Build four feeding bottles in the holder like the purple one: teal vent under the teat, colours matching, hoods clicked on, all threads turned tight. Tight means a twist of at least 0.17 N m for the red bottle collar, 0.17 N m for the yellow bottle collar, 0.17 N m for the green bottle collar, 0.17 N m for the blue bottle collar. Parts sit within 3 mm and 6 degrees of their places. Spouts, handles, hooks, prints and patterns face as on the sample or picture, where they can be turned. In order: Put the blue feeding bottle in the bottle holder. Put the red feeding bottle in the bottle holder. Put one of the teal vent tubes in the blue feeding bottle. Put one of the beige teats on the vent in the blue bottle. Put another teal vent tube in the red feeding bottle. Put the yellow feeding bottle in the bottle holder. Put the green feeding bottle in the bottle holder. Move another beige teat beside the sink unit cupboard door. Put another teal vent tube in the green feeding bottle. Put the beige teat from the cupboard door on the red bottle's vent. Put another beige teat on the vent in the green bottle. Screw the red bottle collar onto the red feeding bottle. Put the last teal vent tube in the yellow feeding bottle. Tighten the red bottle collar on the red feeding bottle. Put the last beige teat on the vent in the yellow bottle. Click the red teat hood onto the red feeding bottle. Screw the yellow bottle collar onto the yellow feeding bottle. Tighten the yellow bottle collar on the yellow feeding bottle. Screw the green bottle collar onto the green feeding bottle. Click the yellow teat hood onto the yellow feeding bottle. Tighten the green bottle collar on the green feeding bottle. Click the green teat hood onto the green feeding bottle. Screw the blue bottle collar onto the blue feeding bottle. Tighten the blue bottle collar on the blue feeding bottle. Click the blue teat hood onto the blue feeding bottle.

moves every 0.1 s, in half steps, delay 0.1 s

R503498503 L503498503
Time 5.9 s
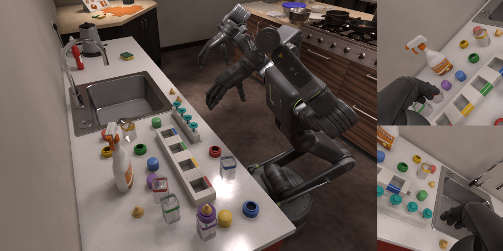C537 R521616516500600500402500482096t515488623i521606624m504606625r487607622l472604602e547598593 L524610429500600500598500518096t515512623i521394624m504394625r487393622l472396602e600610401

R503494503 L503494503
R505484503e497494497 L505484503e489500499
R505472503e497486497 L506470505e485494498
R507462502499500503500e499474496 L508460504499500503500e485482500
R506456505e503466497 L505452503e489472504
R506446505e507460496 L505446503e488464508
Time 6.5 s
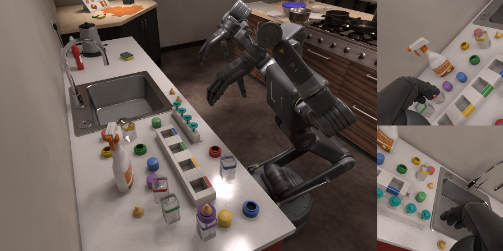C537 R522611516500600500402500482096t515488623i521606624m504606625r487607622l472604602e547595593 L524605429500600500598500518096t515512623i521394624m504394625r487393622l472396602e598608401

R501442504e508458493 L503442503e487460512
R501448502e506460494 L501448504e490462509
R501452502e507460496 L501450502e494460508
R501454502e508458498 L501452502e496460508
R501452502e508458498 L501452504e496460508
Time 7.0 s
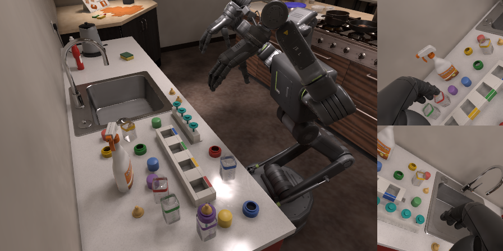C537 R523598516499600500402499482096t515488623i521606624m504606625r487607622l472604602e549585592 L525592429499600500598501518096t515512623i521394624m504394625r487393622l472396602e596599404

R501452504e508456498 L501452504e498460507
R501456504e508458500 L501456502e500460506
R501460502e506460500 L501458502e499464504
R501456502e506458498 L499456504e495462506
R501452502e506456498 L499452504e496458508
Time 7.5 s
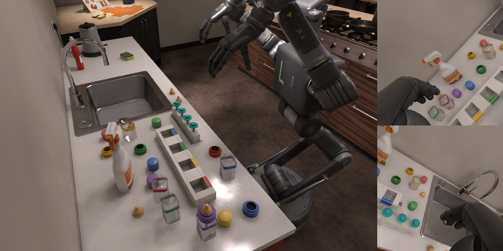C537 R522587516499600500402499482096t515488623i521606624m504606625r487607622l472604602e551574591 L525581428499600500598501518096t515512623i521394624m504394625r487393622l472396602e595589405

R501452504e506456498 L501452502e496458508
R501454504e506458498 L501452502e496460508
R501458504e504460499 L501458504500500500500e495464506
R501458502e504460499 L501458504e495464506
R501456502e503460497 L501456504e494464506
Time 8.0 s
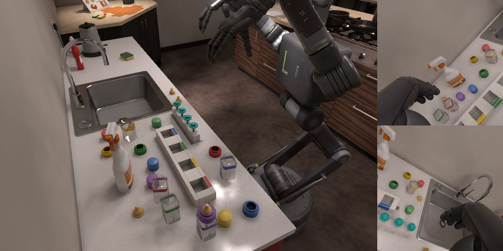C537 R522576516499600500402499482096t515488623i521606624m504606625r487607622l472604602e553563591 L524569429499600500598501518096t515512623i521394624m504394625r487393622l472396602e594579407

R501456504500500500500e501460497 L501456502e494464506
R501460504e500462500 L501460502e493466504
R501458504e499460498 L501456502e491466505
R501456502e499458498 L501454504e488464508
R501460504e497460499 L501458504e487468506
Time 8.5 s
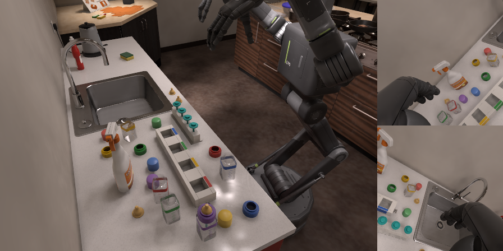C537 R522565516500600500402500482096t515488623i521606624m504606625r487607622l472604602e553554590 L524559428500600500598500518096t515512623i521394624m504394625r487393622l472396602e592570408

R501468504e496466501 L501468504499500498500e488476502
R501478504e496478501 L501480504e488488502
R501490504499500498500 L501490504e489500504
L503496503
R503496503500500500500
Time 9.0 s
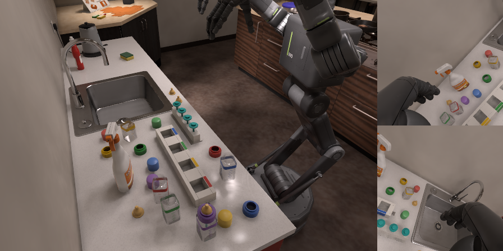C537 R521559516500600500402500482096t515488623i521606624m504606625r487607622l472604602e552547591 L523553428500600500598500518096t515512623i521394624m504394625r487393622l472396602e589565409

hold
hold
hold
hold
Li501500500r500508501l500501501
Li502500500m501500500r500538496l502520507
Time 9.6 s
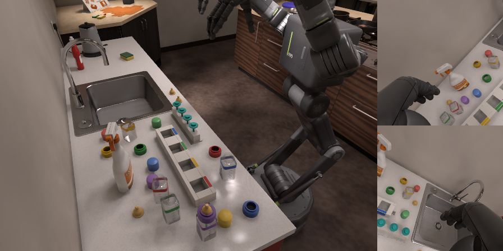C537 R521559516500600500402500482096t515488623i521606624m504606625r487607622l472604602e553547591 L524553428500600500598500518096t515512623i521394624m504394625r487393622l472396602e589565409

Li502500500m502500500r502563471l505552498
Lr502554450l507562471
Lr502527451l505541452
Lr501505473l502514464
R503498503 Ll500501485
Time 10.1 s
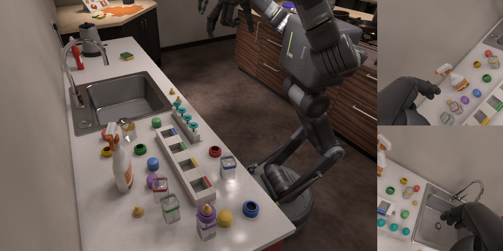C537 R521559516500600500402500482096t515488623i521606624m504606625r487607622l472604602e553547591 L524553428500600500598500518096t515512623i523394624m506394625r490460576l479461578e589565409

Lr500499497l501500498
Ll501500498
Ri501500500r500492501l500499501 Ll501500498
Ri502500500m501500500r500462496l502480507
Rm502500500r502437471l505448498 Ll500500498
Rm502500500r502446450l507438471
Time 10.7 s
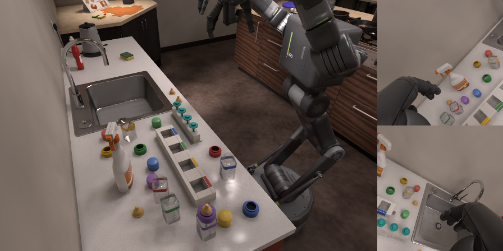C537 R521559516500600500402500482096t515488623i522605624m504606625r487593623l472599605e553547591 L524553428500600500598500518096t515512623i523394624m506394625r490459566l479462562e589565409

Ri501500500r502474451l505459452
Rr501495473l502486462 Ll500499499
Rl500500482
Rr501500498
Rr500500498l501500498
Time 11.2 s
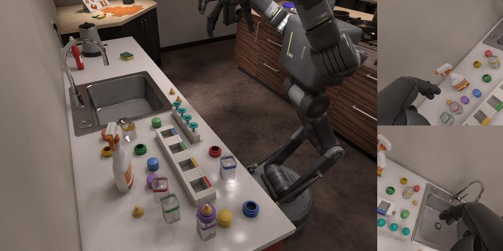C537 R521559516500600500402500482096t515488623i524605624m506606625r490540568l478538562e553547591 L524553428500600500598500518096t515512623i523394624m506394625r490459566l478461560e589565409

R504500499497500499500
R506504492492498494500r500500499
R510508484484498490500e496508508
R514510479477498486500e495510512
R518510471471498482500e495512516
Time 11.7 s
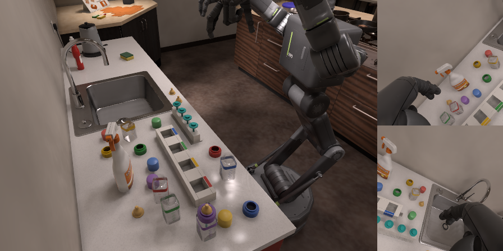C537 R523560513505600493402503481096t515488623i524605624m506606625r490540566l479538560e552548591 L524553428500600500598500518096t515512623i523394624m506394625r490459566l478461560e589565409

R525510465464498478500e493516517
R531508459458500471500e491520519
R538504455453502462500e490524522
R542496453448504455500e491526524
R548486453443506446500e492528528
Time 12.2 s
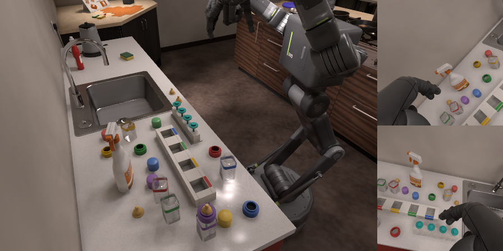C537 R531562501528587460405521477096t515488623i524605624m506606625r490540566l479538560e550552595 L524553429500600500598500518096t515512623i523394624m506394625r490459566l478461560e589565409

R550474457439508437500e491532532
R549456462437512427500e491534532
R543444470437514419500e492536534
R532428482436518409500e492542536
R515418495437520400500e495542539
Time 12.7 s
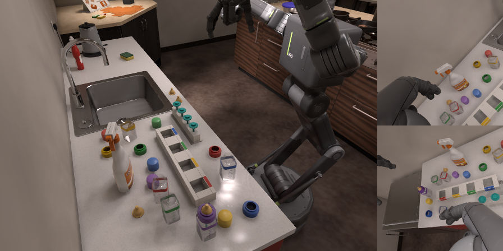C537 R543551489559528424427558465096t515488623i524605624m506606625r490540566l479538560e548559602 L524553429500600500598500518096t515512623i523394624m506394625r490459566l478461560e589565409

R495412510439520391500e497542539
R472410523440520382500e499542538
R447416539442520374500e502544539
R422430554444518369500e504544541
R399454565446518366500e506546540
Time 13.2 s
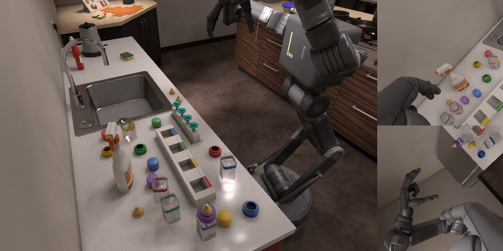C537 R535526493524439424492577436096t515488623i524605624m506606625r490540566l479538560e548569612 L524553429500600500598500518096t515512623i523394624m506394625r490459566l478461560e589565409

R382480577445518364500e508546539
R373510584444518362500
R373542590445518364500
R376576593445518364500
R389604593446520368500
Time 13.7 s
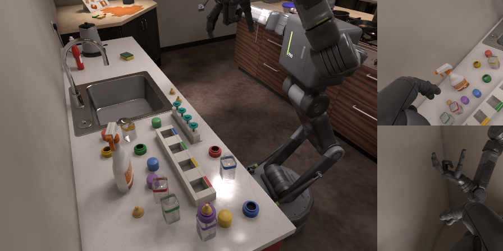C537 R501528514430440460540514409096t515488623i524605624m506606625r490540566l479538560e550579622 L523553429500600500598500518096t515512623i523394624m506394625r490459566l478461560e589565409

R407628590450524373500
R429646587451528377500
R453656586453532383500
R476662585457534388500
R499660584463536396500
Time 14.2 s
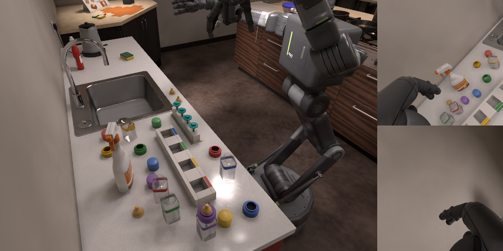C537 R480566537405528489495449414096t515488623i524605624m506606625r490540566l479538560e555588631 L523553429500600500598500518096t515512623i523394624m506394625r490459566l478461560e589565409

R521652579470538403500
R538642576474540410500
R552628566479538419500
R560612559484536428500
R562594552488532435500
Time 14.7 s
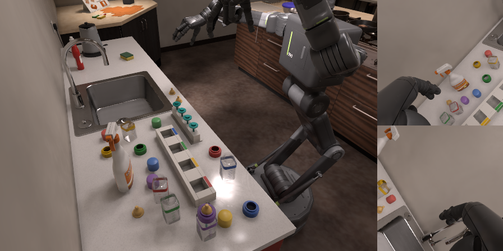C537 R487602555446584498435457437096t515488623i524605624m506606625r490540566l479538560e562594639 L523553429500600500598500518096t515512623i523394624m506394625r490459566l478461560e589565409

R562576545493530444500
R558562537495524451500
R551546528496520461500
R543534522499516469500
R532522515500512479500
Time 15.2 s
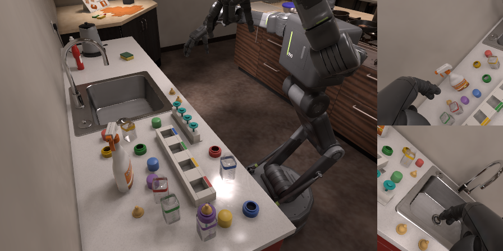C537 R505623566492600500409493459096t515488623i524605624m506606625r490540566l479538560e568596643 L523553429500600500598500518096t515512623i523394624m506394625r490459566l478461560e589565409

R519512509500506487500
R509504503
hold
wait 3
R504496499
R504494499
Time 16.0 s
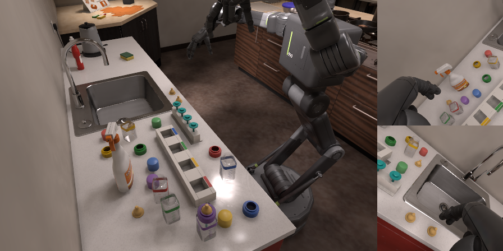C537 R508625568500600500407500463096t515488623i524605624m506606625r490540566l479538560e569596644 L523553429500600500598500518096t515512623i523394624m506394625r490459566l478461560e589565409

hold
hold
hold
L505526494t500495501i501508501m500505500e514512483
R504498501 L505556488t500490501i501514501m500511500e534526462
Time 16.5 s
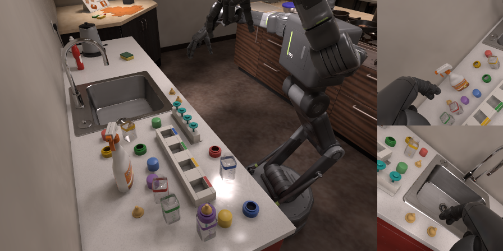C537 R508625568500600500407500463096t515488623i524605624m506606625r490540566l479538560e569596644 L523553429500600500598500518096t515512623i523395624m506394625r490459566l478461560e589565409

L507590481500498500500t500489501i500514501m500512500e548546447
L507608477t500487500i500511500m500512500e548560447
L507624475t500488500i500510500m500512500e547574450
L505626475502498499500t500489500i500504500m500511500e551574455
L505624477t500494500i500504500m500505500
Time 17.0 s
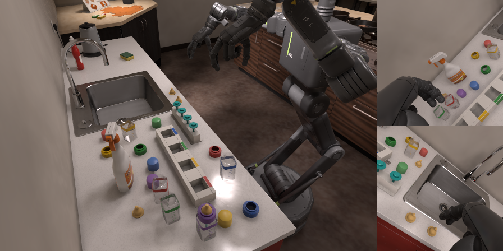C537 R508625568500600500407500463096t515488623i524605624m506606625r490540566l479538560e569596644 L524578424500600500598500519065t515494624i524415626m506413625r490459566l478461560e599577398

L505624477500498500500t500498500i500501500m501500500
L507626477t500493500i500505500m500502500r500500499l501500499
L507626477500498500500t500498500i500501500m500502500r500501500l501500500
L507626477t500491499i500504499m500506499r500500498l500500498
L505624477t500503500i500499500m501500500r500500501l500500501
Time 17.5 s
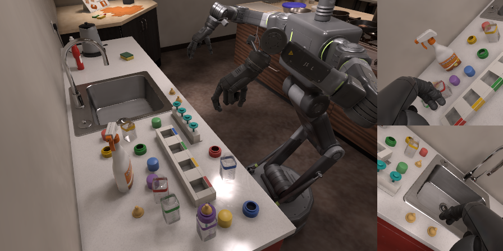C537 R508625568500600500407500463096t515488623i524605624m506606625r490540566l479538560e569596644 L525611418501600500598500520054t515486624i524419626m506418625r490460566l479461559e612592391

L505626477501498502500m500499500l500500501
L505620477l500500501
L504608480500498500500i500499500
L503592484
L503570489
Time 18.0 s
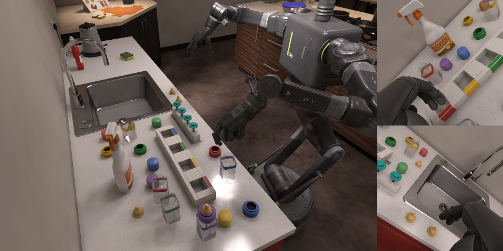C537 R509625568500600500407500463096t515488623i524605624m506606625r490540566l479538560e569596644 L526641412500600500598500522057t515489624i524418626m506418625r490460566l478461560e622601388

L503548495
L501522497
L502508499
hold
hold
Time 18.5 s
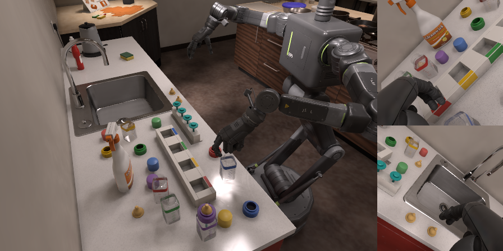C537 R508625568500600500407500463096t515488623i524605624m506606625r490540566l479538560e569596644 L526650411500600500598500522057t515489624i524418626m506418625r490460566l478461560e624604388

hold
hold
L501496502
L503494503
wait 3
L501518497
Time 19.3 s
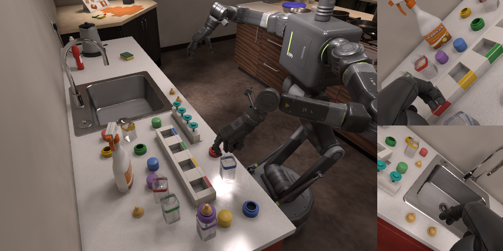C537 R509625568500600500407500463096t515488623i524605624m506606625r490540566l479538560e569596644 L526649411500600500598500522057t515489624i524418626m506418625r490460566l478461560e624604388

L501540496
L501556497
L500558500
L501548502
L503534501
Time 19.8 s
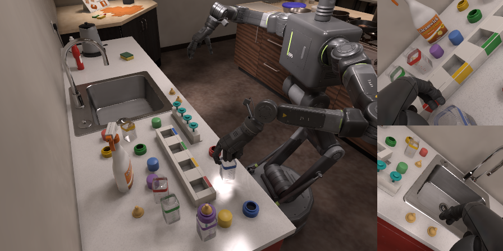C537 R509625568500600500407500463096t515488623i524605624m506606625r490540566l479538560e569596644 L526660411500600500598499522057t515489624i524418626m506418625r490460566l478461560e624606388

L503516501
hold
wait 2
Lt500494500i500505500m500505500
hold
Li500505500m500505500
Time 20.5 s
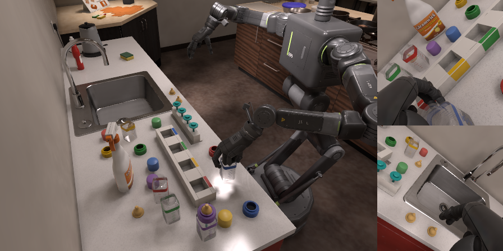C537 R509625568500600500407500463096t515488623i524605624m506606625r490540566l479538560e569596644 L526664411500600500598500522055t515488624i524419626m506418625r490460566l478461560e624608389

Lt500496500i500505500m500505500
Lt500497500i500502500m500501500
Lt500490499i499504499m500504499r500500498l501500498
Lt501482497i499507499m500506498r500500497
Lt501481497i499509499m500508498l501499497
L501486504t502480497i499510499m500510498r500500497
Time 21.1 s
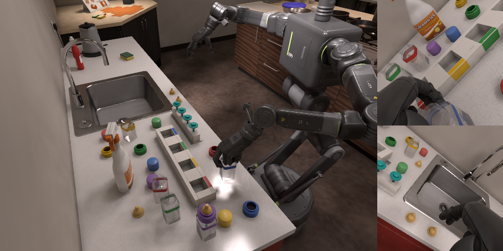C537 R508625568500600500407500463096t515488623i524605624m506606625r490540566l479538560e569596644 L526664411500600500598500522046t515483624i524423625m506423625r490460564l479461558e624608389

L501462510t501481496i499511498r500500497l501500497
L499446532499504503500l500500498e493482498
L497446564499508503500r500500497l500500498
L494454596500514500500l500500498
R501498502 L492462616499516498500
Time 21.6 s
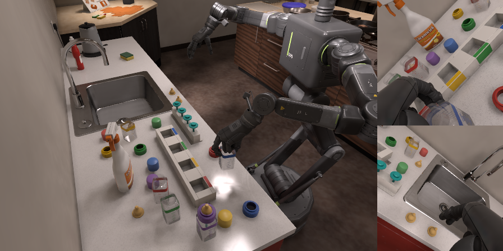C537 R509625568500600500407500463096t515488623i524605624m506606625r490540566l479538560e569596644 L526655419499600500598501518045t515484624i523424625m506424625r490460560l479460555e622605389

L492468628500518500500r500499497l500499498
L492474630500518500500
L492476622500516500500
L494480609502514499500r500499499l500499498
L496484587502512499500e442502531
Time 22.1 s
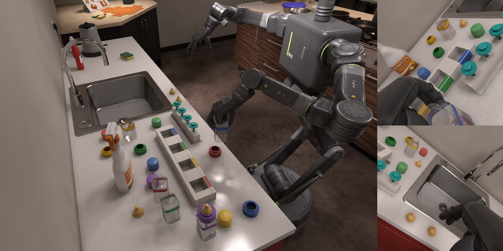C537 R508625568500600500407500463096t515488623i524605624m506606625r490540566l479538560e569596644 L523648450500600499600500504045t515484624i524424625m506424625r490459557l478459552e606608394

L498488561500510500500e459500523
L501492537r500499499e475498514
hold
hold
L502498499
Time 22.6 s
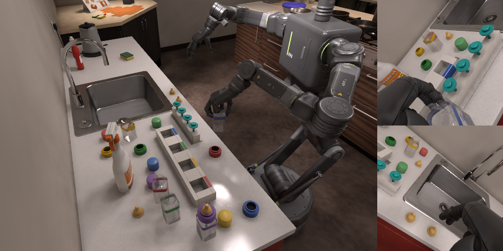C537 R508625568500600500407500463096t515488623i524605624m506606625r490540566l479538560e569596644 L522646461500600499600500498045t515484624i524424625m506424625r490458556l478458551e596609399

hold
B501500501
L502498499 B507504506
Lt502480497 B518511516
B530519527
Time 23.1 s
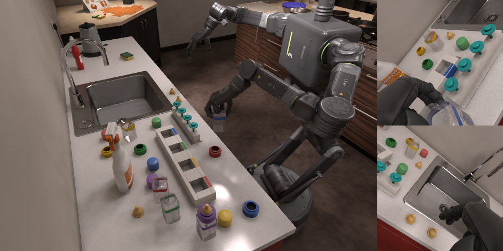C537 R507625566500600499408499462096t515488623i524605624m506606625r490540566l479538560e567596643 L522645460500600499600500500045t515484624i524424625m506424625r490457556l478458551e596609399

B540525535
B547529540
B550532544
B548531543
B542526537
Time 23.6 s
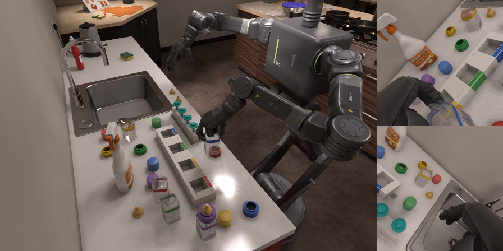C537 R483625531500600500413500450096t515488623i524605624m506606625r490540566l479538560e533596615 L512647427500600500599500513045t515484625i524424625m506424625r490457556l478458551e595609377

B534521530
B522514521
B510507510
hold
hold
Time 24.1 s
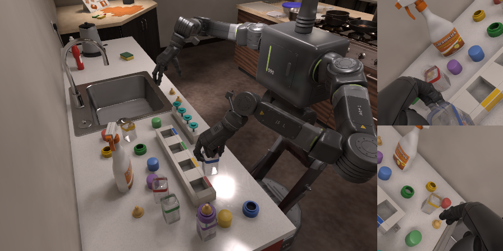C537 R470625503500600500419500442096t515488623i524605624m506606625r490540566l479538560e511596592 L509646403500600500597500522045t515484625i524424625m506424625r490457556l478458551e596609361

hold
hold
hold
hold
hold
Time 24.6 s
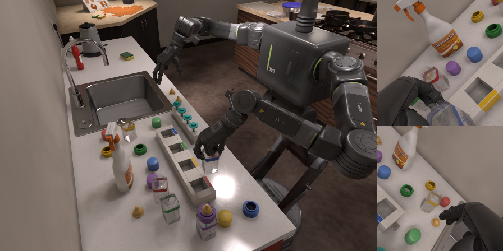C537 R470625504500600500419500442096t515488623i524605624m506606625r490540566l479538560e511596592 L509646404500600500597500522045t515484625i524424625m506424625r490457556l478458551e596609361

hold
hold
hold
R504514511500502500500t500502500i500496501m500498500 L488498521500498500500
R505532524500504500500t500507501i500490501m500493500 L473500542500496500500
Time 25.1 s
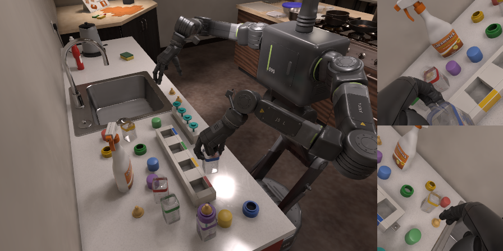C537 R471625504500600500419500442096t515488623i524605624m506606625r490540566l479538560e511596592 L509646404500600500597500522045t515484625i524424625m506424625r490457556l478458551e596609361

R508550539500508500500t500511501i500486501m500488500 L456500568500494500500
R510558547500510500500t500514501i500488500m500488500 L445500584500492500500
R512558545500510500500t500512500i500489500m500488500 L438500597500492500500t502480496i500509499
R509552535500508500500t500511500i500489500m500488500 L436500597500492500500e400502569
R507540523t500512500i500489500m500488500 L436500597501492502500e403498578
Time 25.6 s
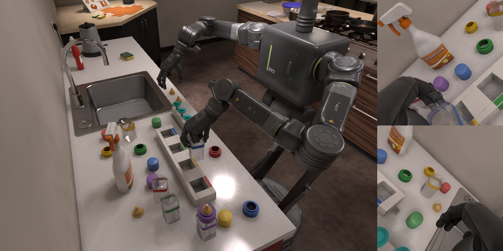C537 R472638514500600500415500448068t515505624i524586626m506590625r490540566l479538560e519599600 L496647423500600500596500528045t515483625i524424625m506424625r490457556l478458551e576612371

R506528513t500506500i500496500m500490500 L436500596501490502500e409496585
R506514505t500504500i500497500m500495500 L438500597501490502500
Rt500503500m500497500 L437500595500492500500
Rt500502500i500498500l500501499 L437498595500492500500
Rt500508499i500495499m500495499r500501498l500501498 L441500592501492502500
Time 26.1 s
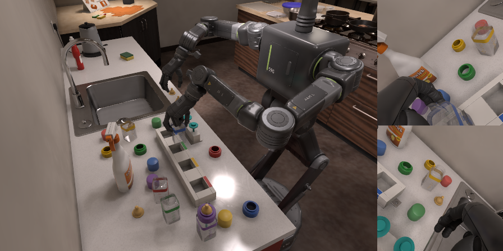C537 R473644516500600500414500449049t515514624i524578626m506578625r490540566l479539560e522599603 L479647447501600500594499535045t516483625i524423626m507423625r490457556l478458551e554611392

Rt500501500i500499500m500499500r500501500l500501500 L448502581499492503500e454488594
Ri500501500m500501500l500500501 L458506568501494502500e464478578
Rr500500501 L472512544501496502500e476474551
Rt500499500 L484518524e486478529
L496512508501498502500e495490512
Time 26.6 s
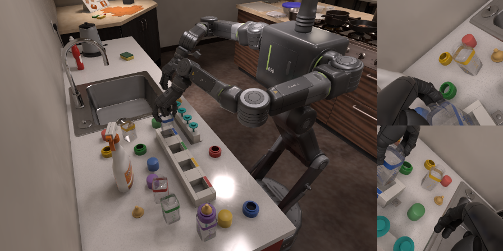C537 R473644517500600500414500449047t515516624i524578625m506578625r490540566l479539560e522599603 L468650464501600500592500540045t516483625i524423626m507423625r490457556l478458551e543608413

Le497494505
hold
hold
hold
L502498499
hold
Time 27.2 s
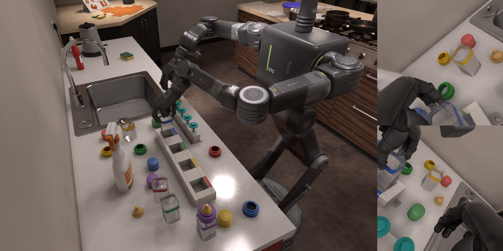C537 R473644516500600500414500449047t515516624i524578625m506578625r490540566l479539560e522599603 L467651465500600500591500541045t516483625i524423626m507423625r490457556l478458551e542606414

R501498497500502500500
hold
hold
hold
L504498501492500502500
L506500506481500506500
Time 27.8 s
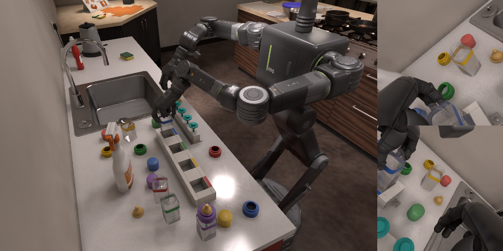C537 R473644516500600500414500450047t515516624i524578625m506578625r490540566l479539560e521600602 L467651465500600500591500541045t516483625i524423626m507423625r490457556l478458551e542606414

L507504510480502508500
L507504510
L506506506
L506506505
L504508501502498499500
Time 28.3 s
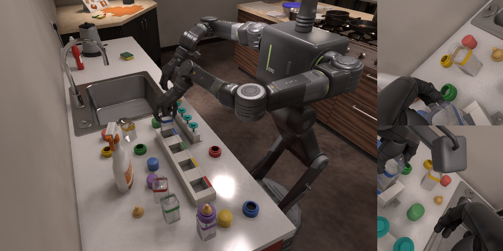C537 R473644516501600500414500450047t515516624i524578625m506578625r490540566l479539560e521600602 L468653467496599489592508540045t516483625i524423626m507423625r490457556l478458551e541606418

L503506495506498498500
L501508491507500496500
L501508491508500498500
L500508492508500498500
L500506492508500498500
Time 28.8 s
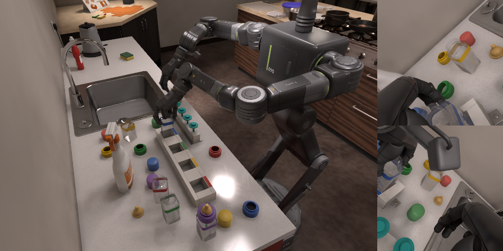C537 R473644516500600500414500450047t515516624i524578625m506578625r490540566l479539560e521600602 L468655466498600493591505540045t516483625i524423626m507423625r490457556l478458551e542607417

L500506492506500498500
L500508494506500498500
L502510493506500498500
L503510495
L503510497502500499500
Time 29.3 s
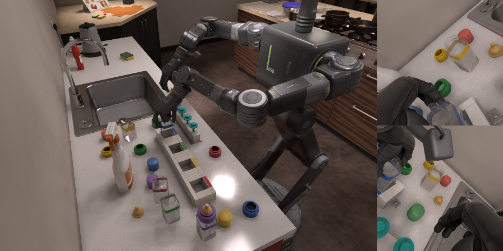C537 R473644516500600500414500450047t515516624i524578625m506578625r490540566l479539560e521600602 L467658465500600498591501541045t516483625i524423626m507423625r490457556l478458551e543610415

L502510499
L502510499
L502508499
L504508499
hold
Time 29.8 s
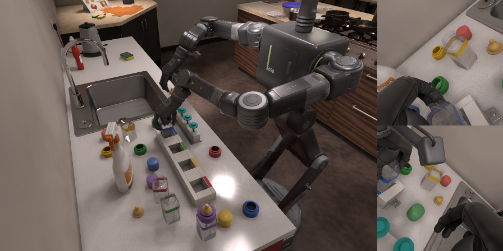C537 R473644516500600500414500450047t515516624i524578625m506578625r490540566l479539560e521600602 L467661464500600500591500541045t516483625i524423626m507423625r490457556l478458551e543611415

hold
Lt501483497i499509499m499509498
L502496499t500493499i500504499m500504499
Lt500501500i500499500m500499500
R505498494 L502492499t500501500
R512504479 L504470499t500501500i500498500m500498500
R522512462 L503444497t500502500i500498500m500498500e495468497
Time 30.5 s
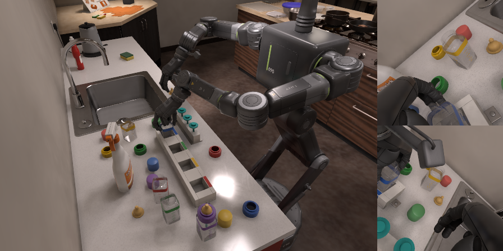C537 R473644516500600500414500450047t515516624i524578625m506578625r490540566l479539560e521600602 L467661464500600500591500541048t516485625i524422626m507422626r490457556l478458551e543612415

R533520439 L503426489500502500500t500504500i500496500m500496500e496454489
R539526425 L501426477500504500500i500496500m500496500r500502503l500501501e500448479
R539528425 L502448447502508499500i499497500r500502506l501502505e511464455
R532526435 L500472414502512499500r500501505l501501504
R524522455 L501490389500514500500r500500503l501501506
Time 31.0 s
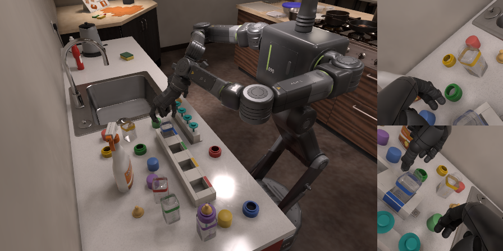C537 R481650500501600500414500450047t515516624i524578625m506578625r490540566l479539560e512604592 L467646457500600500593500537057t516489625i524417626m507417625r490459560l478460553e544602409

R516520472 L500498374500518500500r500500502
R511512488 L501500370500518500500r500500502l500501504e551500415
L501500370501518502500t499500500r500500502l500500502
L499500370501518502500r500500502
L499502370500518500500r500500502
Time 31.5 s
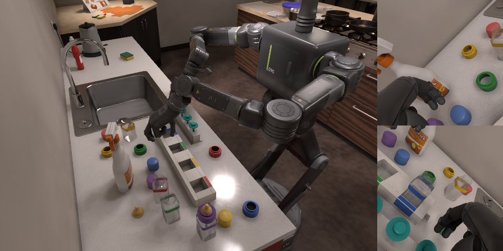C537 R483654495500600500414500450047t515516624i524578625m506578625r490540566l479539560e509608587 L467646426500600500597500523058t515490625i523417626m507417625r490459564l478461559e555602389

L499500370500518500500r500500502
L501502370500518500500
L501502382500516500500e533502471
L501502403500514500500e521496481
L501506430499510503500
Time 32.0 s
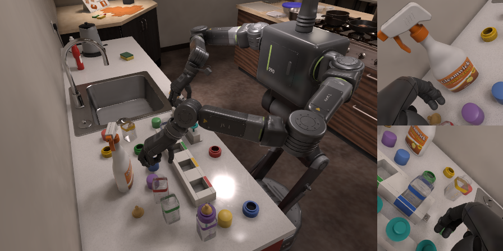C537 R483654495500600500414500450047t515516624i524578625m506578625r490540566l479539560e509608587 L466647395501600500600499508058t515490625i523417626m507417625r490459566l479461559e566604377

L501514456498506501500
L502510479500504500500
hold
hold
R502498499
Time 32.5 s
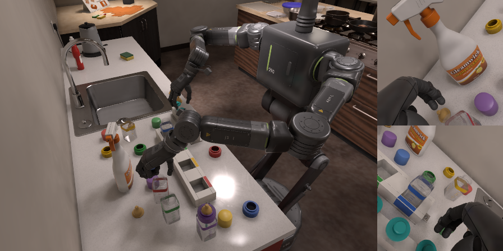C537 R483654495500600500414500450047t515516624i524578625m506578625r490540566l479539560e509608587 L466650387500600500600500503058t515490625i523417626m507417625r490459566l479461559e568605376

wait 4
L504498499
hold
hold
hold
R503518501501500502500 L503518501
R501538502 L501540504
R501542502 L501556504498500501500
R502532499 L501554502
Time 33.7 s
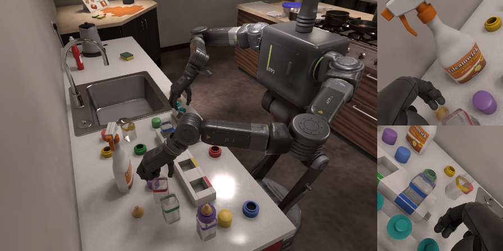C537 R483657496500600500414500450047t515516624i524578625m506578625r490540566l479539560e509609587 L466653387500600500600500503058t515490625i523417626m507417625r490459566l479461559e568607376

R504516499e499502498 L502546499
R504504499e498494501 L504532499
L504516501
hold
hold
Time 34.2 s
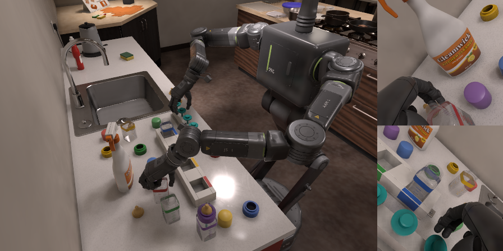C537 R483662495500600500414500450047t515516624i524578625m506578625r490540566l479539560e509610587 L466664387500600500600500503058t515490625i523417626m507417625r490459566l479461559e568611377

hold
Rt500505500i500495500m500495500 Lt500495500i500505500m500505500
hold
Rt500505500i500495500m500495500 Li500505500m500505500
Rt500504500i500495500m500495500 Lt500496500i500505500m500505500
Rt500504500i500495500m500495500 Lt500501500i500505500m500506500
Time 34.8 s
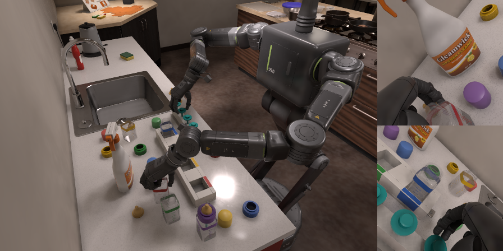C537 R483662495500600500414500450037t515520624i524573625m506573625r490540566l479539560e509610587 L466664387500600499600500503049t515486625i524422626m507422626r490459566l479461559e568612377

Rt500499500i500499500m501500500 Lt500498500i500501500m500501500
Rt500507499i500498499m500498499r500500499l500500499 Lt501489498i500503499m500503498r500500498l500500499
Rt501515497i499495499m500495498r500500497l500500497 Lt502480497i499506499m499505498r500500497l501500497
Rt502520495i499491498m499492497l501500497 Lt502480496i499508498m499508497
Rr500500497 Lt501481497i499511499m499510498r500500497
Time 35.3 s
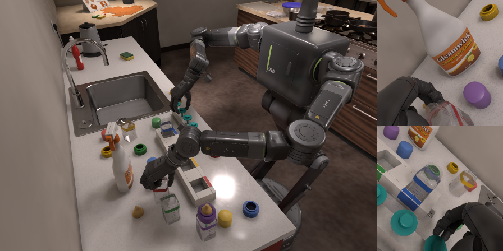C537 R483662495500600500414500450034t515522624i524571625m506571625r490540564l479539558e509610587 L466664387500600499600500503046t515484624i523423625m506423625r490459564l479461557e568612377

R502484499i499489497m500490497r500500497l501501498 L504482501500498500500m500511498r500500497l500500498
R502458499t501518496l500500498 L511458501500496500500l500500498
R501430496r500500497l500500498 L530434503501490502500i499510498r500500497l500499498
R496414489i498490498r500500497l500500498 L561424506500482500500e546462458
R485410467 L589434510502472499500t501480496m500509497r500499497l500499498
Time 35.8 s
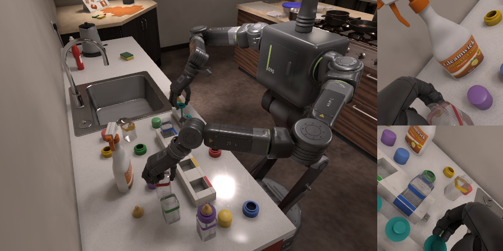C537 R482653495500600500414500450033t515522624i524570625m506570625r491540560l479540555e509608587 L470655388500600500600501508045t515484624i523424626m506424625r490460560l479460554e570609375

R472414437r500501497l500501498 L607454515502466499500
R461424416 L609480514502464499500
R454428405 L600496513500468500500r499499498l500499498
R454440407m500492498r499501499l500501498 L579510511499474498500
R459462414e469480409 L553522509501482497500
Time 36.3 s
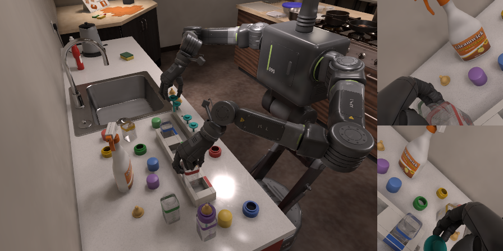C537 R475635480500600500414500450033t515522624i523570625m506570625r491541557l479541552e499602570 L492648391499600500594501533045t515484624i523424625m507424625r490459557l479459552e587604364

R466490433e480488431 L529522506
R478510457i499490498m500491497r500501499 Le504502499
R489516478 L505504503499500498500
R496508495
hold
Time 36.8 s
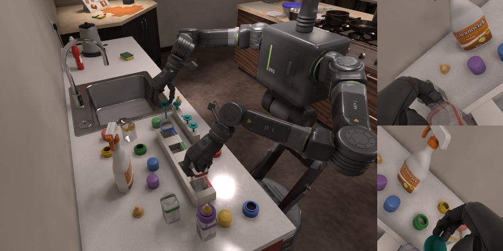C537 R467633464500600501414500450033t515522624i524570625m506571625r490542556l478542551e494599555 L499651392500600500592500540045t515484624i523424625m507424625r490458556l478458551e591606362

hold
R503498501
L503496501
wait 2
R501498504
hold
Lt500480497r500499500
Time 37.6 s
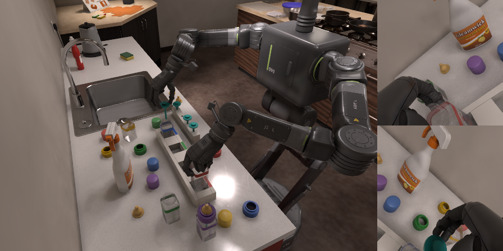C537 R467633464500600500414500450033t515522624i524570625m506571625r490542556l478542551e494600555 L499651392500600500592500540045t515484624i523424625m507424625r490458556l478458551e591606362

R503498501
hold
L503498501501500502500
L506502500504500513500
L510504499507500523500
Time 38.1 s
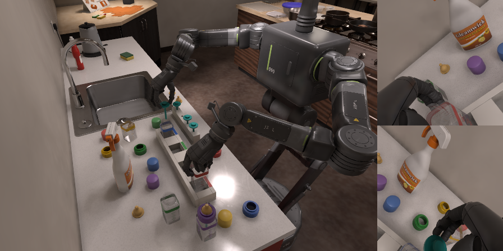C537 R467633464500600500414500450033t515522624i524570625m506571625r490542556l478542551e494600555 L499651392500600500592500540045t514484625i523424625m507424625r490457556l478458551e591606362

L512506498506500519500
L512506498
L510506499
L507506502499500498500
L501506502499500496500
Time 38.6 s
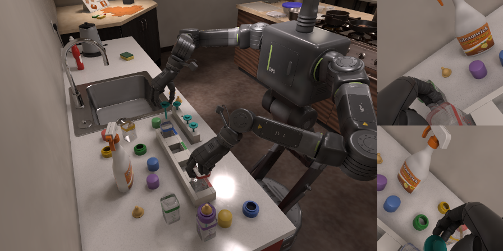C537 R467633464500600500414500450033t515522624i524570625m506571625r490542556l478542551e494600555 L501653392489599504591509540045t514484625i523424625m507424625r490457556l478458551e598608360

L497508503498500492500
L493508504498500492500
L494508506498500492500
L495508504496500493500
L495508504496500495500
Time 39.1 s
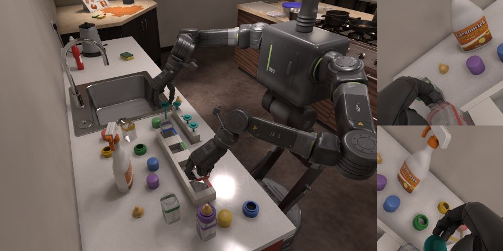C537 R467633464500600500414500450033t515522624i524570625m506571625r490542556l478542551e494600555 L500656392494600502591505541045t514484625i523424625m507424625r490457556l478458551e595609361

L495508504496500495500t502480496
L497508503498500494500
L497508505498500494500
L499508503
L501510502
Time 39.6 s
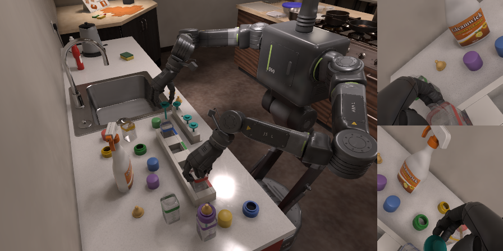C537 R467633464500600500414500450033t515522624i524570625m506571625r490542556l478542551e494600555 L499659392499600500591501540045t514484624i523424625m507424625r490457556l478458551e591609363

L503510501
L503510501
L501508502
L501506502e497494499
Le497492499
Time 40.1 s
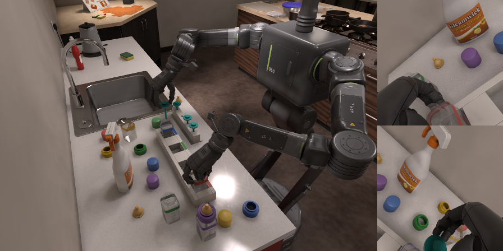C537 R467633464500600500414500450033t515522624i524570625m506571625r490542556l478542551e494600555 L499661392500600500591500540045t514484624i523424625m507424625r490457556l478458551e591611363

hold
hold
hold
R501520502497500499500
R501542502
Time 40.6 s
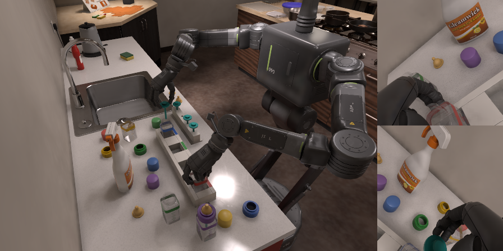C537 R467633464500600500414500450033t515522624i524570625m506571625r490542556l478542551e494600555 L499662392500600500591500540045t514484624i523424625m507424625r490457556l478458551e591610363

R499558504
R501560502
R503556501
R503550501
R503538501
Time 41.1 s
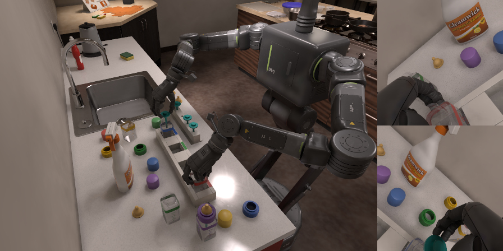C537 R467646464501600499414500450033t515522624i524570625m506571625r490542556l478542551e495607556 L499662392500600500591500540045t514484624i523424625m507424625r490457556l478458551e591610363

R501528502
R501514502
Lt503480496m499509498
hold
hold
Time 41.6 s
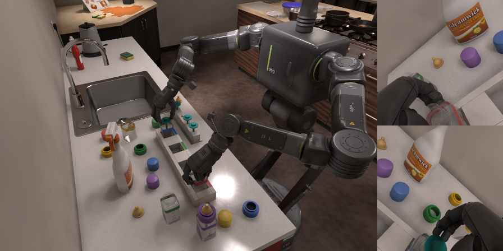C537 R467652464500600499414500450033t515522624i524570625m506571625r490542556l478542551e496610556 L499662392500600500591500540045t514484624i523424625m506424625r490457556l478458551e591610363

hold
R503498501t501514497i499493498m500493498 Lt501485498i500508499m500507499
R503496501t500505499i500498499m500498499 L501496502t500495500i500503500m500502500
Rt500499500i500501500m500501500 Lt500501500i500499500m500499500
R501492502t500499500i500501500m500501500 L503492501t500501500i500499500
R502472506t500498500i500502500m500502500 L503470501t500501500i500498500m500498500
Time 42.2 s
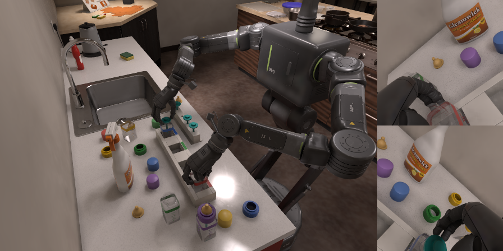C537 R467652464500600499414500450036t515520624i524572625m506572625r490542556l478542551e496610556 L499662393500600500591500540048t515486625i523423626m506423626r490457556l478458551e591610363

R504450511t500498500i500502500m500502500e497472511 L503446501t500502500i500498500m500498500
R507446536501500502500t500495500i500505500m500505500r500499501l500499501 L502428508t500504500i500495500m500495500r500501501l500501501
R510458566t500496500r500497503 L502426520500502500500i500496500r500503503
R513484596r500498506l500499504 L501442550t500502500r500502506l501502505
R516506619 L498468580499504498500r500501504l501501504
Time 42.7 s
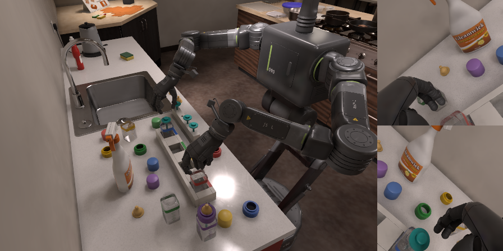C537 R468643473499600500414499450046t515516624i524577625m506577625r490540558l478541552e496605563 L499648395499600500592501540057t515489625i523418626m506418626r490459558l478459552e590605363

R516522631l501499506 L496492608499506498500r500500503l501502504
R515526629r500500502 L496502621500506500500r500500502l500501504e432506538
R517528627r500500502l501499504 L498510626500506500500t500499500r500500502l500500504e426506546
R518528626r500500502l500500502 L500510626500508500500r500500502e424506553
R520530626r500500502 L500510626500508500500r500500502e423510562
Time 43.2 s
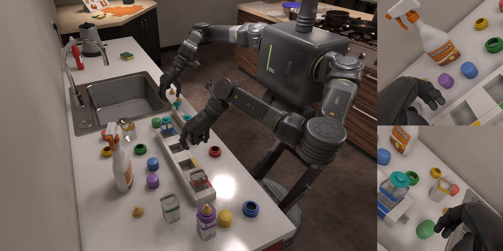C537 R471649505499600499414499450047t515515624i524577625m506577625r490540563l479539559e511604591 L497647422500600500593500535057t515489625i523418626m506417626r490460563l478461559e576605370

R520534624r500500502 L500510626500508500500r500500502e423510570
R519540620 L500510626500506500500r500500502
R517546614t500501500r500500501 L500510620500506500500
R515548602 L500510607501506502500
R512544586 L501512590502506499500
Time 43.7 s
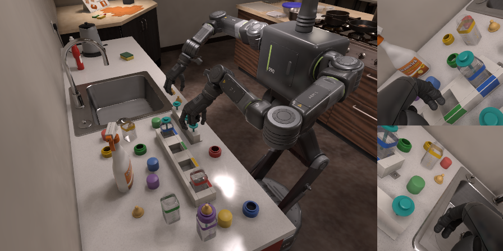C537 R475659535500600499414499450047t515516624i524577625m506577625r490540566l478539559e535596612 L496650454500600499595500530057t515489625i523418626m506417626r490460566l478461560e557608388

R510536558 L501514563
R506528534 L500516540e481504533
R505516515 L500512519
R501504504 L501502504501502502500
hold
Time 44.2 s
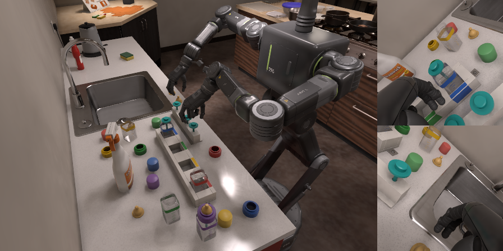C537 R477667547500600499414499450046t515516624i524577625m506577625r490540566l479539559e544592616 L496654466500600500596500528057t515489625i523418626m506417626r490460566l478461560e550610399

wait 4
R501498497
hold
R501498497
hold
hold
R503516497t500505500i500495500m500495500 L501520497500498500500t500495500i500505500m500505500
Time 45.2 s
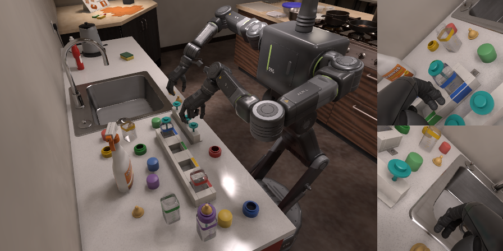C537 R476667547500600500414500450046t515516624i524577625m506577625r490540566l479539559e544592616 L496654466500600500596500527057t515489625i523418626m506417626r490460566l478461560e550610399

R503532497502500499500i499498500m500498500 L501540497
R503544497t500502500i500499500 L501544497t500498500i500501500m500501500
R501542496t500503500i500498500m500498500 L501532497t500492499i500503499m500504499r500500499l500500499
R501536497t501509499i500494500m500494499r500500498l500500498 L501516497t500498500i500502500m500502500r500499500l501500500
R502524499t500501500i500499500m500499500r500500501l501500500 L502506499t500492499i500505500m500505499r500500499l501500499
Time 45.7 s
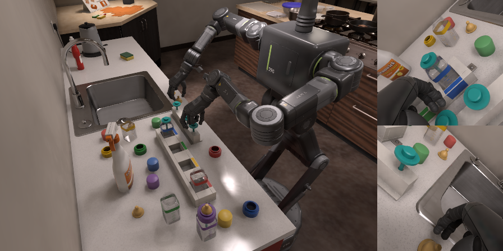C537 R477676546500600500414500450038t515521624i524574625m506574625r490540566l478539559e541594615 L496662466500600500596500528045t515482624i523422625m506422625r490460566l478461559e551614399

R504512499i500501500m500501500r500500501 Lt500503500i500499500m500499500r500500501l500500501
Ri500502500m500502500l500500501
hold
hold
hold
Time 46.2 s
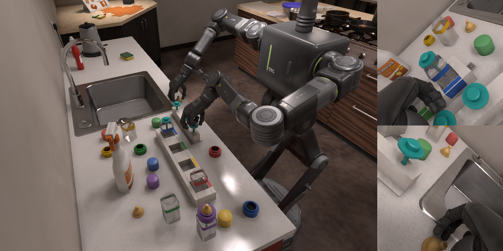C537 R477679546500600500414500450037t515521624i524573625m506573625r490540566l479539559e540595615 L496662466500600500596500528047t515484624i523422625m506423625r490460566l478461560e551615399

hold
hold
L501498497
hold
hold
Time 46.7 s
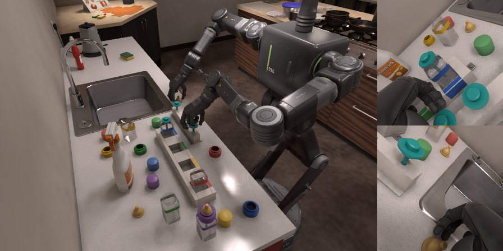C537 R477679546500600500414500450037t515521624i524573625m506573625r490540566l478539559e540595615 L496662466500600500596500528047t515484624i523422625m506422625r490460566l478461560e551615399

L501498497
hold
Rt500504500i500496500m500497500
Rt500506500i500495500m500496500
Ri500495500
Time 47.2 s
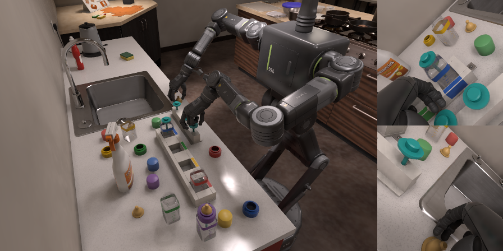C537 R477679546500600500414500450033t515523624i524571625m506572625r490540566l478539559e540595615 L496662466500600500596500528047t515484624i523422625m506422625r490460566l478461560e551615399

Rt500505500i500495500m500496501
Rt500504500i500495500m500496501
Rt500504500i500498500m500495500
Rt500501500m500499500
Rt500502499m500500499r500500499
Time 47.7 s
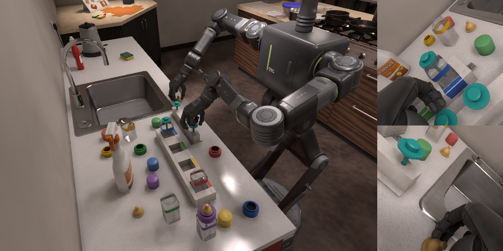C537 R477679546500600500414500450024t515527625i524566626m506567626r490540566l478539559e540595615 L496662466500600500596500528047t515484624i523422625m506422625r490460566l478461560e551615399

Rl501500499
Rr500500498
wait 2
Lt500496500i500503500m500503500
Lt500495500i500505500m500505500
Lt500495500
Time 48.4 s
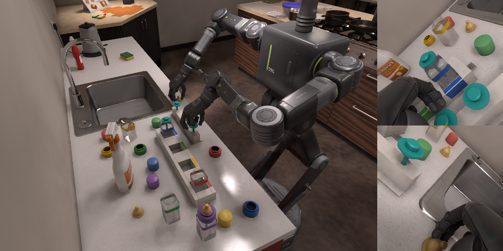C537 R477679546500600500414500450024t515528624i524566626m506567625r490540564l479539558e540595615 L496662466500600500596500528046t515483624i523423625m506423625r490460566l478461560e551615399

Lt500496500i500504500m500505500
Lt500496500i500504500m500504500
Lt500501500i500499500m500505500
Rl500500499 Lt500496500i500501500m500501500r500500499l501500499
Lt501488497i500504499m500504498r500500497l501500497
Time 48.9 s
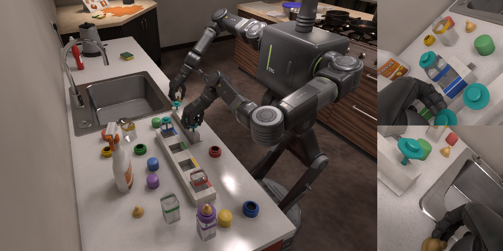C537 R477679546500600500414500450024t515528624i524566626m506567625r490540564l479539558e540595615 L496662466500600500596500528037t515480624i524428625m506429625r490460566l478461560e551615399

Lt501481496i499508499m500505498
Lt501485497i499507499m500506498r500500497l501500497
R501490497 L501490497t501485497i499509499m500509498r500500497l500500497
R500466494 L502464499i499509498r500500497
R498440480i500498500 L503440497t501484496r500500497l500500498
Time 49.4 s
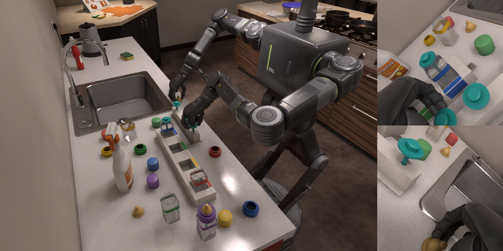C537 R477678546500600500414500450024t515528624i524566626m506567625r490540564l479539558e540595615 L496662466500600500596500528034t515477624i524428625m506429625r490460562l479461556e551615399

R497422451 L503424489m500508497r500500497l500499498e494456494
R493416423 L504424472t501483496l500499498e502456480
R491414404m500499500 L504438438r500499497l500499498e520462456
R489418397 L505456408t501482495i499509498m500508497l500499498
R489426390e416524445 L504464386
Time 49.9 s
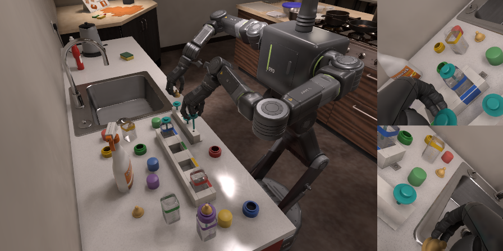C537 R475661533500600500414500450024t515527624i524566626m506567625r490540564l479539558e535597612 L496646461500600500596500528034t515477624i524428625m506430625r490460558l479459553e552606394

R486440383i499499499 L506466377r499499499l500499499
R485456379 L506466377
R486466374 L507464376
R488472376498500501500 L506464379t501482496r500498499e576478436
R488470374 L507464376
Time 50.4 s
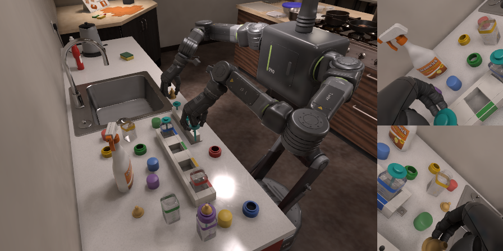C537 R471647504500600501414501450024t515527624i523566625m506567625r490540564l479539558e512603593 L497638431500600500596500528034t515477624i524428625m506430625r490459556l478458551e569602375

R487472372 L507464376
R488476376e442496382 L509470380
R489486390e458496392 L506480393
R491496411e472500410 L506494412
R494510441 L505510442
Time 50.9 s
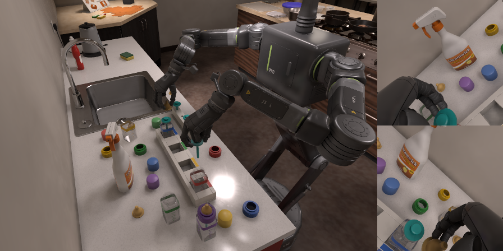C537 R468642473500600500414500450024t515527624i523566625m506567625r490540564l479539558e497604564 L499630401500600500596500528034t515477624i524429625m506430625r490457556l478458551e587599364

R498518467 L503520470
R499514490 L501512491
R500504500 L501502502
hold
hold
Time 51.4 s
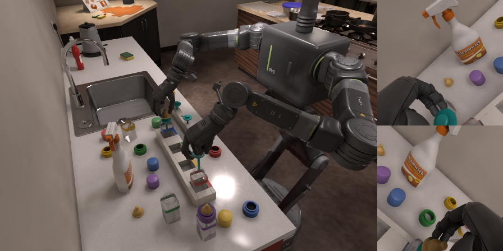C537 R467645464500600500414500450024t515527624i523566625m506567625r490540564l479539558e495605556 L499633392500600500596500528034t515477624i524429625m506430625r490457556l478458551e591600362

L503498501
hold
hold
R504498505 L501498504
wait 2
R501498502
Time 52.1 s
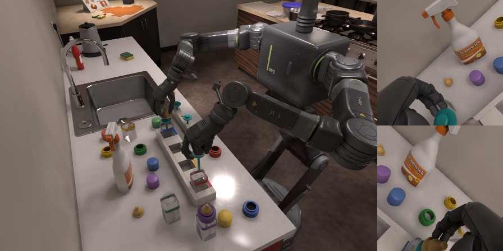C537 R467645465500600500414500450024t515527624i523566625m506567625r490540564l479539558e495606556 L499633392500600500596500528034t515477624i524429625m506430625r490457556l478458551e591600362

hold
L503498501
L504512501
L504534499
L504552499502500499500
L502558499
L502558499
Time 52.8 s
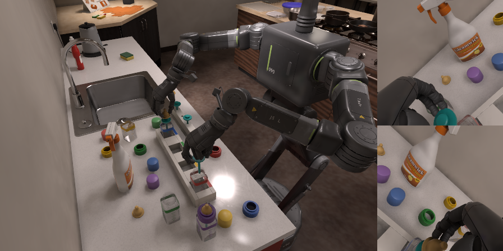C537 R467645465500600500414500450024t515527624i523566625m506567625r490540564l479539558e495606556 L499639392500600501596500528034t515477624i524429625m506430625r490457556l478458551e592603362

L503552501e506518500
L503542501e503512501
L503530501
L501516502
hold
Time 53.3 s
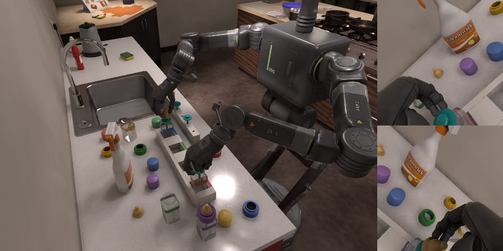C537 R467645464500600500414500450024t515527624i523566625m506567625r490540564l479539558e495605556 L499652392500600501596500528034t515477624i524429625m506430625r490457556l478458551e594607362

hold
hold
R503508501501500502500
R504518501501500504500
R504522501
R504516501501500502500
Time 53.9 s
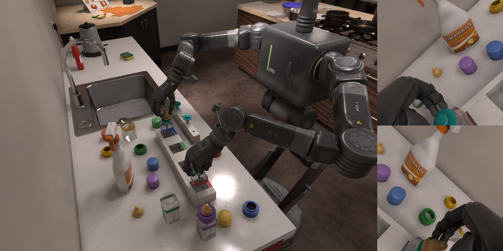C537 R467647465499600500414499450024t515527624i523566625m506567625r490540564l479539558e495606556 L499653392500600501596500528034t515477624i524429625m506430625r490457556l478458551e593608362

R503508501
hold
hold
hold
R501496502t500501500i500499500 Lt501491498i499505499m500504499
Rt500499500i500499500 Lt500501500i500501500m500501500
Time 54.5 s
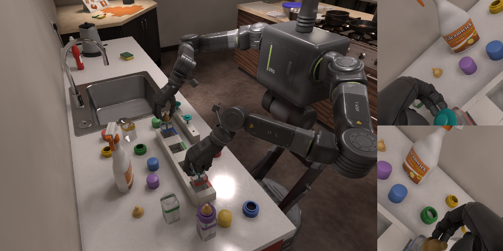C537 R467649464498600501414499450024t515527624i523566625m506567625r490540564l479539558e495608556 L499653392500600501596500528034t515477624i524429625m506430625r490457556l478458551e593608362

Ri500501500m500501500 L503496501i500499500m500499500
R503492501t500498500i500502500m500502500 L503492501t500501500i500498500m500498500
R503474501t500498500i500503500m500503500 L499472498t500501500i500497500m500497500
R498454501499500498500t500496500i500505500m500505500 L494452494498498501500t500502500i500497500m500497500
R488440502499496498500t500491500i500510500m500509500r500500501l500500501 L476446478498496501500t500508500i500492500m500492500r500502504l501502502
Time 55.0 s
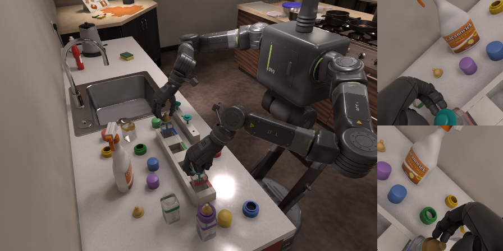C537 R467647464498600501414499450028t515525624i523568625m506569625r490540564l479539558e495607556 L499651392500600501596499528038t515480624i524426625m506427625r490457556l478458551e593607362

R473444506499494496500t500487500i500513500m500513500 L456458459498492501500t500509500i500492500m500491500r500501504l500501503
R442462510499488498500i500511500r500500502l500500502 L432482435500488500500t500507500r500502507l501502506
R416486514500482500500 L419502423500484500500
R398510515500478500500 L422516424500486500500r500500504l500500503e448500527
R392524517500478500500 L432520435498488501500r500500502l500500502e450502528
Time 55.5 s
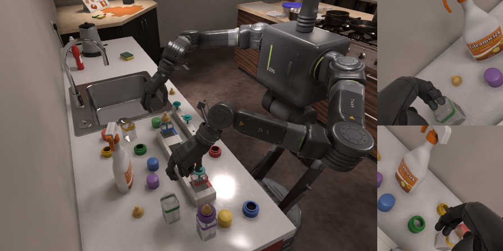C537 R459637465500600500417500444054t515513624i523582625m506582625r490540566l479539559e495602556 L489643382500600500594500534056t515489624i524418625m506418625r490459562l479460556e585604365

R394532516498476501500 L452524452499490503500r500500502l500500502e461504523
R400534516499478503500 L472524471
R412530515499480503500 L490514487
R430526511501484502500 Lr500501501
R452526507501488502500 L502498499498498501500
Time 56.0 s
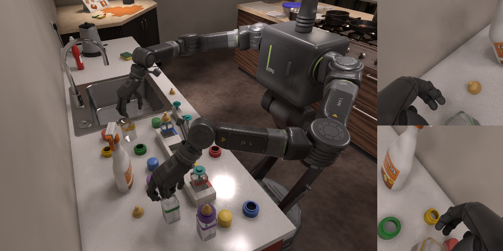C537 R431645469501600500430500428056t515512624i523583625m506583625r490540566l479539560e494605549 L475649369500600501591500541057t515489624i524417625m506417625r490459565l478461559e577605369

R470524505
R487514504 L503498501
hold
R503498501
R504498501500498500500
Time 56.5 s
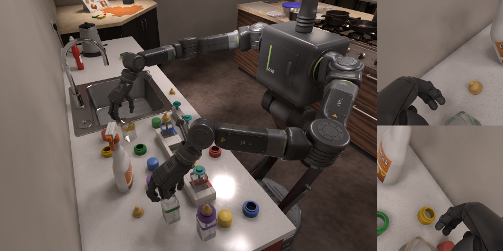C537 R423649470500600500434500425056t515512624i523583625m506583625r490540566l479539560e494607544 L475650369500600500591500542057t515489624i524417625m506417625r490460566l478461559e577605369

hold
hold
hold
R503518501498502501500 L503518501
R503540501e501514497 L503540503500502500500
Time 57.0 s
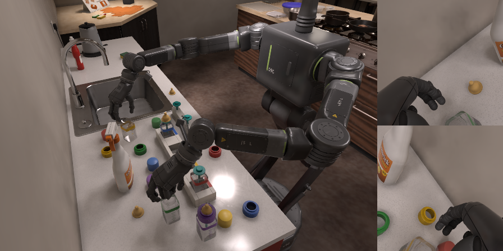C537 R423650470500600500435500424056t515512624i523583625m506583625r490540566l479539560e494607543 L475650369500600500591500542057t515489624i524417625m506417625r490460566l478461559e577605369

R503556501 L503556503
R502554499 L501552502
R503546501 L501544502
R503532501 L503532501
R503514501 L503516501
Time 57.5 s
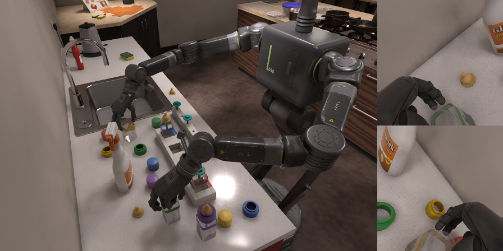C537 R423662470500600500434500425056t515512624i523583625m506583625r490540566l479539560e494612543 L475662369500600500591500541057t515489624i524417625m506417625r490460566l478461559e577611370

L503504501
hold
R503498501
hold
Rt500507500i500495500m500495500 Lt500494500i500505500m500505500
hold
Ri500495500m500495500 Li500505500m500505500
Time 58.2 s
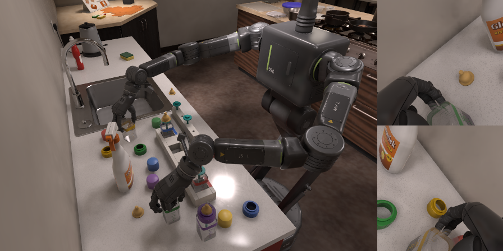C537 R423664470500600500434500425051t515514624i523580625m506581625r490540566l479539560e495613543 L475664369500600500591500541052t515487624i524420625m506420625r490460566l478461559e577612371

Rt500499500i500495500m500495500 Lt500496500i500505500m500505500
Rt501506499i500497499m500497499r500500499l500500499 Lt500499500i500501500m500501500
Rt501514498i500495500m500495499r500500497l500500497 Lt500492499i499503499m500503499r500499499l501500499
Rt502522496i499494499m500494498 Lt501484498i499506499m500505498r500500497l501500497
Rt501519496i499492499m500493498r500500497l501500497 Lt501480497i499508499m500508498
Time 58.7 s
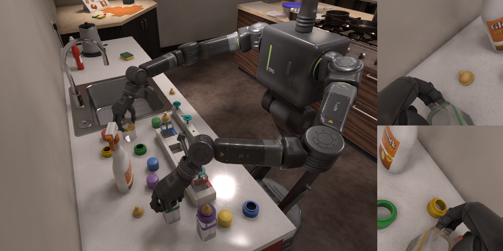C537 R423664470500600500434500425046t515517624i524578625m507578625r490540564l479539558e495613543 L475664369500600500591500541047t515484624i524423625m506423625r490460565l479461559e577612371

R506484498t501519497i499490499m499490498r500500497l501501498 L503488501t501482497i499508499r500500497
R509462495500502500500r500500497l501501498 L503470501t501481497i499511499m500510498r500500497l500500498
R524442482500504500500r500500497l500500498 L503452501r500500497l500500498
R547440464500508500500t501519496r500500497l500500498 L503444501r500500497l500499498
R571448446500512500500 L503452501r500500497l500499498
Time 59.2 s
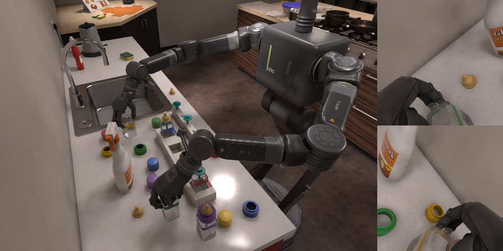C537 R426657467500600499433500426045t515518624i523578626m506578625r490540560l479540554e494610544 L475658369500600500591500541045t515483625i524423625m506423625r490460561l479460555e577610370

R587460431500516500500r500501498l500501498e495478489 L503466501500502500500
R596472424502518499500 L502482499t502481496i499509498r500499498l500499498
R598478419502520499500
R598482419500520500500r499501499l500501499
R598488419500518500500 Lr500499499l500499499
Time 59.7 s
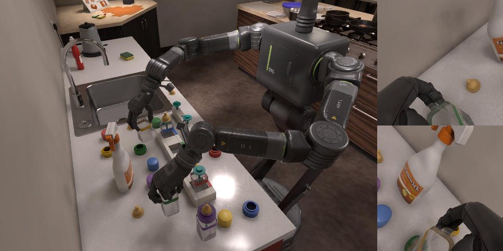C537 R448649450500600500423500437045t515518624i523578626m506578625r491541558l479541552e493606541 L475652369500600500591500541045t515483624i524423625m506423625r490459558l478459552e577607370

R601494420499518498500
R601496420499518498500r500501499l500500499
R599496421500518500500e514498416 Lr499499499
R599498421500518500500e519496412
R591498428500518500500e523496413
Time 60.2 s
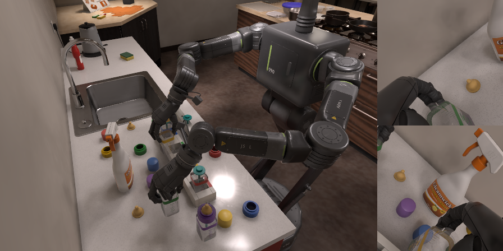C537 R472648429500600500414500449045t515518624i523578626m506578625r490542556l478542551e495607524 L475652369500600500591500541045t515483624i524423625m506423625r490458556l478458551e577607370

R579502438500516500500e526502423
R559506454500512500500e523502440
R538516474
R520518490500504500500
hold
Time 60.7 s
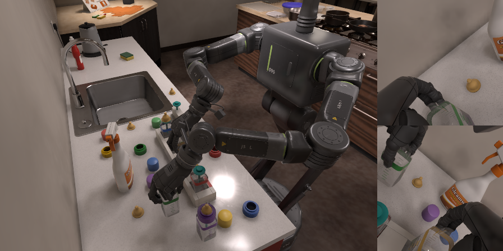C537 R488650416500600500409500459045t515518624i523578626m506578625r490542556l478542551e501607507 L476652368500600500591500541045t515483624i524423625m506423625r490458556l478458551e577607370

hold
hold
hold
R502500499503500497500
R501502496513498494500
R500504492517498493500
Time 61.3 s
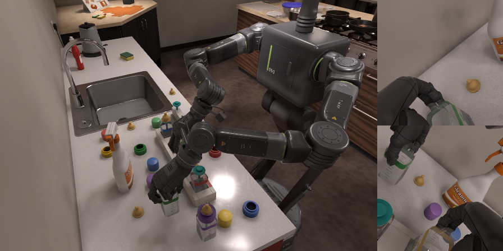C537 R488652416501600502409502459045t515518624i523578626m506578625r490542556l478542551e501607505 L475652369500600500591500541045t515483624i524423625m506423625r490458556l478458551e577607370

R500504492
R498506494e506492486
R497506497e504492492 Le497492499
R498506501497500503500e500496500
R502506506495500504500
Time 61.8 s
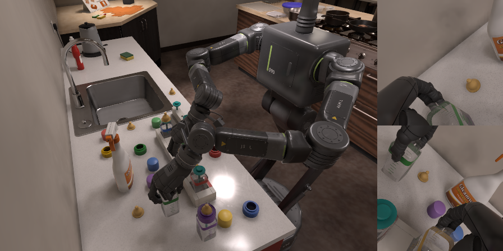C537 R488654414504600509409507459045t515518624i523578626m506578625r490542556l478542551e504605500 L475652369500600500591500541045t515483624i524423625m506423625r490458556l478458551e577607370

R503508510493500504500
R503508510492500502500
R504508511492500502500 Lt500481496i500509499r500499499
R505508509492500502500
R503508510492500502500
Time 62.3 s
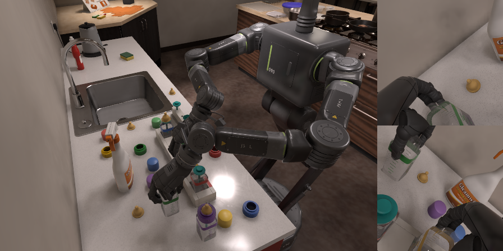C537 R488656415501600503409502459045t515518624i523578626m506578625r490542556l478542551e502607504 L475652368500600500591500541045t515483624i524423625m506423625r490457556l478458551e577606370

R505508509492500502500
R505508509494500502500t500519496m501491497r500501499
R504510507496500501500
R502510506
R501510504
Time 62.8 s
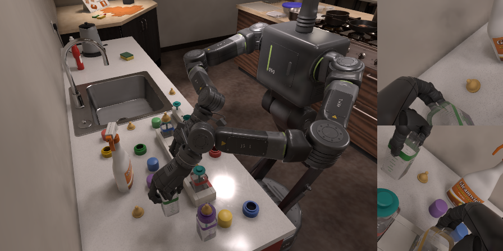C537 R489659416499600498409499459045t514518624i524578626m507578625r490543556l478542551e501610507 L475652369500600500591500541045t514483624i524423625m506423625r490457556l478458551e577606370

R501508502
R501510502 Lt502481497
R503508503
hold
hold
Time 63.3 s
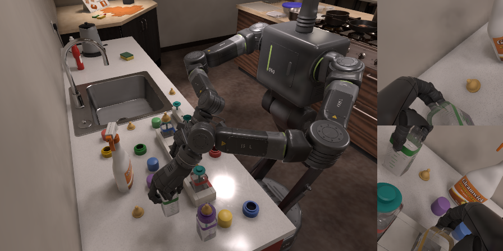C537 R489662416499600498409499459045t514518624i524578626m507578625r490543556l478542551e501612507 L475652368500600500591500541045t515483624i524423625m506423625r490457556l478458551e577606370

Rt503519496i499490498m499490498
hold
Rt502511498i499494499m500494499
R501496502t499502500i500499500m500499500
Rt499500500i500501500m501501500
Rt499499500i500502500m500502500
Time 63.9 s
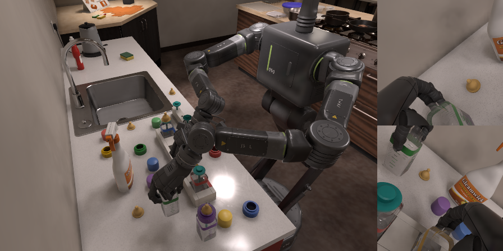C537 R489662417499600498409499459045t515517624i523578625m507578625r490543556l478542551e501612507 L475652369500600500591500541045t515483624i524423625m506423625r490457556l478458551e577606370

R501486504t500499500i500502500m500502500
R501464504t500498500i500503500m500503500
R497442505502500499500t500495500i500504500m500504500r500499502l500499502 Lt503481496
R493428511t501496500i500502500m500503500r500499503l500499503
R482428524502500499500t501497500i500501500m499500500r500498507l501498506e487456512
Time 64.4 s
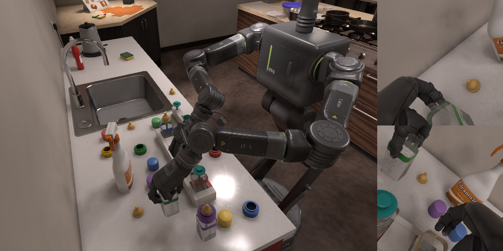C537 R489656417500600499409499459053t514514624i524582625m507582625r490542556l478541551e501609507 L475652368500600500591500541045t515483624i524423625m506423625r490457556l478458551e577606370

R461442548502500499500m499499500r500500505l500500504
R440460571r500499503l500500502
R426470586r500500502l500500502
R421472590r500500502
R420472592r500500502e483488587
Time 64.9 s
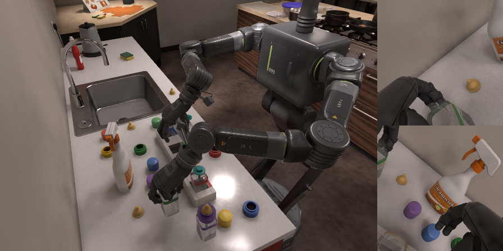C537 R477643429500600500409500459056t515511624i524583625m506583625r490541562l478540556e496602519 L475652369500600500591500541045t516483624i524423625m506423625r490457556l478458551e577606370

R420474592r500500502l501500502e488484581 L499494511
R420474592 L487486533
R419482590r500500502 L474476565
R423500589l500499501 L463468595
R424522586 L462462613
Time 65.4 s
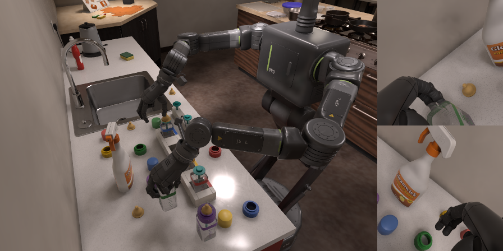C537 R457637451500600500409500459056t515511624i524583625m506583625r490541565l479540559e493600539 L473650374500600500591500541045t516483624i524423625m506423625r490457556l478458551e574606372

R429544583e507520555 L469458623t500481497
R431556580e507520548 L482458623
R434562577 L495456625e458478540
R434564577 L509458623e460476540
R433562575 L522460623
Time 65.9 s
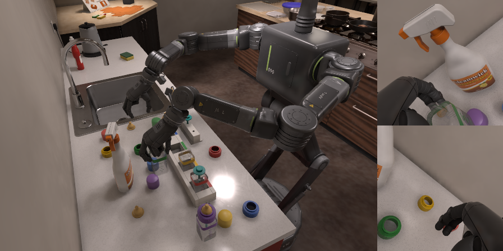C537 R439647469500600500409500459056t515511624i524583625m506583625r490541566l478539560e494604553 L466642401500600500591500541045t515483624i524423625m506423625r490457556l478458551e561602382

R437562572 L533480618
R446554561 L540512607
R458544547 L543540589
R474534531 L542556573
R486526517 L536556556
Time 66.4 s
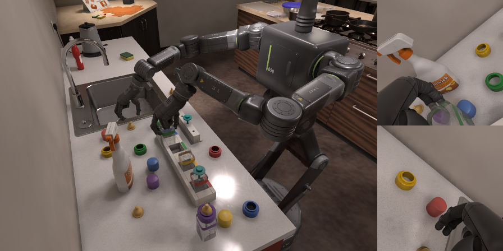C537 R422663488500600500409500459056t515511624i524583625m506583625r490541566l478539560e496610558 L473640432500600499591500541045t515483625i524423625m506423625r490457556l478458551e555602389

L526550536e495524512
L516536518
L508516506
hold
hold
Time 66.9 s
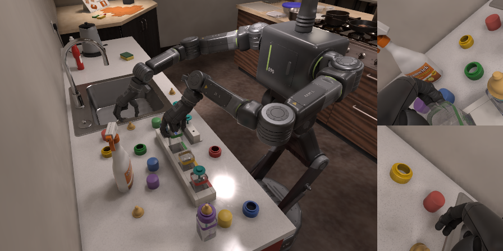C537 R420667490500600500409500459056t515511624i524583625m506583625r490541566l478539560e496612558 L478651441500600500591500541045t515483625i524423625m506423625r490457556l478458551e554607392

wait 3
R503496497 L503496497
hold
hold
L501498497
hold
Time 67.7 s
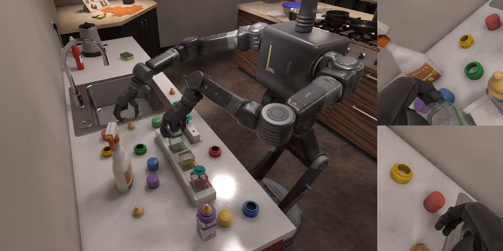C537 R420667490500600500409500459056t515511624i524583625m506583625r490541566l478539560e496612558 L478651441500600500591500541045t515483625i524423625m506423625r490457556l478458551e554607391

Rt500502500i500498500m500498500
R504500499t500505500i500493500m500495500 L504498501498500501500
R504506499i500495500m500495500 L505500503495500504500
R504510499t500505500i500495500m500495500 L505500503493500504500
R504510499t500504500i500495500m500495500 L505500503491500505500
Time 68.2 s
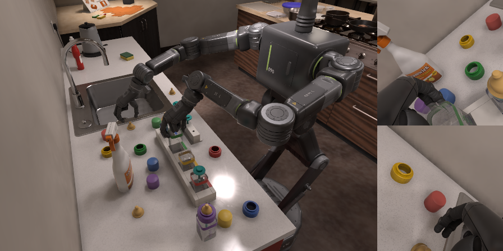C537 R420668490500600500409500459047t515515624i524577625m506578625r490541566l478539560e496612558 L478651441499600498591502541045t515483625i524423625m506423625r490457556l478458551e554607392

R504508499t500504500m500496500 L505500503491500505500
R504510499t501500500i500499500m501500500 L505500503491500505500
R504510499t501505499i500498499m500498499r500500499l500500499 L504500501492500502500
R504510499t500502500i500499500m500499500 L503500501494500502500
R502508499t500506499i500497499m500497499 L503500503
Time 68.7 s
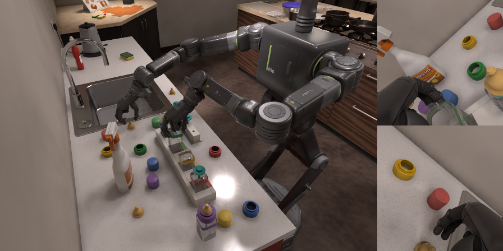C537 R421671490500600500409500459038t516520624i524573625m506574625r490541566l478539559e497614557 L478652441496599490591508540045t515483625i524423625m506423625r490457556l478458551e553607393

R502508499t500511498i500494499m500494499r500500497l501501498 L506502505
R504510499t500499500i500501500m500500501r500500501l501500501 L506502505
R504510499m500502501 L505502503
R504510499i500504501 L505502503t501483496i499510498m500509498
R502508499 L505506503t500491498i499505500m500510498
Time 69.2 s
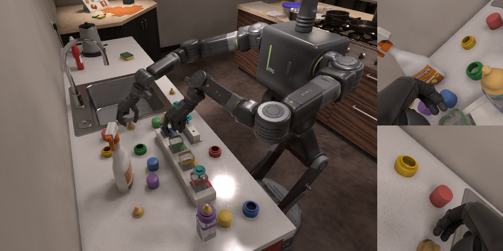C537 R421674490500600500409500459035t515522624i524572625m506572625r490541566l479539560e497615557 L478652442495599490591508540026t516470623i524431624m506427625r490457556l478458551e552607394

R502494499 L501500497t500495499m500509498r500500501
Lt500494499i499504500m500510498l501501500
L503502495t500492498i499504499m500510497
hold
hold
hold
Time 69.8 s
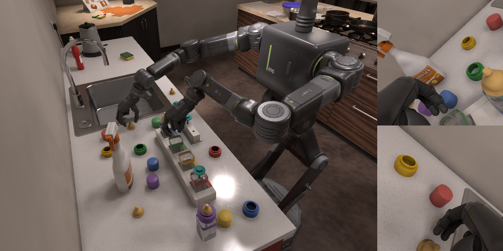C537 R421674490500600500409500459037t515521624i524573625m506573625r490541566l479539560e497615557 L478652442496599490591508540024t516470623i523433625m506428625r490457557l479459551e552607394

R501476497 Lt500492498i500503499m500508497
R501456497 L505502496t500501500i500497500m500503499r500501502l500501501
R501454497 Lt499511502i500491501m500496500r500502507l501502506
R504470499 L505498496t499514502i500489501m500494500r500501505l501502507
L505480503504502499500t499516501r500501503l500501506
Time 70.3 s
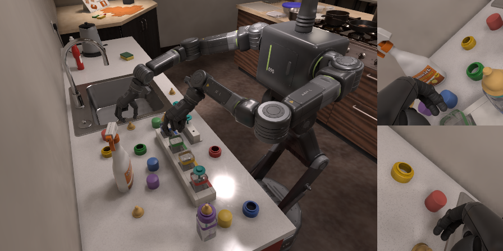C537 R420668490500600500409500459037t515521624i524573625m506573625r490541566l479539560e497613557 L478652442496599490591508540032t516474624i523428625m506427625r490459561l479460555e552607394

L506456513508504498500t500508500r500500502
L515444541509508495500t500502500r500500502l500500502
L524448570509512495500r500500502
L531456591509516495500r500500502
L532470597509516495500e475484541
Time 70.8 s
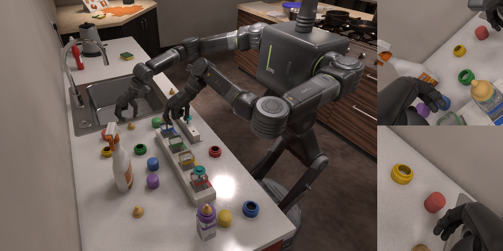C537 R420667490500600500409500459037t515521624i524573625m506573625r490541566l479539560e496612558 L481642452498600496594503535048t515484625i523422625m506422625r490459564l479461560e550604396

L532504597505518496500e477502547
L533536592502516499500e479518548
L529556579500514500500e485530545
L524558564502512499500r500501501
L516546543
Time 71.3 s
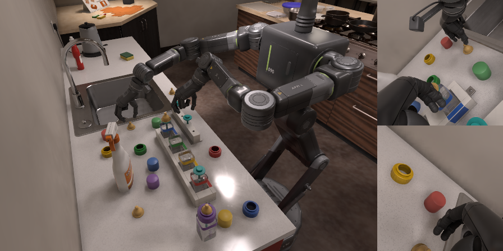C537 R420667490500600500409500459037t515521624i524573625m506573625r490541566l479539560e496613558 L488648475500600499598500522047t515484625i523422625m506422625r490459565l479461560e545606407

L512538526500504500500
L505520511
hold
hold
L504498499
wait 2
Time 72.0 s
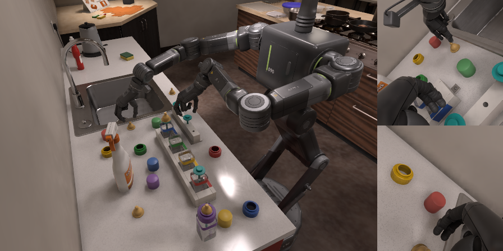C537 R420667490500600500409500459037t515521624i524573625m506573625r490541566l479539560e496612557 L490655480500600499598500519047t515484625i523422625m506422625r490460566l479461560e544610411

R503514501
R503532501
R503544501
R502542499
R504534499
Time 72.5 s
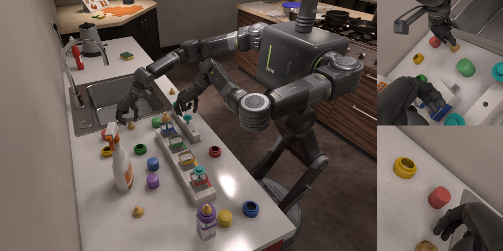C537 R420674490500600500409500459037t515521624i524573625m506573625r490541566l479539560e497615557 L490655480500600499598500519047t515484625i523422625m506422625r490460566l479461560e544610411

R504524499
R504512499
hold
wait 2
Rt500505500i500495500m500495500
hold
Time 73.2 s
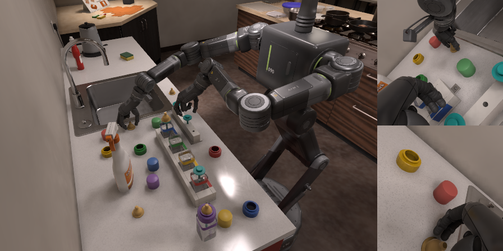C537 R420679490500600500409500459037t515521624i524573625m506573625r490541566l479539560e497618556 L490655480500600499598500519047t515484625i523422625m506422625r490460566l479461560e544610411

Ri500495500m500495500
Rt500504500i500495500m500495500
Ri500495500m500495500
Rt500503500i500495500m500495500
Rt499500500i500499500m500499500
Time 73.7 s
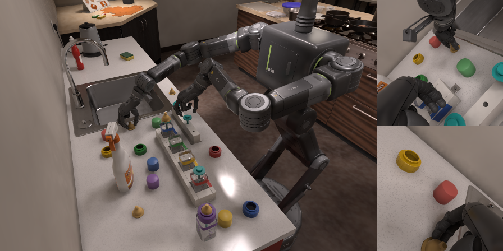C537 R420678490500600500409500459024t515526624i524565625m506566626r490541566l479539560e497618556 L490655480500600499598500519047t515484625i523422625m506422625r490460566l479461560e544610411

Rt500501499r500500499l500500499
R506484498m500500499r500500498 L508492487
R508460493t500502500l500500498 L516486466
R521440474500498500500t500503500i500499499m500498499e495472506 L530484434503500501500
R542436447500496500500e492472496 L542488407
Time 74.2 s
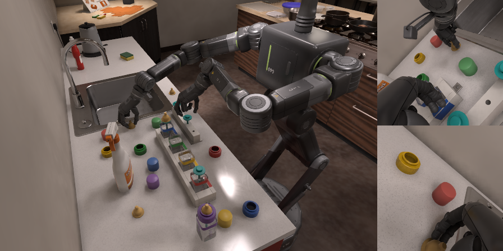C537 R421676490500600500409500459024t515526624i524565626m506565625r490541565l479539559e497617556 L491654478500600499598500519047t515484625i523422625m506422625r490460566l479461560e545610408

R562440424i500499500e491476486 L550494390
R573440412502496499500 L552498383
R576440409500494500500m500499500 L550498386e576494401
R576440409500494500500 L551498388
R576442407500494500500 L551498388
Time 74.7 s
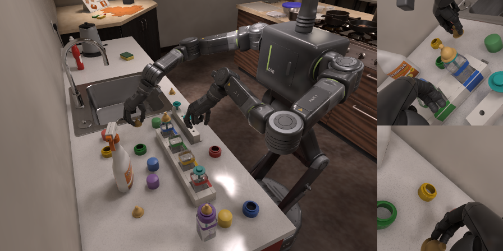C537 R435661472500600500410500456023t515526624i524564626m507565625r490541564l479539558e495611553 L502652452499600501598500519047t515484625i523422625m506422625r490460566l479461560e560610384

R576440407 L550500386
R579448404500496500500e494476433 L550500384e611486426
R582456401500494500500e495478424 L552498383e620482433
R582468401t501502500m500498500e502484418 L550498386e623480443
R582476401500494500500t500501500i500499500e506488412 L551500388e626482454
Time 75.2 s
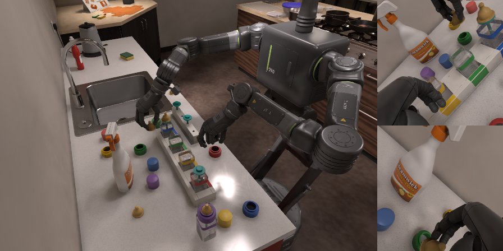C537 R454648448499600500412500452022t515528624i524564625m506564625r490541564l479539558e493606538 L514652423500600500598500519047t515484625i523422625m506422625r490460566l479461560e588607364

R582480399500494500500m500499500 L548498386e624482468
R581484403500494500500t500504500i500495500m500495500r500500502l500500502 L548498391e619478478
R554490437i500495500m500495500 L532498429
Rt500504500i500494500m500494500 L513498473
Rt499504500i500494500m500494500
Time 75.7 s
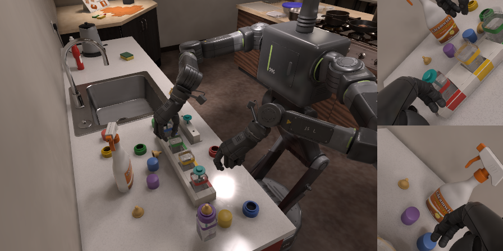C537 R474643424499600501415500448014t516531624i524560626m507560626r490540566l479539559e496603517 L526653396500600501598500519047t515484625i523422625m506422625r490460566l479461560e616603357

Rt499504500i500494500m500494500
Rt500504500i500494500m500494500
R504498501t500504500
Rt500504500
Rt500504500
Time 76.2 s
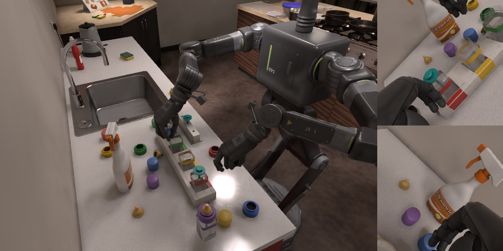C537 R473644425500600500415500448000t515537624i524552626m507551626r490541566l479539560e496603517 L526653396500600500598500519047t515484625i523422625m506422625r490460566l479461560e616603357

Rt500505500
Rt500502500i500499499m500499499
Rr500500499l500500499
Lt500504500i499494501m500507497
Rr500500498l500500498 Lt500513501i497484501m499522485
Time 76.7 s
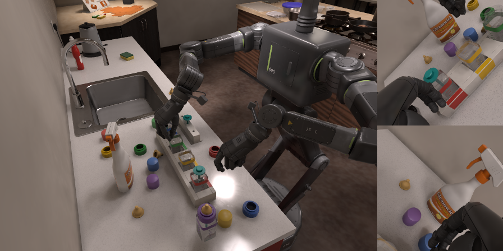C537 R473644425500600500415500448000t515540625i524550625m507551625r490541566l479539560e496603517 L526653396500600500598500519047t515484625i523422625m506422625r490460566l479461560e616603357

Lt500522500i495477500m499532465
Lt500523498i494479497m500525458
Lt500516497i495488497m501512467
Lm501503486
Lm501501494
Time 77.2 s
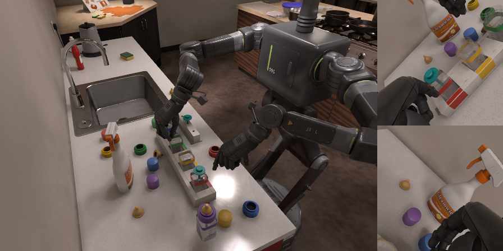C537 R474644425500600500415500448000t515540625i524550625m507551625r490540564l479539558e496603517 L526653396500600500598500519069t515509624i517396624m506456581r490460566l479461560e616603357

Lt500501500m500500497
R502496506 L499496504t500492502i499507502
R503492524t500496500i500505501m500505501 L487482512500508500500t500486502i499513502
R503486551t500485501i501516502m501517501r500500501l500500501 L470466524498518501500t500484501i500516501
R503480583t500478500i500521501m500523500r500500502l500500502 L445452540496528499500t500489500i500512500
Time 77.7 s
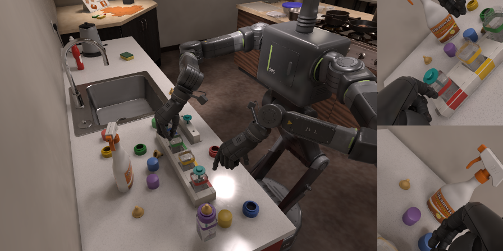C537 R474643426499600500415500448000t515540625i524551625m507551625r490540564l479539558e496603518 L525652397500600501599500517061t515505625i515402625m506457575r490460566l479461560e615602357

R504476606499500498500t500480499i500522499m499521499 L426452552496536499500t500491500i500510500
R504474620t500488499i499514499e490492608 L409466564496546499500t500489500i500512500
R507474622e497490612 L402486568496552501500t500488500i500511500
R507476622m500502500e505490618 L397500572496554501500t500490500i500504500
R508484621e514492613 L396504570497554503500t500503500i500501500
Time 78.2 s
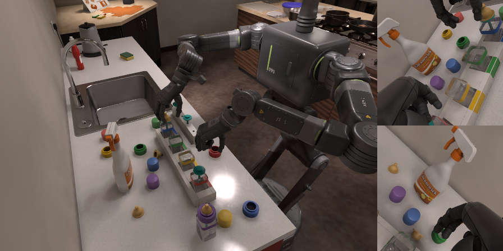C537 R474638451500600500414500448046t515516624i524577626m506577625r490540566l478539560e493602543 L506644409500600497599499483033t515487625i515422626m506457574r490460566l479461560e594601361

R507494623 L394504571495556504500t500502500i500503500m500500499r500500499l500500499
R507504623 L394506571495556504500t500500499i500502500m500499500l501500500
R506520620 L402508568495552506500t500496500i500503500l501500500
R507536615 L409516564497548505500t500495500m500500501
R507546609 L422540554497542505500t500499500i500503500m500500499
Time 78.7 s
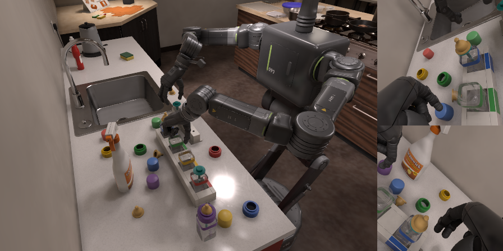C537 R475638481500600500415500448047t515516624i524578626m506578625r490540566l478539560e500602573 L479645426497600494580499440029t515484624i515425626m506456574r490460566l479461560e567603376

R507548603 L434566544499536504500t500499500i500501500m500501500
R506546592 L444578534499530503500t500498500
R507542577 L452572528499526503500m500500501
R505534555 L465554521499520503500
R504528534 L478538515499514504500
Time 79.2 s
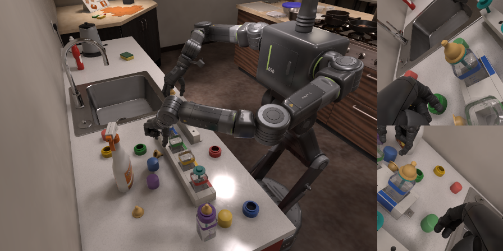C537 R476650506500600500415500448047t515516624i524578626m506578625r490540566l478539560e515604596 L462660438493600495558500419024t515481625i515426626m506457574r490460566l479461560e551611397

R504516513 L489518505
hold
L503498497
R502498499
hold
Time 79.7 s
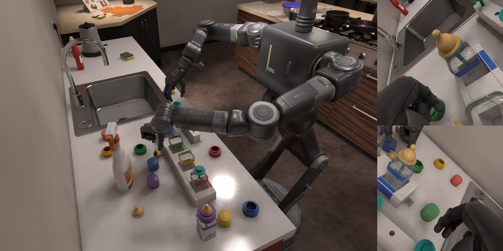C537 R476654510500600500415500448047t515516624i524578626m506578625r490540566l478539560e519604599 L458665440491600495553500415024t515480625i515426626m506457574r490460566l479461560e548614404

L504506499499506503500
L505520496495516506500
L505536494494520508500
L505544494e497512511
L504546499499506503500e498516515
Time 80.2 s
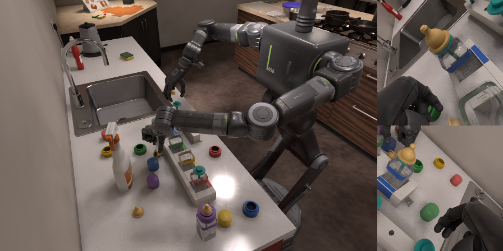C537 R476654511500600500415500448047t515516624i524578626m506578625r490540566l478539560e519604600 L458669439488599493546500411024t515480625i515426626m506457574r490460566l479461560e548616405

L502538499e498518520
L503528501e498514515
L504514499e500506506
hold
hold
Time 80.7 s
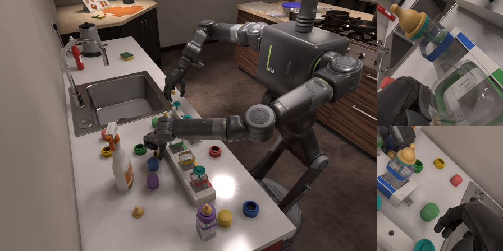C537 R476654511500600500415500448047t515516624i524578626m506578625r490540566l478539560e519604600 L458678439487599493544499410024t515480625i515426626m506457574r490460566l479461560e548619408

hold
Lt500498500i500503500
Lt500495500i500506500
Lt500495500
Lt500495500i500506500
Lt500495500i500506500
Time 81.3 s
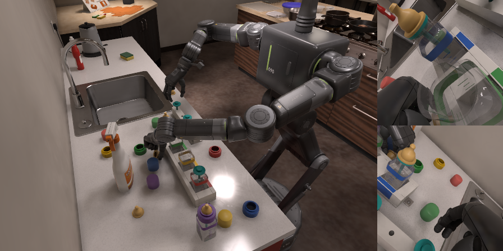C537 R476654511500600500415500448047t515516624i524578626m506578625r490540566l478539560e519604600 L458678439487599493544500410017t515476625i515431626m506457574r490460566l479461560e548619408

Lt500495500i500506500
Lt500497499i500504499m500500499
Lm500500498r500499499l500500498
L502494499m500500497r500499498
L504474499502498499500
L509446495501496497500
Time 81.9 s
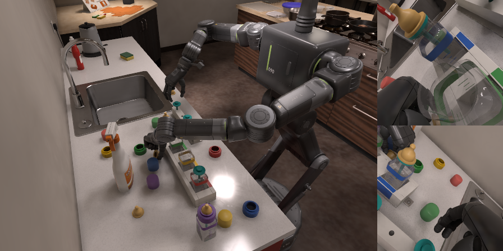C537 R476654511500600500415500448047t515516624i524578626m506578625r490540566l478539560e519604600 L458678439487599493544499410015t515475624i515434626m506457573r490459565l479461558e548619408

L520416490504488492500
L533398484508482487500m500500499r500500499l500499499
L542386479512476484500e524446436
L549388476513472481500
L559406473516466476500
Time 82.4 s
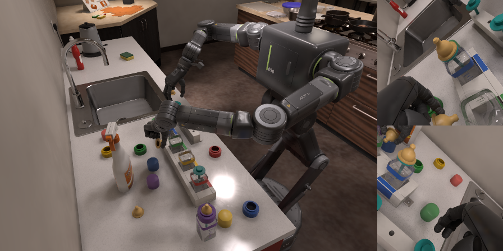C537 R476654511500600500415500448047t515516624i524578626m506578625r490540566l478539560e519604600 L464658436495600497554500416014t515475624i515434626m506456571r490459563l479460557e552611396

L566430469521460474500
L572460463527456473500
L578484461530454474500
L582496460532452475500
L582498460533452479500
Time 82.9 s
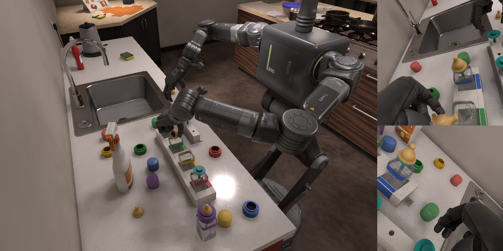C537 R476654511500600500415500448047t515516624i524578626m506578625r490540566l478539560e519604600 L481643430513598517579500439014t515474624i515434626m506457571r490459563l479460557e565606379

L584500459536452480500e603516434
L584502459537452484500
L584508459538452488500
L584518461537454491500
L580534462537456492500
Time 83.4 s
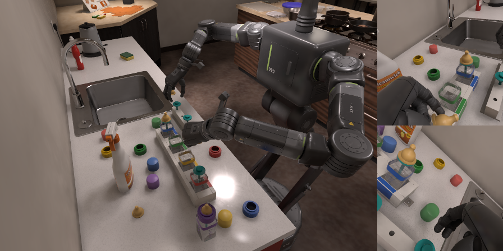C537 R476654511500600500415500448047t515516624i524578626m506578625r490540566l478539560e519603600 L501644421511585552597501477014t515474624i515434626m506457571r490459563l479460557e592611363

L575552466535460498500
L564576471529464499500
L556596478523470501500
L545598484520476502500
L533584485515482502500e540524508
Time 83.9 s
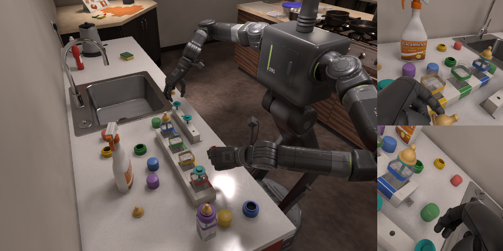C537 R476654510500600500415500448047t515516624i524578626m506578625r490540566l478539560e519604600 L518658414492567574599500511014t515474624i515434626m506457571r490459563l479460557e620616359

L522564489509488501500e521520508
L511546495504494501500
L506526498
hold
L500498500500500500500
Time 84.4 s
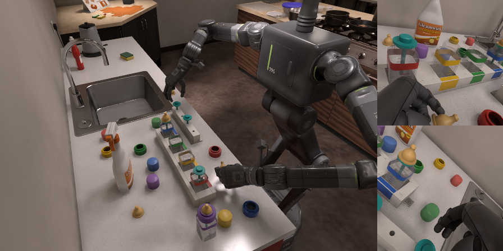C537 R476654510500600500415500448047t515516624i524578626m506578625r490540566l478539560e519603600 L523674412484561578598500521014t515474624i515434626m506457571r490459563l479460557e626621361

L501498502
hold
L501500502
L499504503t500498500
L499508504
L501510504i500502500
L501508502
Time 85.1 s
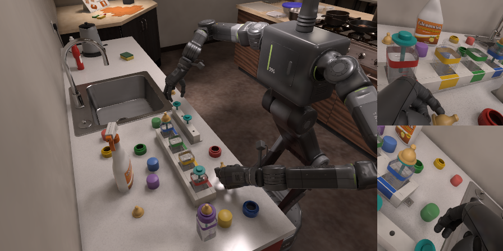C537 R476654510500600500415500448047t515516624i524578626m506578625r490540566l478539560e519603600 L523675413484561578598500521014t515475624i515434626m506457571r490459563l479460557e626622361

L501506497
L501504496
L502502493i500502499m500500501
L504500492
L503500491t499499499l500501501
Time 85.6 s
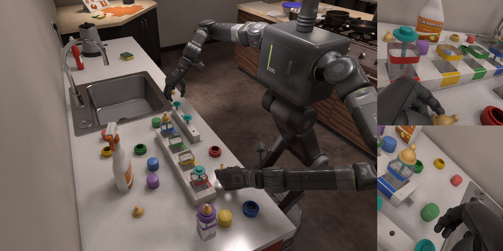C537 R476654510500600500415500448047t515516624i524578626m506578625r490540566l478539560e519603600 L523676412484561578598500521014t515475625i515434626m506457571r490459563l479460557e626623362

L503502491
L503502491
L503502491
L501502491t501498500r500500501
L502502493
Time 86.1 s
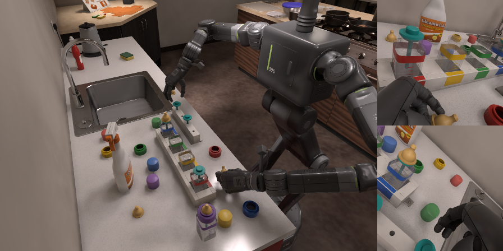C537 R476654510500600500415500448047t515516624i524578626m506578625r490540566l478539560e519603600 L523677410484561578598500521015t514475624i515435625m506457572r490459563l479461558e627624362

hold
Lt500498500
hold
hold
hold
hold
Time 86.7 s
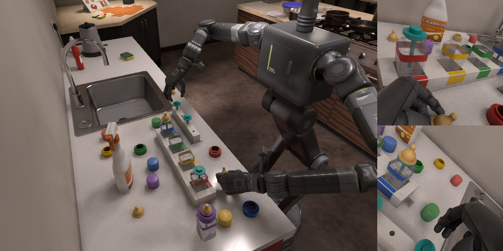C537 R476654510500600500415500448047t515516624i524578626m506578625r490540566l478539560e519603600 L524677409484561578598500521015t515475624i515435625m506457572r490459564l479461558e628624362

L501500502
L499500503
hold
hold
hold
Lt500499500i500501500
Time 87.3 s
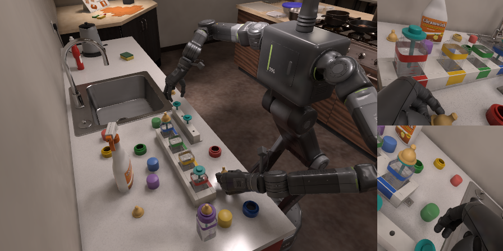C537 R476654510500600500415500448047t515516624i524578626m506578625r490540566l478539560e519603600 L523678409484561578598500521015t515475624i515435625m506457572r490459564l479461558e627624362

L500500500t500499500i500501500
Lt500501500i500499500
Lt500502500i500498500
Lt500503500i500497500
Lt500503500i500497500
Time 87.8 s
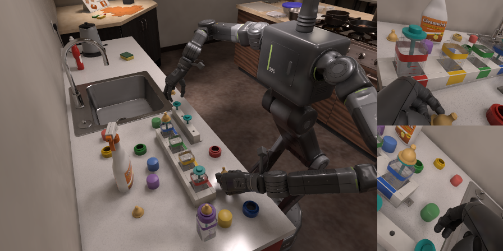C537 R476654510500600500415500448047t515516624i524578626m506578625r490540566l478539560e519603600 L523678409484561578598500521017t515477624i515433625m506457572r490459564l479461558e627624362

Lt500507500i500491500m500500501r500500501l500500501
Lt500505500m500500502
Lr500500502l500500501
hold
Li500499500m500500501
Ll501500501
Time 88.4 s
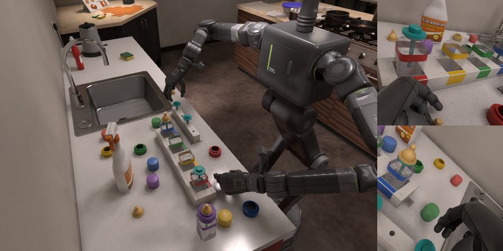C537 R476654510500600500415500448047t515516624i524578626m506578625r490540566l478539560e519603600 L523678409484561578598500521028t515483624i515424625m506457574r490459566l478461559e627624362

L502488499
L502466499498500501500
L501450502491500499500
L499456504477500495500e487438479
L500468506466500492500e481438481
L500476506458500492500e479454488
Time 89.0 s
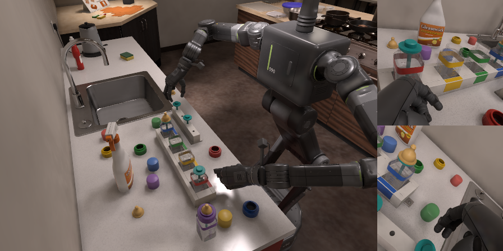C537 R476654510500600500415500448047t515516624i524578626m506578625r490540566l478539560e519603600 L523671409485566573598500521028t515483624i515424625m506457574r490459566l479461560e627617360

L500482506455500491500e479474494
L499484504451500490500
L497484505446500489500
L496484508445500490500
L496484508443498491500
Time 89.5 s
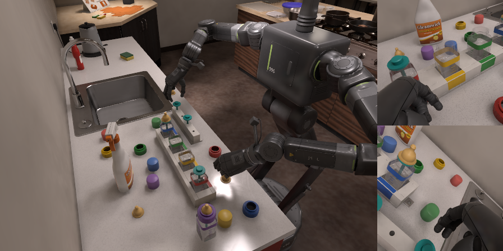C537 R476654510500600500415500448047t515516624i524578626m506578625r490540566l478539560e519603600 L524667409492590542598499520028t515483624i515424625m506457574r490459566l479461560e621610358

L498486507446498489500
L500488506455500489500
L501492504469500493500
L501496502482500497500
hold
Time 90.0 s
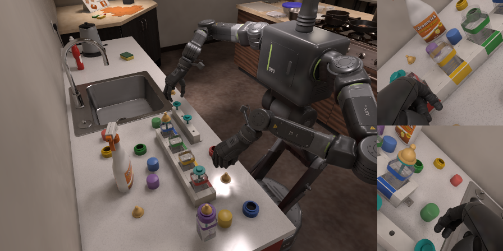C537 R476654511500600500415500448047t515516624i524578626m506578625r490540566l478539560e519603600 L523665410499600502598500521028t515483624i515424625m506457574r490459566l479461560e606612359

hold
hold
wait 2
Lt500503501i500495501m500500504
Lt500512501i503486501m499496522
Lt500522500i505480501m498473543
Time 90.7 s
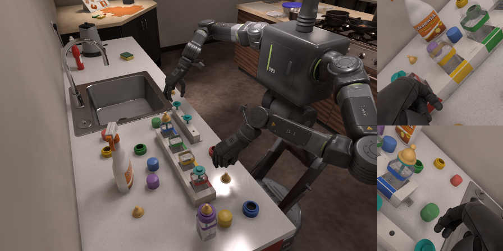C537 R476654511500600500415500448047t515516624i524578626m506578625r490540566l478539560e519603600 L523665409500600500598500521029t515484625i515422626m506457575r490459566l479461560e605612360

Lt500524498i506477498m499448545
Lt500518497i506484497m501444527
Li504492498m502464507
Lm501483499
hold
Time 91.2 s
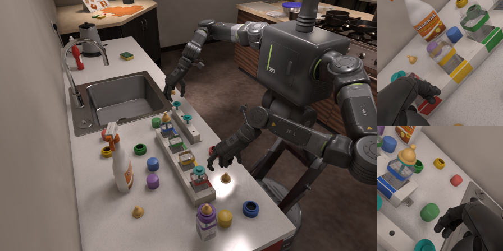C537 R476654511500600500415500448047t515516624i524578626m506578625r490540566l478539560e519603600 L523665409500600500598500521095t515510623i523396625m505404626r490459566l479461560e605612360

hold
hold
hold
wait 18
R501518497 L503502497t500490501i500507501m500506500
R503536495 L506504492t500484501i500513501m500511500
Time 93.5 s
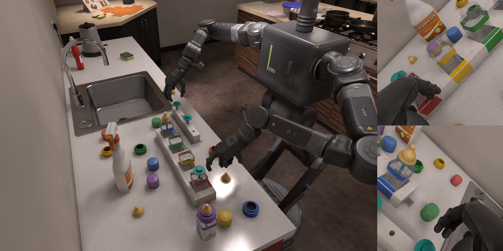C537 R476654510500600500415500448047t515516624i524578626m506578625r490540566l478539560e519603600 L523665409500600500598500521096t515512623i524394624m506394625r490459566l479461560e605612360

R503542495 L508506491t500483501i500514500m500513500
R503532497 L506506492t500486501i500512500m500513501
R502518499 L506506492t500486500i500512500m500513500
L506506492t500488500i500513500m500512500
L505504494t500489500i500512500m500512500
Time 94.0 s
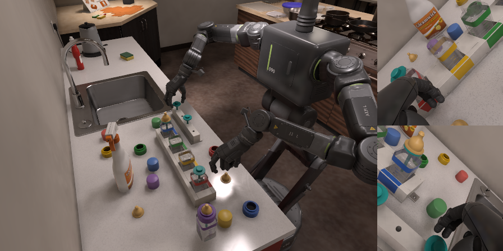C537 R476662510500600500415500448047t515516624i524578626m506578625r490540566l478539560e518606599 L524667407500600500598500521058t515488624i524416625m506414625r490459566l479461560e607613359

Lt500497500i500505500m500511500
Lt500498500i500505500m501505500
Lt500498500m501504500
Lt500497500m500501500l500500499
Lt500499500m500502500l499500500
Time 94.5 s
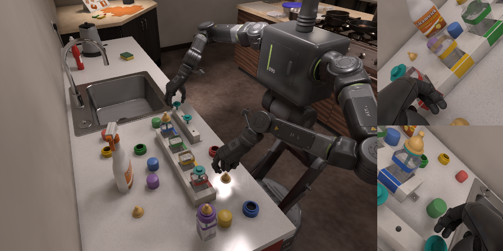C537 R476662510500600500415500448047t515516624i524578626m506578625r490540566l478539560e518606599 L525667407500600500598500521039t515481624i524426625m507426625r490459566l479461560e608613359

Lt500497500i500502500m500502500l500500499
R500498500 Lt500499500i500501500m500501500l500500501
R498498501 Ll501500500
Lt500501500i500499500m500499500
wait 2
Rt500506500i500494500m500495500
hold
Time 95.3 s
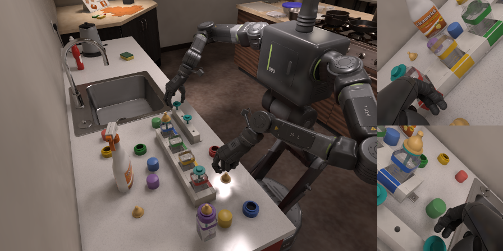C537 R476662510500600500415500448047t515516624i524578626m506578625r490540566l478539560e518606599 L525667407500600500598500521037t515479624i524427625m506427625r490459566l479461559e608613359

Ri500494500m500495500
Rt500504500i500494500m500495500
Rt500499500i500499500m500495500
Rt500500499i500498500m501500500
Rt501508499i499496499m500499499r500500499l501500499
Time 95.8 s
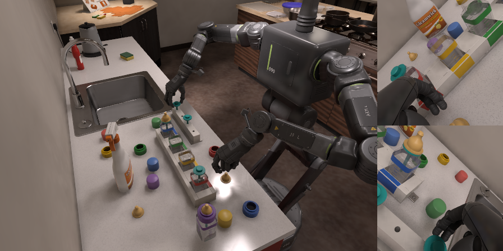C537 R476662510500600500415500448036t515520625i524571626m506571625r490540566l478539560e518606599 L525667407500600500598500521037t515479624i524427625m506427625r490459566l479461559e608613359

Rt501517497i499492498m500496498r500500497l501500497
Rt502520496i499490498m499492498
Rm500492498r500500497l501500497
R502484499t502519496i499488498m500491498r499500497l501500497
R502458499i498488497
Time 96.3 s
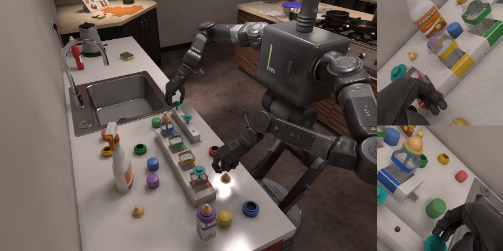C537 R476662510500600500415500448033t515522624i524570626m506571625r491540563l479539557e518606599 L525667407500600500598500521037t515479624i524427625m506427625r490459566l479461559e608613359

R503432495i498489497r500500497l500500498e497478503
R502418487r500501497l500500498e489474493 Le499492496
R501418464
R502430432r500501497l500501498
R502436405
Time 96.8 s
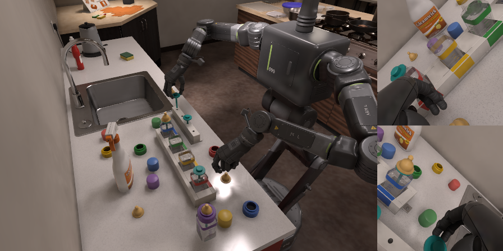C537 R476647507500600500415500448033t515521624i524570626m506570625r490541559l479539553e516602597 L525667407500600500598500521037t515479624i524427625m506427625r490459566l479461559e608612359

R503440390
R502438384r499501499l500501499e430484390
R502438386e440474382
R505440387e450472381
R506448391e463472388
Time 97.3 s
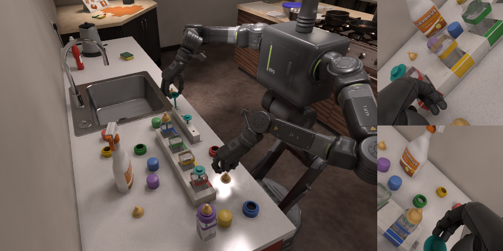C537 R476632480501600500415501448033t515521624i524570626m506570625r490542557l478541551e499599571 L524667407500600500598500521037t515479624i524427625m506427625r490459566l479461559e608612359

R505472389
R504496386
R503518390
R503526403
R503526428
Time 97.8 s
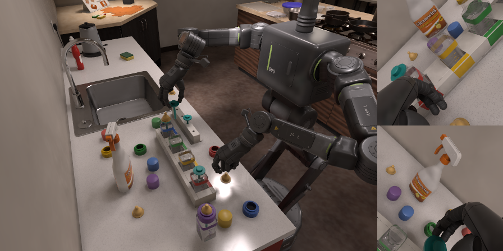C537 R477627452501600501415501448033t515521624i524570626m506570625r490542557l478541551e493596542 L525667407500600500598500521037t515479624i524427625m506427625r490459566l479461559e608612359

R501528456
R502524480
R501512496
hold
R501498502498500501500
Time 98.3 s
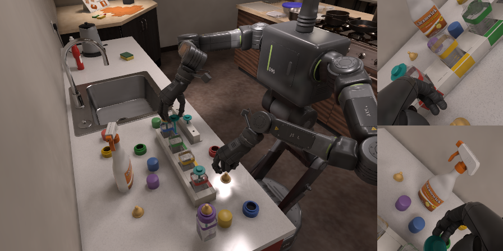C537 R478633440500600501415501448033t515521624i524570626m506570625r490542557l478541551e493599532 L525667407500600500598500521037t515479624i524427625m506427625r490459566l479461559e608612359

hold
R501502504
R501518504
R499540504
R499556504e502526506
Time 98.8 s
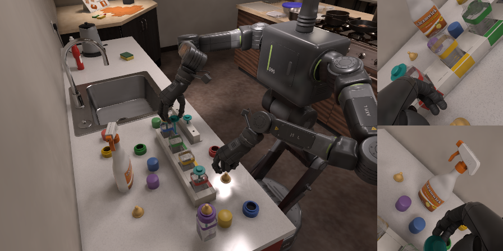C537 R478635440500600500415500448033t515521624i524570626m506570625r490542557l478541551e493600532 L525667407500600500598500521037t515479624i524427625m506427625r490459566l479461559e608612359

R501562504e502524506
R501556502
R501550502
R501536502
R503528503
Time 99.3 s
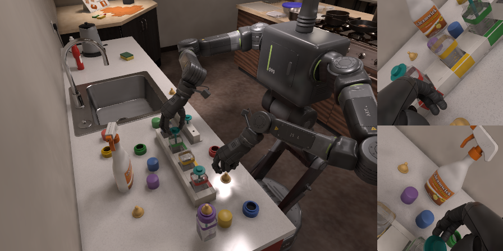C537 R477649440500600500415500448033t515521624i524570626m506570625r490542557l478541551e494606533 L525667407500600500598500521037t515479624i524427625m506427625r490459566l479461559e608612359

R501512504
R501504504
hold
hold
hold
Rt501515497i499492498m500494498r500501499l500501500 L501484502
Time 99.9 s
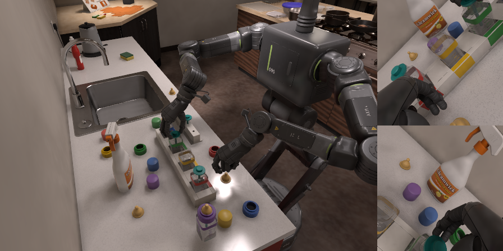C537 R477653440500600500415500448033t515521624i524570626m506570625r490542557l478541551e494609533 L525667407500600500598500521037t515479624i524427625m506427625r490459566l479461559e608612359

R501496502t500505499i500497499m500498499 L501472502
Rt500499500i500501500m500501500r500499500l500499500 L501476502
R501494504t500499500i500501500m500501500r500499500l500499500 L501488504
R501482504t500499500i500502500m500502500
R501466502t500498500i500502500m500502500
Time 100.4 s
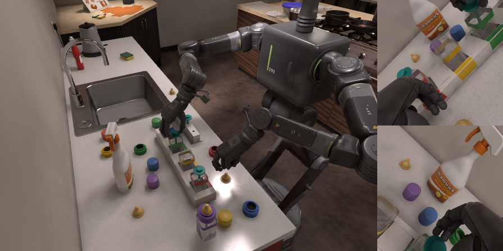C537 R477652440500600500415500448037t515519625i524571626m506571625r490542556l478541551e494608533 L525664407500600500598500521037t515479624i524427625m506427625r490459566l479461559e608610359

R503454501t500495500i500507500m500506500r500500502l501500501
R503450501r500499504l501498503
R501456504t500498500i500504500r500499503l501499505
R501468504r500499506l501499503
R501482504l501500502
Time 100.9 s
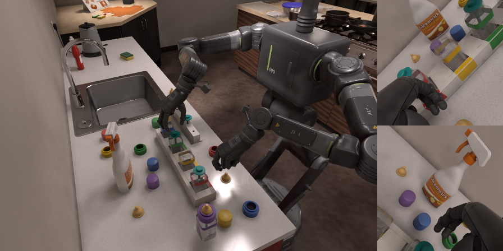C537 R477642440500600500415500448048t515515625i524578626m506578625r490541560l478539555e493604533 L525663407500600500598500521037t515479624i524427625m506427625r490459566l479461559e608610359

Rr500500504l500500502
Rr500500502l500500502
Rr500500502
Rl501500502
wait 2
R502498506l500500501 L501498504
hold
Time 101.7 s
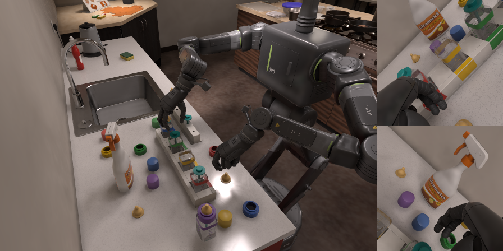C537 R477641440500600500415500448047t515515625i524578626m506578625r490540566l479539559e493603532 L525664407500600500598500521037t515479624i524427625m506427625r490459566l479461559e608610359

hold
hold
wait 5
L501520502
L503542501
L503558503
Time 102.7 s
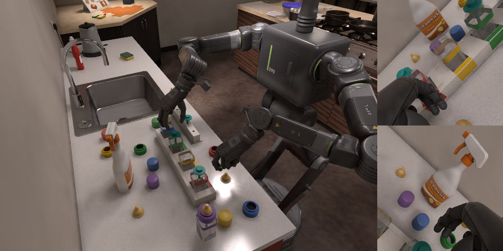C537 R478641441500600500415500448047t515515625i524578626m506578625r490540566l478539559e493603533 L525665407500600500598500521037t515479624i524427625m506427625r490459566l479461559e608611359

L503558503
L501546504
L501534502
L501518502
hold
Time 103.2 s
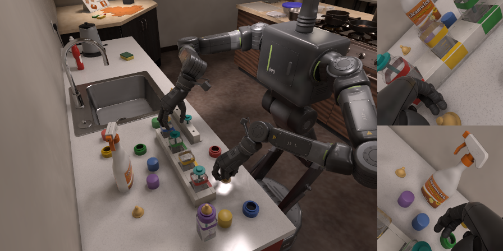C537 R478641441500600500415500448047t515515625i524578626m506578625r490540566l478539559e493603533 L525678407500600500598500521037t515479624i524427625m506427625r490459566l479461559e608617360

hold
hold
Rt500505500i500495500m500495500 Lt500495500i500505500m500505500
Rt500502500i499499500m500499500
Rt500502500i500498500m500498500 Lt500495500i500505500m500505500
Rt500502500i500498500m500499500 Lt500495500i500505500m500505500
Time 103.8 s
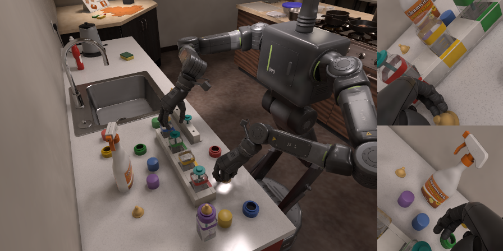C537 R478641441500600500415500448042t515518625i524575626m506575625r490540566l478539559e493603533 L525679407500600500598500521029t515475624i524431625m506431625r490459566l479461559e608617360

Rr500500499l500500499 Lt500496500i500505500m500505500
Ri500499500r500500501l501500500 Lt500501500i500502500m500502500
Rt500502500i500499500m500499500r500500499l501500499 Lt500499500i500499500m500500499r500500499
Rm500499500r500500501l500500501 Lt500498499l500500499
R501494516 L499484503m500499500
R499488542 L498458501t500497499i500502499m500501500r500500499
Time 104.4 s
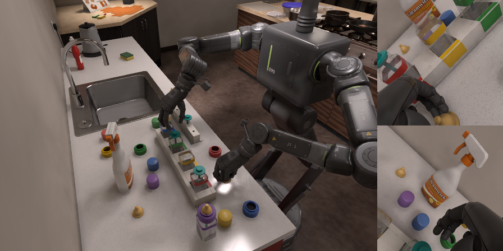C537 R478641441500600500415500448038t515521625i524573626m506573625r490540566l479539559e493603533 L525679407500600500598500521026t515474625i524433626m506434625r490459565l479461559e608617360

R496480575 L489426497i500502500
R492474603 L474402491m500502500e483454493
R492476622 L464390484l500500499
R492484628 L458384480
R491498626e530496623 L452394475
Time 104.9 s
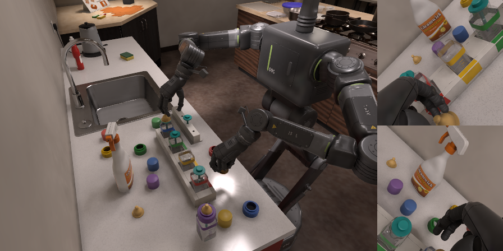C537 R476636460500600499415499448037t515521625i524573626m506573625r490540566l478539560e494602552 L520661404500600500598500521025t515473624i524434626m506434626r490460565l479461558e606609359

R491510624e541494623 L442410470
R493522624 L434438464
R494530623 L430468463
R492536622 L439496467e464494511
R493538624 L457514476
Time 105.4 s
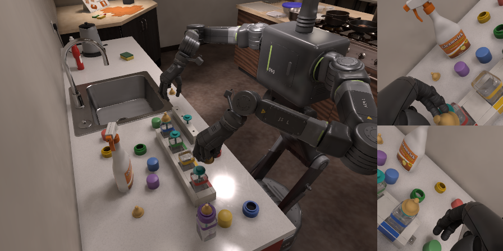C537 R473640491500600499415500448037t515521625i524573626m506573625r490540566l478539560e505602582 L505642396500600500598500521025t515473624i524434626m506434626r490460564l479461558e597602360

R492536622 L479518488
R494536621 L494512495
R494534621
R494536623
R494536621
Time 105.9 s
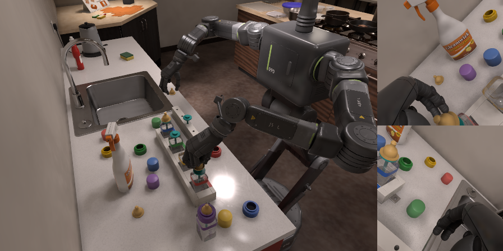C537 R471650522500600500415500448037t515521625i524573626m506573625r490540566l478539560e526599606 L499645393500600500598500521025t515473624i524434626m506434626r490460564l479461558e593603361

R491536620
R491536620
R493536618
R493534611
R493532599e535486512
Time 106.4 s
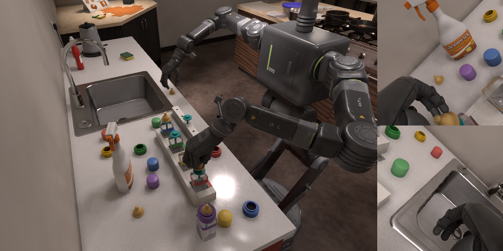C537 R468659552500600499415500448037t515521625i524573626m506573625r490540566l478539560e545591616 L499645393500600500598500521025t515473624i524434626m506434626r490460564l479461558e593603361

R496528575e523494507
R497526551e512502505
R500520527e504500501
hold
hold
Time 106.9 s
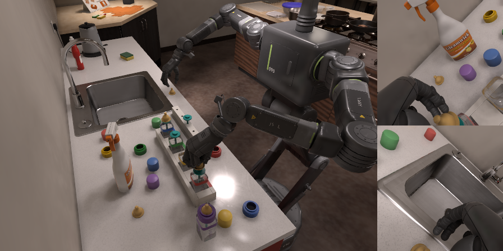C537 R467667570500600499415499448037t515521625i524573626m506573625r490540566l478539560e550590618 L499644393500600500598500521025t515473624i524434626m506434626r490460564l479461558e593603361

hold
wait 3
L501500497
R500498494 L503500495
hold
hold
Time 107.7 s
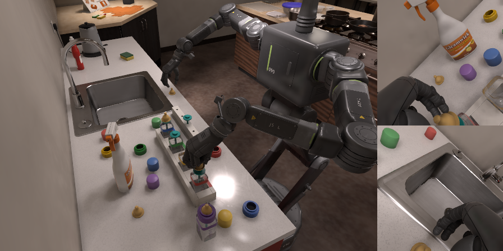C537 R467667569500600500415500448037t515521625i524573626m506573625r490540566l478539560e550590618 L499645393500600500598500521025t515473624i524434626m506434626r490460564l479461558e593603361

hold
R502514499 L501510497499500504500
R502532499 L503520497500500508500
R502542499502500499500 L503524497500500506500
R501542497 L503518497
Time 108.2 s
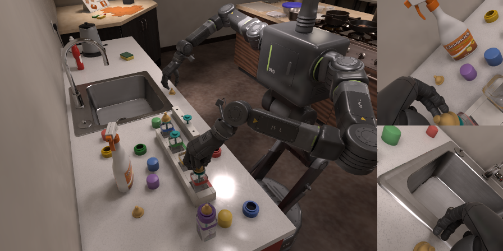C537 R467671569500600500415500448037t515521625i524573626m506573625r490540566l478539560e548590618 L499647392497600500598503521024t515473624i524434626m506434626r490460564l479461558e595604361

R501534497 L502510499
R502526499 L502504499
R502512499
hold
hold
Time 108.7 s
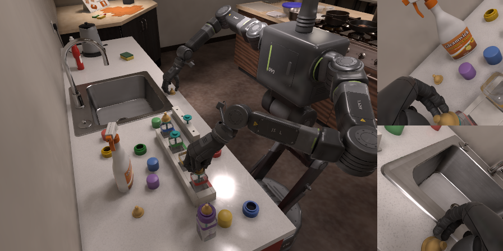C537 R467679569500600500415500448037t515521625i524573626m506573625r490540566l478539560e545592617 L499649393496600499598504521024t515473624i524434626m506434626r490460564l479461558e595606361

hold
Rt500504500i500495500m500496500 Lt500499500
Rt500505500i500494500m500495500 Li500501500m500501500
Rt500505500i500494500m500495500 Lt500501500i500499500m500499500
Rt500505500i500494500m500495500 Lt500501500i500498500m500498500
Rt500505500i500494500m500495500 Lt500502500i500497500m500497500
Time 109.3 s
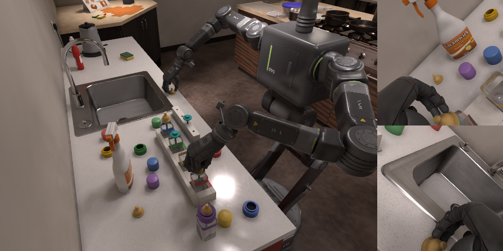C537 R467678569500600500415500448026t515526625i524567626m506568625r490540566l478539560e545592617 L499649393496600499598504521026t515474624i524434626m506434626r490460564l479461558e595606361

Rt500500499i500496500m500495500 Lt500503500i500497500m500497500
Rt500502499i499498499m500500499r500500499l501500499 Lt500507500i500492500m500493500r500500501l500500501
Rm500501499 Lt500512500i500488500m500488500
Rr500500498 Lt500512500i500488500m500488500
Rl500500499 Ll500500501
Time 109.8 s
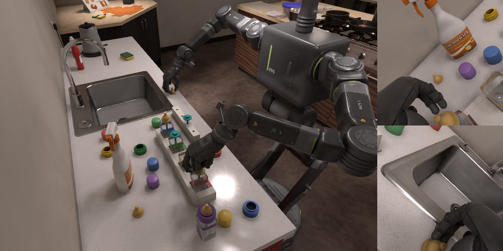C537 R467678569500600500415500448024t515526624i524564625m506566625r490540566l479539559e545592617 L499649393496600499598504521046t515483624i524422626m507423626r490460565l479461559e595606361

Lr500500501
hold
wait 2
R501490497 L501492497
R502470493 L501468497501500497500
R502450479 L503446503501500496500
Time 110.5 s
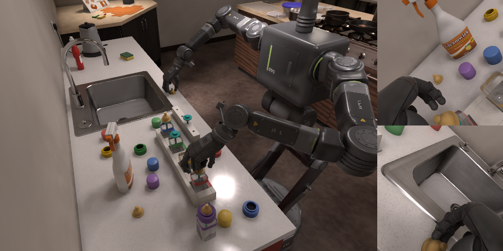C537 R467678569500600500415500448024t515526624i523564625m506566625r490540565l479539558e545592617 L499649393496600499598504521057t515489624i524418626m507418626r490460566l478461559e595606361

R505446448 L507438517501500496500
R508448420 L516448537501498496500
R510452396 L527472565e481482506
R510452384 L535500585499498498500e474490510
R511454379 L538532595499496498500
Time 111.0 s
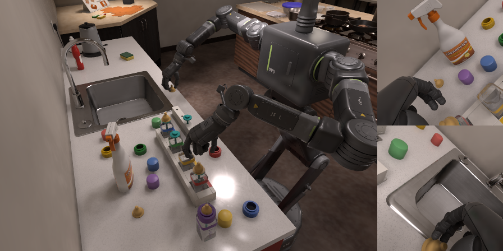C537 R468666555500600500415500448024t515526624i523564625m506566625r490540565l479539558e544592616 L502637400499600500598501522057t515489624i524417626m507418626r490460566l478461559e592600361

R510452377 L539554599
R510452377 L541566598502496499500
R510452377e419526448 L539570592
R511454379 L536574587500498500500
R511452379 L533576580500498500500
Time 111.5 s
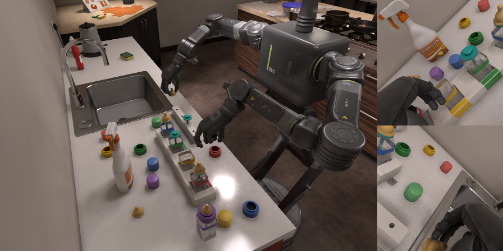C537 R470655525500600500415500448024t515526624i523564625m506566625r490540565l479539558e528599607 L511650424500600500597500525057t515489624i524417626m507418626r490460566l478461559e583607366

R512452379 L530572570
R511452379 L526562555500498500500
R511452379e423502400 L518546536e482530522
R512452379e429494392 L510532520e490518514
R512452379e435488386 L506516506e496508508
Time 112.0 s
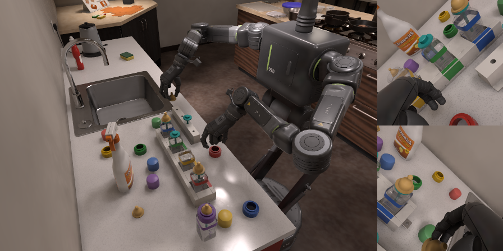C537 R472644495500600500415500448024t515526624i523564625m506566625r490540565l479539558e507603586 L517667440500600500596500526057t515489624i524417626m507418626r490460566l478461559e575619374

R512456379i500499500e447488383 Le501504502
R514466376499500503500e456490380
R514482376e467496380 L502498499
R512504379e478504381
R512518383e487506385
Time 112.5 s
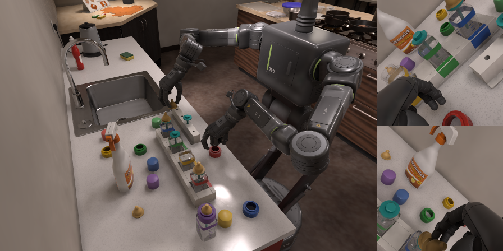C537 R475635468500600500415500448024t515526624i524565626m506566625r490540565l479539558e494601556 L518669441500600500596500527057t515489624i524417626m507418626r490460566l478461559e574620375

R510528398
R510532417
R507534448
R504528474
R502516493
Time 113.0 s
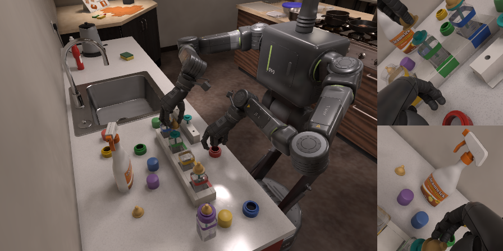C537 R477642441500600500415500448024t515526624i524565626m506566625r490540565l479539558e493603533 L518669441500600500596500526057t515489624i524417626m507418626r490460566l478461559e574620375

hold
hold
hold
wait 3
R502498506 L501496504
hold
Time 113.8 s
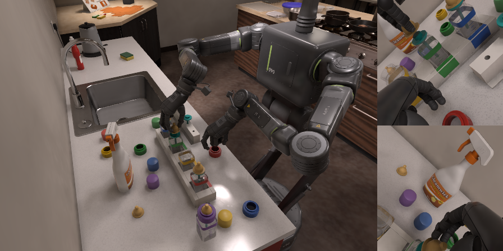C537 R477644440500600500415500448024t515526624i524565626m506566625r490540565l479539558e494605532 L518669441500600500596500526057t515489624i524417626m507418626r490460566l478461559e574620375

hold
hold
R502510499498500501500 L503522501500498500500
R504520499496500501500 L503546501
R504524501 L503552501
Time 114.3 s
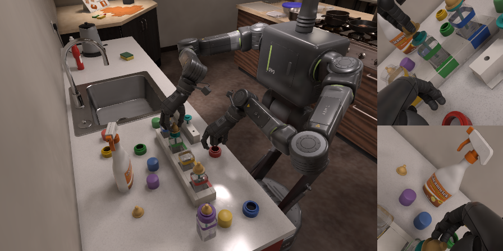C537 R477645440499600499415499448024t515526624i524565626m506566625r490540565l479539558e494605533 L518670441500600500596500527057t515489624i524417626m507418626r490460566l478461559e574621375

R503516501 L501538502e507516502
R503508501 L503520501e503504501
hold
L503500501
hold
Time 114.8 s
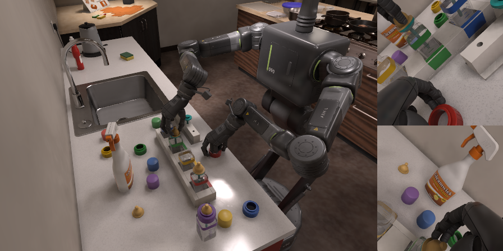C537 R478649440499600498415498448024t515526624i524565626m506566625r490540565l479539558e494608533 L518679441500600500596500527057t515489624i524417626m507418626r490460566l478461559e575624376

hold
Rt500501500i500499500 Lt500494500i500504500m500506500
Rt500499500i500499500
Ri500501500m500501500 Lt500494500i500505500m500506500
Rt500498500i500502500m500502500 Lt500501500i500506500m500501500
Rt500498500i500503500m500503500 Lt500501500i500506499
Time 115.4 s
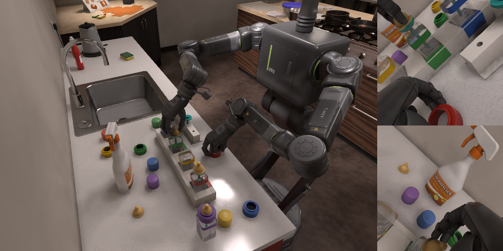C537 R478649440499600498415498448025t515525624i524565626m506567625r490540565l479539558e494608533 L518679441500600500596500527049t515485624i524421626m507422626r490460566l478461559e575625376

R501498502t500497500i500504500m500504500 Lt500497500i499502499m500503499
Rt500492500i500510500m500509500r500500501l500500501 Lt501487499i499503499m500506498r500500498l501500499
Rt500492500i500510500 Lt502480497i499506499m500509498r500500497l501500497
Lt502479497i499508499
Li499510499m499510498r500500497l501500497
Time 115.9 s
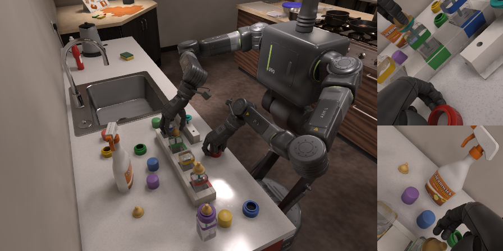C537 R478649440499600498415498448042t515518624i524575626m506576625r490540565l478539559e494608533 L518679441500600500596500527046t515485624i524424625m507424625r490460565l479461558e575625376

Lm499511497r500500497l501500497
Lt501481496
R503484501 L502486499r500500497l500500498
R503462501502500499500 L501466496
R504442507 L501452483r499500497l500499498
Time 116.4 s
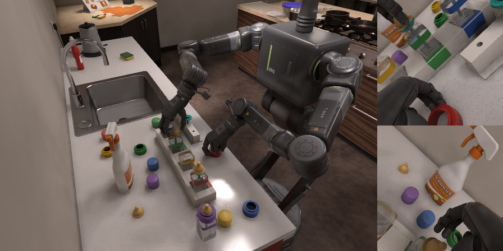C537 R478648440499600498415498448046t514516624i524578626m506577625r490540566l478539559e494607533 L518678441500600500596500527045t515484624i524424626m506424625r491460560l480461554e575624376

R508436518502500499500r500500501e495462510 L500450460
R514450544 L502452439
R523468574502500499500 L500454418t500480496r500499499l500499499
R530492597 L499458416e562452451
R534512609 L500464427
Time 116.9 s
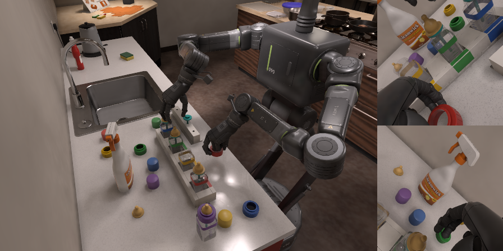C537 R480636448499600500414499448047t514516624i524578626m506577625r490540566l478539559e493601540 L518667430500600500596500527045t515484624i524424626m506424625r490460558l479460552e583616369

R532530609 L499476444r500499499l500499499
R530546602 L500492458500498500500
R525554587 L500500475
R522558571 Lr500499499
R517550549e522514550
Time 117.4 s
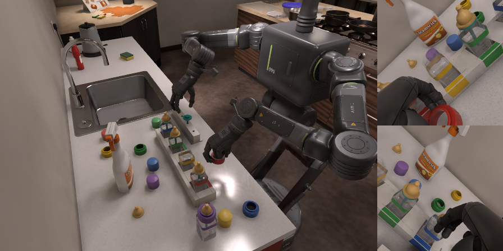C537 R487645473499600500415499448047t514516624i524578626m506577625r490540566l478539559e497606564 L517662416500600500596500528045t514484624i524424626m506424625r490458556l478458551e593610362

R511540530
R505524517
hold
R503500501
hold
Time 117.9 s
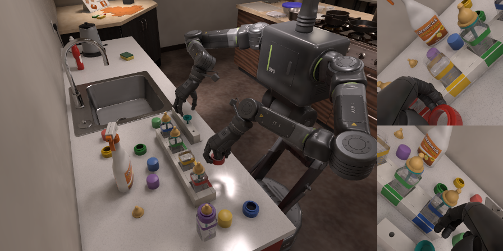C537 R489654481500600500415500448047t514516624i524578626m506577625r490540566l478539559e501609573 L517663416500600500596500528045t514484624i524424626m506424625r490458556l478458551e593610362

hold
R502520499
R502538499
R503544501
R503532501
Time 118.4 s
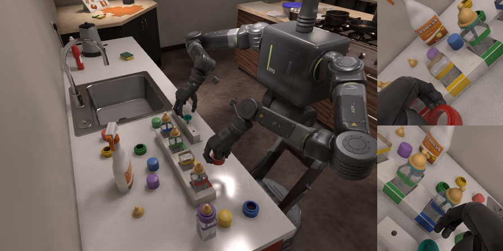C537 R489657481500600500415500448047t514516624i524578626m506577625r490540566l478539559e501611572 L517663416500600500596500528045t514484624i524424626m506424625r490458556l478458551e593610362

R503518501
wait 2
L502498499
hold
Rt501505500i500494499m500496500
hold
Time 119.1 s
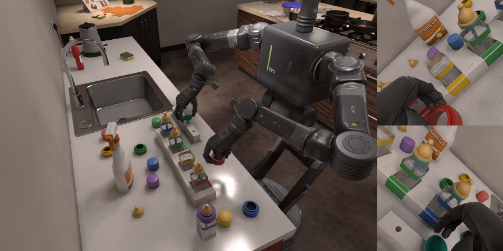C537 R489662481500600500415500448047t514516624i524578626m506577625r490540566l478539559e502613573 L517663416500600500596500528045t514484624i524424626m506424625r490458556l478458551e593610362

Rt500505500i500494500m500496501 L503498501
Rt500504500i500496500m500496500
Rt500504500i500496500m500495500
Rt500499500i500501500m500495500
Rt500505499i500498499m500499499r500500499
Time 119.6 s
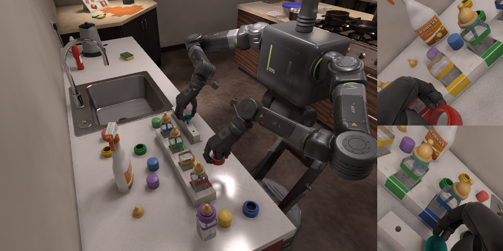C537 R489662481500600500415500448036t515520625i524571625m506572625r490540566l478539559e502613573 L517663416500600500596500528045t514484624i524424626m506424625r490458556l478458551e593610362

Rt501513497i499495499m500496498r500500497l501501498 Lt502481496r499499500
Rt501519496i499492499m500494498
Rt501517497i499492499m500493498r500500497l501501497
R503484501t501516497i499491498m500492498r500500497 L504492492500494500500
R503458501i499490498r500500497l500500498 L510480478500482500500
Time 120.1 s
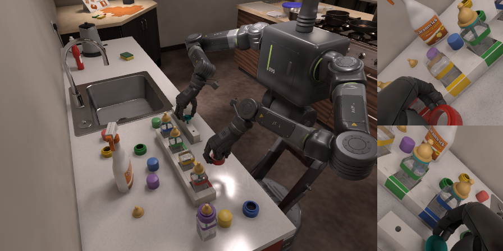C537 R489662481500600500415500448034t515522624i524571626m506572625r490540563l479540557e502613573 L517663416500600500596500528045t514484624i524424626m506424625r490457556l478458551e593610362

R501434497t501516496m499491497r500500497l500500498 L517466459500466500500
R505422488t501517496r500500497l500500498e485462486 L524454444500452500500
R511428467500498500500l500501498 L526448435500444500500
R518444438500496500500t502518496r500501497l500501498 L527446433500442500500
R526460410500494500500l500501498 L527446431500440500500
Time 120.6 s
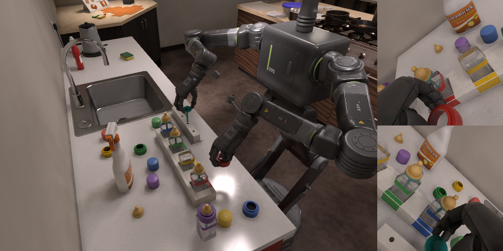C537 R490648478500600500415500448033t515522624i524570626m506571625r490540559l479540554e499607569 L521654405500600500583500556045t514484624i524424626m506424625r490457556l478458551e597607361

R529468392500494500500 L527446431500442500500
R531468385500492500500e478482375 L525446432499442498500e505472496
R533466383500492500500r500501499l500501499e488478374 L527446433499442498500e505466494
R531468392500492500500e497478384 L525448440497444499500e503458495
R529472405498494501500e504484400 L523454447497450499500e506452494
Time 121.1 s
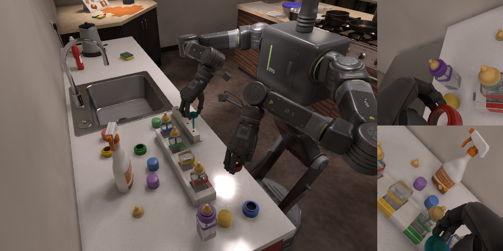C537 R497639452500600501418500443033t515522624i524570626m506571625r490541557l478542552e493603541 L528641388500600501545499589045t514484624i524424626m506424625r490457556l478458551e599601359

R523478426498496501500r499502499 L518460457498460501500e505454496
R516482449498496501500 L514470471500472500500e506466500
R508488472 L508482485500484500500e501482502
R503492491 L503490495499492498500
hold
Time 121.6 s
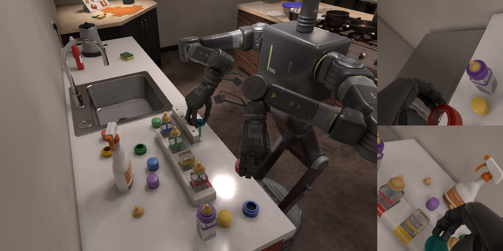C537 R502634434500600500420500439033t515522624i524570626m506571625r490543556l478542551e495600523 L532633377500600501515499599045t514484624i524424626m506424625r490457556l478458551e601592359

hold
hold
hold
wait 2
R501500504t501518496i498490498
hold
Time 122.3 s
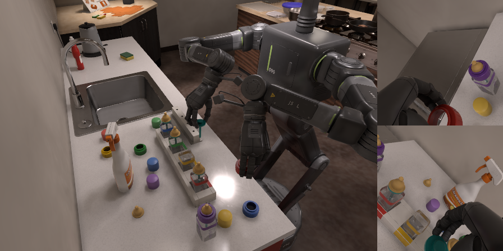C537 R502634434500600500420500439033t515522624i524570626m506571625r490543556l478542551e495600523 L532633377500600500514500599045t514484624i524424626m506424625r490457556l478458551e601591359

hold
hold
B500500495
B500500482
B500500464
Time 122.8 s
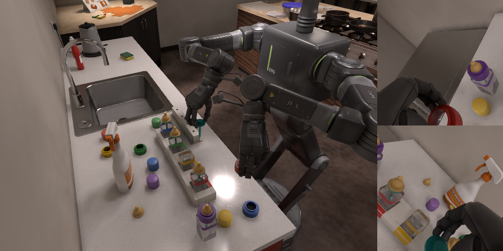C537 R502635435500600500420500440033t515522624i524570626m506571625r490543556l478542551e495600523 L531633378500600500515500599045t514484624i524424626m506424625r490457556l478458551e600591359

B500501449
B500501442
B500501442
B500501450
B500500463
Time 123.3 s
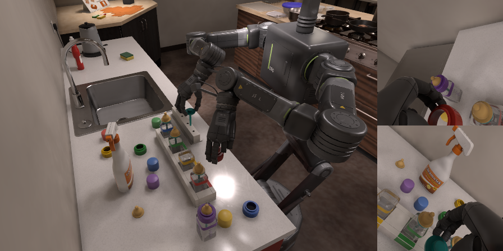C537 R492635455500600500410500457033t515522624i524570626m506571625r490543556l478542551e503600542 L510633393501600500534500594045t514484624i524424626m506424625r490457556l478458551e576591361

B500500481
hold
L503498501501500502500
L503498501
hold
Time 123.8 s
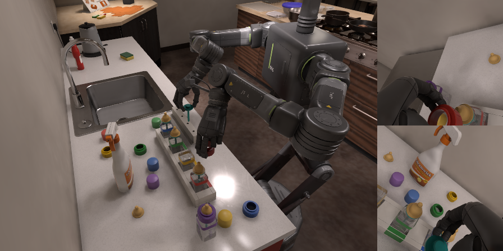C537 R491635460500600500408500462033t515522624i524570626m506571625r490543556l478542551e507600548 L505633397500600500539500592045t514484624i524424626m506424625r490457556l478458551e567592362

Rt500518495i499489497m501492498
hold
hold
hold
L495500497500480500500e486488509
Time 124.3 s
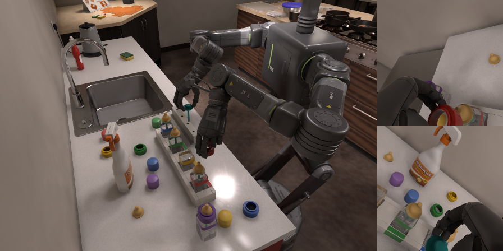C537 R491635460500600500408500462033t513522624i524569625m507571625r490543556l478542551e507600548 L505633398500600500539500592045t514484624i524424626m506424625r490457556l478458551e567592362

Rt503519496i498491498 L489502491500460500500e474476517
L482502489500446500500e462466526
L481502487500442500500e465458528
L483504486498442501500e465460530
L485510486498444501500e467470529
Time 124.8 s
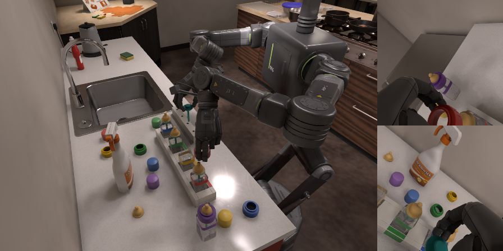C537 R491635460500600500408500462033t514522624i523570625m507571625r490543556l478542551e507600548 L502634395500600501502499600045t514484624i524424626m506424625r490457556l478458551e561585367

L489518491500458500500e474486523
L494522494500474500500e483498514
Rt504518496i499490497 L499516498500488500500e492500507
hold
hold
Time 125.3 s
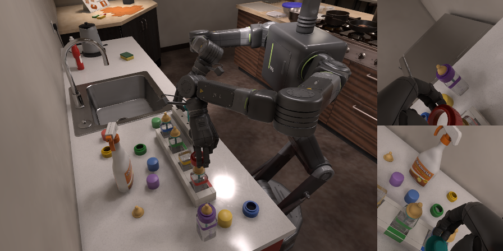C537 R491635460500600500408500462033t515522624i524570625m507571625r490543556l478542551e507600548 L499639392500600500475500597045t514484624i524424626m506424625r490457556l478458551e556582371

hold
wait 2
L499496504
hold
hold
Rt501519496m499493498
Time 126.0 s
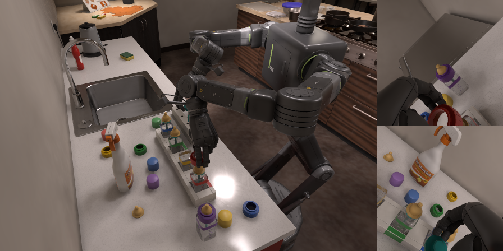C537 R491635460500600500408500462033t516522624i524570625m507571625r490543556l478542551e507600548 L499639393500600500475500597045t514484624i524424626m506424625r490457556l478458551e555581371

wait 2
L504518501e497498503
L504538501e497498503
L504548501e490496509
L503546501498500501500e490496509
L503536501e492502507
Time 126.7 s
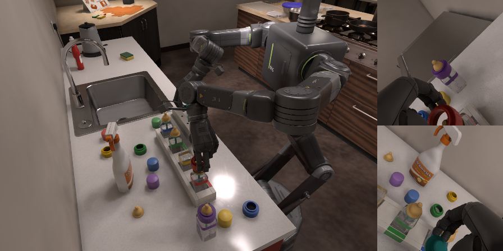C537 R491635460500600500408500462033t515522624i524570625m506571625r490543556l478542551e507600548 L499645392500600500475500597045t514484624i524424626m506424625r490457556l478458551e555581372

L501526504t501480497e493508504
L503516503e498504501
Le498504501
L503510501
hold
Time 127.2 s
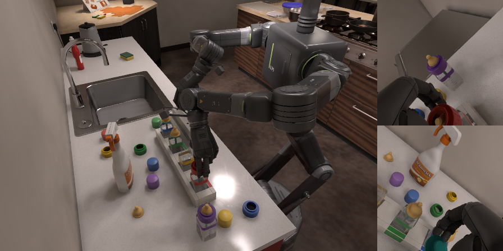C537 R491635460500600500408500462033t515522624i524570625m506571625r490543556l478542551e507600548 L499650392499600500475500597045t514484624i524424626m506424625r490457556l478458551e554581373

hold
Rt500518496 L504492501
L504474501
L503452501e507470502
L503448503e504462507
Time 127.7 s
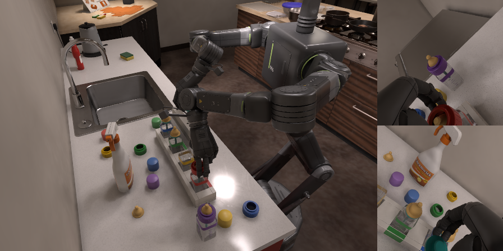C537 R491635460500600500408500462033t515522624i524570625m506571625r490543556l478542551e507600548 L499650392500600500475500597045t514484624i524425626m506424625r490457556l478458551e554580373

L503456503e504464507
L501468504
L501484502
L501492502
hold
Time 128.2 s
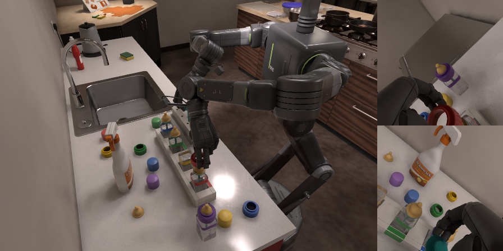C537 R491635460500600500408500462033t514522624i524570625m506571625r490543556l478542551e507600548 L499640392500600500476500597045t514484624i524425626m506424625r490457556l478458551e555573374

Rt503519496
hold
hold
L503498503
L503502503
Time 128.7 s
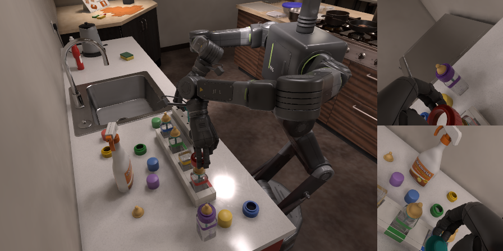C537 R491635460500600500408500462033t515522624i524570625m506571625r490543556l478542551e507600548 L499640392500600500475500597045t514484624i524425626m506424625r490457556l478458551e555573374

L503508501
L501510502
L501510502t503480496m501510497
L501510502
L503510501
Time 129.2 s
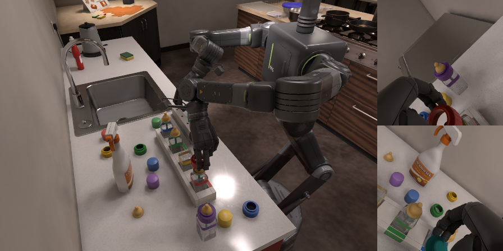C537 R491635460500600500408500462033t515522624i524570625m506571625r490543556l478542551e507600548 L499642392500600500475500597045t514484624i524425626m506424625r490457556l478458551e555574374

L503510503
L503510503
L503510501
L501508502500500500500
L501508502
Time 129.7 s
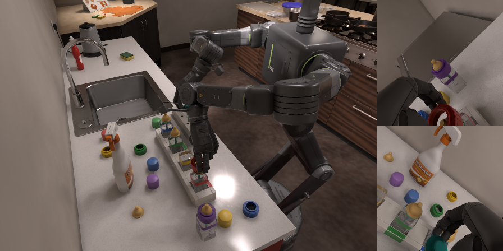C537 R491635460500600500408500462033t515522624i524570625m506571625r490543556l478542551e507600548 L499645392500600500475500597045t515484624i524424626m507424625r490457556l478458551e554576374

L501510504
L503510503
L503510503
L503510501
L501510502
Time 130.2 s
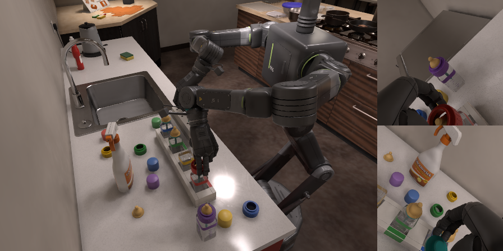C537 R491635460500600500408500462033t515522624i524570625m506571625r490543556l478542551e507600548 L499648392500600500475500597045t515484624i524424626m507424625r490457556l478458551e554578374

L501508502
L501508504
L503508503
hold
L503500501
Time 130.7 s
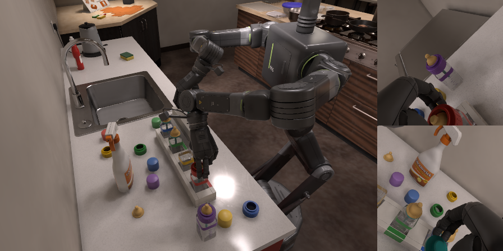C537 R491635460500600500408500462033t515522624i524570625m506571625r490543556l478542551e507600548 L499651392500600500475500597045t515484624i524424626m507424625r490457556l478458551e553579374

hold
hold
L501498504502526499500
L501498502502554499500e526490482
L503498501500584500500
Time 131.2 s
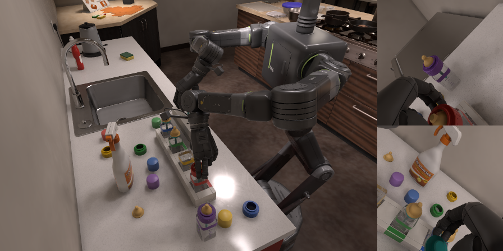C537 R491635460500600500408500462033t515522624i524570625m506571625r490543556l478542551e507600548 L499652392500600500486500599045t515484624i524424626m507424625r490457556l478458551e554579373

L503498503500606500500
L503500503500616500500e587500443
L501500504500620500500e600520439
L502498506502620499500
L503498503502618499500
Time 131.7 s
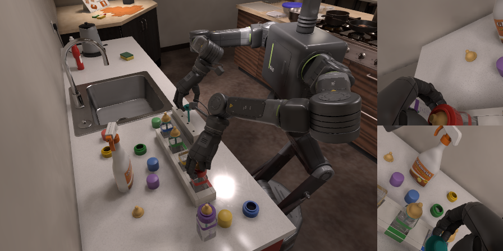C537 R491635460500600500408500462033t515522624i524570625m506571625r490543556l478542551e507600548 L499652392501600500571500570045t516484624i524424626m507424625r490457556l478458551e571579362

L503498503501608502500
L504498505503598501500
L503498503502588499500
L503500503502580499500
L503500501502574499500
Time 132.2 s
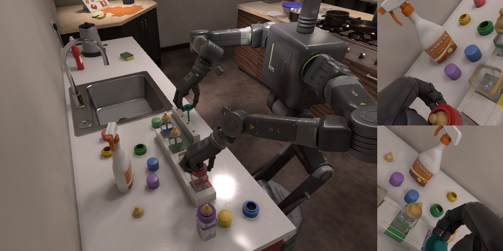C537 R491635460500600500408500462033t515522624i524570625m506571625r490543556l478542551e507600548 L499652393500600500600500498045t516484624i524424626m507424625r490457556l478458551e590586354

L503500501502574499500
Rt501519496 L503500501500574500500
L503500501500576500500t500480496m499510498
L503498501499578498500
L503498503500588500500
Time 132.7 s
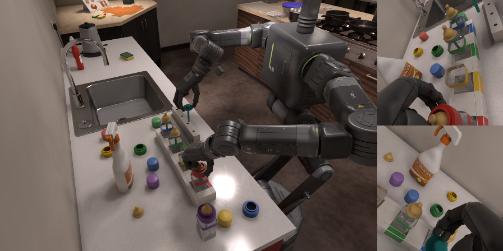C537 R491635460500600500408500462033t514522625i524570625m506571625r490543556l478542551e507600548 L499652392500600500575500433045t516484624i524424626m507424625r490457556l478458551e589588354

L503498503500598500500e431502521
L503498503500608500500
L503498501498616501500
L503500501498618501500e398504551
L503500501498620501500
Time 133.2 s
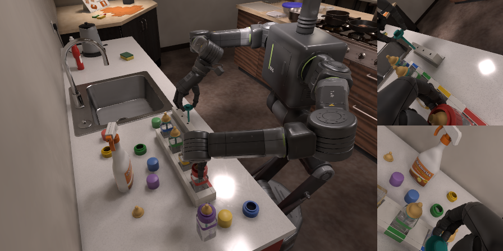C537 R491635460500600500408500462033t514522625i524570625m506571625r490543556l478542551e507600548 L500652393500600500495500400045t515484624i524424626m506424625r490457556l478458551e572590360

L503500501497620499500
L503500501497620499500t499481497e420498565
L504498501500606500500
L504498499498586501500
L502498499498556501500
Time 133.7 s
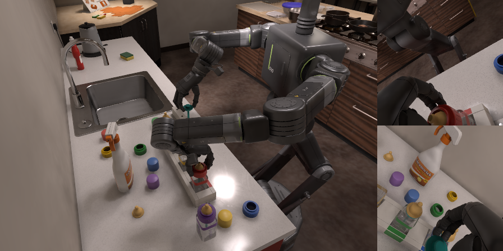C537 R491635460500600500408500462033t514522625i524570625m506571625r490543556l478542551e507601548 L500652393500600501414501448045t514485624i524425626m506424625r490457556l478458551e551590374

L503498501498526501500
L503498501498508501500
Lt501480497i500508499
hold
Lt501486498i500506499m500507499
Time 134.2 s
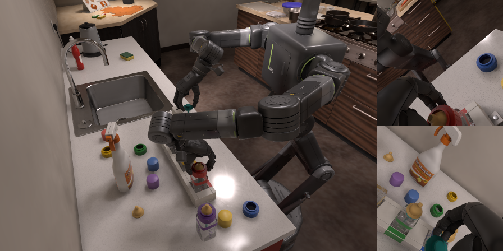C537 R491635460500600500408500462033t514522625i524570625m506571625r490543556l478542551e507600548 L500652392500600500406500465045t514485624i524425626m506424625r490457556l478458551e548590377

L501498502500498500500t500496500i499502500m500502500
L503498501500490500500t500501500i499499500m500499500
L503500503500470500500t500501500i499499500m500499500
L503500503498446501500t500501500i500498500m500498500
Rt503519495 L503498503498420501500t500502500i500497500m500498500e538502467
L503496501500400500500t501505500i500494500m500495500r500501502l500501501
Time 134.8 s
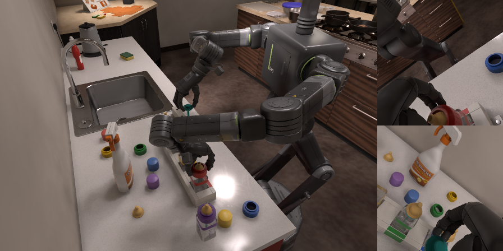C537 R491635460500600500408500462033t514522625i524570625m506571625r490543556l478542551e507601548 L500653392500600500415500447049t513487624i523423626m506422626r490457556l478458551e550591375

L503496501501390502500t501503500r500503503l500501504
L501494504501388502500t501501500r501503505l501502506e581498443
L501496504501388502500t501499500r500501506
L501496504501388502500r500500505l500500502
L501498504501386502500l500500502e594496458
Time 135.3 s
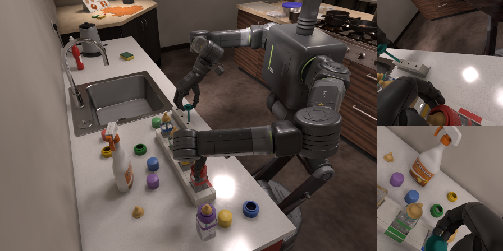C537 R491634460500600500408500462033t515522624i524570625m506571625r490543556l478542551e507600548 L500652392500600499490499401058t514490624i523417626m506418626r490460561l479460556e568590362

L501496504501390502500r500500502l501501502
L501496504501402502500r500500502l501501503
L501496504501412502500
L501496504500420500500e539486492
L501498504500422500500
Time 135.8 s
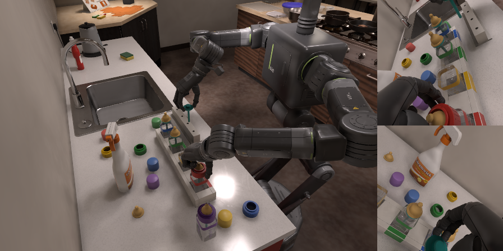C537 R491635460500600500408500462033t515522624i524570625m506571625r490543556l478542551e507600548 L500653392501600499571499430057t515489624i523417626m506418626r490460566l479461559e588589355

L501498504500424500500
Rt501518496m501492498 L501498504500424500500
L501496502501424502500
L500496500501422502500
L500496500498416501500
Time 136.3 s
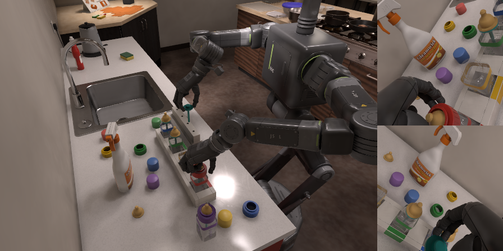C537 R491635460500600500408500462033t515522624i524570625m507571626r490543556l478542551e507600548 L500653393501600500599499488057t515489624i523417626m506418626r490460566l479461560e591587354

L499496503498406501500
L499496503498396501500
L501498502500390500500e407478537
L501498502500386500500
L502498499498386501500
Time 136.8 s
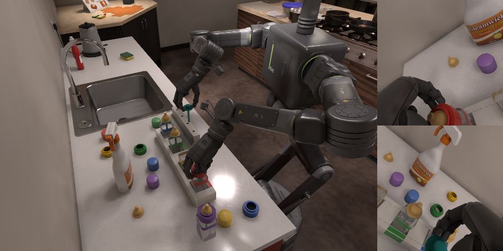C537 R491635460500600500408500462033t515522624i524570625m507571626r490543556l478542551e507601548 L499653393500600501577499564057t515489624i523417626m506418626r490460566l479461560e577584358

L503498501497394499500e412490553
L503498501499412498500
L503496503499436498500
L505498503499466498500
hold
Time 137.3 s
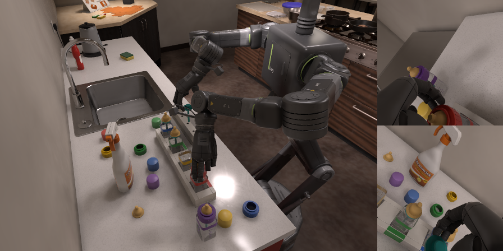C537 R491635460500600500408500462033t515522624i524570625m507571626r490543556l478542551e507600548 L499652392500600500506500600057t515489624i523417626m506418626r490460566l479461560e559582369

L503498501
hold
Lt500498500i500501500m500502500
Lt500495500i500505500m500505500
L501498504500502500500m500505500
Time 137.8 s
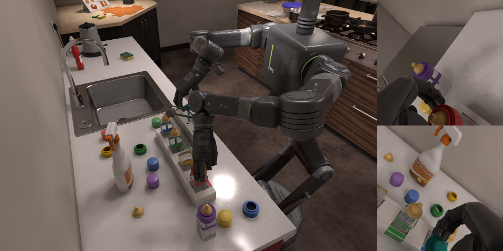C537 R491635460500600500408500462033t515522624i524570625m507571626r490543556l478542551e507600548 L499652392500600500501500600056t515489624i523418626m506419626r490460566l479461560e557583370

Lt500495500i500505500m500505500
L503498501500502500500t500501500i500505500m500505500
L503498501500504500500i500506500m500501500
L503498501500508500500t501495499i500502499m500502499
L503498503500524500500t501485498i500503499m500504498r500500498l500499498
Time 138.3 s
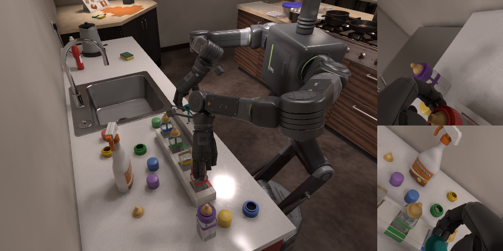C537 R491635460500600500408500462033t515522624i524570625m507571626r490543556l478542551e507600548 L499652392501600500504500600049t514488625i524425626m506424626r490460566l479461560e558583369

L501496504500544500500t502478497i499506499m500508498r500500497l501500497
L501496502501572502500i499508499m500509498l501500497
L503496501501596502500t501481497i499510499m500510498r500500497l501500497e576498455
L503498501500608500500i499511498m500511497r500500497
Rt502519495m499492497 L503498503500612500500l500500498
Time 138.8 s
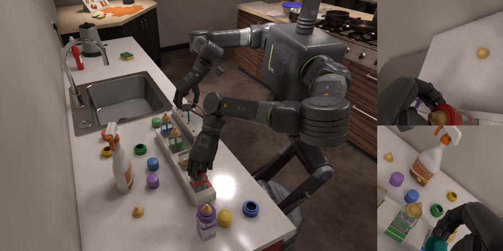C537 R491635460500600500408500462033t515522624i524570625m507571626r490543556l478542551e506601548 L499653392500600500556500583045t516484624i524424626m506424625r490460562l479461556e568583363

L501498504500612500500t499481496r500500497l500500498
L501498504501608502500e581518472
L501498504501598502500m500510498r500499497l500499498
L503498503503588501500
L503498503502580499500
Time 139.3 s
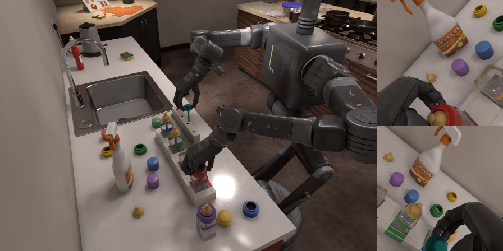C537 R491635460500600500408500462033t515522624i524570625m506571625r490543556l478542551e507600548 L499653392500600499600500507045t515484624i523424625m506424625r490460558l479460553e588586355

L503498503502576499500t500481497r500499498l500499499
L503498503500574500500
L503498501500576500500
L503498501500580500500r499498499l500499499
L503498503500584500500
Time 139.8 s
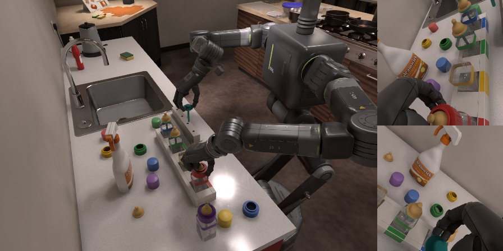C537 R491635460500600500408500462033t515522624i524570625m506571625r490543556l478542551e507601548 L499653392501600500583499445045t515484624i523424625m506424625r490458556l478459551e591588354

L503498503500590500500
L503498503500600500500
L503498503500608500500e415504531
L503498503500610500500
L503498501500612500500
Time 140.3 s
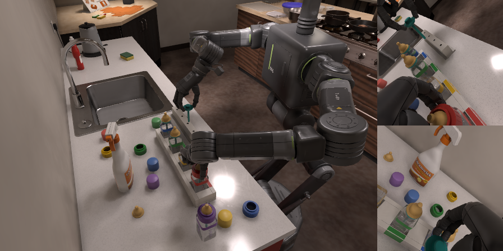C537 R491635460500600500408500462033t515522624i524570625m506571625r490543556l478542551e507601548 L500653393500600500514500401045t515484624i523424625m506424625r490457556l478458551e577591358

L503498501500612500500e404502555
L503498501500614500500
L503498503497612499500
L503498503497606499500e436494556
L504496501499590498500
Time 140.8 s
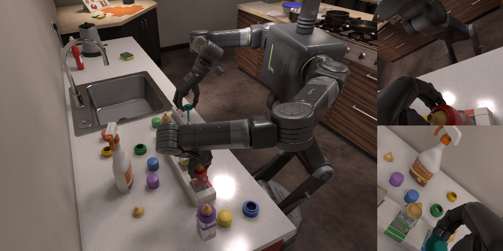C537 R491635460500600500408500462033t515522624i524570625m506571625r490543556l478542551e507600548 L499653393500600500427500432045t514485624i523424625m506425625r490457556l478458551e555592371

L504496499500566500500
L504498501500534500500
hold
hold
hold
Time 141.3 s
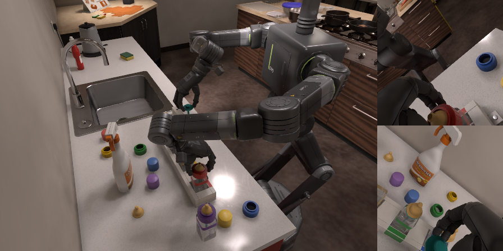C537 R491635460500600500408500462033t515522624i524570625m506571625r490543556l478542551e507600548 L500653392500600501407500464045t514485624i523424625m506425625r490457556l478458551e548591376

Lt501482497i500508499m500508498
L501496504500492500500t500492499i500504500m500504499
L501496504500472500500t500501500i499500500m500499500
L503498501498450501500i499499500
Re500502500 L503498501498422501500t500501500i500498500m500499500e532502469
L503496501500402500500t501501500i500497500m500498500
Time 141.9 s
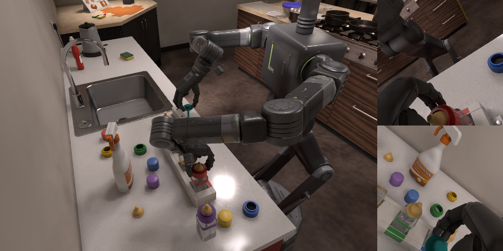C537 R491635460500600500408500462033t515522624i524570625m506571625r490543556l478542551e507600548 L500653392500600500418500443049t514487624i523423625m506423625r490457556l478458551e550592375

L503496503500390500500t501504500i500496500m500496500
Re500502500 L501496504501388502500i500496500m500494500r500502504l501502504e581498443
L501496504501386502500t500502500m500496500r500501504l500501503
L501496504501386502500i500498500r500502507l501502506
L501496504501386502500t500499500r500500504l500501503e596494458
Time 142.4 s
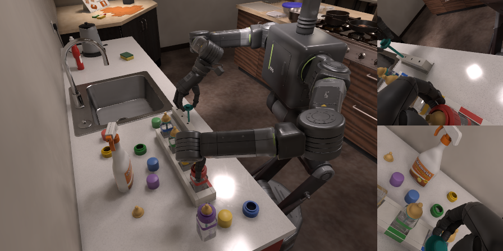C537 R491635460500600500408500462033t515522624i524570625m506571625r490543556l478542551e507601548 L500653392501600499497499400058t515490624i523418625m506417625r490458559l478459554e567591362

L501496502501388502500r500500503l500500503
L501496504501400502500r500500502l500500502
L501496504501412502500r500500502
L501496504501420502500r500500502e541488491
L501498504500422500500l501500501
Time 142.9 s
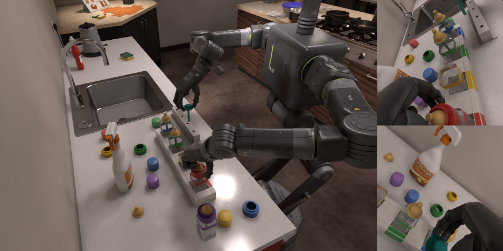C537 R491635460500600500408500462033t515522624i524570625m506571625r490543556l478542551e507601548 L500653392501600499575499434057t515489624i523418625m506417625r490459564l478460558e587590355

L501496504500424500500r500501501
L501496504500424500500
L501496502500422500500r500501501
L501498502501420502500
L500498500499414503500
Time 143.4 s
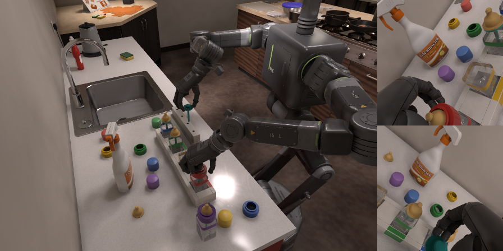C537 R491635460500600500408500462033t515522624i524570625m506571625r490543556l478542551e507601548 L500653393501600500600499494057t515489624i523418625m506417625r490460566l479460559e591588354

L498496501498404501500
L499496503500394500500
L499496503500390500500e408480535
L501498502498388501500
L502496499497388499500e403482551
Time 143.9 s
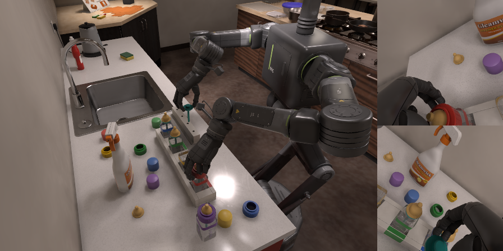C537 R491635460500600500408500462033t515522624i524570625m506571625r490543556l478542551e507601548 L499653392500600501570499572057t515489624i523418625m506417625r490460566l479460559e577585358

L503498501499394498500
L503498501499412498500
L503498503499436498500
L505498503499466498500
hold
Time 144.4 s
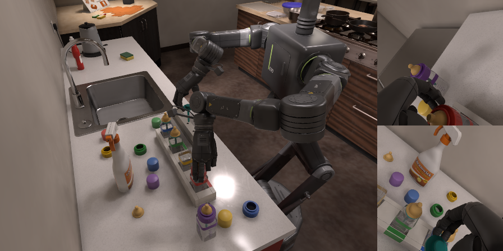C537 R491635460500600500408500462033t515522624i524570625m506571625r490543556l478542551e507601548 L499653392500600500503500600057t515489624i523418625m506417625r490460566l479460559e559584369

hold
hold
L501498504500502500500t500498500i500501500m500502500
Lt500495500i500505500m500505500
L501498502500504500500m500505500
Lt500495500i500505500m500505500
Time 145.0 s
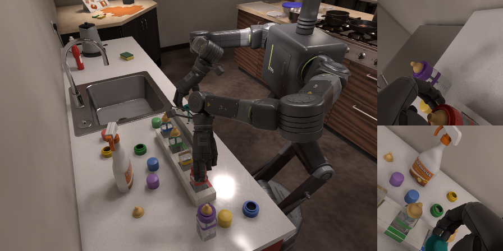C537 R491635460500600500408500462033t515522624i524570625m506571625r490543556l478542551e507601548 L499653392501600500501500600054t515488624i523419625m506419626r490460566l479460559e558584369

L503496501500504500500t500501500i500505500m500505500
L503496501498508501500i501500500m500505500
L501496502498528501500t500499500i500501500m500501500
L501498504501550502500t501489499i500502499m500502499r500500499e535492477
L503498503503576501500t501482498i499507499m500505498r500500497l500500497
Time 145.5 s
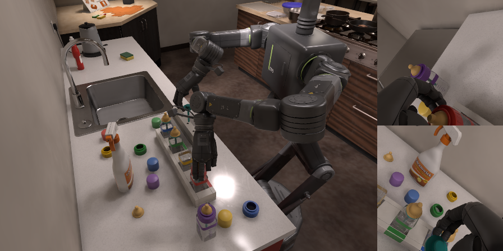C537 R491635460500600500408500462033t515522624i524570625m506571625r490543556l478542551e507601548 L499653392501600500511500599049t515488624i524423626m506425626r490460566l479460559e559584368

L503498503500596500500t501480496i499509498m500508497
L503498501500606500500t500482497i499510499r500500497l501500497e588510454
L501496504500610500500t500481497i499511499m500510498r500500497l501499498
L501496504501610502500l501499498
L501498504501608502500r500500497l500500498e583518472
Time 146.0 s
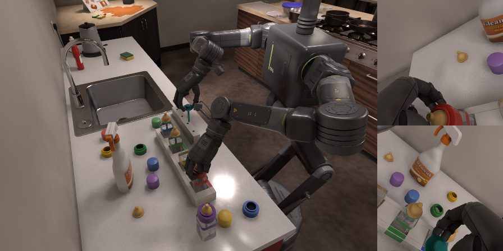C537 R491635460500600500408500462033t515522624i524570625m506571625r490543556l478542551e507601548 L499653392501600500578499562045t516484624i524423625m506424625r490460562l479460556e577585358

L503498503501598502500i499511498l500500498
L503498503502586499500m500510497r500499497l500500498
L503498503502580499500
L503498501502576499500r500499498l500499498
L503498501500574500500
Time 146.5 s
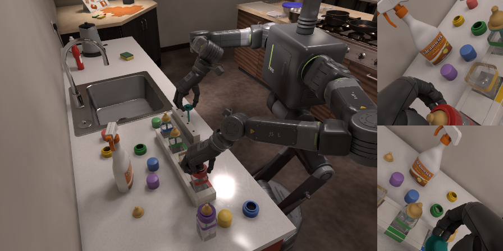C537 R491635460500600500408500462033t515522624i524570625m506571625r490543556l478542551e507601548 L499653393501600500599499485045t515484625i524424625m506425625r490459558l479460553e592588354

L503498501500574500500
L501498504501578502500m500509498r500499499
L503498503501582502500
L503498503500590500500
L503498503500600500500r499498499e429504522
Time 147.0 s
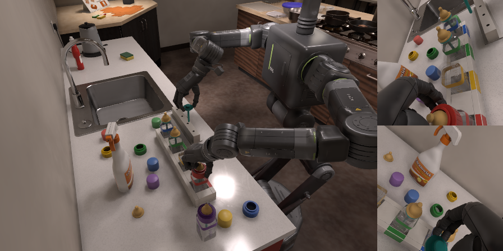C537 R491635460500600500408500462033t515522624i524570625m506571625r490543556l478542551e507601548 L499653393500600500569500428045t515484625i524424625m506425625r490458557l478459551e588590355

L503498503500608500500
L503498501500610500500
L503498503500600500500
L503498503500582500500e428500539
L503498503500562500500
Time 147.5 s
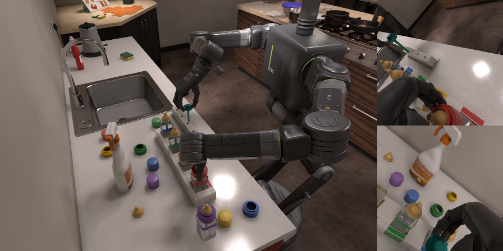C537 R491635460500600500408500462033t515522624i524570625m506571625r490543556l478542551e506601548 L499653393500600500489500401045t515484625i524424625m506425625r489457556l478459551e568593362

L503498501500544500500
L503498501498534501500
L504496501498530501500
L503498503499530498500
L503498501499532498500
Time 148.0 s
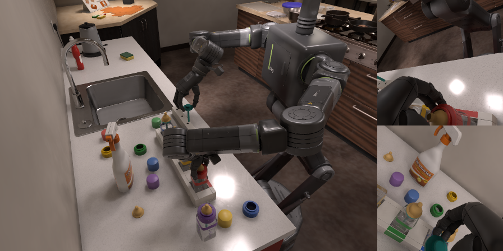C537 R491635460500600500408500462033t515522624i524570625m506571625r490543556l478542551e507601548 L499653393500600500451500413045t516484625i524424625m506425625r489457556l478459551e559592367

L503498501500532500500t498480496
L503498501500532500500
Re500502500 L503498503500526500500e482494516
L503498503498520501500
L504498501498514501500t496480496
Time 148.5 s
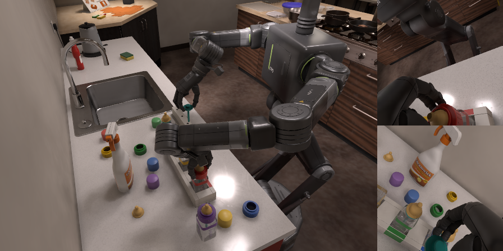C537 R491635460500600500408500462033t515522624i524570625m506571625r490543556l478542551e507601548 L499654393500600500430500428045t517484625i524424625m506425625r489457556l478459551e554592371

L504498501500512500500
L503498501500512500500t494480496
L503498501500496500500
hold
hold
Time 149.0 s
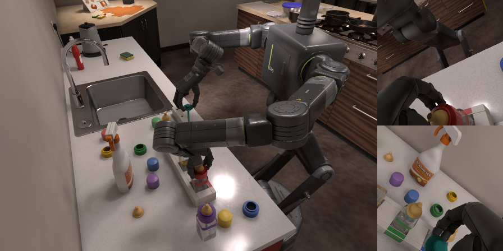C537 R491635460500600500408500462033t515522624i524570625m506571625r490543556l478542551e507601548 L499654393500600500426500433045t517484625i524424625m506425625r489457556l478459551e553592372

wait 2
L503496503t497489498i500506499m501505499
L503494503t500499500i500501500m500501500
Lt500501500i500499500m500499500
L503490501t500501500i500498500m500498500
L501472502498502501500t499501500i500498500m500498500
L501446504t499502500i500497500m500497500
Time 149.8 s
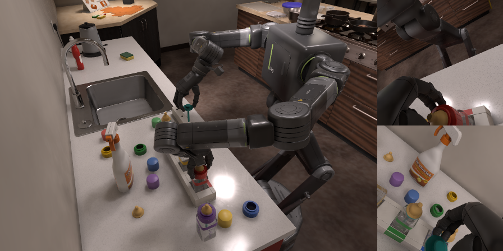C537 R491635460500600500408500462033t515522624i524570625m506571625r490543556l478542551e507601548 L500653392500600500427500431049t516486625i524423625m505423626r489457556l478459551e553592372

L497426503500496500500t499504500i500495500m500495500r500501502l500501502
L492420500500486500500t500503500r500502506l501502505e499468504
L477436495500468500500t500501500m501497500r500501504l500501504e496472508
R501498497 L465462490500452500500r501503504
R500494475 L458484486500442500500r501502504l500500502
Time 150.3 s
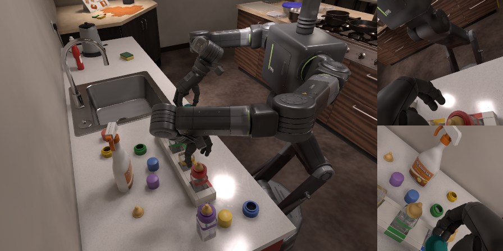C537 R491635460500600500408500462033t515522624i524570625m506571625r490543556l478542551e507601548 L497638392500600500434500425057t515490625i524417625m506418626r490459560l478460555e554586372

R497490444 L456494487500440500500
R497484411 L456506487500438500500r500500502
R496480388500498500500 L458516486498438501500r499499502l501501503
R497480377e519456385 L458524486498438501500e507508496
R496482380e527426387 L458526486499438503500l500500502e502508493
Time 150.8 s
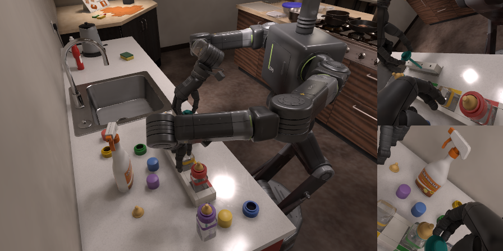C537 R490632444501600500408501461033t515522624i524570625m506571625r490543556l478542551e507599532 L486638388501600500481500402057t515489625i524417625m506418626r490460564l478461557e553588372

R495486390499500503500e537424396 L456526487501440502500r500500501l500500501e507510496
R496494407e540456406 L457528488501440502500
R497508438e530488436 L457530488499438503500
R498516465 L457530488498438501500
R498514488 L457530488498440501500
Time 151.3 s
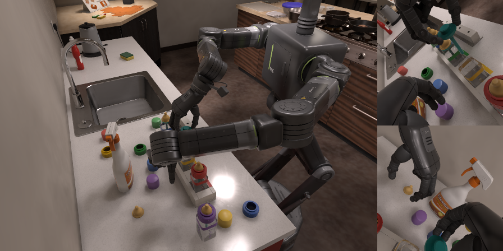C537 R489631418500600501408501461033t515522624i524570625m506571625r490543556l478542551e516586508 L474645383500600500534500406057t515489625i524417625m506418626r490460566l478461560e555590371

L457528488499440503500
L458528486499440503500
L458530486501438502500
L458530486501438502500e492496509
L457530488499438503500
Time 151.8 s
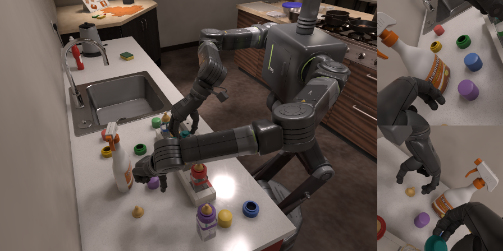C537 R489633416500600500408500461033t515522624i524570625m506571625r490543556l478542551e516587506 L463653379501600500577499436057t515489625i524417625m506418626r490460566l478461560e555592370

L455526489498440501500
L457528488498440501500
R501496504500498500500 L458528488498440501500
R503496501 L463530489499444503500
L470528492499458503500e471516528
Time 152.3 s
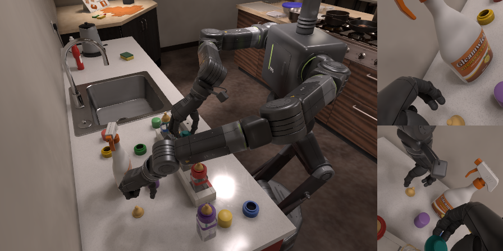C537 R489633416500600500408500461033t515522624i524570625m506571625r490543556l478542551e516587506 L452662375501600500599499484057t515489625i524417625m506418626r490460566l478461560e549590376

Re503500495 L482524495498474501500e481526519
R503498503 L493514498500486500500e488524510
hold
hold
hold
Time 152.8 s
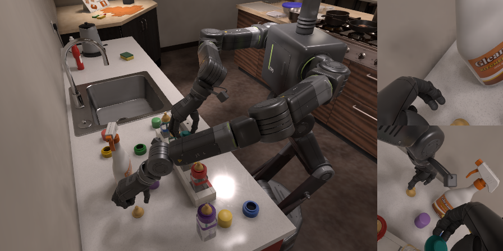C537 R489633416500600500408500460033t515522624i524570625m506571625r490543556l478542551e516587506 L447667373500600500600500506057t515489625i524417625m506418626r490460566l478461560e545593380

hold
hold
L505496503
hold
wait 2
R501518504498500501500 L503514503t500497500i500503500m500503500
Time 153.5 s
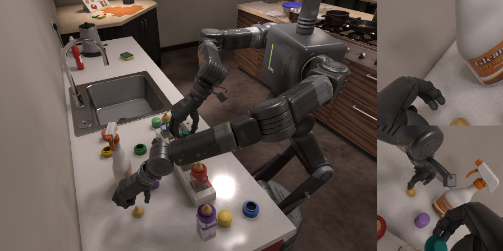C537 R489633416500600500408500460033t515522624i524570625m506571625r490543556l478542551e516587506 L447667373500600500600500506057t515489625i524417625m506418626r490460566l478461560e545593379

R500540506496500499500 L503532501t500492500i500508500m500506500
R500558506 L503546501t500490500i500505500
R499560504 L501544502t500496500i500505500m500506500
R503556503 L503536503t500496500i500504500m500505500
R503548503 L503524503t500497499m500503499r500500499l500500499
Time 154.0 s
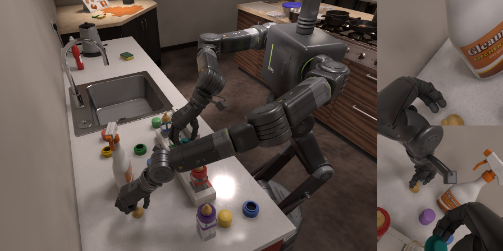C537 R488644416501600498408500460033t515522624i524570625m506571625r490543556l478542551e515593507 L447675373500600500600500506043t515481625i524423625m506424626r490460566l478461560e544599381

R503536503 Lt500499500m500502500r500500499l501500500
R503526503 L503500503t500496499i499503499m500503499
R503512503 L503496503t499500500i500501500m500500501r500500501
Lm500499500
hold
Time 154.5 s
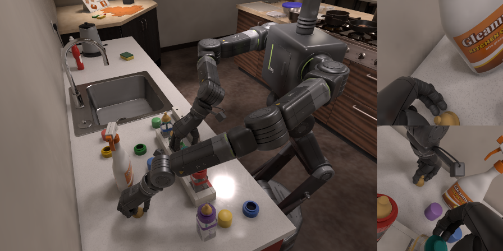C537 R489652416501600498408500460033t515522624i524570625m506571625r490543556l478542551e515599507 L447678373500600500600500506034t515478624i524428625m506429625r490460566l479461560e544601381

Lt500501500
hold
Rt501509498i499495499m500496499 Lt500496500i500505500m500505500
Rt500500501i500499500m500499500
Rt500499500i500501500m500501500 Lt500496500i500505500m500505500
Rt500499500i500502500m500502500 Lt500496500i500505500m500505500
Rt500499499i500503500m500503500 Li500505500m500505500
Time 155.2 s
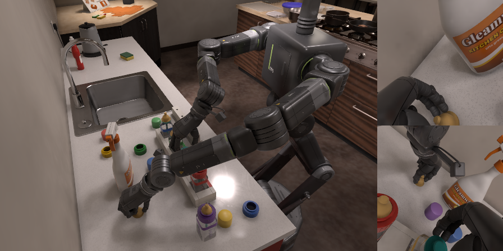C537 R489653416500600498408500460036t515520625i524571625m506571625r490543556l478542551e515599507 L447679373500600500600500506028t515475624i524433625m506432625r490460567l479461560e544601381

Rt500498500i500503500m500503500 Lt500496500i500506500m500505500
Rt500493500i500507500m500507500r500498504l501498502 Lt500499500i499501500m500501500r500500499
R501498502t500494500r500499504l500499502 Ll500500499
Ri500505500r500498507l500499504 Lr500500498
Rl500499503 Li500501499
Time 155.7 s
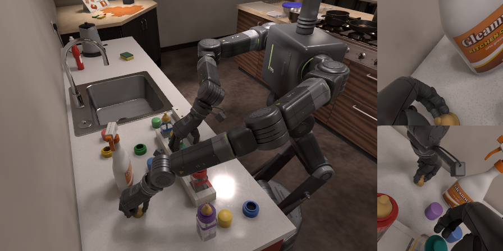C537 R488653416501600499408500460049t515515624i524578625m506579625r490541558l478541552e515599507 L447678373500600500600500506024t515474625i524435626m506435626r490460566l479461560e544601381

Rr500500504l501497504
Rr500500502l501498503
R504484505r500500502l501500504
R502458508503500501500l501500502
R498438526503502501500r500500502 L506484505
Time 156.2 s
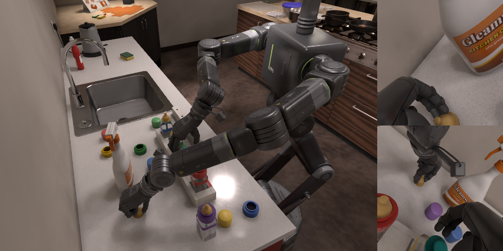C537 R489652416501600499408500460052t515513624i524580625m506580625r490541564l479539558e515598507 L447679373500600500600500506024t515474625i524435625m506435626r490460565l479461559e544601381

R494434554503504501500l500500501 L509460508l500500499
R489442587500508500500 L522440523m500500499
R486448609500508500500 L540436548498502501500e537434463
R484462622500508500500 L559436569499504498500e551442455
R484478631502510499500 L569436581e557460453
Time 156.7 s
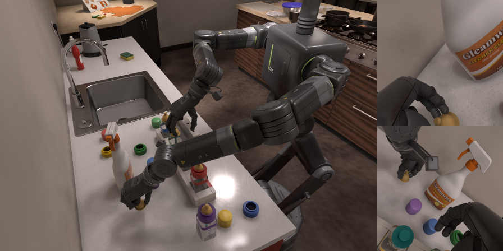C537 R486638431500600500407499464052t515513624i524580625m506580625r490541566l479539560e510591521 L451670377500600500600500505024t515474625i524436625m506435625r490460565l479461558e548592377

R485492633502510499500 L570430585500504500500e556468457
R482498631501510497500 L567432588
R480502632501510497500 L563432594500504500500
R482504631500510500500e512504618 L558432597502504499500
R482508631500510500500e520506617 L554430598501504497500
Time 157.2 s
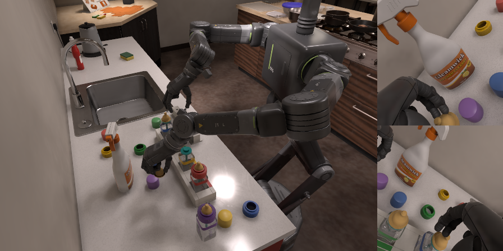C537 R481636463500600500404500472052t515513624i524580625m506580625r490541566l479539560e507591550 L467654398499600499600501502024t515474625i524436625m506435625r490460565l479461558e560581368

R484514629500510500500e528506609 L552434599501504497500
R484520629502510499500 L550438606499506498500
R484524629502510499500 L545446610499506498500
R482524629500510500500 L538456614500506500500e468462539
R482524629500510500500 L533472618e459464549
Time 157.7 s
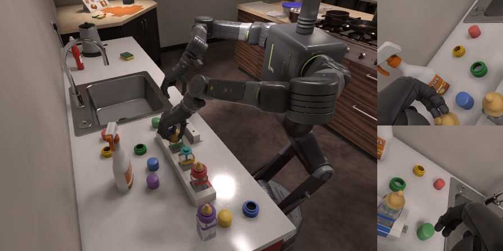C537 R476640495500600500402500480052t515513624i524580625m506580625r490541566l479539560e514593579 L479638424500600499600500498024t515474625i524436625m506435625r490460565l479461558e560572370

R484522631500510500500 L526484624500504500500e448470560
R484522629500508500500 L520492626501506497500e440478571
R483524627500510500500 L513496628501506497500e437482580
R482522625500510500500 L506496626500506500500e438486589
R483522627502510499500 L498496626e441488598
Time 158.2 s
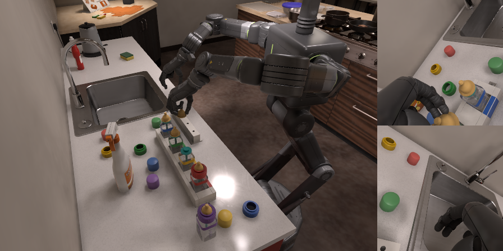C537 R471646528500600500401500488052t515513624i524580625m506580625r490541566l479539560e530597603 L484634454501600499600499494024t515474625i524436625m506435625r490460565l479461558e547565386

R484522624502510499500 L492496622500504500500e446496601
R484522624500510500500 L484496622502506499500e451502605
R482522625500510500500 L477496622e456510608
R484522624500510500500 L472496618501504502500e465512609
R484520624501510502500 L467496617501504502500e471518614
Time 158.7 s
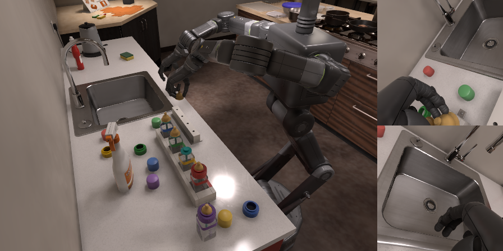C537 R466652560500600500400500497052t515513624i524580625m506580625r490541566l479539560e547598616 L481634486501600499599499490024t515474625i524436625m506435625r490460565l479461558e534564412

R486518615501508502500 L466494607501506502500e475530602
R488516602500508500500 L468496594e477550587
R490514581502506499500 L472498572e482556569
R493508557503504501500 L479498548503502501500e486550550
R498504534501504502500 L487496527e491536532
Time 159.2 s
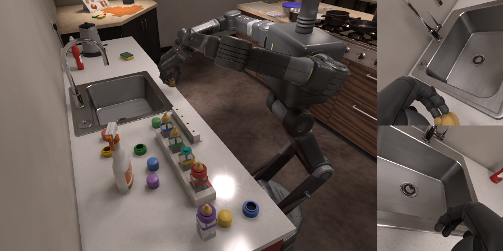C537 R462658588500600500400500504052t515513624i524580625m506580625r490541566l479539560e557598620 L472634512501600499599499487024t515474625i524436625m506435625r490460565l479461558e527573435

L495496512e497520516
hold
hold
hold
hold
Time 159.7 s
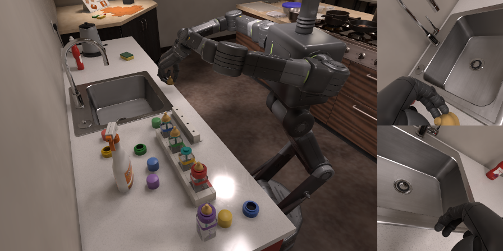C537 R461659592500600500400500506052t515513624i524580625m506580625r490541566l479539560e558598621 L470633516500600500599500486024t515474625i524436625m506435625r490460565l479461558e526578439

hold
R501496496 L503498495
L502498493
R503496495 L502498493
hold
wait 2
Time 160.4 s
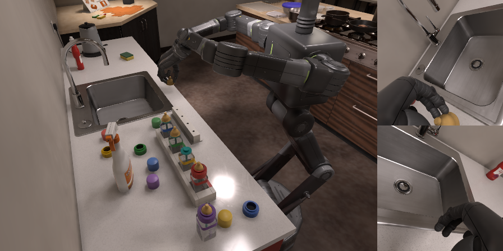C537 R461659592500600500400500506052t515513624i524580625m506580625r490541566l479539560e558598621 L470634515500600500599500486024t515474625i524436625m506435625r490460565l479461558e526578438

B500500502
B500500509
B500500520
B500500532
R501496496 B500500542
B500500552
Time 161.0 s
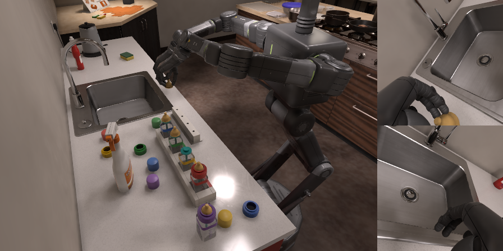C537 R454659581500600500400500499052t515513624i524580625m506580625r490541566l479539560e551598618 L468633506500600500600500493024t515474625i524436625m506435625r490460565l479461558e529578434

B500500560
B500500568
B500500571
B500499576
B500499577
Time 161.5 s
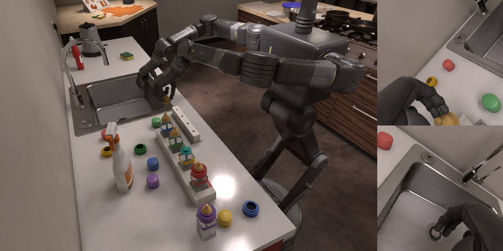C537 R436659543500600500403500474052t515513624i524580625m506580625r490541566l479539560e522598603 L468634473500600500598500518024t515474625i524436625m506435625r490460565l479461558e544578419

B501500578
B501500574
B500500571
B500500564
B500500558
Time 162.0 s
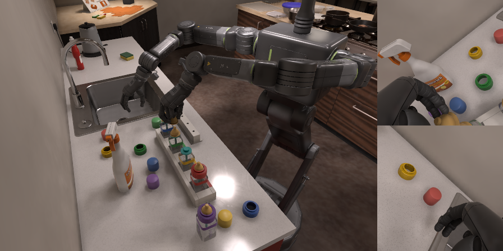C537 R427659494500600500415500448052t515513624i524580625m506580625r490541566l479539560e493598576 L478634437500600500590500545024t515474625i524436625m506435625r490460565l479461558e566578406

B500500549
B500500538
B500500528
B500500517
hold
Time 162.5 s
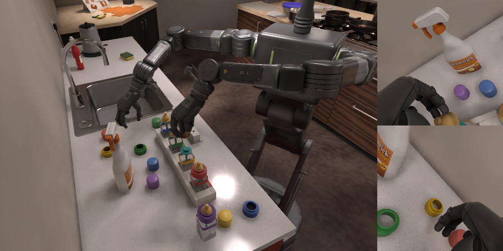C537 R429659468500600500424500435052t515513624i524580625m506580625r490541566l479539560e479598556 L488634419500600500582500558024t515474625i524436625m506435625r490460565l479461558e581578402

hold
R476502505500504500500 B500500500
R444506509500510500500
R410512513500516500500
R390516518500520500500
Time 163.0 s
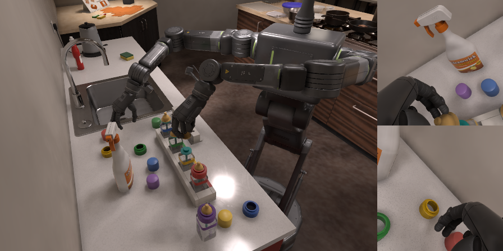C537 R422660468500600500421500438052t515513624i524580625m506580625r490541566l479539560e478598553 L488633418500600500581500558024t515474625i524436625m506435625r490460565l479461558e582578402

R391516519501520502500
R405514517501518502500
R433516513501514502500
R459516509499508503500
R482510503499504503500
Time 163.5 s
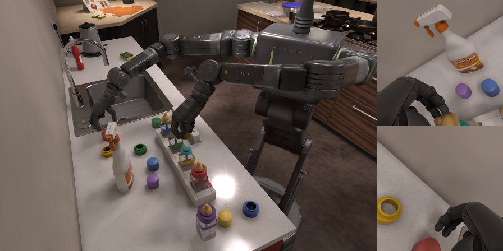C537 R398665472501600500413501450052t515513624i524580625m506580625r490541566l479539560e474601540 L488634418500600500581500558024t515474625i524436625m506435625r490460565l479461558e582578401

hold
hold
hold
hold
R502520499
R502542499
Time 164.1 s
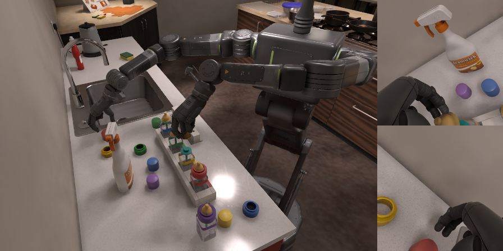C537 R396666472500600500413500451052t515513624i524580625m506580625r490541566l479539560e473602538 L488633418500600500581500558024t515474625i524436625m506435625r490460565l479461558e582578401

R502548499
R503534501e498506486
R504518501e496502489
hold
hold
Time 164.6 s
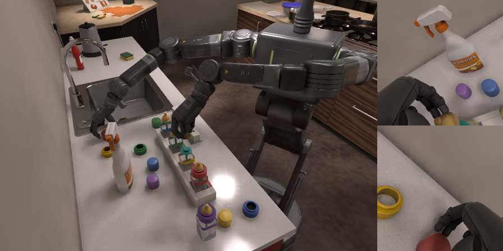C537 R396676472500600500413500451052t515513624i524580625m506580625r490541566l479539560e473605536 L488634418500600500581500558024t515474625i524436625m506435625r490460565l479461558e582578401

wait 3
Rt500503500i500497500m500497500
Rt500505500i500495500m500495500
Rm500495500
Rt500505500i500495500m500495500
Rt500504500i500495500m500495500
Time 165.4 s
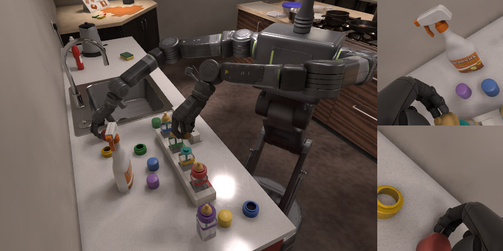C537 R396676472500600500413500451044t515517624i524576625m506576625r490541566l479539560e473605536 L488634418500600500581500558024t515474625i524436625m506435625r490460565l479461558e582578401

Rt500499500i500495500m500499500
Rt501504499i499499499m500498499
Rt501512498i499497499m500496498r500500497l500500498
Rt502520497i499494499m500492498l501500497
Rt501519497i499492499m500491498r500500497
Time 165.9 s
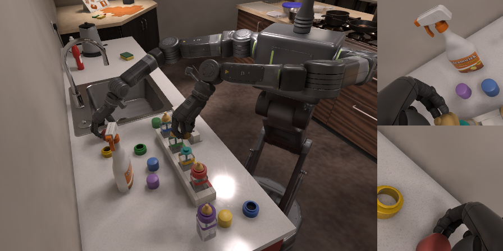C537 R396676472500600500413500451041t515518624i524573625m506574625r490541566l479539560e473605536 L488634418500600500581500558024t515474625i524436625m506435625r490460565l479461558e582578401

R504492501t501519496i499490498m500490497r500500497l501501497 L508498498
R508474498t501518496m500489497r500500497 L524498484500502500500e514516479
R516452491r500500497l501500498 L546496465e536536453
R538442474500498500500r500500497l500500498 L571496444500504500500e561540433
R561444454 L589496428500506500500e582524426
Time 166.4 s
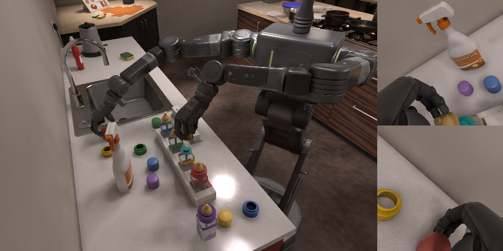C537 R397672472500600500413500451039t515519624i524573625m506573625r490541561l479540555e473603537 L492634415500600500582500558024t515474625i524436625m506435625r490460565l479461558e586581397

R580448440502496499500r500501497l500500498 L598494419500508500500e597510428
R590448432502496499500 L600496418500508500500e602502437
R592450432500496500500r500501498l500501498 L597496422500506500500e605500446
R594450431500496500500 L597496422502506499500
R594450431499496498500 L597494422502508499500
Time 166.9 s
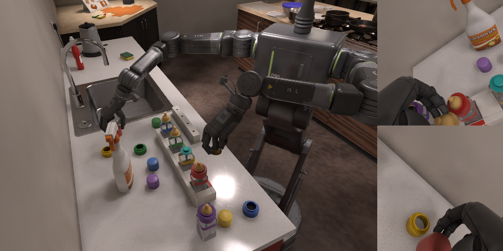C537 R416659457500600500414500449039t515519624i524573625m506573625r490541557l479540552e473599539 L515633396500600499585501553024t515474625i524436625m506435625r490460565l479461558e611584380

R594448427499494498500r500501499l500501499 L600496418500508500500
R593450429 L599498421500506500500e611504480
R593450429500496500500 L595498422499506498500
R593452429500496500500e492480448 L585496431499506498500
R593458429500494500500 L573498444500506500500
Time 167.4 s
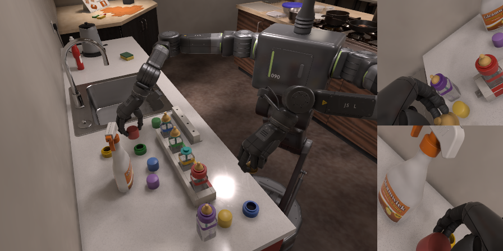C537 R439647439500600500416500446039t515519624i524573625m507573625r490542556l478541551e472597532 L539633376500600500588500548024t515474625i524436625m506435625r490460565l479461558e639586373

R594464427500494500500 L553506461
R598470425500494500500 L533512473
R598474425e504482419 L517510486
R596476426500496500500
R598474425499494498500
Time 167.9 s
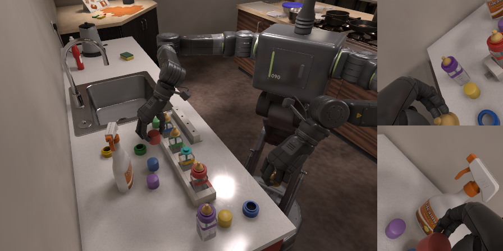C537 R462639421500600500418500442039t515519624i524573625m507573625r490542556l478541551e472593515 L551634366500600500589500545024t515474625i524436625m506435625r490460565l479461558e652589373

R597474428
R599474427500496500500
R595476428500496500500e533484404
R588482433500494500500e536480413
R574494443
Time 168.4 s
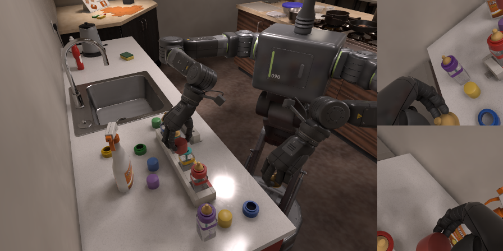C537 R487633402500600500421500439039t515519624i524573625m507573625r490542556l478541551e477589492 L551634366500600500589500545024t515474625i524436625m506435625r490460565l479461558e652589373

R555514460
R535530477
R516540491500498500500
R506536498
R501522502
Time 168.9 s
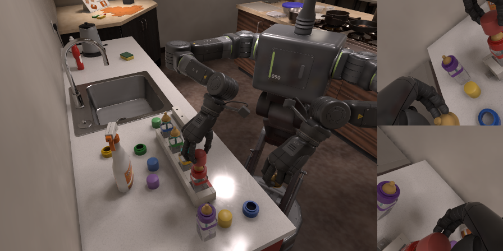C537 R499637392500600500422500438039t515519624i524573625m507573625r490542556l478541551e483590480 L551634366500600500589500545024t515474625i524436625m506435625r490460565l479461558e652589373

hold
hold
hold
hold
R499498504
R497498505 L499498504
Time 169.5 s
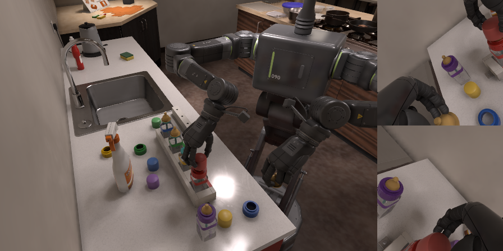C537 R500640392500600500422500437039t515519624i524573625m507573625r490542556l478541551e483592479 L551634366500600500589500545024t515474625i524436625m506435625r490460565l479461558e652589373

R497498505
hold
hold
hold
R501500504497500503500
R504504507494500508500
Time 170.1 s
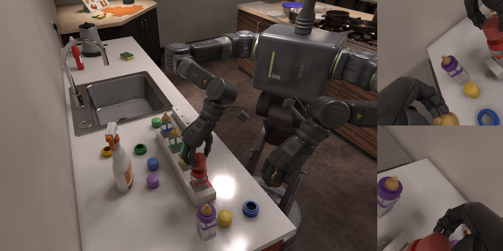C537 R499640393500600500422500437039t515519624i524573625m507573625r490542556l478541551e483592480 L551635366500600500589500545024t515474625i524436625m506435625r490460565l479461558e652589373

R507506510491500511500
R507506510489500512500
R507508508489500512500
R504508507491500511500
R499504503 L499498503
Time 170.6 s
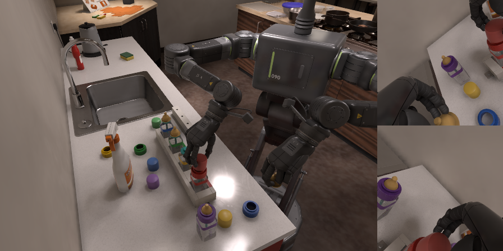C537 R500642394491599492423488438039t515519624i524573625m507573625r490542556l478541551e482593481 L551635367500600500589500545024t515474625i524436625m506435625r490460565l479461558e652589373

R495502497500500500500
R492500494506500492500t500519496
R494502495510500486500
R495502497512500484500e503492495
R496502499512500484500
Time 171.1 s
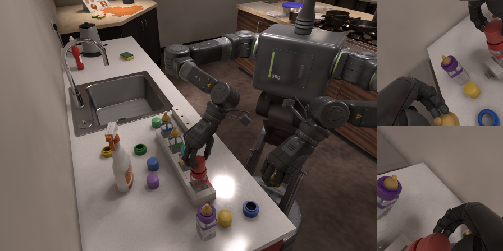C537 R499644393495600496422493437039t514519624i524573625m507573625r490542556l478541551e482594481 L551635366500600500589500545024t515474625i524436625m506435625r490460565l479461558e652589373

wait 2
R501498502
hold
Rt502520495m499489497
R501500504t504535489i498483496m499482494r500500501l501500501
R501502504t507549477i497475492m499474489
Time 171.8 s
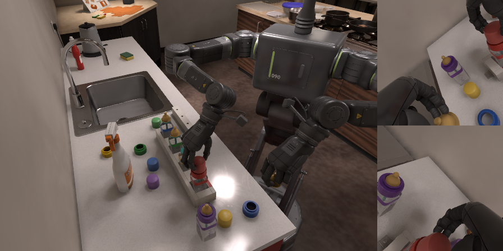C537 R499644393500600500422500437039t514519624i524573625m506573625r490542556l478541551e483593480 L551635367500600500589500545024t515474625i524436625m506435625r490460565l479461558e652589373

R499506503t507549477i497474492r499501500
R499506503t507550476i497473491m499473489
R499510503l500500499
R499514503r500500499
R499518503
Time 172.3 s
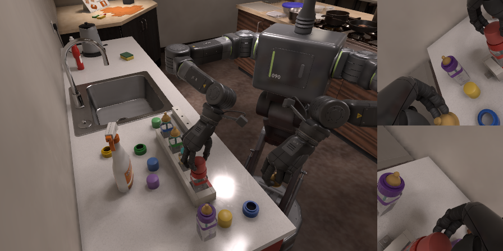C537 R499644393500600499422500437036t514521624i524572625m504572625r490543557l478541552e483593480 L551634367500600500589500545024t515474625i524436625m506435625r490460565l479461558e652589373

R499522503
R497524503
R497528503
R497530503 L498498501
R497534503
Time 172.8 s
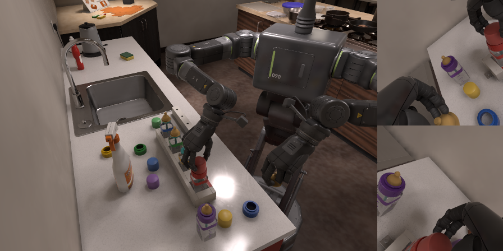C537 R499645392500600499422499437036t514520624i524571625m503571625r490543556l478541551e483594480 L551634367500600500589500545024t515474625i524436625m506435625r490460565l479461558e652589373

R497536503
R497540503
R497544503
R497546503
R495502497500500500500
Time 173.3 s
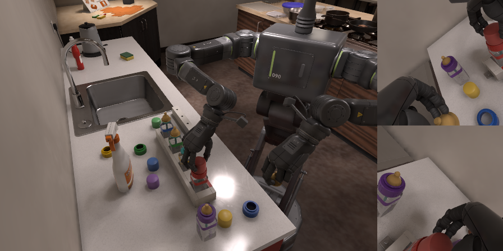C537 R499646392500600498422498437036t514520624i524571624m503571624r490543556l478541551e483595480 L551634367500600500589501545024t515474625i524436625m506435625r490460565l479461558e652589373

hold
hold
hold
hold
hold
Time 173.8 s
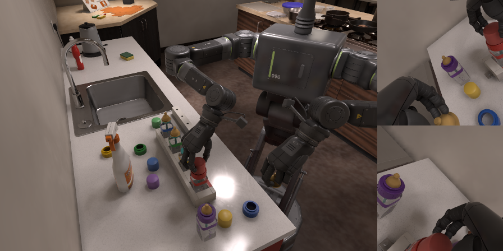C537 R499645392500600498422499437036t514519624i525570625m503570624r490543556l478541551e483595480 L551634366500600500589500545024t515474625i524436625m506435625r490460565l479461558e652589373

hold
R499504503t505541486i497481495m502482493
R499502503t501515497i499494499m501493498
Rt500499500i500501500m499500500
R501498502t500499500i500501500m499501500
R501476504502500499500t500499500i500502500m499502500
R500452506i500503500m500502500
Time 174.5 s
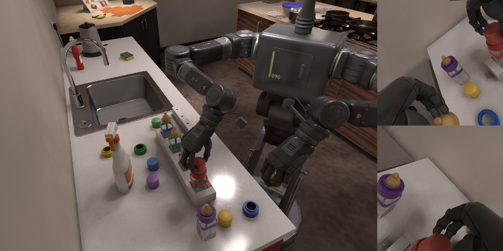C537 R498645392500600498422499437041t514516624i525572625m503572625r490543556l478541551e483595480 L551635366500600500589500545024t515474625i524436625m506435625r490460565l479461558e652589373

R497440516502500499500t501496499i500506500m500506500r500499501l500499501
R490448535t501492499i500511500m502511500r500499502l501497503
R478466563502500499500t501494500i499508500m503509500r500498506l501498505e475478554
R463486591t500498500m503504500r500499504 L495498506
R450498610t500501501r500498504 L477498522
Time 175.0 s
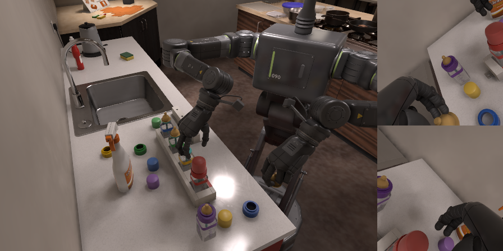C537 R495634400500600500422500437058t515509624i524582625m505583625r490541560l479539555e480589485 L551634366500600500589500545024t515474625i524436625m506435625r490460565l479461558e652589373

R442504615r500498503l500501503 L454496540
R433506613r500499503 L429492560
R426506607l500500503e483504627 L410492574
R420506598r500500502 L402492583e388482512
R413506592r500501502 L400490583
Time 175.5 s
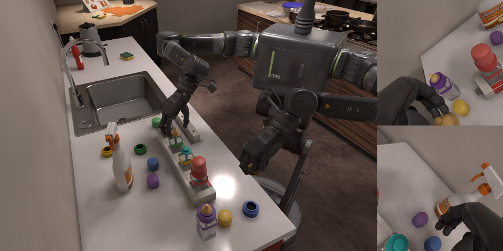C537 R479636427500600500422500437057t515511625i524583625m506582625r490539564l478539559e472591515 L535634379500600500589500545024t515474625i524436625m506435625r490460565l479461558e638588373

R407516579 L402490583
R402530568 L402492583
R400544554 L404494582e388494545
R399552544 L405498580e390490555
R397556532 L407510577
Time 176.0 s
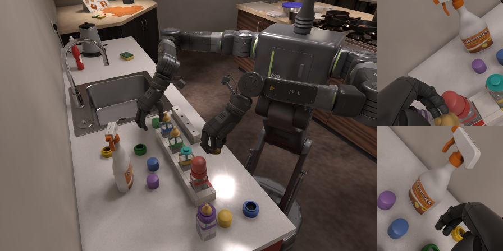C537 R454643445501600500422501437057t515511625i524583625m506582625r490540566l478539559e473595539 L510632400500600500589500545024t515474625i524436625m506435625r490460565l479461558e609585380

R395556525 L411522576
R392556515 L424538566
R391552507 L443546551
R390550497 L464544532
R393546492e489516437 L483536518
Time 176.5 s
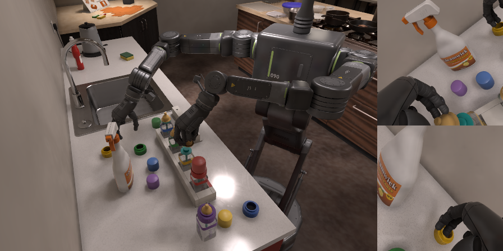C537 R426658449501600500422501437057t515511625i524583625m506582625r490540566l478539559e473599539 L489641416501600500589500545024t515474625i524436625m506435625r490460565l479461558e587589395

R403542486e493516431 L495520506
R418536486
R443530486
R468526491
R488516495
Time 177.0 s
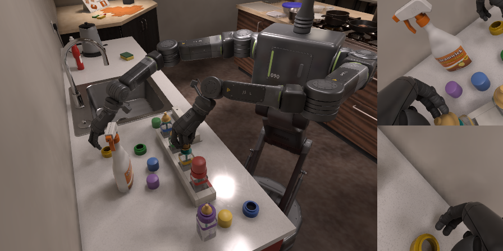C537 R405669447501600500422501437057t515511625i524583625m506582625r490540566l478539559e472604523 L488645417500600500589500545024t515474625i524436625m506435625r490460565l479461558e584591397

hold
hold
hold
R504496499
hold
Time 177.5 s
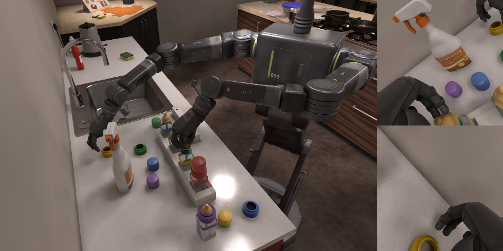C537 R403670446501600500422500437057t515511625i524583625m506582625r490540566l478539559e472605520 L488644417500600500589500545024t515474625i524436625m506435625r490460565l479461558e584591397

hold
L504498499
hold
hold
L504498501
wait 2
R506516498501500502500 L506508498506500500500
R505536496 L507518496513500500500
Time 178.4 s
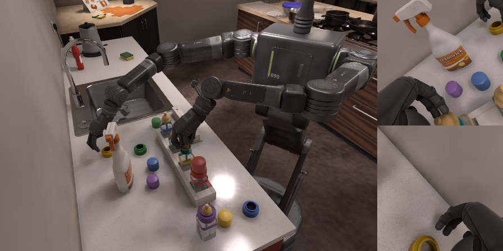C537 R403670446500600500422500437057t515511625i524583625m506582625r490540566l478539559e472605520 L488645417500600500589500545024t515474625i524436625m506435625r490460565l479461558e584592397

R505542496 L507522496
R504532499 L506518498
R504516501 L504508501
R505504503
L503498501
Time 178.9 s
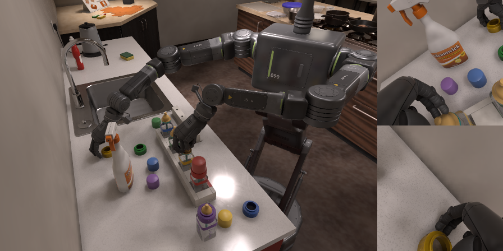C537 R404679445500600500422500437057t515511625i524583625m506582625r490540566l478539559e473609518 L488649416500600506589498545024t515474625i524436625m506435625r490460565l479461558e585595396

hold
hold
hold
hold
R506496498
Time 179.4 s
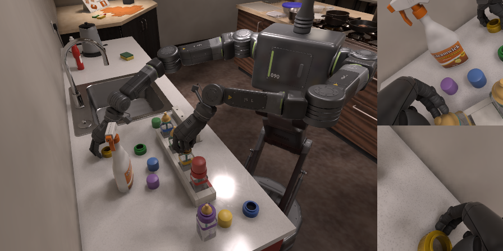C537 R404679446500600500422500437057t515511625i524583625m506582625r490540566l478539559e473609518 L488649416500600505589498545024t515474625i524436625m506435625r490460565l479461558e585595396

hold
hold
hold
Rt500505500i500495501m500496501
Lt500499500i500501500
R504496501i500495500m500495500 Lt500501500i500499500m500499500
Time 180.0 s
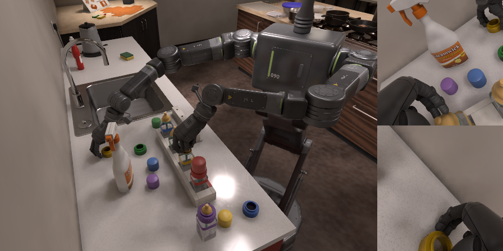C537 R404679445500600500422500437053t515513625i524580625m506580625r490540566l478539559e473609518 L488649416500600505589498545024t515474625i524436625m506435625r490460565l479461558e585595396

Rt500504500i500495500m500495500 Lt500502500i500498500m500498500
Rt500499500i500494500m500499500 Lt500503500i500497500m500497500
Lt500503500i500496500m500496500
Rt501504499i500499499m500498499 Lt500508500i500491500m500491500r500500501l500500501
Rt501514498i500497499m500494498r500500498l501500498 Lt500510500i500488500m500488500
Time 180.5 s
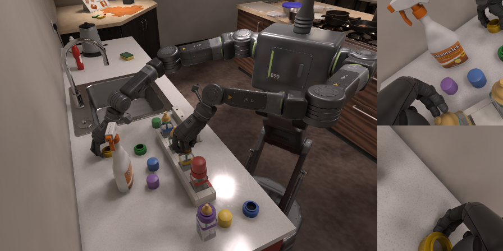C537 R404678445500600500422500437048t514513625i524574626m506578626r490540566l478539559e473609518 L488649416500600505589498545032t514478625i524432625m506431625r490460565l479461558e585595396

Rt502521497i499494499m500491498r500500497 Li500490500
Rt501520497i499491499m500491498l501500497
Ri499490499m500489498r500500497 Ll501500501
Ri499489498r500500497l501500498
R506484500500498500500i499490498r500500497l500500498 L504486501r500500501
R511460501500494500500r500500497l500500498 L504460501496500499500
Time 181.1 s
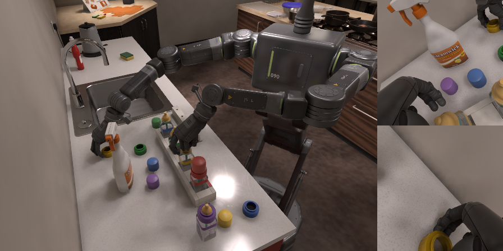C537 R404679445500600500422500437044t515516624i524575626m506577625r490540562l479539556e473609518 L488649416500600505589498545052t514487625i524420625m507420625r490460566l479461559e585595396

R524444503498482501500 L509440495492496500500
R545442505498462501500t501520496r500501497l500501498 L516434484492490500500
R565450507500446500500 L532442463494480500500
R575454504500438500500e502484547 L549454436497466499500
R576458501500436500500r500501498l500501498 L564468415500456500500
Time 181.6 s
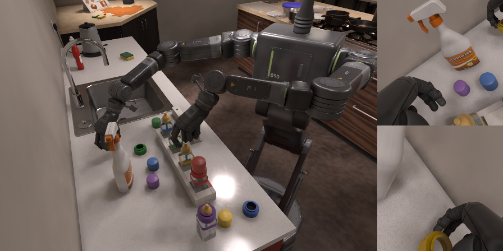C537 R412668446500600500439500421044t515516624i524575625m506576626r490541558l479540553e472605528 L491637413500600500586500552052t514487625i524420625m507420625r490460566l479461560e587588394

R575458498500436500500 L570484403500450500500
R576456495502434499500 L573496398500446500500e543486470
R573458494502434499500m500490497r499502499l500501500 L573508400500446500500
R573458492499432498500e498492492 L573520404499446498500
R570458491499434498500 L569532407499450498500
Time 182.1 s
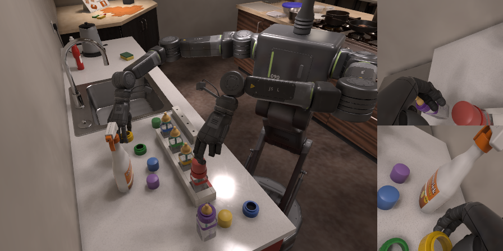C537 R430658446499600500490500401044t515516624i524575625m506576625r490542556l478541551e473603534 L508634389500600500556500583052t514487625i524420625m507420625r490460566l479461560e599585386

R569458487499436498500 L569544407499450498500
R569458485502436499500 L569550407500450500500
R570458482502434499500 L569548407498450501500
R569456480502434499500 L568546408500452500500e524524488
R566458477499436498500 L562542418500456500500e518518490
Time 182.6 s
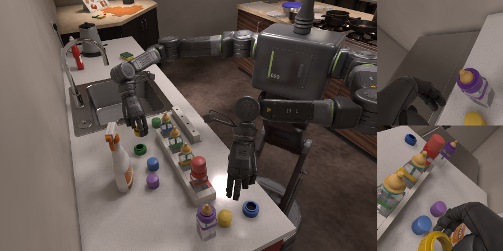C537 R446648443499600500545501411044t515516624i524574625m506576625r490543556l478542551e472601529 L525645366500600500515500599052t514487625i524420625m507420625r490460566l479461560e608591380

R564456476499436498500 L553536429500462500500
R565460473502434499500 L542534447499470498500
R564460471502434499500 L529528466500480500500
R563464468502436499500e507480422 L517522480498488501500
R563474466500436500500 L510510491
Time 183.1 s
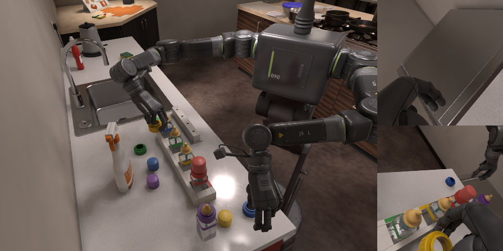C537 R462638436499600500586500449044t515516624i524574625m506576625r490543556l478542551e472599514 L537655350500600501485499599052t514487625i524420625m507420625r490460566l479461560e612596378

R562482464500436500500
R561492462500434500500
R561496460502436499500
R560498456502436499500
R557500455501438502500e538478408 Le498502501
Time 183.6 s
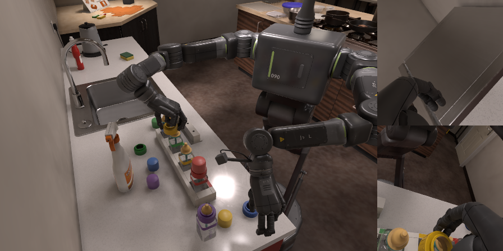C537 R477635427500600500600500503044t515516624i524574625m506576625r490543556l478542551e476597494 L537656348500600500483500599052t514487625i524420625m507420625r490460566l479461560e612596378

R555502456501438502500e544466413 Le498504501
R545506463500450500500e542472428
R532516475500466500500e530494449
R517520486500482500500e520506471
R506514498500492500500e508506487
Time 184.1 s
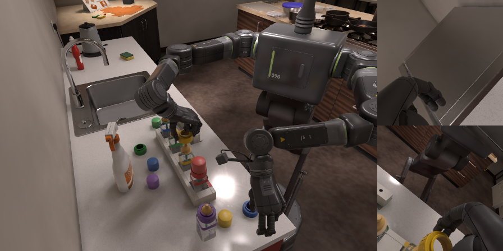C537 R489636417500600500588500548044t515516624i524574625m506576625r490543556l478542551e485592476 L538656348500600500483500599052t514487625i524420625m507420625r490460566l479461560e613596378

R501502502
hold
R503498501
hold
hold
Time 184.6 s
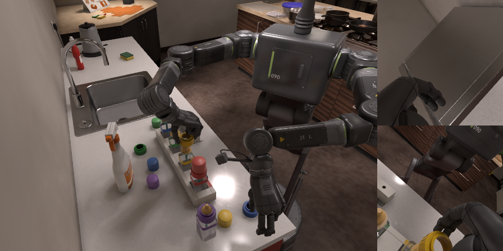C537 R489638416500600500586500551044t515516624i524574625m506576625r490543556l478542551e486592474 L538656348500600500483500599052t514487625i524420625m507420625r490460566l479461560e613597378

hold
R501500504
hold
hold
hold
R501516504
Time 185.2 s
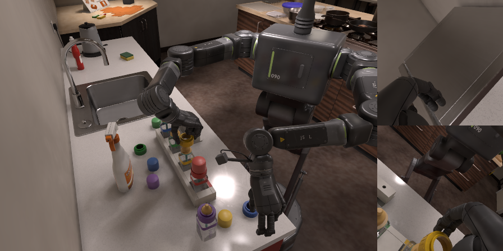C537 R489639417500600500586500551044t515516624i524574625m506576625r490543556l478542551e486593474 L538656348500600500483500599052t514487625i524420625m507420625r490460566l479461560e613597378

R500536506
R500548506
R501546504 L501498502
R501538502
R501526502
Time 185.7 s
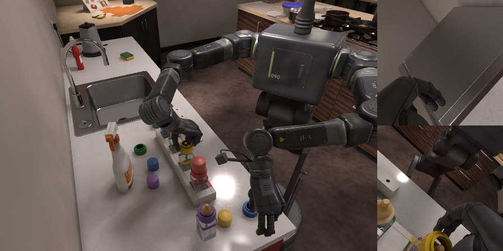C537 R489648417500600500586500551044t515516624i524574625m506576625r490543556l478542551e486597475 L537656348500600500483500599052t514487625i524420625m507420625r490460566l479461560e613597378

R503516501
R503514501500500500500t502518497i498490498
R501512502
hold
hold
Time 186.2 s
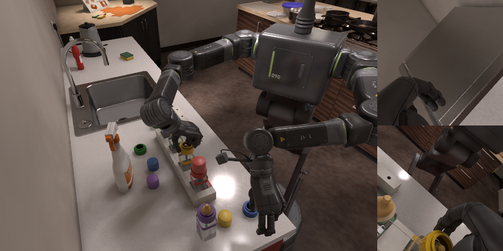C537 R489650417499600499586501551044t515516624i524575625m506577625r490543556l478542551e486598475 L538656348500600500483500599052t514487625i524420625m507420625r490460566l479461560e612597378

R501494502
R503476501
R503460501e503478495
R505450503e501470497
R506454505
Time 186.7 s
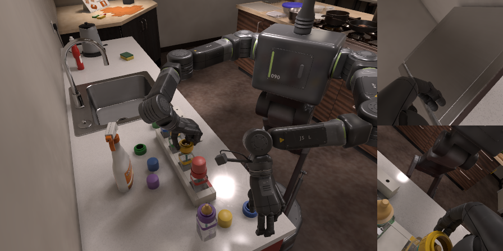C537 R489645417500600500586500551045t516516624i523575625m506576625r490543556l478542551e486597475 L537656348500600500483500599052t514487625i524420625m507420625r490460566l479461560e612597378

R506466505
Rt500519497
hold
hold
hold
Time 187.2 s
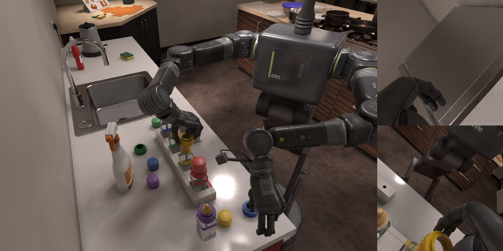C537 R489639417500600500586500551045t515516624i523575625m506576625r490543556l478542551e486593475 L538656348500600500483500599052t514487625i524420625m507420625r490460566l479461560e612597378

R503496501
hold
hold
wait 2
R501504502
R501508504
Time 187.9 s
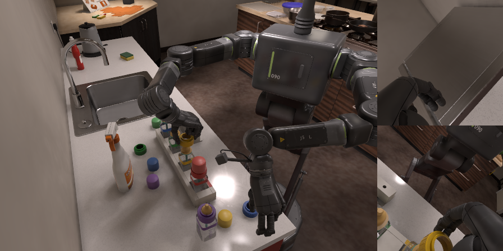C537 R489639417500600500586500551045t515516624i523575625m506576625r490543556l478542551e486593475 L537656348500600500483500599052t514487625i524420625m507420625r490460566l479461560e612597378

R501510504
R501510504
R501510502
R501510502
R503510501
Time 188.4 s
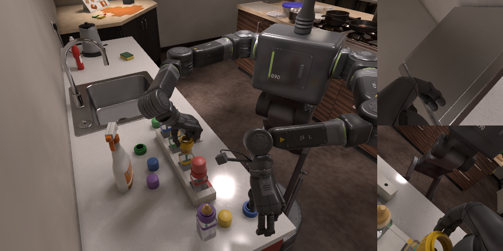C537 R489642417500600500586500551045t515516624i523575625m506576625r490543556l478542551e486594475 L537656348500600500483500599052t514487625i524420625m507420625r490460566l479461560e612597378

R503510503
R503510503
R501510502
R501510502
R503510501
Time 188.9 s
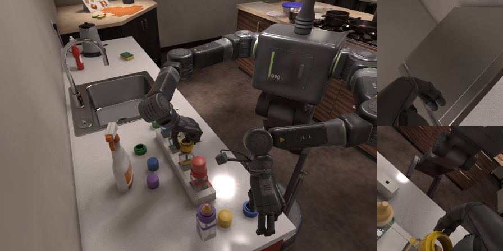C537 R489646417500600500586500551045t515516624i523575625m506576625r490543556l478542551e486596475 L537656348500600500483500599052t514487625i524420625m507420625r490460566l479461560e612597378

R503510501
R503510501
R503510501
R503510503
R503510503
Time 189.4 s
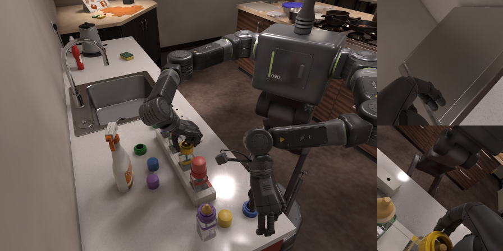C537 R489649417500600500586500551045t515516624i523575625m506576625r490543556l478542551e486598475 L537656348500600500483500599052t514487625i524420625m507420625r490460566l479461560e612597378

R501510502
R501510502
R503508501
hold
hold
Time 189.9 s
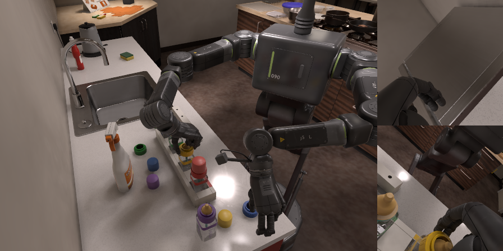C537 R489651417500600500586500551045t515515624i523574625m506576625r490543556l478542551e486599475 L538656348500600500483500599052t514487625i524420625m507420625r490460566l479461560e612597378

R503500501500526500500
R503500501500554500500e476502539
R503500501500586500500
R503500501498606501500
R503500501498618501500e453504611
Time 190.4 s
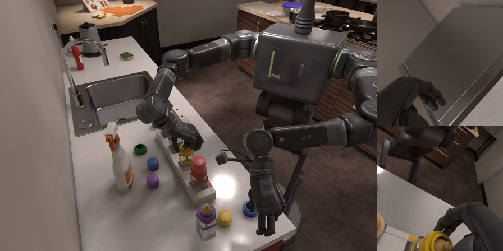C537 R489651417500600500599500512045t514515624i524574625m506576625r490543556l478542551e481600482 L538656348500600500483500599052t514487625i524420625m507420625r490460566l479461560e612597378

R503500501498622501500
R503500501500620500500
R504500499498618501500e480476596
R502500499498604501500
R503500501498592501500e493462550
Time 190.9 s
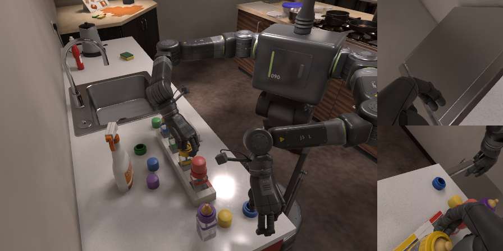C537 R489652417499600500563501422044t514515624i524574625m506576625r490543556l478542551e472598508 L537656348500600500483500599052t514487625i524420625m507420625r490460566l479461560e612597378

R503500501500584500500
R502500499500578500500
R503502501500576500500e503464501
R503500501500574500500t503520497
R503502501500580500500
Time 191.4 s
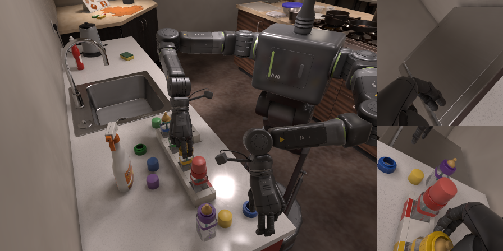C537 R489652416500600500498500400044t514516624i524574625m506576625r490543556l478542551e472590516 L537656348500600500483500599052t514487625i524420625m507420625r490460566l479461560e612597378

R503502501500586500500
R501500502501596502500e507494443
R501500502503604501500
R500502500503616501500e521492399
R500502500502620499500
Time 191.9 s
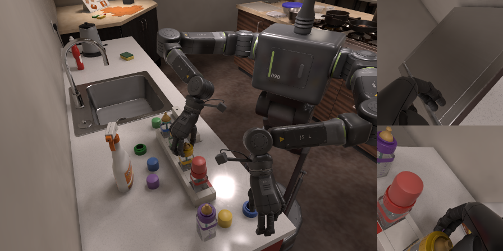C537 R489652416500600499427500432044t515516624i524574625m506576625r490543556l478542551e473587507 L537656348500600500483500599052t514487625i524420625m507420625r490460566l479461560e612597378

R501502502502620499500
R501502504502622499500e541510397
R504502505503622501500e549486401 Le496498499
R504502505503620501500e557460409
R504500505502616499500e560456416
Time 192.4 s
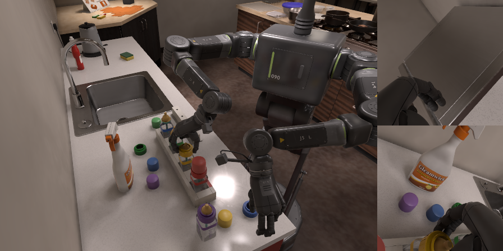C537 R488652416500600499404500528044t515516624i524574625m506576625r490543556l478542551e482587482 L538656348500600500483500599052t514487625i524420625m507420625r490460566l479461560e612597378

R503500503502598499500e552466438
R503500503501574497500e537484457
R503500503499542498500
hold
hold
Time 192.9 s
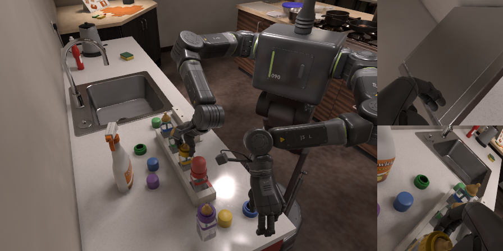C537 R488652417499600500440500580044t515515624i524574625m506576625r490543556l478542551e492579469 L538656348500600500483500599052t514487625i524420625m507420625r490460566l479461560e612596378

Rt501519497i499491499m500491498
R503500501501496497500t501509499i499496499m500496499
R503500501499490498500t500499500i499500500m500500501
R503500501500472500500i500501500m500501500
R503500501500448500500t500498500i500501500m500502500
R503500501500422500500t500499500i500502500m500502500
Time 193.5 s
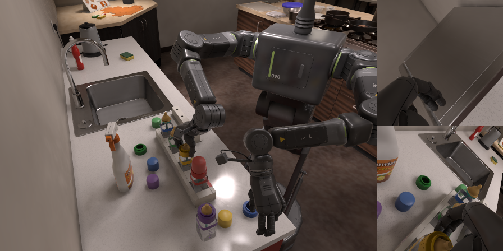C537 R488652416499600500434500576048t515513624i523575625m506577625r490543556l478542551e492579470 L538656348500600500483500599052t514487625i524420625m507420625r490460566l479461560e612596378

R503498501499400498500t499497500i500503500m500503500e475468548
R503496501500390500500t499497500i500506500m500504500r500499502l500500502
R504496501500390500500r500498506l501498505
R504498501500390500500t500499500r500499504l501497505e463486576
R503498501500388500500t500501500m500501500r501497504l501498505
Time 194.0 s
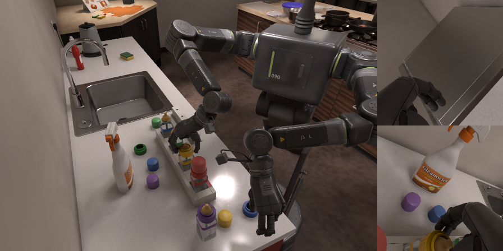C537 R488652416500600500400500503056t515510625i523582625m506582625r490542558l478542553e485573482 L538656348500600500483500599052t514487625i524420625m507420625r490460566l479461560e612596378

R503498501500388500500t500501500r500498504l500500503e464498593
R505498503500388500500l500500502e463520597
R505496503500390500500r500500502l500500502
R503496503499396498500r500501502
R501498502499410498500
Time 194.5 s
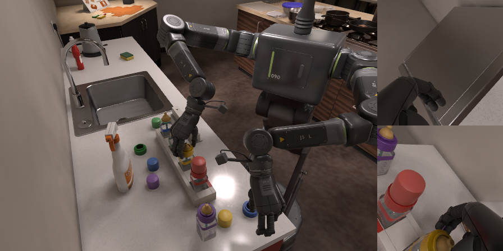C537 R489652416500600501440501420056t515511625i523583625m506582625r490539564l478540559e476574504 L537656348500600500483500599052t514487625i524420625m507420625r490460566l479461560e612596378

R500498500497426499500
R500496500497434499500
R500496500498436501500e491532518
R500496500500436500500e487558512
R503498501500434500500e487574506
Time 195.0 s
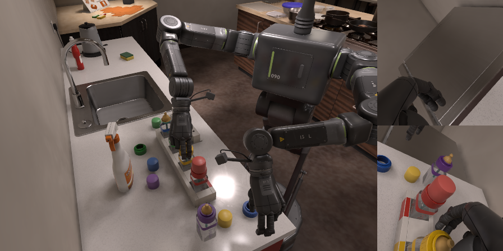C537 R489652417500600500503500400056t515511625i523583625m506582625r490540566l478540559e474578513 L537656348500600500483500599052t514487625i524420625m507420625r490460566l479461560e612596378

R503498501500432500500e491578497
R503500503500422500500
R503498503500414500500
R504498501498404501500
R503498501498394501500
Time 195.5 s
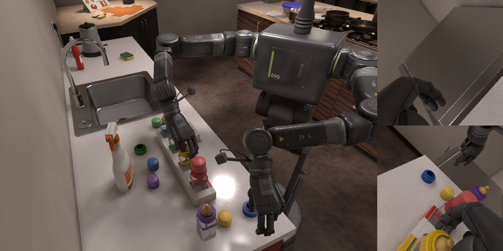C537 R489652417500600501561500421056t515511625i523583625m506582625r490540566l478540559e472594510 L537656349500600500483500599052t514487625i524420625m507420625r490460566l479461560e612596378

R503498501500388500500e527514397
R503498501501386502500
R503496501501398502500
R503500503501416502500
R501496504501444502500
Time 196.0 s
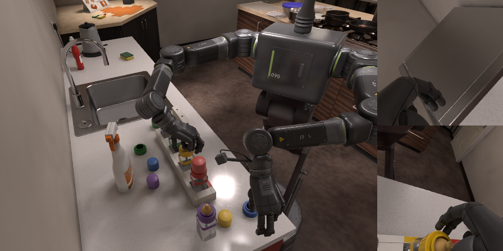C537 R489652417501600500600499501056t515511625i523583625m506582625r490540566l478540559e479598488 L537656348500600500483500599052t514487625i524420625m507420625r490460566l479461560e612596378

R501496504501472502500
R501496502
hold
hold
Rt500503500i500497500m500498500
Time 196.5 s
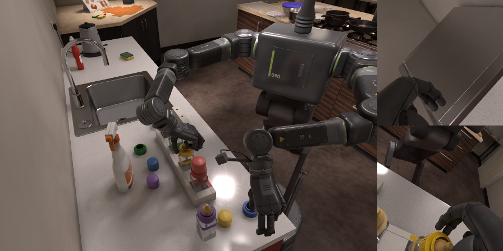C537 R489652417500600500596500526057t515511625i523583625m506582625r490540566l478540559e482599481 L537656348500600500483500599052t514487625i524420625m507420625r490460566l479461560e612596378

R503498501500502500500t500505500i500495500m500495500
R503498501500504500500i500495500
Rt500504500i500495500m500495500
R503498501500504500500t500499500i500495500m500495500
R503498501500508500500m500501500e498496507
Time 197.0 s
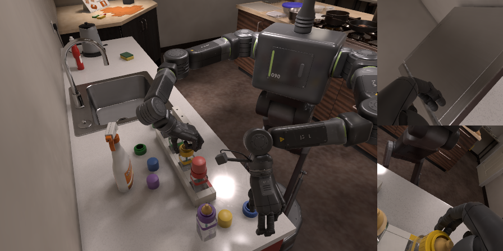C537 R489652417500600500597500525048t515514625i523577625m506577625r490540566l478540559e482599481 L537656348500600500483500599052t514487625i524420625m507420625r490460566l479461560e612596378

R503498501500528500500t500504500i500499500m500499500e488494523
R503498503501550502500t501514498i500498499m500497499r500500498l501500498
R503498501501578502500t502521497i499495499m500492498r500500497
R503500501498600501500t502520497i499492499m500491498l501500497e464498593
R503498501497610499500t502519497i499490499m500490498r500500497
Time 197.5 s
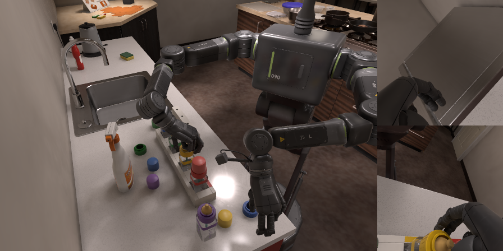C537 R489652417499600501599501484045t515516624i524576625m506577625r490540563l479540558e478598490 L537656348500600500483500599052t514487625i524420625m507420625r490460566l479461560e612596378

R503498501497610499500r500500497l501500498
R504498499500604500500l500500498e484474583
R504498499500596500500r500500497l500500498e492456561 Le498506501
R504498499498586501500
R504498499498580501500r500501497l500501498
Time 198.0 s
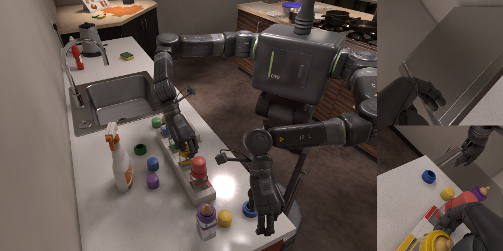C537 R489653417500600501550500413045t515516624i524576625m506576625r490540560l479540554e472593511 L537656349500600500483500599052t514487625i524420625m507420625r490460566l479461560e612597378

R502498499500574500500
R503498501500572500500
R503498501500572500500t503519496r500501499l500501498e501488497
R504498501500574500500
R502498499500580500500
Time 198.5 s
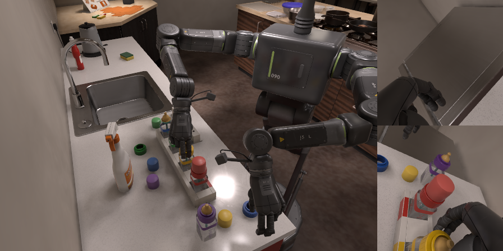C537 R489653417500600500489500401045t515516624i524576625m506576625r490541557l478541552e472585515 L537656348500600500483500599052t514487625i524420625m507420625r490460566l479461560e612597378

R501498497500592500500r499501499
R501498497502604499500e511498427
R500498500502610499500
R502498499503614501500e525492400
R501498502503614501500
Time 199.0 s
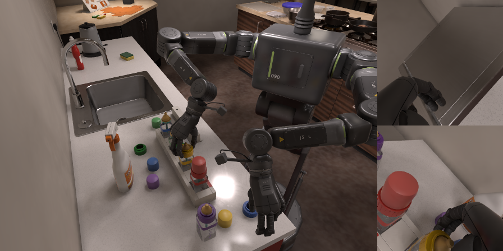C537 R488653416501600499419500441045t515516624i524576625m506576625r490542556l478542551e474585503 L537656348500600500483500599052t514487625i524420625m507420625r490460566l479461560e612597378

R503498501503614501500
R501498502502614499500e538516408
R503498503502614499500e545500410
R503498503502612499500e553472416
R503498503502606499500e556458426
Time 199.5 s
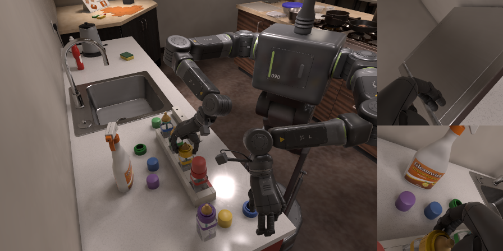C537 R488653416500600500406500534045t516516624i524576625m506576625r490542556l478542551e483586481 L537656348500600500483500599052t514487625i524420625m507420625r490460566l479461560e612597378

R501496504500590500500e544474446
R501496504500566500500e531486465
R501498504500534500500
hold
hold
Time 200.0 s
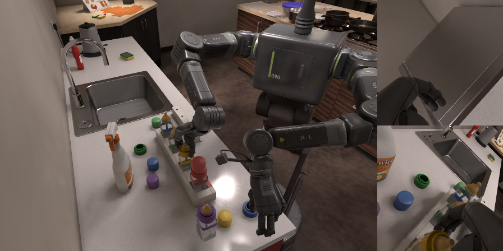C537 R488653417499600500440499580045t516516624i524576625m506576625r490542556l478542551e492580469 L538656348500600500483500599052t514487625i524420625m507420625r490460566l479461560e612597378

R503496501499500498500
hold
hold
R501498502500498500500t501511499i499494499m500494499
R501498502500492500500t500501500i500499500m500499500
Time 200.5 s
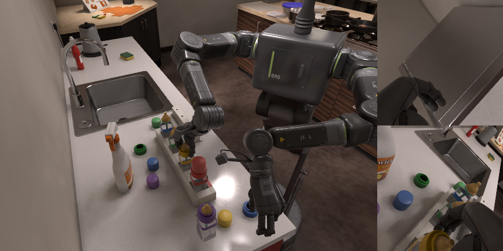C537 R488653417500600500440500580045t516516624i524576625m506576625r490542556l478542551e492580469 L538656348500600500483500599052t514487625i524420625m507420625r490460566l479461560e612597378

R503498501500472500500t500499500i500501500m500501500
R503496501498450501500t500499500i500502500m500502500
R503496501498422501500t500499500i500502500m500503500e483472533
R500498500500402500500t500498500i500503500m500503500
R503498501500390500500t499496500i500505500m500504500r500499502l500499501e470472558
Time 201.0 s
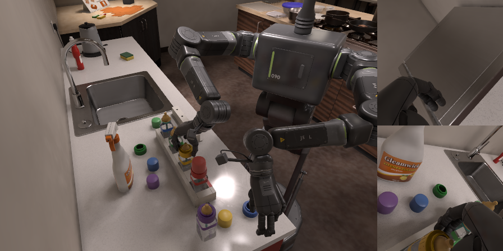C537 R488653416500600500413500549050t516514624i524578625m506579626r490542556l478542551e490577473 L538656348500600500483500599052t514487625i524420625m507420625r490460566l479461560e612597378

R503498501500388500500t499497500r500498506l501498505
R503498501500388500500l500499504e464482578
R503498501500388500500l500499503
R505498503500388500500r500500502l500500502
R505498503500390500500r500500502e460526599
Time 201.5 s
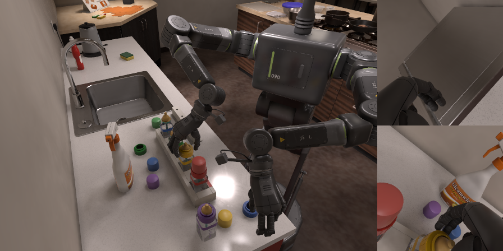C537 R489653416500600500410500456057t515510625i524583625m506583625r490540562l478540555e481572491 L538656348500600500483500599052t514487625i524420625m507420625r490460566l479461560e612597378

R503498503500392500500l501500502
R501498502499396498500r500500502
R501498502499412498500r500500502l500500502e491502551
R500498500497428499500r500500502l500500502
R502498499498436501500
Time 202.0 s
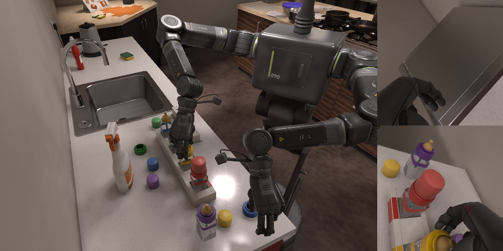C537 R489653417500600501476501403057t515510624i524583625m506583625r490540565l478540558e475576510 L537656349500600500483500599052t514487625i524420625m507420625r490460566l479461560e612597378

R502496499500438500500e492526515
R503496501500436500500e487556512
R501498502500434500500e486578509
R501498502498432501500e489584499
R503498503500422500500e495588483 Le496500501
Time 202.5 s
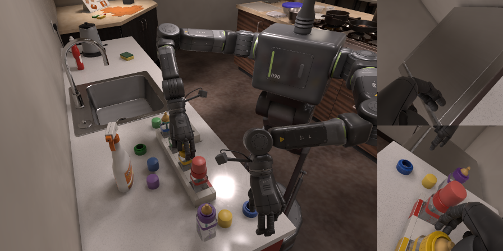C537 R489653416500600501530501405057t515510624i524583625m506583625r490540566l478540559e473584514 L537656348500600500483500599052t514487625i524420625m507420625r490460566l479461560e612597378

R503498503500410500500
R503500503500398500500
R502496499498392501500
R504496501498386501500
R503498501500386500500e537504390
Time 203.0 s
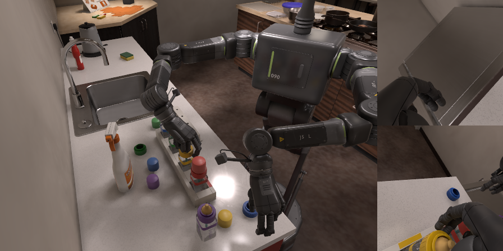C537 R489653417500600500590500457057t515510624i524583625m506583625r490540566l478540559e474599503 L537656348500600500483500599052t514487625i524420625m507420625r490460566l479461560e612596378

R503498503501398502500e538490394
R503496501501418502500
R501496502501446502500
R501496502
R501496502501494502500
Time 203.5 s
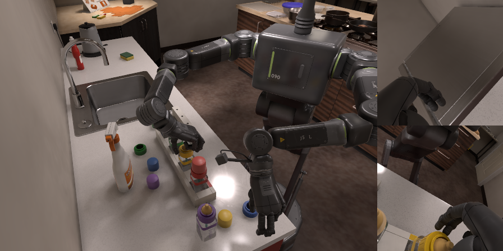C537 R489653417501600500597499525057t515510624i524583625m506583625r490540566l478540559e482599482 L538656348500600500483500599052t514487625i524420625m507420625r490460566l479461560e612596378

hold
hold
Rt500503500i499496500m500496500
R503498501500502500500t500505500i499495500m500495500
R503498501500504500500i500495500m500495500
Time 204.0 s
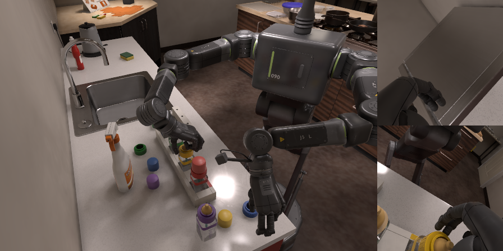C537 R489653417500600500597500526054t515512625i524581625m506581626r490540566l478540559e482599481 L537656348500600500483500599052t514487625i524420625m507420625r490460566l479461560e612596378

Rt500505500i500495500m500495500
R503498503500504500500t500499500i500495500m500495500
R503498501500508500500i500495500m500499500
R503498501500528500500t500507499i500498500m500498499
R503498501500550500500t501517498i500497499m500496498r500500497l501500498e479498546
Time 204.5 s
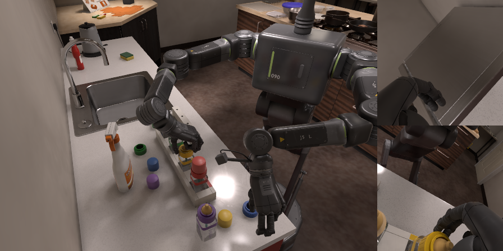C537 R489653417500600500597500522048t515512625i524575626m506575626r490540566l478540559e482599482 L537656348500600500483500599052t514487625i524420625m507420625r490460566l479461560e612596378

R503498503500576500500t502522497i499494499m500492498
R503498501501596502500i499493499m500491498r500500497l501501497
R503498501498608501500t502520497i499490499m500489498r500500497e468492598
R504498501498608501500i499490498m500488497l501500498
R504498501498604501500r500500497l500500498
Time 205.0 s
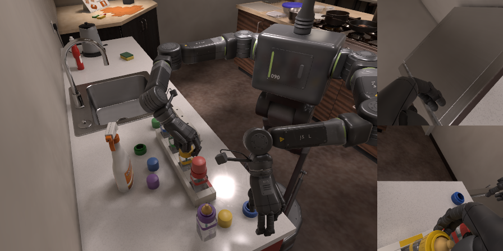C537 R489653417499600500586501449045t515516624i524575626m506576625r490540562l479540556e474599500 L537656349500600500483500599052t514487625i524420625m507420625r490460566l479461560e612596378

R504498499498598501500l500500498e491464564 Le496502501
R502498499498590501500t503520496r500501497l500500498
R502498499498582501500
R502498499500576500500r500501498l500501498e502464512
R503498501500574500500e501478504
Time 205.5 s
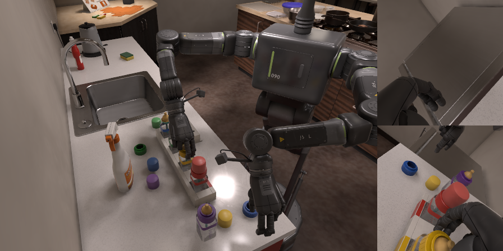C537 R489653417500600500524500403045t515516624i524575625m506576625r490541558l479540553e472591515 L537656348500600500483500599052t514487625i524420625m507420625r490460566l479461560e612596378

R504498501500574500500
R502498499500576500500r500501499l500501499
R502498499500586500500
R502498499500596500500
R502498499500606500500t503519497r500501499
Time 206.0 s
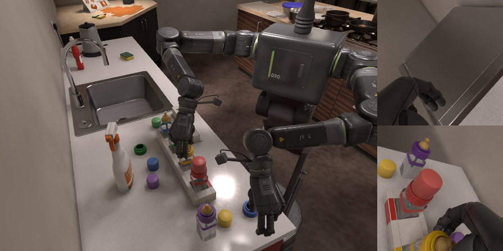C537 R489653417500600500458500409045t515516624i524575625m506576625r490542557l478542552e472588513 L537656348500600500483500599052t514487625i524420625m507420625r490460566l479461560e612596378

R500498500500610500500e518498411
R502498499502610499500
R500498500503610501500
R503498501503596501500
R503498503502578499500e527510433
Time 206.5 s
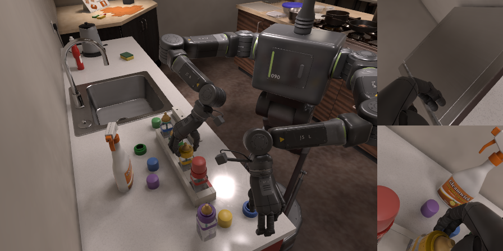C537 R488653416500600499402500479045t516515624i524575625m506575625r490542556l478542551e477589493 L537656348500600500483500599052t514487625i524420625m507420625r490460566l479461560e612597378

R503498503502558499500
R503498501500542500500
R503498501500534500500e514498472
R503498503502530499500e516484472
R503498503502530499500e517478474
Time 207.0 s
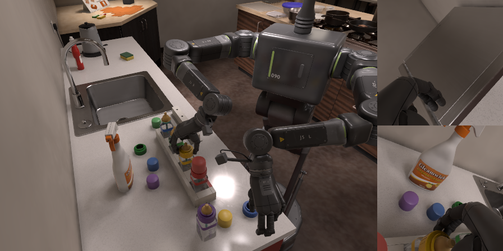C537 R488653416500600499402500522045t515515624i524575625m506576625r490542556l478542551e482590482 L537656348500600500483500599052t514487625i524420625m507420625r490460566l479461560e612596378

R503498501500532500500e519476473
R503498503500532500500t505520497e519476475
R503496503500532500500e519478475
R503496503500530500500e518480478
R503498503500532500500
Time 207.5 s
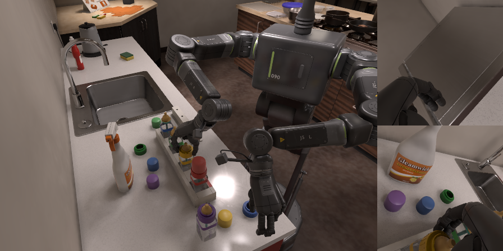C537 R488653416500600500411500546045t513516624i525575625m507576625r490542556l478542551e486584476 L538656348500600500483500599052t514487625i524420625m507420625r490460566l479461560e612597378

R503498503500526500500t507520496m499489497e514494483
R501498502500518500500
R503498501500514500500
R503498503500512500500e508494491
R501498502500498500500e500502500
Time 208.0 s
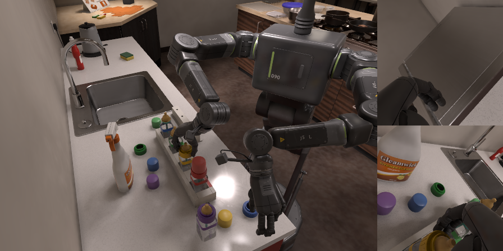C537 R488654416499600500421500561044t513516624i525575625m507576625r490542556l478542551e489582473 L538656348500600500483500599052t514487625i524420625m507420625r490460566l479461560e612597378

hold
Rt509520497i497491499
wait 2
R503496503t507516498i498493499m499491498
Rt503506499i500497499m500496499
Rt500499500i500501500m500501500
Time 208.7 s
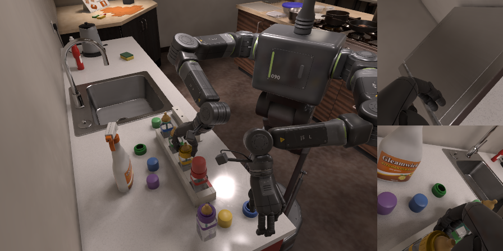C537 R488654416499600500419499558045t514515624i524575625m507576625r490542556l478542551e488582473 L537656348500600500483500599052t514487625i524420625m507420625r490460566l479461560e612597378

R503490501t500499500i500501500m500501500 L499498504
R503468501t500499500i500502500m500502500e504480501 L486504517
R501442502t500498500i500502500m500502500e509454503 L467512529
R494424506500496500500t500495500i500506500m500505500r500500501l500500501e507442515 L445522546
R485420513500486500500t501497500r500500503l500498503e494454529 L434526556
R466440525500468500500r500499503l501497505 L434528556
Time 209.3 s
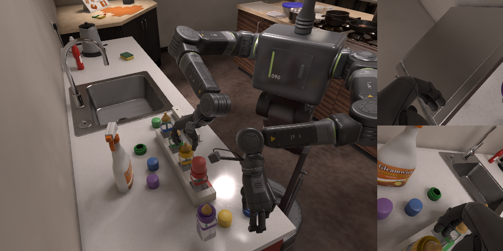C537 R488644417499600500419500558052t514512624i524579625m507580625r490542556l478542551e489575475 L531659353500600500483500599052t514487625i524420625m507420625r490460566l479461560e606598381

R447464538500450500500r500498507l500499504 L444526549
R435486547500440500500l500500502 L463522535
R433494548500436500500r500500504l500500502 L479520521
R433500548500436500500r500500502 L492512509
R435504546500434500500t500501500i499500500r500500502
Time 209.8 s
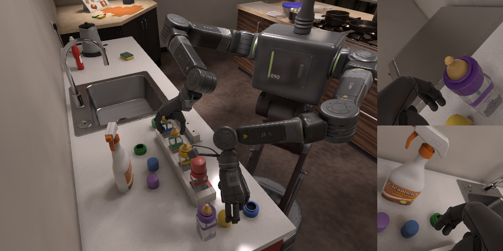C537 R474636425500600500402500521057t515510624i524582625m507583625r490540564l478540557e480570495 L519666363500600500483500599052t514487625i524420625m507420625r490460566l479461560e593603389

R435522547500436500500l501500502e474524613
R433540548501434502500e481532613
R433562548501434502500
R435576546500436500500l500499501
R433586548500436500500
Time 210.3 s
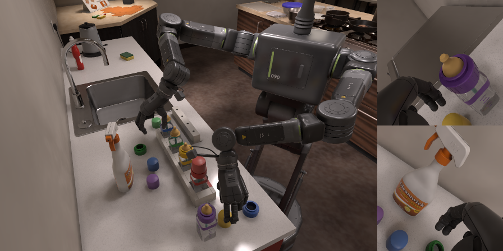C537 R457643437500600500406500465057t515511624i523582625m507583625r490540566l479540559e474577523 L518666364500600500483500599052t514487625i524420625m507420625r490460566l479461560e593604389

R435584546498436501500
R444574541498444501500
R452564534500454500500e502544535
R467550523501468502500e500534515
R479538515499480503500
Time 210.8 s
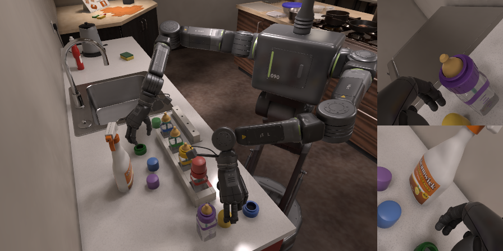C537 R442663447500600500435500424057t515511624i523582625m507583625r490540566l479539560e473590539 L518666364500600500483500599052t514487625i524420625m507420625r490460566l479461560e593604389

R494520506
hold
R504498501500500500500
hold
R502496499
hold
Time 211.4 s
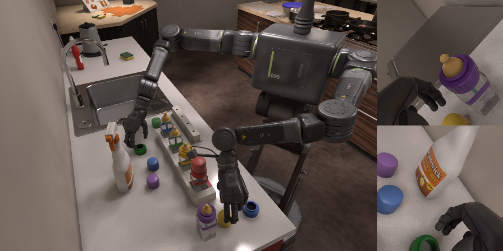C537 R439669449500600500442500418057t515511624i523582625m507583625r490540566l479539560e474592540 L518666364500600500483500599052t514487625i524420625m507420625r490460566l479461560e593604389

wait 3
R504496501
hold
R504496499
hold
hold
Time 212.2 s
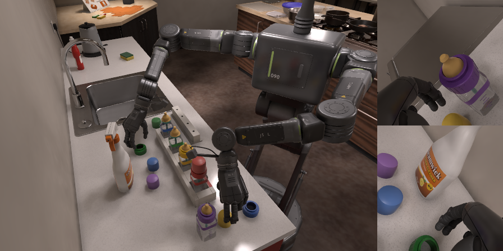C537 R439669449500600500442500419057t515511624i523582625m507583625r490540566l479539560e473592540 L518666364500600500483500599052t514487625i524420625m507420625r490460566l479461560e593604389

hold
R502522499 L502520499
R501544497 L504542499
R501550497502500499500 L504548501
R501538497 L502536499
R502518499 L503518501
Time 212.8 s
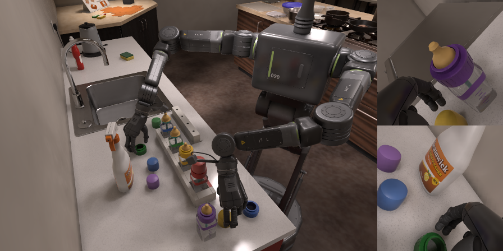C537 R438676448500600500442500418057t515511624i523582625m507583625r490540566l479539560e473595537 L518673363500600500483500599052t514487625i524420625m507420625r490460566l479461560e593608390

R504506501
hold
hold
hold
Rt500505500i500495500m499495500 Lt501495500i500505500m500505500
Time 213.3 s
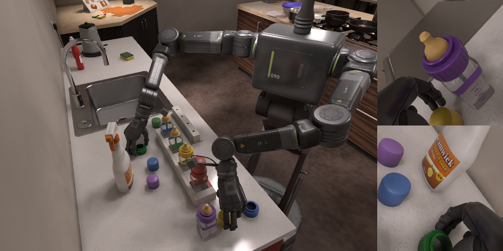C537 R438679448500600500442500419057t515511624i523582625m507583625r490540566l479539560e473596536 L518675364500600500483500599052t514487625i524420625m507420625r490460566l479461560e592609391

hold
Rt500505500i500495500m500495500 Lt500495500i500505500
Rt500504500i500495500m500495500 Lt500495500i500505500m500504500
Rt500499500i501500500m500498500 Li500505500m500504500
Rt500506499i500497499m500497499l500500499 Lt500499500i500501500m500499500
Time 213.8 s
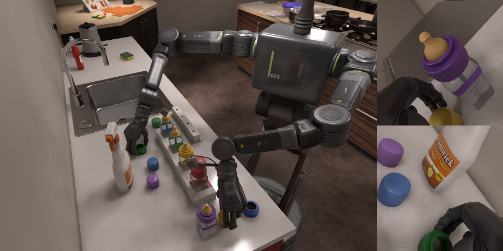C537 R438679448500600501442500419047t515514625i523577626m506577626r490540566l479539560e473596536 L518675363500600500483500599042t515482625i524426625m507425625r490460566l479461560e592609391

Rt501515498i499495499m500495498r500500497l501500497 Lt501492498i499503499m500502499r500500499l500500499
Rt501520497i499491499m500492498 Lt501485497i499506499m500505499r500500497l500500497
Rm500492498r500500497l501501497 Lt502480496i499509498m499509498
Rt501519497i499489499m500490498r500500497l501501497 Lt501482496i499510498r500500497l501500497
R504482501500496500500 L505486503t501482496i499511498m500510497r500500497l501499497
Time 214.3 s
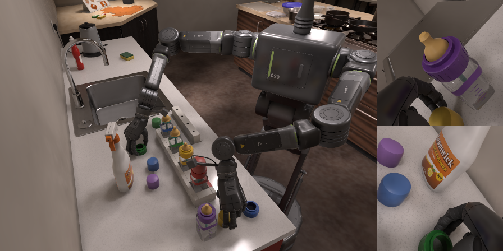C537 R438679448500600500442500419045t515517624i524576625m506577625r490540563l479539556e473596536 L518675363500600500483500599039t515480624i524426625m506425625r490460564l479461557e592609391

R506458500498492501500i499490498r500500497l500500498 L508462506r500500497e506474492
R515438500498478501500r500500497l500500498 L524444518r500500497l500500498e521462479
R529434497500460500500 L547438538r500500497l500500498e540462467
R536438495500446500500r499501497l500501498 L563448554e547470464
R539442492500438500500 L567460559
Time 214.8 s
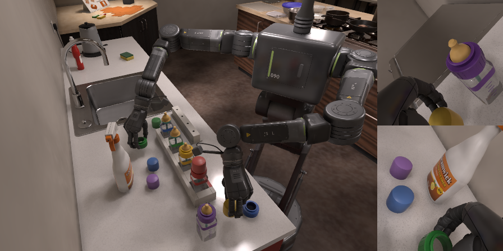C537 R441668448500600500459500409045t515516624i524576625m506577625r491540559l479540553e473593540 L524665369500600499483501599039t515480624i524427625m507426625r490460559l479460553e597603387

R536444493500436500500 L557476549t502481496m499509498r500499498l500499498
R536446493500436500500 L543492537
R536446493500436500500r500501499l500501499 L528502523
R537446492500436500500e495492476 Lr499499499l500499499
R537446492500436500500e496486474 L505500503
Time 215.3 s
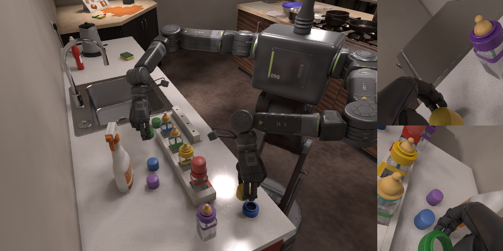C537 R450654446500600500512500401045t515516624i524576625m506577625r490542557l478541551e474592540 L535662378500600499483501599039t515480624i524427625m506426625r490460557l478459551e606601381

R537444492500436500500
R537446492500436500500 Lr500498499
R537444492500436500500
R536450495500438500500
R536454495500438500500
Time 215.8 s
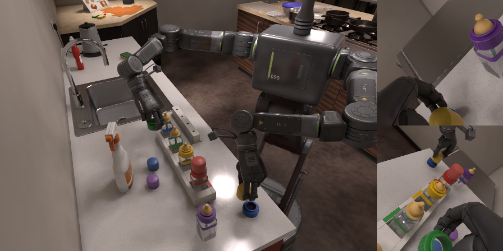C537 R459641444500600500563500422045t515516624i524576625m506577625r490542556l478542551e472590532 L535662378500600500483500599039t515480624i524427625m506426625r490457556l478458551e606601381

R537464492500436500500e497484444
R537476492502436499500t502520497r500501499
R537484492502438499500
R538492494500438500500
R538494494500438500500
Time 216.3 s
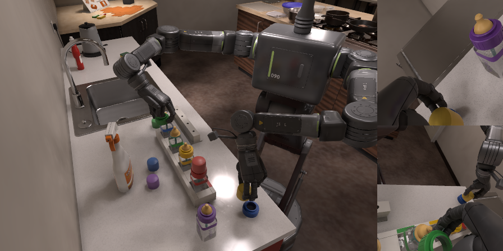C537 R467635442500600500594500466045t515516625i524576625m506577625r490543556l478542551e472587519 L535662378500600500483500599039t515480624i524427625m506426625r490457556l478458551e606601381

R536496495501438502500e505496444
R537500492501438502500e508494445
R537502492500438500500e509496449
R532510494500448500500e508498451
R522518497500464500500e506504471
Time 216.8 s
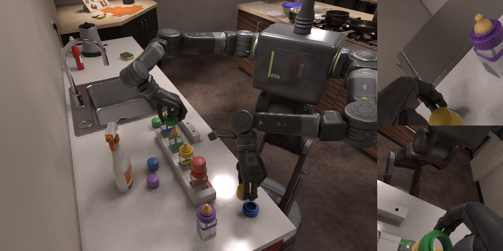C537 R476635441500600499598500520045t515516625i524576625m506577625r490543556l478542551e473586506 L535662378500600500483500599039t515480624i524427625m506426625r490457556l478458551e606601381

R515518500502480499500
R508508500
hold
hold
hold
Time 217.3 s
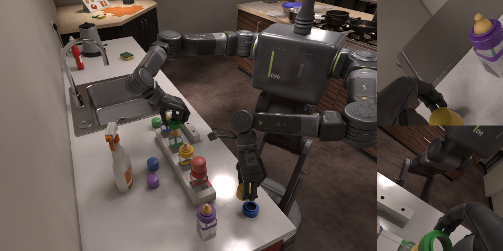C537 R478638440501600500595499532045t515516625i524576625m506577625r490543556l478542551e474587502 L535662379500600500483500599039t515480624i524427625m506426625r490457556l478458551e605601381

R503516501499500503500
R503538503
R501550504
R503546501
R502536499
R504528499
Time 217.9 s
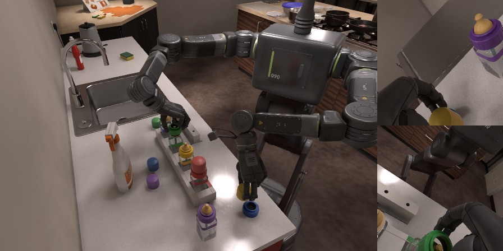C537 R478647441500600500595500532045t515516625i524576625m506577625r490543556l478542551e474591502 L535662378500600500483500599039t515480624i524427625m506426625r490457556l478458551e606601381

hold
R504502501
hold
hold
R503498501500524500500e497496516 Le500500500
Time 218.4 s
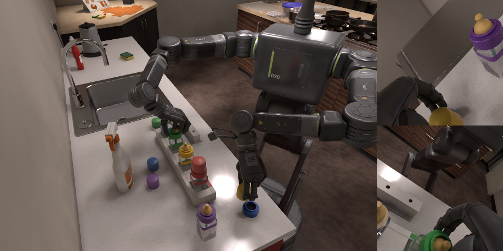C537 R478651441500600500595501532045t515516625i524576625m506577625r490543556l478542551e474593502 L535662378500600500483500599039t515480624i524427625m506426625r490457556l478458551e606601381

R503498501500554500500
R503498501500584500500
R503498501498606501500e491498591
R503498501497616499500
R503498501497618499500
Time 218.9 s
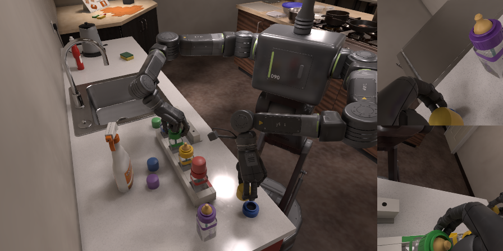C537 R478651441499600500596501471045t515516625i524576625m507577625r490543556l478542551e472593515 L535662379500600500483500599039t515480624i524427625m506426625r490457556l478458551e605601381

R504498499499616498500e507494596
R504498499498612501500t503520496i499491499m499490498e512482584 L504498499
R504498499498600501500
R502500499498586501500e511478541
R502500499499578498500
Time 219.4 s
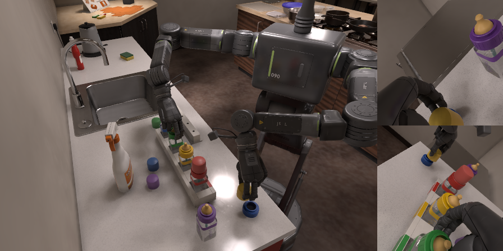C537 R478651441499600500534500406045t516517625i524576625m506577626r490543556l478542551e473590537 L535662378500600500483500599039t515480624i524427625m506426625r490457556l478458551e606600381

R504498499499574498500
R504498499500574500500e501504510
R502498499500576500500
R502500499500580500500
R502498499498588501500
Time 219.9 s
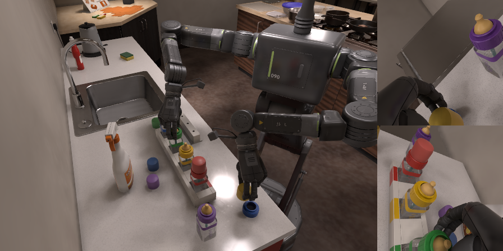C537 R478651441500600500471500404045t516517625i524576625m506577626r490543556l478542551e474588541 L535662378500600500483500599039t515480624i524427625m506426625r490457556l478458551e606601381

R502498499498596501500
R502500499500604500500e490488415
R502498499500614500500t501519496
R500498500501618502500
R500500500501620502500e503492384
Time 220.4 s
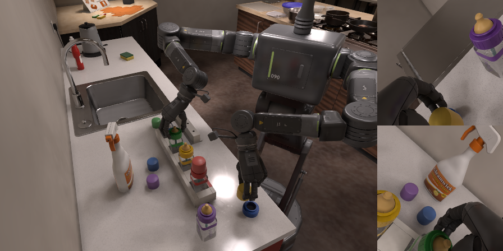C537 R478652440500600499408500461045t515517624i524576626m506577626r490543556l478542551e472586525 L535662379500600500483500599039t515480624i524427625m506426625r490457556l478458551e606601381

R503498501502622499500
R503500501502620499500e520482391
R503500501502620499500e528462401
R503498501502616499500e533452412
R505498503502600499500e528470435
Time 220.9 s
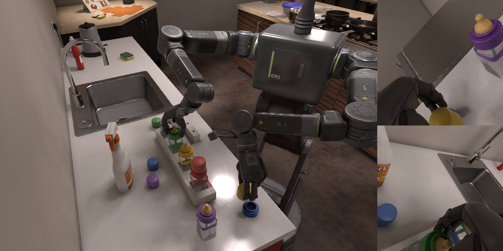C537 R477652440499600499419500558045t514516624i524576626m506576626r490543556l478542551e476582499 L535662378500600500483500599039t515480624i524427625m506426625r490457556l478458551e605601381

R504498501502576499500e522480456
R503498501500544500500
R503498501500518500500
hold
hold
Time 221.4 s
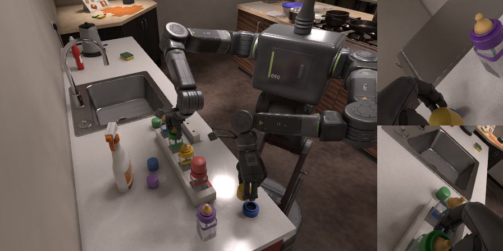C537 R478652440499600500453500588045t515516624i524576626m506577626r490543556l478542551e480578490 L535662378500600500483500599039t515480624i524427625m506426625r490457556l478458551e606601381

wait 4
R503500501
hold
hold
R503498501500498500500t501510499i500495500m500495499
R503498501500492500500t499500500i500499500m500499500
R503500501500472500500t500499500i500501500m500501500e500490506
R503500501500450500500t500499500i500502500m500502500
R503498501500422500500t500499500i500503500m500503500
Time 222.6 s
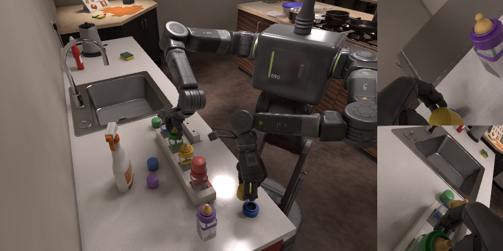C537 R477652440499600500442500582048t515514624i524577626m506578626r490543556l478542551e480577490 L535662378500600500483500599039t515480624i524427625m506426625r490457556l478458551e606601381

R501498502500400500500t500498500i500503500m500503500e488480550
R503496501500390500500t500496500i500505500m500504500r500500503l500499503
R503498501500388500500r500499503e479500582
R504498501501388502500t500499500i500502500r500498507l501498506 Lt501482496i498511498m501509497
R503498501501386502500r500499504e480528609
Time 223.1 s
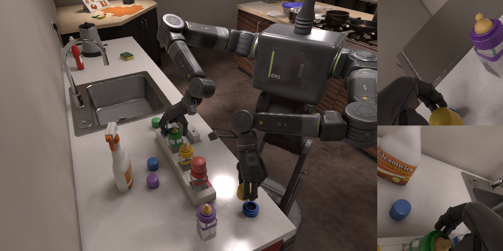C537 R477652440500600500400500508057t515510624i524583626m506582626r490542558l478541553e476573504 L535662379500600500483500599039t515480624i524427625m506426625r490457556l478458551e606601381

R503498501500388500500r500499503l500500503e484544618
R502496499500390500500r500500502l500500502
R503496501498394501500r500500502l500500502
R502496499498398501500r500500502
R502498499500408500500r500500502
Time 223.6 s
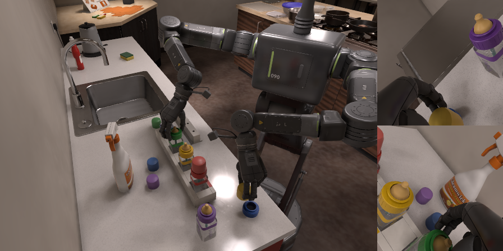C537 R478652441500600500436500423057t515511624i524583626m506583626r490541564l478539558e473582531 L535662379500600500483500599039t514481624i523427625m507426625r490457556l478458551e606601381

R502498499500422500500e507500536
R502498499500428500500
R502496499500430500500r500500501l500500501
R500496500500430500500e497526503
R501498502500430500500e494544500
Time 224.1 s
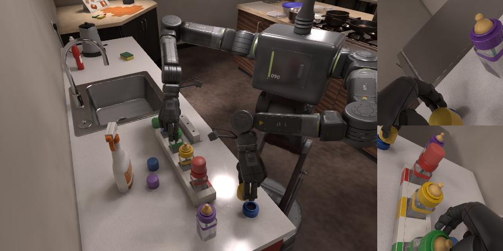C537 R478652440499600501498501400057t515511624i524583626m506583626r490541566l478539559e475583540 L535662378500600500483500599039t514481624i523427625m507426625r490457556l478458551e606601381

R503498501498424501500e491552484
R504496501498414501500e488552468
R504498501500404500500
R504498501500396500500
R504496499500390500500
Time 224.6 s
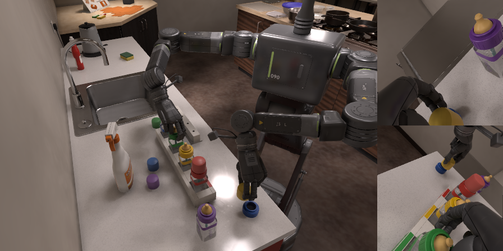C537 R477652441499600500564500424057t515511624i524583626m506583626r490541566l478539560e472594534 L535662379500600500483500599039t514481624i523427625m507426625r490457556l478458551e606601381

R504496499500386500500
R504498501501390502500
R504498501501406502500e506496412
R503498501501428502500
R503496501501458502500e506490460 Lt502481497i499510498m499509498
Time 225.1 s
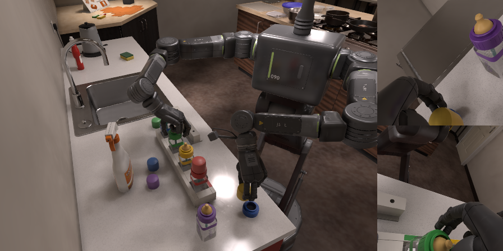C537 R478652440500600499600500502057t515511624i524583626m506583626r490541566l478539560e472597511 L535662378500600500483500599039t514481624i523427625m507426625r490457556l478458551e606601381

hold
hold
hold
hold
Rt500505500i500495500m501494500
R503498501500502500500
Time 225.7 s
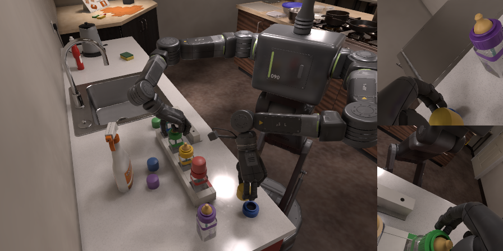C537 R478652441500600499599500514057t515511624i524583626m506583626r490541566l478539560e473595507 L535662379500600500483500599039t515481625i524427625m506426625r490457556l478458551e606601381

R503498501500504500500t500505500i500495500m500494500
Rt500504500i500494500m500499500
R503496501500504500500t500499500i500494500
R503496501500508500500t500501499i499498499m500498499
R504498499500528500500t500508499i499496499m500494498r500500499l501500499
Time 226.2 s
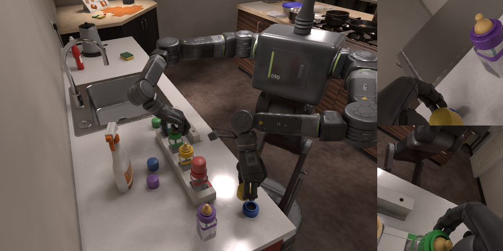C537 R478652441500600499599500512048t515514625i524576626m506578626r490541566l478539560e473595507 L535662378500600500483500599039t515481625i524427625m506426625r490457556l478458551e606601381

R504498499500550500500t501518498i499494499m500492498r500500497l501500497
R503498501500578500500t502521497i499491499m500491498e495496571 Le500500500
R503498501500600500500r500500497l501500497
R503498501498610501500i499489498m499489497r500500497l501500498
R503498501498612501500l500500498e506490599
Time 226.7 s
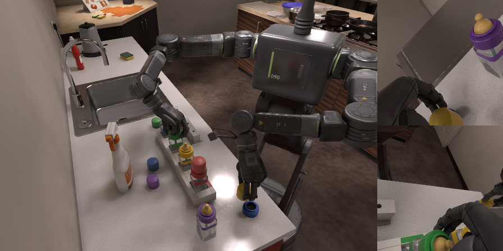C537 R478652441500600500593500463045t515516624i524576626m507577625r490541563l479539557e471595520 L535662379500600500483500599039t515481625i524427625m506426625r490457556l478458551e606601381

R502498499498604501500r500500497l500500498
R502498499498596501500
R504498499498590501500r500500497l500501498
R502496499497584499500
R503498501499578498500m500490498r500501498l500501498
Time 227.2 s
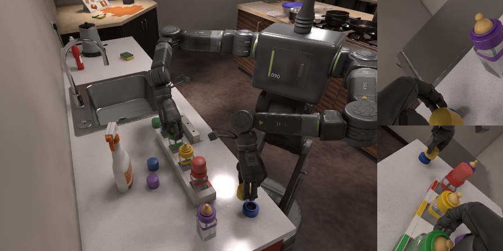C537 R478652441499600500530500405044t515516624i524575625m506576625r490540559l479540554e473593539 L535662378500600500483500599039t515481625i524427625m506426625r490457556l478458551e606601381

R504498501499578498500
R504498499500580500500
R502498499500582500500r499501499l500501499
R502498499500590500500
R502498499498600501500e489492438
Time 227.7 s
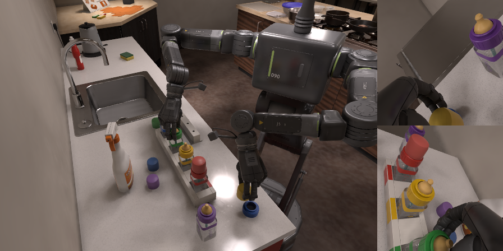C537 R478653441500600500464500407044t515516624i524575625m506576625r490541557l478541552e474592540 L535662378500600500483500599039t515481625i524427625m506426625r490457556l478458551e606601381

R502498499498608501500r500501499
R500496500500614500500
R502496499500616500500e496494386
R502498499501614502500
R503498501503614501500e510494390
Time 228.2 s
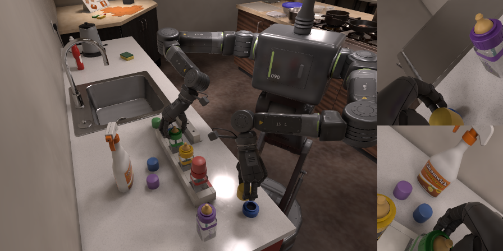C537 R477652440500600499404500472044t515516624i524575625m506576625r490543556l478542551e472591520 L535662378500600500483500599039t515481625i524427625m506426625r490457556l478458551e606601381

R503498501502614499500e518474396
R503498501502614499500e526450402
R503498501502614499500e533432412
R503496501500600500500e533440431
R503496501500580500500e524468450
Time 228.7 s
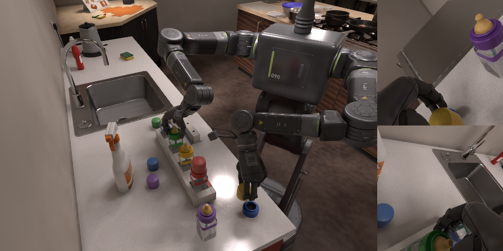C537 R477653441500600500423500563044t515516624i524575625m506576625r490543556l478542551e476583496 L535662378500600500483500599039t515481625i524427625m506426625r490457556l478458551e605601381

R503496501500550500500
R503496501500522500500
R503496501500506500500 Lt503481496
Rt503520496i498490498
hold
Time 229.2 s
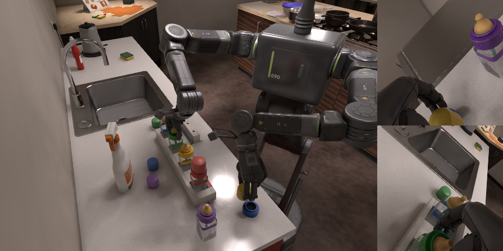C537 R477653441500600500453500588044t515516624i524575625m506576625r490543556l478542551e480579490 L535662378500600500483500599039t515481625i524427625m506426625r490457556l478458551e606601381

hold
R503498501500498500500t503518497i499491499m500491498
R503498501500492500500t501508499i499496499m500496499
R503498501500472500500t499500500i500501500m500501500e501488504
R503496501501450502500t499499500
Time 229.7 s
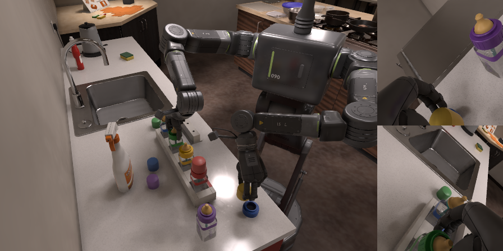C537 R478653441500600500451500587045t516516624i524576626m506576625r490543556l478542551e479579490 L535662378500600500483500599039t516481625i524427625m506427625r490457556l478458551e606601381

R503496501501422502500t499499500i500502500m500502500 Lt501480496
R503496501500402500500t500498500i500502500m500502500
R503498501500390500500t500497500i500504500m500504500e486484563
R502498499500386500500t500496500i500505500m500505500r500500503l501498502
R503498501500386500500t500498500r500499504l501497503e479512599
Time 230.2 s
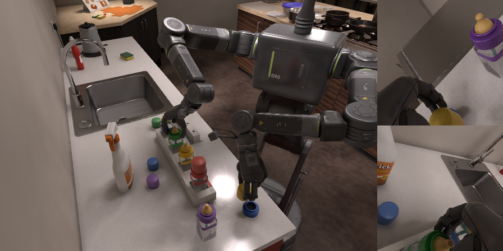C537 R477653440500600500407500537052t515512624i524579625m506579626r490543556l478542551e477575500 L535662378500600500483500599039t515481625i524427625m506427625r490457556l478458551e606601381

R503498501500388500500r500498507l500498505
R504498501500388500500t500501500r500499504e483542621
R504496501501388502500r500500504l500500503
R503498501499392503500r500500502
R502496499498398501500r500500502l501500502
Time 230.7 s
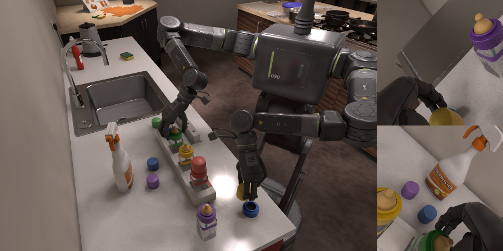C537 R478653441500600501418500443057t515511624i524583625m506583625r490541563l478539557e473581526 L535662379500600500483500599039t515481625i524427625m506427625r490457556l478458551e606601381

R502498499500410500500r500500502 Lt500481496
R502496499499420498500l500500502e508500537
R500498500499426498500r500499501
R499496498498430501500r500499501l500500501e501510510
R500498500498430501500e497528503
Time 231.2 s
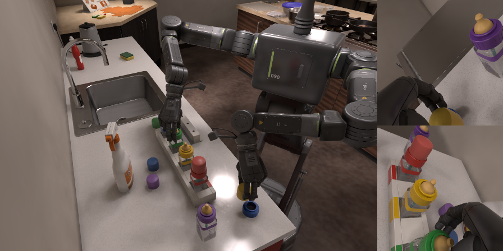C537 R478653441500600500480500402057t515511624i524583625m506583625r490541566l478539559e474583539 L535662378500600500483500599039t514481625i524428625m506427625r490457556l478458551e606601381

R503498501500430500500e494538494
R503496501500426500500e491546486
R504496501501416502500e488550468
R504498501500406500500
R504498501500398500500
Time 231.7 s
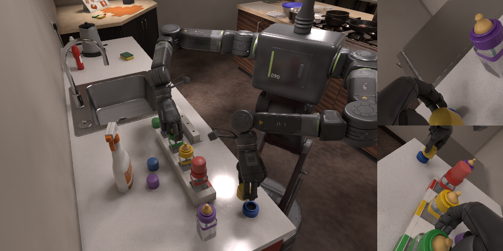C537 R477653441500600500535500406057t515511624i524583625m506583625r490540566l478539560e473592537 L535662379500600500483500599039t514481625i524428625m506427625r490457556l478458551e606601381

R504496499498392501500
R504496499498386501500
R504498501501390502500
R504498501503404501500e507498408
R503498501503426501500
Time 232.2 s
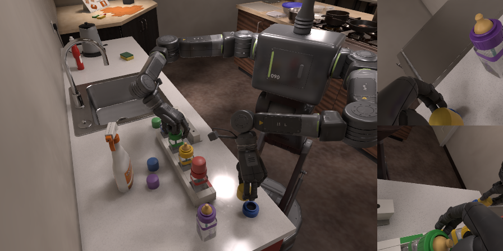C537 R478653440500600499598500479057t515511624i524583625m506583625r490540566l478539560e472597516 L535662378500600500483500599039t514481625i524428625m506427625r490457556l478458551e606601381

R501496502501454502500e507486454
hold
hold
Lt502481496
hold
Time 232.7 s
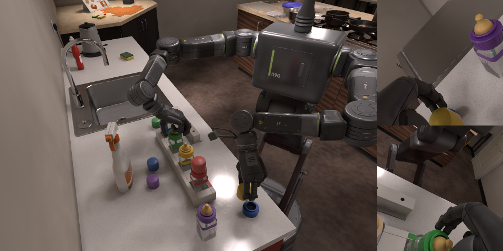C537 R478653441500600499599500515057t515511624i524583625m506583625r490540566l478539560e473595506 L535662379500600500483500599039t514481625i524428625m506427625r490457556l478458551e605600381

Rt500505500i500495500m501495500
R504498501500502500500
Rt500505500i500495500m500495500
R503498501500504500500t500504500i500495500m500495500
Rt500499500i500495500m500495500
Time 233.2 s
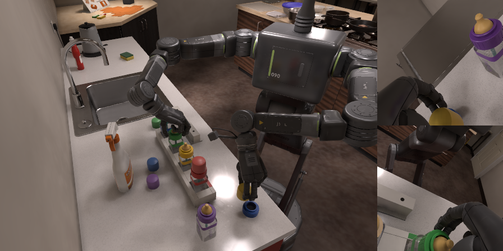C537 R478653441500600500599500514049t515515624i524578626m507579626r490540566l478539560e473595507 L535662378500600500483500599039t514481625i524428625m506427625r490457556l478458551e606600381

R503498501500504500500t500503500i500498500m500498500
R504498501500516500500t501511498i499496499m500496498r500500498l501500498
R502498499500536500500t501520497i499494499m500494498r500500497
R503498501500560500500t501520497i499492499m500492498l501500497
R503498501500586500500t501520497i499490499m500490498r500500497l501500497e494496581
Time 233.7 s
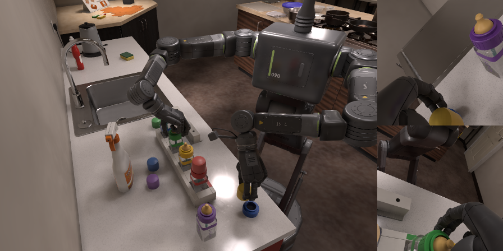C537 R478653441500600500600500501045t515516624i524577625m506577625r490540565l479539558e472596510 L535662378500600500483500599039t514481625i524428625m506427625r490457556l478458551e606600381

R503498501498602501500i499489498r500500497
R504498499498610501500r500500497l500500498
R502498499500606500500r500500497l500500498e508488587
R502498499500602500500
R502498499498594501500t503519496r500501497l500501498
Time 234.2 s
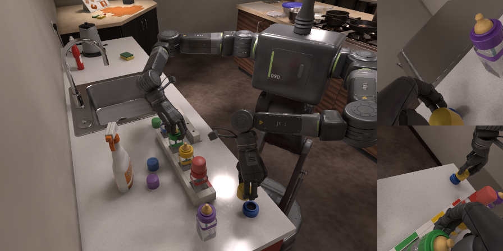C537 R478653441499600500567501426045t514517624i524576625m507577625r490540560l479539554e472595531 L535662379500600500483500599039t514481625i524428625m506427625r490457556l478458551e606601381

R504498499498586501500
R504498501497580499500
R504498501499576498500r499501499l500501499
R503498501500578500500
R502498499500580500500
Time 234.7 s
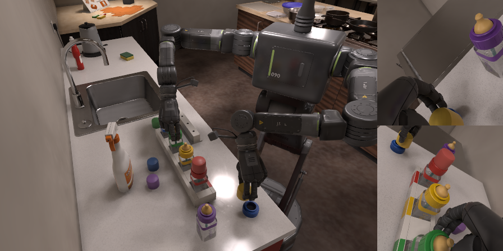C537 R478653441500600500501500400045t515517624i524576625m507576625r490541558l479540552e474592542 L535662379500600500483500599039t514481625i524428625m506427625r490457556l478458551e606600381

R502498499498582501500r500501499l500501499
R502498499500590500500
R502498499500598500500
R502498499500606500500e488496414
R502498499500610500500 Lt503480496
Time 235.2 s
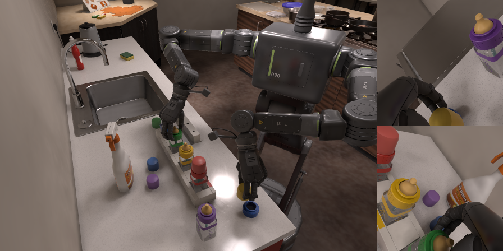C537 R478653441500600500433500426045t515517624i524576625m507576625r490542556l478542551e473593535 L535662379500600500483500599039t514481625i524428625m506427625r490457556l478458551e606600381

R502498499501610502500e498498392
R502498499501608502500
R503496501501592502500e506502410
R503496501500572500500e508492432 Le500500500
R501496502500552500500e508478453
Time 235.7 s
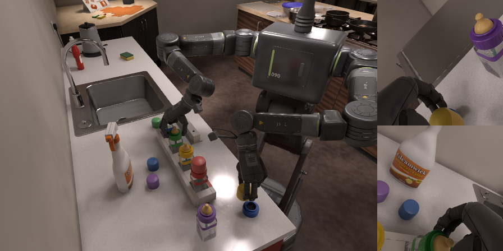C537 R478653440499600499400499506045t515516624i524576625m507576625r490542556l478542551e472593511 L535662378500600500483500599039t515481625i524427625m506427625r490457556l478458551e605600381

R501496502502538499500e508474464
R503498501502532499500e508476470
R502498499500530500500t504520496r500501499e508476472
R502498499500530500500e509478470
R503496501500530500500e510474472
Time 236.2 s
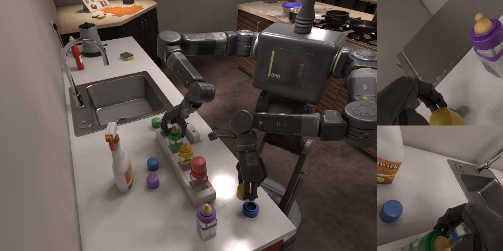C537 R477653441500600499408500540045t514516624i525576625m507576625r490542556l478542551e474588502 L535662379500600500483500599039t515481625i524427625m506427625r490457556l478458551e605601381

R503498501500532500500e511472474
R503498501500530500500e511480474
R503496501500524500500t507520497i498491499 Lt501481496
R503496501500516500500
R503498501500512500500t509520496m498490497
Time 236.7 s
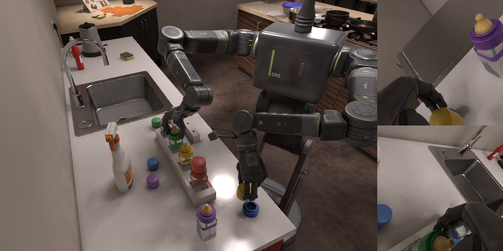C537 R477653440500600499421500561045t512516624i525576625m507576625r490543556l478542551e476582496 L535662378500600500483500599039t515481625i524427625m506427625r490457556l478458551e605600381

R503498501500512500500e504494492
R503498501500512500500
R503496501500512500500
R503496501500512500500e505494488
R503498501500496500500e500500500
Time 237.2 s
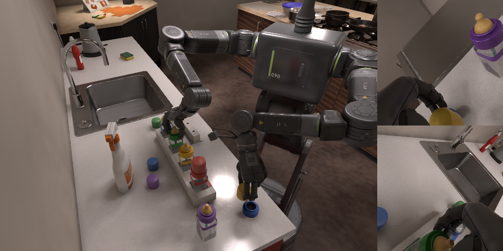C537 R478653440500600499426500568045t513516624i525576626m506576625r490543556l478542551e477582495 L535662378500600500483500599039t515481625i524427625m506427625r490457556l478458551e605600381

Rt509520496i497490498 L503500501
hold
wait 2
R502496499t504510499i499495499m500496499
Rt501500500i501500500m500500501
Rt500499500i500501500m500501500
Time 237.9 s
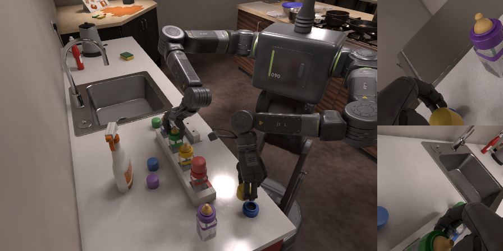C537 R477653440500600500425500566046t514515624i524576625m505576625r490543556l478542551e477582495 L535662379500600500483500599039t515481625i524427625m506427625r490457556l478458551e605600381

R503490501t501499500i500502500m500501500
R503470501t501499500i499502500m500502499e506468500
R503444501t501498500i500503500m500503500e511450501 L501496504500502500500
R502424506500498500500t500496500i500505500m500505500r500499504l500499503e514434510 L496482522500510500500
R498422520502494499500t500497500i500504500e509440529 L490466547500520500500
R481440548502482499500m501502500r500498507l501498506e497458564 L478448572500534500500
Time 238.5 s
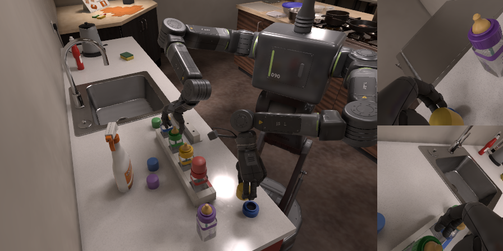C537 R477644441500600499425500566053t515512624i524580625m506580625r490542556l478541551e478573496 L534661380500600500486500599039t515481625i524427625m506427625r490457556l478458551e605600381

R466462578500472500500l500499503 L465434590500544500500
R452484603500464500500r500500504l500500503 L450426595500552500500t500481495i499509498
R447494613500458500500r500500502l500500502 L441422592500554500500e460454527
R448502615500458500500r500500502 L429424583500558500500e461454529
R454508607501460502500t500501500 L418430574500558500500e458460534
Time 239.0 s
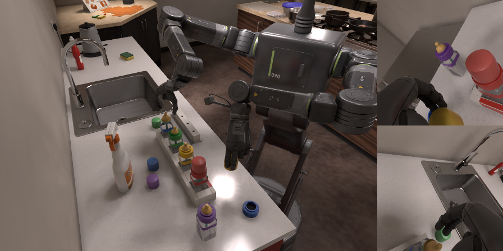C537 R468636460500600500411500546057t515510624i524583625m506582625r490541564l478540557e475570524 L524646400500600500523500597039t514481624i524428625m506427625r490457556l478458551e598591385

R461532590501464502500r500500502l501500501 L406440561501562502500e452470540
R471562574503470501500e521588609 L398454551501560502500
R472584565500474500500e528592596 L399468534501554502500
R472594565500476500500l500499501e536580589 L406486521501546502500
R474588558501480502500 L428510512501534502500t502481496
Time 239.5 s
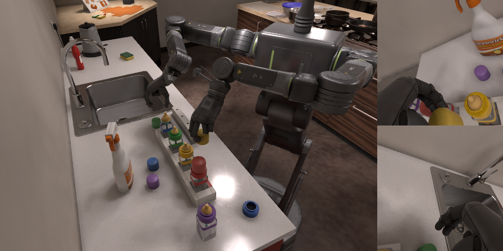C537 R457647482500600500402501517056t515511624i524583625m506582625r490541566l479540559e479588556 L500633415500600499568500574039t514481624i524428625m506426625r490457556l478458551e587584395

R481576548501482502500 L454532506501522502500
R489558533501488502500 L479542500501512502500
R495540518498494501500 L495540497
R499520509500498500500 L503524497
R499508504
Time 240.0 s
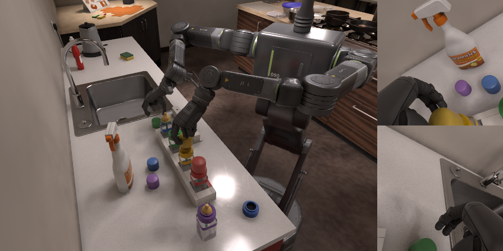C537 R452665492500600500400500504056t515511624i524583625m506582625r490541566l479539560e486597568 L488639417500600500580500560039t514481624i524428625m506427625r490457556l478458551e582590399

hold
hold
hold
R504496499 Lt503481496
hold
R503494497
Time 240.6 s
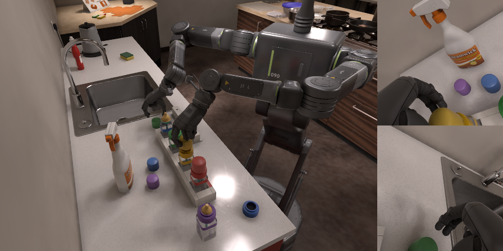C537 R452666493500600500400500504056t515511624i524583625m506582625r490541566l479539560e486597568 L488641417500600500580500560039t514481624i524428625m506427625r490457556l478458551e582591399

hold
hold
hold
L504500501497500503500
L508504504493500511500
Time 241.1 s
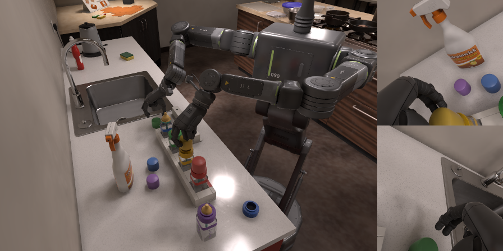C537 R452666493500600500400500504056t515511624i524583625m506582625r490541566l479539560e486597568 L488641417500600500580501560039t515481624i524428625m506427625r490457556l478458551e582591399

L511506507490500516500
L513506507490500516500e511522488
L509506503492500513500e508530491
L504506501494500508500
L497502497
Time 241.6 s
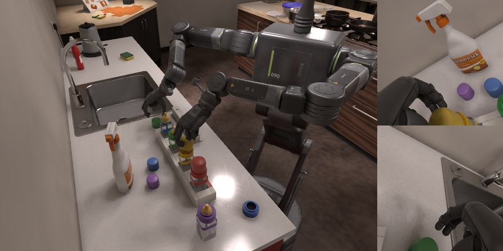C537 R452666493500600500400500504056t515511624i524583625m506582625r490541566l479539560e486597568 L490642418488599492579514559039t515481624i524428625m506427625r490457556l478458551e585594396

L494502494503500495500
L494502494509500489500
L497502497512500484500
L497504497514500483500
L499502498509500489500
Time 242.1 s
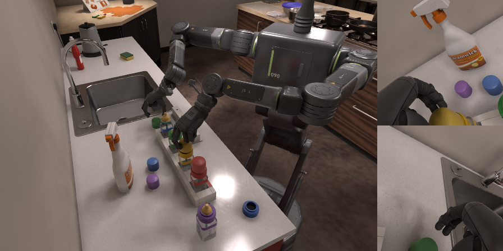C537 R452666493500600500400500504056t515511624i524583625m506582625r490541566l479539560e486597568 L488644417496600497580505560039t515481624i524428625m506427625r490457556l478458551e583595398

hold
hold
hold
hold
L502500499
L502502499
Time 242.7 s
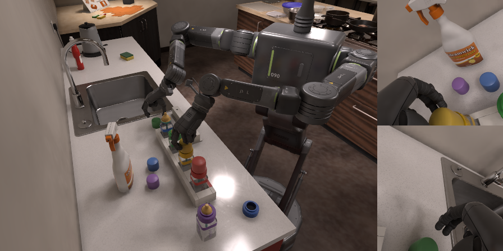C537 R452666493500600500400500504056t515511624i524583625m506582625r490541566l479539560e486597568 L488644417500600500580500560039t515481624i524428625m506427625r490457556l478458551e582596399

hold
L504504499
hold
L504506499
L502498499
hold
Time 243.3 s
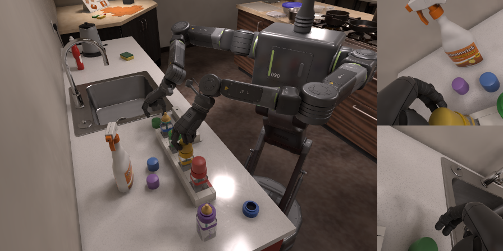C537 R452666493500600500400500504056t515511624i524583625m506582625r490541566l479539560e486597568 L488644417499600500580501560039t515481624i524428625m506427625r490457556l478458551e582596399

hold
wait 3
L504500499t502468491i499515496m499515495r500500501l500500501
L504502499t505453480i498524492m499522490
L502506499t505450477i497526491m499524489
L502508499t506449477m499525490
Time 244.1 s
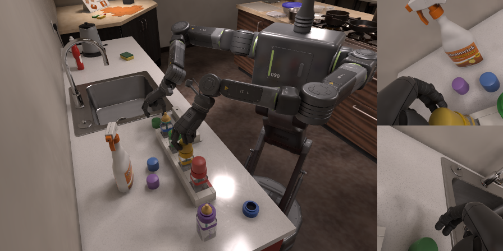C537 R452666493500600500400500504056t515511624i524583625m506582625r490541566l479539560e486597568 L488644417499600500580500560038t515481624i524428625m506427624r490457556l478458551e582596399

L502510499r500499499
L501514497l501500499
L501518497t506449476
L503522497
L503526497
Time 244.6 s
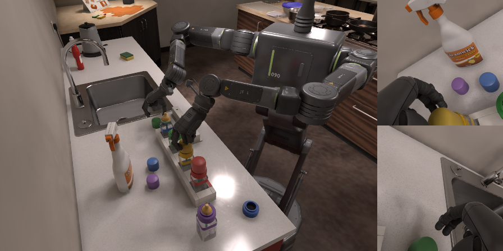C537 R452666493500600500400500504056t515511624i524583625m506582625r490541566l479539560e486597568 L488645417499600500580501560037t514480624i524429625m505428624r490457556l478458551e582596399

L503530497501500497500
L501532497
L501536497
L503540497
L503542495
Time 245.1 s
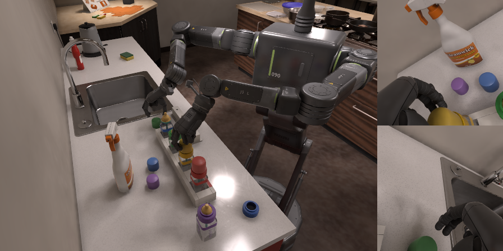C537 R453666493500600500400500504056t515511624i524583625m506582625r490541566l479539560e486597568 L488645417499600500580501560037t514480624i524429625m505428624r490457556l478458551e582597399

L503544495
L503548495
L498502494500500500500
Lm500523492
hold
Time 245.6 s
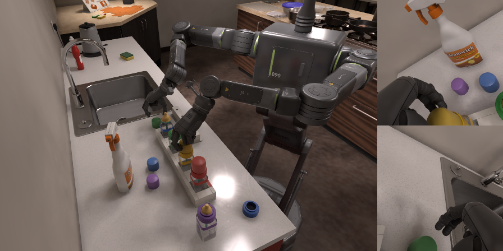C537 R453666493500600500400500504056t515511624i524583625m506582625r490541566l479539560e486597568 L488645417498600500580502560037t514481624i524430624m505428624r490457556l478458551e582597399

hold
hold
hold
L501506497
R499506498
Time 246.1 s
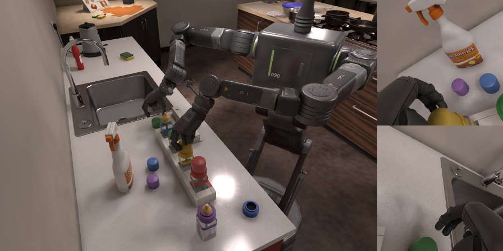C537 R452666493500600500400500504056t515511624i524583625m506582625r490541566l479539560e486597568 L487645417498600500580502560037t514481624i524430624m505428624r490457556l478458551e582597399

R497528499t500506500i500497500m500497500r500500499l500500499
R497546499500498500500t500502500m500498500l501500500
R499546498t500507500i500496500m500497500l500500499
R501534497t500499500i500499500m500499500l500500501
R501516497m499500500
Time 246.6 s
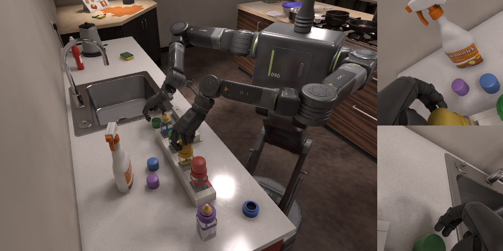C537 R452673493500600500400500503050t515515624i524580625m506580625r490541566l479539559e484597566 L487645417498600500580502560037t514481624i524430624m505428624r490457556l478458551e582597399

Ri500501500m500501500r500500501
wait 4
R499500498
hold
R499500498
hold
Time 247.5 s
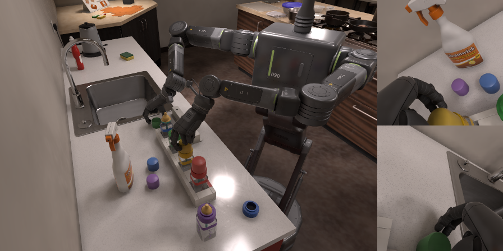C537 R451676493500600500400500503052t515513624i524580625m506580625r490541566l478539560e484596564 L487645417498600500580502560037t514481624i524430624m505428624r490457556l478458551e582597399

hold
L501498497
hold
hold
R502498499 L502500499
hold
L502498499t507448475i497525492m500524490
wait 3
Rt500505500i500495500m500495500 Lt504466489i498516496m499515495
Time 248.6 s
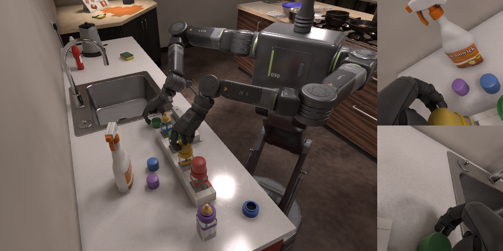C537 R451676493500600500400500503052t515513624i524580625m506580625r490541566l478539560e484596564 L487645416498600500580502560037t514480624i524429625m506428624r490457556l478458551e582597399

Lt500494499i500503499m500503499
Rt500505500i500495500m500495500 Lt500501500i500499500m500499500
Rt500504500i500495500m500495500 Lt500501500i500499500
Rt500499500i500495500m500495500 Lt500501500i500498500m500498500
Rt500499500i500499500m500499500 Lt500501500i500498500m500498500
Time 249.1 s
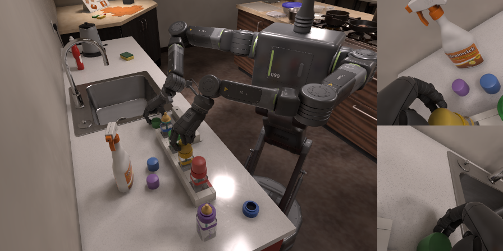C537 R451676492500600500400500503041t515518624i524574626m506575626r490541566l478539560e484596564 L487645416498600500580502560042t514484624i524427625m506426624r490457556l478458551e582597399

Rt501508499i500498499m500498499r500500499l501500499 L504498501t500507499i500492500m500492500r500502502l500501502
Rt501517497i499496499m500496498r500500497l501500497 Lr500501503l500501503
Rt502521496i499492499m500492498 Lt501503500i500495501m500495501r500502507l500502506
Ri499491498m500491497r500500497l501500497 Lt501498501m500500501r500501504l500501504
R502486499i499489498m500489497r500500497l501500497 L502490499
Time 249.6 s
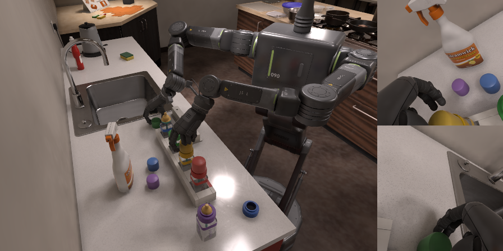C537 R451676492500600500400500503039t515520624i524573626m506574625r490540564l479539558e484596564 L487645416498600500580502560056t515490624i524419625m506418625r490459561l478460555e582597399

R503462495t501518496 L502470499501500497500t500498500r500500502l501500502
R500434481500498500500r500500497l500500498 L505452496
R497414457500494500500r500500497l500500498 L513446488
R496400434500490500500 L525454471499502498500r500500502l500500502
R498394421500488500500m499491498r500501497l500501498 L542472447499504498500
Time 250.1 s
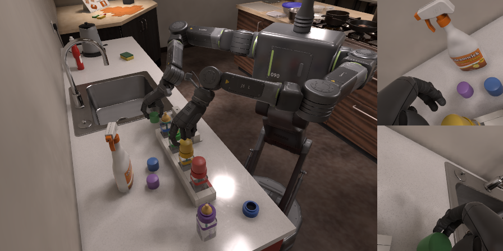C537 R450663487500600500400500501038t515519624i524573625m507574625r491540559l479539554e484596564 L488636415499600500580500560053t515487624i524420626m506420626r490459564l479461558e582594399

R504396419500488500500e471478448 L556488424500504500500e556492445
R510396419500486500500e476470443 L568498408502506499500r500501501
R520406416500486500500r499501499l500501499e475466434 L573498404502506499500
R534420408501484502500e476458422 L573498404500506500500
R553446400500480500500e478462415 L573498404500506500500
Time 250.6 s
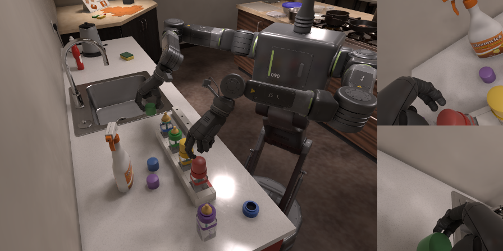C537 R452640468500600500400500491038t515520624i524573625m506574625r490541557l479540552e477588550 L501634397500600501583500556053t515487624i524420626m506420626r490460566l479461559e598592386

R570468401500478500500r500501499l500501499e483464411 L573498404500506500500
R583482409500480500500e488470414 L574498401500506500500
R588492426500482500500e492478427 L575498403500506500500
R579502446498486501500e496486440 L573498404500506500500
R558520465498490501500 L571498406500506500500
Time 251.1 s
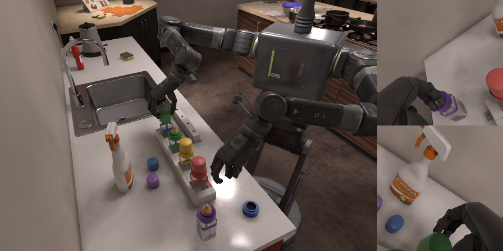C537 R471632444500600501404500472038t515520624i524573625m506574625r490542556l478541551e473579529 L521634370500600500586500552053t515487624i524420626m506420626r490460566l479461559e619594376

R536534482500494500500 L569498411500504500500
R518540492 L560500423500504500500
R506534498 L547502437500504500500
R503520501 L532510456
L521512474
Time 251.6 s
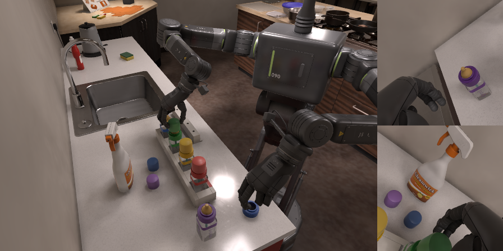C537 R477640440500600501405500469038t515520624i524573625m506574625r490542556l478541551e473581521 L536635350500600501588500548053t515487624i524420626m506420626r490460566l479461559e634596373

hold
hold
L501498502
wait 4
R503496503
hold
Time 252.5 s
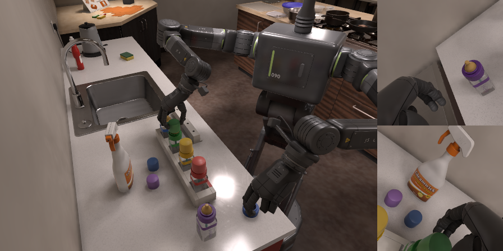C537 R477641440500600500405500469038t515520624i524573625m506574625r490542556l478541551e473581521 L537637348500600501588500548053t515487624i524420626m506420626r490460566l479461559e636598373

hold
R501498502 L501498502
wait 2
R507502502497500505500
R511504503495500510500
R514506504494500514500
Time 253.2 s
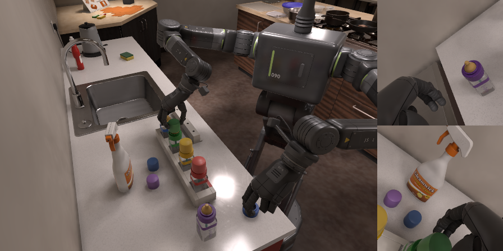C537 R478641441498600499405498469038t515520624i524573625m506574625r490542556l478541551e473582522 L537637348500600501588500548053t515487624i524420626m506420626r490460566l479461559e636598373

R512506505495500516500
R512508505495500516500
R507506502495500512500
R500504500
R493500498500500500500
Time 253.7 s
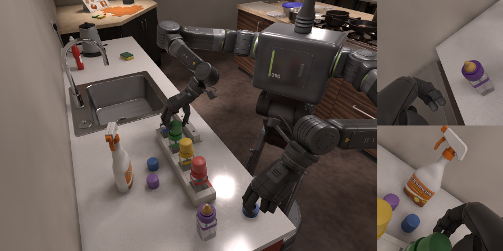C537 R479643441486599495406485469038t515520624i524573625m506574625r490542556l478541551e472583520 L537637348500600501588500548053t515487624i524420626m506420626r490460566l479461559e636598373

R491502499503500491500
R493502498503500484500
R494502500504500480500e502494508
R496502499505500482500
hold
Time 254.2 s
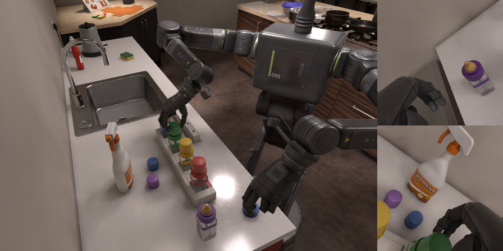C537 R477644440497600498405497469038t515520624i524573625m506574625r490542556l478541551e472583521 L537637348500600501588500548053t515487624i524420626m506420626r490460566l479461559e636598373

hold
hold
Rt502528492i498485496m501486495l500500501
R503502501t505544483i497477493m500478492r500500501
R503504501t506550477i497473491m499475489
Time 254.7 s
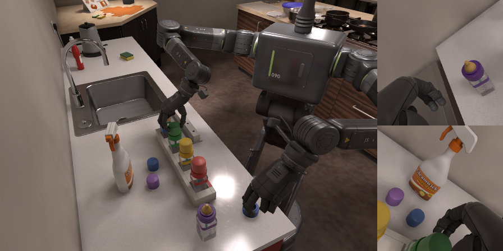C537 R477644440500600499405499469038t514520624i524572625m506573625r490542556l478541551e472582522 L537637348500600501588500548053t515487624i524420626m506420626r490460566l479461559e636598373

R503506501i497472491m499474489r500501500
R503508501t507550476l501500499
R501512502
R501516502 L501498502
R501520502502500499500
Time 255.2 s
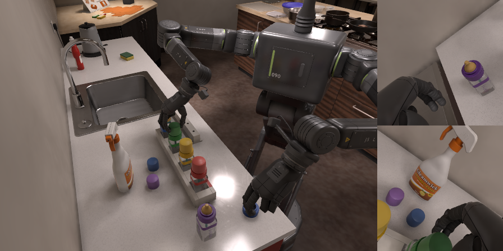C537 R477645440499600498405499469036t513520624i526571625m508573625r490543556l478541551e472583521 L537637348500600501588500548053t515487624i524420626m506420626r490460566l479461559e636598373

R501522502
R501526502
R501530502
R501532502
R501534502
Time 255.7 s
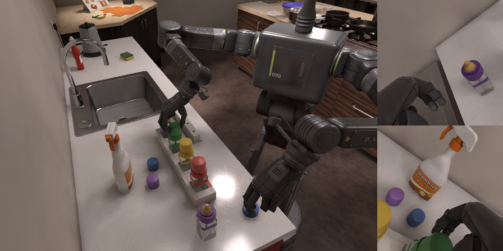C537 R477645440499600498405498470036t512520624i526570625m508573625r490543556l479541551e472583521 L538636349500600501588500548053t515487624i524420626m506420626r490460566l479461559e636598373

R501538502
R501542502
R497500497500500500500
hold
hold
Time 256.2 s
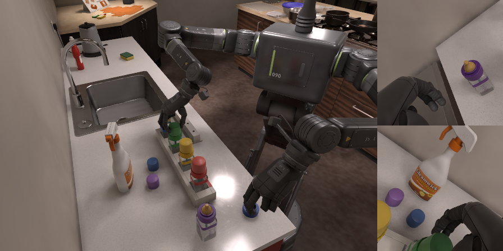C537 R477645440499600497405498470036t511519624i526569625m508572624r490543556l479541551e472584521 L538637348500600501588500548053t515487624i524420626m506420626r490460566l479461559e636598373

R501504502
Ri495477491
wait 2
R500502500t505534490i497485496m498484495
Rt501506500i499497500m500497500
Rt500499500i500501500m500501500
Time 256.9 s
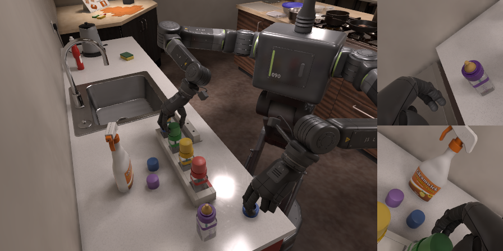C537 R477645440499600498405498470036t511519624i526569625m508572624r490543556l479541551e472584521 L537637348500600501588500548053t515487624i524420626m506420626r490460566l479461559e636598373

R503498501t501499500i500502500m501501500
R503474501502500499500t501500500i500503500m500502500
R504448499504498499500t501499500i500503500m500503500
R513438488504494499500t502494499i500507500m500508500r500498502l500499501
R528448475504488499500t503492500i499510500m499511500r500499503l500499503e505472475
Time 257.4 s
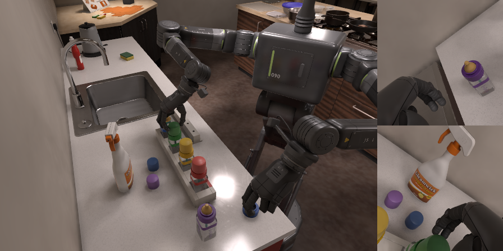C537 R477641439499600499405499469043t511516624i526572625m508575625r490543556l479541551e472582521 L537637348500600501588499548053t515487624i524420626m506420626r490460566l479461559e636598373

R550466451502476499500t503495500i498508500m499507500r500498507l501498506e507474454
R570484428500464500500t502499500m499502500l500499505e509480434
R586496412500454500500t501501500m499499500r500500504e511488421
R590498407500452500500r500500502l500500502e516492416
R592498404498452501500r500500502e523492411
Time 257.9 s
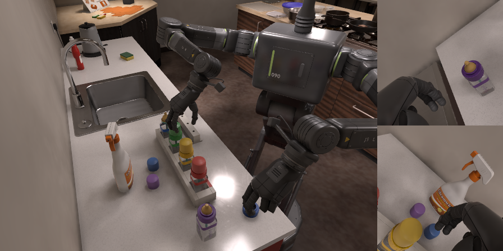C537 R490634426500600501415500448058t514510624i524582625m507584625r490541563l478539557e474577509 L537637348500600501588500548053t515487624i524420626m506420626r490460566l479461559e636598373

R594498404498452501500l500500502
R593500408497452499500t501501500r500499501l500500502
R590506411499452498500r500499501
R581526418500458500500e531520423
R572550427498462501500e530530430
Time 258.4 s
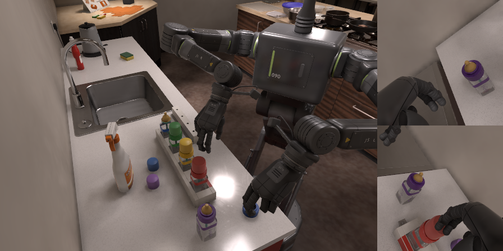C537 R513635402500600501443501418057t515511624i524582625m506583625r490540566l478539559e481577487 L537637348500600501588500548053t515487624i524420626m506420626r490460566l479461559e636598373

R565574434497464499500e532540434
R563586434497466499500
R565592434497466499500
R563590434498466501500
R555580443498470501500
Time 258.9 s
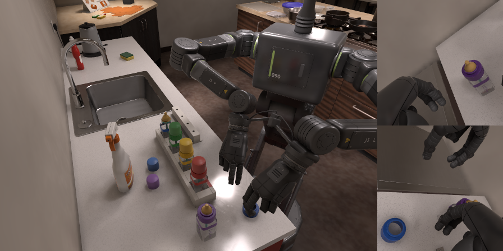C537 R530652384500600501472501404057t515511624i524582625m506583625r490540566l478539560e490587470 L537637348500600501588500548053t515487624i524420626m506420626r490460566l479461559e636598373

R546570452498476501500
R530556468498482501500e534536466
R517542482500488500500
R505522494
R501508502
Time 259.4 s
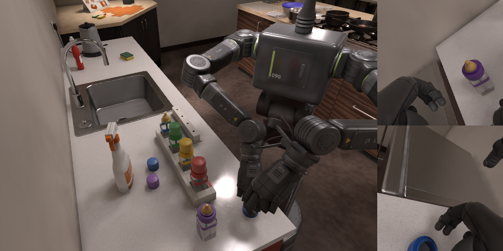C537 R541669373499600501492501400057t515511624i524582625m506583625r490540566l478539560e499598460 L538637348500600501588500548053t515487624i524420626m506420626r490460566l479461559e636598373

hold
hold
hold
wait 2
R497498505
hold
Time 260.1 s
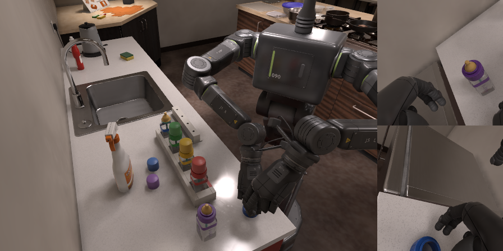C537 R541670372500600501492501400057t515511624i524582625m506583625r490540566l478539560e500599459 L537637348500600501588500548053t515487624i524420626m506420626r490460566l479461559e636598373

hold
hold
R499518503497500499500
R499538503
R499544503
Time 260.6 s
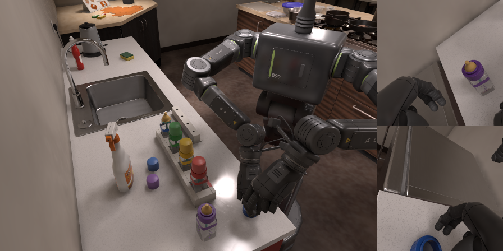C537 R541672373500600500492500400057t515511624i524582625m506583625r490540566l478539560e499599460 L537637348500600501588500548053t515487624i524420626m506420626r490460566l479461559e636598373

R501532502
R501518502
hold
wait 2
Rt500505500i500495500m500495500
hold
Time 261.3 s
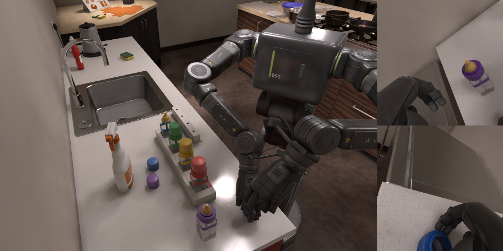C537 R541679372500600500492500400057t515511624i524582625m506583625r490540566l478539560e500605460 L537637348500600501588500548053t515487624i524420626m506420626r490460566l479461559e636598373

Rt500505500i500495500
Rt500504500i500495500m500496500
Rt500499500i499500500m500496500
Rm500496500
Rt500504500i500498500m500499500
Rt501513499i500494499m500498499r500500498l501500498
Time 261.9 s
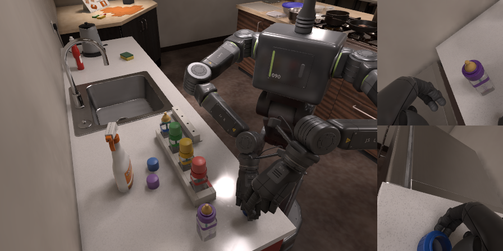C537 R541679372500600500492500400049t515513624i523578625m506576625r490540566l478539560e500605460 L537637348500600501588500548053t515487624i524420626m506420626r490460566l479461559e636598373

Rt501520498i500491499m500494499r500500497
Rt501520497i499490499m500492498l501500497
R497484505i499489499m500491498r500500497
R495458510500498500500r500500497l501500498e488470508
R483434526500488500500m500490498r500500497l500500498e470450524
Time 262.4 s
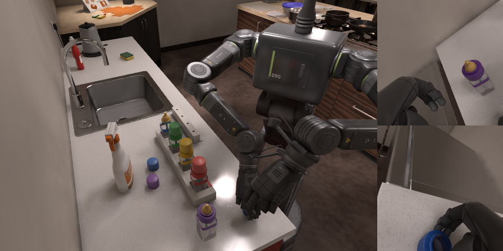C537 R540677373500600500492500400045t515517624i524577626m506576625r490540562l479539557e500604460 L537637348500600501588500548053t515487624i524420626m506420626r490460566l479461559e636598373

R463424549500474500500i498489498m500491498r500500497l500500498
R446422569500464500500
R436420583500458500500t501519496r500501497l500501498
R435418587500456500500
R435418587499454498500
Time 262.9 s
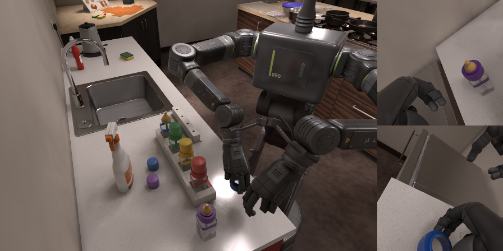C537 R529658387500600500518500402045t515516624i524576626m506576625r491540558l479540553e487591474 L537637348500600501588500548053t515487624i524420626m506420626r490460566l479461559e636597373

R435420587499454498500r499501499l500501498
R433424588500452500500
R430426591502450499500
R431430593502450499500r500501499l500501499e478502584
R427442596502450499500e484506576
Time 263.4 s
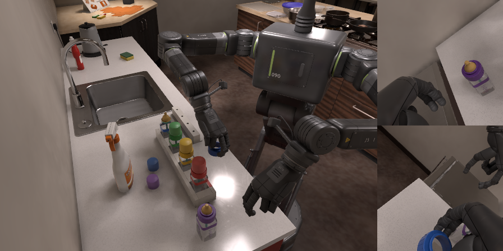C537 R512639408500600499555499417045t515516624i524576626m506576625r490541557l478541551e475587500 L537637348500600501588500548053t515487624i524420626m506420626r490460566l479461559e636597373

R424458599502446499500e489510571
R421478602502444499500e492518561
R420492605502444499500e495518558
R418498607502444499500e498512547
R418500607502442499500e499506538
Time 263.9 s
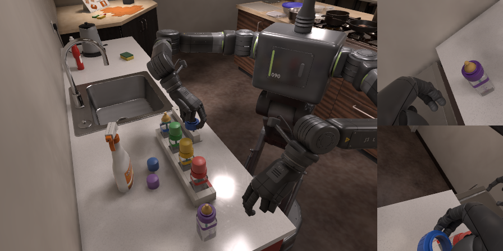C537 R492632433500600499587499450045t515516624i524576626m506576625r490542556l478542551e472590518 L537637348500600501588500548053t515487624i524420626m506420626r490460566l479461559e636598373

R420500607503442501500
R421500604501444502500
R426510599502448499500
R436518585502454499500
R453524565503466501500
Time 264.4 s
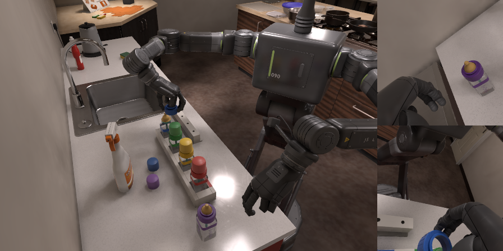C537 R473633458501600498600499494045t515516624i524576626m506576625r490542556l478542551e472592527 L537637348500600501588500548053t515487624i524420626m506420626r490460566l479461559e636598373

R473528540503478501500
R486524521503488501500
hold
R501502502
hold
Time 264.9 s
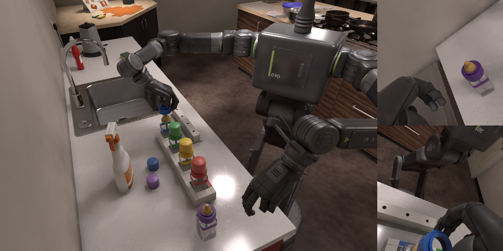C537 R467639465501600499600499509045t515516624i524576626m506576625r490542556l478542551e472594529 L537637348500600501588500548053t515487624i524420626m506420626r490460566l479461559e636598373

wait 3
R506498498
hold
hold
R504496501
hold
hold
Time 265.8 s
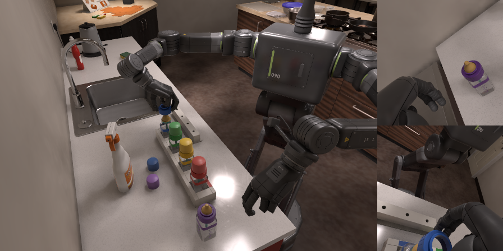C537 R467639465500600500600500508045t515516624i524576626m506576625r490542556l478542551e472594529 L537637348500600501588500548053t515487624i524420626m506420626r490460566l479461559e636598373

R504516499e499498498
R504538499
R504548499
R502546499t502519497r500501500
R503534501
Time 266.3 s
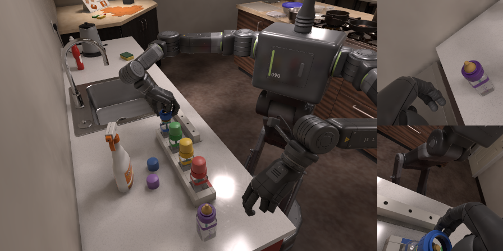C537 R467646465500600500600500508045t515516624i524576626m506576625r490542556l478542551e472595529 L537637348500600501588500548053t515487624i524420626m506420626r490460566l479461559e636597373

R503524501
R504512501
hold
hold
hold
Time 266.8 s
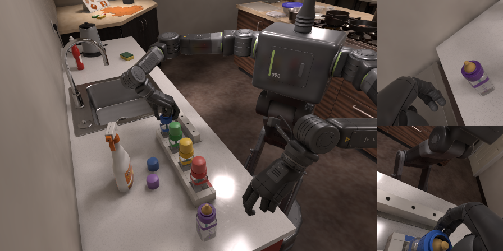C537 R467650465500600499600500508045t516516624i524576626m506576625r490543556l478542551e472597529 L537637348500600501588500548053t515487624i524420626m506420626r490460566l479461559e636597373

hold
R503478501
R503454501
R503442501
R504450501
R504470501
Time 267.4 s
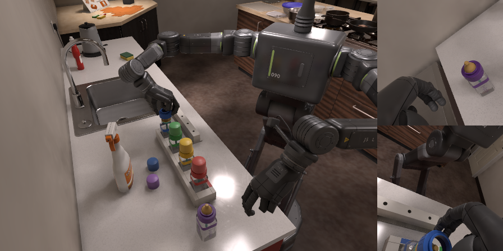C537 R467643465500600500600500508045t516516624i524576626m506576625r490543556l478542551e472595529 L537637348500600501588500548053t515487624i524420626m506420626r490460566l479461559e636598373

hold
hold
hold
R503500501
R504504501
R504508501
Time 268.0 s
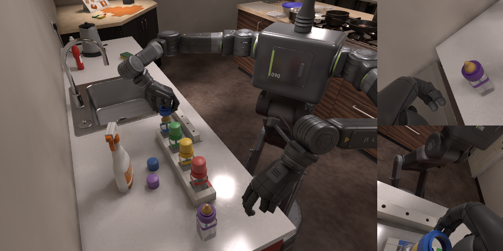C537 R467641464500600500600500508045t516516624i524576626m506576625r490543556l478542551e472595529 L537637348500600501588500548053t515487624i524420626m506420626r490460566l479461559e636597373

R503510501
R503510501e499498498
R503510501501500502500e499498496
R504510499e498496494
R504510499e498500494
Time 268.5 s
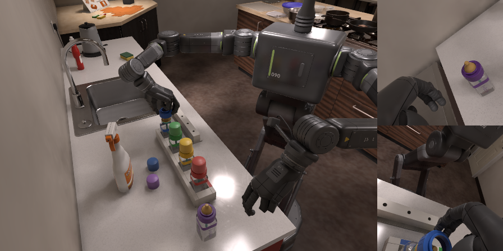C537 R467643465500600500600500508045t516516624i524576626m506576625r490543556l478542551e472595529 L537637348500600501588500548053t515487624i524420626m506420626r490460566l479461559e636597373

R504508501e499504496 Le498504501
R503510501500500500500
R503510501
R503512501
R503510501
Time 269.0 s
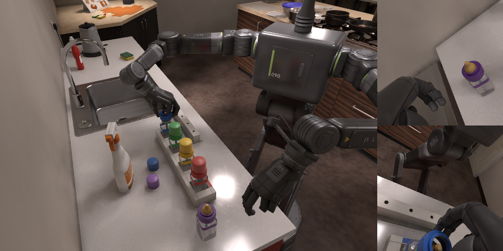C537 R468647465500600500600500509045t516516624i524576626m506576625r490543556l478542551e472596529 L537636348500600501588500548053t515487624i524420626m506420626r490460566l479461559e636598373

R503510501
R503510501
R503510501
R502510499
R504508499t500520496
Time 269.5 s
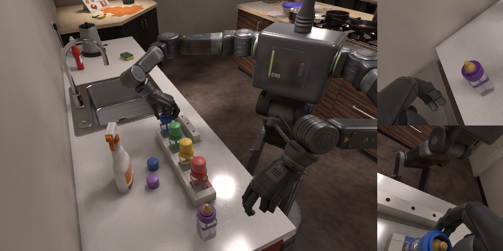C537 R467650465500600500600500508045t516516624i524576626m506576625r490543556l478542551e472597529 L537637348500600501588500548053t515487624i524420626m506420626r490460566l479461559e636598373

R503498501
R503496501
hold
hold
hold
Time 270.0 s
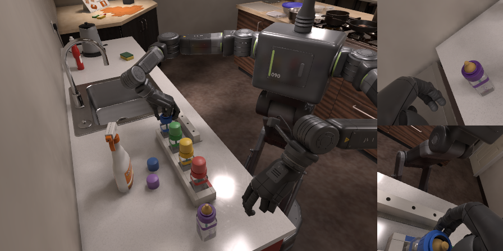C537 R467650465500600500600500508044t515516624i524576626m506576625r490543556l478542551e472597529 L537637348500600501588500548053t515487624i524420626m506420626r490460566l479461559e636598373

hold
R503494501
R502474499
R502452499
R504446501
R504456501
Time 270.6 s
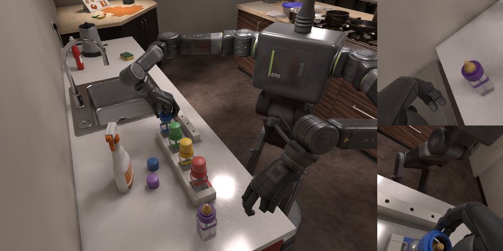C537 R467646464500600500600500509045t515516624i524576626m506576625r490543556l478542551e472596529 L537637348500600501588500548053t515487624i524420626m506420626r490460566l479461559e636598373

R504474501
hold
R503496501
hold
hold
R504500499
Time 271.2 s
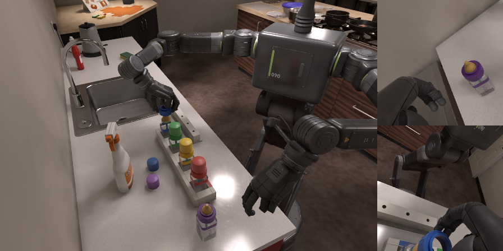C537 R467640465500600500600500509045t515516624i524576626m506576625r490543556l478542551e472594529 L537637348500600501588500548053t515487624i524420626m506420626r490460566l479461559e636598373

R504504499
R502510499
R503510501t502519497
R503510501
R504510501
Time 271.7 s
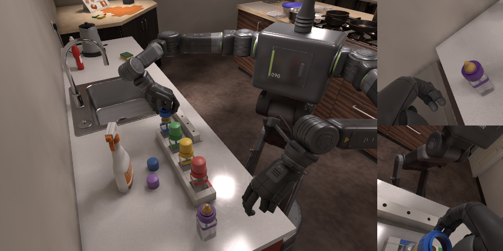C537 R467642464500600500600500509045t515516624i524576626m506576625r490543556l478542551e472595528 L537637348500600501588500548053t515487624i524420626m506420626r490460566l479461559e636598373

R504510501
R504510501
R502510499
R502510499
R503510501
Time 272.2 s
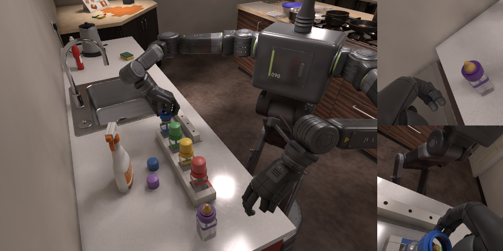C537 R467646464500600500600500508045t515516624i524576626m506576625r490543556l478542551e472596529 L537637348500600501588500548053t515487624i524420626m506420626r490460566l479461559e636598373

R503510501
R503510501
R503508501
R504510501
R504510499
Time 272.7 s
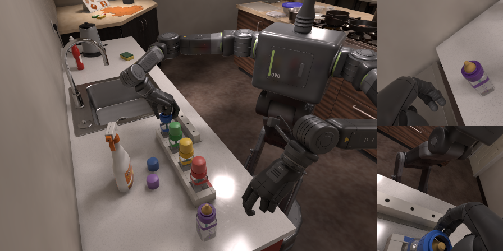C537 R467649464500600500600500509045t515516624i524576626m506576625r490543556l478542551e472597528 L537637348500600501588500548053t515487624i524420626m506420626r490460566l479461559e636598373

R502510499
R503508501
R503506501
R503496501
hold
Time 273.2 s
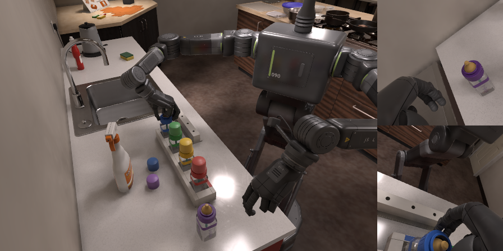C537 R468650464499600500600501508045t515516624i524576625m506576625r490543556l478542551e472598528 L537637348500600501588500548053t515487624i524420626m506420626r490460566l479461559e636598373

hold
hold
hold
hold
R503474501
R503452501
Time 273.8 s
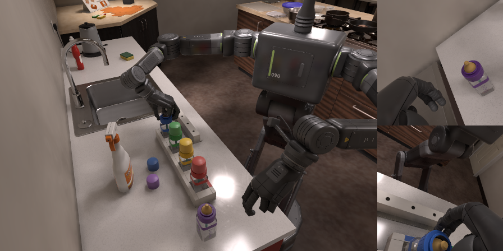C537 R467650464500600500600500509045t515516624i524576626m506576625r490543556l478542551e472598528 L537637348500600501588500548053t515487624i524420626m506420626r490460566l479461559e636598373

R502444499
R504456501
R504474501
hold
R502496499
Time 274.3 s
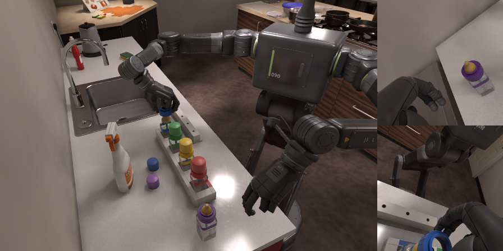C537 R468641464500600500600500509045t515516624i524576626m506576625r490543556l478542551e472595529 L537637348500600501588500548053t515487624i524420626m506420626r490460566l479461559e636598373

hold
hold
R503500501
R504504501
R504508501
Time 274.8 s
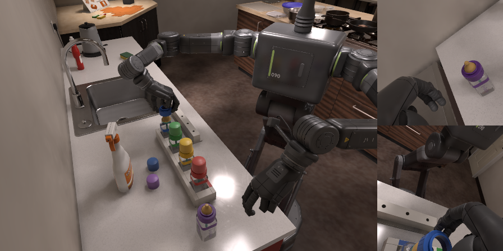C537 R467641464500600500600500509045t515516624i524576626m506576625r490543556l478542551e472595528 L537637348500600501588500548053t515487624i524420626m506420626r490460566l479461559e636598373

R503510501
R503512501
R503512501
R504510501
R504508501
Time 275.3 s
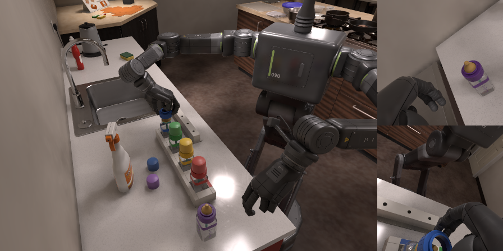C537 R468644464500600500600500509045t515516624i524576626m506576625r490543556l478542551e472596528 L537637348500600501588500548053t515487624i524420626m506420626r490460566l479461559e636598373

R503510501
R502510499
R502510499
R504510501
R504510501
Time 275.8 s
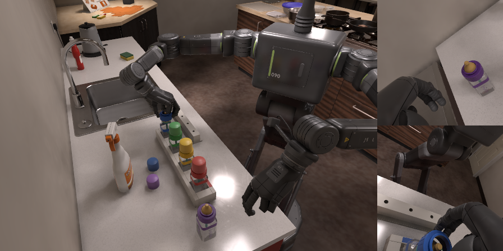C537 R467647464500600500600500508045t515516624i524576626m506576625r490543556l478542551e472598528 L537637348500600501588500548053t515487624i524420626m506420626r490460566l479461559e636598373

R503508501
R503508501
R503510501
R503514501
R503496501
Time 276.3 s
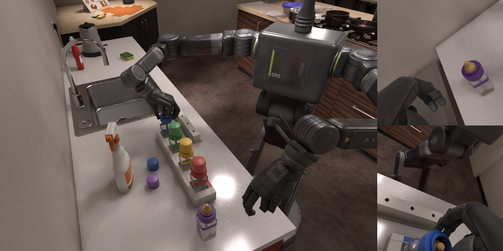C537 R468649464500600500600500509045t515516624i524576625m506576625r490543556l478542551e472598528 L537637348500600501588500548053t515487624i524420626m506420626r490460566l479461559e636598373

hold
hold
hold
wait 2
R503472501
R503450501
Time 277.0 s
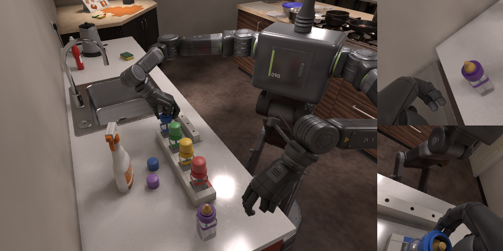C537 R468649464500600500600500509045t515516624i524576625m506576625r490543556l478542551e472598529 L537637348500600501588500548053t515487624i524420626m506420626r490460566l479461559e636598373

R502444499
R504456499
R504474499
R503488501
R503496501
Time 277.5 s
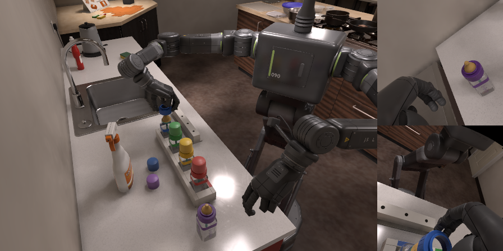C537 R468639464500600500600500509045t515516624i524576625m506576625r490543556l478542551e472596528 L537637348500600501588500548053t515487624i524420626m506420626r490460566l479461559e636598373

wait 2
R504500501
R504506501
R503510501
R503510501
R503510501
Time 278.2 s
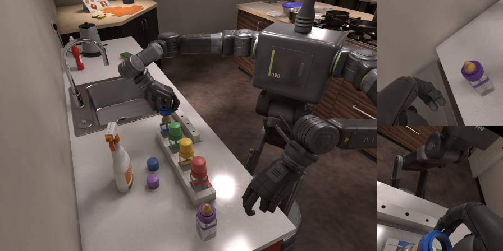C537 R468640464500600500600500509045t515516624i524576625m506576625r490543556l478542551e472596528 L537637348500600501588500548053t515487624i524420626m506420626r490460566l479461559e636598373

R504510501
R504510501499500498500
R503510501
R503510501
R502508499
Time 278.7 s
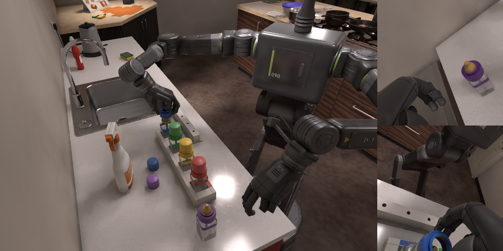C537 R468644464501600500600499509045t515516624i524576625m506576625r490543556l478542551e472597529 L537637348500600501588500548053t515487624i524420626m506420626r490460566l479461559e636598373

R504508499
R504510501
R504510501
R503510501
R503510501
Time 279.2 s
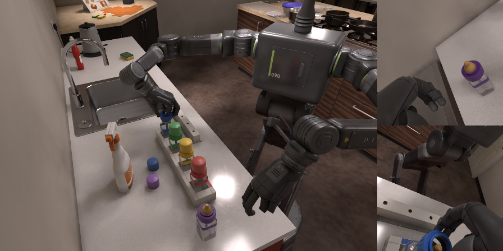C537 R468646464501600500600499509045t515516624i524576625m506576625r490543556l478542551e472599529 L537637348500600501588500548053t515487624i524420626m506420626r490460566l479461559e636598373

R503510501
R502508499
R502508499
R504510501e499496498
R504510501
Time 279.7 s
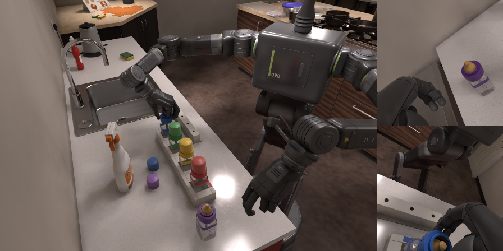C537 R468649464501600500600499508045t515516624i524576625m506576625r490543556l478542551e472600528 L537637348500600501588500548053t515487624i524420626m506420626r490460566l479461559e636598373

R503496501
hold
hold
hold
hold
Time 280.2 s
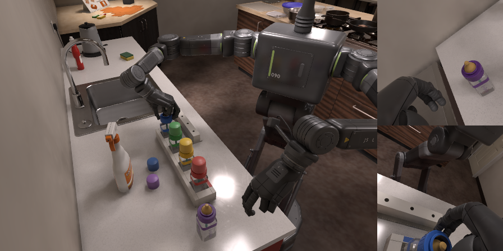C537 R468649464501600500600499509045t515516624i524576625m506576625r490543556l478542551e472599528 L537637348500600501588500548053t515487624i524420626m506420626r490460566l479461559e636598373

hold
hold
R498496501501500496500
R496496501501500491500
R496500501501500489500
R498504501501500491500
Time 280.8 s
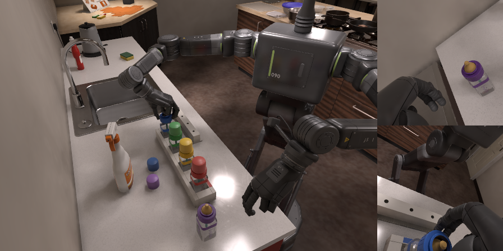C537 R467649464505600501600495509045t515516624i524576625m506576625r490543556l478542551e472599527 L537637348500600501588500548053t515487624i524420626m506420626r490460566l479461559e636598373

R500504500
R504502501
R507500502500500506500
R507500502499500511500
R506502500497500511500
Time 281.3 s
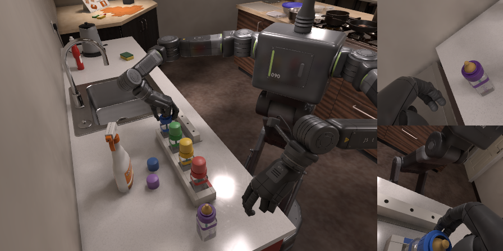C537 R467650465505600501599494508045t515516624i524576625m506576625r490543556l478542551e472600526 L537637348500600501588500548053t515487624i524420626m506420626r490460566l479461559e636598373

R506502500497500509500
R504500501498500507500
hold
hold
R503500501500524500500
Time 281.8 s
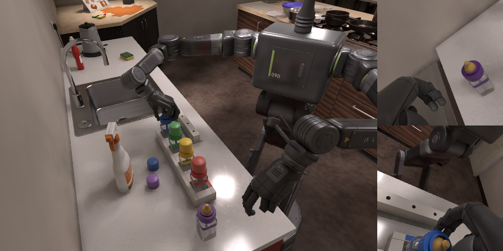C537 R467651464500600500600500508045t515516624i524576625m506576625r490543556l478542551e472599529 L537637348500600501588500548053t515487624i524420626m506420626r490460566l479461559e636598373

R503500501500552500500
R501500502500582500500
R503500501500600500500
R501500502500610500500
R503500501500614500500
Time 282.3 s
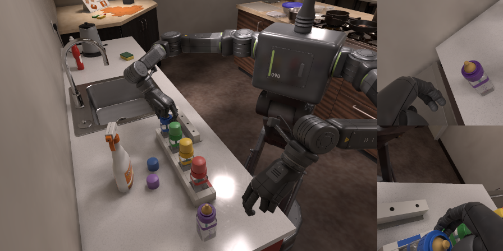C537 R467651464500600500592501460045t515516624i524576625m506576625r490543556l478542551e474599541 L537637348500600501588500548053t515487624i524420626m506420626r490460566l479461559e636598373

R503500501498614501500
R503500501498610501500t503520496m501492498
R503500501498602501500
R503500501498592501500
R504500501500586500500
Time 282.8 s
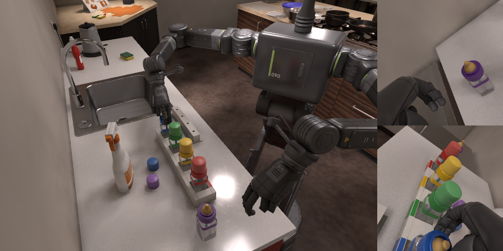C537 R467651464500600500514500401045t515516624i524576625m507576625r490543556l478542551e482597561 L537637348500600501588500548053t515487624i524420626m506420626r490460566l479461559e636598373

R504500501500584500500
R504502501500582500500
R504502501500584500500
R504500501500590500500
R504500501503596501500
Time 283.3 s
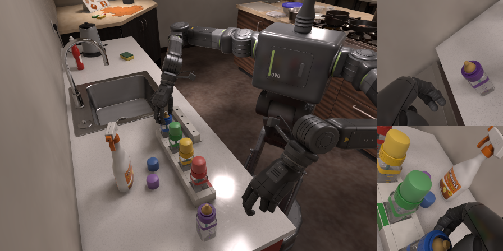C537 R467651465500600499445500417045t515516624i524576625m507576625r490543556l478542551e484596565 L537637348500600501588500548053t515487624i524420626m506420626r490460566l479461559e635598373

R503502501503604501500e461510428
R503502501502610499500
R503500501502614499500
R504500501503616501500
R504500501503616501500e472518385
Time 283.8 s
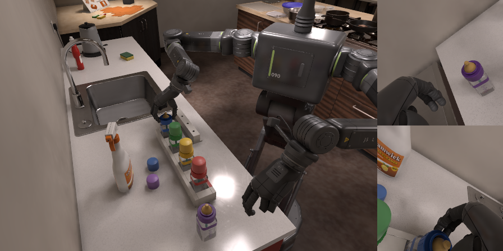C537 R467652465501600499400500494045t515516624i524576625m507576625r490543556l478542551e476599547 L537637348500600501588500548053t515487624i524420626m506420626r490460566l479461559e636598373

R506502500502614499500e481486386
R504502501504616499500e487446397 Le500500500
R504500501504612499500e495430409 Le500500500
R503500501502598499500e501444429
R503500501502574499500e503468455
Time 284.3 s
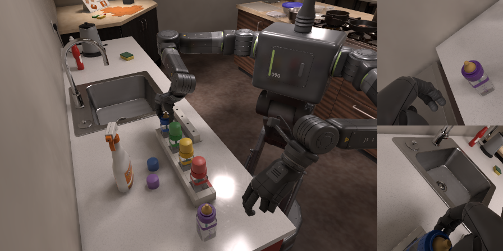C537 R467652465499600499438500579045t515517624i524576625m507576625r490543556l478542551e471593522 L537637348500600501588500548053t515487624i524420626m506420626r490460566l479461559e636598373

R503500501501542497500
R503500501501516497500
hold
hold
R504500501500500500500
hold
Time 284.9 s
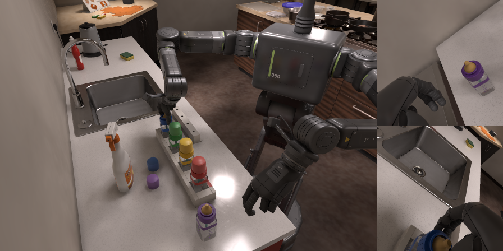C537 R467652465499600500461500592045t516517624i524576625m507576625r490543556l478542551e472589516 L537637348500600501588500548053t515487624i524420626m506420626r490460566l479461559e636598373

hold
hold
R503500501501498497500t501510499i499494499m500495499
R503500501501492497500t500501500i500499500m500499500e501488502
R503500501499472498500t500499500i500501500m500501500
R503500501500446500500t500499500i500502500m500502500
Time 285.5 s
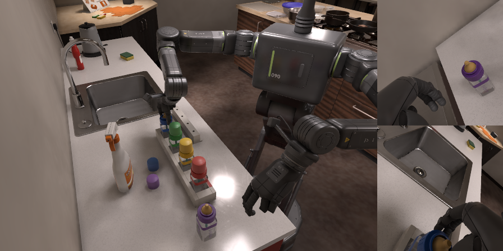C537 R467652465499600500459500591046t516516624i524577625m507576625r490543556l478542551e472588516 L537637348500600501588500548053t515487624i524420626m506420626r490460566l479461559e636598373

R503500501500418500500t500499500i500503500m500503500
R503498501500398500500t500498500i500503500m500503500e503492556
R503496501500390500500t499496500i500504500m500505500r500499502l500498503
R503496501500386500500t499497500m500503500r500498506l500499503
R503498501501386502500r500499505l501498506
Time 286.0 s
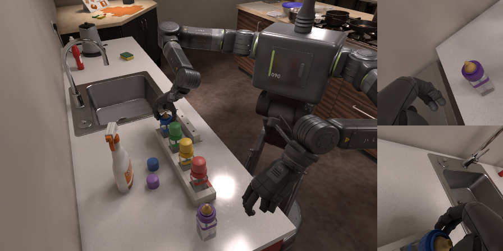C537 R467652464500600499406500534055t516512624i524582625m507582625r490542557l478541552e472586528 L537637348500600501588500548053t515487624i524420626m506420626r490460566l479461559e636598373

R501498502501384502500r500499503l500500504e528518617
R501498502500384500500r500500502l500500503
R503496501500388500500r500500502l500500502
R503496501500398500500r500500502
R500496500498406501500r500500502
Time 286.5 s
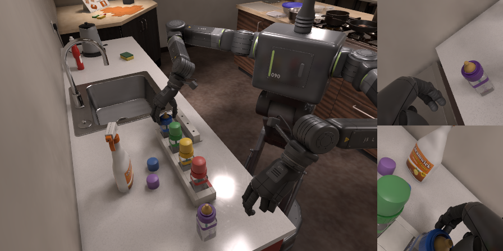C537 R467652465500600501420501440057t515511624i524583625m507583625r490541563l478540558e479592556 L537637348500600501588500548053t515487624i524420626m506420626r490460566l479461559e636598373

R500498500497410499500r500500502l500500501
R500498500499416498500
R500498500500418500500r500499501
R502496499498418501500r500499501l501499501
R502496499498416501500
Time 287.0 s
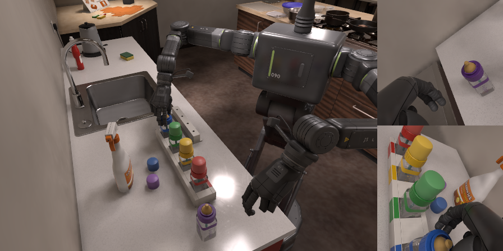C537 R467652465500600501482501402057t515511624i524583625m507583625r490540565l478540559e484595565 L537637348500600501588500548053t515487624i524420626m506420626r490460566l479461559e636598373

R502496499498416501500e483486466
R504498499500410500500
R504496499500402500500
R506498498500394500500e466480418
R504496501500388500500
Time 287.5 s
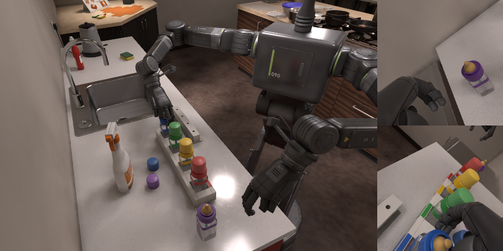C537 R467652465500600500556500417057t515511624i524583625m507583625r490540566l479539560e479592555 L537637348500600501588500548053t515487624i524420626m506420626r490460566l479461559e636598373

R504496501500384500500
R504498501500384500500e475488393
R504498501500396500500
R504496501500416500500
R503496501501446502500
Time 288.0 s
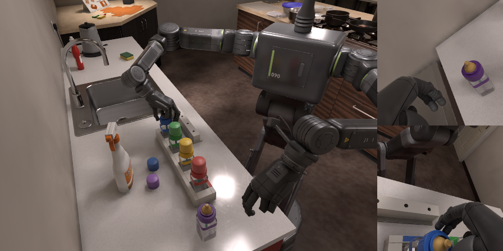C537 R467652464500600500599500489057t515511624i524583625m507583625r490540566l479539560e472589532 L537637348500600501588500548053t515487624i524420626m506420626r490460566l479461559e636598373

R503498501501476502500
hold
hold
hold
Rt500504500i500497500m499497500
R503498501500502500500t500505500i500495500m499495500
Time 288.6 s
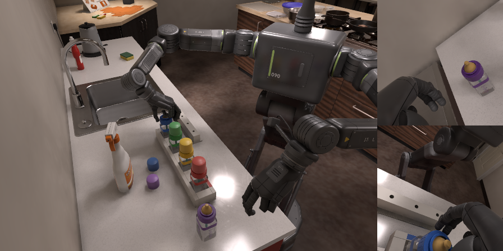C537 R467652464500600500599500513057t515511624i524583625m507583625r490540566l479539560e472589526 L537637348500600501588500548053t515487624i524420626m506420626r490460566l479461559e636598373

Ri500495500
R503498501500504500500t500504500i500495500m500495500
R503498501500504500500t500499500i500495500m500495500
R503498501500510500500i499500500m500495500
R503496501500528500500t500505500i499499500m500499500e501496516
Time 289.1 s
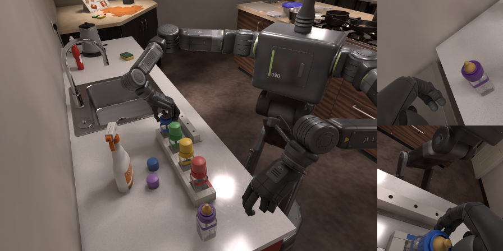C537 R467652464500600500599500511047t515514625i524577626m506576625r490540566l479539560e472589527 L537637348500600501588500548053t515487624i524420626m506420626r490460566l479461559e636598373

R503498501501552502500t501514498i499496499m500498499r500501498l500500498
R503498501501578502500t501521497i499491499m500494498r500500497
R503498501500600500500m500492498l501500497
R503498501498612501500t502520496i499489498m500490497r500500497e524510597
R503498501498616501500r500500497l501501497
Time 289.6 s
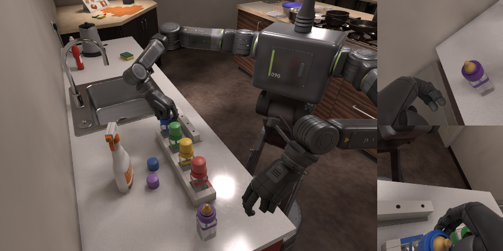C537 R467652464499600501592501461045t514516624i523577626m506576625r490540563l479539557e473590539 L537637348500600501588500548053t515487624i524420626m506420626r490460566l479461559e636598373

R504498501498612501500t503519497
R503498501498608501500r500500497l500500498
R502498499498598501500t504519497m500491498l500500498
R502498499498588501500r500501497l500500498
R504498501500582500500
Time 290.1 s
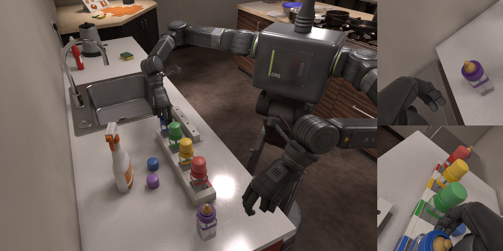C537 R467652465500600500523500403045t515516624i524576625m506576625r491540559l479540554e481593560 L537637348500600501588500548053t515487624i524420626m506420626r490460566l479461559e636598373

R504498501500582500500l500501498
R504498501500582500500r499501499
R504498501500582500500
R503498501500588500500
R502498499501592502500r500501499l500501499
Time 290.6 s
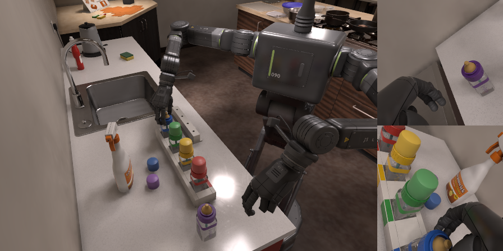C537 R467652465500600500454500411045t515516624i524576625m506575625r490542557l479541551e484595564 L537637348500600501588500548053t515487624i524420626m506420626r490460566l479461559e636598373

R502498499501600502500
R502498499500608500500e459472408 Le500502500
R503498501500614500500
R503498501503616501500e463468373
R504500501503618501500
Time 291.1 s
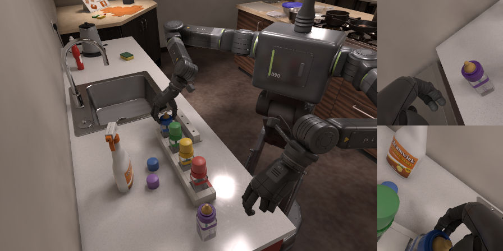C537 R467652465500600499403500477045t515516624i524576625m506575625r490542556l478542551e476590548 L537637348500600501588500548053t515487624i524420626m506420626r490460566l479461559e636598373

R504498501502616499500e483480384
R503498501502618499500
R505498503504616499500e498478406
R504498501502600499500e503470428
R504498501502582499500e505470444
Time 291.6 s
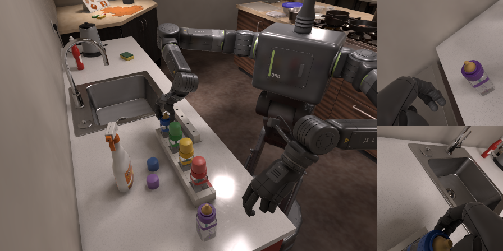C537 R467653465500600499428500569045t516516624i524576625m506575625r490542556l478542551e472586522 L537637348500600501588500548053t515487624i524420626m506420626r490460566l479461559e636598373

R503498501502552499500
hold
R503498501500506500500
hold
hold
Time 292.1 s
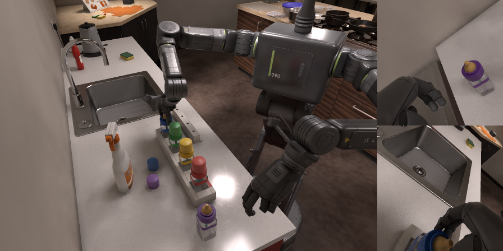C537 R467653465499600500460500592045t516516624i524576625m506575625r490542556l478542551e473582515 L537637348500600501588500548053t515487624i524420626m506420626r490460566l479461559e636598373

R503498501500498500500t501513498i499493499m500494499
R503498501500492500500t500503500i500498500m500499500
R503498501500472500500t500499500i500501500m500501500
R503498501500448500500t500499500i500501500m500501500e500490521
R501498502500420500500t500498500i500502500m500502500
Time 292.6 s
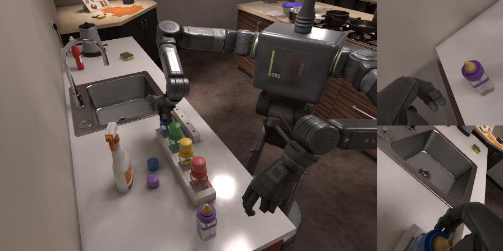C537 R467653465500600500449500586048t516514625i524578625m506577625r490542556l478542551e473582515 L537637348500600501588500548053t515487624i524420626m506420626r490460566l479461559e636598373

R501498502500398500500t499498500i500502500m500503500
R503498501500388500500t499496500i500505500m500505500r500499502l500499501e504498579
R503496501500384500500t499497500i500504500r500497503l500498505
R504496499500384500500r500499506l500499504
R503498501500386500500t499500500r500499504l501498504
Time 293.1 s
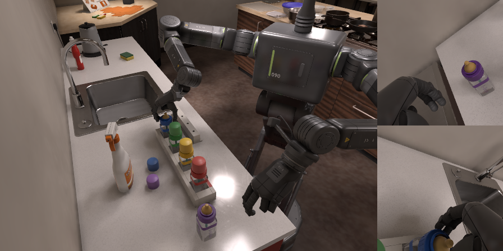C537 R467653465500600500401500514057t515510625i524583625m506582625r490540559l478540553e473581532 L537637348500600501588500548053t515487624i524420626m506420626r490460566l479461559e636598373

R501498502500388500500r500500503l501499504
R501498502498386501500r500500502l501499504
R502496499498396501500r500500502
R500498500498406501500r500500502
R500498500500412500500r500500502l500500501
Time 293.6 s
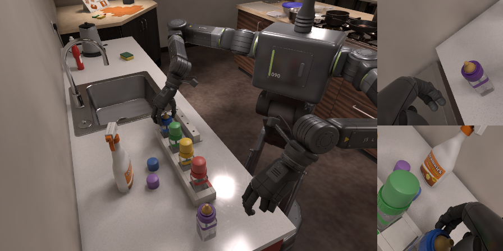C537 R467653465500600501431501427057t515511625i524583625m506582625r490540564l479539559e481592559 L537637349500600501588500548053t515487624i524420626m506420626r490460566l479461559e636598373

R500498500500416500500r500500502
R502496499498416501500
R503498501498418501500
R503496501498418501500
R502496499500416500500
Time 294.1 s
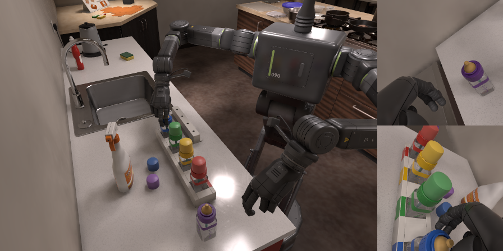C537 R467653465500600500496500400057t515511625i524583625m506582625r490540566l479539559e483594564 L537637348500600501588500548053t515487624i524420626m506420626r490460566l479461559e635598373

R502496499500408500500
R504498499500398500500
R506498498500390500500
R506496498500386500500
R504496501500384500500
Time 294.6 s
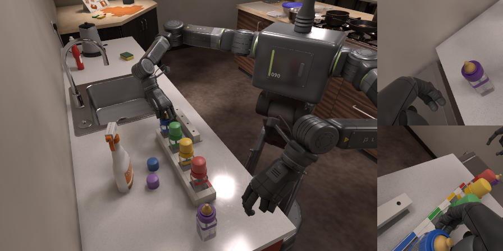C537 R467653464499600500572501431057t515511625i524583625m506582625r490540566l479539559e477590550 L537637348500600501588500548053t515487624i524420626m506420626r490460566l479461559e636598373

R504496501500386500500
R504498501500400500500
R504498501500418500500
R503498501501448502500
Re499490475
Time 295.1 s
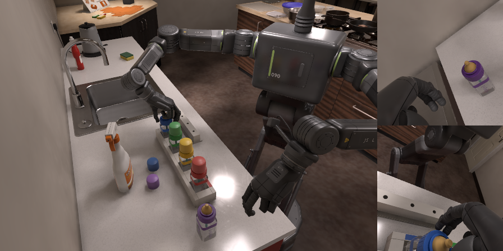C537 R467653464500600499600500508057t515511625i524583625m506582625r490540566l479539559e472590529 L537637348500600501588500548053t515487624i524420626m506420626r490460566l479461559e636598373

hold
R503496501500500500500
hold
hold
R503498501500502500500t500504500i500496500m500496500
R503498501t500505500i500495500m500495500
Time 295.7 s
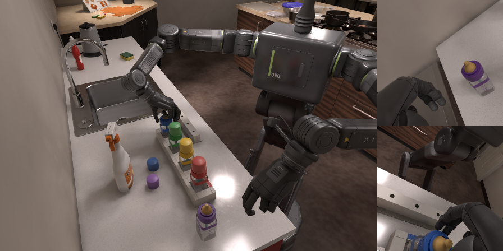C537 R467653464500600500599500514057t515511625i524583625m506582625r490540566l479539559e472588526 L537637348500600501588500548053t515487624i524420626m506420626r490460566l479461559e636598373

R503498501500504500500i500495500m500495500
Rt500504500i500495500m500495500
R503498501501504502500t500499500i500495500m500495500
R503498501501508502500t500501500i500499500m500499500
R503498501500528500500t501509499i499498500m500498499r500500499l500500499
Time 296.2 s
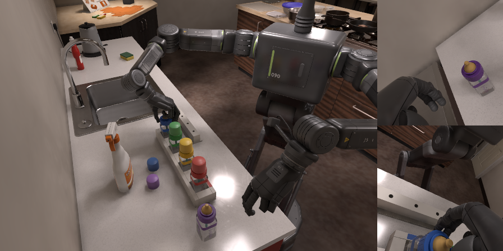C537 R467653464500600500599500511048t515513625i524576626m506575625r490540566l479539559e472589526 L537637348500600501588500548053t515487624i524420626m506420626r490460566l479461559e636598373

R503498501500550500500t501517497i499495499m500496498r500500497l501500497
R503498501500578500500t502521497i499492499m500492498
R503498501500600500500t502518497i499491498r500500497
R503498501498612501500t502519497i499489498m500490498r500500497l501500497e525508599
R503498501498612501500
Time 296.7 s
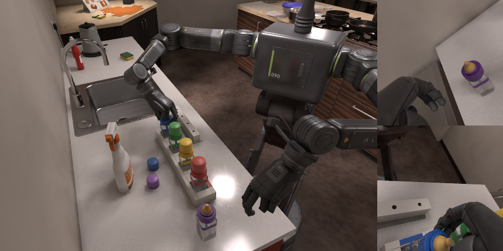C537 R467653465500600501588501453045t514516624i524576625m506576625r490540562l479539557e473590539 L537637348500600501588500548053t515487624i524420626m506420626r490460566l479461559e636598373

R503498501498608501500r500500497
R502498499498606501500r500500497l500500498
R502498499498598501500
R504498501498590501500
R504498501500586500500t503519497r499501498l500501499
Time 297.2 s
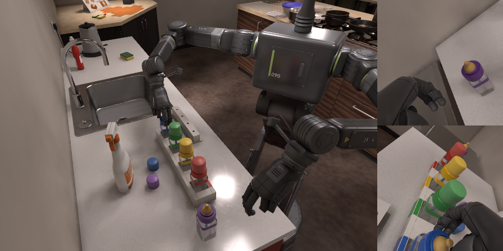C537 R467653464500600500518500402045t514516624i524576625m506576625r491540558l479539553e481594560 L537637348500600501588500548053t515487624i524420626m506420626r490460566l479461559e636598373

R504498501500584500500
R503498501500582500500
R503498501500582500500r500502499l500501499
R503498501500586500500
R502498499500590500500e477486459
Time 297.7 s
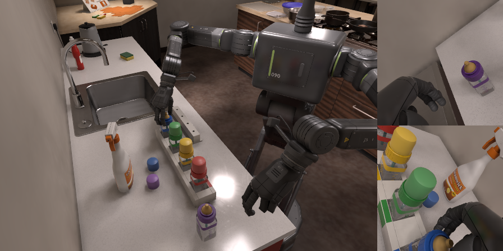C537 R467653465500600500449500414045t515516624i524576625m506576625r490541557l478541552e484595564 L537637348500600501588500548053t515487624i524420626m506420626r490460566l479461559e635598373

R502498499500598500500
R504498499500608500500e459472410
R504498501501614502500
R503496501503614501500e462468380
R503498501502600499500
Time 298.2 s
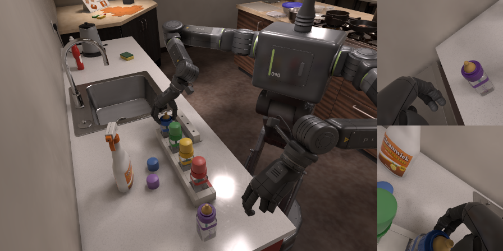C537 R467653465500600499401500484045t515516624i524576625m506576625r490542556l478541551e476590548 L537637348500600501588499548053t515487624i524420626m506420626r490460566l479461559e636598373

R503496501502580499500
R505496503502556499500
R503498503502542499500
R503498501502534499500
R503498501502532499500
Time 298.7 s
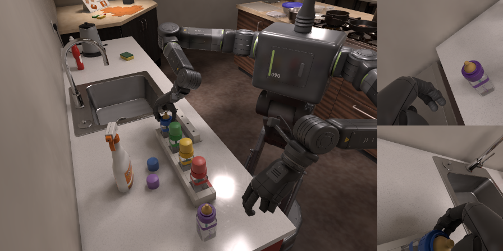C537 R467653465500600499408500540045t514516624i524576625m506576625r490542556l478541551e472588530 L537637348500600501588500548053t515487624i524420626m506420626r490460566l479461559e636598373

R504498501502530499500e499496469
R504498501500530500500
R504498501500524500500t505519497r500501499l500501500
R503496501500516500500
R503496501500512500500
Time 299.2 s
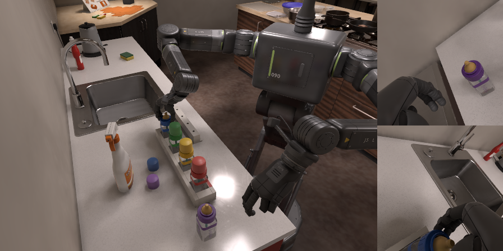C537 R467653465500600500420500560045t515516624i524576625m506576625r490543556l478541551e472588524 L537637348500600501588500548053t515487624i524420626m506420626r490460566l479461559e636598373

R502498499500510500500
R503498501500510500500
R503496501500512500500
R503498501500518500500e500490487
R503498501500524500500t506520496e502482479
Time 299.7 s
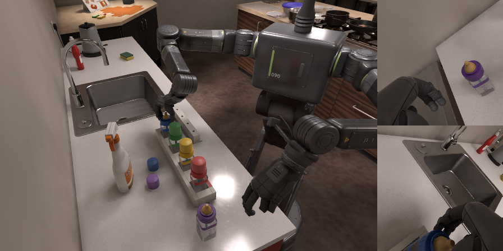C537 R467653465500600500425500566045t513516624i524576625m507576625r490543556l478542551e472588522 L537637348500600501588500548053t515487624i524420626m506420626r490460566l479461559e636598373

R504496501500524500500
R504496501500518500500t508520496m499489497
R503498501500498500500
Rt509519496
hold
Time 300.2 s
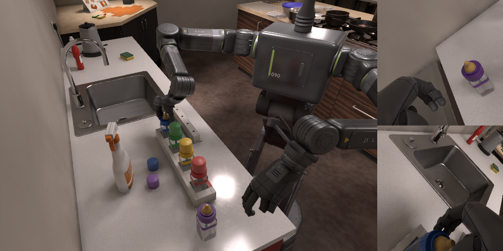C537 R467654465500600500433500574044t513516624i525576625m507576625r490543556l478542551e472586519 L537637348500600501588500548053t515487624i524420626m506420626r490460566l479461559e636598373

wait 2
R502496499t506516498i498492499m499492498
R503494501t502506500i499497500m500497500
Rt500499500i500501500m500501500
R503490501t500499500m500501500
R504470499t501499500i500502500m500502500e503474497
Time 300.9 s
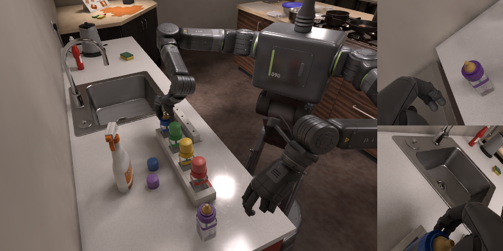C537 R467653465500600500432500573047t513515624i524577625m507576626r490543556l478542551e472586520 L537637348500600501588500548053t515487624i524420626m506420626r490460566l479461559e636598373

R504444499t501498500i500502500m500502500e506456500
R500424494t501495500i500505500m500505500r500500501l500500501e510444497
R497418482500498500500t500497500r500498504l501498503e512444490
R487430452500496500500t501498500r500499504l500499503e517438459
R476448422500494500500t501500500i499501500r500498506l501498505e518450431
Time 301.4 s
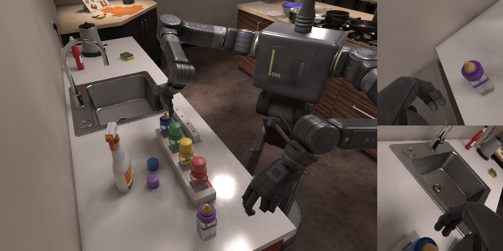C537 R467640463500600500432500573056t514510624i525582625m507582626r490542557l478541552e474576520 L537636348500600501588500548053t515487624i524420626m506420626r490460566l479461559e636598373

R470474405500494500500r500499505l500499503e517474415
R472502402500494500500r500500504l500500502
R476540415501494502500r500500502l500500502
R478570429499494503500r500500502
R480594437498494501500
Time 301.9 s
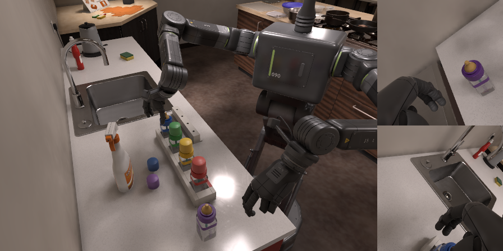C537 R460637441500600501429500570057t515510624i524583625m507582626r490541564l478540557e478571500 L537637348500600501588500548053t515487624i524420626m506420626r490460566l479461559e636598373

R482602441498496501500r500500502l501500501
R483598447498496501500l501500501
R486586454499496503500
R490564469
R495544485
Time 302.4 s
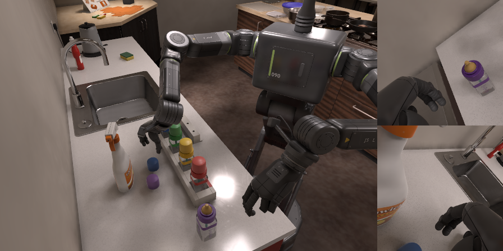C537 R455660426500600500426500567057t515510624i524583625m507582626r490541566l479539559e481585484 L537637348500600501588500548053t515487624i524420626m506420626r490460566l479461559e636598373

R499524496
hold
hold
hold
hold
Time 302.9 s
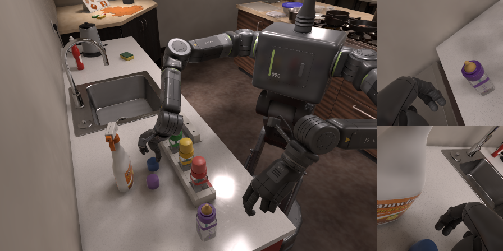C537 R454666424499600500426500567057t515510624i524583625m507582626r490541566l479539559e482590481 L537637348500600501588500548053t515487624i524420626m506420626r490460566l479461559e636598373

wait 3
R501498502
hold
R501498502
hold
R501502504t500503500i500498500m500498500
R503522503499498498500t500505500r500500499
R503542503t500502500
R503546503t500505500i500497500m500497499
R503536501t500499500i500499500m500499500
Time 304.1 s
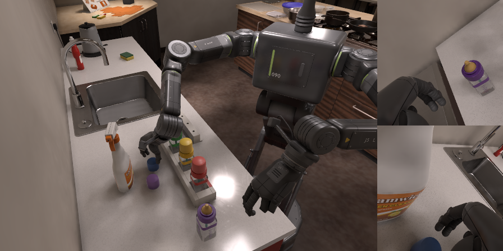C537 R455670424500600500425500566052t515514624i524581625m507581626r490541566l479539559e482592480 L537637348500600501588500548053t515487624i524420626m506420626r490460566l479461559e636598373

R503520501t500499500
Rm500501500
hold
R501496502
hold
hold
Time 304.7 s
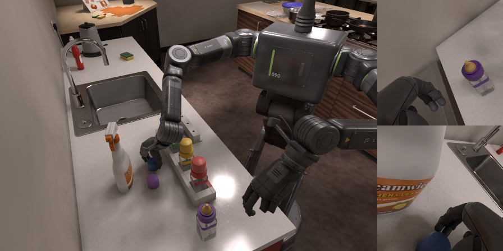C537 R455676424500600500425500566052t515513624i524580625m507580625r490541566l479539559e483595480 L537637348500600501588500548053t515487624i524420626m506420626r490460566l479461559e636598373

Rt500503500i500497500m500498500
Rt500505500i500495500m500495500
Rt500505500i500495500
Rt500505500i500495500m500495500
Rt500504500i500495500m500495500
Rt500499500i500500499m500495500
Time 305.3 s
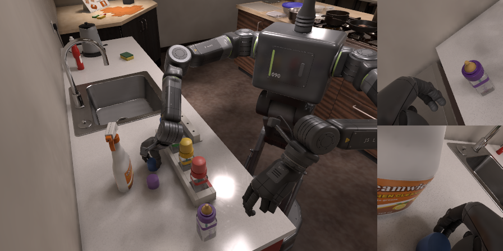C537 R455676424500600500425500566042t515518624i524575626m507575625r490541566l479539559e483595480 L537637348500600501588500548053t515487624i524420626m506420626r490460566l479461559e636598373

Rt500504500i500498500m500499500
Rt501512498i499495499m500497499r500500498l500500499
Rt501520496i499491499m499494498r500500497l500500497
Rt501520496i499491498m499492497
R501494502t501519496i499489498m500490497r500500497l501500497
R500472506500498500500i499488498r500500497e498478501
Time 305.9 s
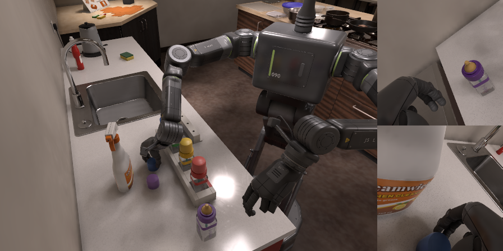C537 R455676424500600500425500566039t515520624i524574625m506573625r491540563l479539557e483595480 L537637348500600501588500548053t515487624i524420626m506420626r490460566l479461559e636598373

R496448514500494500500i499489498m500491498l500501498
R485428538500484500500r499500497l500500498
R477422566500474500500
R476414585500464500500r500501497l500501498
R486412590500458500500
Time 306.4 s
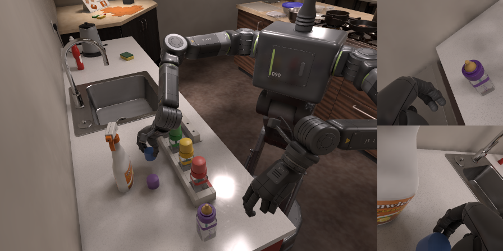C537 R452663431500600500419500558039t515519624i524573625m506573625r490540559l479540554e478586490 L537637348500600501588500548053t515487624i524420626m506420626r490460566l479461559e636598373

R501408590502454499500e484448635
R518408584502452499500r499501499l500501499e496458633
R537408579502452499500e504472633
R552414574500454500500e510488627
R563436562500458500500r500501499l500500499e513502603
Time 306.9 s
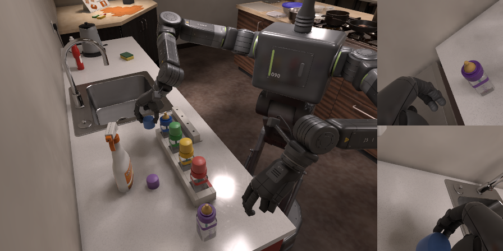C537 R453641453500600500403500522039t515519624i524573625m506573625r490542557l478542552e474574524 L537637348500600501588500548053t515487624i524420626m506420626r490460566l479461559e636598373

R569464552502462499500e512512586
R557500535502472499500
R540526521500482500500 L502498499
R522540510
R510538505502496499500
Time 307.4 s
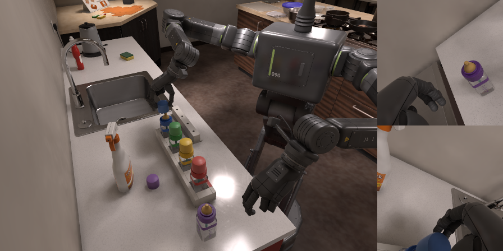C537 R466635464500600500400500494039t515519624i524573625m506573625r490543556l478542551e476577543 L537637348500600501588500548053t515487624i524420626m506420626r490460566l479461559e636598373

R503522503
R503508501499500498500
hold
hold
hold
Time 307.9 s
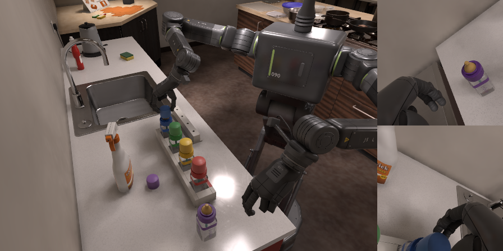C537 R467641465501600500400501492039t515519624i524573625m506573625r490543556l478542551e476579544 L537637348500600501588500548053t515487624i524420626m506420626r490460566l479461559e636598373

hold
hold
R504496499501500502500
hold
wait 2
R504500501499500504500
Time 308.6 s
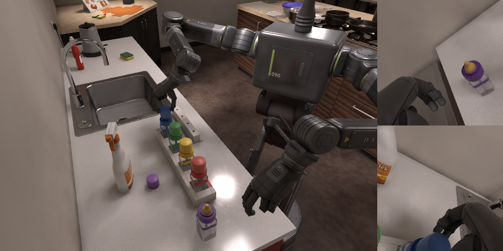C537 R467640465500600500400500492039t515519624i524573625m506573625r490543556l478542551e476579543 L537637348500600501588500548053t515487624i524420626m506420626r490460566l479461559e636598373

R509504501499500511500
R513506502498500515500
R513506502497500518500
R511506501499500517500
R506506500500500513500
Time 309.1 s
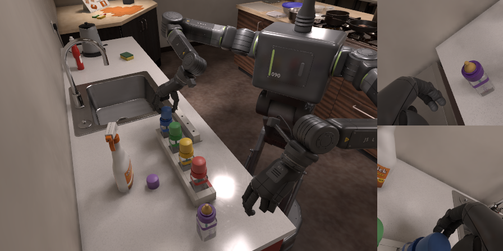C537 R468642465489599499401489492039t515519624i524573625m506573625r490543556l478542551e475579541 L537637348500600501588500548053t515487624i524420626m506420626r490460566l479461559e636598373

R498504501
R492500500499500498500
R492500500501500489500
R494500500501500483500e501516516
R496502499500500479500
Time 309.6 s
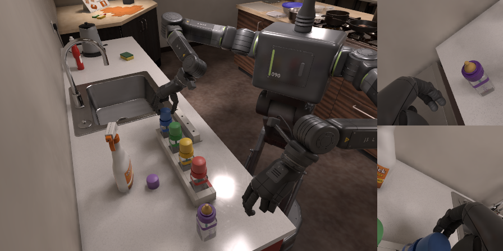C537 R467643465490600499401490492039t515519624i524573625m506573625r490543556l478542551e475580541 L537637348500600501588500548053t515487624i524420626m506420626r490460566l479461559e636598373

R496504501500500481500
hold
hold
hold
Rt503530491i498483496m500486495r500500501l501500501
R503500501t505546481i497475492m499478491
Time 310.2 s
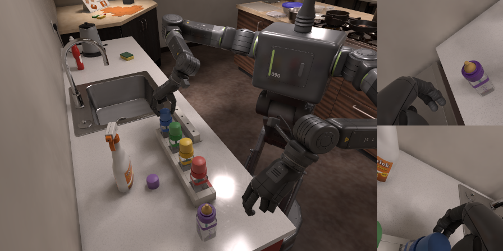C537 R467644465500600500400500492039t515519624i524573625m506573625r490543556l478542551e475582543 L537637348500600501588500548053t515487624i524420626m506420626r490460566l479461559e636598373

R503504501t506550477i497472490m499476489
R503506501t506550476i497471490m499474489r500501499
R503508501t506550476l500500499
R503512501
R503516501
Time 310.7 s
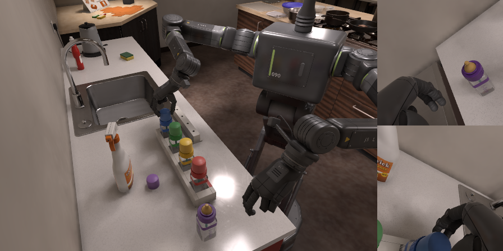C537 R467644465500600499400500492036t515521624i526572625m505572625r490543556l478542551e475582543 L537636348500600501588500548053t515487624i524420626m506420626r490460566l479461559e636598373

R501518502
R501522502
R501526502i495473491
R501530502
R501532502
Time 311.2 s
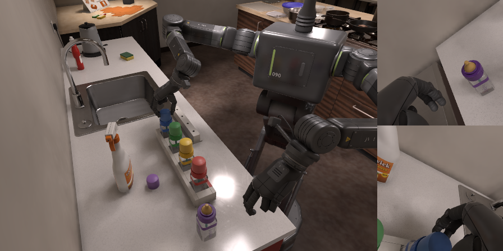C537 R467645464499600499400499492036t515521624i526572625m505572625r490543556l478542551e475583543 L538636348500600501588500548053t515487624i524420626m506420626r490460566l479461559e635598373

R499534504
R499538504
R499540504
R496502499500500500500
R496500499
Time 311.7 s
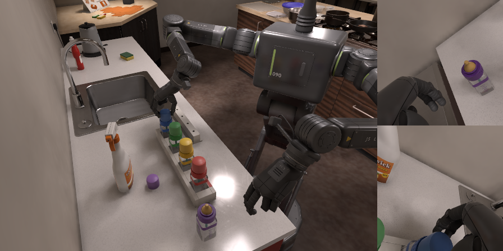C537 R467646464498600498400498492036t514520624i525571625m504571624r490543556l478542551e475583543 L538636349500600501588500548053t515487624i524420626m506420626r490460566l479461559e635598373

L496500499
hold
hold
hold
Rt507550477i496475492m501477491
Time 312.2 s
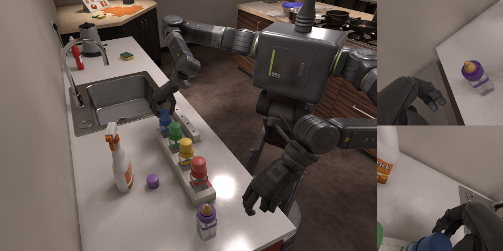C537 R466645464499600498400499492036t513520624i525571625m505572624r490543556l478542551e475583543 L537636348500600501588500548053t515487624i524420626m506420626r490460566l479461559e635598373

R500504500t503526493i498488497m501488496
Rt500499500i500500501m499500500
Ri500501500m499501500
R503500501t500499500i500502500m499501500
R503480501502500499500t501500499i500502499m500502500
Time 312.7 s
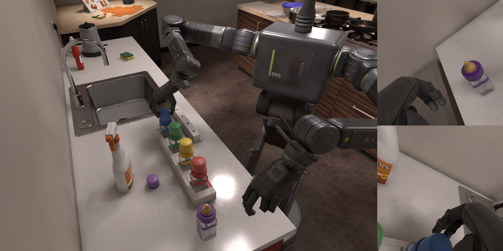C537 R466645464499600498400499492040t513517624i525572626m504573624r490543556l478542551e475583543 L537637348500600501588500548053t515487624i524420626m506420626r490460566l479461559e635598373

R503456503t501498500i500503500m500503500
R504438511502500499500t501492500i499508500m501509500r500500503l500499501
R506436525501500497500t501494500r500498506l500498505
R506442553t501498500i499504500m502504501r500499504l500499504
R508452579t501502500m501499501r500498505l501499506
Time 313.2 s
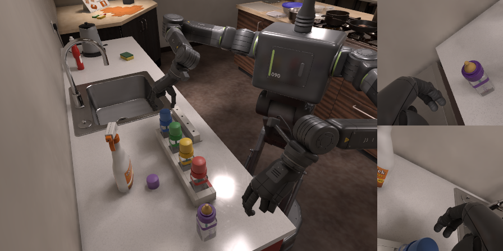C537 R466636466500600500400500492054t514511624i524580625m505581625r490543559l478540552e476582546 L537637348500600501588500548053t515487624i524420626m506420626r490460566l479461559e636598373

R510460598r500499504
R511462601r500498503l501499504
R511466589r500500502l500500502
R510470572r500500502
R508478552
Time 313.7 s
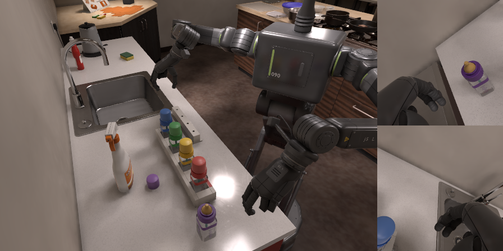C537 R468625488500600499400500492052t515513624i524580625m506580625r490540565l479539559e486594567 L537636349500600501588500548053t515487624i524420626m506420626r490460566l479461559e636598373

R505484536
R504490520
hold
hold
hold
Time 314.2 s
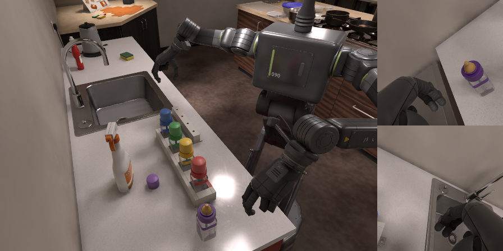C537 R468622497500600500400500492052t515513624i524580625m506580625r490541566l478539559e490599573 L537637348500600501588500548053t515487624i524420626m506420626r490460566l479461559e635598373

hold
hold
hold
R502498499
hold
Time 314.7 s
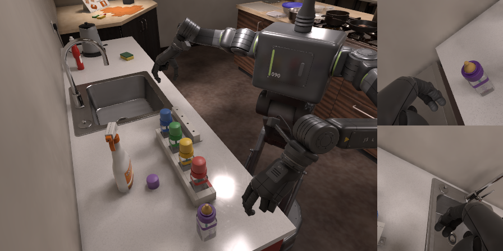C537 R468622497500600500400500492052t515513624i524580625m506580625r490541566l478539559e490599573 L537637348500600501588500548053t515487624i524420626m506420626r490460566l479461559e635598373

hold
hold
hold
hold
hold
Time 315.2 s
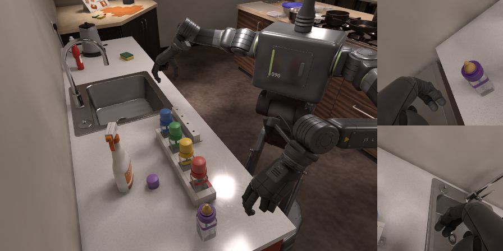C537 R468622496500600500400500492052t515513624i524580625m506580625r490541566l478539559e490599573 L537637348500600501588500548053t515487624i524420626m506420626r490460566l479461559e635598373

done
